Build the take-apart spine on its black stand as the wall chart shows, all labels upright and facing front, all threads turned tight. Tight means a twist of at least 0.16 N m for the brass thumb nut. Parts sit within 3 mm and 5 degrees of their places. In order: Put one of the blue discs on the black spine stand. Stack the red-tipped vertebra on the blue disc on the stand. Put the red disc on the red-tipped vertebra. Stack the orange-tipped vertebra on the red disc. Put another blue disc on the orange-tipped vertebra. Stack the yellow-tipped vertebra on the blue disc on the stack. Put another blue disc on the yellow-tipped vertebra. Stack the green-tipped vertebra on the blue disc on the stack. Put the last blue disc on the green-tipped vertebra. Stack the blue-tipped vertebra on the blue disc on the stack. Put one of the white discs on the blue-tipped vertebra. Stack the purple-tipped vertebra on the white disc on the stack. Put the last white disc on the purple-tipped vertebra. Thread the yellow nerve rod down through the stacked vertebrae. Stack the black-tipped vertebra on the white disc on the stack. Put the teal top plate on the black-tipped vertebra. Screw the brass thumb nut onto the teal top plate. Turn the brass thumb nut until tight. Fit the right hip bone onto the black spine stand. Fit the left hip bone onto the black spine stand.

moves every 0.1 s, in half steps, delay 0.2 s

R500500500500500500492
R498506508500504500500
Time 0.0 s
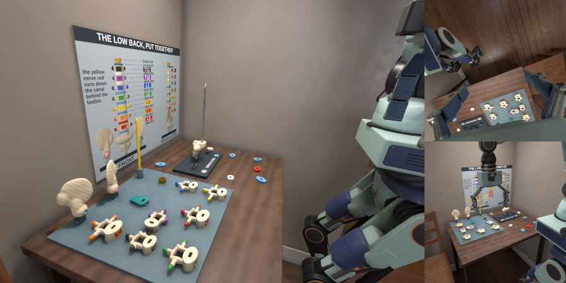C521 R571519318504600503455505411138e618413379

R497514523502510499475
R496524541505520497500
R493534560507530496472
R490544575507536496500
R489554589509542495470
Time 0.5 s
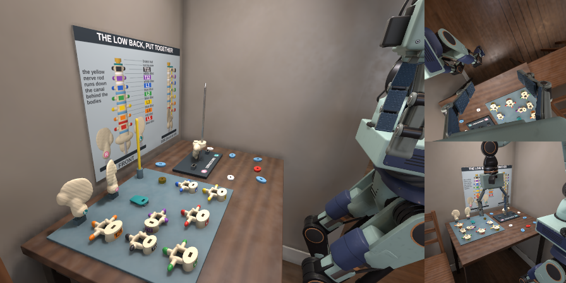C521 R570525329507600506440509421102e618413380

R490560598511548496500
R488562604514550496488
R489560601514548496500
R489560601515548498497
R487560602516548500500
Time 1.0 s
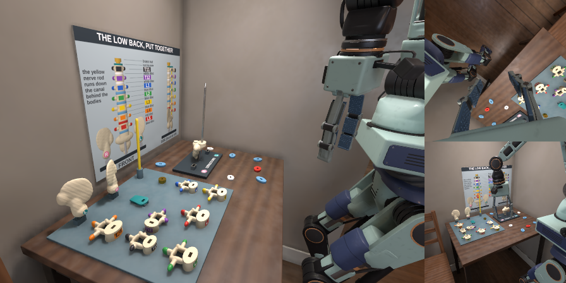C521 R567540353515598512414518453070e613415382

R488562604516548500500
R489562605517548502500
R489560601519546501500
R490560603520548502500
R487560602520546502500
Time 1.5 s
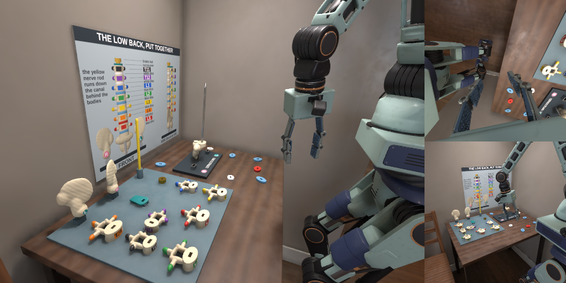C521 R564557381523596518403523500069e599420383

R487560602521544504500
R487562602521546504500
R486560600522544506500
R487562602525544507500
R488566599525542507500
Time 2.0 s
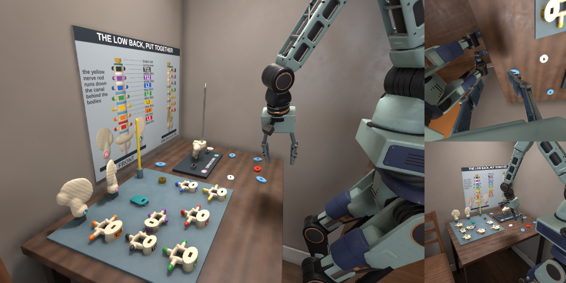C521 R561574409530592524413516546069e581433384

R488570592522540506500
R490572575517532506500
R492570553513522506500
R494558529509512504500
R496542514505504501500
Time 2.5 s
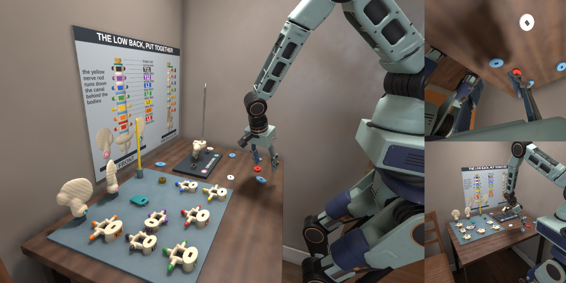C521 R558594432536589529433503574069e564453386

R498524504
hold
R499502498499500503500
hold
R502500499500500500497
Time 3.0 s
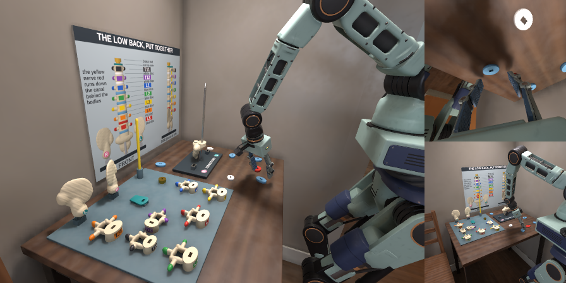C521 R558600433536588530435500576069e561459386

R501508497
R502522492500500500492
R501530490
R500530493
R501520497
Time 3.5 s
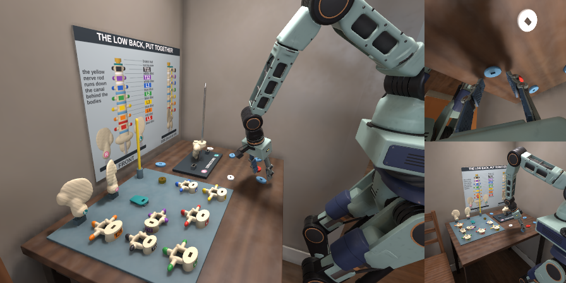C521 R558604432536588530435500576061e560462385

Re498504504
hold
R500500500501500502476
hold
hold
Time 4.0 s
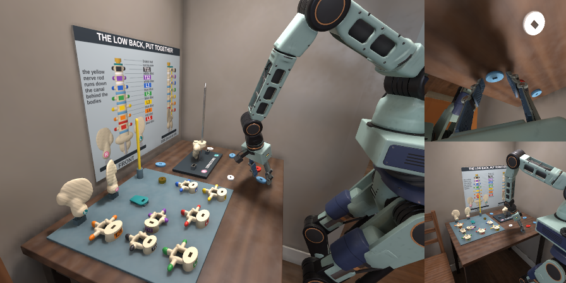C521 R558606432535588531435500576060e559464385

hold
hold
hold
R498482501499498498500
R497462502499496498500
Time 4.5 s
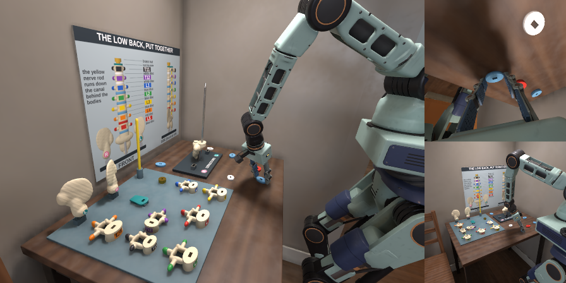C521 R558606432535588531435499576047e559464385

R491442505496490500500
R483426510492482502500
R467412519488468503500e548418539
R454402524483454503500e560412551
R447400528481446504500
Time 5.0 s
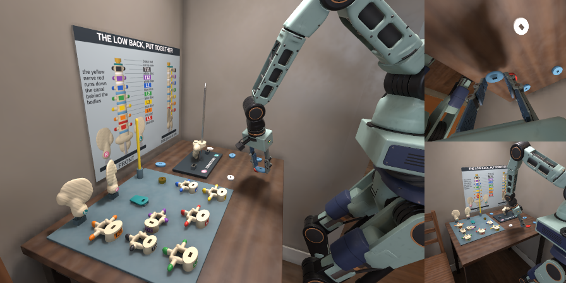C521 R554589434529591530424503565047e567448389

R444406530483442503500
R440410532486440504500
R437408532488438507500
R441410530491438508500
R440410532493436508500
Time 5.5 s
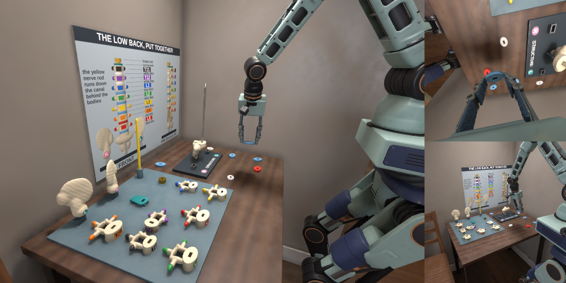C521 R538563442508596526401505513047e586429403

R440410532496436509500
R442412531501438509500
R441410530503438510500
R439408531506438510500
R440412532509438511500
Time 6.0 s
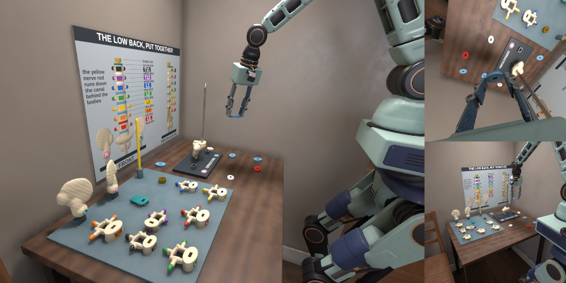C521 R521537451485596522411496454047e600421412

R438408533511436512500
R436410533514438513500
R436418533515444514500
R435434531514452513500
R439454526512464509500
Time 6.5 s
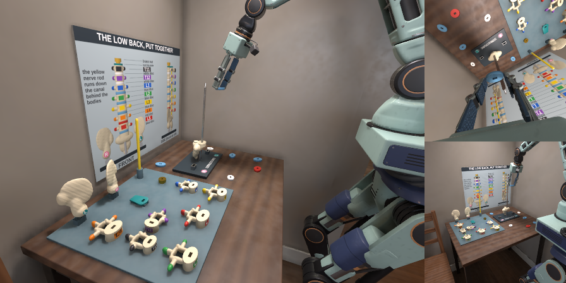C521 R504513459463591516452496413047e607419419

R451478519508480507500
R464492514505490504500
R481498507
hold
hold
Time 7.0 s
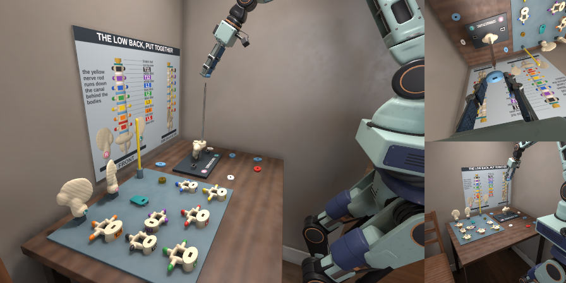C521 R492506464456589514469500405047e603423424

hold
hold
R500506500499504498500
R499510498497508499500
R499512498497508499500
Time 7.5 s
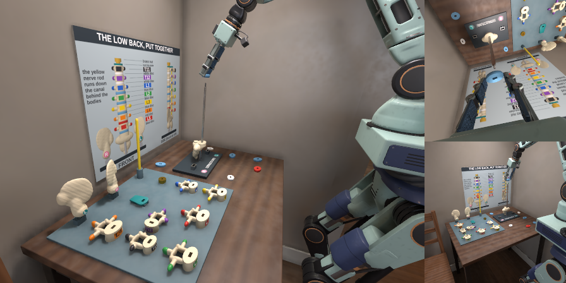C521 R492507464456589515468500405047e603423424

R501510497497508499500
R501510497497508499500
R501512497497510499500
R499512498497508499500
R499510498499506498500
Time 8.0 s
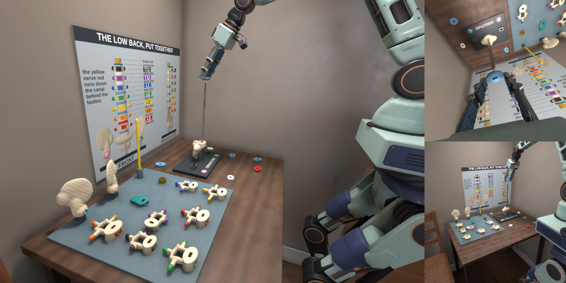C521 R492510464458589516460497408047e601424423

R499510498500504500500
R502510499
R503510501
R501510502
R498512501
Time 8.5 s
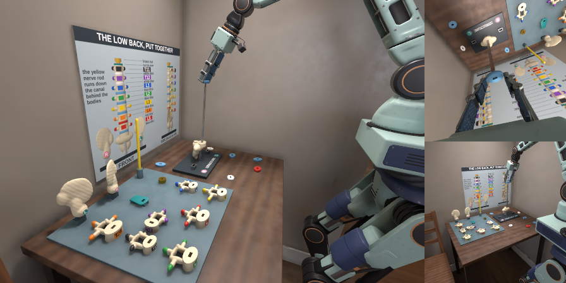C521 R492513463458589517457497410047e600424423

R500512500
hold
hold
hold
R500512500
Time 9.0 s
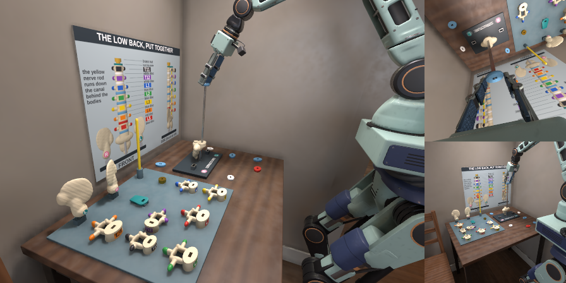C521 R492515463459589517457497410047e599425423

R500528500
R500544500
R500558500
R498574501
R500582500
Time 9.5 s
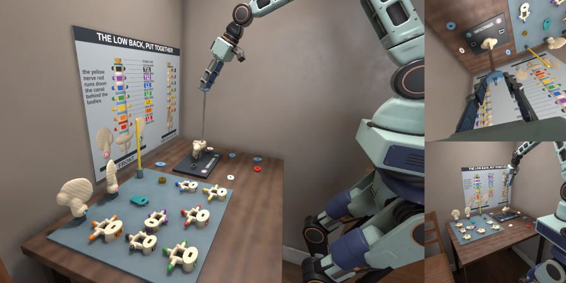C521 R492526463458590516458497410047e597427424

R501590502
R501590502
R500592500500500500500
R501590502
R501588502
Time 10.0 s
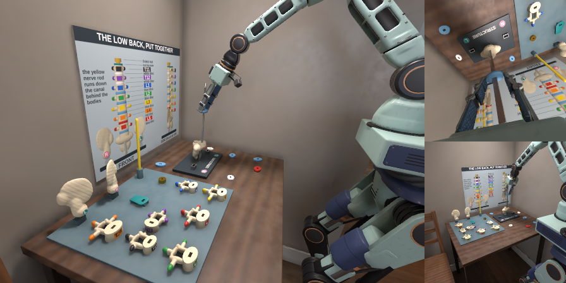C521 R492548463459590516458497410047e589434428

R501588502
R501584502
R500576500
R501558502
R500542500
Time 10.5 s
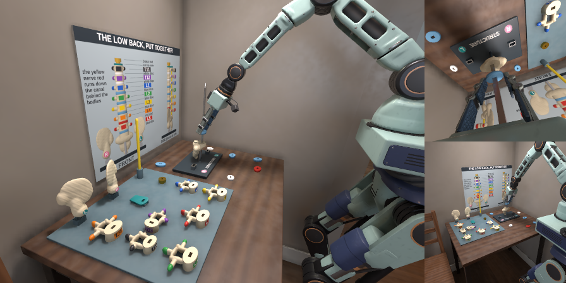C521 R492573463459590516457497410047e579446431

R500528500
R501520502
R500510500
R500504500500500500513
R500502500
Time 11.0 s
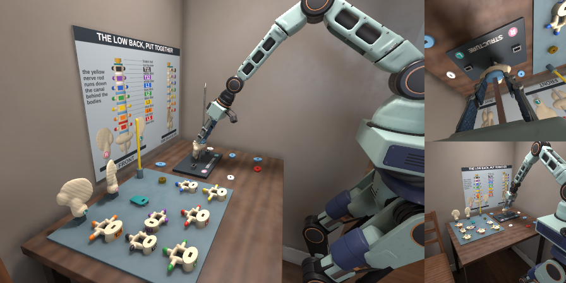C521 R492579463459589517457497410047e575450431

hold
hold
hold
hold
R513490495
R528478488
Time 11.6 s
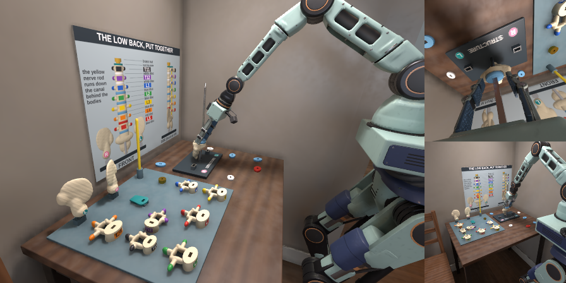C521 R492579463459590517457497410060e575450431

R543470478
R551470461500500500507
R545480430
R529492402499498498511
R511504387501498497500
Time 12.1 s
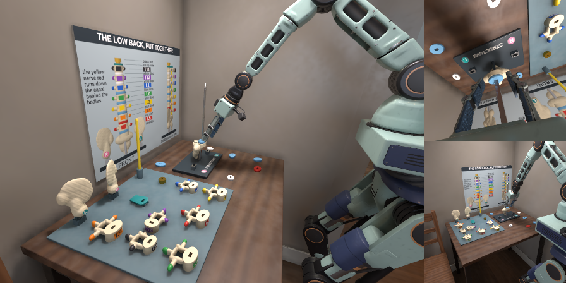C521 R503572453458589517457497410060e581439423

R498512384502498499513
R491516380
R490516383501498497500
R490514383
R490514383500498500500
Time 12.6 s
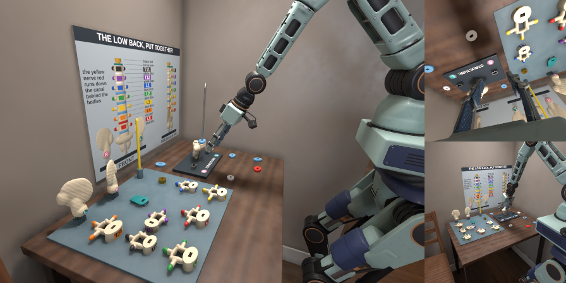C521 R504575422459590516459498409073e576437395

R489516381500496500500
R490516383502496499500
R490514383
R489516381500498500500
R492524387500498500500
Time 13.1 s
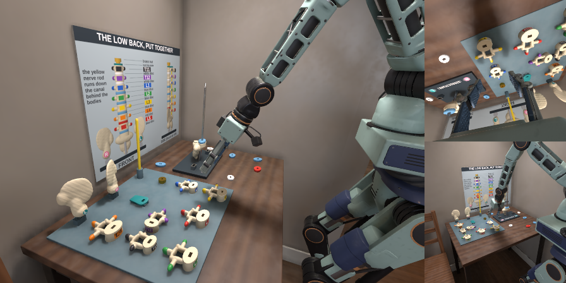C521 R502579392459590516461499408073e577443367

R493534396502498499500
R493546416
R496552445500498500500
R498544476
R499532491
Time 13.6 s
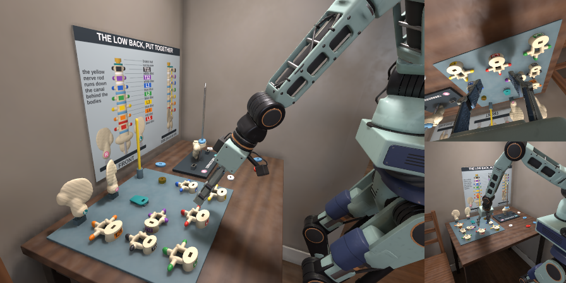C521 R500589366460590517462501407073e579456347

R501518497
hold
hold
hold
R502514503
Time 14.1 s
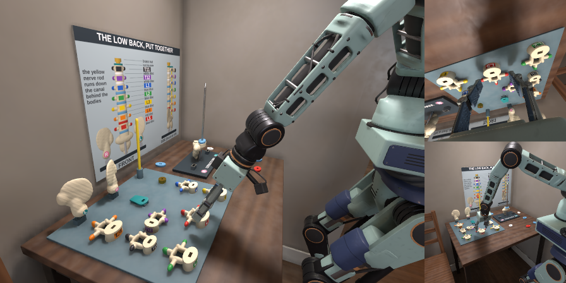C521 R500594364460590516463500407073e577459346

R503530505499500498495
R503538505
R502534503500500500492
R501528502
R500522500
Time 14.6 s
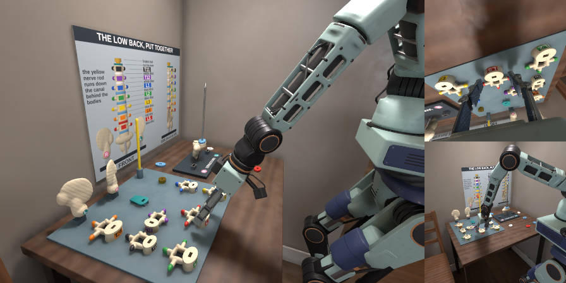C521 R500601365461590516463500407067e574464346

R500512500
hold
R500500500
R500500500500500500476
hold
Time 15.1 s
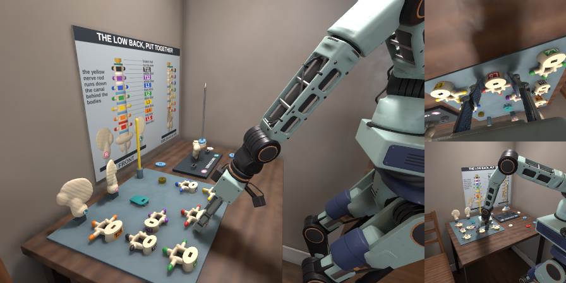C521 R500604365460590516463500407065e573466345

hold
hold
hold
hold
hold
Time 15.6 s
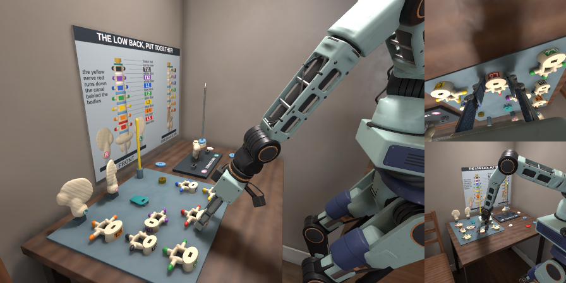C521 R500604365460590516463500407052e573466345

hold
R499484503
R500466504
R502444511
R501430522
R502416536502500499500
R504406546503498501500
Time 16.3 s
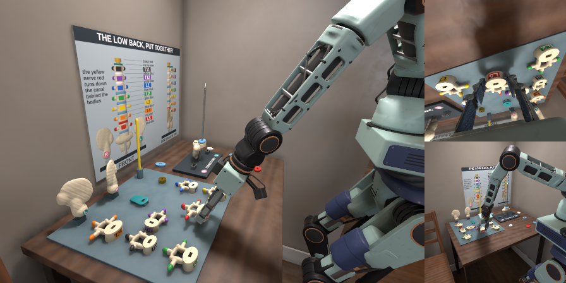C521 R500595366460590516463500407052e577457349

R505400557
R505402564503498501500e532424560
R503406565e535432561
R504408567504500500500e540438558
R505408569504498500500e542442557
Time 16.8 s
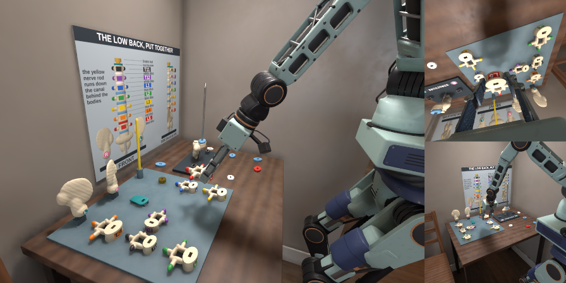C521 R501569381459590516465501406052e586436363

R505410569503498501500e545448555
R503408570503498501500e547452558
R504408571503498501500
R504410574503498501500
R504414574
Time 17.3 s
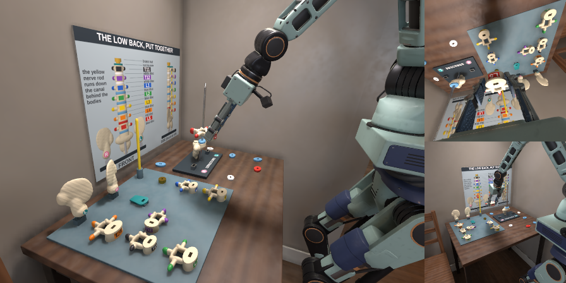C521 R502543400458589518467503406052e598421380

R501416578503500501500
R500420581
R498424589501498502500
R498432593500498500500
R497442599497500499500
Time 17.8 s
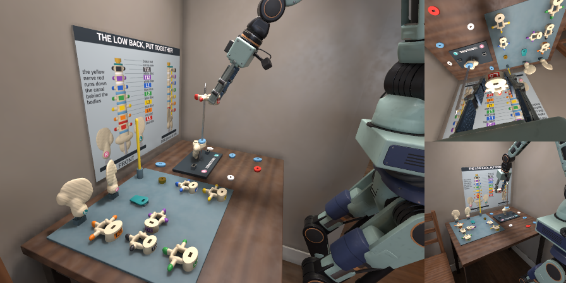C521 R503518424457588518469504405052e609415393

R494450605
R489462605497500499500
R483470602496500498500
R477482587496500498500
R470492568497502499500
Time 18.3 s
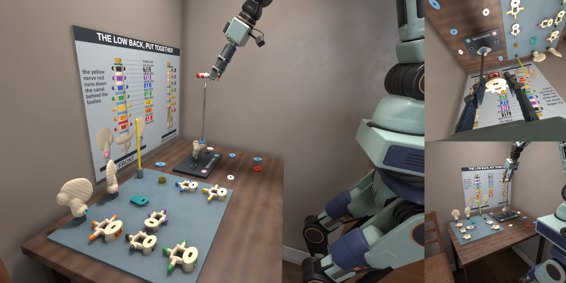C521 R501506449458589515469502405052e605417404

R469498546
R475502524
R486502508
hold
hold
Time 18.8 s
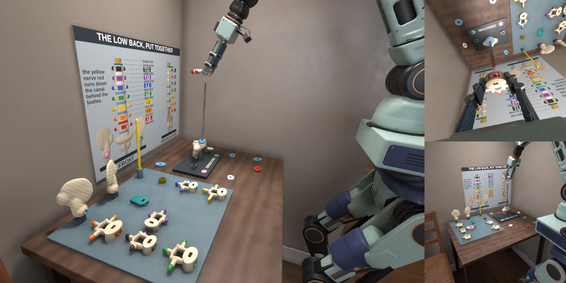C521 R494505463459590513468500405052e596423410

hold
R500500500
R500504500
R500508500
R500512500
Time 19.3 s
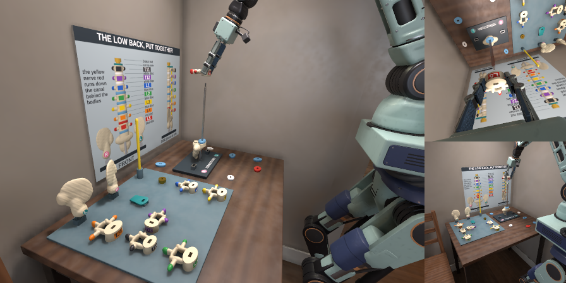C521 R494505463459590514468500405052e596423410

R499512498498498501500
R499510498
R500510500
R500510500
R500510500
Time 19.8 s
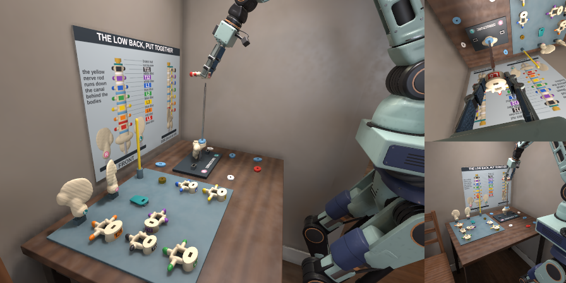C521 R493508463458590513469499405052e596423410

R500510500
R500510500
R500510500
R500512500500498500500
R500512500
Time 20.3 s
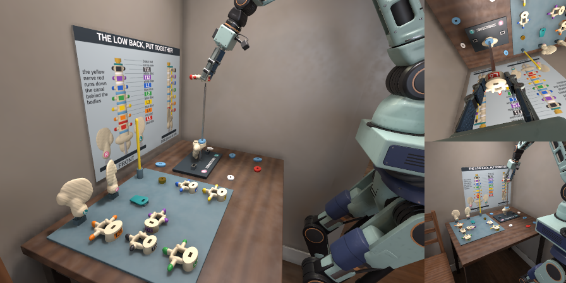C521 R493511463458590513469499405052e595423411

R500510500
R500510500
R500510500
R500506500
hold
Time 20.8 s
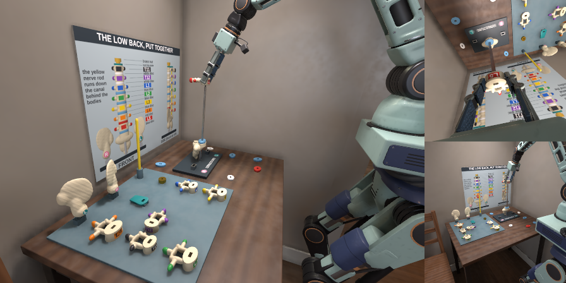C521 R493514463458590512470499405052e594424411

hold
R500512500
R500526500
R500542500e485508497
R500552500e481512499
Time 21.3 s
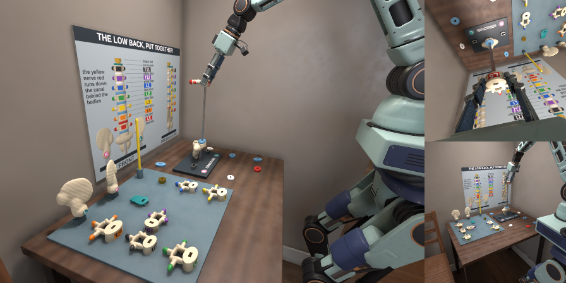C521 R493517463458590512470499405052e594425412

R500566500
R501580502
R500586500
R500588500
R500584500
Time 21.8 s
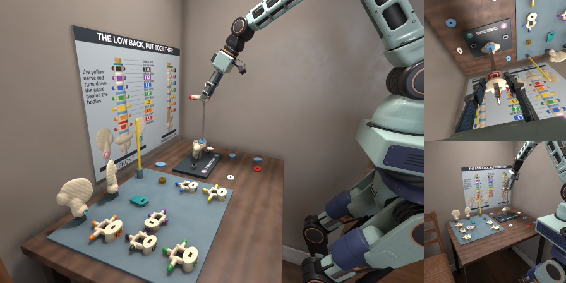C521 R493537463458590512470499405052e587430414

R499588503
R500588500
R501586502
R501580502
R501572502
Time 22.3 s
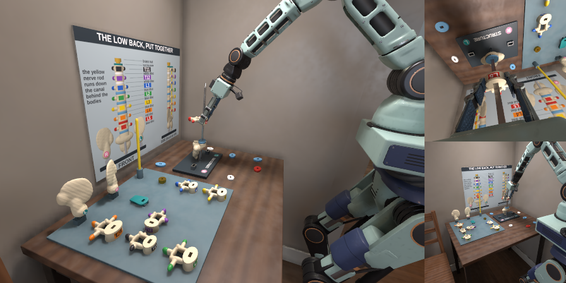C521 R493560462458590512470499405052e580439421

R501556502
R501540502502500499500
R501526502
R501520502
R501510502
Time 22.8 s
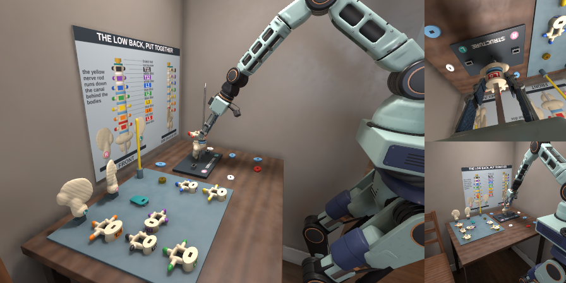C521 R493574462458590513470499405052e575447426

R501504502500500500512
hold
hold
hold
hold
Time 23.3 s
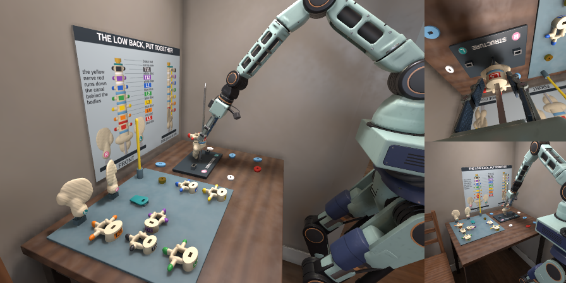C521 R493576463458590512470499405064e575448427

hold
R515486494
R532472488
R551464484
R560466479
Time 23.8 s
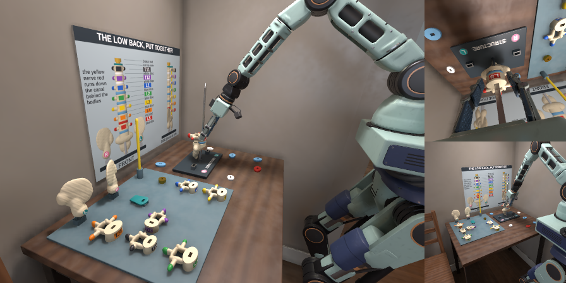C521 R497573461458590513470499405064e578444426

R565466476
R564468475
R561468474
R558470473
R545476478
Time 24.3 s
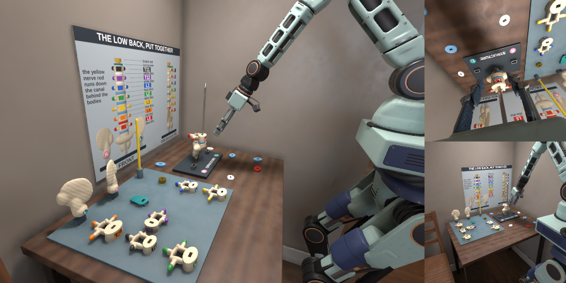C521 R514563455458590513470500405064e592430424

R529486486
R512494493499502498500
R502498499
hold
hold
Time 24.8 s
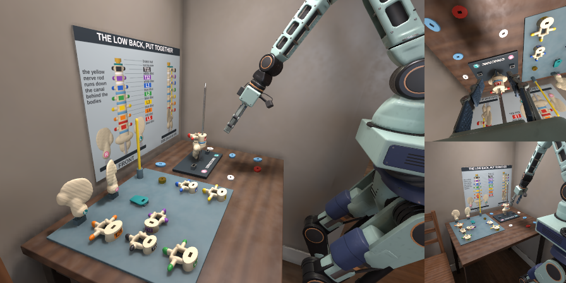C521 R521559452458590513469500405064e597425421

hold
B501502501
B503506501
B504511502
B506516503
B508520505
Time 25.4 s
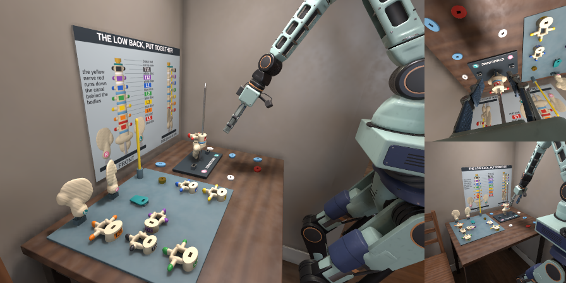C521 R520560450458590513470499405064e595425419

B509524505
B511527506
B512529507
B513532507
B513535507
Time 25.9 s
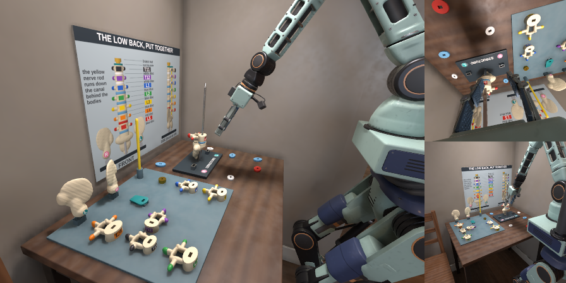C521 R509559438458590512472500404064e584425408

B513536508
B514537509
B515536508
B515537508
B514536508
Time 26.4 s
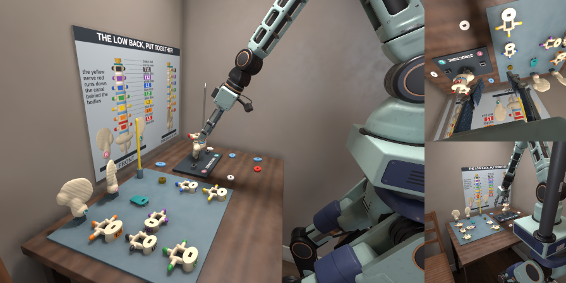C521 R492560419458590511475500403064e568425391

B513535508
B513533507
B512530507
B511527506
B509524505
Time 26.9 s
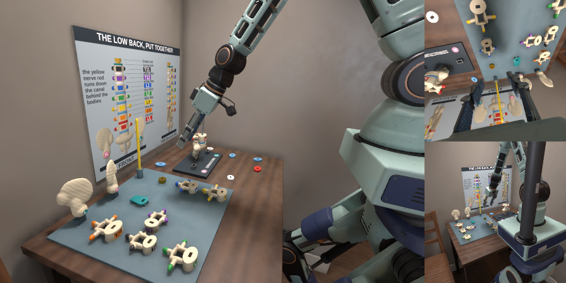C521 R477560400458590510477500403064e554425375

B508520504
B506516504
B504511503
B503507502
hold
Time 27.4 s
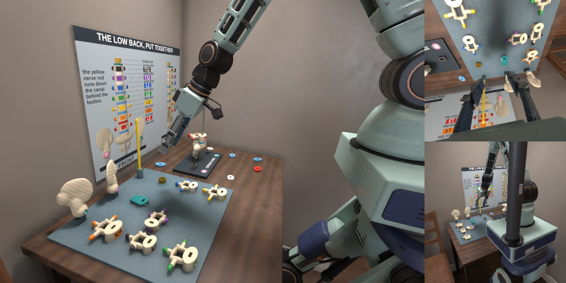C521 R468560389457590509479500402064e546425366

hold
hold
hold
hold
R512504509
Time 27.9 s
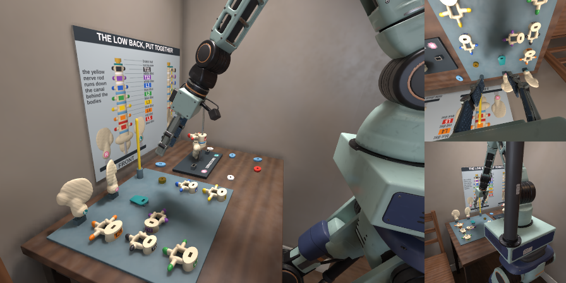C521 R467560388457590509479500402064e546425365

R527508519500502500503
R544514532500504500500
R559518542500504500504
R573524555500506500500
R585526564500508500500
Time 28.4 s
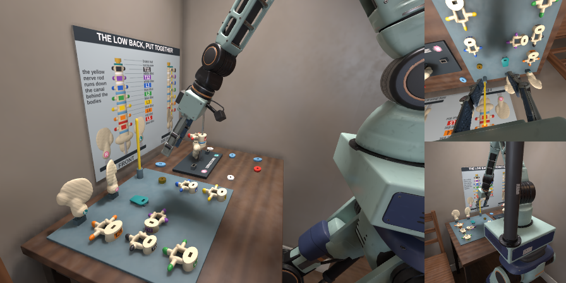C521 R474562393457590510477500403068e551425373

R590528564500506500500
R594530566500506500500
R592528567500508500500
R592528567501508502500
R591530565501506502500
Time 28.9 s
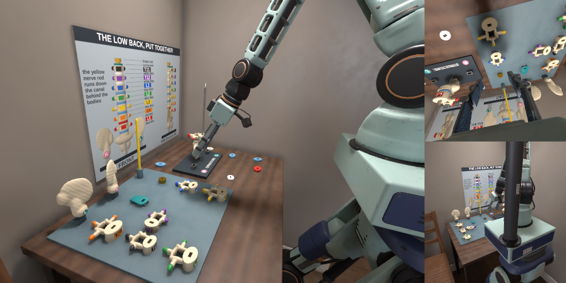C521 R498569410458590513471500404068e568428393

R595530568500508500500
R592528567500508500500
R594528566500508500500
R594530566500508500500
R591530565500506500500
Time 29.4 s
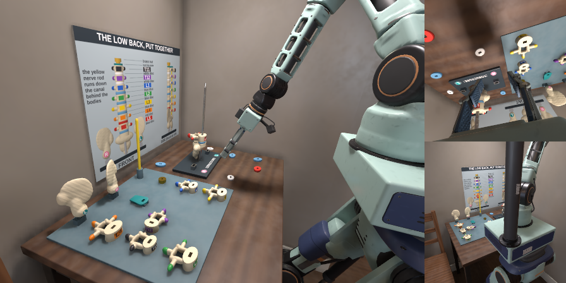C521 R523577428457589516465500406068e591436407

R594530566500508500500
R594530566503508501500
R587538563503506501500
R579546556500506500500
R563552545500506500500
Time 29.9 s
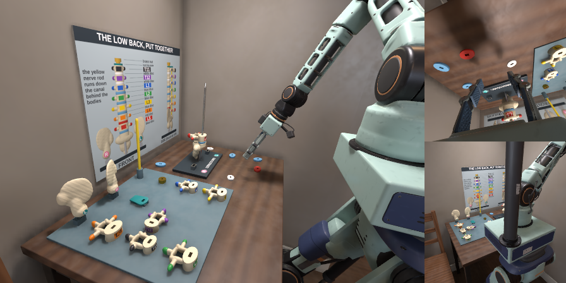C521 R548585447457588519459500409068e616447413

R543554531
R522546515
R507534505502502499500
R501516502
R500504500
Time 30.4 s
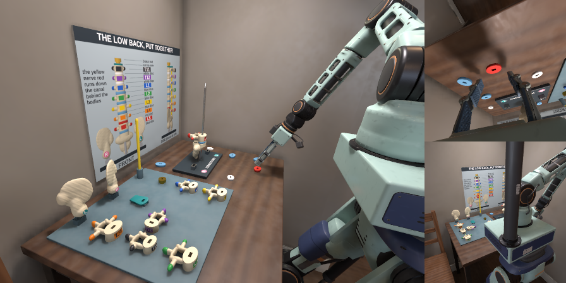C521 R560599456457588521456500410068e625460418

hold
R500500500
R498502501499500498497
R494514501499500498497
R489524502500500500496
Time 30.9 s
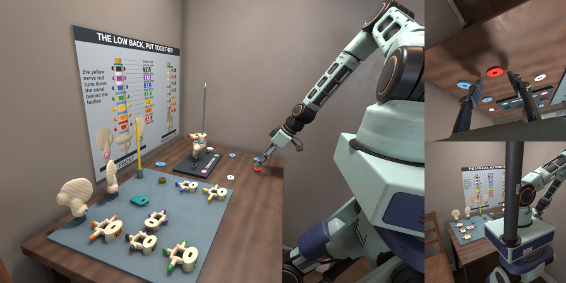C521 R560600456458588521456500410068e624461418

R491528501
R497524499
R499514498
R500504500
hold
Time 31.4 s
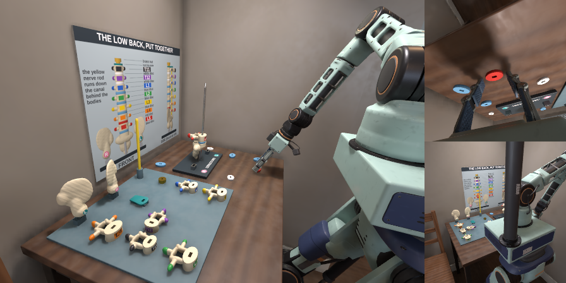C521 R558606456458588521456500410061e622466421

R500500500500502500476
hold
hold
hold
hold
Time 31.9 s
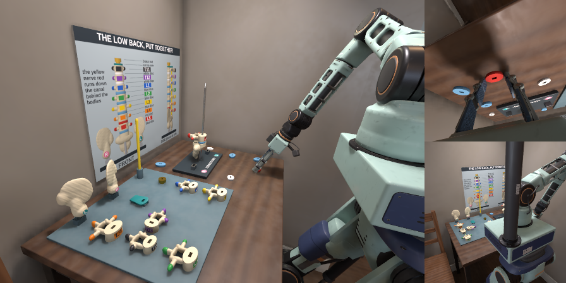C521 R558606456458588521455500411048e622466422

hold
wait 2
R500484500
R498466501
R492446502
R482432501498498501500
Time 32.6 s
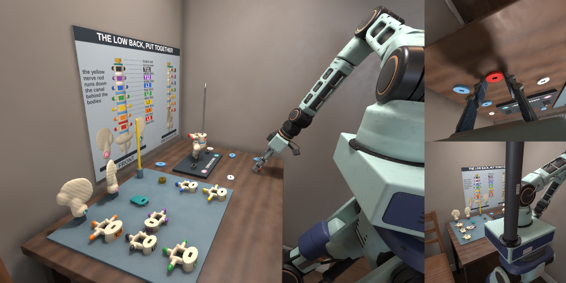C521 R558602456458588521455500411048e622462420

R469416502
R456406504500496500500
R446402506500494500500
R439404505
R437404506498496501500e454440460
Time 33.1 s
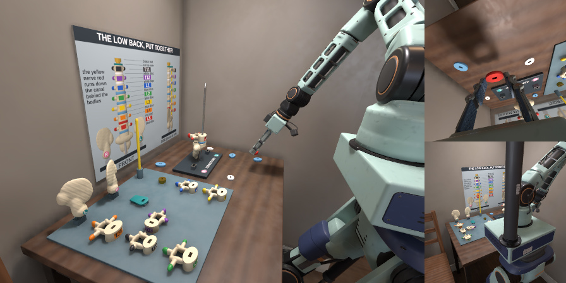C521 R549579457458589520457500410048e615444411

R436406505500494500500e455446459
R434406506501494502500e463452459
R436406505501496502500e468460461
R435404507498496501500e469464462
R437408506498494501500e468472465
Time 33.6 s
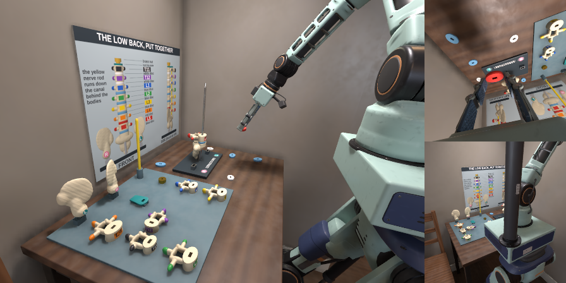C521 R531553458457589518461500408048e604429399

R437408506501494502500e472476468
R436406505501496502500
R436404505500496500500
R437408506500494500500
R435412507499494503500
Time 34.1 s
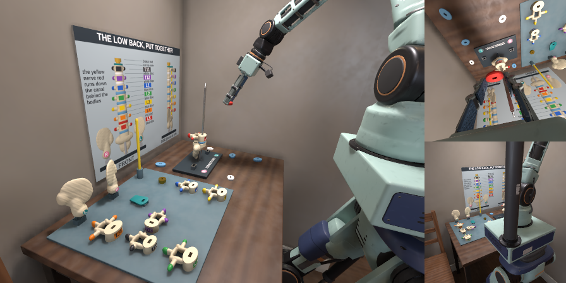C521 R514526459457589516465500406048e595422390

R435420507499496503500
R436438509
R440458512501498502500
R451478512501498502500
R468496509
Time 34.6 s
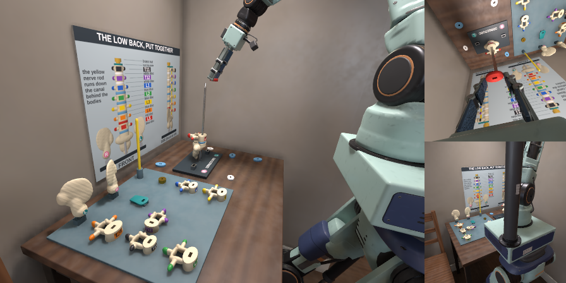C521 R496507462456589514469499405048e586423391

R484500505
hold
R500500500
hold
hold
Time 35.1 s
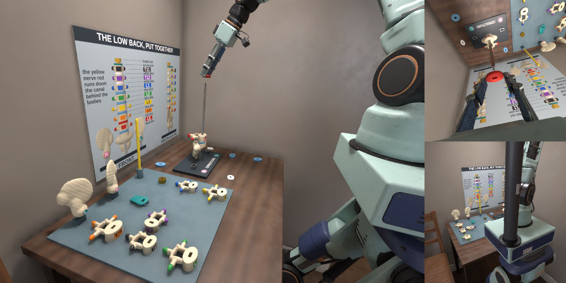C521 R492506463455588514469500405048e584424393

R500504500
R500508500
R497510499502500499500
R497510499
R499510498
R500512500500502500500
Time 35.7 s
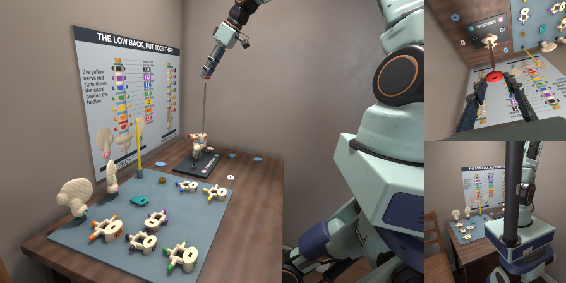C521 R492508463456588515469500405048e583425393

R500512500
R498510501
R500508500
R500510500
R500510500
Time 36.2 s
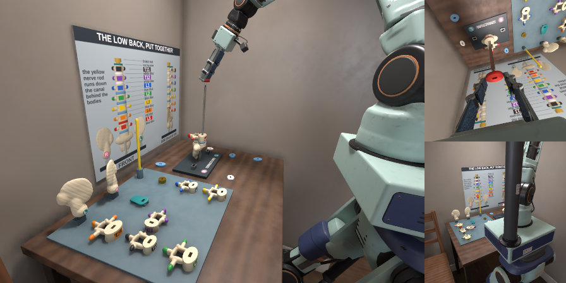C521 R491511463456588515468500405048e583425393

R500510500
R500510500
R500510500
hold
hold
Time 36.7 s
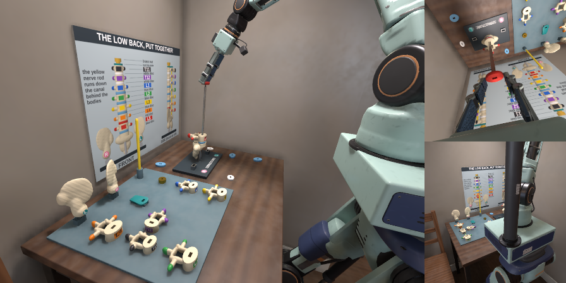C521 R492514463456588515468500405048e583426394

hold
R500510500
R500524500
R500536500
R500546500
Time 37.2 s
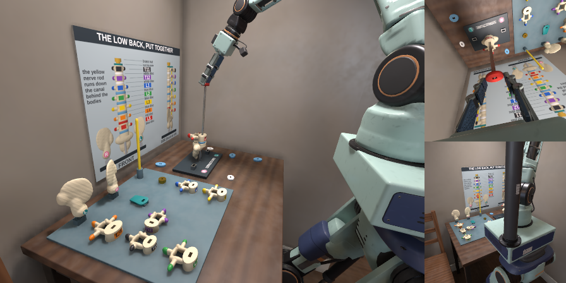C521 R492516463456588515468500405048e583426395

R500562500
R501570502
R500578500
R501582502502500499500
R501580502
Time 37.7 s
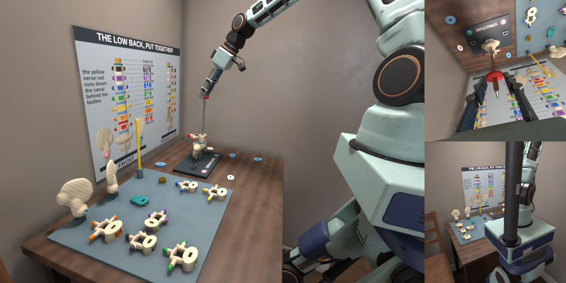C521 R492532463456588515468500405048e581431401

R501578502
R503580501
R501580502
R501570502
R501560502
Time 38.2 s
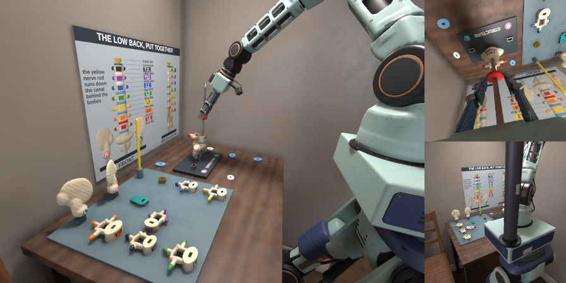C521 R492554463456588515468501405048e577440409

R501546502
R503532501
R503522501
R501516502
R501510502
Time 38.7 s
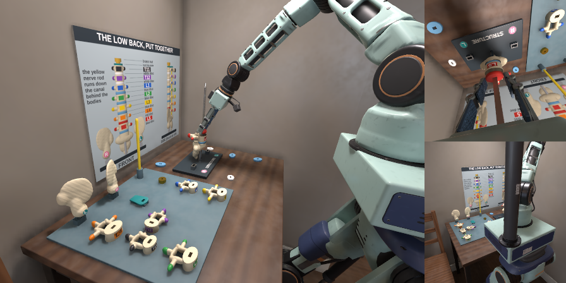C521 R492568463456588515468500405048e574446414

R501504502500500500512
hold
hold
hold
hold
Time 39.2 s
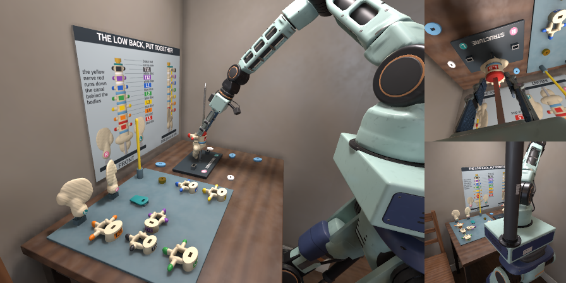C521 R492569463456588515468501405059e574447414

hold
hold
R511488496
R525478488
R540470470
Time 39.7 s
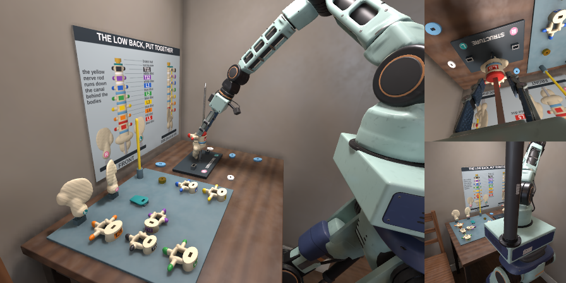C521 R493568463456588515468501405060e575446414

R540470449500500500506
R512484421499500498500
R479500399499500498509
R453514391
R443518394
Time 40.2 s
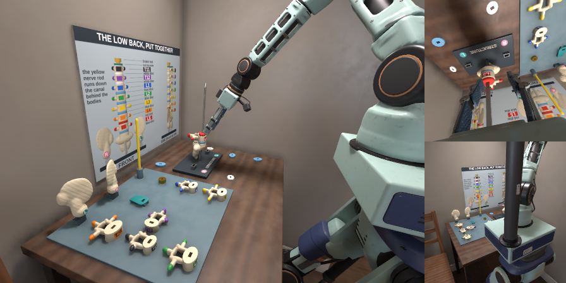C521 R496564443456589516468501405069e576435404

R440520396
R437520395
R439520399499500498500
R439518399
R438518397
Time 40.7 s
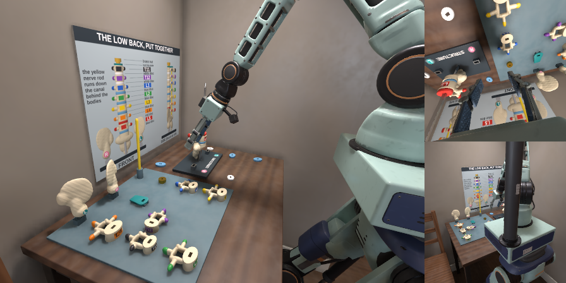C521 R481569417457589515468501405069e554432388

R436520394499498498500
R438520397
R436520394
R438520397
R438520393
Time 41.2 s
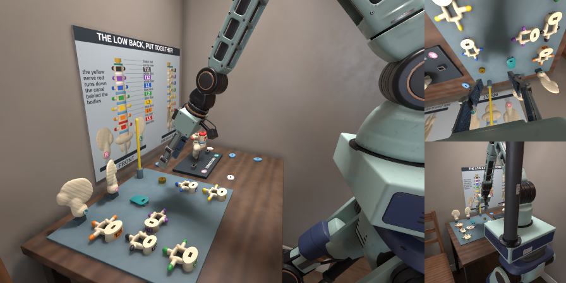C521 R463575385458590515468500405069e534434365

R440520396500500500500
R438522397
R439530399
R445538405
R458546427
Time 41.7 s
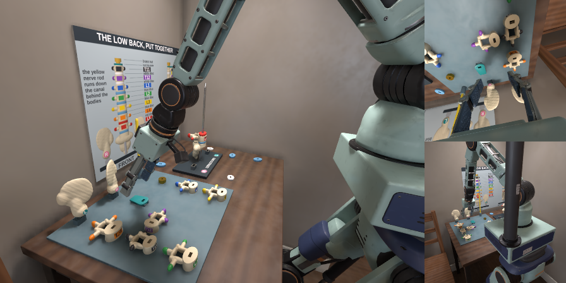C521 R446583357459590515468501405069e522444337

R472550451498498501500
R485546474
R494532490
R498516497500500500500
hold
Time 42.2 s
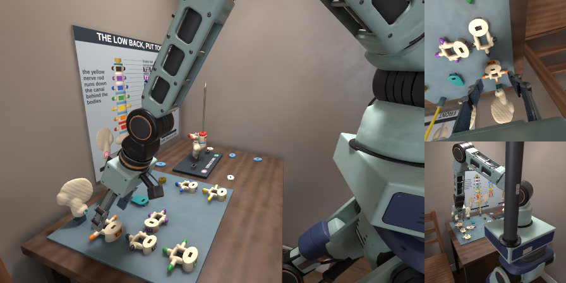C521 R441593348459590514468500405069e515456327

R500500500
hold
R501502502
R504514502
R507528505499500498497
R506538503
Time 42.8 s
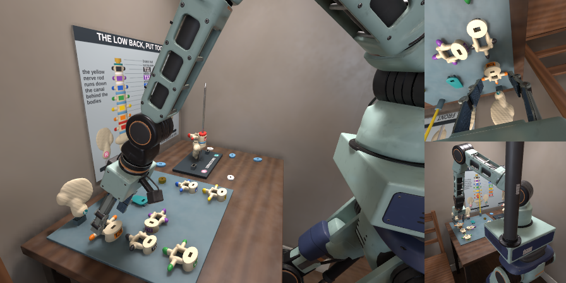C521 R441595348459590514468500405069e515457327

R504538502499500498494
R504532502
R500522500
R499512498
hold
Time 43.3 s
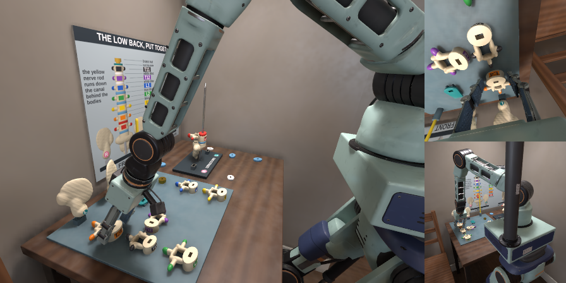C521 R442604349460591514468500405063e511463329

R500500500
R501500502500500500476
hold
hold
hold
hold
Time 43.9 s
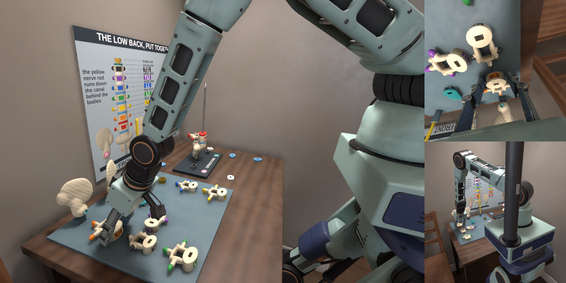C521 R442604349460591514468500405050e511464329

hold
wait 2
R501484502
R505464504
R510442513
R517428525
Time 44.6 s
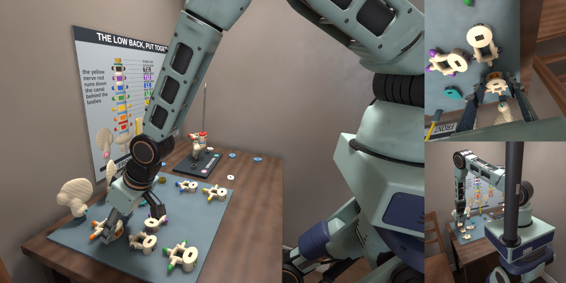C521 R442602349460591514468500405050e512460329

R527416542
R536408555
R542410561
R545412566502500499500
R548414571
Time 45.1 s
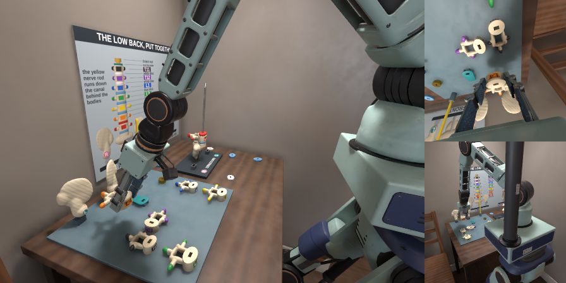C521 R449580359459590513468500405050e524440339

R549416573502502499500
R546418572
R547418574502500499500
R548418576502500499500
R546420572
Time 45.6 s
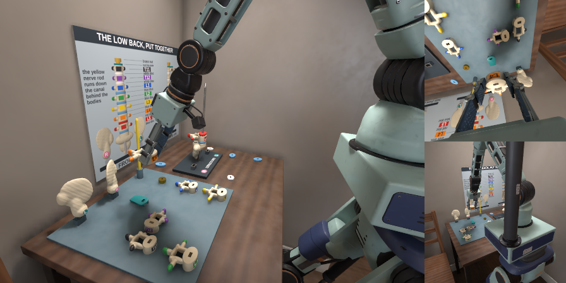C521 R464554381459590515468501405050e545423350

R546420575502500499500
R545420578
R544420581502500499500
R544424581
R546426584
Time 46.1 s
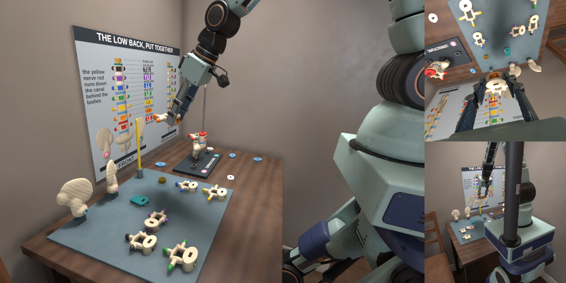C521 R475534399459590515469502405050e564415356

R546428587
R544436592
R543442598
R542450601
R541458603
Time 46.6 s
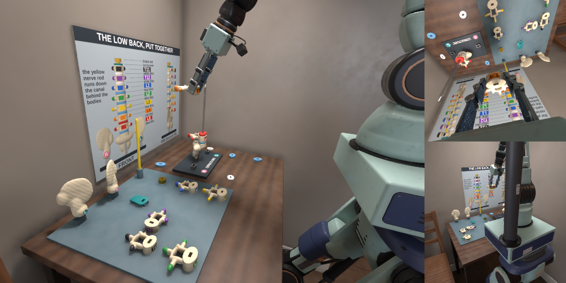C521 R487515423459590515469502405050e573413359

R534466607498500501500
R529472610
R516482599
R498490577501502502500
R486498552501502502500
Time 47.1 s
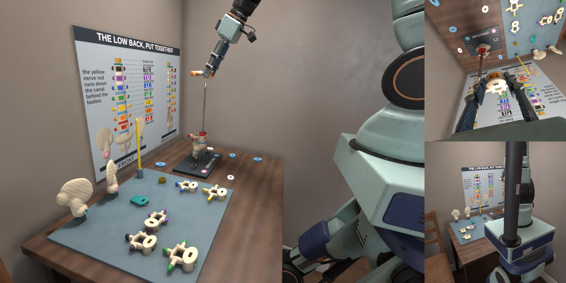C521 R497505452459590513469500405050e569417372

R480504530
R485502511
hold
R500498500
R500500500
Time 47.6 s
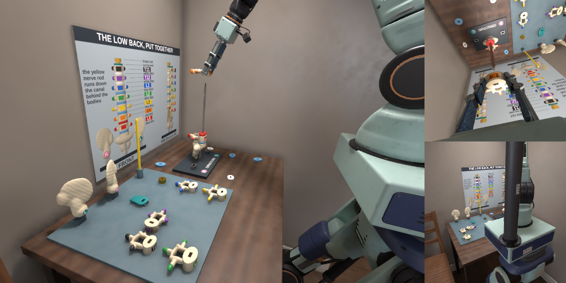C521 R493504462459590514469500405050e565421378

R500502500
R500506500
R500508500
R498512501498500501500
R498512501
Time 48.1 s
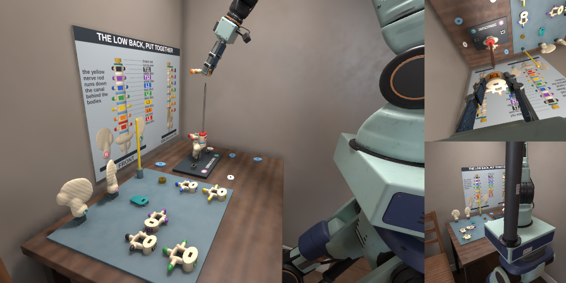C521 R493505462458590514468500405050e565421378

R500510500
R500510500
R500510500
R498510501
R498510501
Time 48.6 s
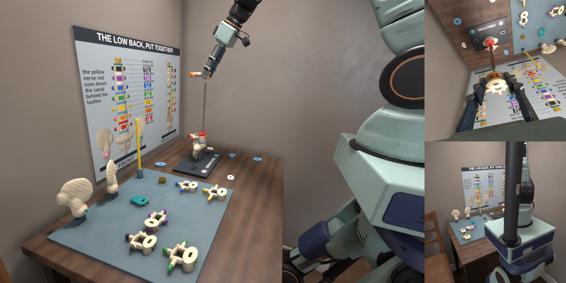C521 R493508462458590513469499405050e564422380

R500512500
R500512500
R500510500
R500510500
R500512500
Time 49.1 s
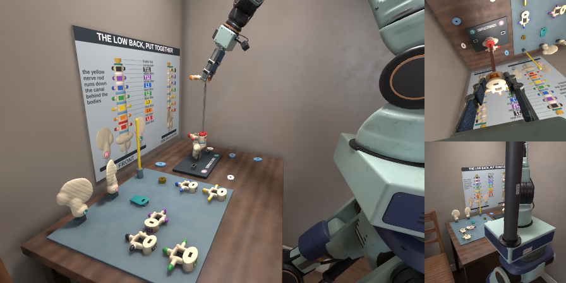C521 R493511462458590513469499405050e564422380

R500514500
R500510500
R500504500
hold
hold
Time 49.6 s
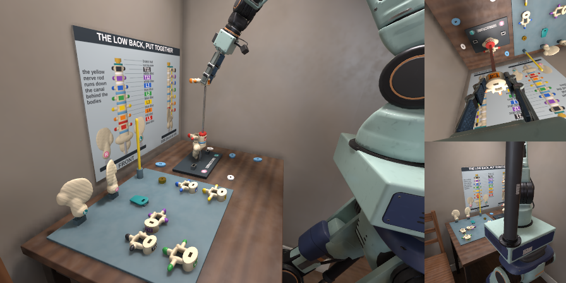C521 R493514462458590513469499405050e563423381

hold
R500512500
R500526500
R500542500
R500556500
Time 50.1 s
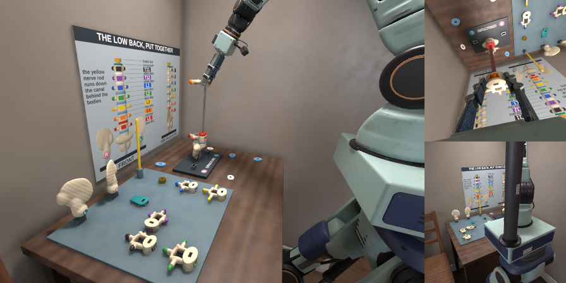C521 R493518462458590513469499405050e563423382

R498570501
R500580500
R500588500e479526528
R500586500
R500588500
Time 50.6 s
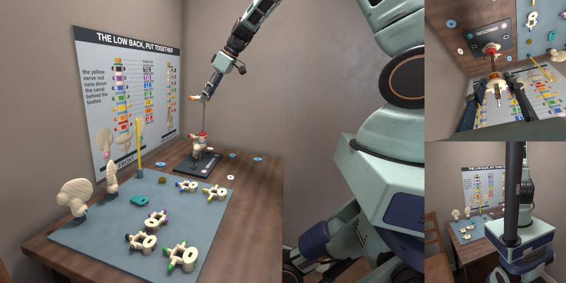C521 R493536462458590513469499405050e560428388

R500588500
R500582500
R500574500
R500556500
R500538500
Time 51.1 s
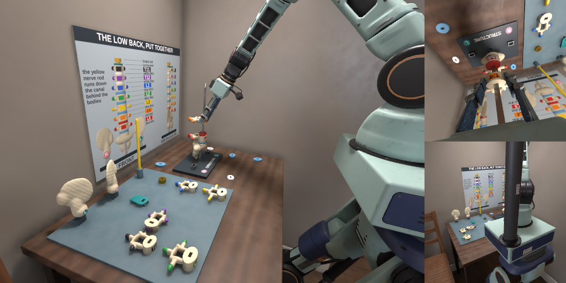C521 R493561462458590513468499405050e557437398

R500526500
R500520500
R500510500
R500504500500500500512
hold
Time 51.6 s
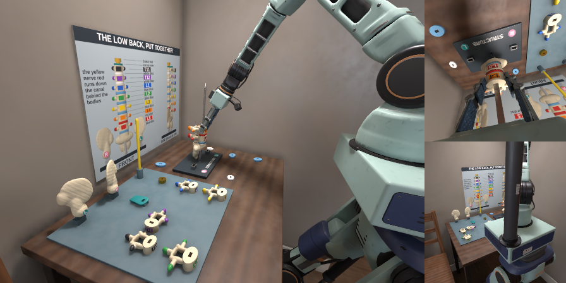C521 R493566462457589513469499405050e557441402

hold
hold
hold
hold
R512490497
R528478493
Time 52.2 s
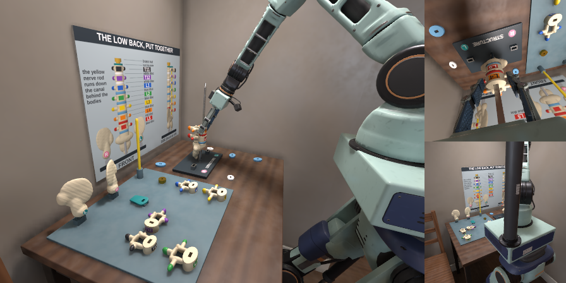C521 R493567462458590513468499405062e557441402

R547472489
R562476492500500500506
R576500512
R582528538500500500504
R574554557
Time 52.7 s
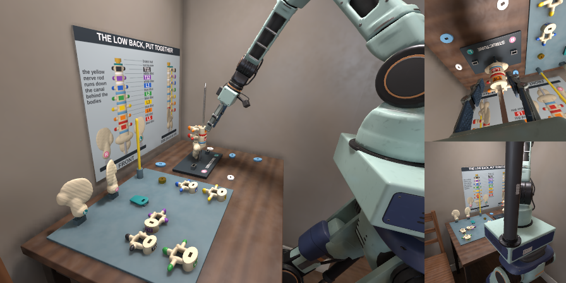C521 R504561461457589514468500405068e567435401

R562564568
R560570572501502502500e526564561
R561568573e528566556
R555570567
R551576561
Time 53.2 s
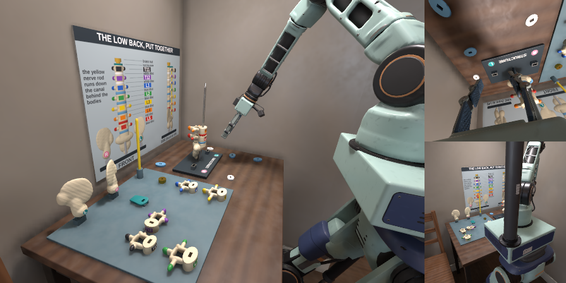C521 R525579480456589514468499405069e576450417

R535574540
R520568523
R506550510
R499532503503500501500
R500516500
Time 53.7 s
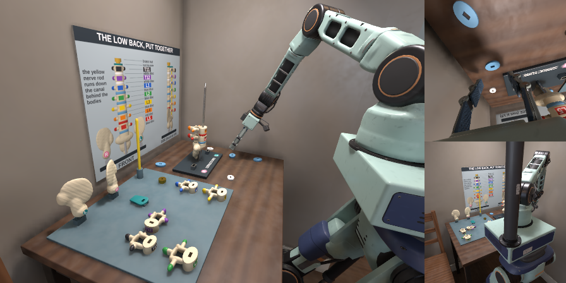C521 R533596490456589514468499405069e581467427

hold
hold
hold
hold
R496516500500502500497
R490530499
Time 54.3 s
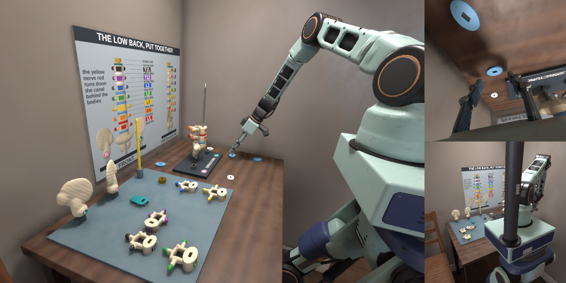C521 R533599490456588515468500405069e582469427

R493532500500500500493
R497526499
R500516500
R500506500
hold
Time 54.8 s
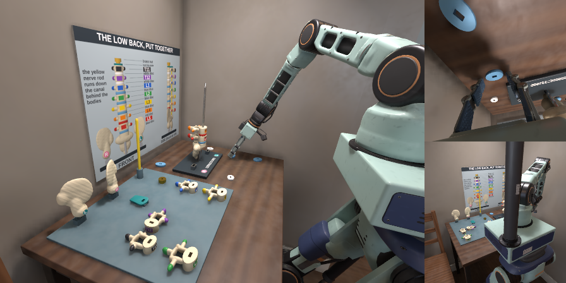C521 R531606490456589515467500406061e581475429

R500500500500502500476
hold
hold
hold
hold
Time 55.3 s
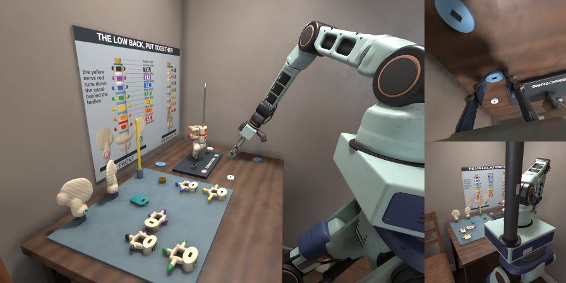C521 R531606490456588516466500406048e581474429

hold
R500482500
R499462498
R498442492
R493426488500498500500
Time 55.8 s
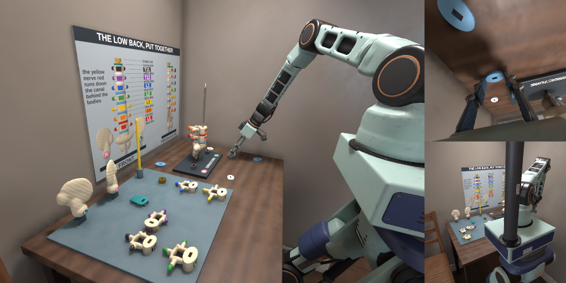C521 R531600489456588516466500406048e581471428

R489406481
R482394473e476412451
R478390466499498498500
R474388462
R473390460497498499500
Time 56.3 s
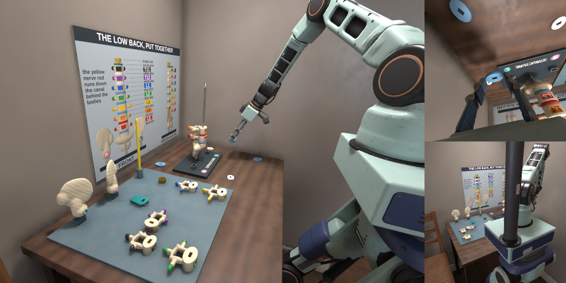C521 R527573483456589516467501406048e578449417

R473388460
R471388461498496501500
R470390460
R466390462
R462392462499498498500
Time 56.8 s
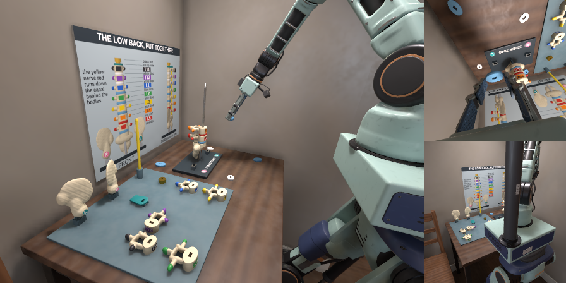C521 R521546473456589515469501405048e575429397

R455392466
R447394468498498501500
R440402472
R433412476499500503500
R428430484
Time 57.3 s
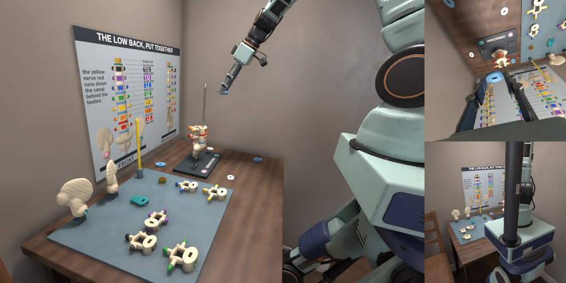C521 R506515463456589514470500405048e573420381

R433452492501500502500
R448478502
R465494507
R481500507
hold
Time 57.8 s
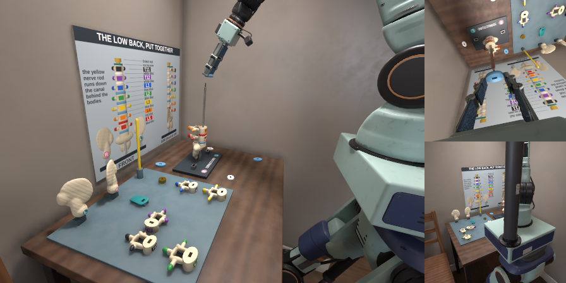C521 R492506462456589514469500405048e568420379

R500500500501500502500
hold
R500502500
R500504500
R498508501
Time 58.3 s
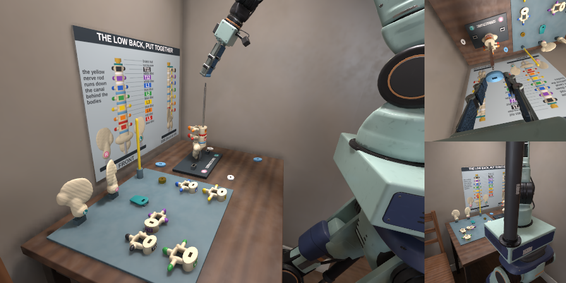C521 R492506462455588515469500405048e568421380

R498510501500502500500
R498512501
R498510501
R498508501499502498500
R498508501
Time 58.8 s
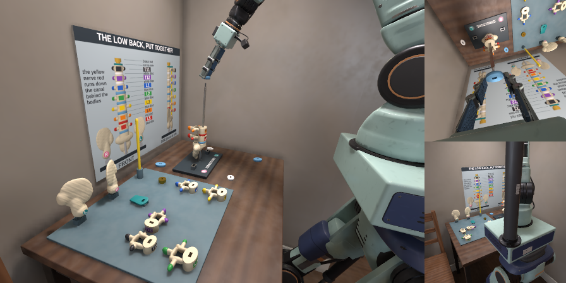C521 R492509462455588515468500405048e567421380

R498510501
R501510502
R501510502
R500510500
R500510500
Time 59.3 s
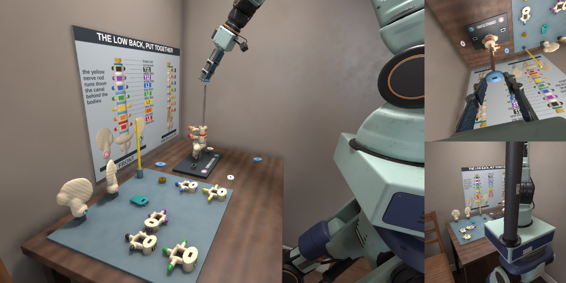C521 R491512463456589515468500405048e566422381

R500510500
R500510500
R500512500
R500510500
hold
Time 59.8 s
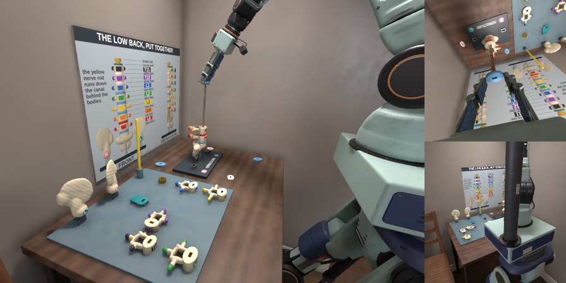C521 R491514463456589515468500405048e566422382

hold
R500500500
hold
R500502500
R500512500
R500524500
R500534500
R500542500
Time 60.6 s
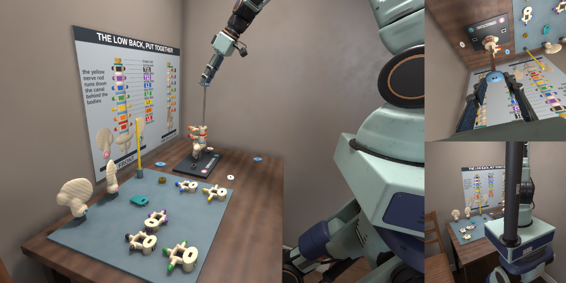C521 R491517463456589515468500405048e565423383

R500560500
R500572500
R500576500
R500582500
R500582500
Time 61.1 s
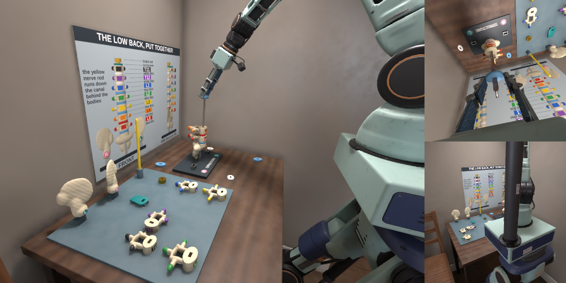C521 R491532463456589515468500405048e563427389

R501578502
R501570502
R501562502
R501546502
R500532500
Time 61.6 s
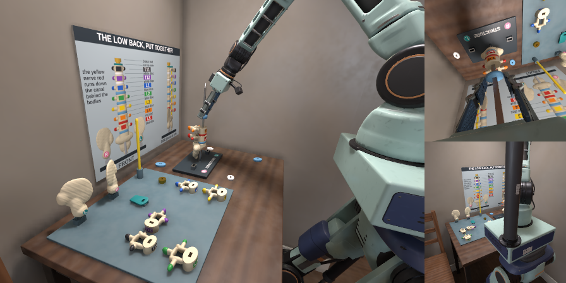C521 R491553463456589515468500405048e561435398

R503524501
R502518499502502499500
R500510500
R500504500499500498512
hold
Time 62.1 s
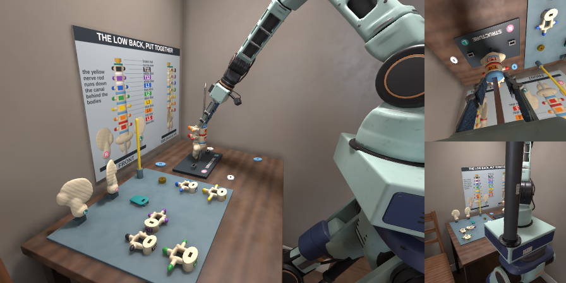C521 R491560463456588516467501406048e561438401

hold
hold
hold
hold
R511490498
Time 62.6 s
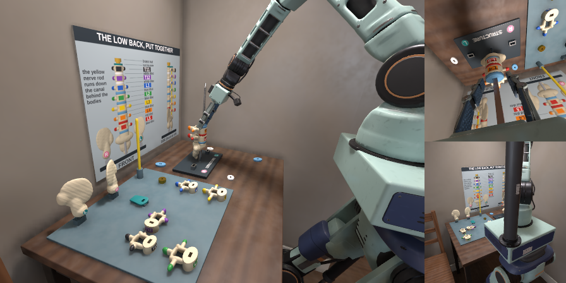C521 R491561463457589515467500406060e560438401

R526480492
R541474483
R550474471500500500505
R554490450e539462471
R552508426499498498508
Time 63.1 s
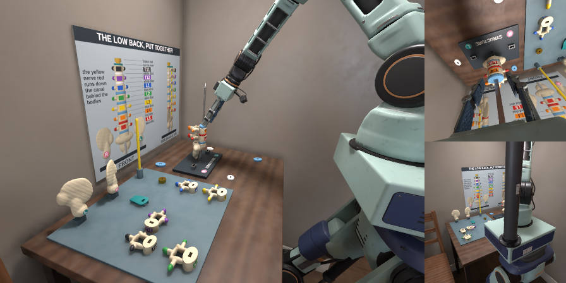C521 R500556459456589516467501406060e567432397

R539530408
R525544403
R516550403
R515552401496498498500
R515550401
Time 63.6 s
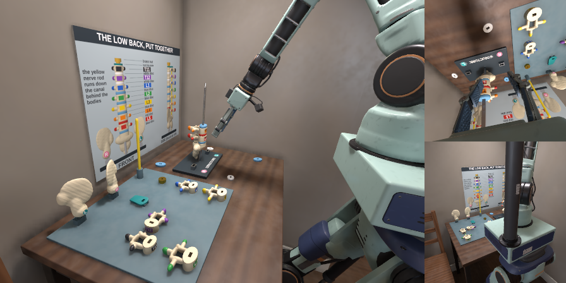C521 R509563435457589516468501405068e578428396

R514550400
R514550400
R511550403499498498500e517564562
R510556409e501578566
R511562422
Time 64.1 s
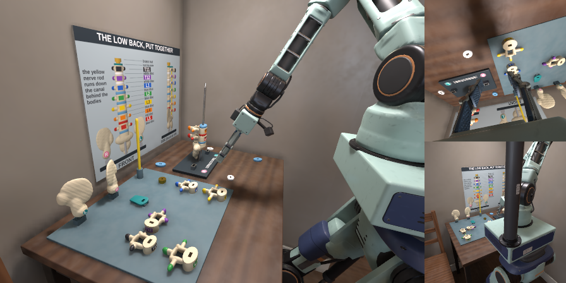C521 R513577408458590515469501405068e588440411

R507564445
R504560467
R503546485
R502532496e497538518
R502516499e501520509
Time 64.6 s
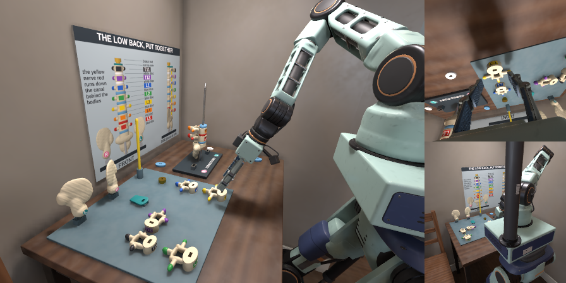C521 R514592395458590514469500405068e583462425

Re501504502
hold
hold
R498512501
R496526500499500498495
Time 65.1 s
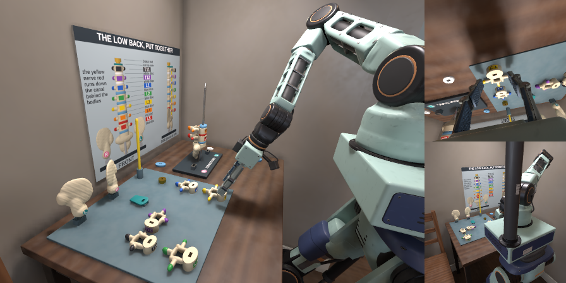C521 R514594395458590514469500405068e583465426

R496532500e494536513
R498528501500502500493
R501524502
R502518499
R500510500
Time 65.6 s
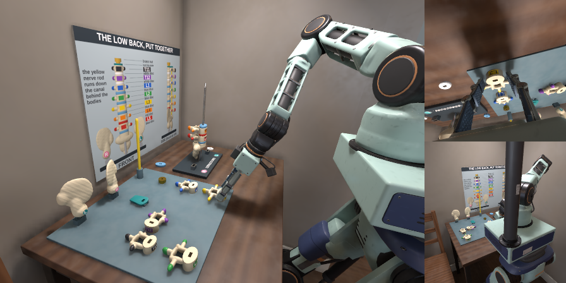C521 R514602395458590514468500405061e582473429

R500504500
hold
R500500500500500500476
hold
hold
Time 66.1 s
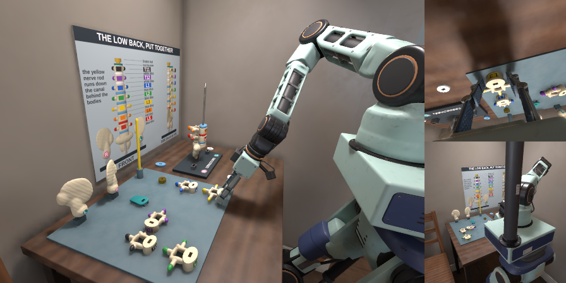C521 R514603395458590514468500405060e582475429

hold
hold
hold
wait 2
R501482502
R499462503
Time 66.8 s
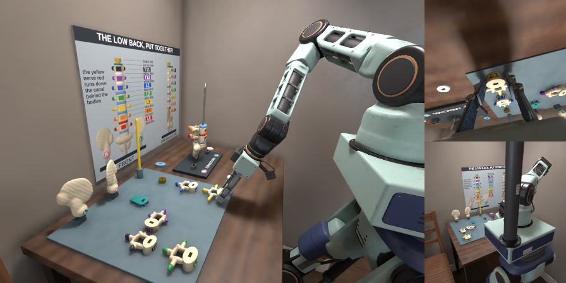C521 R514603395458590514468500405047e582475429

R498440508e511428475
R496420514501498502500e519404461
R495404524e523380440
R493390532504498502500e527364415
R492384539504498502500e526360388
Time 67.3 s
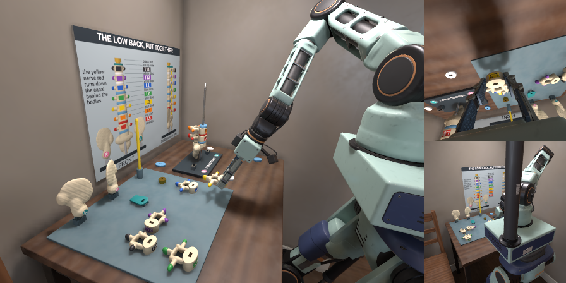C521 R513585398458590514469500405047e585452420

R494386542504496502500e518374372
R490386547505496504500e504382355
R490386550505498504500
R488388551505498501500
R486388552505498504500
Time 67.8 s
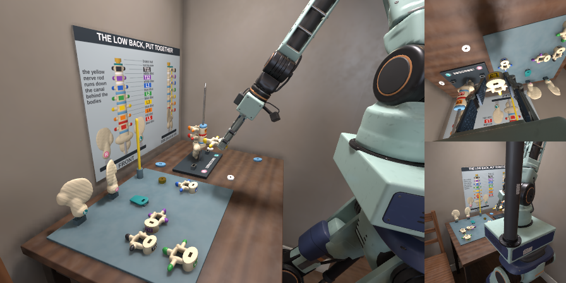C521 R512554410455588516471503404047e587418382

R484382556505498504500
R489394557503498501500
R488400567
R485406573
R482418584498500501500
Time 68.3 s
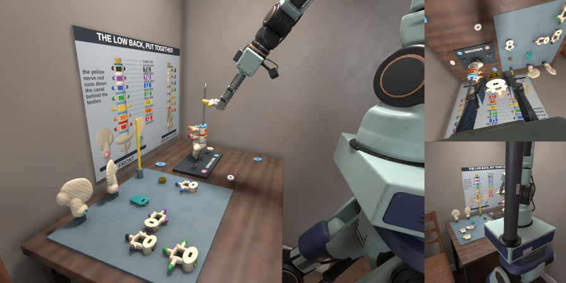C521 R508524425454587518473506404047e585411358

R476428595497502499500
R472446604494504497500
R467462602494504497500
R459476593495504499500
R458490571497504499500
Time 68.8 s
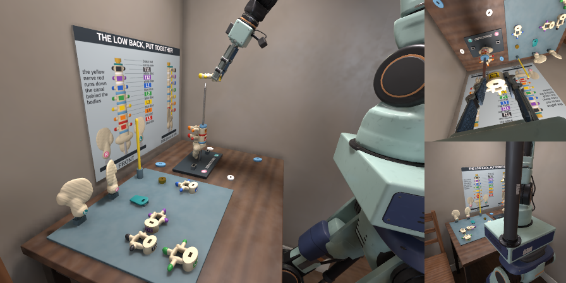C521 R502506451457589514471501404047e580415374

R460496544500504500500
R467500523
R483502510
hold
hold
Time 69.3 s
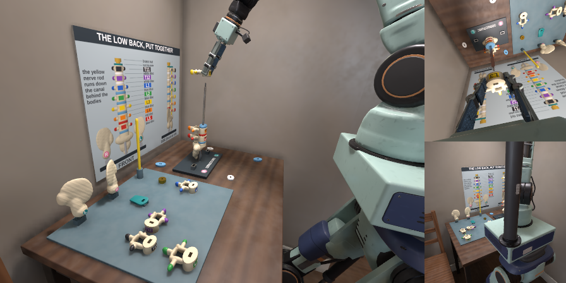C521 R493505463458590513469500405047e573422385

hold
hold
R500504500
R500508500
R500512500499500498500
R500512500
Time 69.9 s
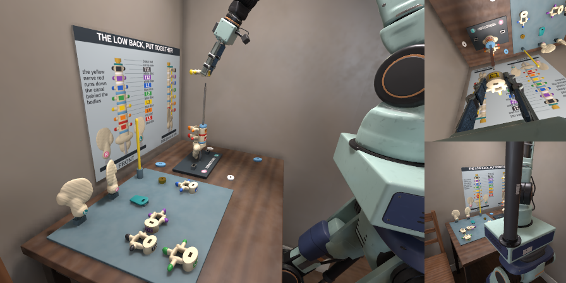C521 R493506463458590514469500405047e573422385

R499512498
R502510499
R502510499502500499500
R500512500
R500512500
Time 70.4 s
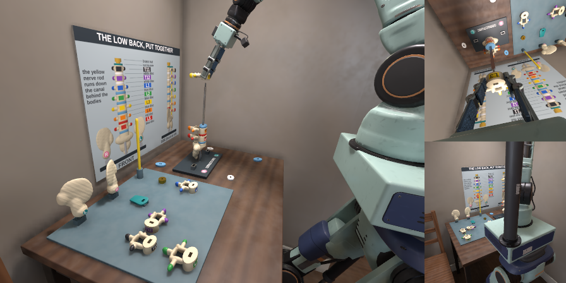C521 R493509462459590513469500405047e573422385

R500510500
R500510500
R500512500
R502512499
R502510499
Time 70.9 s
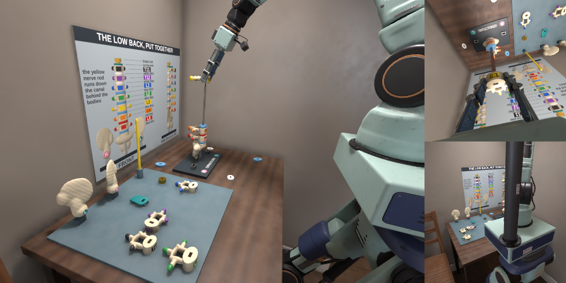C521 R493512462459590514469501405047e572423386

R500504500
hold
hold
hold
R500512500
R500526500
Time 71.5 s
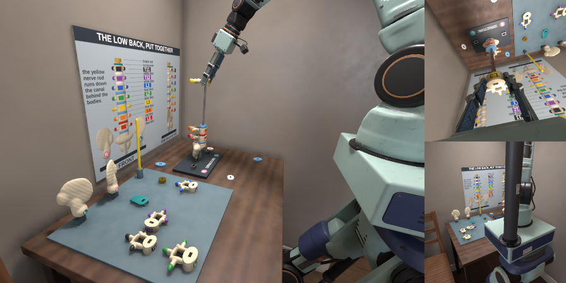C521 R493514462459590514469501405047e572423386

R500542500
R500554500
R500570500
R500580500
R500590500
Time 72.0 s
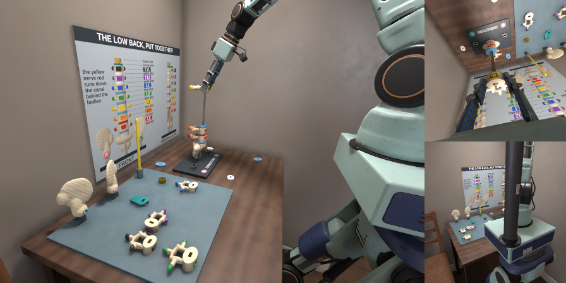C521 R493524462459590514469500405047e571426390

R500590500
R500580500
R502574499
R502558499
R500542500
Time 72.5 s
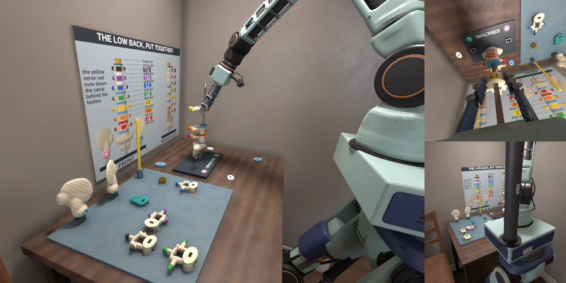C521 R493547462459590514469500405047e568434400

R500528500
R500520500
hold
R503502501500500500512
hold
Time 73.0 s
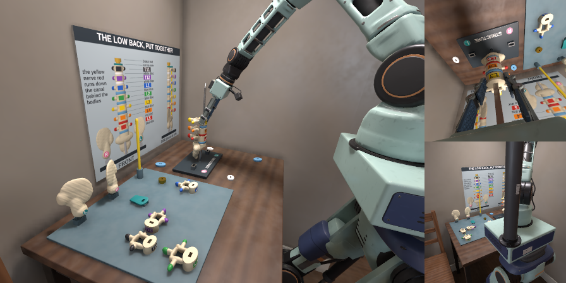C521 R492557462459590514469500405047e567437403

hold
R498500501
hold
R500500500
hold
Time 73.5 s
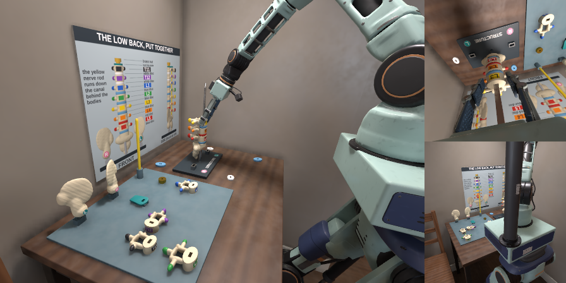C521 R493557462459590514469500405059e567437403

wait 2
R511490496
R526480492
R546472487500502500500
R564476486499506498505
R584494498498516497500
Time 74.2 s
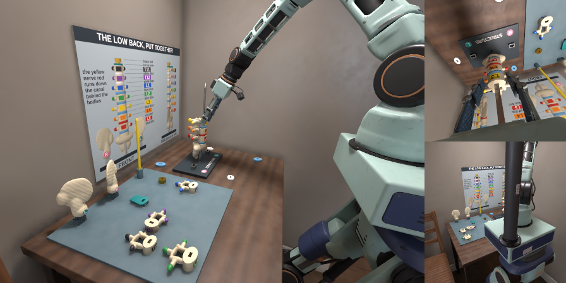C521 R497554461459590514469501405059e571433401

R598518510498526497509
R602540524498536497500
R592552532498540497500
R593560537498544497500
R592560539501546497500
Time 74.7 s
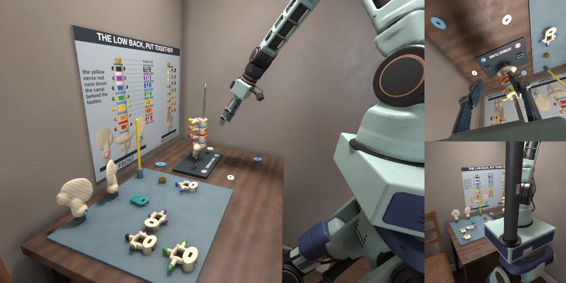C521 R521558464465591522448501415069e578430399

R591560538502544499500
R593562537503544501500
R591560538505544501500
R590562536506544503500
R583566533506540503500
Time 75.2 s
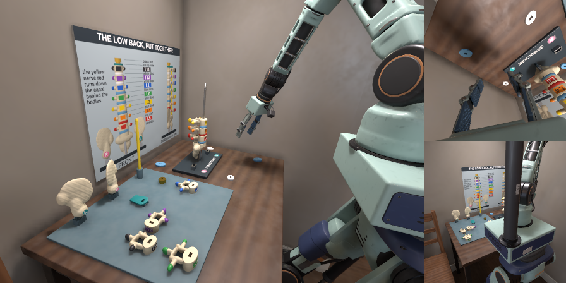C521 R546575474477591535417501444069e582438408

R572568528506532503500
R549568520505524501500
R529562511504514502500
R512548505503506501500
R506532503
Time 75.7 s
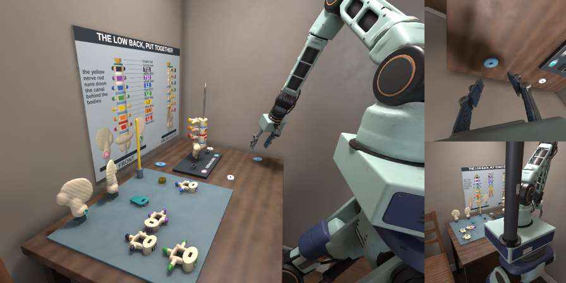C521 R564593482487589544404500472069e592452420

R498514501500500500500
R499504498
hold
hold
R496516500500500500497
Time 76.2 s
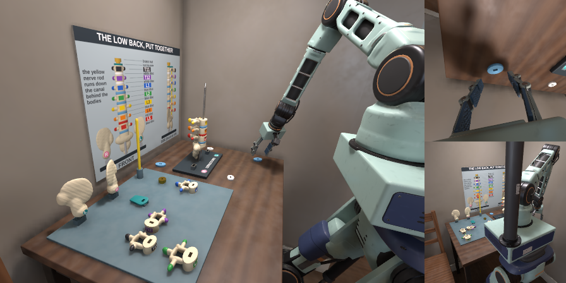C521 R565599482488588545404500474069e593456422

R491532501
R493536500500500500493
R496528500
R499516498
hold
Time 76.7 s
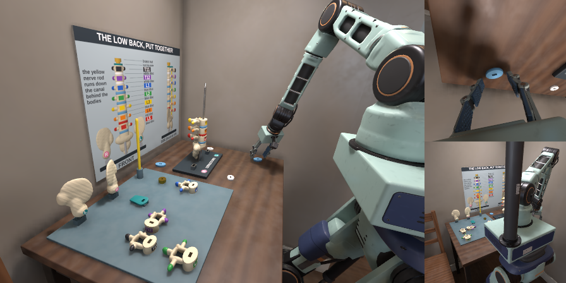C521 R564605482488588545403500474061e593462425

R500500500
R500500500502500499476
hold
R500500500500500500500
hold
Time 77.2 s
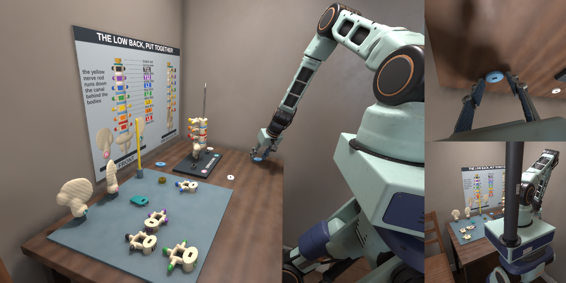C521 R564606482488588546404500474048e593463426

hold
hold
R498484501
R496464500
R488444495497496499500
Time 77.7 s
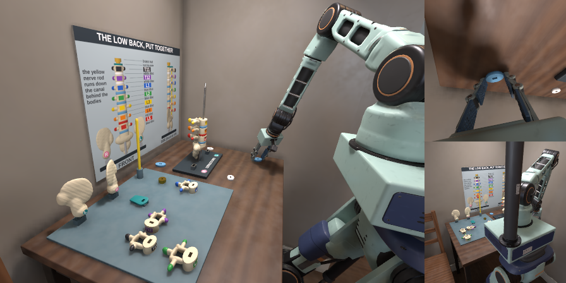C521 R564605482488588546403500474047e592462425

R480428493497492499500
R466412489497486499500
R452406484496478498500
R439402482495474496500
R435406480496474498500
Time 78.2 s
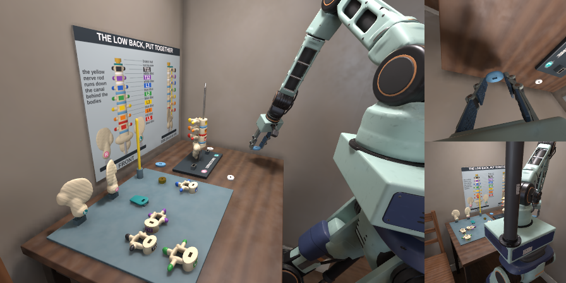C521 R556584480483589542407500463047e586444414

R431404480496470498500
R430404478495468499500
R430408478496470500500
R430406478498470501500
R430406478498470501500
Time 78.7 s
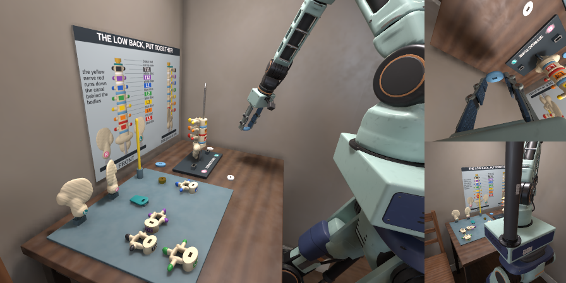C521 R538558474475591533421501439047e578428397

R431408480498470501500
R431406480499470503500
R430406478500470504500
R430406478502470503500e496484470
R431408480502470503500
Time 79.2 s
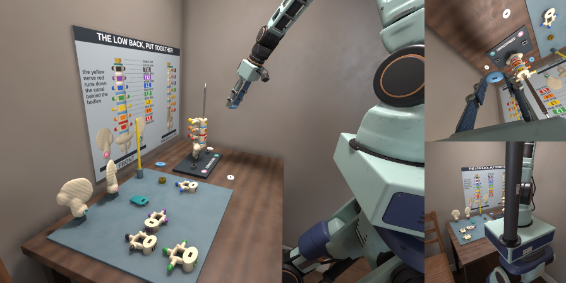C521 R517529467464590524444500417047e578421385

R429412481502470503500
R427416482500472504500
R429432488500478504500
R435456496502484503500
R448478502502490503500
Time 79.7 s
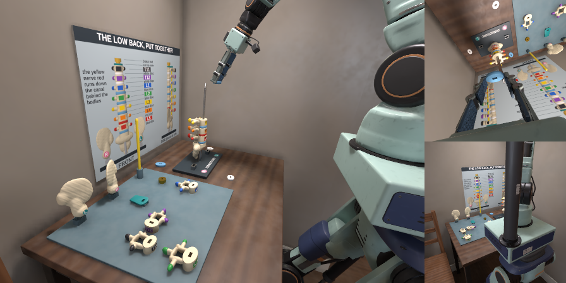C521 R500509462458589516464500407047e576419382

R464494505
R481500504501498502500
hold
R501498502501500502500
hold
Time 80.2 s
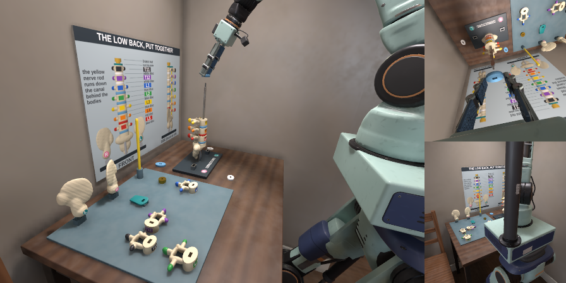C521 R492506463456588514469500405047e573421384

R500500500
R500506500
R500510500
R502512499
R502510499500502500500
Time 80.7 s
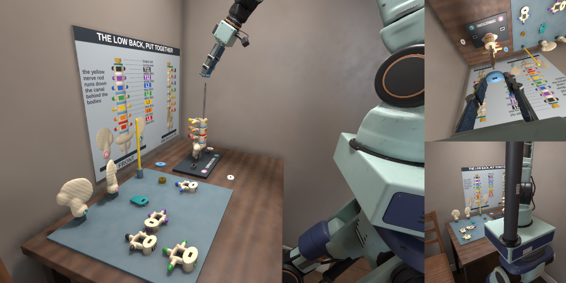C521 R492507463455588515469500405047e573421384

R502510499503502501500
R500512500
R499512498
R500512500
R500510500
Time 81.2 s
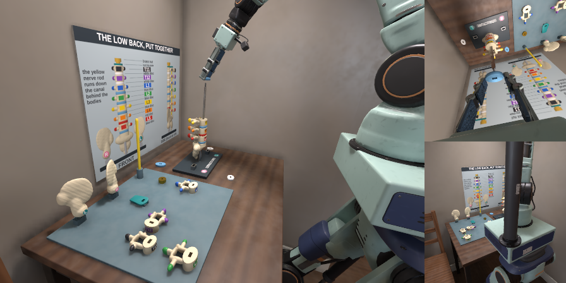C521 R492510463455588516468501405047e573421384

R500510500
R500510500
R500512500
R500512500
R500510500
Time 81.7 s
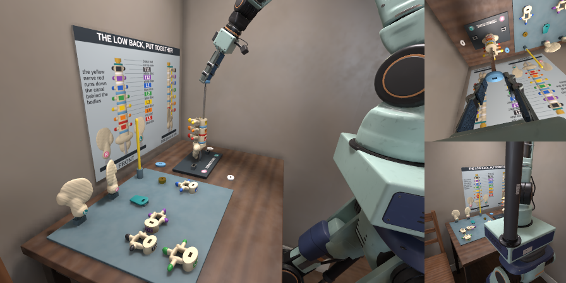C521 R492513463455588516468501405047e572422385

R502506499
hold
R500500500
hold
R500502500
R500512500
R500524500
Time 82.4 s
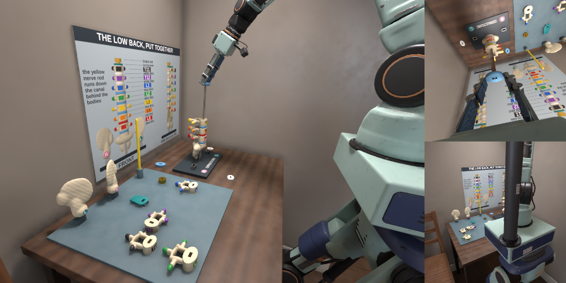C521 R492514463455588516468501405047e572422386

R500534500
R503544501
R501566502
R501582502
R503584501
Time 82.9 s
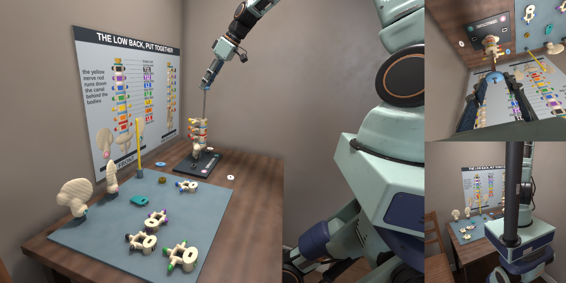C521 R491524463454588516469501405047e572425389

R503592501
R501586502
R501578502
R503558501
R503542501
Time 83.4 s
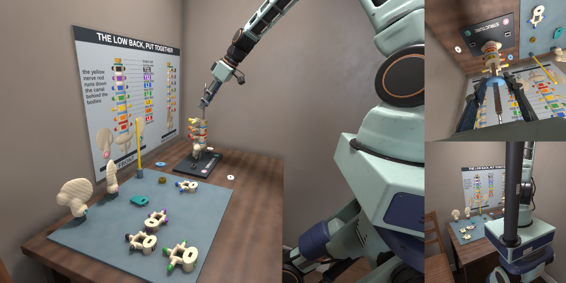C521 R492544463455588516468501405047e569431398

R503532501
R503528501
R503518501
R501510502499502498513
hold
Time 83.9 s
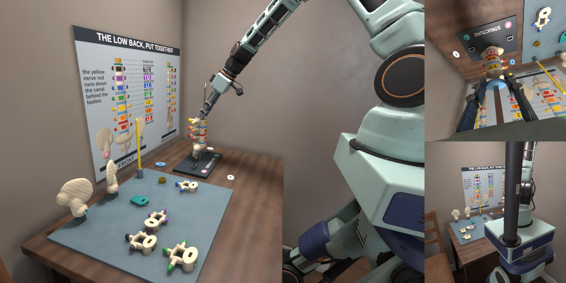C521 R492550463454588516468501405047e569434401

hold
R500500500
hold
hold
hold
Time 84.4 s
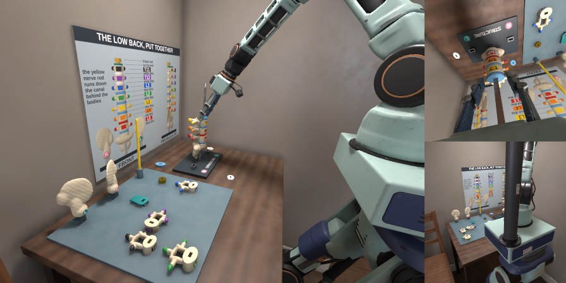C521 R492551463455588516468501405060e568434401

R511490496
R526480489
R543472475
R549476458500500500503
R540490429
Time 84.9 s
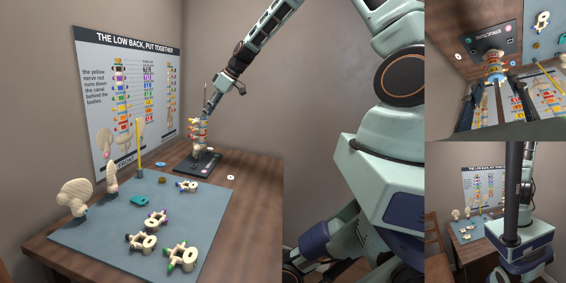C521 R497547460455588516468501405060e573430397

R526510402499498498503
R509524388
R498532388498500497500
R490534390
R485536391
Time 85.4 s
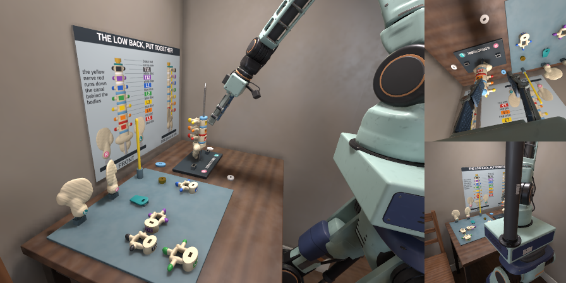C521 R503550434456588517468502405064e578421386

R486536388
R485534391499500498500
R487536390498498497500
R487536390
R485536391
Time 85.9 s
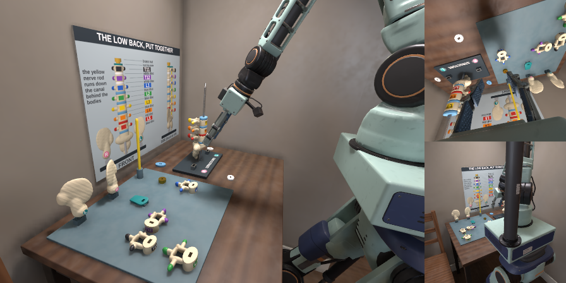C521 R500560403458589516468502405064e570421381

R487536390e449518495
R488536387497500499500e441522495
R488536387e435526491
R488536387499498498500e428534486
R488536387e423538482
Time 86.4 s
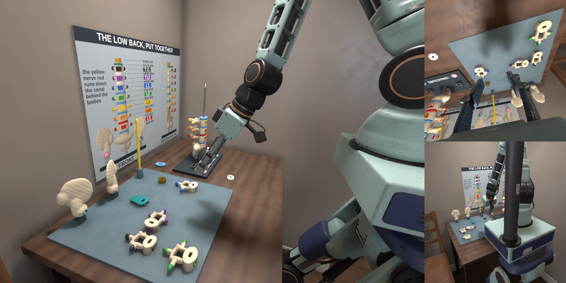C521 R496570373458589515468501405064e554426379

R489536389
R491538392498500501500
R491546392
R491554401498498501500e414574467
R493556428
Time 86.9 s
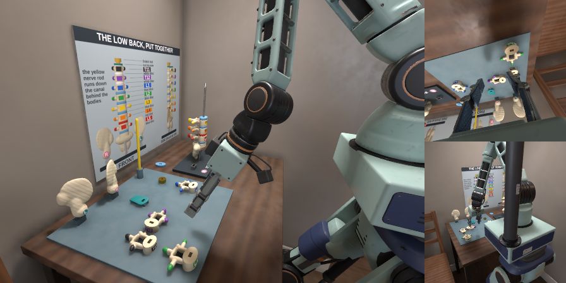C521 R494581343458590515468501405064e531439370

R495556452
R498546473
R499530491
R499516498
hold
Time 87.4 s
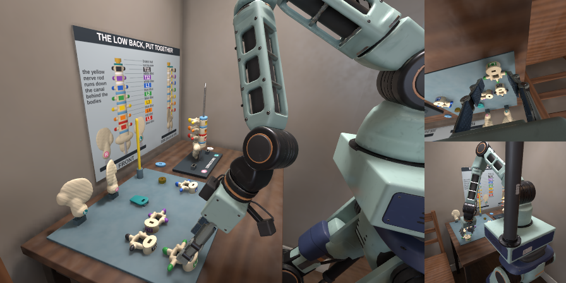C521 R493594331458590514469501405064e517455365

hold
hold
R503512501498500497500
R505526501497502495497
R504530502497502495500
R503528501498500497495e489530509
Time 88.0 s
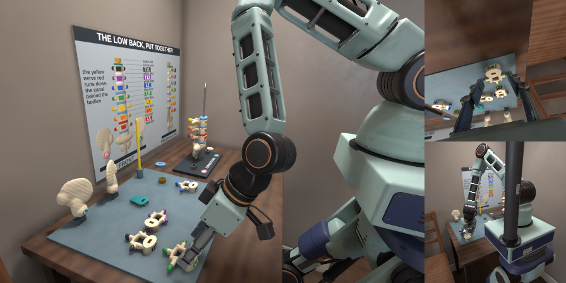C521 R493597331460591514469500405064e515458365

R501524502e489528509
R500520500e490522503
R500510500e496512500
hold
R500500500
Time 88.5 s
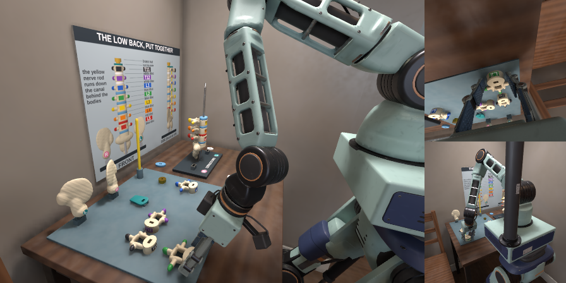C521 R493603331462591513468500405058e513464367

R500500500500500500476
hold
hold
hold
hold
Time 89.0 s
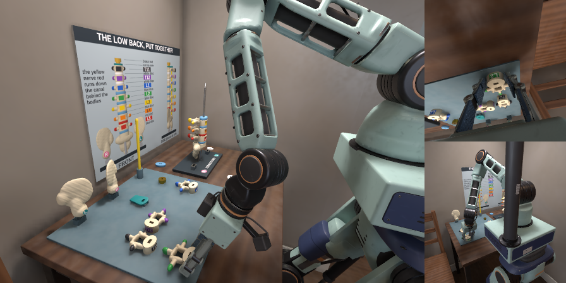C521 R493603331461591513468500405046e513464367

hold
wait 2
R499482503
R500462504
R502444515497500502500
R502430531495500503500e557424532
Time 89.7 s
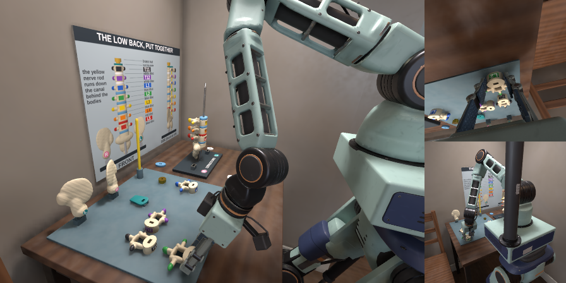C521 R493600331462591513468500405045e515459367

R502414552493498504500e585406548
R504406567491496505500
R506410575490496506500
R505414580490496506500
R505416585492496507500
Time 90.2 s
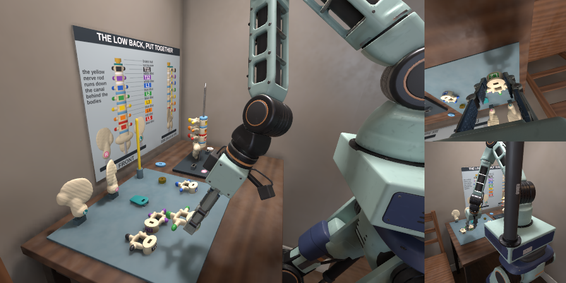C521 R494576346457590505471491405045e541434377

R506418587492498507500
R506418587494498506500
R505418592496498505500
R506420591499498503500
R505420592
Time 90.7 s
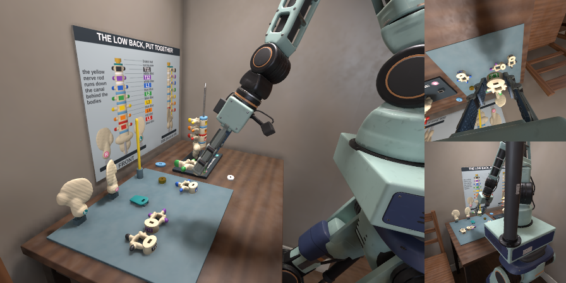C521 R496555367453588498474484405045e575416374

R505420592504500500500e545478446
R504420595507502500500e525482439
R504422595509502499500
R503426597511502498500
R503430602512502497500
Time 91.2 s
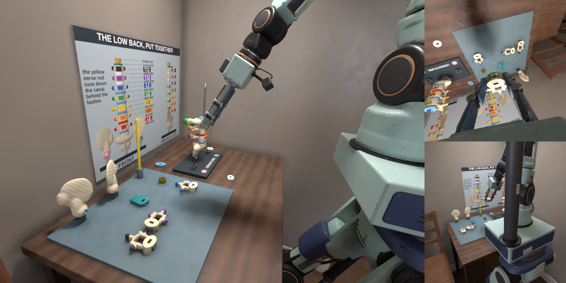C521 R498534393453588501474487404045e587411360

R503438602511504496500
R505440608510504497500
R505448608508504498500
R503452614508504498500
R500458613
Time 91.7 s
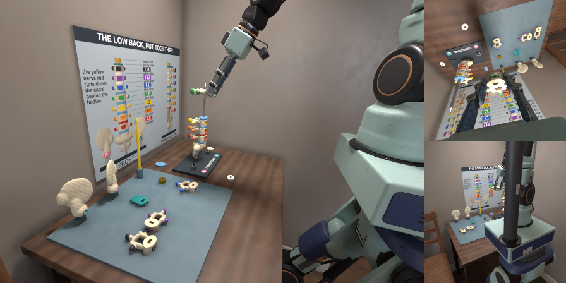C521 R500516421456589510472497404045e587411364

R497464615504502500500
R492470611502504499500e497532578
R485478594
R478486577
R472494551
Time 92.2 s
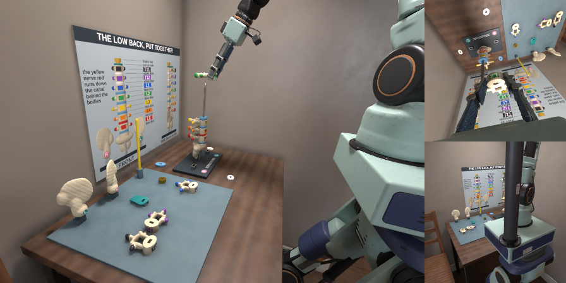C521 R499505452459590513469499405045e586419384

R475502528
R485502511
hold
hold
hold
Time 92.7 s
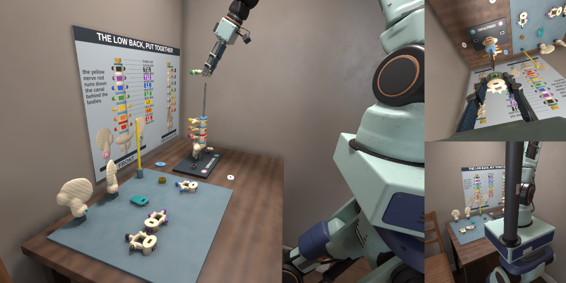C521 R493505462458590513469500405045e583424391

hold
R500504500
R500508500
R498510501500502500500
R498510501
R499510498
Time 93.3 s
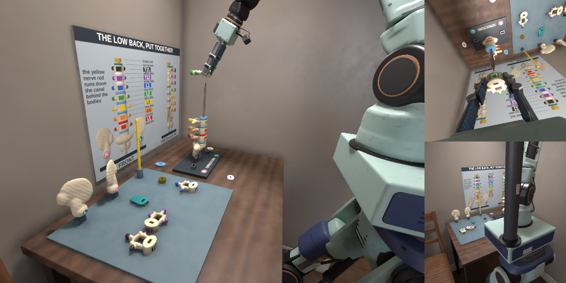C521 R493506462458590514469500405045e582424391

R500510500499500498500
R498510501
R498510501
R500510500
R500510500
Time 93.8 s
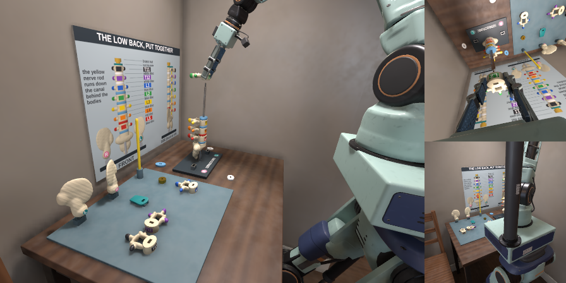C521 R493509462459590513468500405045e582424392

R500510500
R500510500
R500510500
R500510500
R500510500
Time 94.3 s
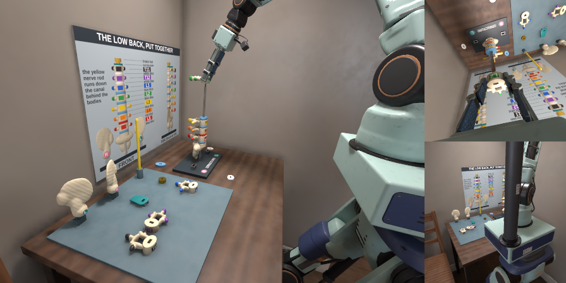C521 R493511462459590514468500405045e581425393

R500508500
R500504500502502499500
hold
hold
hold
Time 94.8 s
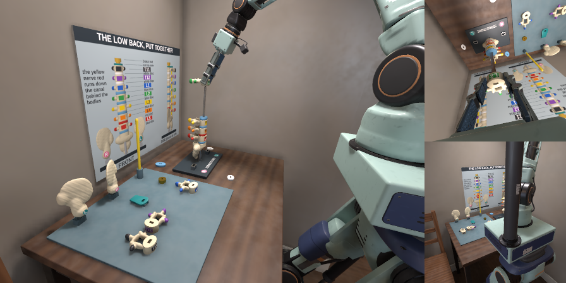C521 R493514462459590514467500405045e581425393

R500512500
R500522500
R500532500
R500540500
R500554500
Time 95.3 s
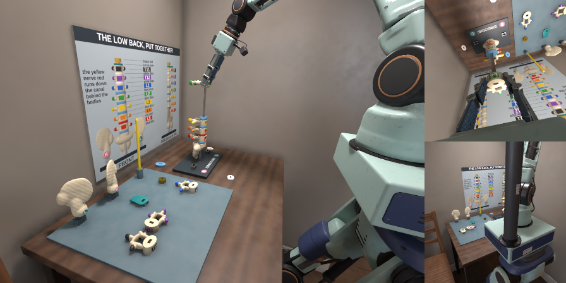C521 R493517462460590514467501405045e581426394

R499564498
R500572500
R500572500
R500568500
R501556497
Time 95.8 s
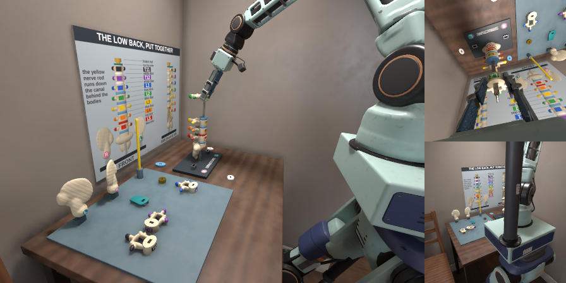C521 R493534462459590514467500405045e579431400

R502540499
R500528500
R500522500
R500518500
hold
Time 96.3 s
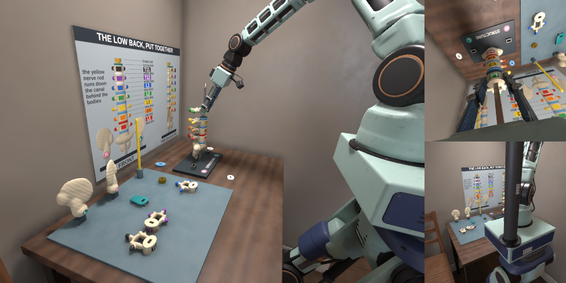C521 R493546462459590514467500405045e577435404

R502502499500498500513
hold
R500502500
hold
hold
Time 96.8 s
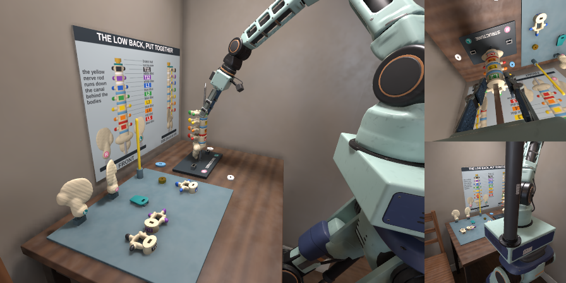C521 R493548462459590514468500405058e577436405

hold
R511490496
R526478489
R543470478
R547474461499500498497
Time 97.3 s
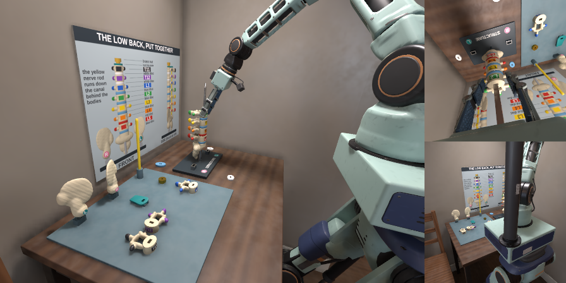C521 R496545461459590514468501405058e579433403

R524496433499498494500
R491520413498496489500
R457540414497496488500
R434550422499494487500
R418556446500490488500
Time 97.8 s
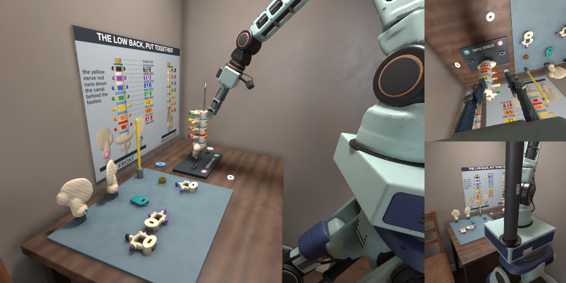C521 R498547443465593513470502405055e576426393

R409558462500488488500e412544516
R408562484499488491500
R408562500500488493500
R409566518500488496500
R412568532499488498500
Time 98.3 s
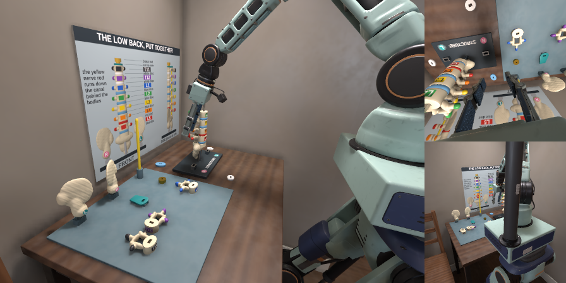C521 R474563435473596509481504402055e552440398

R420570546498488501500
R424570553498490501500
R433574552497490502500
R443578549498490504500
R460574539499494503500
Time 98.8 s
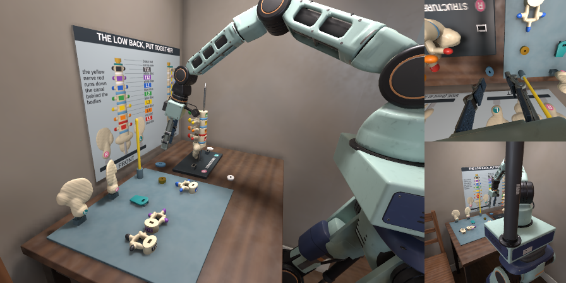C521 R452583446474597503491501400055e536471408

R476566526
R487548514500498504500
R495532507
R499514505
hold
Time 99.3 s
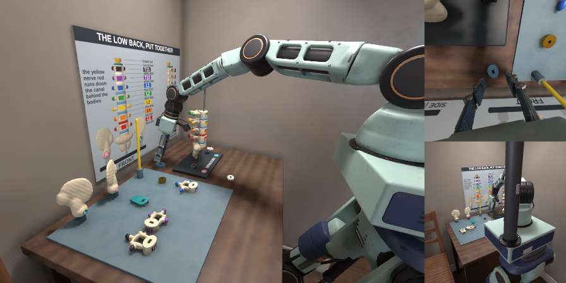C521 R446599452473596501495499400055e531493409

hold
hold
hold
hold
R500516500502500499496
R503532501502500499491
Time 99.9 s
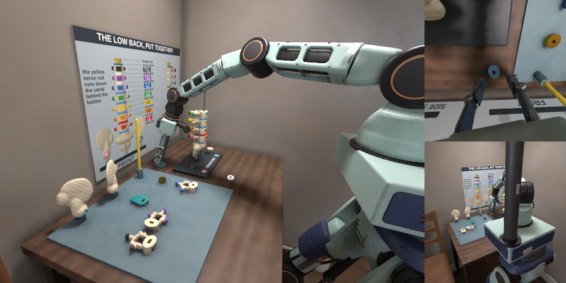C521 R446599452472596501495500400055e531493409

R502536499
R501526502
R500514500
hold
hold
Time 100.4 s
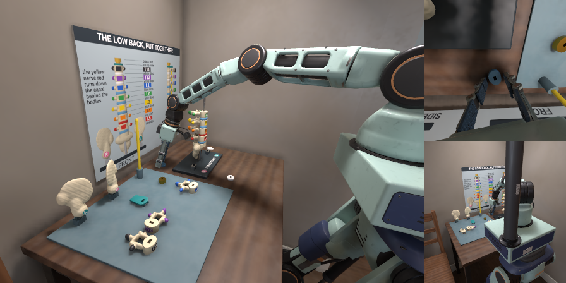C521 R446606452473596502495500400046e530499408

R500500500500500500476
hold
hold
hold
hold
hold
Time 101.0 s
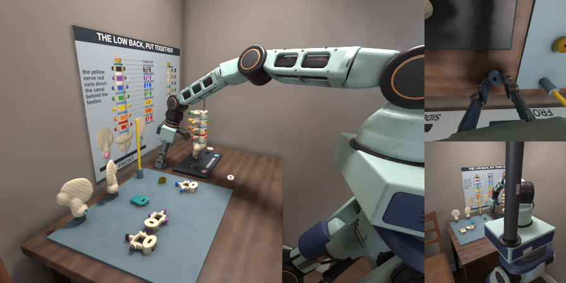C521 R446606452473596502495500400033e530499408

hold
hold
R500484500
R502464499500502500500
R508440498499508498500
R513428495496514498500
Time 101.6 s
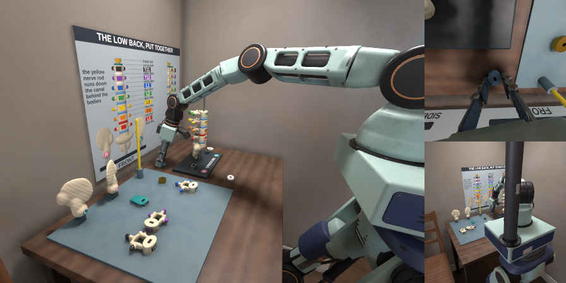C521 R446601452473596502493501400032e531495409

R521408492495524496500
R531394489493534492500
R535388484493540492500
R538392482493544492500
R541392483493548492500
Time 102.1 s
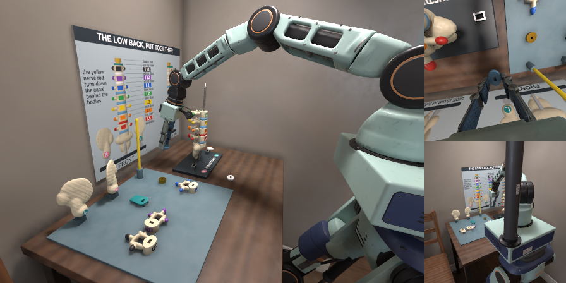C521 R452577450477597505469498405032e535469405

R542392485495550491500e519420461
R542392485495552491500
R543392487496552493500
R544390488499554494500
R545392490499556494500
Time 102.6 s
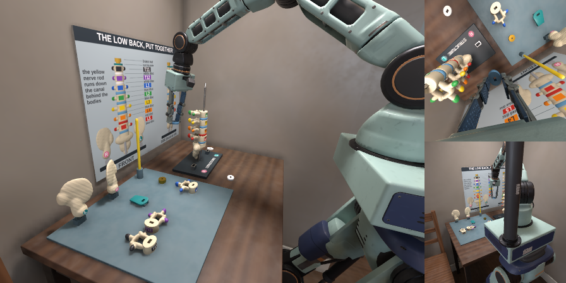C521 R466544445488599511425498434032e541445394

R547394498501560495500
R550400506504560495500
R553408520505562497500
R557422534508562498500
R557440550512562500500
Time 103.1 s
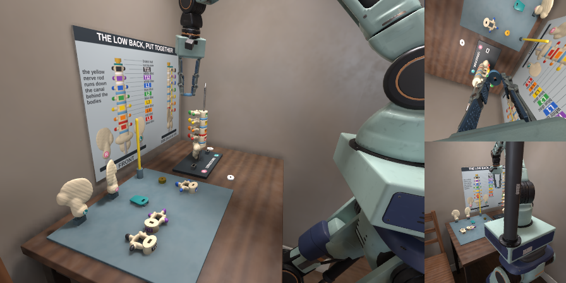C521 R478519447498598517402502479032e547432382

R555454563513558502500
R549472569510548501500
R540488565507534500500
R527498551507518500500
R516502535504506500500
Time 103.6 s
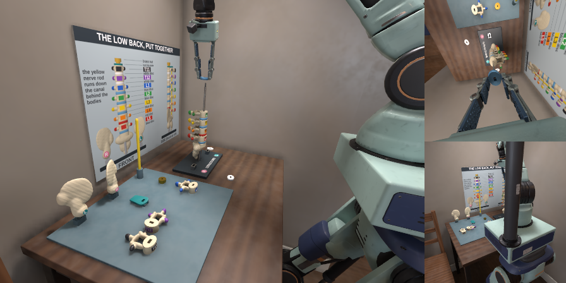C521 R493509464508597525404500529032e547432383

R506502518
hold
hold
hold
R499500498
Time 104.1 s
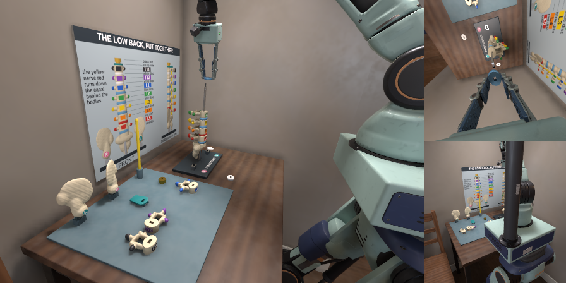C521 R494509468508596526405500530032e547434385

R497502495500502500500
R495504491
R494504490
R495502491
R495502491497502499500
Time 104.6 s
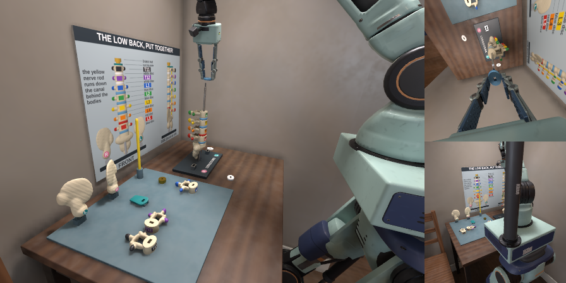C521 R493510466509596526405500531032e547433384

R495502491
R495504491
R497504490
R497504490500502500500
R497506495
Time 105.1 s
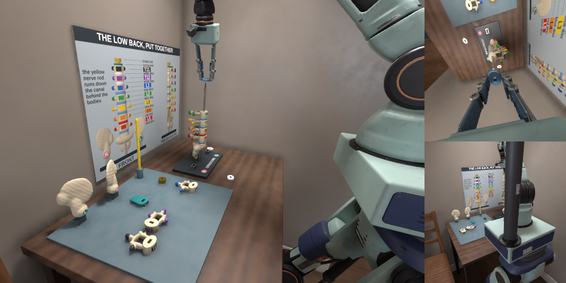C521 R492511464509596525405501532032e546433383

R498510497
R499512498
R500510500
R500510500
R500512500
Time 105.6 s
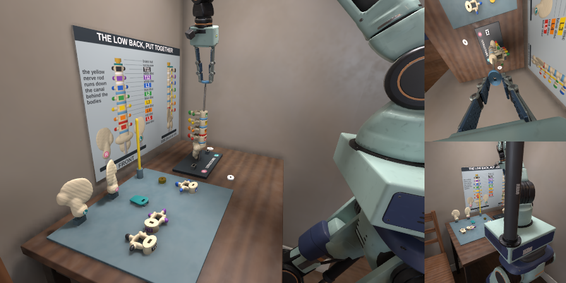C521 R491513463510596525405501533032e545434383

R500508500
hold
R500500500
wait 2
R500512500
R500524500
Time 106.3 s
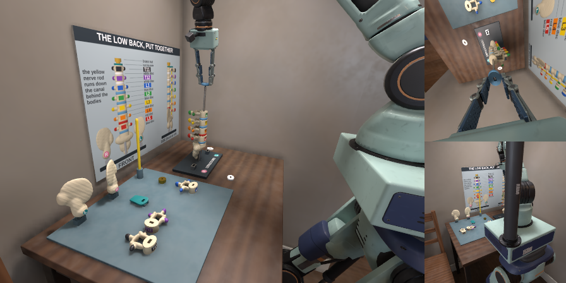C521 R491515463510596525405501533032e545434383

R500536500
R500542500
R500556500e495510512
R500568500
R500570500
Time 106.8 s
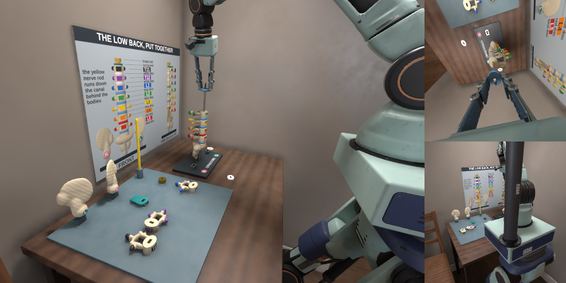C521 R491523463510596525405501533032e544436384

R500560500
R500546500
R500532500
R500522500
R500516500
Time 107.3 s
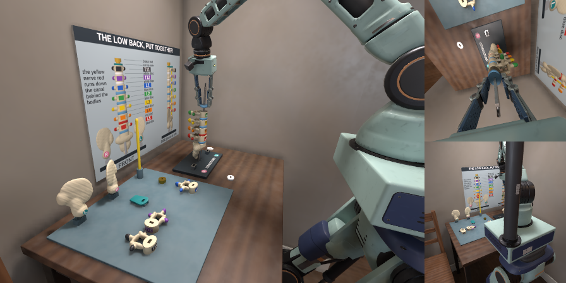C521 R491539463510596525406501533032e541439387

R500510500
R500504500500500500512
hold
hold
hold
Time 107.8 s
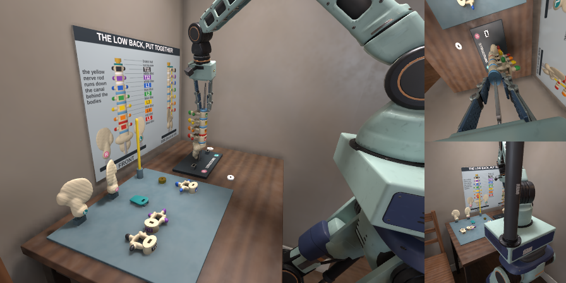C521 R491542463510596525406501533037e540440387

hold
hold
R495488487
R490478471500498500500
R486474448499494498503
R483480431497488499513
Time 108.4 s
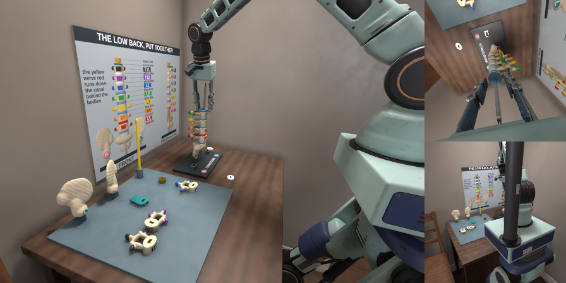C521 R490541461509596525405501532045e541438385

R483506418493470500500
R488536412490450499507
R494558422490440499500
R499568431492436498500
R502570436493436500500
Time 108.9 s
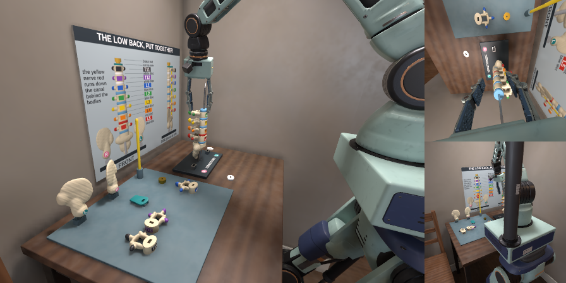C521 R487543440503597522400503504063e545431378

R502570436494436501500
R502570436495436503500e514504524
R501568437497438502500e509510527
R502568439499438503500
R501572437500436504500
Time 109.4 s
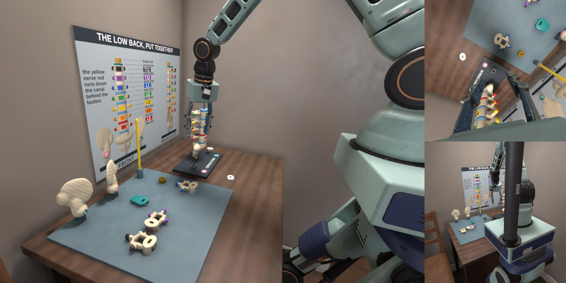C521 R487562423491598515416501445063e548431382

R501578437503436505500
R501584442504440507500
R502580455503456505500
R503574473502474503500
R500554488501488502500
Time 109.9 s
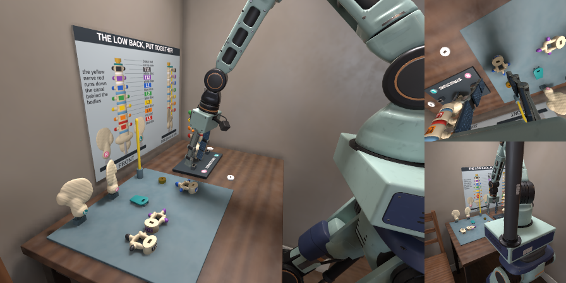C521 R488583406479597509461500408063e541439387

R500538496
R500516500
hold
R503500501500500500500
R501500502
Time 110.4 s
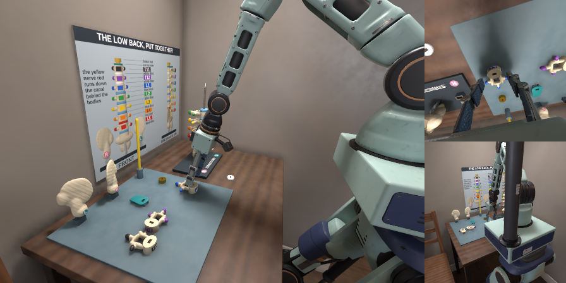C521 R488594404477597508468500405063e535445387

R500502500
R500514500
R499528503499502498496
R499534503
R500534500499500498493
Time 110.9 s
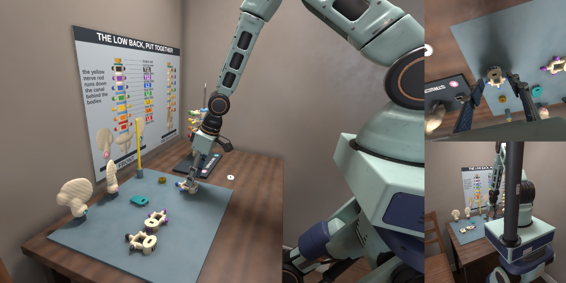C521 R488597404478597507468500405063e534448388

R500528500
R500522500
R500512500
R500504500
hold
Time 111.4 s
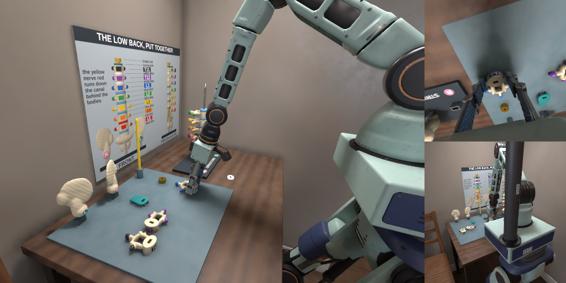C521 R488604404479598507468500405056e530453389

R498498501500500500476
hold
R500500500
hold
hold
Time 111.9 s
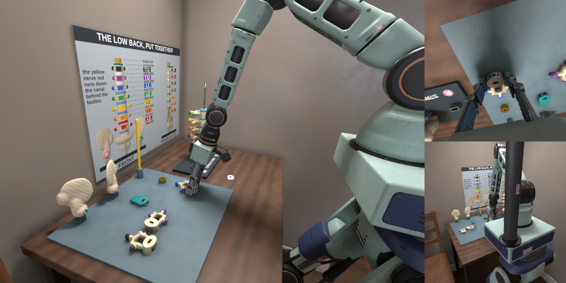C521 R488604404479597507468500405043e530453389

hold
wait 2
R501484502
R501464502
R501442506
R502428511500500500500
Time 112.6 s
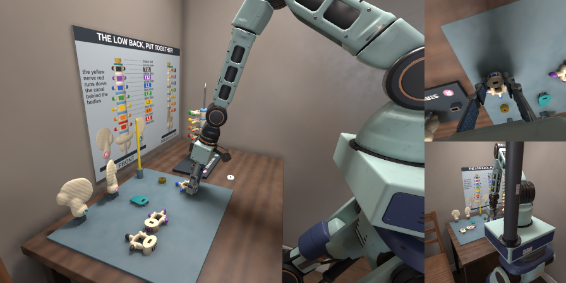C521 R488602404479597507468500405042e532450388

R504408519
R505394525503500501500
R505388532
R504388535
R504386539500498500500
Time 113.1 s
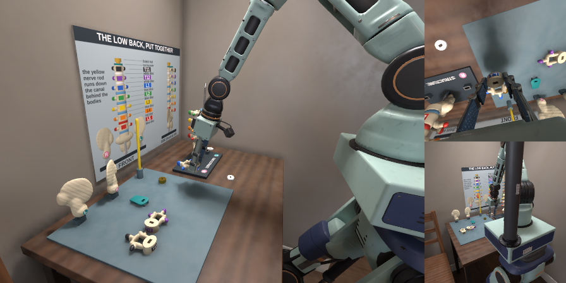C521 R489578409478597509468501405042e550434388

R506388538501498502500
R505390541501498502500e567466489
R504392544503498501500e558472485
R505392545
R506390547
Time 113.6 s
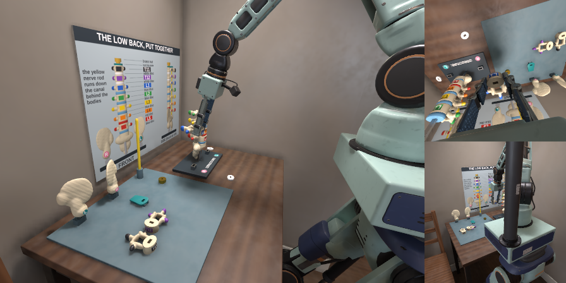C521 R490547420477597510469503405042e570423385

R507394552501500502500
R507398560
R509410571
R511422584
R510444598497500499500
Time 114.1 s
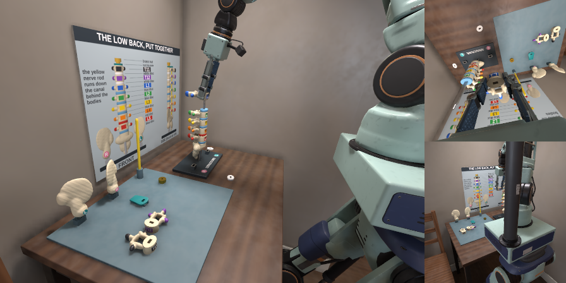C521 R492518434477597511470504405042e578419382

R507468604496502500500
R496492597497502499500e483548570
R483506574499502498500
R474510547500502500500
R474508527
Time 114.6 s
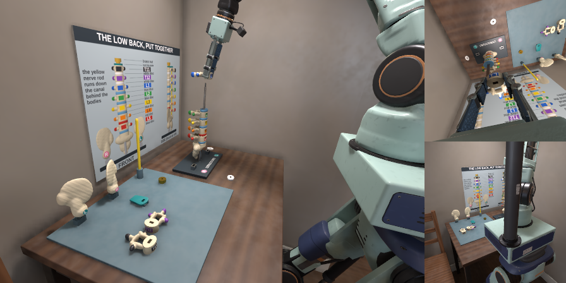C521 R493507459477597508469500405042e574430398

R485506511
R495502503
hold
hold
hold
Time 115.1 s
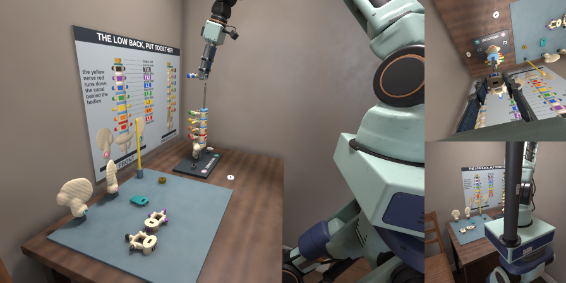C521 R489509464477597508469500405042e571434401

R503502498
R507504496
R509504495498500501500
R509504495
R508504498
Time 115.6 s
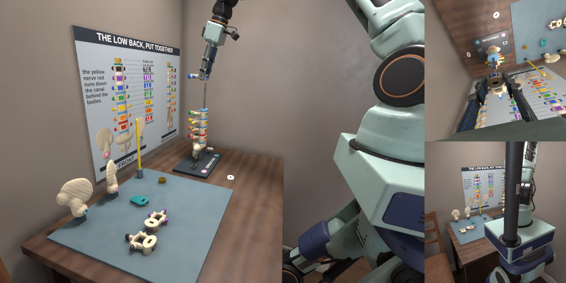C521 R490509464477597508469500405042e572433401

R508506498
R505508497498502501500
R502510499
R500510500500500500500
R500512500
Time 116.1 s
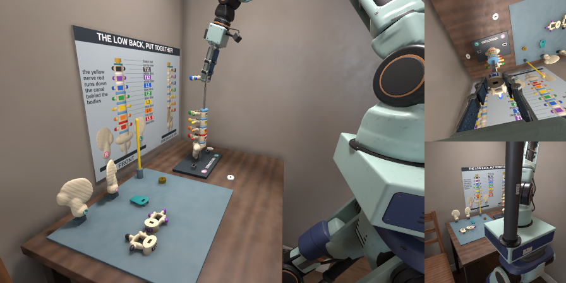C521 R492511463476597507468499405042e573432400

R500510500
R500510500
hold
hold
hold
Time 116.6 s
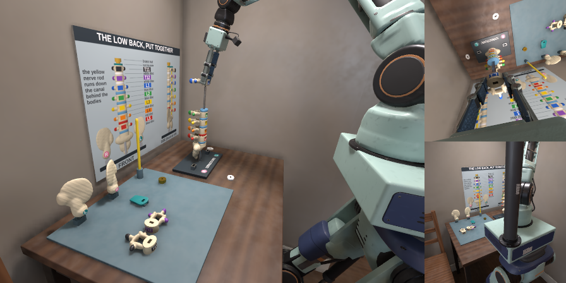C521 R492514463476597507468499405042e573433401

R500510500
R500522500
R500534500
R500540500
R500552500
R500562500
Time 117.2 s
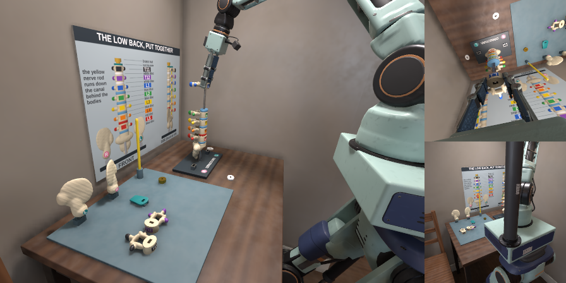C521 R492519463477597507468499405042e573434402

R500560500
R502554499
R500540500
R500526500
R500520500
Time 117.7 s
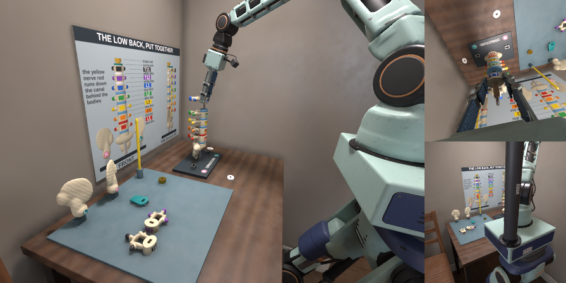C521 R492535463476597507468499405042e572437405

R500516500
R500508500
R500502500500500500513
R500502500
hold
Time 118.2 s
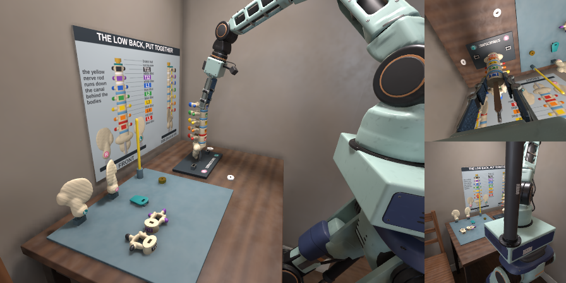C521 R492539463476597507468499405042e571439406

hold
hold
hold
R511490496
R529478490
R550472483e544468479
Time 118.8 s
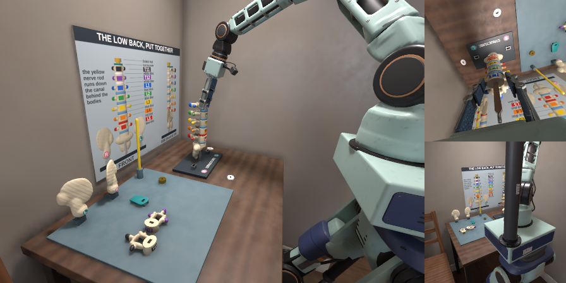C521 R492539463476597507468499405055e572438406

R564482475499498503503
R567518464500494504500
R564558454501490509500
R551586452502488511500
R542600453502488511500
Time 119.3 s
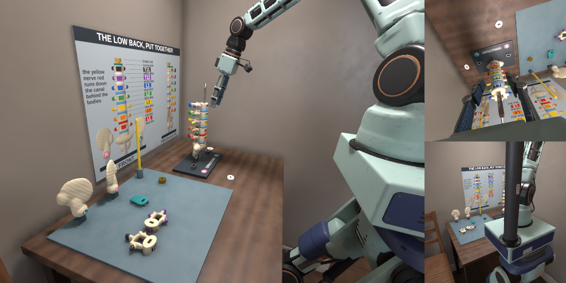C521 R508541454472596507472499404058e585430400

R536602454502488511500
R538604453502486511500
R538604453503486512500
R534602455503488512500
R535606457503490510500
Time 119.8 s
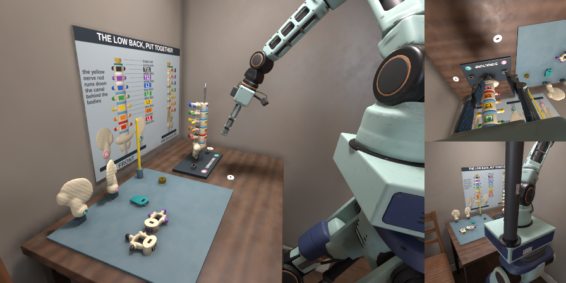C521 R518566443462592505483499401058e595437409

R528600465502492508500
R519590473501494506500
R514576485502496503500
R506554494
R503536498
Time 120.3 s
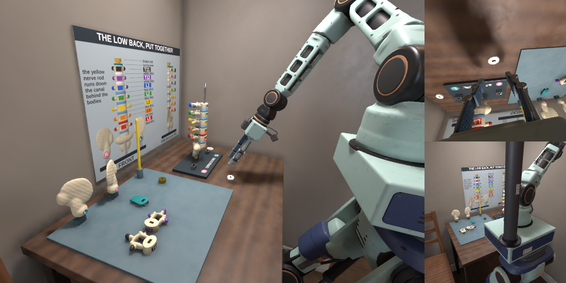C521 R525592433453588504491500400058e599455421

R502516499
hold
hold
R497514499500502500497
R495530499500502500493
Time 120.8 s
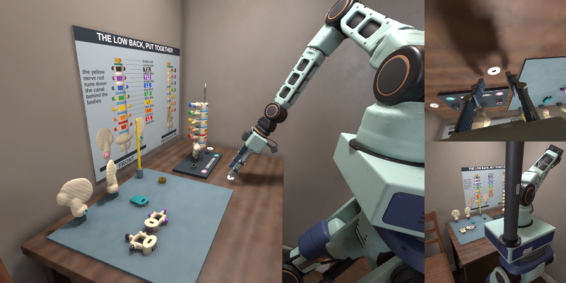C521 R526599433453588504491500400059e597459423

R496532500499502498500
R497526499
R500514500
hold
R500500500
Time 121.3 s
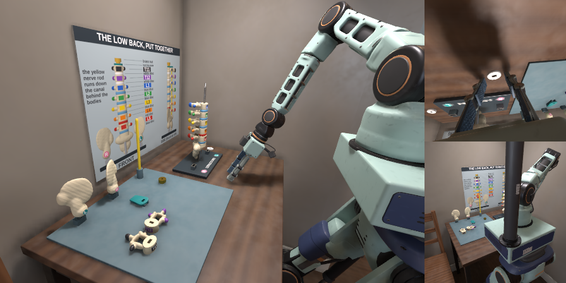C521 R525606433454588504490500400051e593464426

R499500498500500500476
hold
hold
hold
hold
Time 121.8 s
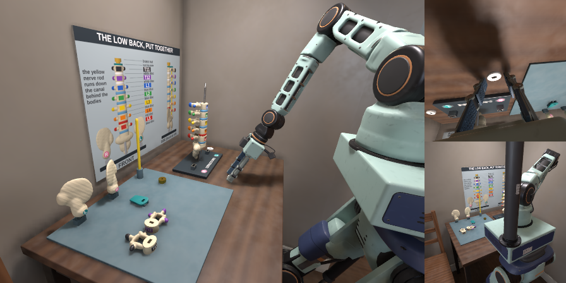C521 R525606433454588504490500401039e593464426

hold
hold
hold
R500484500
R499466503
R496446505
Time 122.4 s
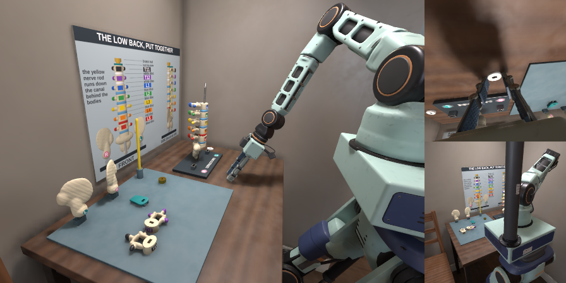C521 R525604433454588504490500401037e594463425

R491430508500502500500
R486410515500504500500
R478398522500504500500
R475396528498506501500
R471394533499508503500
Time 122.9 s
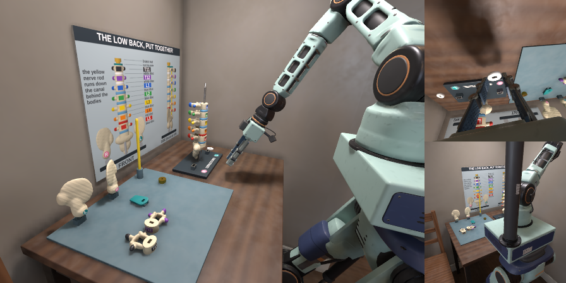C521 R521580437454589507487501401037e597446416

R469392534499508503500
R467394535500506500500
R466396533500506500500
R469396534499508503500
R469394534499508503500
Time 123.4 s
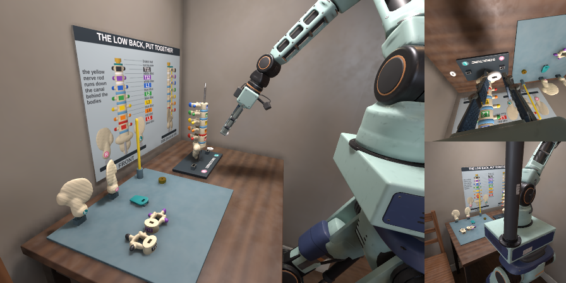C521 R513554445455589509481500402037e599432403

R469394534500506500500
R469394534500506500500
R469396534501508502500
R465398536501508502500
R462406534498506501500
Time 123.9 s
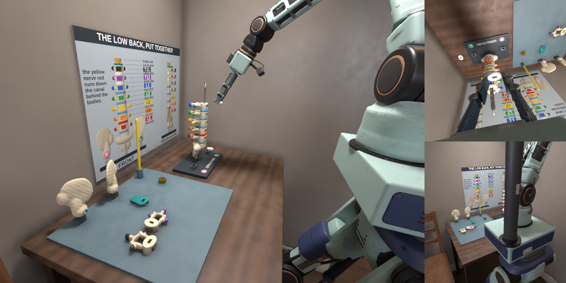C521 R505524454455589513474500404037e597425394

R458424531500506500500
R456446528501504502500
R459474521501502502500
R468492516
R483502507
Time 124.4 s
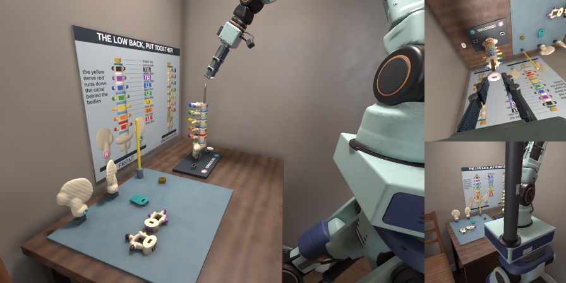C521 R493506462456589514469500405037e589425395

hold
hold
R500498500
Re505502504
hold
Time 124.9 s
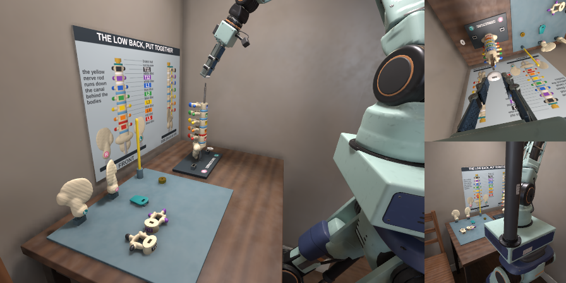C521 R492506463455588514469500405037e588426396

hold
R500504500
R500508500
R500510500
R500510500
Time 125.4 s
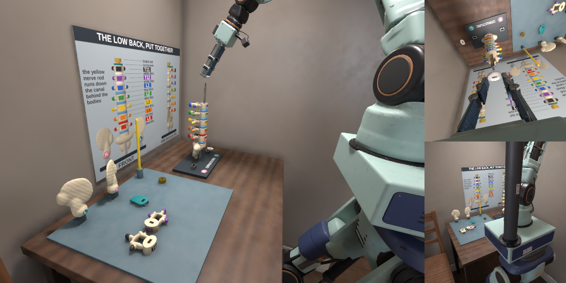C521 R492507463455588514469500405037e588427397

R500510500499502498500
R500510500
R498510501
R498510501
R500510500
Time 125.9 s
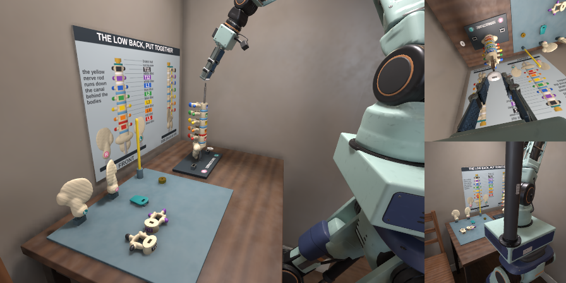C521 R492510463456589514468500405037e587427397

R499510498502500499500
R500510500
R500510500
R500510500
R500510500
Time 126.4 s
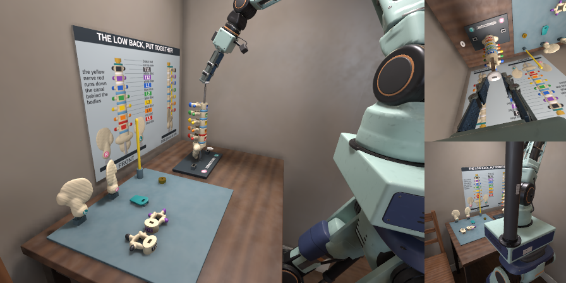C521 R492512463457589515468501405037e587428398

R500508500
hold
hold
hold
R500512500
R500524500
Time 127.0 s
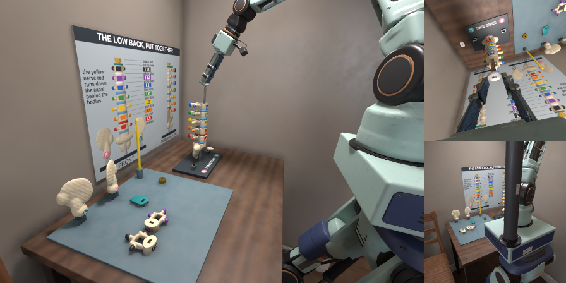C521 R492514463456589515468501405037e587428398

R500534500
R500540500
R500550500
R500552500
R500542500
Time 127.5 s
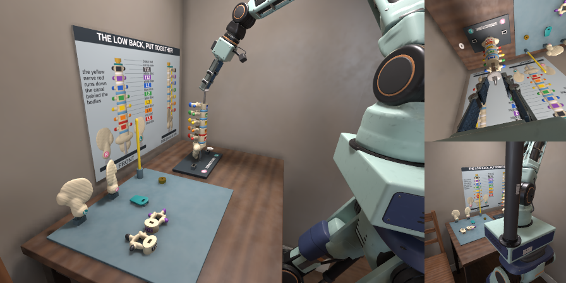C521 R492523463456589515468500405037e586431401

R500530500
R500522500
R500516500
R502510499
R500504500500500500512
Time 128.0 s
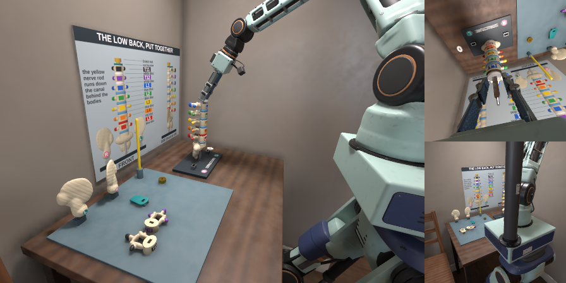C521 R492532463456589515468501405037e585433404

R500502500
hold
hold
hold
hold
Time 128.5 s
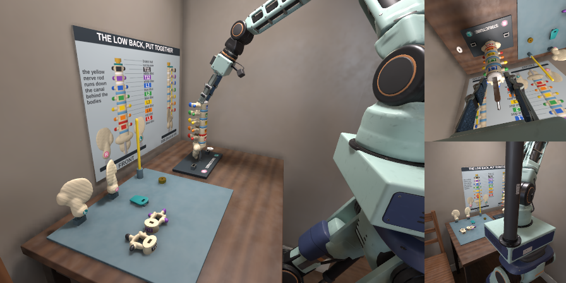C521 R492533463456589515468501405050e585433404

R513488495
R527478487
R541474472497506499503
R546482452496512498507
R525504423494524494500e494456437
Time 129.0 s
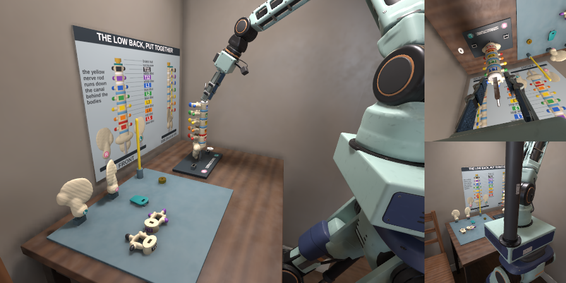C521 R498529458457589516465500406055e589429399

R496530401491536492503
R471548397491540492500
R461552396492542493500
R460550403492542493500
R461550405494540494500e421500455
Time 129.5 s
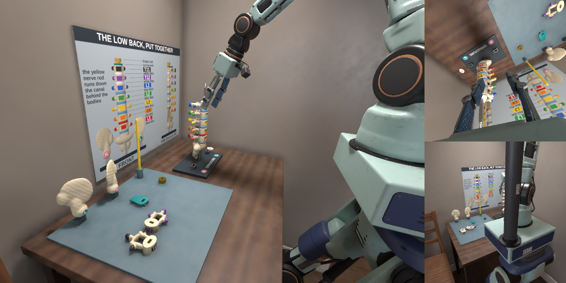C521 R495539432470593522435497424060e576419382

R460550407497540495500
R459552406497540495500
R456552400497542495500
R455554399498544497500
R454554397501544497500
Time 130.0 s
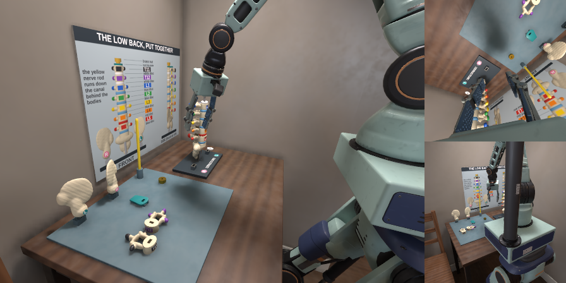C521 R485552409483595528413499451060e553422368

R455554399503542498500e418542441
R456554400504542500500
R458556399504542500500
R457556398504542500500
R458556399507542500500
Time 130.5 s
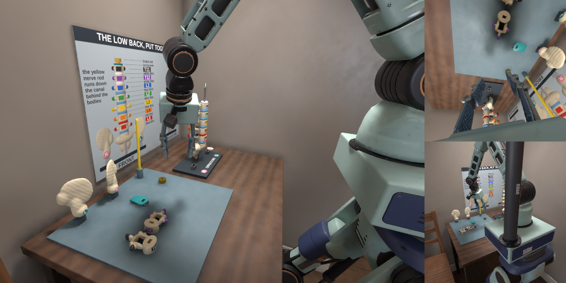C521 R473567382498594535401502490060e531434351

R459560406510540501500
R462568411508536502500
R470570427506530503500
R478568450506520503500e463574468
R488554475504510502500e475554484
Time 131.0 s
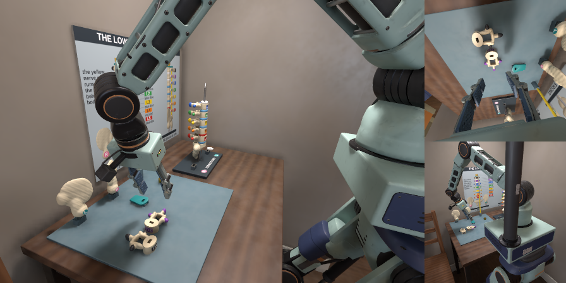C521 R463586356513590541404501528060e514456332

R494540490
R498522497
R500508500498500501500
hold
hold
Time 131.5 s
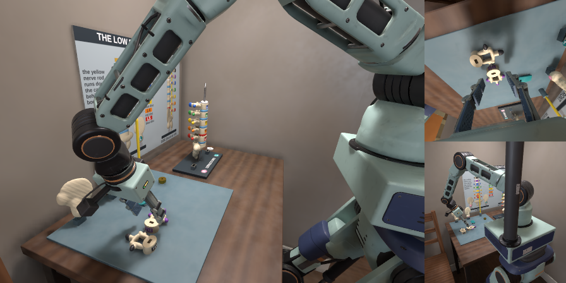C521 R462594353514590542405500532060e510465330

R504514502
R506528506500498500497
R506534506
R504534502500500500496
R500530500
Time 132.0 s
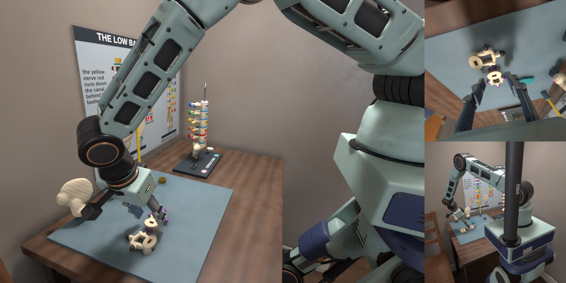C521 R462599354514590541405500531057e509468330

R500522500
R500512500
hold
hold
R500500500500500500476
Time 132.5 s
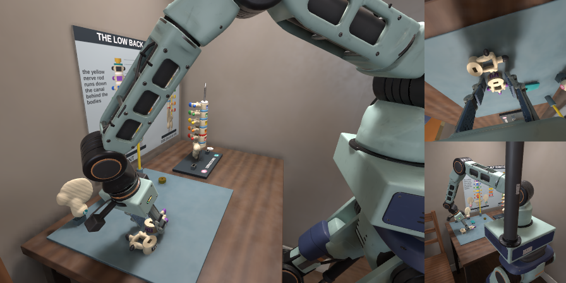C521 R463604354514590541405500531053e508472330

hold
hold
hold
hold
hold
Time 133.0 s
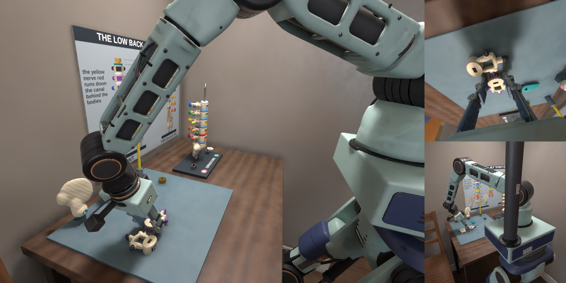C521 R463604354514590541405500531040e508472330

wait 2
R501482502
R503462505498498501500
R506442515498492501500
R511428526497488499500
R516412544495480499500
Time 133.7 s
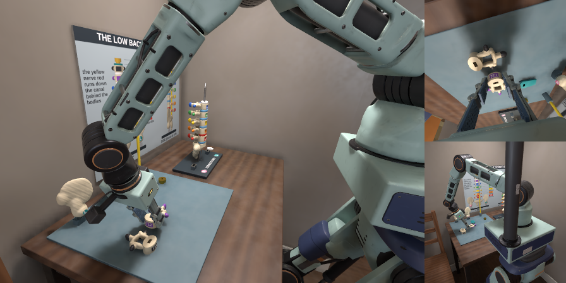C521 R463596356512590541404500529040e510465331

R524406558494474497500e549406557
R528404569492470498500e560406564
R529408574492468498500e567412560
R530412575494466497500e572422560
R530414575495464499500
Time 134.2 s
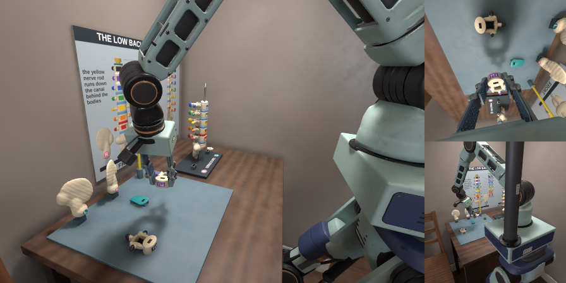C521 R469571372502593536400501503040e525439345

R531414577496464500500
R531414577497464499500
R530414580497464499500
R530416580498464501500
R530420580498464501500
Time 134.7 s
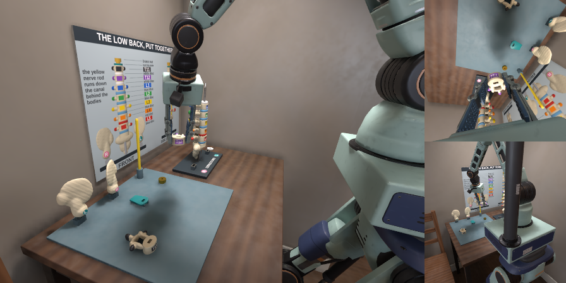C521 R478547393490595531405500468040e549422358

R529418582501462502500
R530420589502460503500
R532424588502462503500
R532430592504462502500
R533436597504462502500
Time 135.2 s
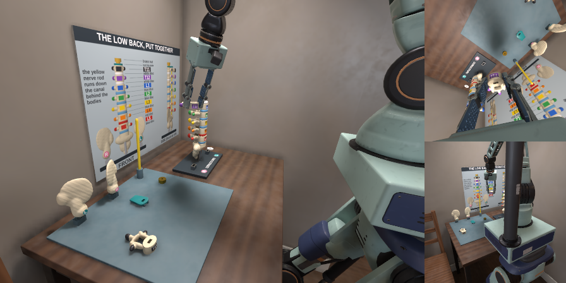C521 R486525416476594524423497437040e570415364

R534440603505460504500
R534448603507460505500
R529456603507462505500
R524460606507464505500e521520564
R512472597507468505500
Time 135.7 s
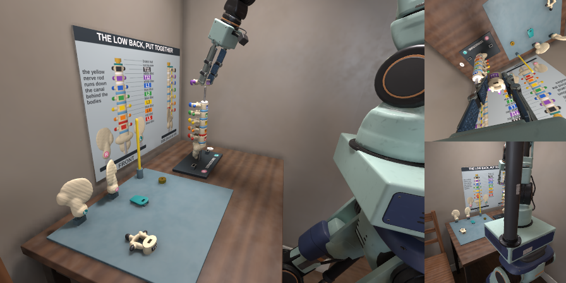C521 R495509444465592517451497413040e578416373

R499482579507476505500
R486494552505486504500
R479500531504494502500
R485502513503498501500
hold
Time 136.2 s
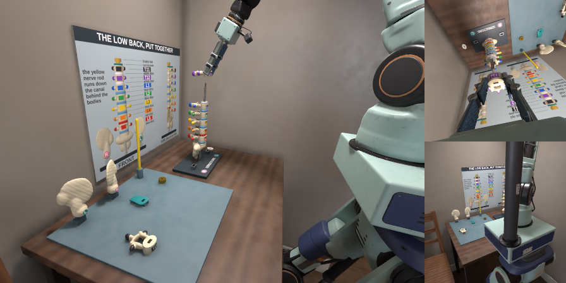C521 R493505463458590513469500405040e579422388

hold
hold
hold
R500504500501498502500
R500508500
R500510500499498503500
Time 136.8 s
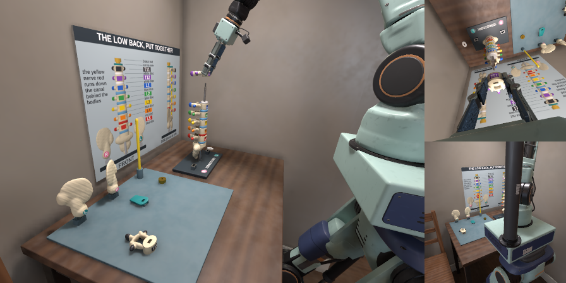C521 R493505463458590514469500405040e578423388

R499510498499498503500
R502510499500498504500
R500510500500498504500
R500510500501498502500
R500510500501496502500
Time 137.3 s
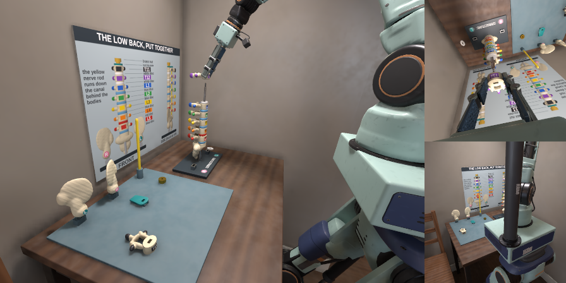C521 R493508462455588513471499404040e580423389

R500510500
R501510502
R500510500
R499510498
R501510497
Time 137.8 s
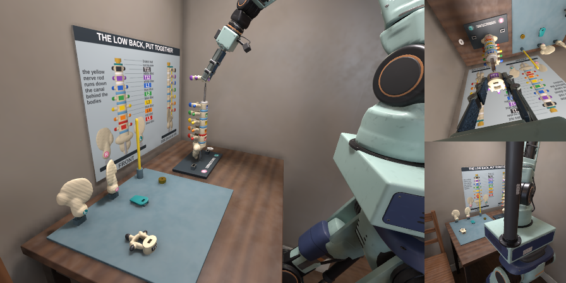C521 R493511463453588512473499404040e580424390

R500510500
R500510500501500502500
R500508500
R500504500
hold
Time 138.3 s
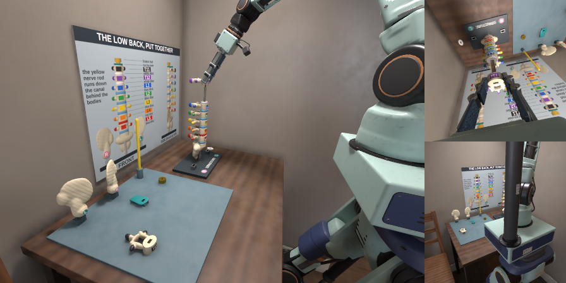C521 R493514462453587512473499404040e580424391

hold
hold
R500510500
R500522500
R500532500
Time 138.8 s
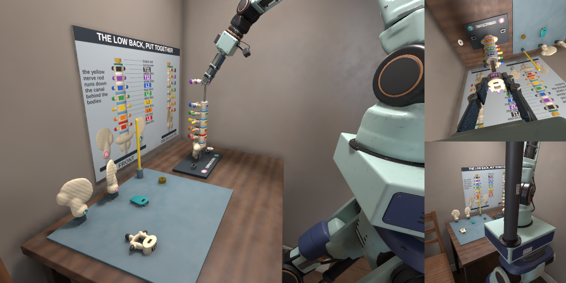C521 R493515462453587513473499404040e580424391

R500536500
R500542500
R502546499
R502536499
R500526500
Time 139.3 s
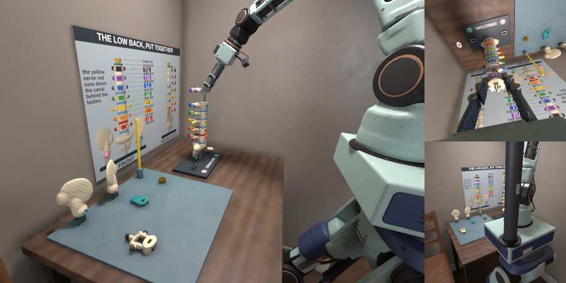C521 R493525462453587512473499404040e580427395

R500520500
R500516500
R500508500
R500502500500500500513
R500502500
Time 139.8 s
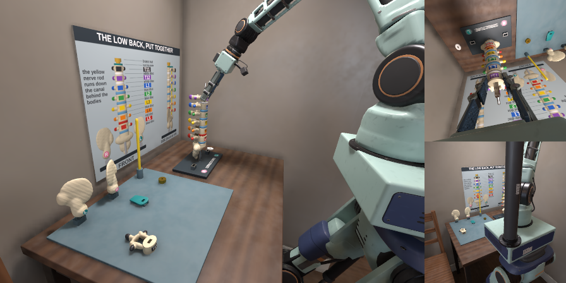C521 R493530462453587513473499404040e579428397

hold
hold
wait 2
R511488496
R528478493
R553474492
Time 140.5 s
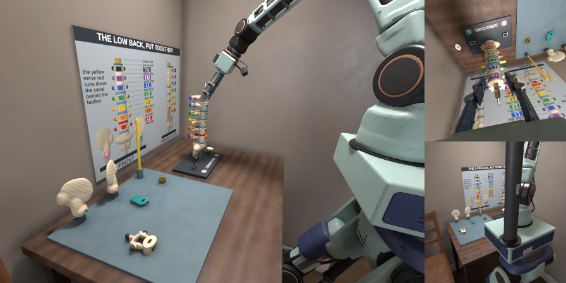C521 R493530462453587512473499404053e580428396

R568486498499500498497
R564522528499502498500
R547562558501502497500
R530588575500502496500
R512594576501504497500
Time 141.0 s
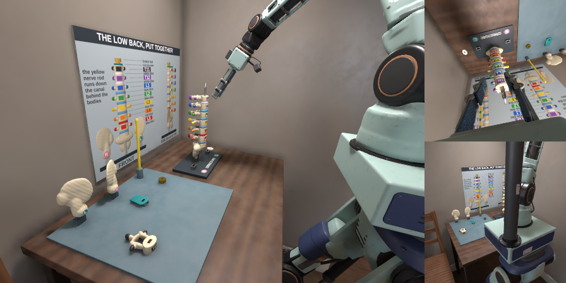C521 R509532467454588513472500404050e587428397

R501592573502506499500
R496596574502506499500
R490594570502506499500
R484594569502506499500
R481596571502508499500
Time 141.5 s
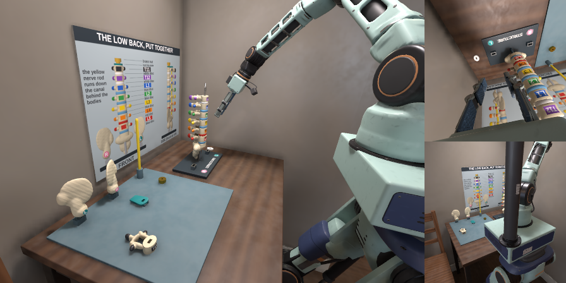C521 R510556486456589514469500405050e582449417

R480598569503508501500
R481598564503508501500
R483596554
R485588539501504502500
R491574524501504502500
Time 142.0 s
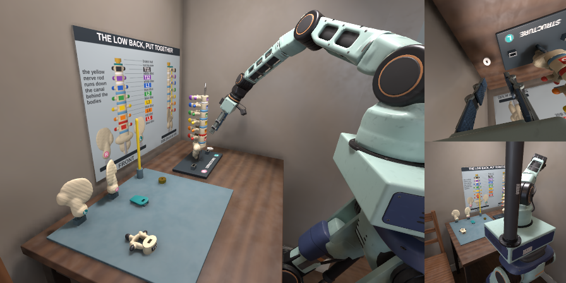C521 R505583504457589516463499407050e573479429

R494554513
R496534505
R498516501
hold
R498498501
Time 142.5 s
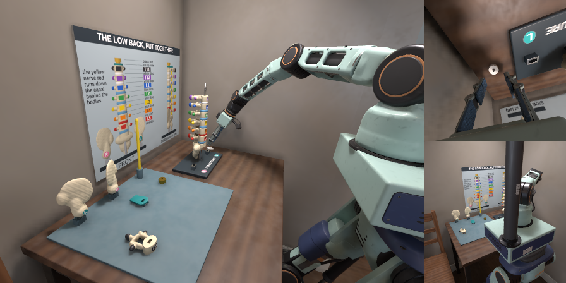C521 R504599509457589517462499408050e570493430

hold
hold
hold
R498516501502500499497
R497532502502498499492
R496534500
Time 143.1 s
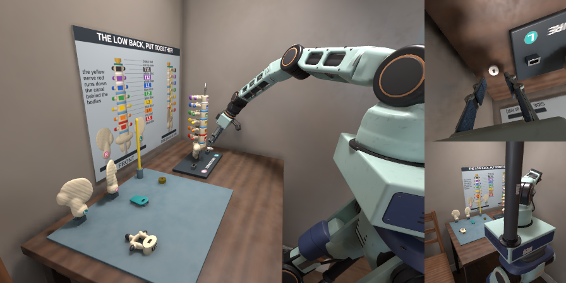C521 R503599509457588518461500408050e570494430

R498526501
R500516500
hold
hold
R500500500500500500476
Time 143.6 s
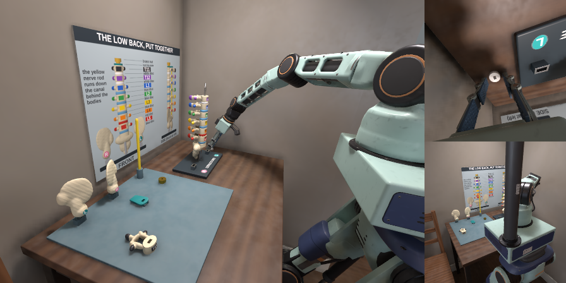C521 R503606509457588518462500407042e569500430

hold
hold
hold
hold
hold
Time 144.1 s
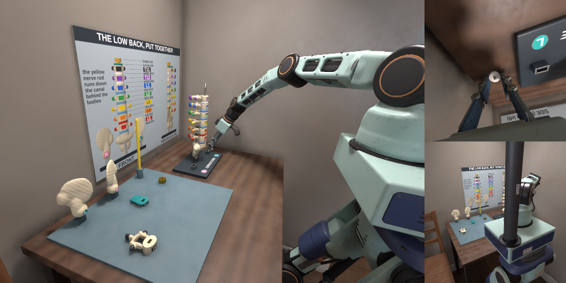C521 R503606509457588518462500407029e569500430

R499484498
R501464497500502500500
R504440491499506498500
R506426483496510498500
R507408473494516494500
R510398462493522492500
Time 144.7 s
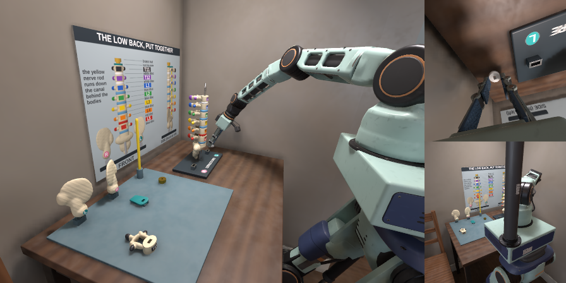C521 R503597508458589519459500409029e570486429

R513394455493528492500
R515394450492532491500
R516396447492534491500
R513396446495534491500
R512394445495534491500
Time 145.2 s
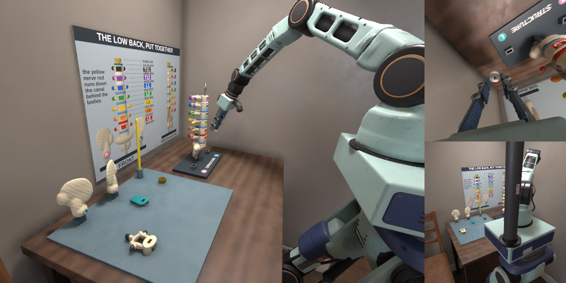C521 R507569496469592524438499422029e564452414

R511394443495536491500
R509398444498538492500
R506396443500540493500
R500396440500542493500
R493396440501544495500
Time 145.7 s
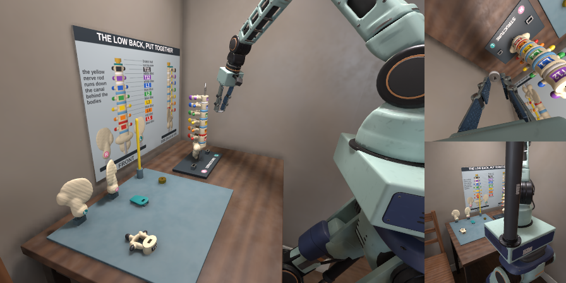C521 R510541481484594530415503447029e557430389

R480402442505548497500
R466408441506552499500
R445420441510556501500e468496445
R429434449514558504500
R428454468516554504500
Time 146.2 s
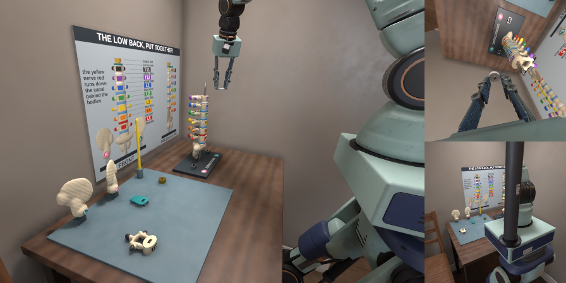C521 R505514464502593537401506490029e552423369

R435474487515544505500
R461490509509528504500
R485500522504514502500
R499504519
R500502507503500501500
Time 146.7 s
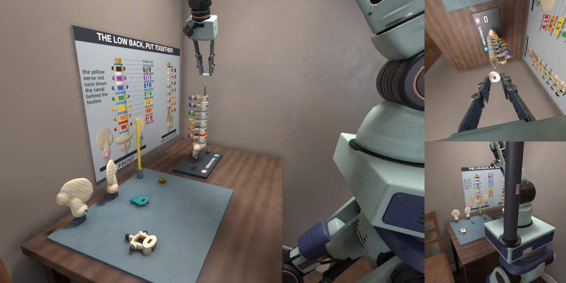C521 R491505460515588544405501530029e540430366

hold
hold
hold
R500504500
R500508500
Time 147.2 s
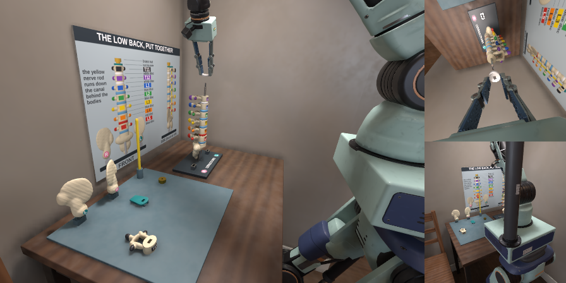C521 R491506462515588545405500531029e540430366

R500510500497500499500
R498510501
R499510503
R501510502499502498500
R503510501
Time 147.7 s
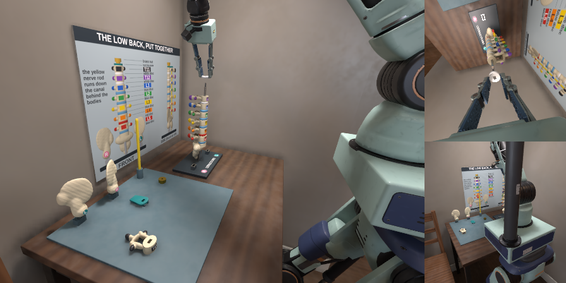C521 R491508462515589544405501531029e539431367

R501510502
R501510502
R500510500497500499500
R500510500
R500510500
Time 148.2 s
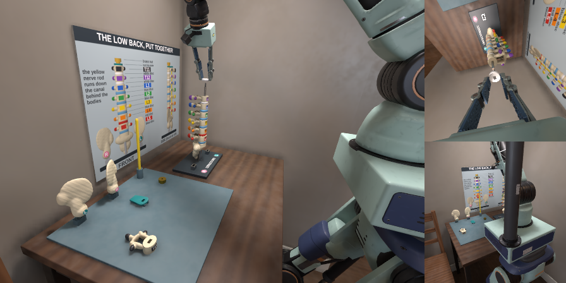C521 R491511462516589543405502532029e538432368

R500510500
R500510500
R498510501
R498508501
R499504498
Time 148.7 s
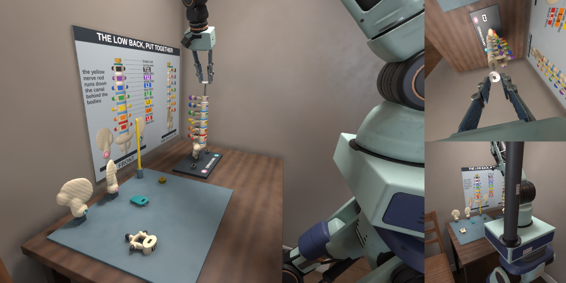C521 R491514462517589542405503532029e537433369

hold
R500500500
hold
hold
hold
R500510500
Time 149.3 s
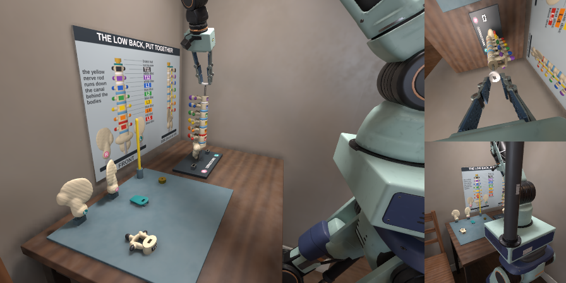C521 R491514462517589542405503532029e537433369

R500522500
R500532500
R500534500
R499532498
R499526498
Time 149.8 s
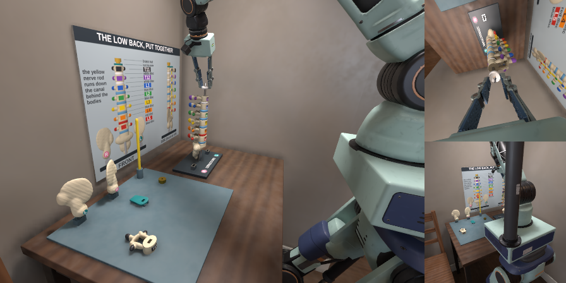C521 R491520462517589543405503532029e535435369

R499520498
R499516498
R499510498
R499504498500500500512
hold
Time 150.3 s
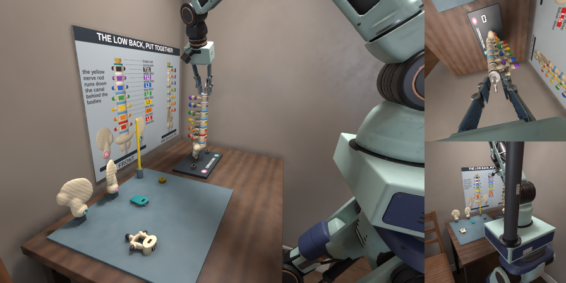C521 R491525462517589543405502532029e534436369

hold
R500498500
hold
hold
hold
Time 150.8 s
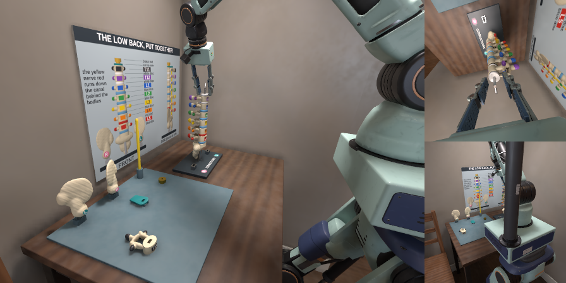C521 R491525462517589543405503532041e534436369

R496490489
R492480474
R484472456500498500500
R474470443498494501500
R455478429496482500500
R438490420493470500500
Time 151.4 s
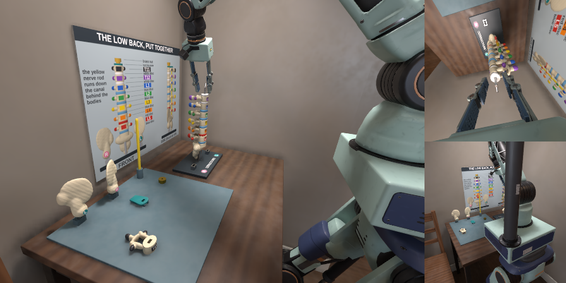C521 R487520453515589543404502529041e536432364

R420504421491456501500
R412514428492446502500
R409520430494442501500
R408520433497442502500
R408520433500442504500
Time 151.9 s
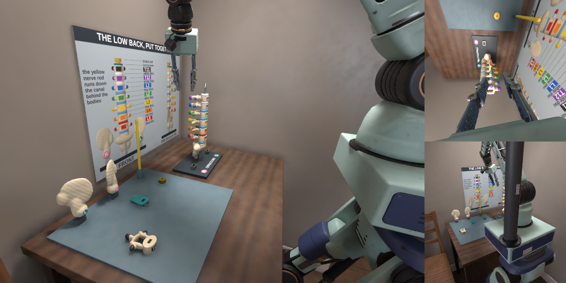C521 R469521435499592540400502492041e538430358

R409522435501442506500
R412534440503444505500
R421546455505454504500
R440554479505470504500
R462556499502484503500
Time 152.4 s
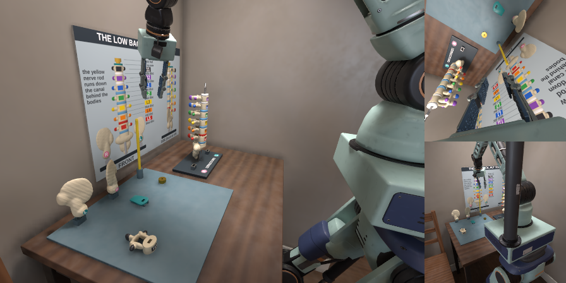C521 R444528417476591534418500443041e534433359

R481546507
R491530508501498502500
hold
R501504502
hold
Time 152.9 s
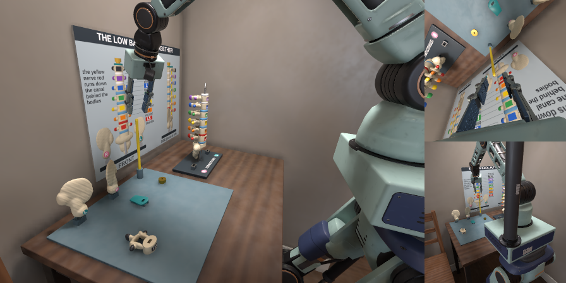C521 R436539416471590533425500434041e529438361

hold
R498514508498500501493
R494526513497500499489
R491536517
R489534513500500500496
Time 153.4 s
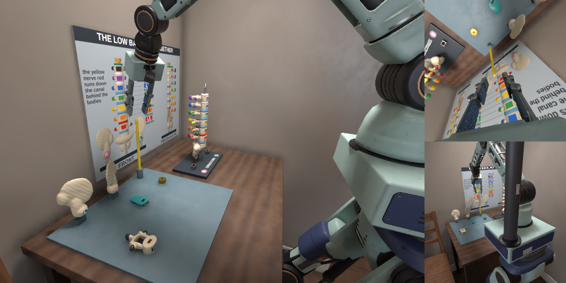C521 R436542418471590533425500434037e527440363

R492528509
R495522507
R498510504
R498502501
hold
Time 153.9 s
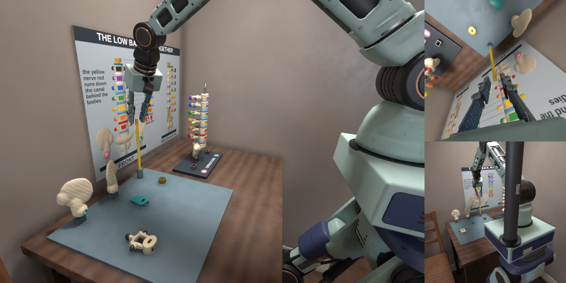C521 R434549421471590532425500434028e524445365

R500502500500500500472
hold
hold
hold
hold
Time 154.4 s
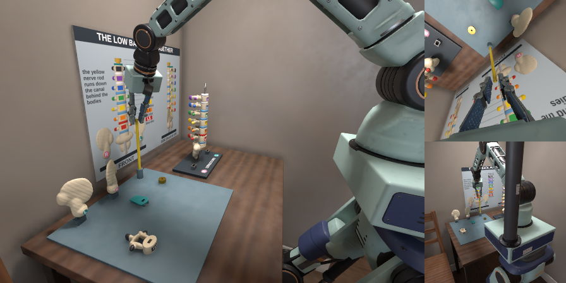C521 R434549421471590532425500434009e524445365

hold
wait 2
R500482500
R500462500
R502438499
R503422501
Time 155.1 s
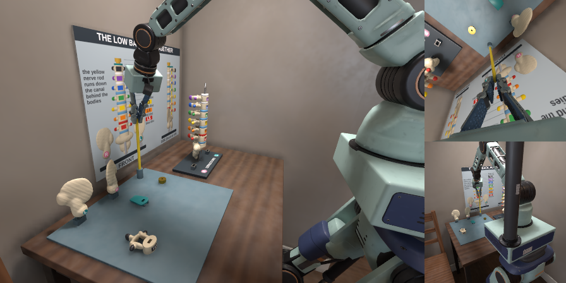C521 R434547421471590532425500434009e525443364

R512408509499498498500
R525396520496494498500
R546398531494490497500
R560404539494488497500
R565410545494486497500
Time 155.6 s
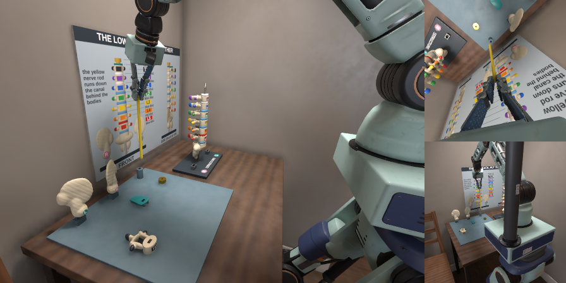C521 R439520424471591529428499431009e536433366

R566414547493484495500
R566414550493484495500
R567412552494484497500
R567416552497482499500
R567414556498480501500
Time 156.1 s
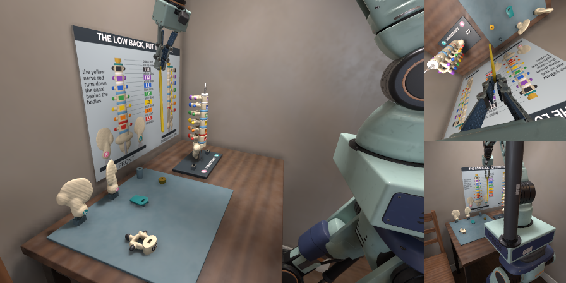C521 R457496437470593519439496421009e550426374

R565418557500480500500
R560420560503480501500
R560420564504478502500
R560426564506478506500
R553446560507480505500
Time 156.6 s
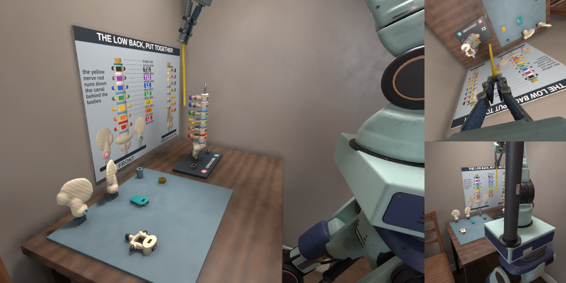C521 R475472453465593513456496410009e559425382

R543466551509482504500
R527494535506488503500
R514516517
R503516505
R500506500502500499500
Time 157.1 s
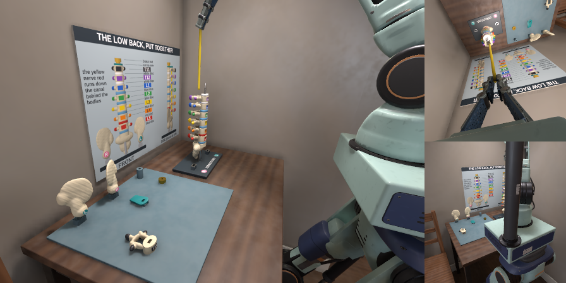C521 R485465465460591513469499405009e564427388

hold
R500498500
hold
hold
R501512502498500501500
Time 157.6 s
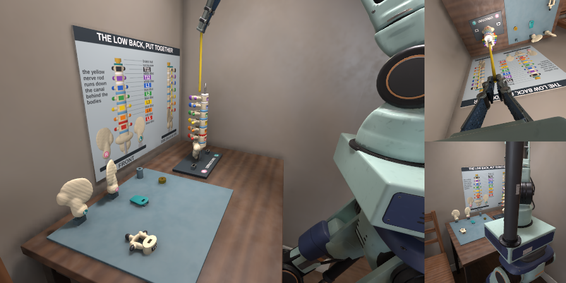C521 R485466465460591513469500405009e564426388

R499524503497500502500
R499534503497500502500
R499540503
R500544500
R500552500
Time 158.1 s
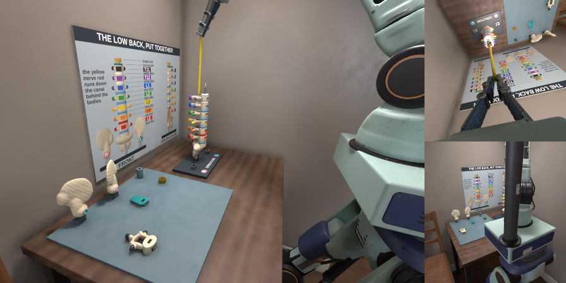C521 R485472465459590511469498405009e565426388

R500560500
R500566500
R500570500
R501572502
R501574502
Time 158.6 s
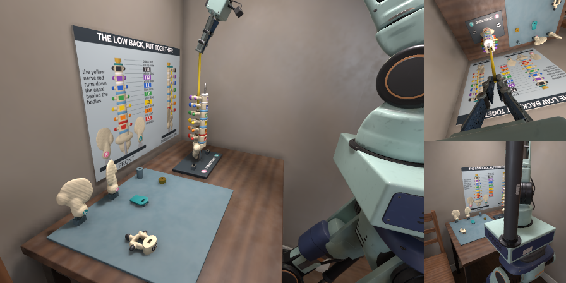C521 R485489465459590511469498405009e566425387

R500574500
R500566500
R500560500
R500554500
R499548498
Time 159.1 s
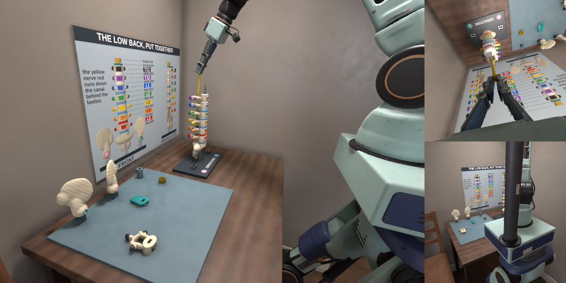C521 R485508466459590512469498405009e565427389

R499542498
R498532501
R500524500
R500520500
hold
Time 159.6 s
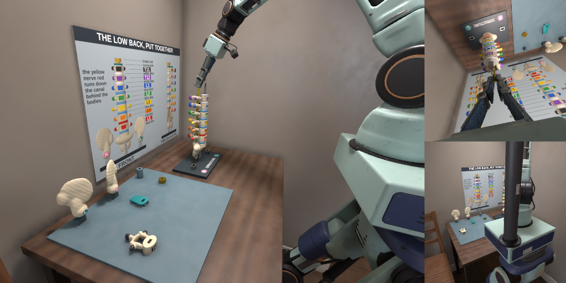C521 R484520466459590512469498405009e564429392

R500504500
hold
hold
R500502500500500500507
R502504499
R502508499
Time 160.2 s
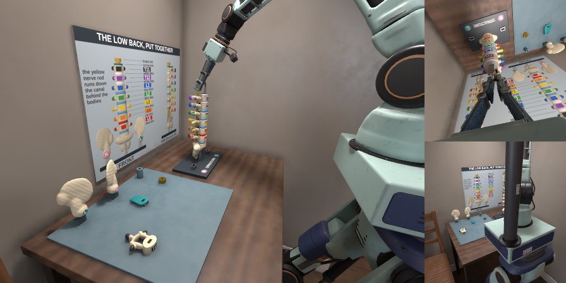C521 R484522465459590512469498405009e564429392

R501508502
R501510502
R500500500
hold
hold
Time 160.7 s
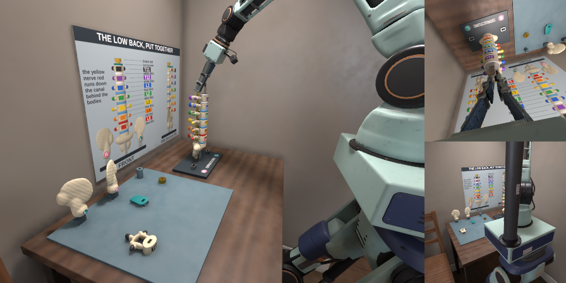C521 R485523465459590512469498405009e564429392

hold
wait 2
R500500500500500500510
R500500500500500500504
hold
hold
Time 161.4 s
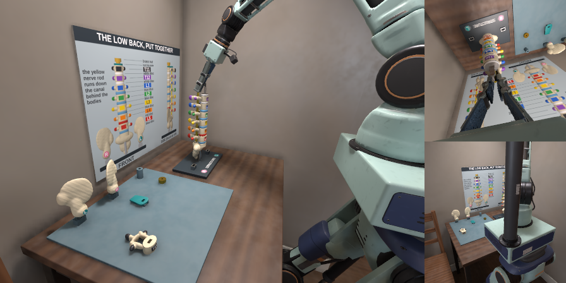C521 R484523465459590512469498405015e564429392

hold
hold
R500500500500500500519
hold
hold
hold
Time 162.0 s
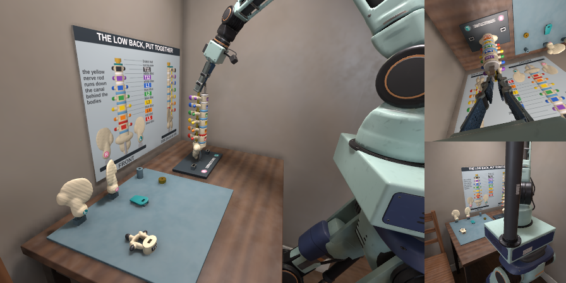C521 R484523465459590512469498405020e564429392

hold
R503496501
R504492500
R506486499
R508480498
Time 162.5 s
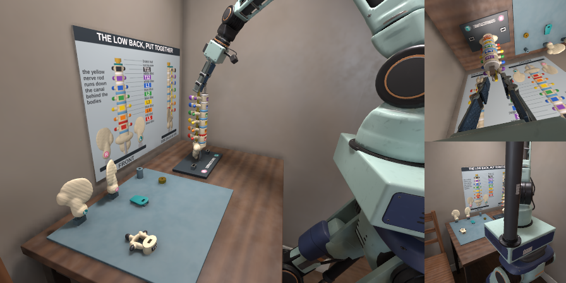C521 R485522465459590512469498405033e564429392

R508476498
R508474498
R510472497
R511472498
R508476498
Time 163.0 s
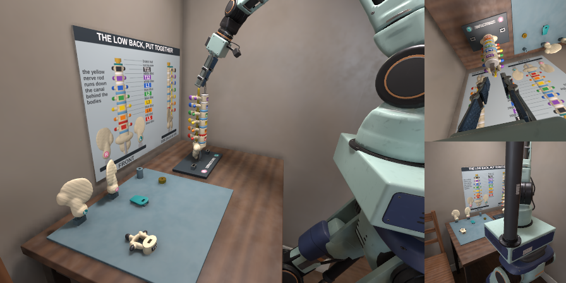C521 R487516465459590512469498405033e566426389

R506482499
R503490498
hold
hold
R504486495
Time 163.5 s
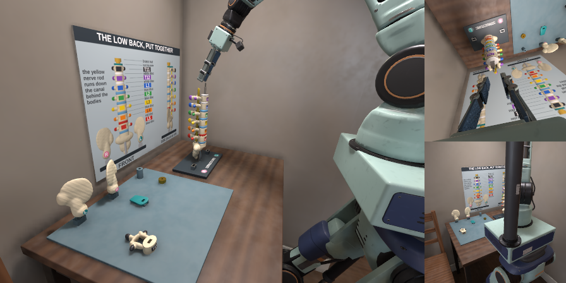C521 R489512464459590512469498405033e568425388

R508472486500500500506
R509470463502500499500
R505478437502500499515
R499496410503500498500
R496518396503500498509
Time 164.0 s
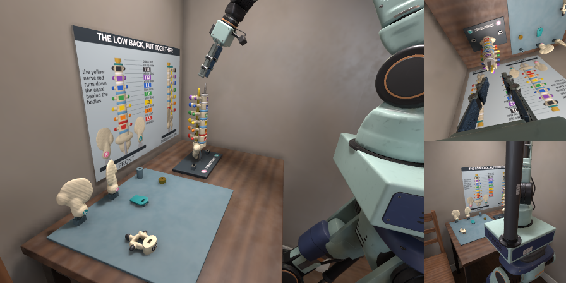C521 R490506456459590512469499405045e571420380

R491534392
R487542394502500499505
R484550396
R483554399
R482558402
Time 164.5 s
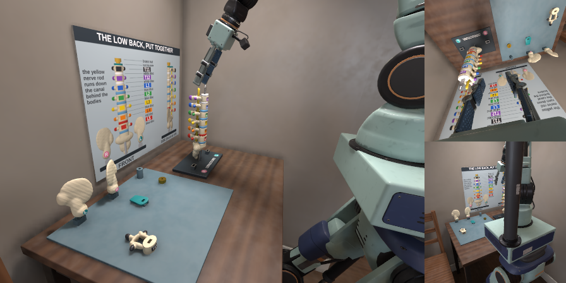C521 R488515427460590516469502405058e575413364

R482560404
R479564404
R479566408
R478570406
R478568409
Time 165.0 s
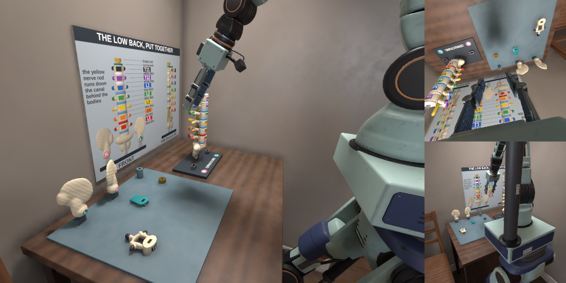C521 R483533401460590516468503405058e571413359

R478570409498498501500
R478572409
R476572410498500501500
R476570410
R477570412
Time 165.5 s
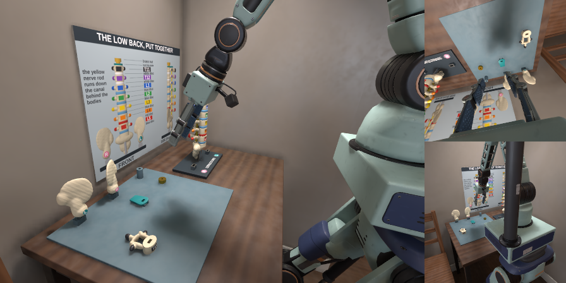C521 R477553376460590515469502405058e554418350

R479574411499500503500
R476572415
R479576415
R480580421498498501500
R481582428
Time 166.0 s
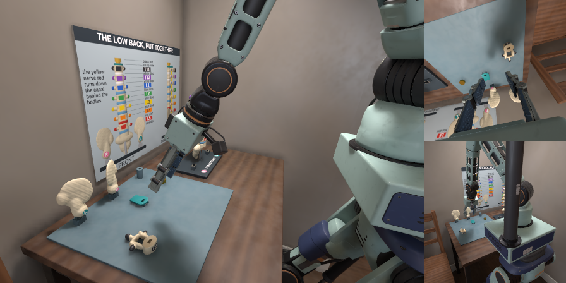C521 R471573352459590515468501405058e535431329

R485576446
R492566463
R496550481
R498532492
R499514498
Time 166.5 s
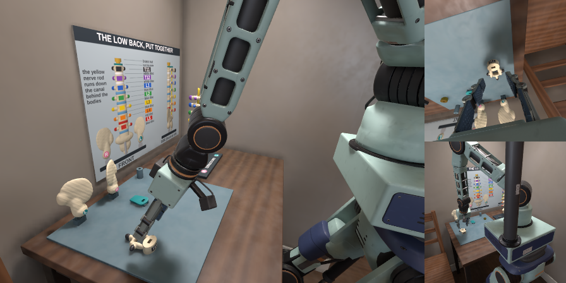C521 R468592340459590514469501405058e524447317

R502506499
hold
hold
R502514503
R506528506499502498496
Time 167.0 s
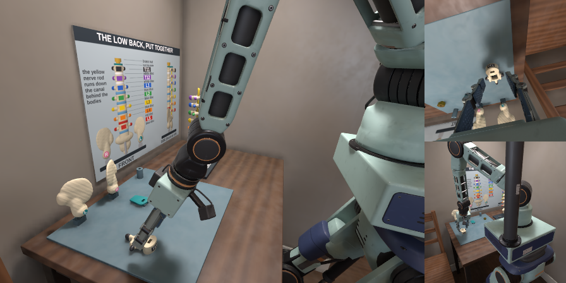C521 R467595339459590514469500405058e523448317

R505534504
R501532502500500500493
R501528502
R500520500
R500512500
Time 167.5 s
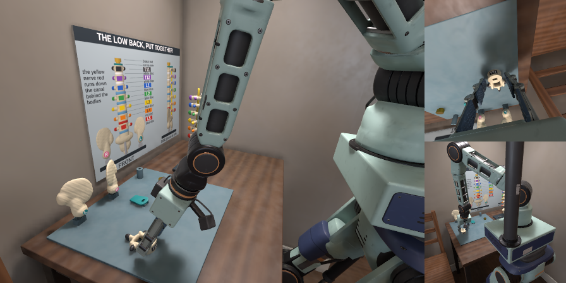C521 R468603340460590514468500405051e518455318

hold
hold
R500500500500500500476
hold
hold
hold
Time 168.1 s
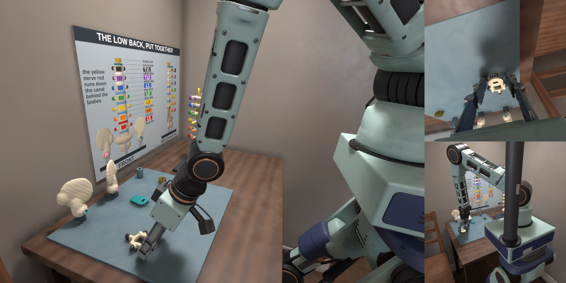C521 R468604340460590514468500405045e517456317

hold
hold
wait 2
R501484502
R503464505
R506446515
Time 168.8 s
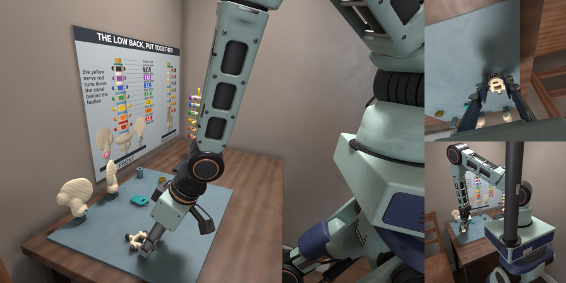C521 R468603340460590514468500405038e518455318

R510432529
R514420548
R518412563498500501500
R521416573
R523418579
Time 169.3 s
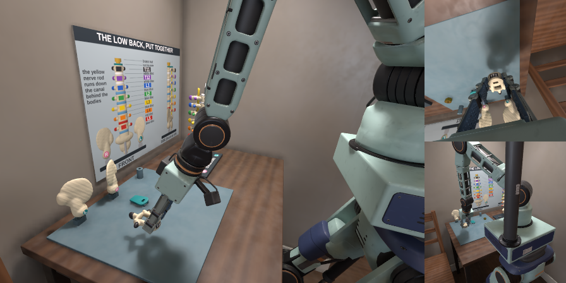C521 R471583350459590513468500405038e528438329

R525422580
R526422584500500500500
R524428581
R522432578
R522432575
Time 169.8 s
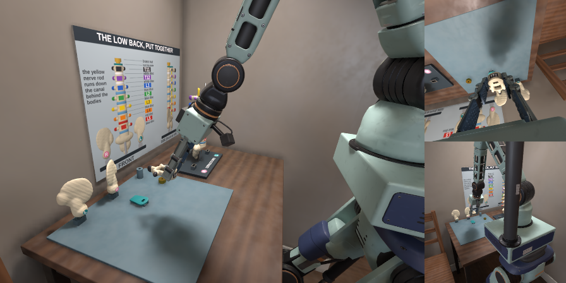C521 R477563370458590513469499405038e548421351

R522432578
R524432581e576480539
R523430584e568482521
R525428587e561486513
R526428593501498502500e552490509
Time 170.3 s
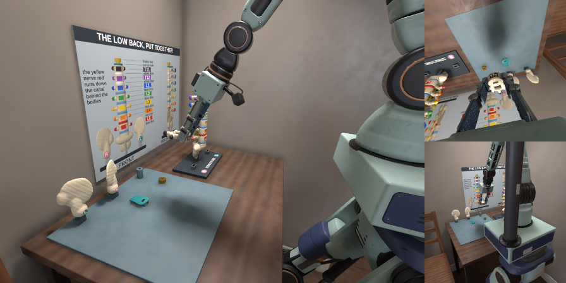C521 R483544391458590513469499405038e569415363

R526432593
R526436593
R526438598
R526442601
R525446603
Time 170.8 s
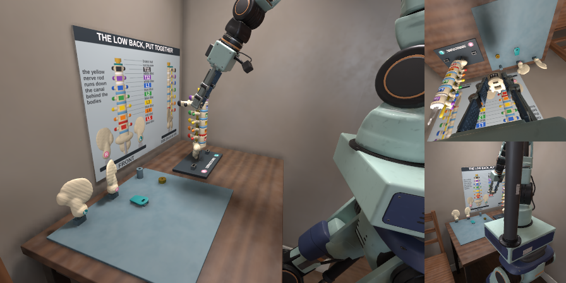C521 R490525416457590512470499404038e579413365

R524452602502502499500
R523454604
R519458605
R509466596
R498474584502502499500
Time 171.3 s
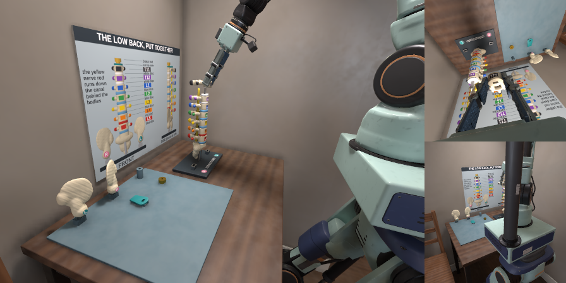C521 R497511445458590512470499405038e580416376

R488486563
R479494540
R480500518
hold
hold
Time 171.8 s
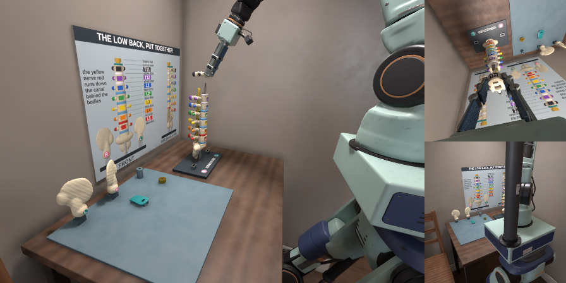C521 R494506463459590513469499405038e576422386

hold
hold
R498502501
R498506501
R497510499
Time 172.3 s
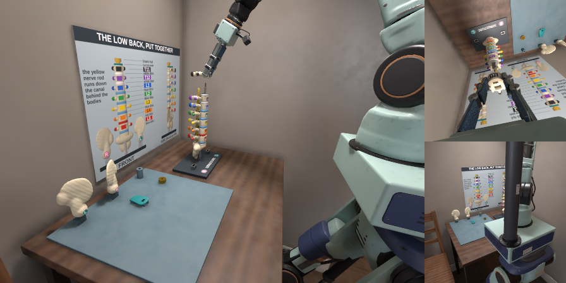C521 R494506463458590513469500405038e576422386

R497510499
R497510499
R497510499
R497510499
R498508501
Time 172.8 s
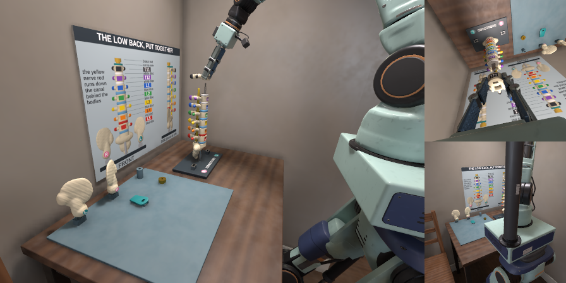C521 R493509463458590513469500405038e575423387

R498508501
R500510500
R500510500
R500510500
R500510500
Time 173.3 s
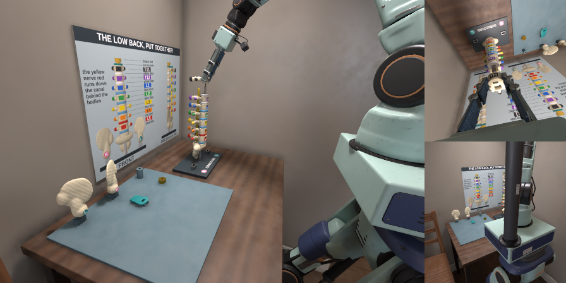C521 R493512463458590513469500405038e575423388

R499510498
R500508500
R500504500
hold
hold
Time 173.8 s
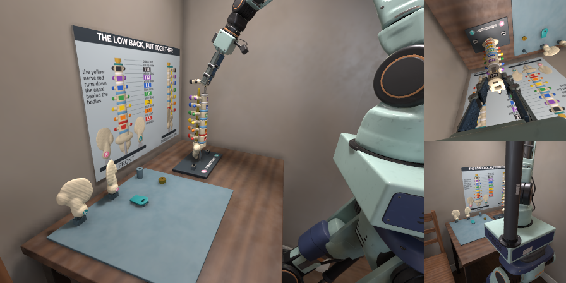C521 R493514463458590513469500405038e574424389

R500512500
R500524500
R500532500
R500530500
R500524500
R500518500
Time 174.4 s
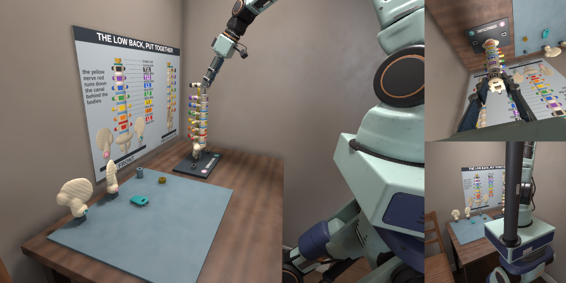C521 R493519463458590513469500405038e574425390

R500512500
R500506500500500500513
hold
hold
hold
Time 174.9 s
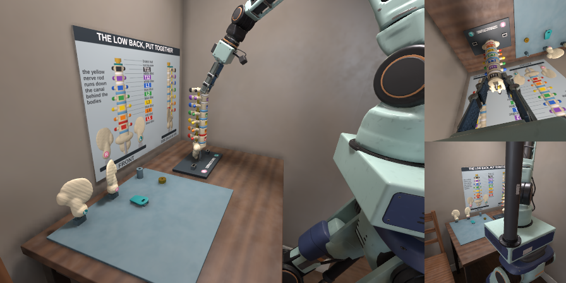C521 R493523463458590513469500405043e574425391

hold
hold
R511490496
R526480489
R542474476
R549482460499500498505
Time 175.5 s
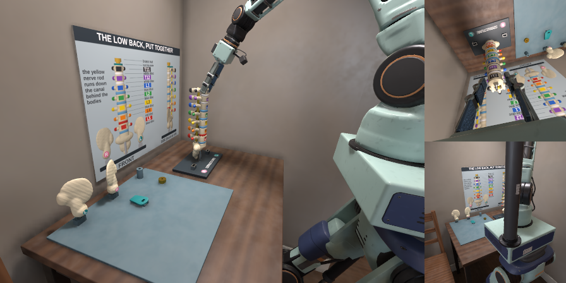C521 R494521462458590513469500405051e576424389

R529512435498502497500
R502546416495504496506
R477566412494504494500
R462570418496504493500
R451572420496502493500
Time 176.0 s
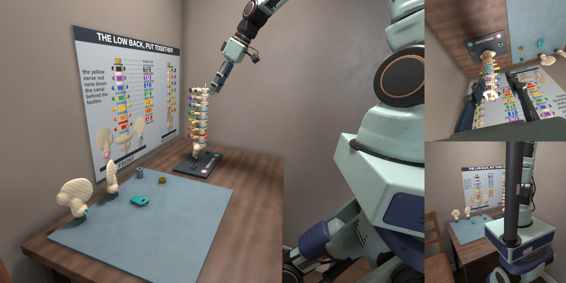C521 R500527444461591513467499406058e578418379

R448570422497500495500
R444568424497500495500
R441566426497500495503
R437566428500500496500
R438564429500500496500
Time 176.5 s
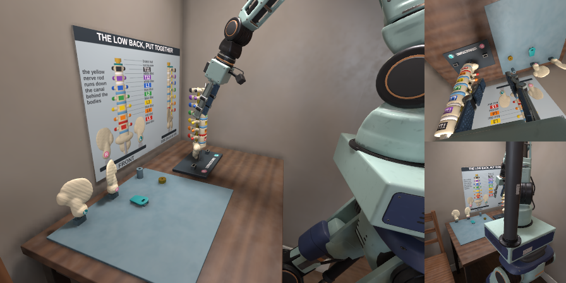C521 R487544424466593510465498406058e563422379

R438562429
R436564429501498497503
R433566428500496496500
R434564430
R435566431501498497500
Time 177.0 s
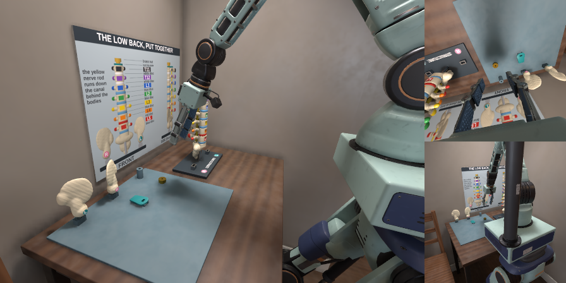C521 R470563405470595510466499406061e541431373

R436566433501498497500
R440572436501498497500
R448574447499498498500
R462572457499498498500
R476562475
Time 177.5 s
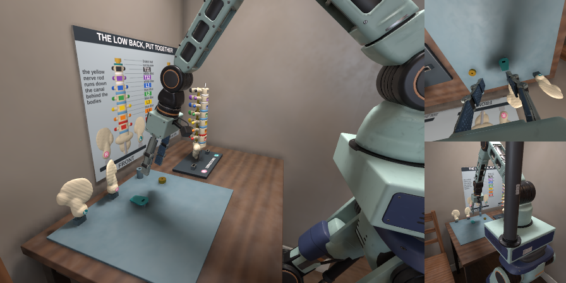C521 R452582386473596509468500405061e521448363

R489546488
R495532496
R500516500
R500504500
hold
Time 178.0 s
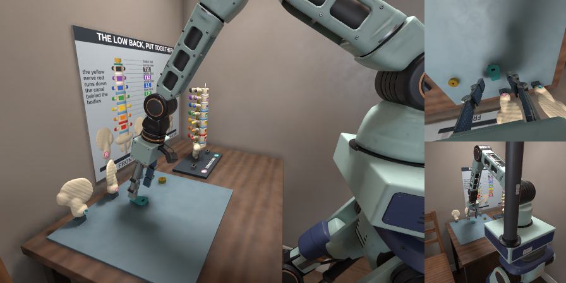C521 R448596381474596509468500405061e515457361

hold
R503516501500500500497
R505532501
R505536501500500500492
R501526502
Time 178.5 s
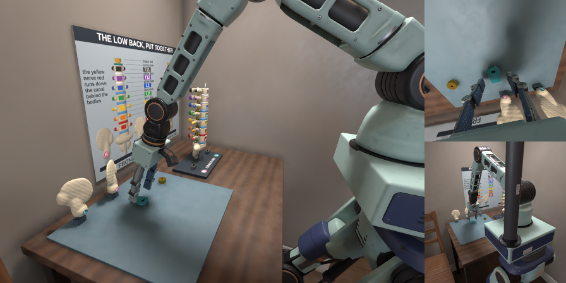C521 R448599381474596509468500405058e514459362

R501514502
hold
hold
R500500500500500500476
hold
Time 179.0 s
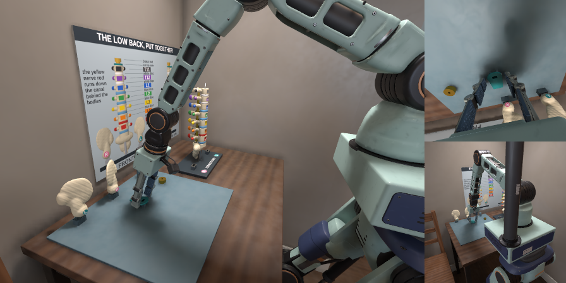C521 R449603382474596509468500405050e513462362

hold
hold
hold
hold
R500484500
R501466502
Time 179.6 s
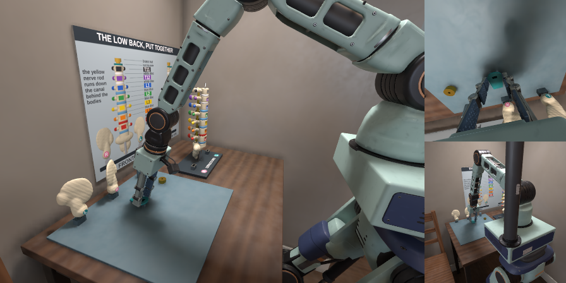C521 R449603382474596509468500405038e513462362

R506444510
R514430520
R521418532
R525408543
R532406551
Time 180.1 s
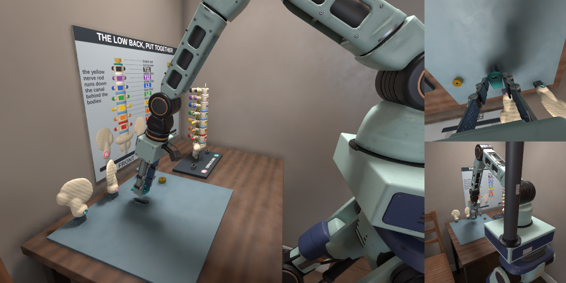C521 R451587386473596509468500405038e521449364

R537406560499500498500
R538412561
R537410564
R539410563497500499500
R540412565
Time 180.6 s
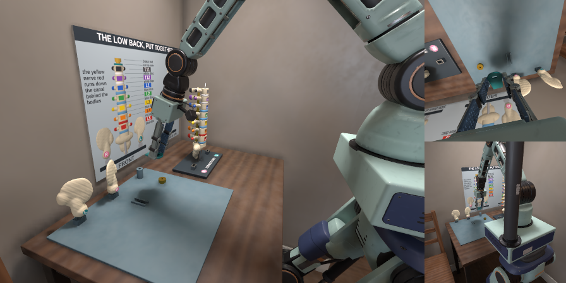C521 R460564400474596509468500405038e538433371

R539412568
R538416566
R539418568
R540418574
R542424573
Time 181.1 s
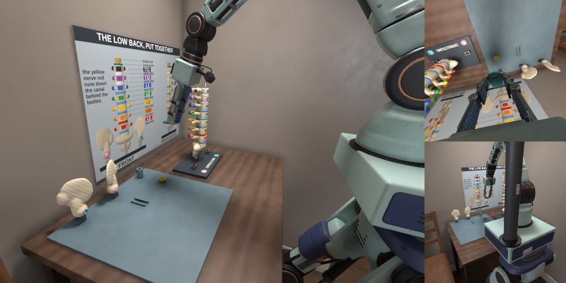C521 R472537420474596508469499405038e554424375

R544428576
R544434581
R546440587502500499500
R545450590
R541456592502500499500
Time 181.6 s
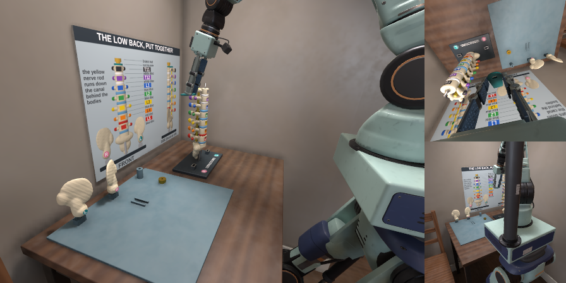C521 R483518440474596507469499405038e563422379

R526468584
R509478571502500499500
R493492548
R484500528503500501500
R485502511
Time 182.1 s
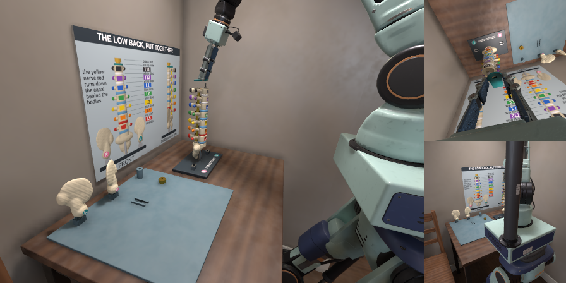C521 R490509462474596508469499405038e562429390

hold
hold
hold
R500500500
R504502500501502502500
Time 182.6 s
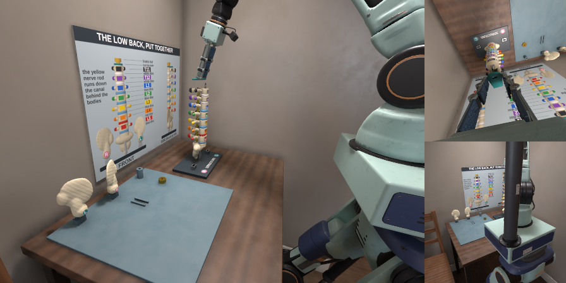C521 R488509464474596509469500405038e561430390

R508502498501502506500
R510502497501502506500
R511504498501502506500
R509504499501502506500
R510504497500502507500
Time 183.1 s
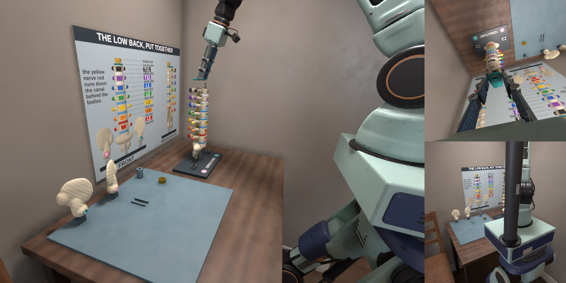C521 R489510464470595510468500405038e564427389

R510504497500504507500
R508504498501502506500
R503508498
R502510499
R501512502500502500500
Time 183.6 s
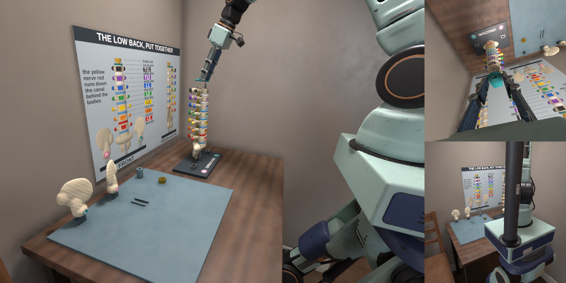C521 R491511463465593511466499406038e567425387

R501512502
R500510500
R500508500
R500506500
hold
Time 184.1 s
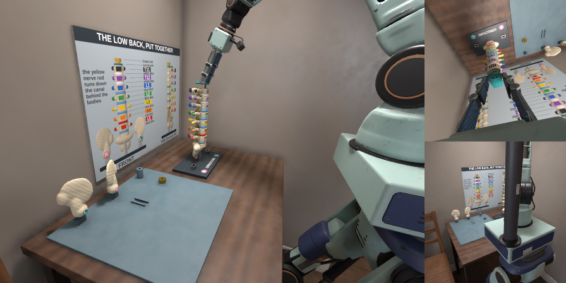C521 R491514463465593512465499406038e567425387

hold
R500506500
R500514500
R500516500
R500514500
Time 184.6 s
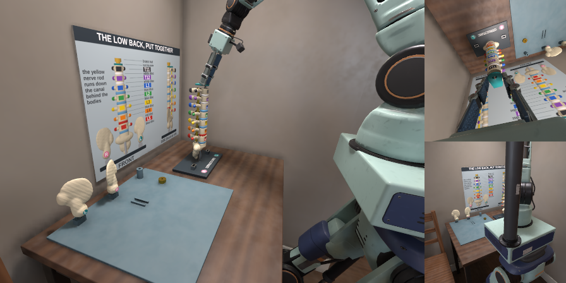C521 R491516463465593512465499406038e567425388

hold
R500502500500500500512
hold
hold
hold
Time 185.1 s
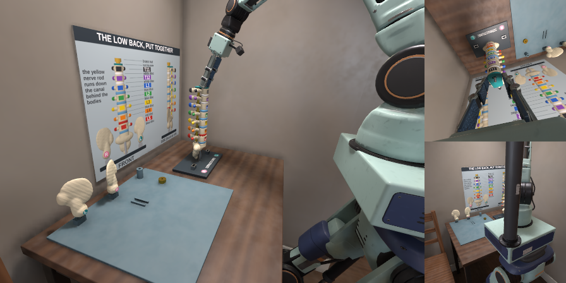C521 R491518463465593512465499406046e567426388

hold
hold
R511490496
R526480489
R544474479500496500500
R551480464502490496500
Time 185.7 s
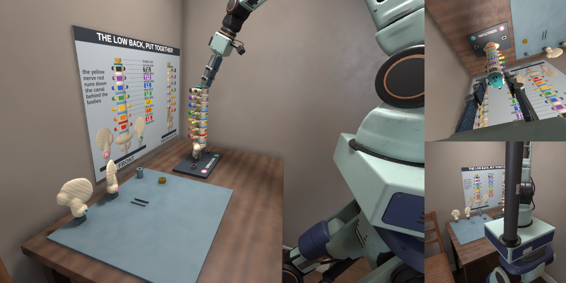C521 R494516462465593512465499406051e569424386

R537508440506478490500
R515540418507466484500
R486564416508458482500
R468576424508456482500
R456580435506456483500
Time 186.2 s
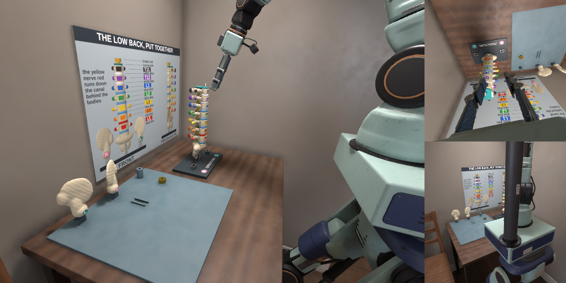C521 R501521445471595509490507401051e573418377

R447584440506454483500
R442586448506454483500
R440584456505454485500
R436586461504454486500
R435586464503456489500
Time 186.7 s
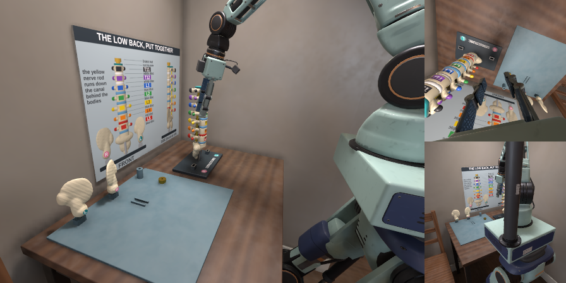C521 R486544429484598505534511407051e558427384

R435586464503456489500
R434586466503456489500
R433588467501454490500
R435590471499456491500
R441590474500462493500
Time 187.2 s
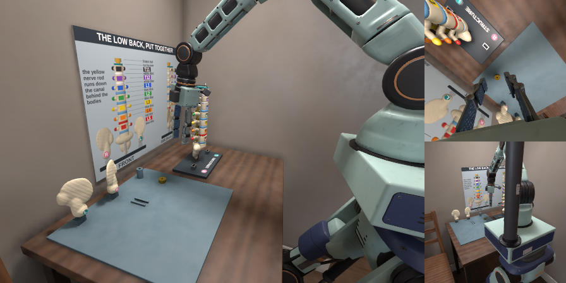C521 R468569420494600502572505431051e537446390

R449590476500466493500
R465580483500476496500
R479568491500486500500
R489548497501494502500
R495532499
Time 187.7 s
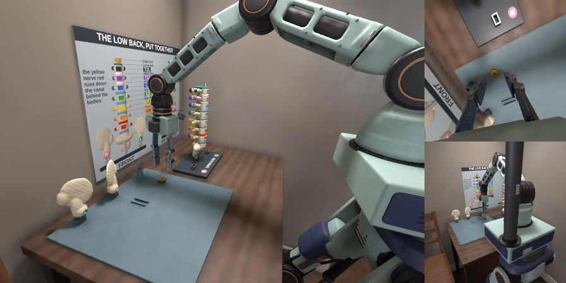C521 R457591414500600500588500453051e523469392

R498514501501498502500
R501504502
hold
hold
R501506502500508500500
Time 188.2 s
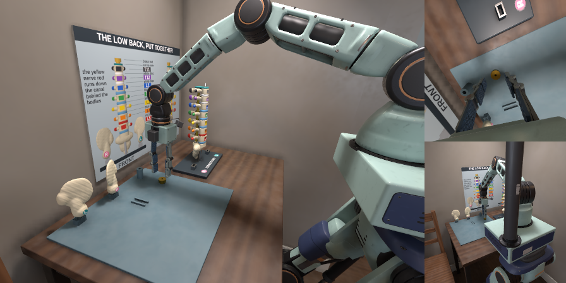C521 R456596414499600500589501454051e522472392

R504516502499514498494
R503526501499516498500
R503532501500514500491
R501528502
R500520500
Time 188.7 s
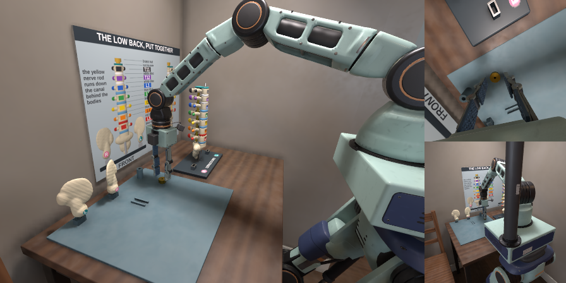C521 R457602415500600500583500444041e521476392

R500510500
hold
hold
R500500500500500500476
hold
hold
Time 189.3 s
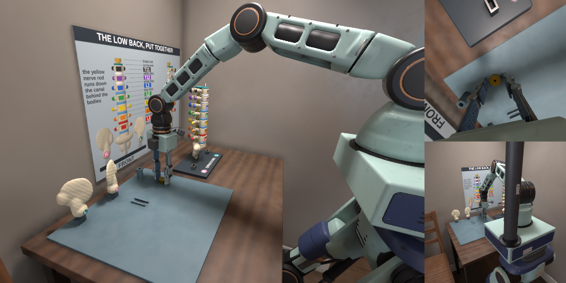C521 R457604415500600500583500444041e520477392

hold
hold
hold
hold
hold
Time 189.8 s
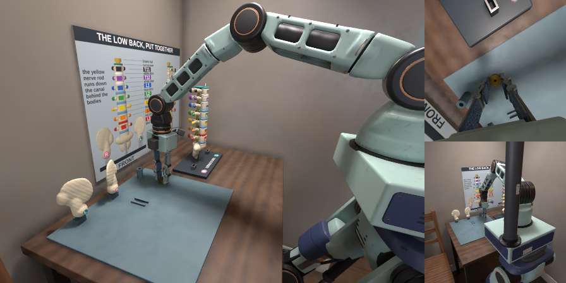C521 R457604415500600500583500444028e520477392

R500484500
R501464502
R504440507500498500500
R509422511499496498500
R515404522499492498500
R519392528499488498500
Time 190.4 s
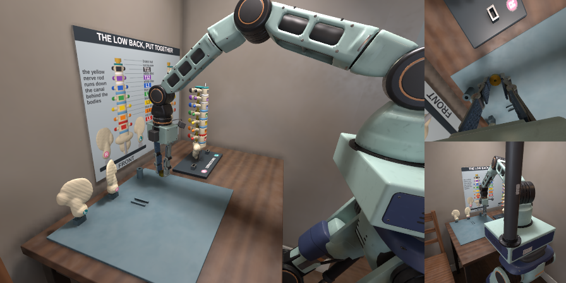C521 R458592416500600500584500446028e523469392

R524388534499486498500
R526388538499484498500
R529392539499482498500
R529390543499482498500
R530390545499482498500
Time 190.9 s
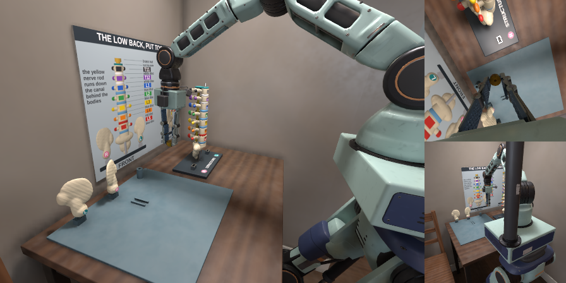C521 R464562425500600500591500458028e535452394

R529394546499482498500
R531394549500482500500
R532396551500482500500
R536402558500482500500
R540410565499480498500
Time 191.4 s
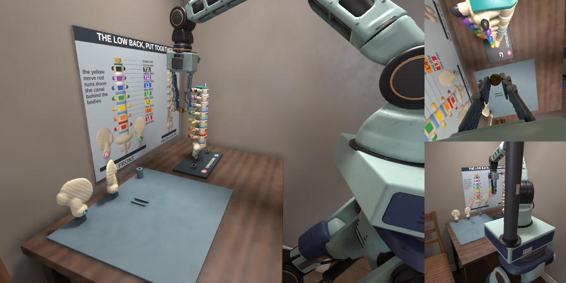C521 R473529440500600500597500476028e546442395

R546420572500478500500
R550432575502478499500
R552446567502480499500
R545462550502482499500
R532480519502488499500
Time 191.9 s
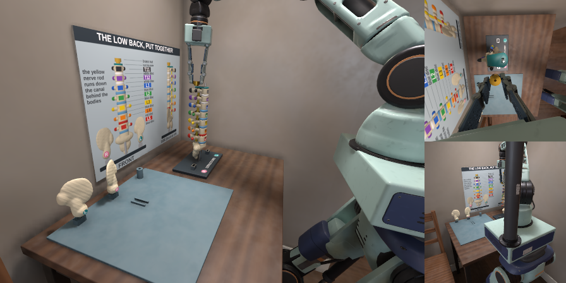C521 R485511457500600500600500494028e552443401

R518494492500494500500
R508500486
hold
hold
hold
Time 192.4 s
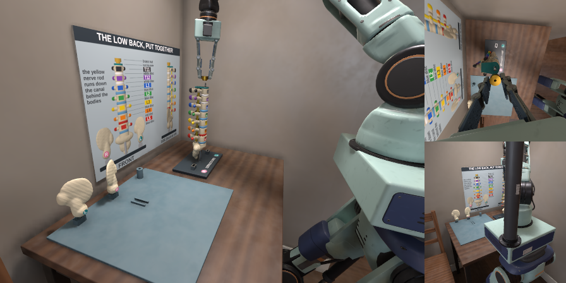C521 R490508458500600500600500501028e556440400

hold
R500502504
R501502509
R502502511
R503502510
R503502510
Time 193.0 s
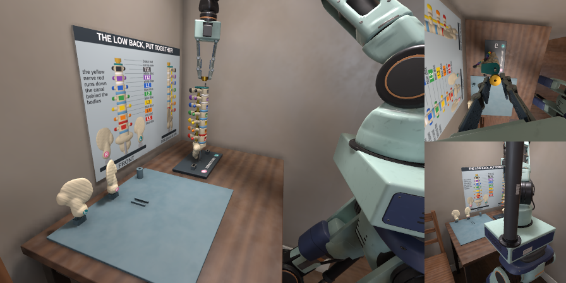C521 R490509460500600500600500500028e556441401

R502502511499500498500
R501504509
R501506509
R502504508
R503506505
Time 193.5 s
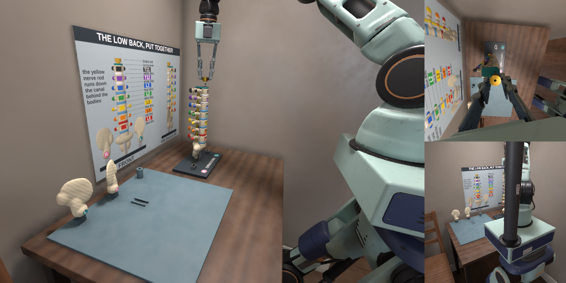C521 R491510462501600499600499500028e554444403

R502508503
R501510502
R500510500
R500510500
R500510500
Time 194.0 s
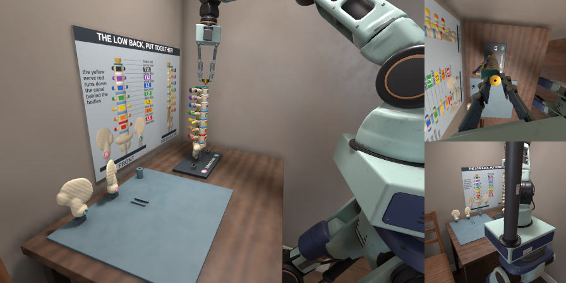C521 R491512463501600499600499500028e555444404

R500510500
R500500500
hold
hold
hold
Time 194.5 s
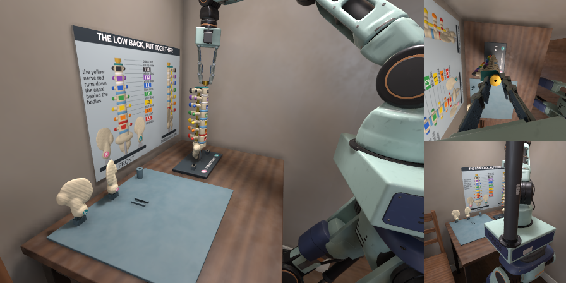C521 R491513463501600499600499500028e555444404

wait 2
R499500498500504500500
R497500499500540500500
R498500501500582500500
R498498501500600500500
R498498501500602500500
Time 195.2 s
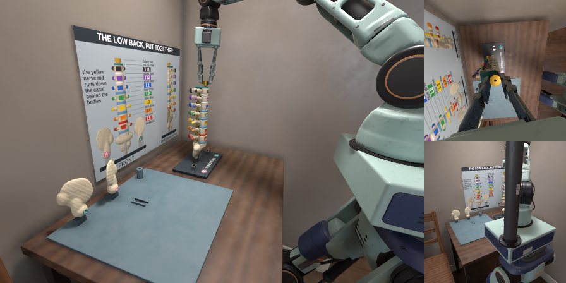C521 R491514463501600499595499468027e554444403

R498498501500602500500
R498498501500600500500
R498498501502602499500
R498498501502604499500
R498498501501604502500
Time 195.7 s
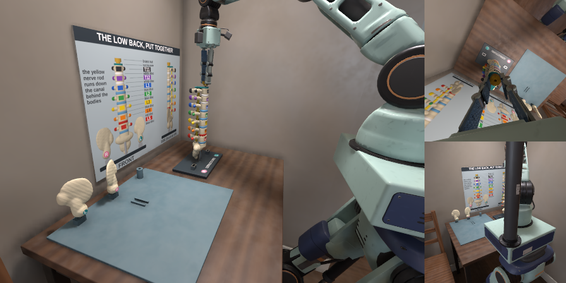C521 R491514463501600499528498404027e551443400

R498498501501604502500
R498498501502604499500
R498498501502602499500
R498498501503602501500
R498498501503604501500
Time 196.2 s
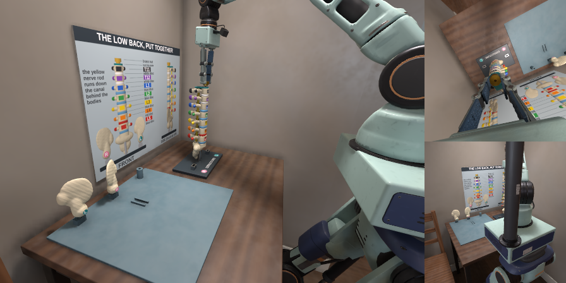C521 R491514463501600498436499423027e548443397

R498498501502604499500
R498498501502604499500
R498498501502602499500
R498496501502602499500
R498496501502602499500
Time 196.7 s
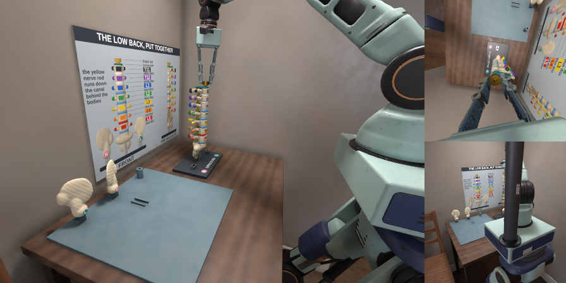C521 R491514463501600498402501521027e545443395

R498496501502604499500
R498496501502604499500
R498496501502604499500
R498496501502602499500
R498496501503602501500
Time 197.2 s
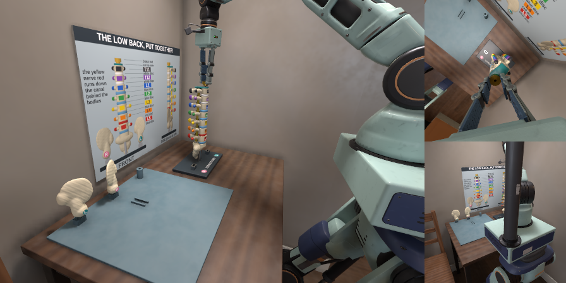C521 R491514463501600498464502593027e541444392

R498496501503602501500
R498496501502602499500
R498496501502602499500
R498496501503588501511
R498496501503514501500
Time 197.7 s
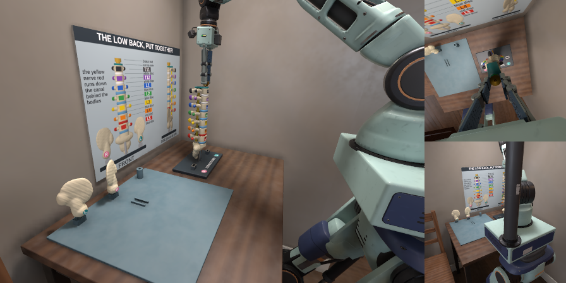C521 R491514463501600498549501587027e538445390

R498496501502434499500
R503500501499398498500
R500502500500392500500
R500502500500394500500
R500500500500392500500
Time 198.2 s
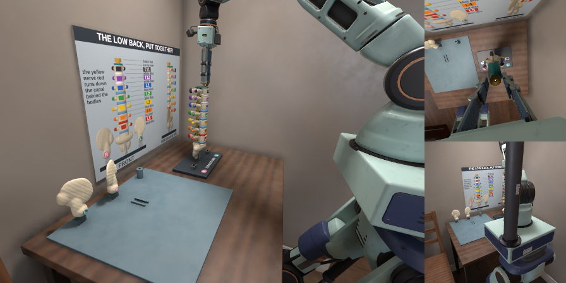C521 R491514464501600499503501600038e540444391

R501500502500394500500
R502500499499394498500
R502500499499390498500
R500500500498392501500
R500500500498394501500
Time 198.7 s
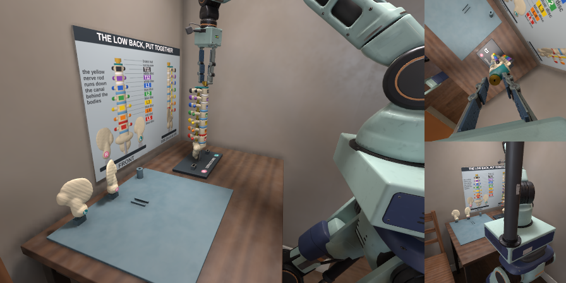C521 R491514463501600499415501553038e543443393

R500500500500394500500
R500500500500394500500
R500500500499392498500
R500502500499392498500
R499502498500392500500
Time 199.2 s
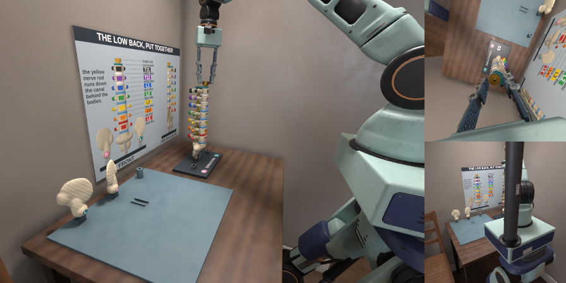C521 R491513464501600499410500456038e546443396

R500500500500394500500
R500498500500394500500
R500502500500392500500
R500500500500392500500
R500500500500392500500
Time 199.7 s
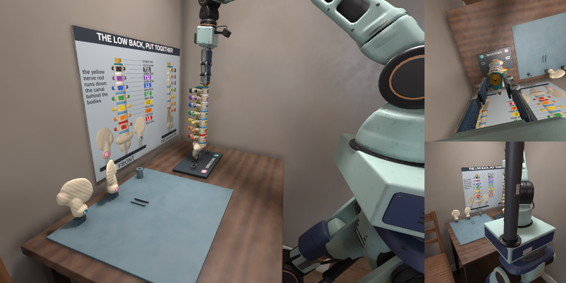C521 R491514463500600499492499400038e549443398

R500502500499392498500
R500502500499394498500
R500500500498392501500
R500498500498394501500e517504513
R500500500500392500500
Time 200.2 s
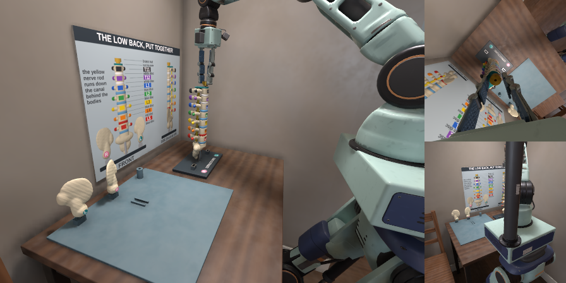C521 R491514463501600499581499441038e552444402

R500500500500392500500
R500500500500400500500
R500500500500440500500
R500502500500478500500
hold
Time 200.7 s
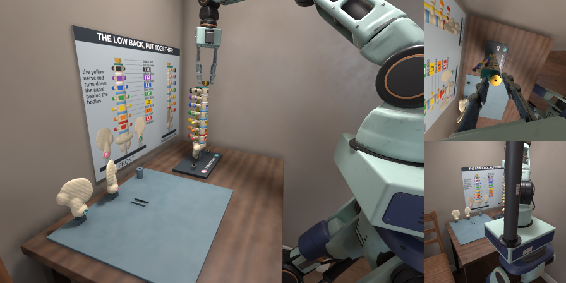C521 R491514463501600499597499526038e555445404

hold
R500498500501546502480
R500500500501592502500
R500500500500606500500
R497500499500606500500
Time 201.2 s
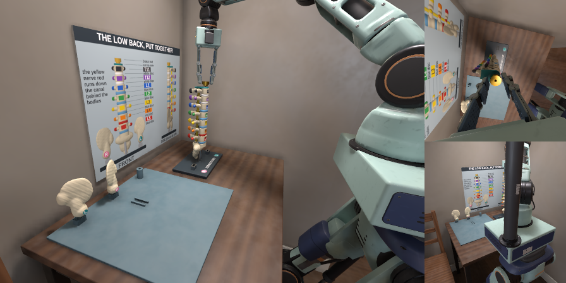C521 R491514464500600500600500492028e555444403

R497500499500608500500
R497500499501610502500
R497500499501608502500
R497500499500606500500
R497500499500608500500
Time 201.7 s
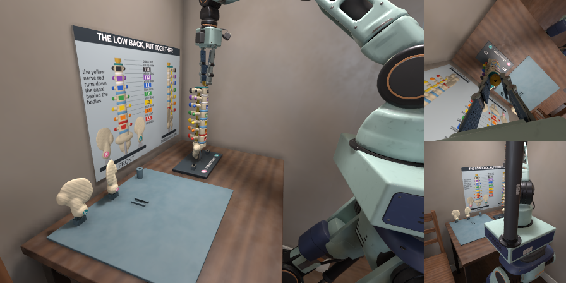C521 R492514463500600499546499411028e552443400

R498500501500606500500
R498500501501608502500
R498498501501608502500
R498498501500606500500
R498498501500606500500
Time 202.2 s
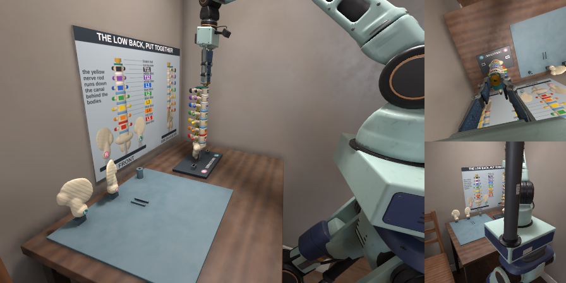C521 R491514463500600499447499415027e548442397

R498498501501608502500
R498498501501610502500
R498498501500608500500
R498498501500608500500
R498498501503608501500
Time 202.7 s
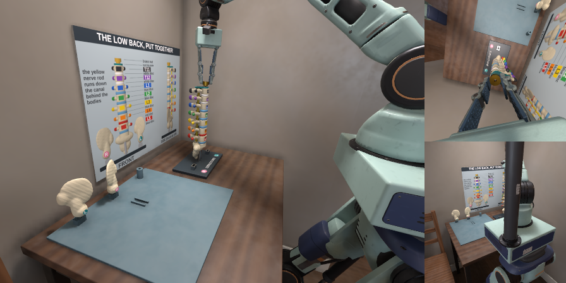C521 R491514463500600499400500501027e545443395

R498498501503606501500
R498498501501608502500
R498498501501610502500
R498498501501610502500
R498498501501608502500
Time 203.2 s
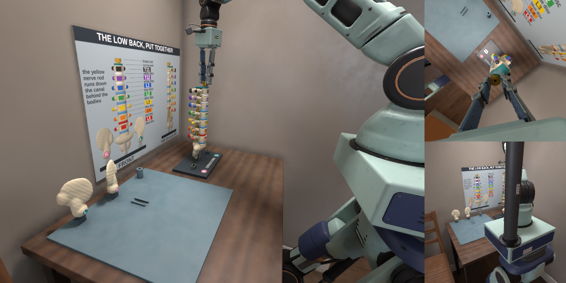C521 R491514463500600499459501591027e541443392

R498498501500606500500
R498498501500608500500
R498496501503606501500
R498496501503594501511
R498496501500516500500
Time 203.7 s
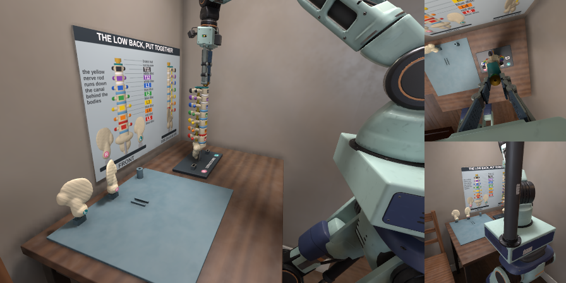C521 R491514463500600499548501587027e538445389

R500498500500436500500
R503502501500398500500
R502500499502392499500
R500502500502394499500
R500502500500390500500
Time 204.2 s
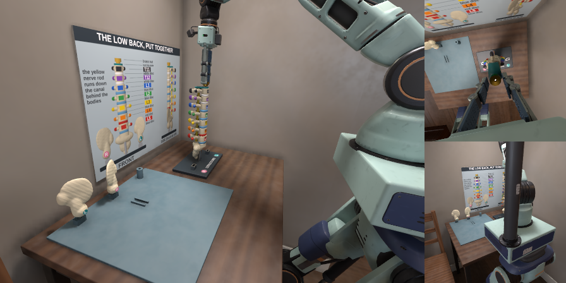C521 R491514463500600499503501600038e539444390

R501500502499390498500
R501498502499392498500
R499500498500392500500
R500500500500392500500
R500500500500394500500
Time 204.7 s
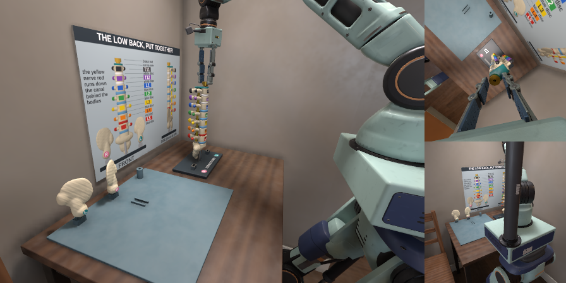C521 R491514463500600499416501554038e543443393

R500502500500392500500e518498515
R500500500499394498500
R500498500500394500500
R500502500500392500500
R502502499500392500500
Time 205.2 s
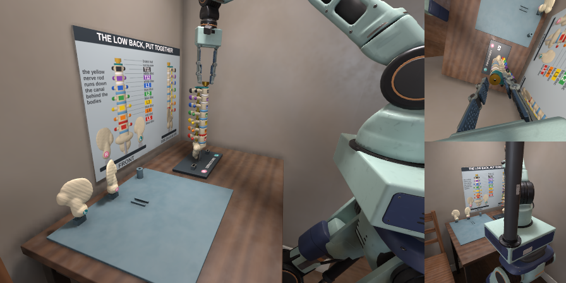C521 R491514463500600499410500456038e547443396

R500500500500392500500
R500500500500394500500
R500500500500394500500
R500500500502396499500
R500500500502392499500
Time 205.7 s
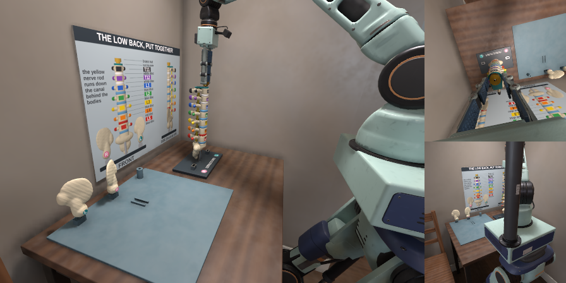C521 R491514463500600499491499400038e550443399

R500500500499390498500
R500500500499392498500
R500502500500392500500
R500500500500394500500
R500500500500392500500
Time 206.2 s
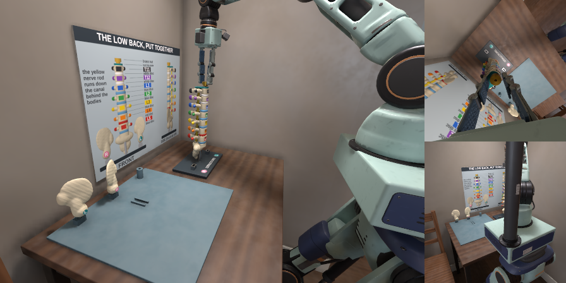C521 R491514463500600499581499441038e553443402

R500502500500392500500
R500500500500402500500
R500500500500438500500
hold
R500500500500498500500
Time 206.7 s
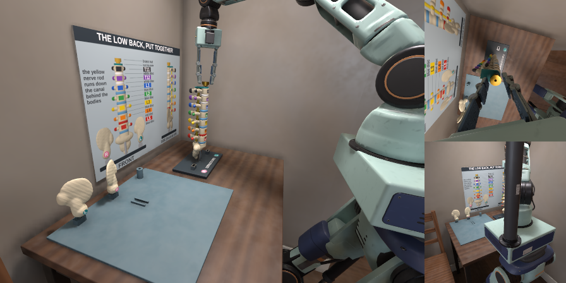C521 R491514463500600499597500526038e555445404

hold
R500500500500508500480
R500502500500546500500
R500500500500586500500
R497500499500604500500
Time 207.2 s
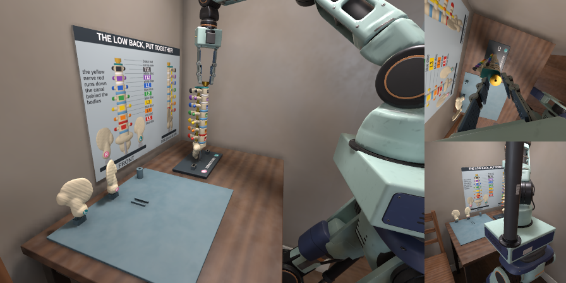C521 R491514464500600499599500512028e555444404

R497500499502608499500
R497498499502608499500
R497498499501608502500
R497498499501608502500
R497498499501606502500
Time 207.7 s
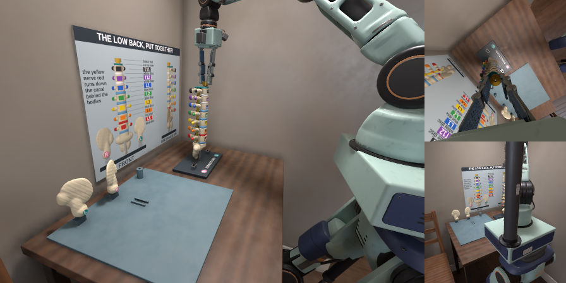C521 R492514463501600499562499422027e552443400

R497498499501608502500
R498498501501608502500
R497498502503606501500
R497498502503608501500
R497498502501606502500
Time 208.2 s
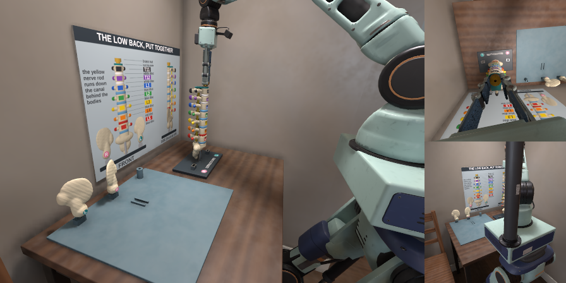C521 R492514463501600499465499406027e549443397

R497498502503608501500e494498494
R497498502503606501500
R498498501501608502500
R498498504501608502500
R499498503503608501500
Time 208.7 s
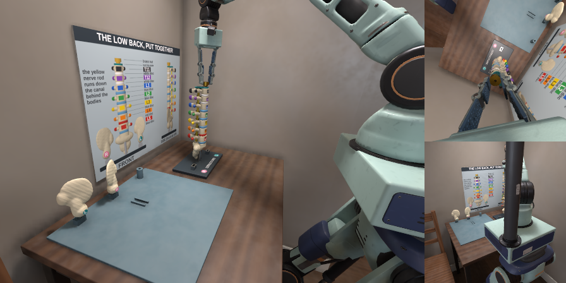C521 R491514463501600499400501491027e546443395

R499498503503610501500
R499498503503608501500
R499496503503606501500
R499496503503608501500
R499496503503606501500
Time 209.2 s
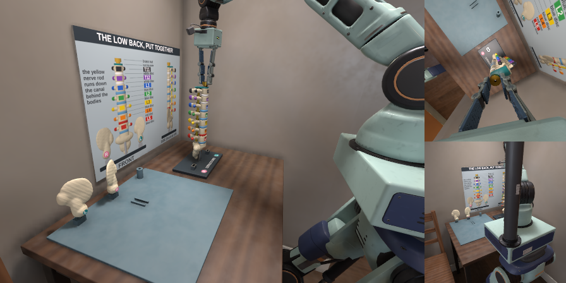C521 R491514463501600499434502575027e542444393

R499496503503608501500
R499496503503608501500
R500496500503606501500
R500496500503606501500
R500496500503592501511
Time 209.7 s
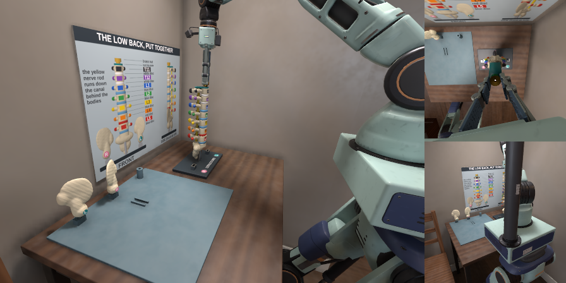C521 R491514463501600498529501596027e539445391

R500496500502518499500
R500498500502436499500
R500502500502398499500
R500502500499392498500
R502500499499392498500
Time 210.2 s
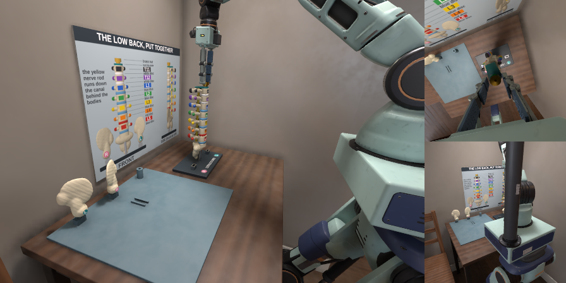C521 R491514463500600500512500599038e539444390

R501502502500394500500
R500500500500392500500
R500500500499392498500
R500500500499392498500
R500500500500392500500
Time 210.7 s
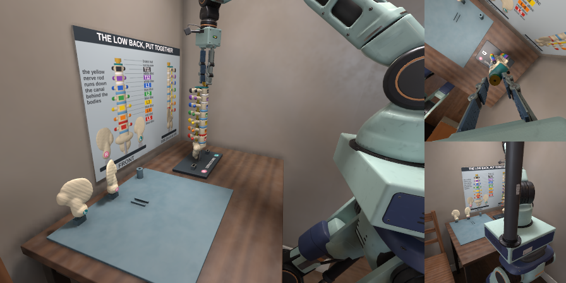C521 R491514464501600500429501570038e543443393

R500500500500394500500
R500500500499390498500
R500500500499394498500
R500502500500394500500
R502500499500394500500
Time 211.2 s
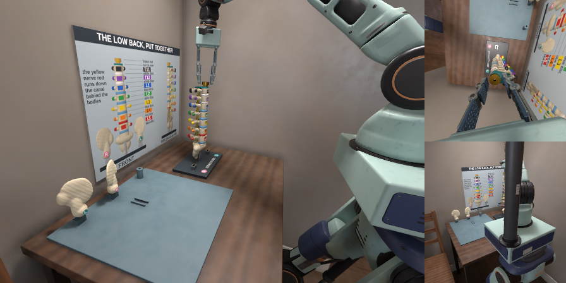C521 R491514463501600499403501475038e546443395

R500500500499394498500
R500500500499392498500
R500502500500390500500
R500500500500394500500
R500500500500392500500
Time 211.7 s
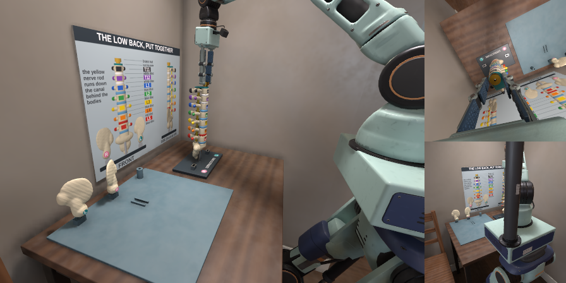C521 R491514463500600500471500404038e549442398

R500500500499394498500
R500500500499394498500
R500500500500390500500
R500502500500394500500
R500500500500394500500
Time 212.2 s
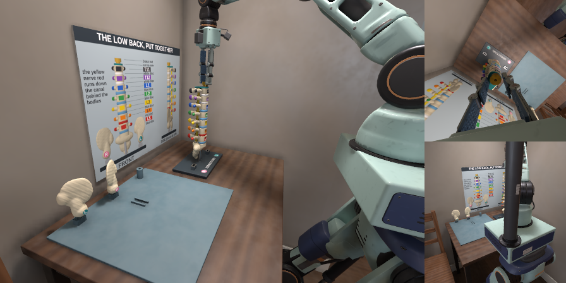C521 R491514463500600499575499434038e552443401

R500500500500392500500
R500500500500392500500
R500500500499402498500
R500500500500440500500
R500502500500478500500
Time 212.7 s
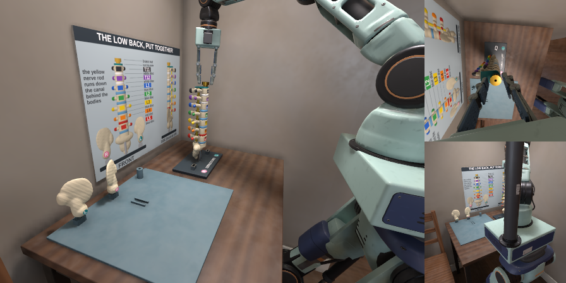C521 R491514463501600499599499517038e555445404

hold
hold
R500500500500546500480
R500500500500592500500
R499498498503606501500
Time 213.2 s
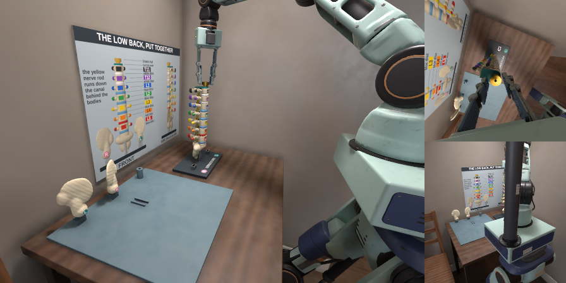C521 R491514463501600499599499513038e555444404

R500498500503606501500
R497498499501606502500
R497498499500606500500
R497498499501608502500
R498498501501608502500
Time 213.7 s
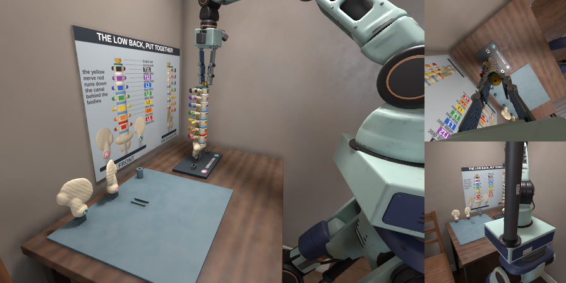C521 R492514463501600500563499422029e551443400

R498498501501606502500
R498498501501608502500
R498498501501608502500e494498494
R497498502503608501500
R497498502503608501500
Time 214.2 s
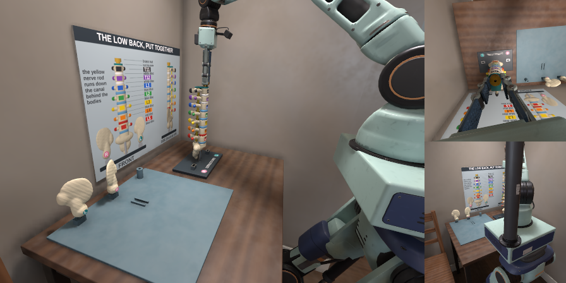C521 R492514463501600499466499406029e549443398

R497498502503608501500
R498498501503608501500
R498498501503608501500
R499498503503608501500
R499496503501608502500
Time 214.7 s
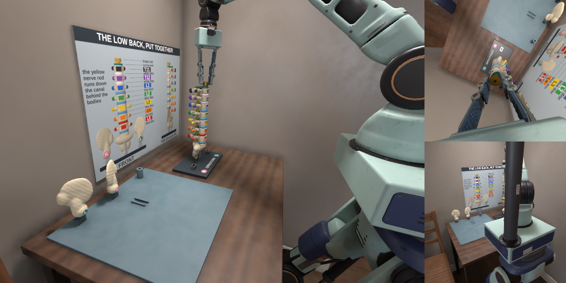C521 R491515463501600499402501481029e546443395

R499496503501608502500
R499496503503610501500
R499496503503608501500
R499496503503606501500
R499496503503608501500
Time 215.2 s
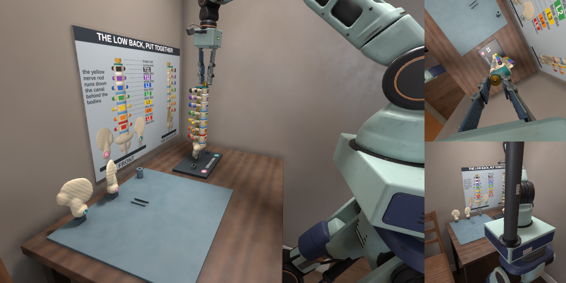C521 R491515463501600499433502574029e542444393

R499496503503610501500
R500496500503606501500
R500496500503608501500
R500496500503606501500
R500496500503592501510
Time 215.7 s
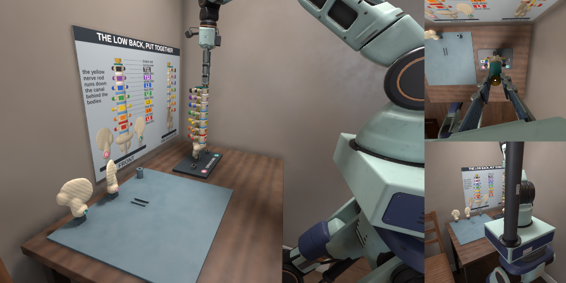C521 R491515463501600499529501596029e539445390

R500496500502516499509
R500498500501434497500
R501502502501398497500
R500502500500392500500
R502500499500394500500
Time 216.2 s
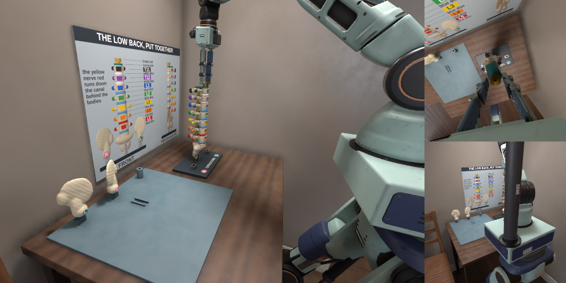C521 R491514464501600500523500597038e539444390

R502500499499392498500
R500500500499390498500
R500500500499392498500
R500500500499394498500
R500500500500394500500
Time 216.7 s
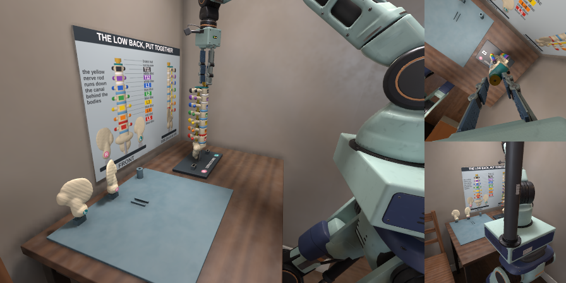C521 R491514463501600500428501569038e542443392

R500502500500392500500
R501500502499394498500
R500500500499392498500
R500500500499394498500
R500500500499392498500
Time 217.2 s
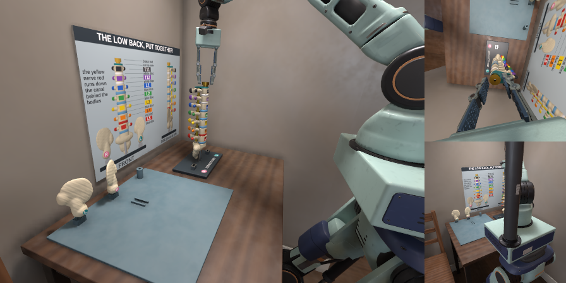C521 R491514463501600500403501475038e546442395

R500500500499392498500
R500502500499394498500
R500500500500392500500
R500500500500392500500
R500500500499392498500
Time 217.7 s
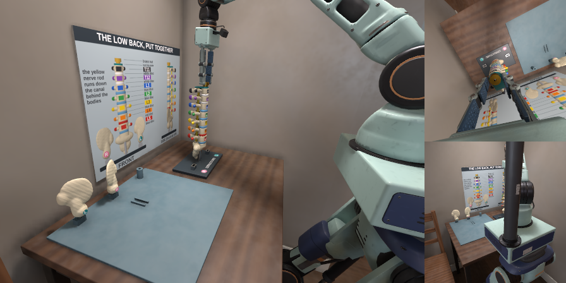C521 R491514463501600500471500404038e549442398

R500500500499394498500
R500502500499394498500
R502502499499394498500
R500500500498392501500
R500500500498394501500
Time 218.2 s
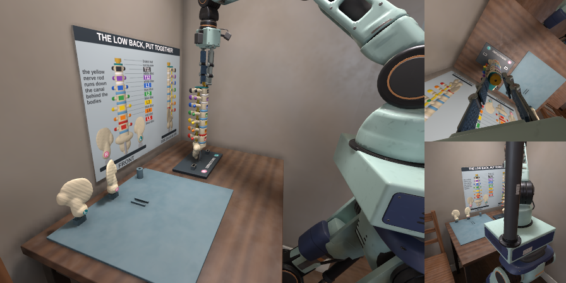C521 R491514463501600500568499426038e552443401

R500500500500394500500
R500500500502394499500
R500500500499400498500e512508514
R500500500499438498500
R498500501500478500500
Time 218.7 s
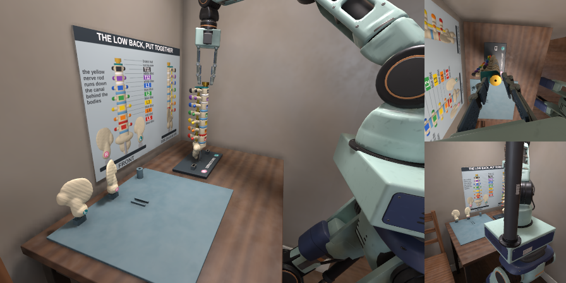C521 R491514463501600500597499523038e555444404

R499500498
hold
R500500500500508500480
R500500500500546500500
R500500500501588502500
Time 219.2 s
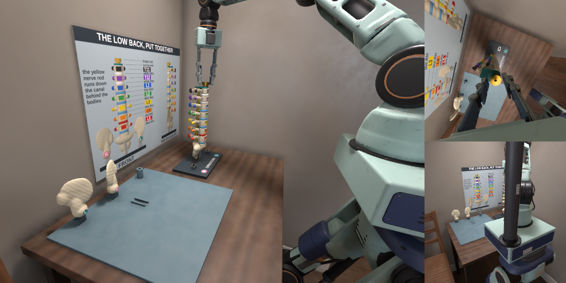C521 R491514463501600500597499525038e555444404

R500500500501606502500
R498500501500608500500
R498500501500608500500
R498500501501608502500
R498500501501608502500
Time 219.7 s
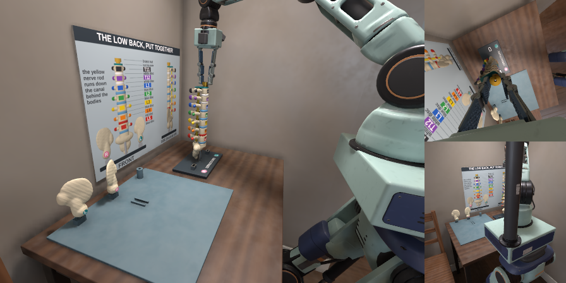C521 R491514463501600499577499437029e553443401

R498500501501608502500
R498498501501606502500
R498498501501610502500
R498498501503608501500
R497498502502608499500
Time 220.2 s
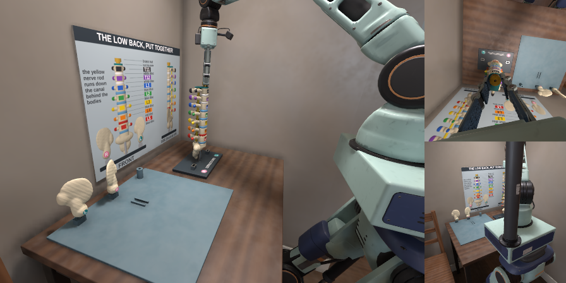C521 R492514463500600499475499403029e550442398

R497498502500606500500
R498498501501608502500
R498498501503610501500
R498498501503610501500
R498498501501608502500
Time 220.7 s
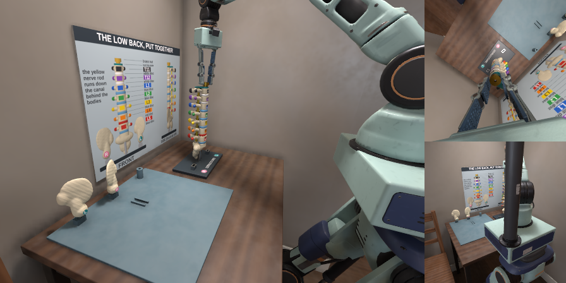C521 R491515463501600499408500461029e546443395

R498498501501606502500
R498498501501608502500
R499498503501608502500
R499498503501608502500
R498498501503608501500
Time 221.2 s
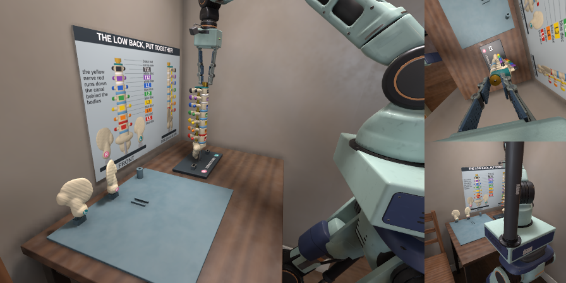C521 R491515463501600499419501559029e543443393

R498498501503608501500
R498498501503608501500
R498498501501608502500
R498498501501608502500
R498496501503610501500
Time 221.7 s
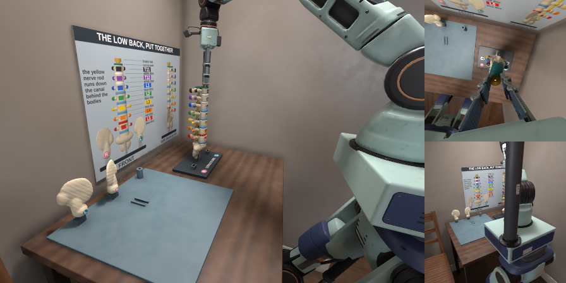C521 R491515463501600499508501600029e539444391

R498496501503592501510
R498496501503516501509
R500498500500436500500
R503502501499400498500
R503502501499392498500
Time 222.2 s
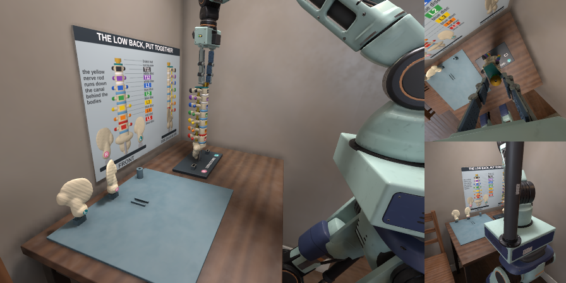C521 R491514463500600499533501594038e538445389

R499500498500392500500
R500500500500392500500
R502500499501394497500
R501500502502392499500
R500500500500392500500
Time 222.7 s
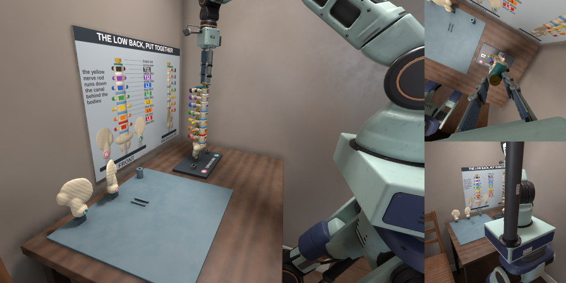C521 R491514463501600500444501583038e541443392

R500500500499390498500
R500502500499392498500
R500502500499394498500
R500500500500392500500
R500500500500394500500
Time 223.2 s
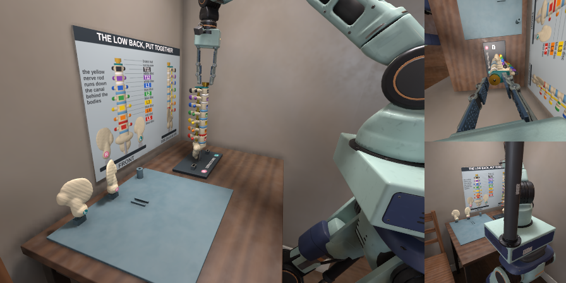C521 R491515463501600500400501494038e545443394

R502500499499392498500
R500500500499392498500
R500500500500392500500e516500516
R500500500500394500500
R500500500500392500500
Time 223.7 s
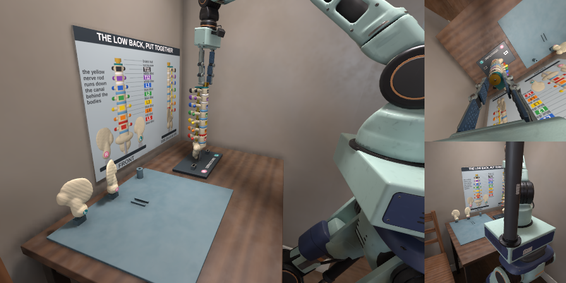C521 R491515463500600500453500412038e549442397

R500500500499392498500
R500502500499394498500
R500502500500392500500
R500500500500392500500
R500498500500392500500
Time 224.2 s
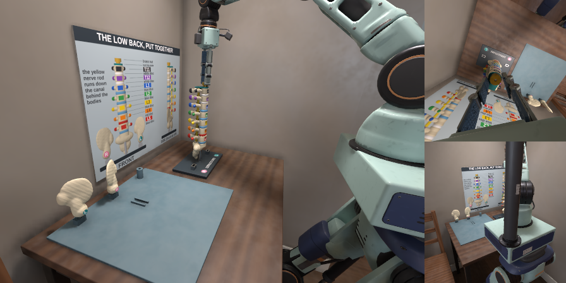C521 R491515463500600499551499414038e552443400

R500502500500394500500
R500502500500394500500
R500500500500392500500
R500500500500402500500
R500500500500438500500
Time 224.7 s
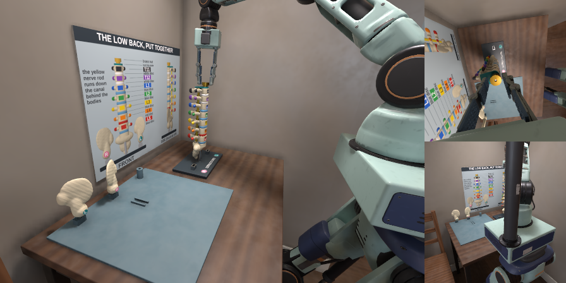C521 R491514464500600499600500499038e555444403

R500500500500478500500
hold
hold
R500500500502546499480
R500500500502590499500
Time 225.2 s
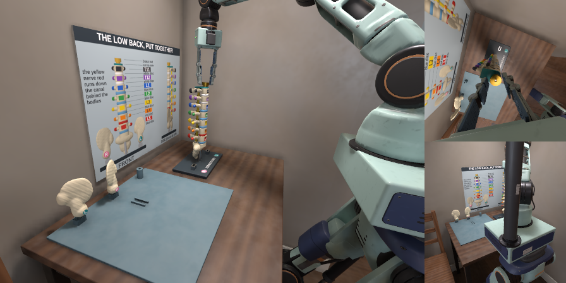C521 R491514463500600499596500527038e555444404

R499500498500604500500
R499498498500602500500
R497498499500604500500
R497498499501606502500
R498498501501604502500
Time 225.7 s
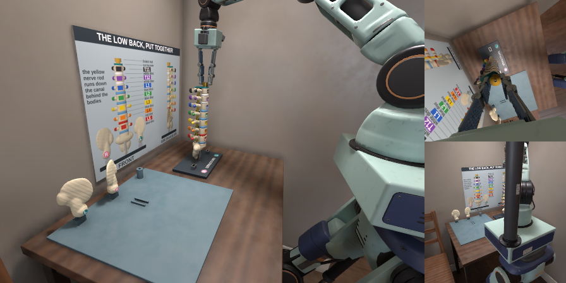C521 R491515463501600499579499439027e552443401

R498498501501604502500
R498498501503604501500
R498498501503604501500
R498498501503602501500
R497498502503598501500
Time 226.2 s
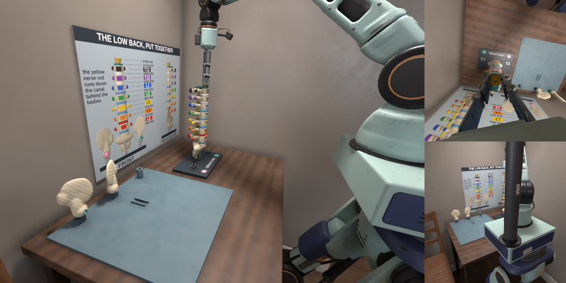C521 R492515463501600499492499400027e549443398

R497498502503576501500
R497498502503550501500
R498498501503538501500
R498498501503534501500
R497498502503534501500
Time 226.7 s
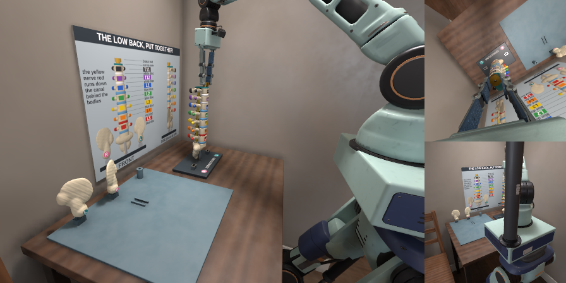C521 R492515463501600499434500425027e547443397

R497498502503540501500
R498498501503564501500
R498498501503590501500e497498495
R497498502503600501500
R499496503503598501500
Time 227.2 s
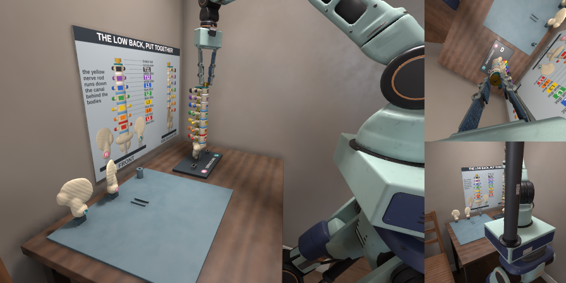C521 R491515463501600499404501472027e546443395

R499496503503586501500
R499496503503572501500
R499496503503566501500
R499496503503564501500
R499496503503562501500
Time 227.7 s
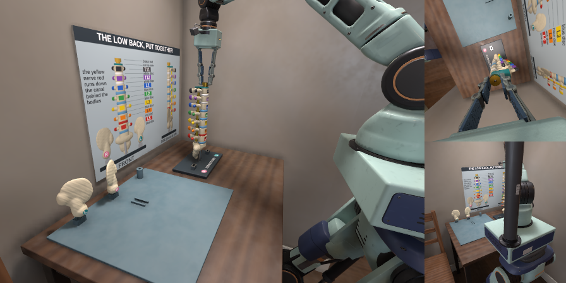C521 R491515463501600499412501548027e543443394

R499496503503562501500
R499496503503562501500
R499496503503564501500
R499496503503562501500
R499496503503564501500
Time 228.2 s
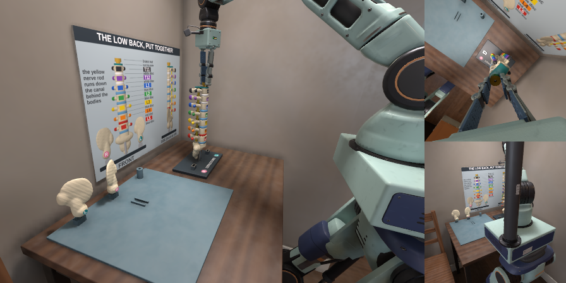C521 R491515463501600499460502592027e541444392

R501496502503564501500
R501496502503564501500
R500496500503564501500
R500496500503562501500
R500496500503562501500
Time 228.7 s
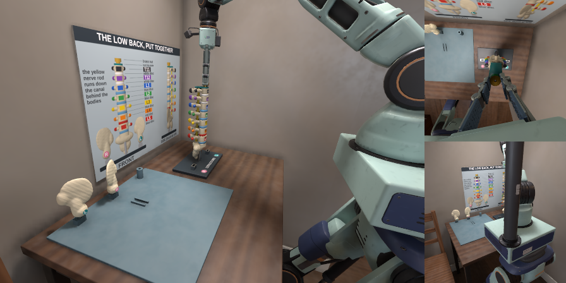C521 R491515463501600499513501599027e539445391

R500496500503562501500
R500496500503564501500
R500496500503552501511
R500496500502492499500
R500498500500434500500
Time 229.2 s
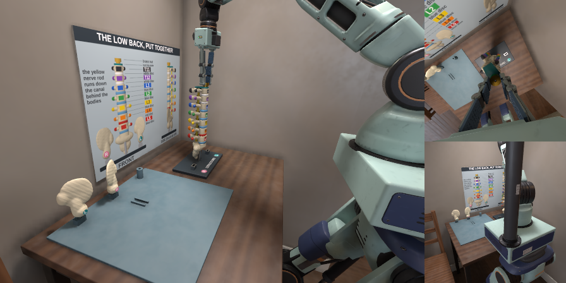C521 R491515463501600499565500576031e537445389

R501502502500430500500
R502502499499450498500
R499500498499462498500
R500500500500466500500
R501502502500466500500
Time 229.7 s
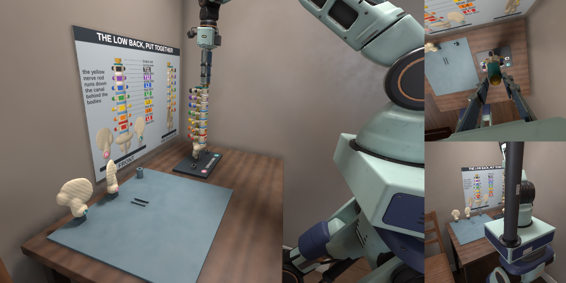C521 R491514463501600499521500598038e539445390

R500500500500462500500
R500500500500438500500
R502500499499412498500
R500500500499402498500
R498500501500398500500
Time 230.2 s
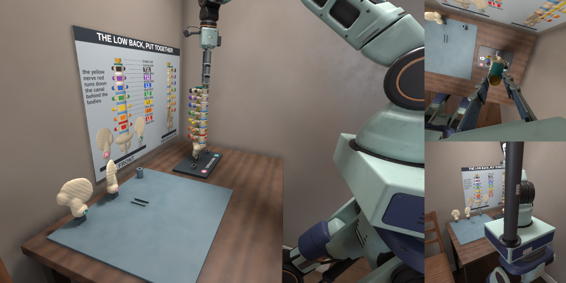C521 R491515463501600500468501595038e541444392

R500500500500398500500
R502500499499396498500
R500500500499396498500
R498500501499398498500
R500500500500398500500
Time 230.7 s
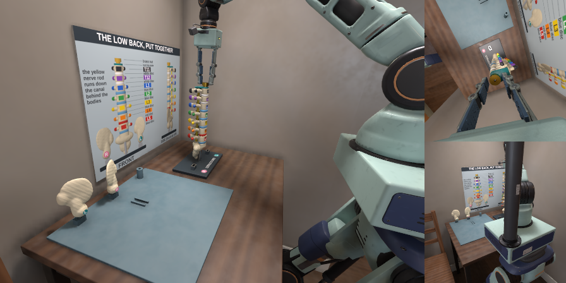C521 R491515463501600500403501525038e544443394

R500502500500396500500
R500500500499398498500
R500500500499406498500
R500500500499442498500
R502500499500480500500
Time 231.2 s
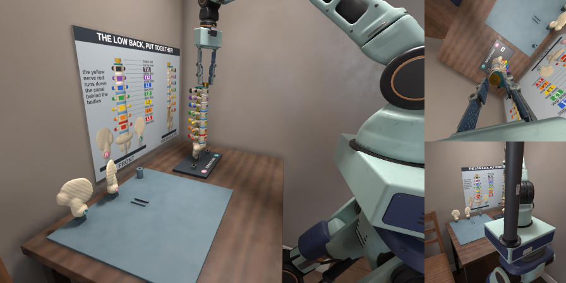C521 R491515463501600500424501435038e547443396

hold
R500500500
R498498501500504500480
R500500500498526501500
R500500500498552501500
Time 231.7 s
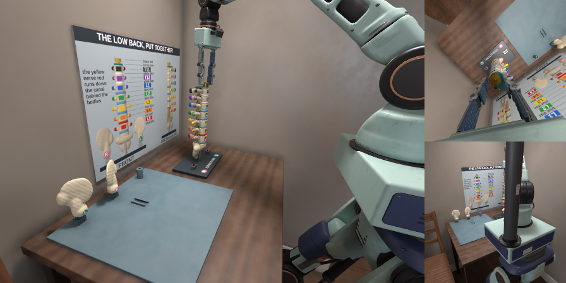C521 R491515463501600500429501429037e548443396

R500500500500562500500
R500500500500560500500
R500500500500486500500
hold
hold
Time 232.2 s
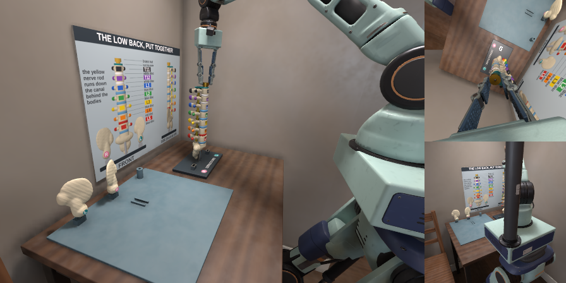C521 R491515463501600499411500455029e546443396

R500500500500500500500
hold
R500500500500504500500
R500500500500518500500
R500500500500530500500
R500500500500520500500
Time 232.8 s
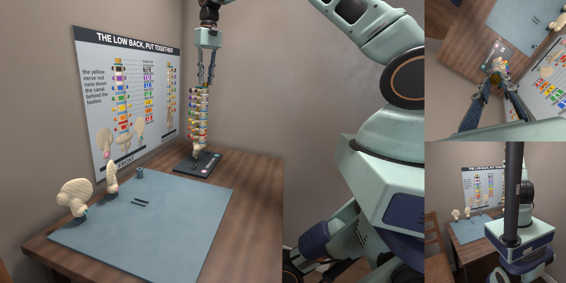C521 R491515463501600499411500454029e546443396

hold
hold
R500500500500516500500
R500500500500530500500
R500500500500524500500
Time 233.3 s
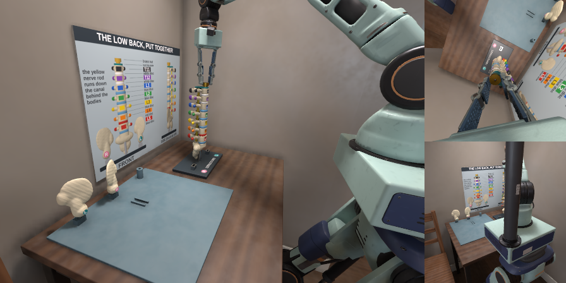C521 R491515464501600499407500464029e546443396

hold
hold
R499500498500516500500
R499500498500530500500
R498500501500520500500
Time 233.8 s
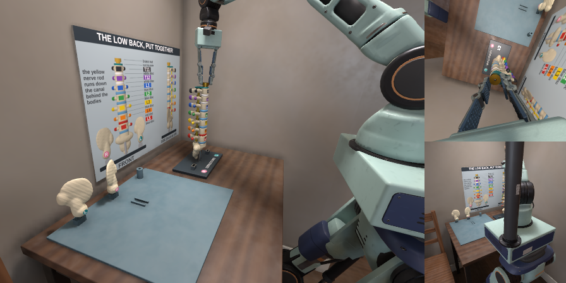C521 R491515464501600499402500479028e545443395

R498500501
hold
hold
R498500501501504502516
hold
hold
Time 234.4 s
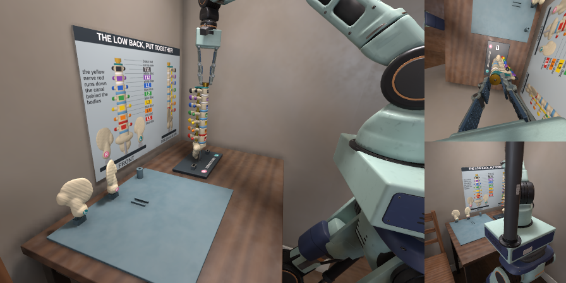C521 R491515463501600499400501490028e545443395

R500500500
hold
hold
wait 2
R500482500
R497466495
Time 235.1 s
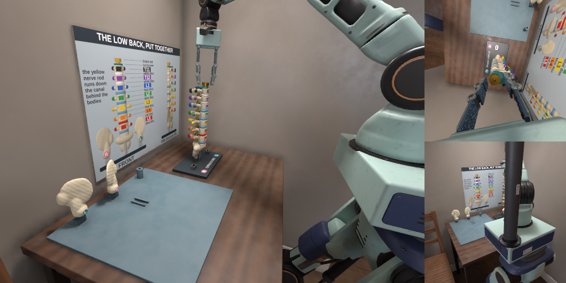C521 R491515464500600499400500492044e545443395

R483466478502500499500
R464478458503498501504
R447506436504498500500
R436534421507498500503
R430550415507498500500
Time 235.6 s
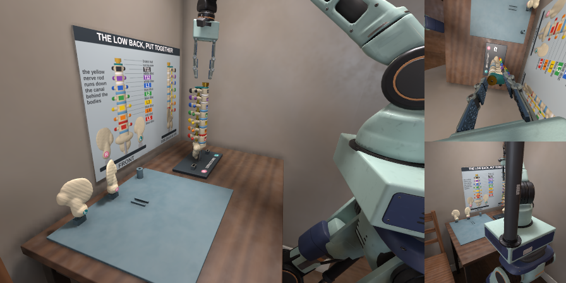C521 R484509455500600501400500491048e543440389

R429552414508496502500
R431552417508496502500
R429552414505498501500
R429554414505498501500
R430554415506498503500
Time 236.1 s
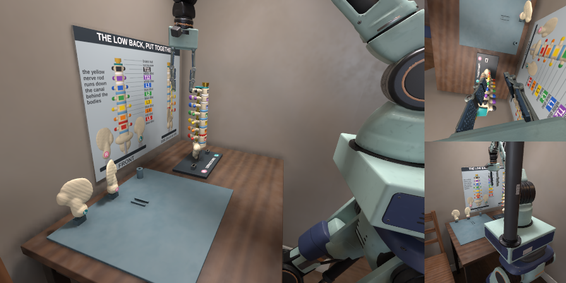C521 R467522434499600508401500488049e536437375

R430552415508498502500
R432554414507496500500
R430552415505496501500
R430552415506498503500
R430552415508498502500
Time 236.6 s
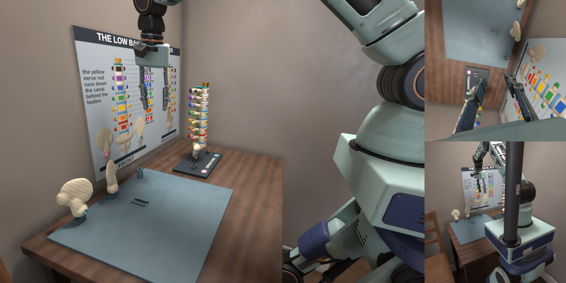C521 R448537410499599515401501486049e524444364

R430556415508496502500
R433560421506496503500
R439564427505498501500
R452566445504498502500
R465566463504498502500
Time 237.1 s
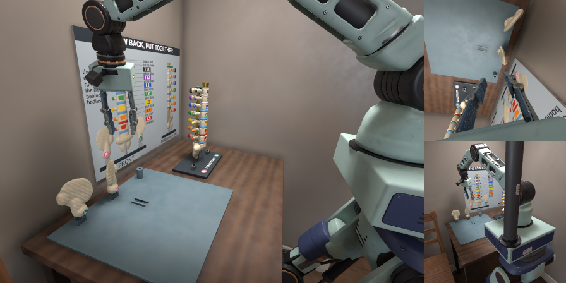C521 R428554386497597522401501484049e512460352

R482550485
R493536495
R498516501
hold
R500500500
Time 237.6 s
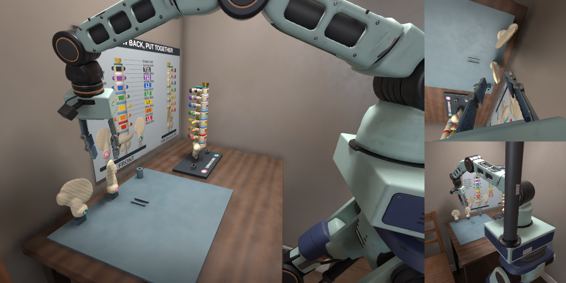C521 R423567381497597524401501483049e507470349

hold
R499502503500500500496
R500512507499500498500
R500526512498502497491
R500540516
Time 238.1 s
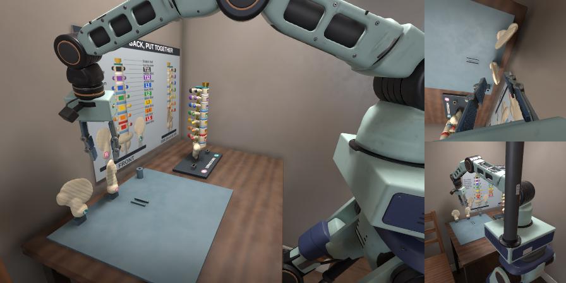C521 R423568382497597523401501483045e507471350

R500548516497500499497
R499548514
R500546512
R500536507
R499524505
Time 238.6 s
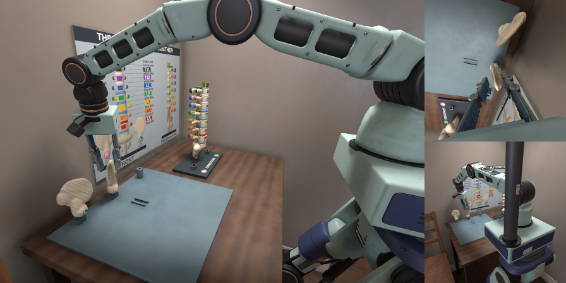C521 R423580386498598522401502484037e505481353

hold
hold
R500500500500500500463
hold
R500500500
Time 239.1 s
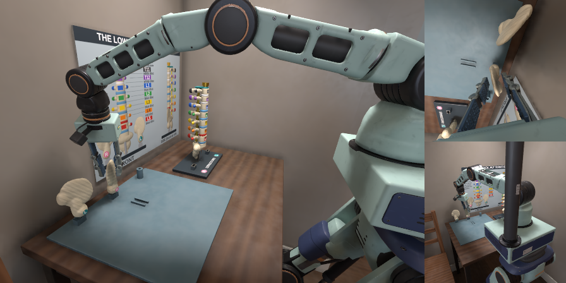C521 R423583386498598522401502484037e504483354

hold
hold
hold
hold
hold
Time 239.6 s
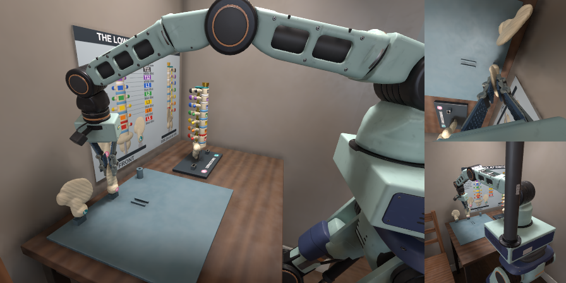C521 R423583386498598522401502484008e504483354

R500482500
R501464502
R512444509501500502500
R528436521502500503500
R554444541505500504500
R579464561506500503500
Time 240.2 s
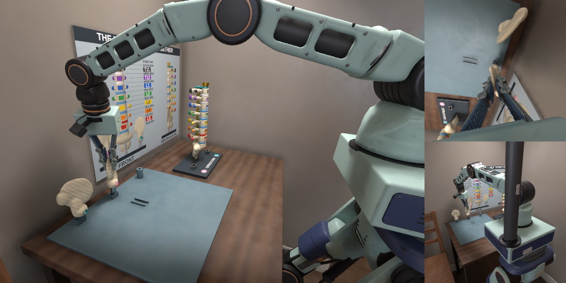C521 R426572388496597523401500484008e507471353

R591480570507500505500
R594486571507502505500e549420520
R594488566507500505500e547434521
R596490570507500505500e547442517
R596488570506500506500e545450518
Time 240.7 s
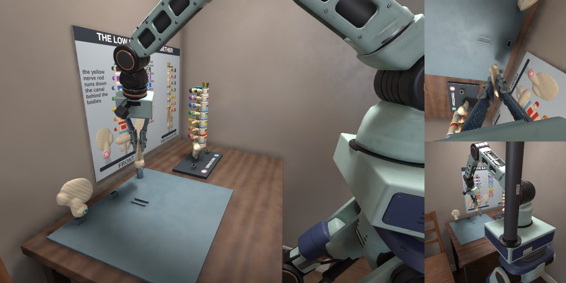C521 R446567404491595529401496484008e520447357

R590488568506500506500e542456520
R590490568507500505500e540462521
R590492568507500505500
R589500566507500505500
R585512564506502503500
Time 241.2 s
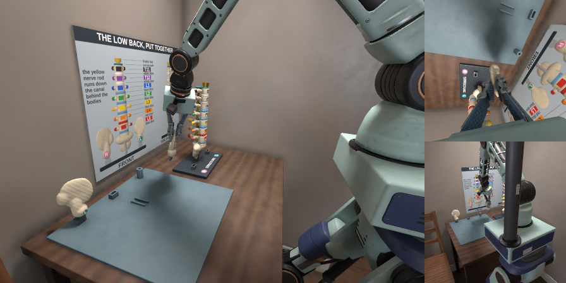C521 R472564423484592535402490482008e533435363

R564532546504502502500
R537546527504500502500
R516544512
R506530503
R503514501
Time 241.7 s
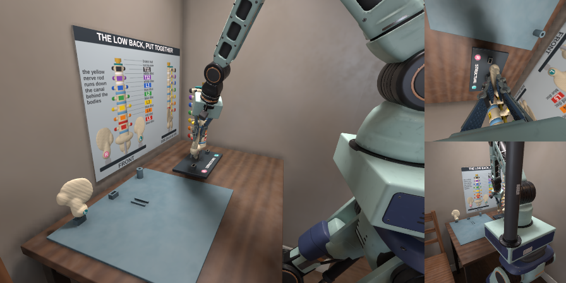C521 R489571436481590538403487482008e533437369

hold
hold
hold
R499502498499500498500
R499506498498500497500
R500510500498500497500
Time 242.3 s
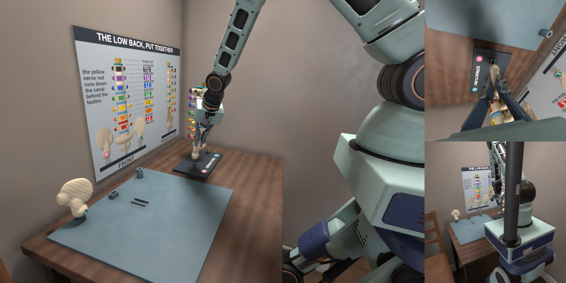C521 R489574436481590538402488482008e532438370

R502512499
R502510499
R500510500
R500510500
R500500500
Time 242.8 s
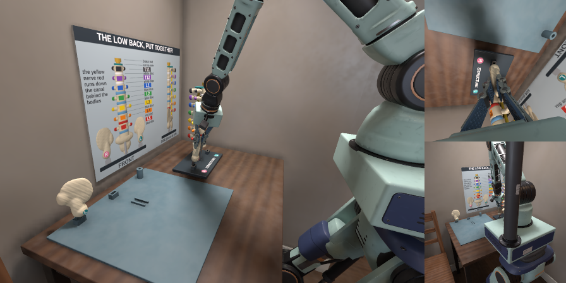C521 R489577436483591538402489482008e530440371

hold
hold
hold
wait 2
R502500492
R504500486
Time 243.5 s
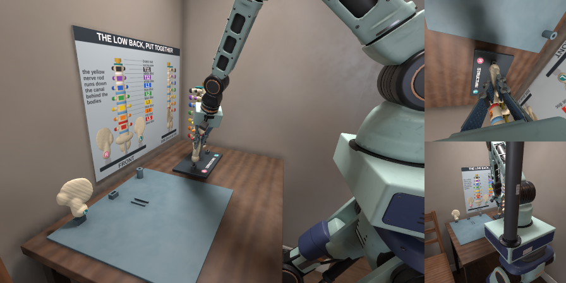C521 R489577436483591538402489482008e530440371

R500500493495500496500
R495502503491498492500
R489504513487498489500
R487504514487500489500
R492500509
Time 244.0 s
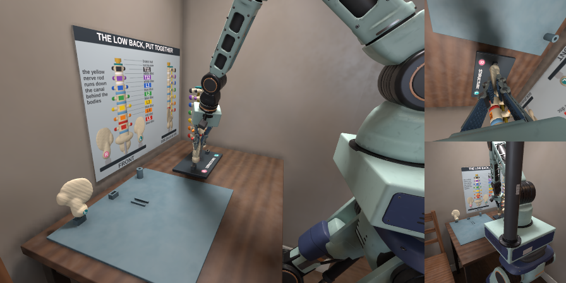C521 R488578435488594532402493482008e532441375

hold
hold
hold
R498500501500500500500
R496500505496500498500
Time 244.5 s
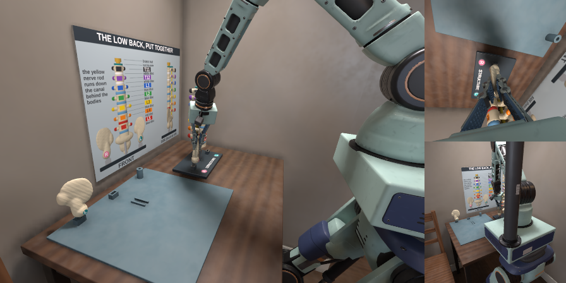C521 R487578436490595529402496482008e533442378

R494502506494500494500
R493504508494500494500
R493504508494500494500
R493502508494500494500
R494504506494500494500
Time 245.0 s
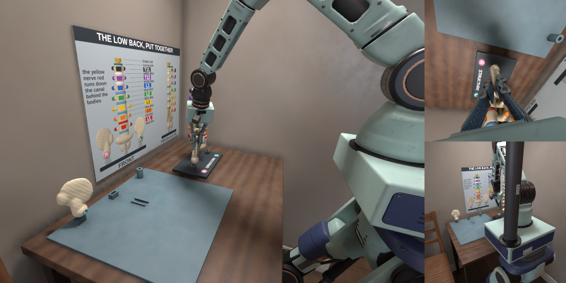C521 R486578438495597524402500482008e532445382

R497508502498500497500
R498510501501500497500
R497510502501500497500
R497508502498500497500
hold
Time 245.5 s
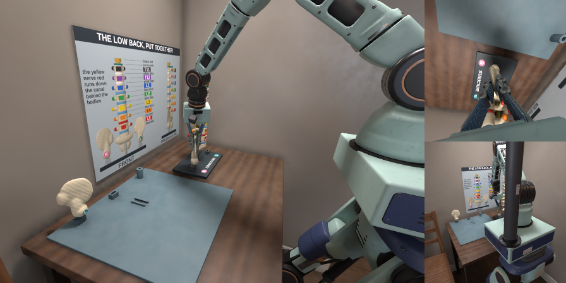C521 R485580439499598522402503482008e531448384

hold
R500500500
hold
hold
hold
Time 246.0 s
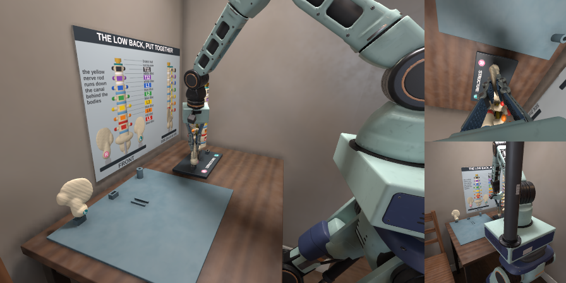C521 R484580439500598521402504482008e531449385

R500500500500500500528
hold
hold
hold
hold
hold
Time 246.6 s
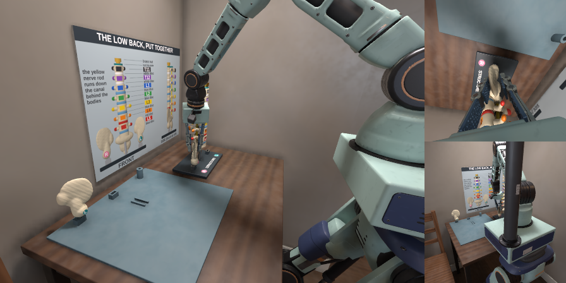C521 R484580439500598521402504483036e531449385

hold
hold
hold
hold
R500486500
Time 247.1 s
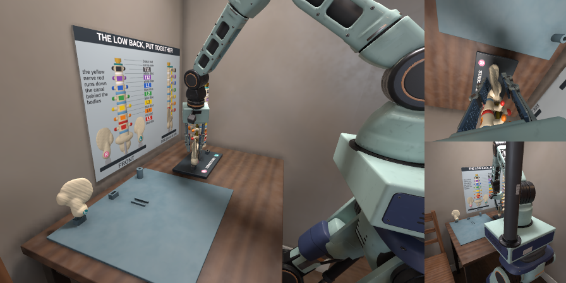C521 R484580439500598521402504483036e531449385

R501470497
R501448497
R497432495499498498504
R482424480498486497500
R466434462495470496508
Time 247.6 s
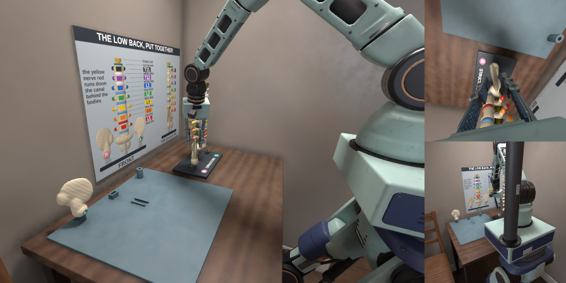C521 R484572439500598521402504482036e534443382

R448458442493454492500
R436480429491444492504
R432498422492440493500
R430500423493438495500
R430498423492438498500
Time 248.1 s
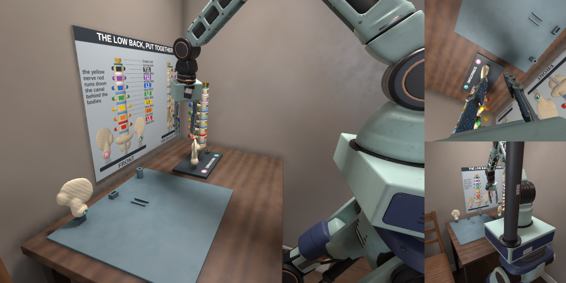C521 R472559425498599515416507446049e535440379

R433498423492440498500
R434498425493440500500
R429498421493438500500
R432500422494440501500
R432500422495438503500
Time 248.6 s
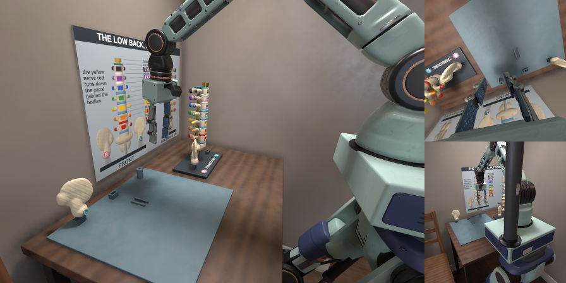C521 R453559404494600506461503408049e529446379

R433498423496438505500
R430498423496438505500
R430498423497438506500
R433500423495440507500
R432506422496440509500
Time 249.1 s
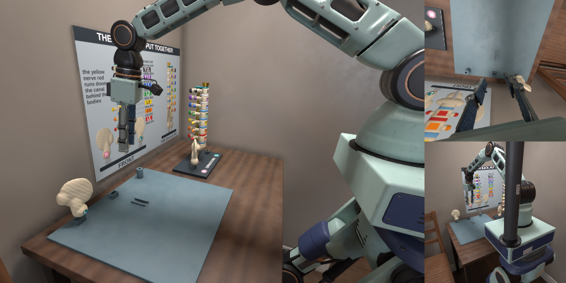C521 R432558380490599496525498403049e520457376

R433516423497442511500
R446530439498454508500
R460540458500468507500
R477538476500484504500
R490528490499494503500
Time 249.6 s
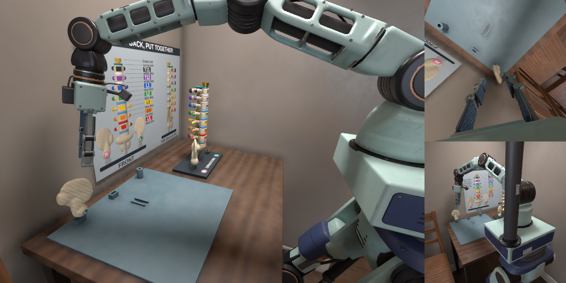C521 R417562363488599488565499424049e510474370

R497514499
hold
hold
hold
R500512500500500500495
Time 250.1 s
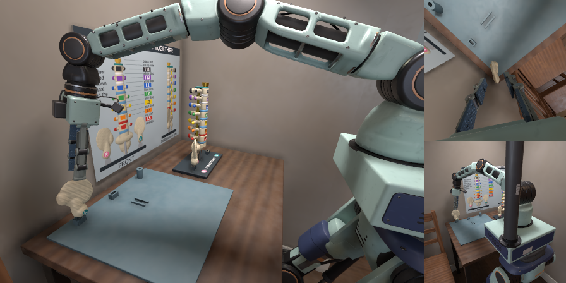C521 R415568361487598487569500427049e509477369

R500528500498500501490
R497540499
R496544498500502500494
R494542494
R494540494500500500500
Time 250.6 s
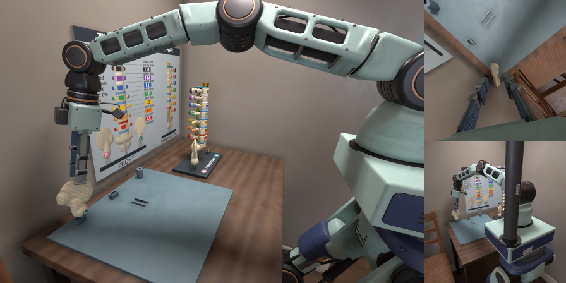C521 R415574361487598486568499427038e508481369

R495530496
R496520498
R499510498
hold
hold
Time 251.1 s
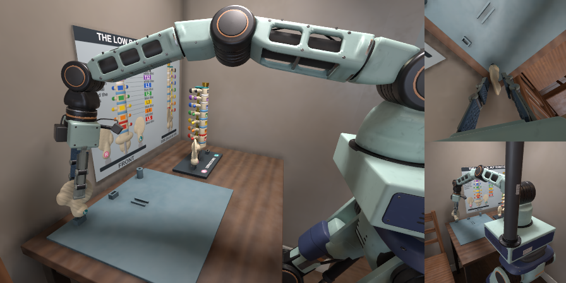C521 R414582360487598486568499427037e507487368

R500500500500500500463
hold
R500500500
hold
hold
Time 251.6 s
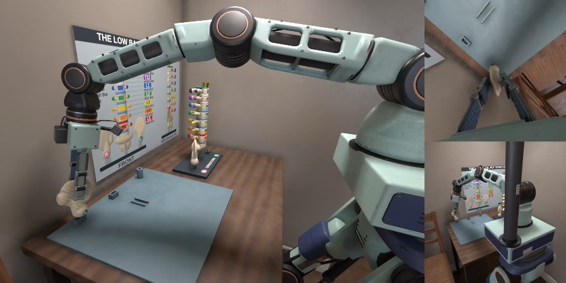C521 R414583360487598486568499427025e507487368

hold
hold
hold
R500482500
R505462504
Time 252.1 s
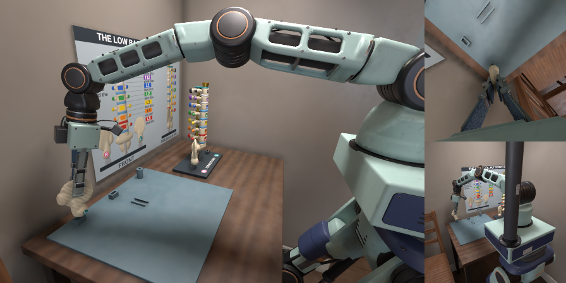C521 R414582360487598486568499427008e507487368

R521444516500498500500e517450529
R541442532499496498500
R567448549498494497500
R589464562499492494500
R598476570498492492500
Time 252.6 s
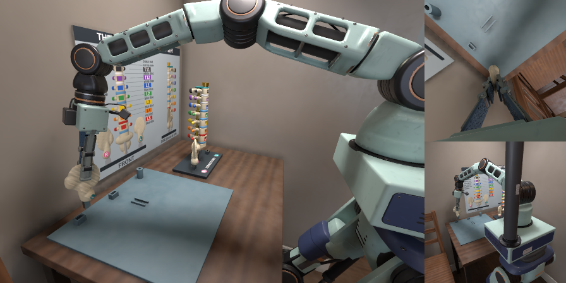C521 R422570366487598486570499429008e514471377

R598484570498492492500
R597488569498492492500
R600488569498492492500
R599488572498490492500
R598490573498490492500
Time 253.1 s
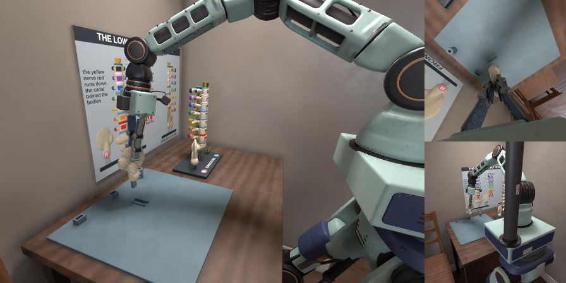C521 R449565385493599484575494434008e531455392

R598490573499492494500
R596490574499492494500
R597490576499492494500e566482538
R595492577499494494500
R593490580500494496500
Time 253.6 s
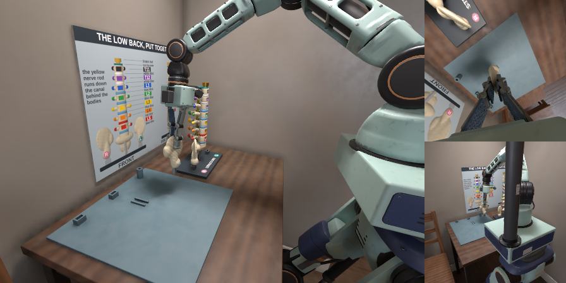C521 R475562405499598483580490441008e549447403

R590490580501494497500
R585492580501494497500
R584492585501494497500
R579494593503496501500
R571496600504500502500
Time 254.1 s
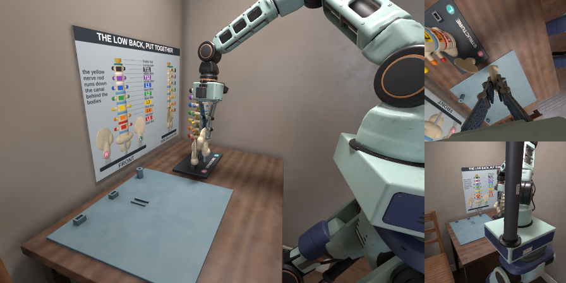C521 R502559430502599483583489446007e566444409

R554498605506504506500
R535500609509508511500
R513504615512512516500
R492510618515516522500
R473520613515518526500e522548534
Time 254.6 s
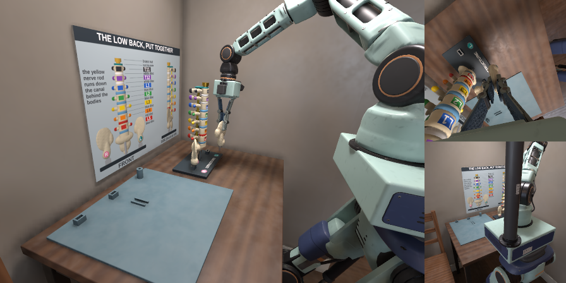C521 R512559458493599489581499441007e577449416

R463532604513520527500
R466546577510516522500
R472552548509512516500
R483544523
R492530509503504505500
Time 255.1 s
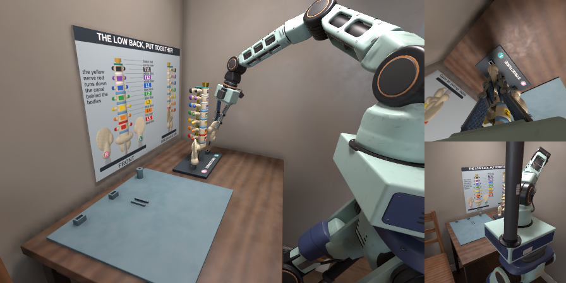C521 R505569481472596500569520430007e579463425

R496516500
R499506498500500500500
hold
hold
hold
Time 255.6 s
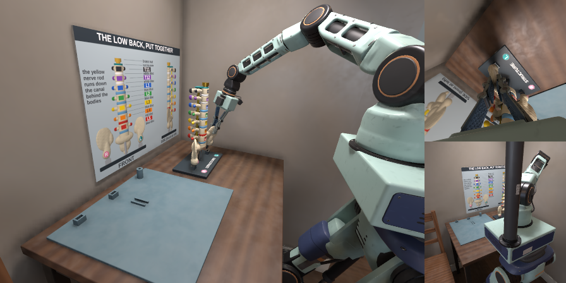C521 R504574483471596502567522430007e579466426

R498502497495500499500
R495506496490502494500
R495510496493502495500
R499510498
R500498500
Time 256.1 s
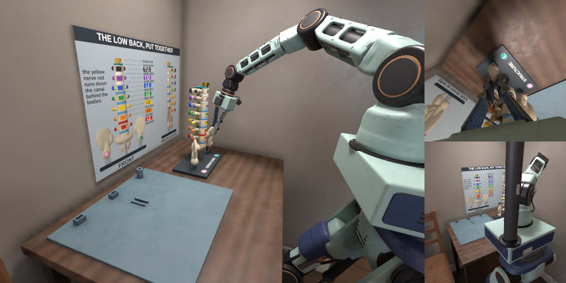C521 R503575482473596497567517428007e576469426

R500498500
hold
hold
hold
hold
R505500493
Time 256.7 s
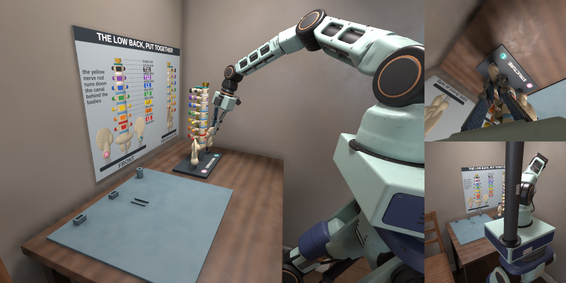C521 R503575482473596497567517428007e576469426

R506500487
R501500495496500498500
R494500506492500493500
R486504512489500488500
R485504511488500486500
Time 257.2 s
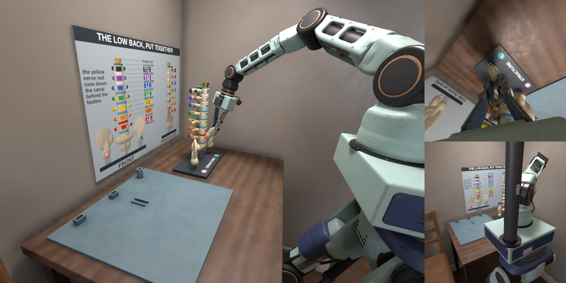C521 R504575481476597495568513428007e575470427

R490504506
hold
R500498500498500501500
R500498500
hold
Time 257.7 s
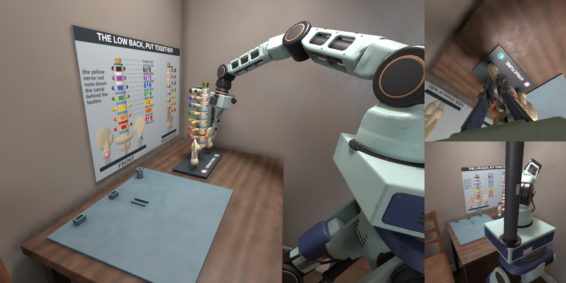C521 R502575483482598489568504427007e567478427

hold
R496500505496500498500
R492502507494500494500
R491506508494500494500
R491504508494498494500
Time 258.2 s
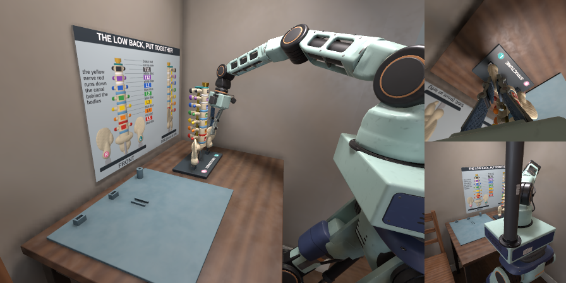C521 R501576484484598486568501427007e564483427

R492504507494498494500
R495506503497500495500
R497508502498500497500
R497510502
R496512500499500498500e473546485
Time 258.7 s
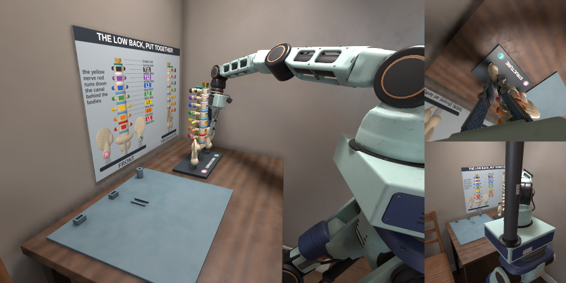C521 R500577485489598482569494428007e553497424

R497508499501500497500e464560477
R498504497e472546484
Re490518494
R500500500
Re503496501
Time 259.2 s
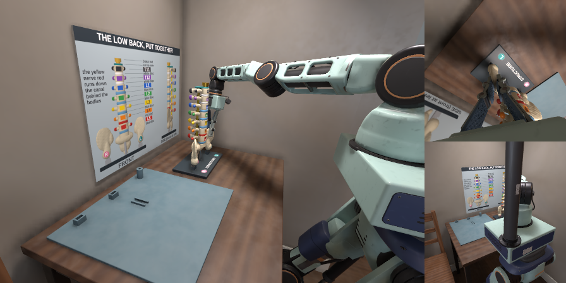C521 R499579485491598482568493427007e547508420

hold
hold
hold
hold
R501500497498500501528
hold
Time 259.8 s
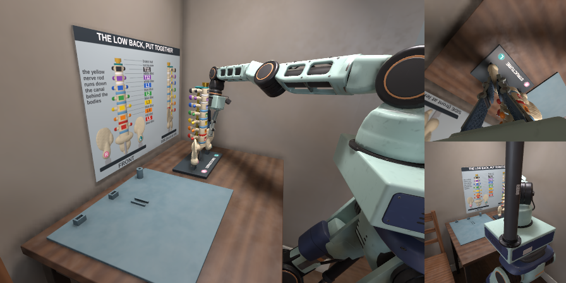C521 R499579485491598482568493427007e547508420

hold
hold
hold
hold
hold
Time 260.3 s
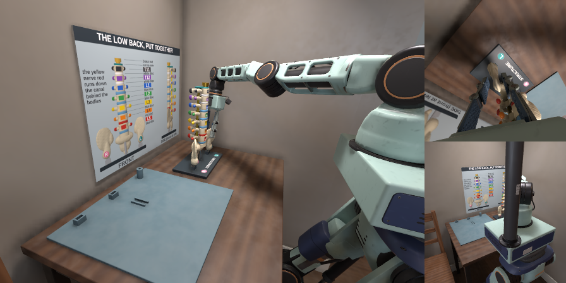C521 R499579485491598481568493428036e547508421

hold
hold
hold
hold
R500484500
R500468500
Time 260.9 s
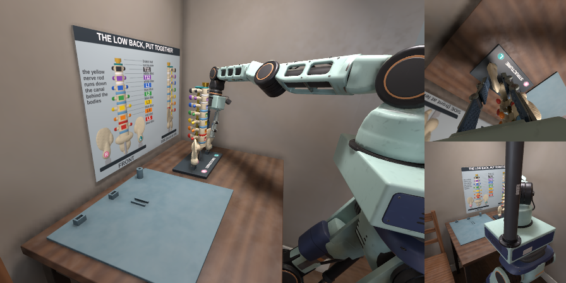C521 R499579485491598481568493428036e547508421

R498454501
R500448500
R502444499
R501446497
R499444498
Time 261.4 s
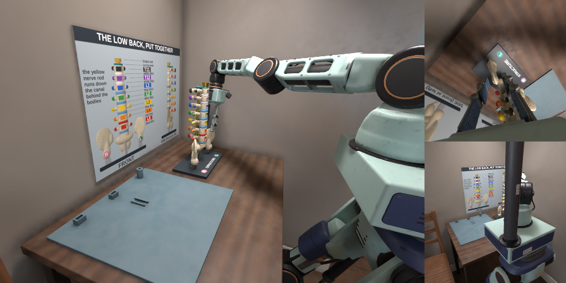C521 R499568485491598481568493427036e546504420

R502446499
R502460499500500500500
R502472499
R499486498
R500496500
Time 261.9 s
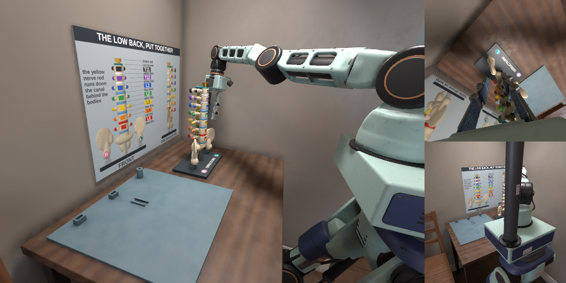C521 R499555485491598482568493427036e546497420

hold
hold
hold
R500498500
R501496502
R499492503501500502500
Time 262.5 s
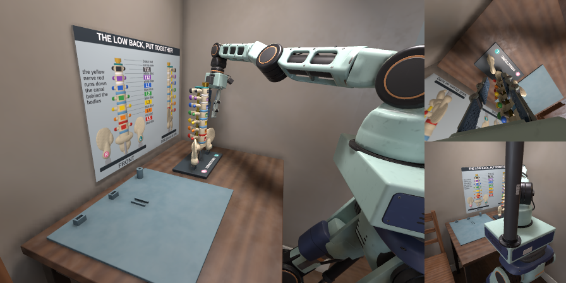C521 R499554485491598481569493428036e547495421

R499488503501498502500e510478506
R501486502501496502500e519460510
R506482503e528458509
R505480501500498504500e533452509
R506476499500496504500
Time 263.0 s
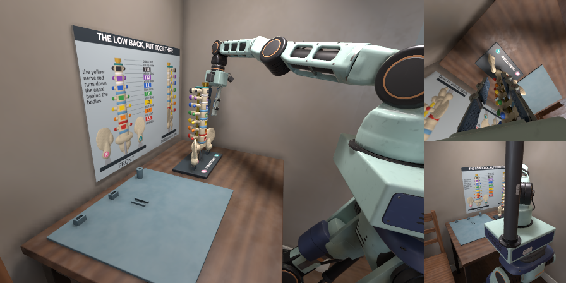C521 R500550485489598482570495429036e551488422

R515474494502496503500
R516476488
R524476482499498503500
R526480478
R534480471e548428486
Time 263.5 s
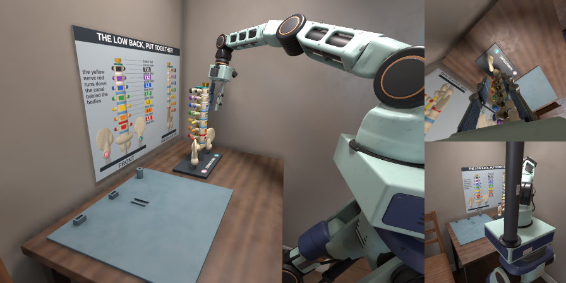C521 R503544483487598483572497431036e562471423

R537484465e545426478
R541488458
R546492455499500498500
R548494451499502498500
R547498450498502497500
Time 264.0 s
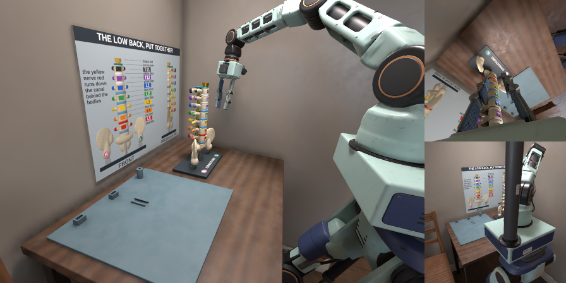C521 R514540473487598483572497431036e576451417

R547502450498502497500
R542504453496504498500
R540504456496504498500
R535504461498504497500
R529504467498502497500
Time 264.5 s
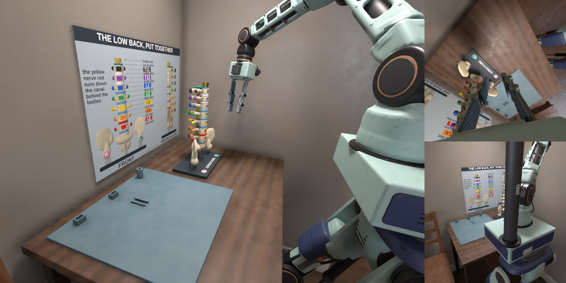C521 R527541458489598482570495428036e585438409

R523502475498502497500
R514502485
hold
hold
R500500500
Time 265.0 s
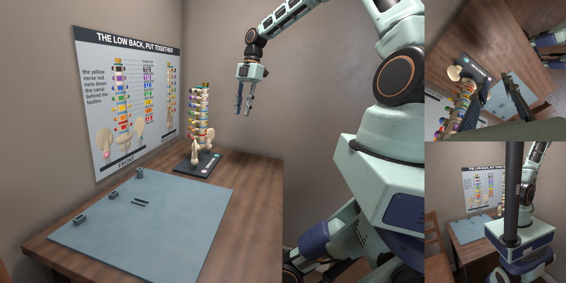C521 R532541454491598482569493428036e588434405

hold
hold
hold
hold
hold
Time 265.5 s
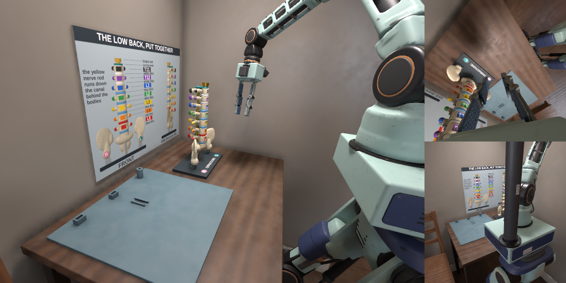C521 R532541453491598482569493428036e588434405

hold
hold
hold
hold
hold
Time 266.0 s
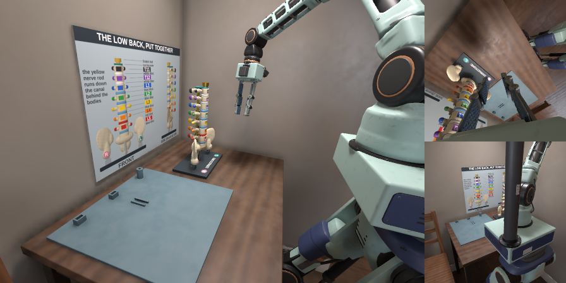C521 R532541453491598482569493428036e588434405

done
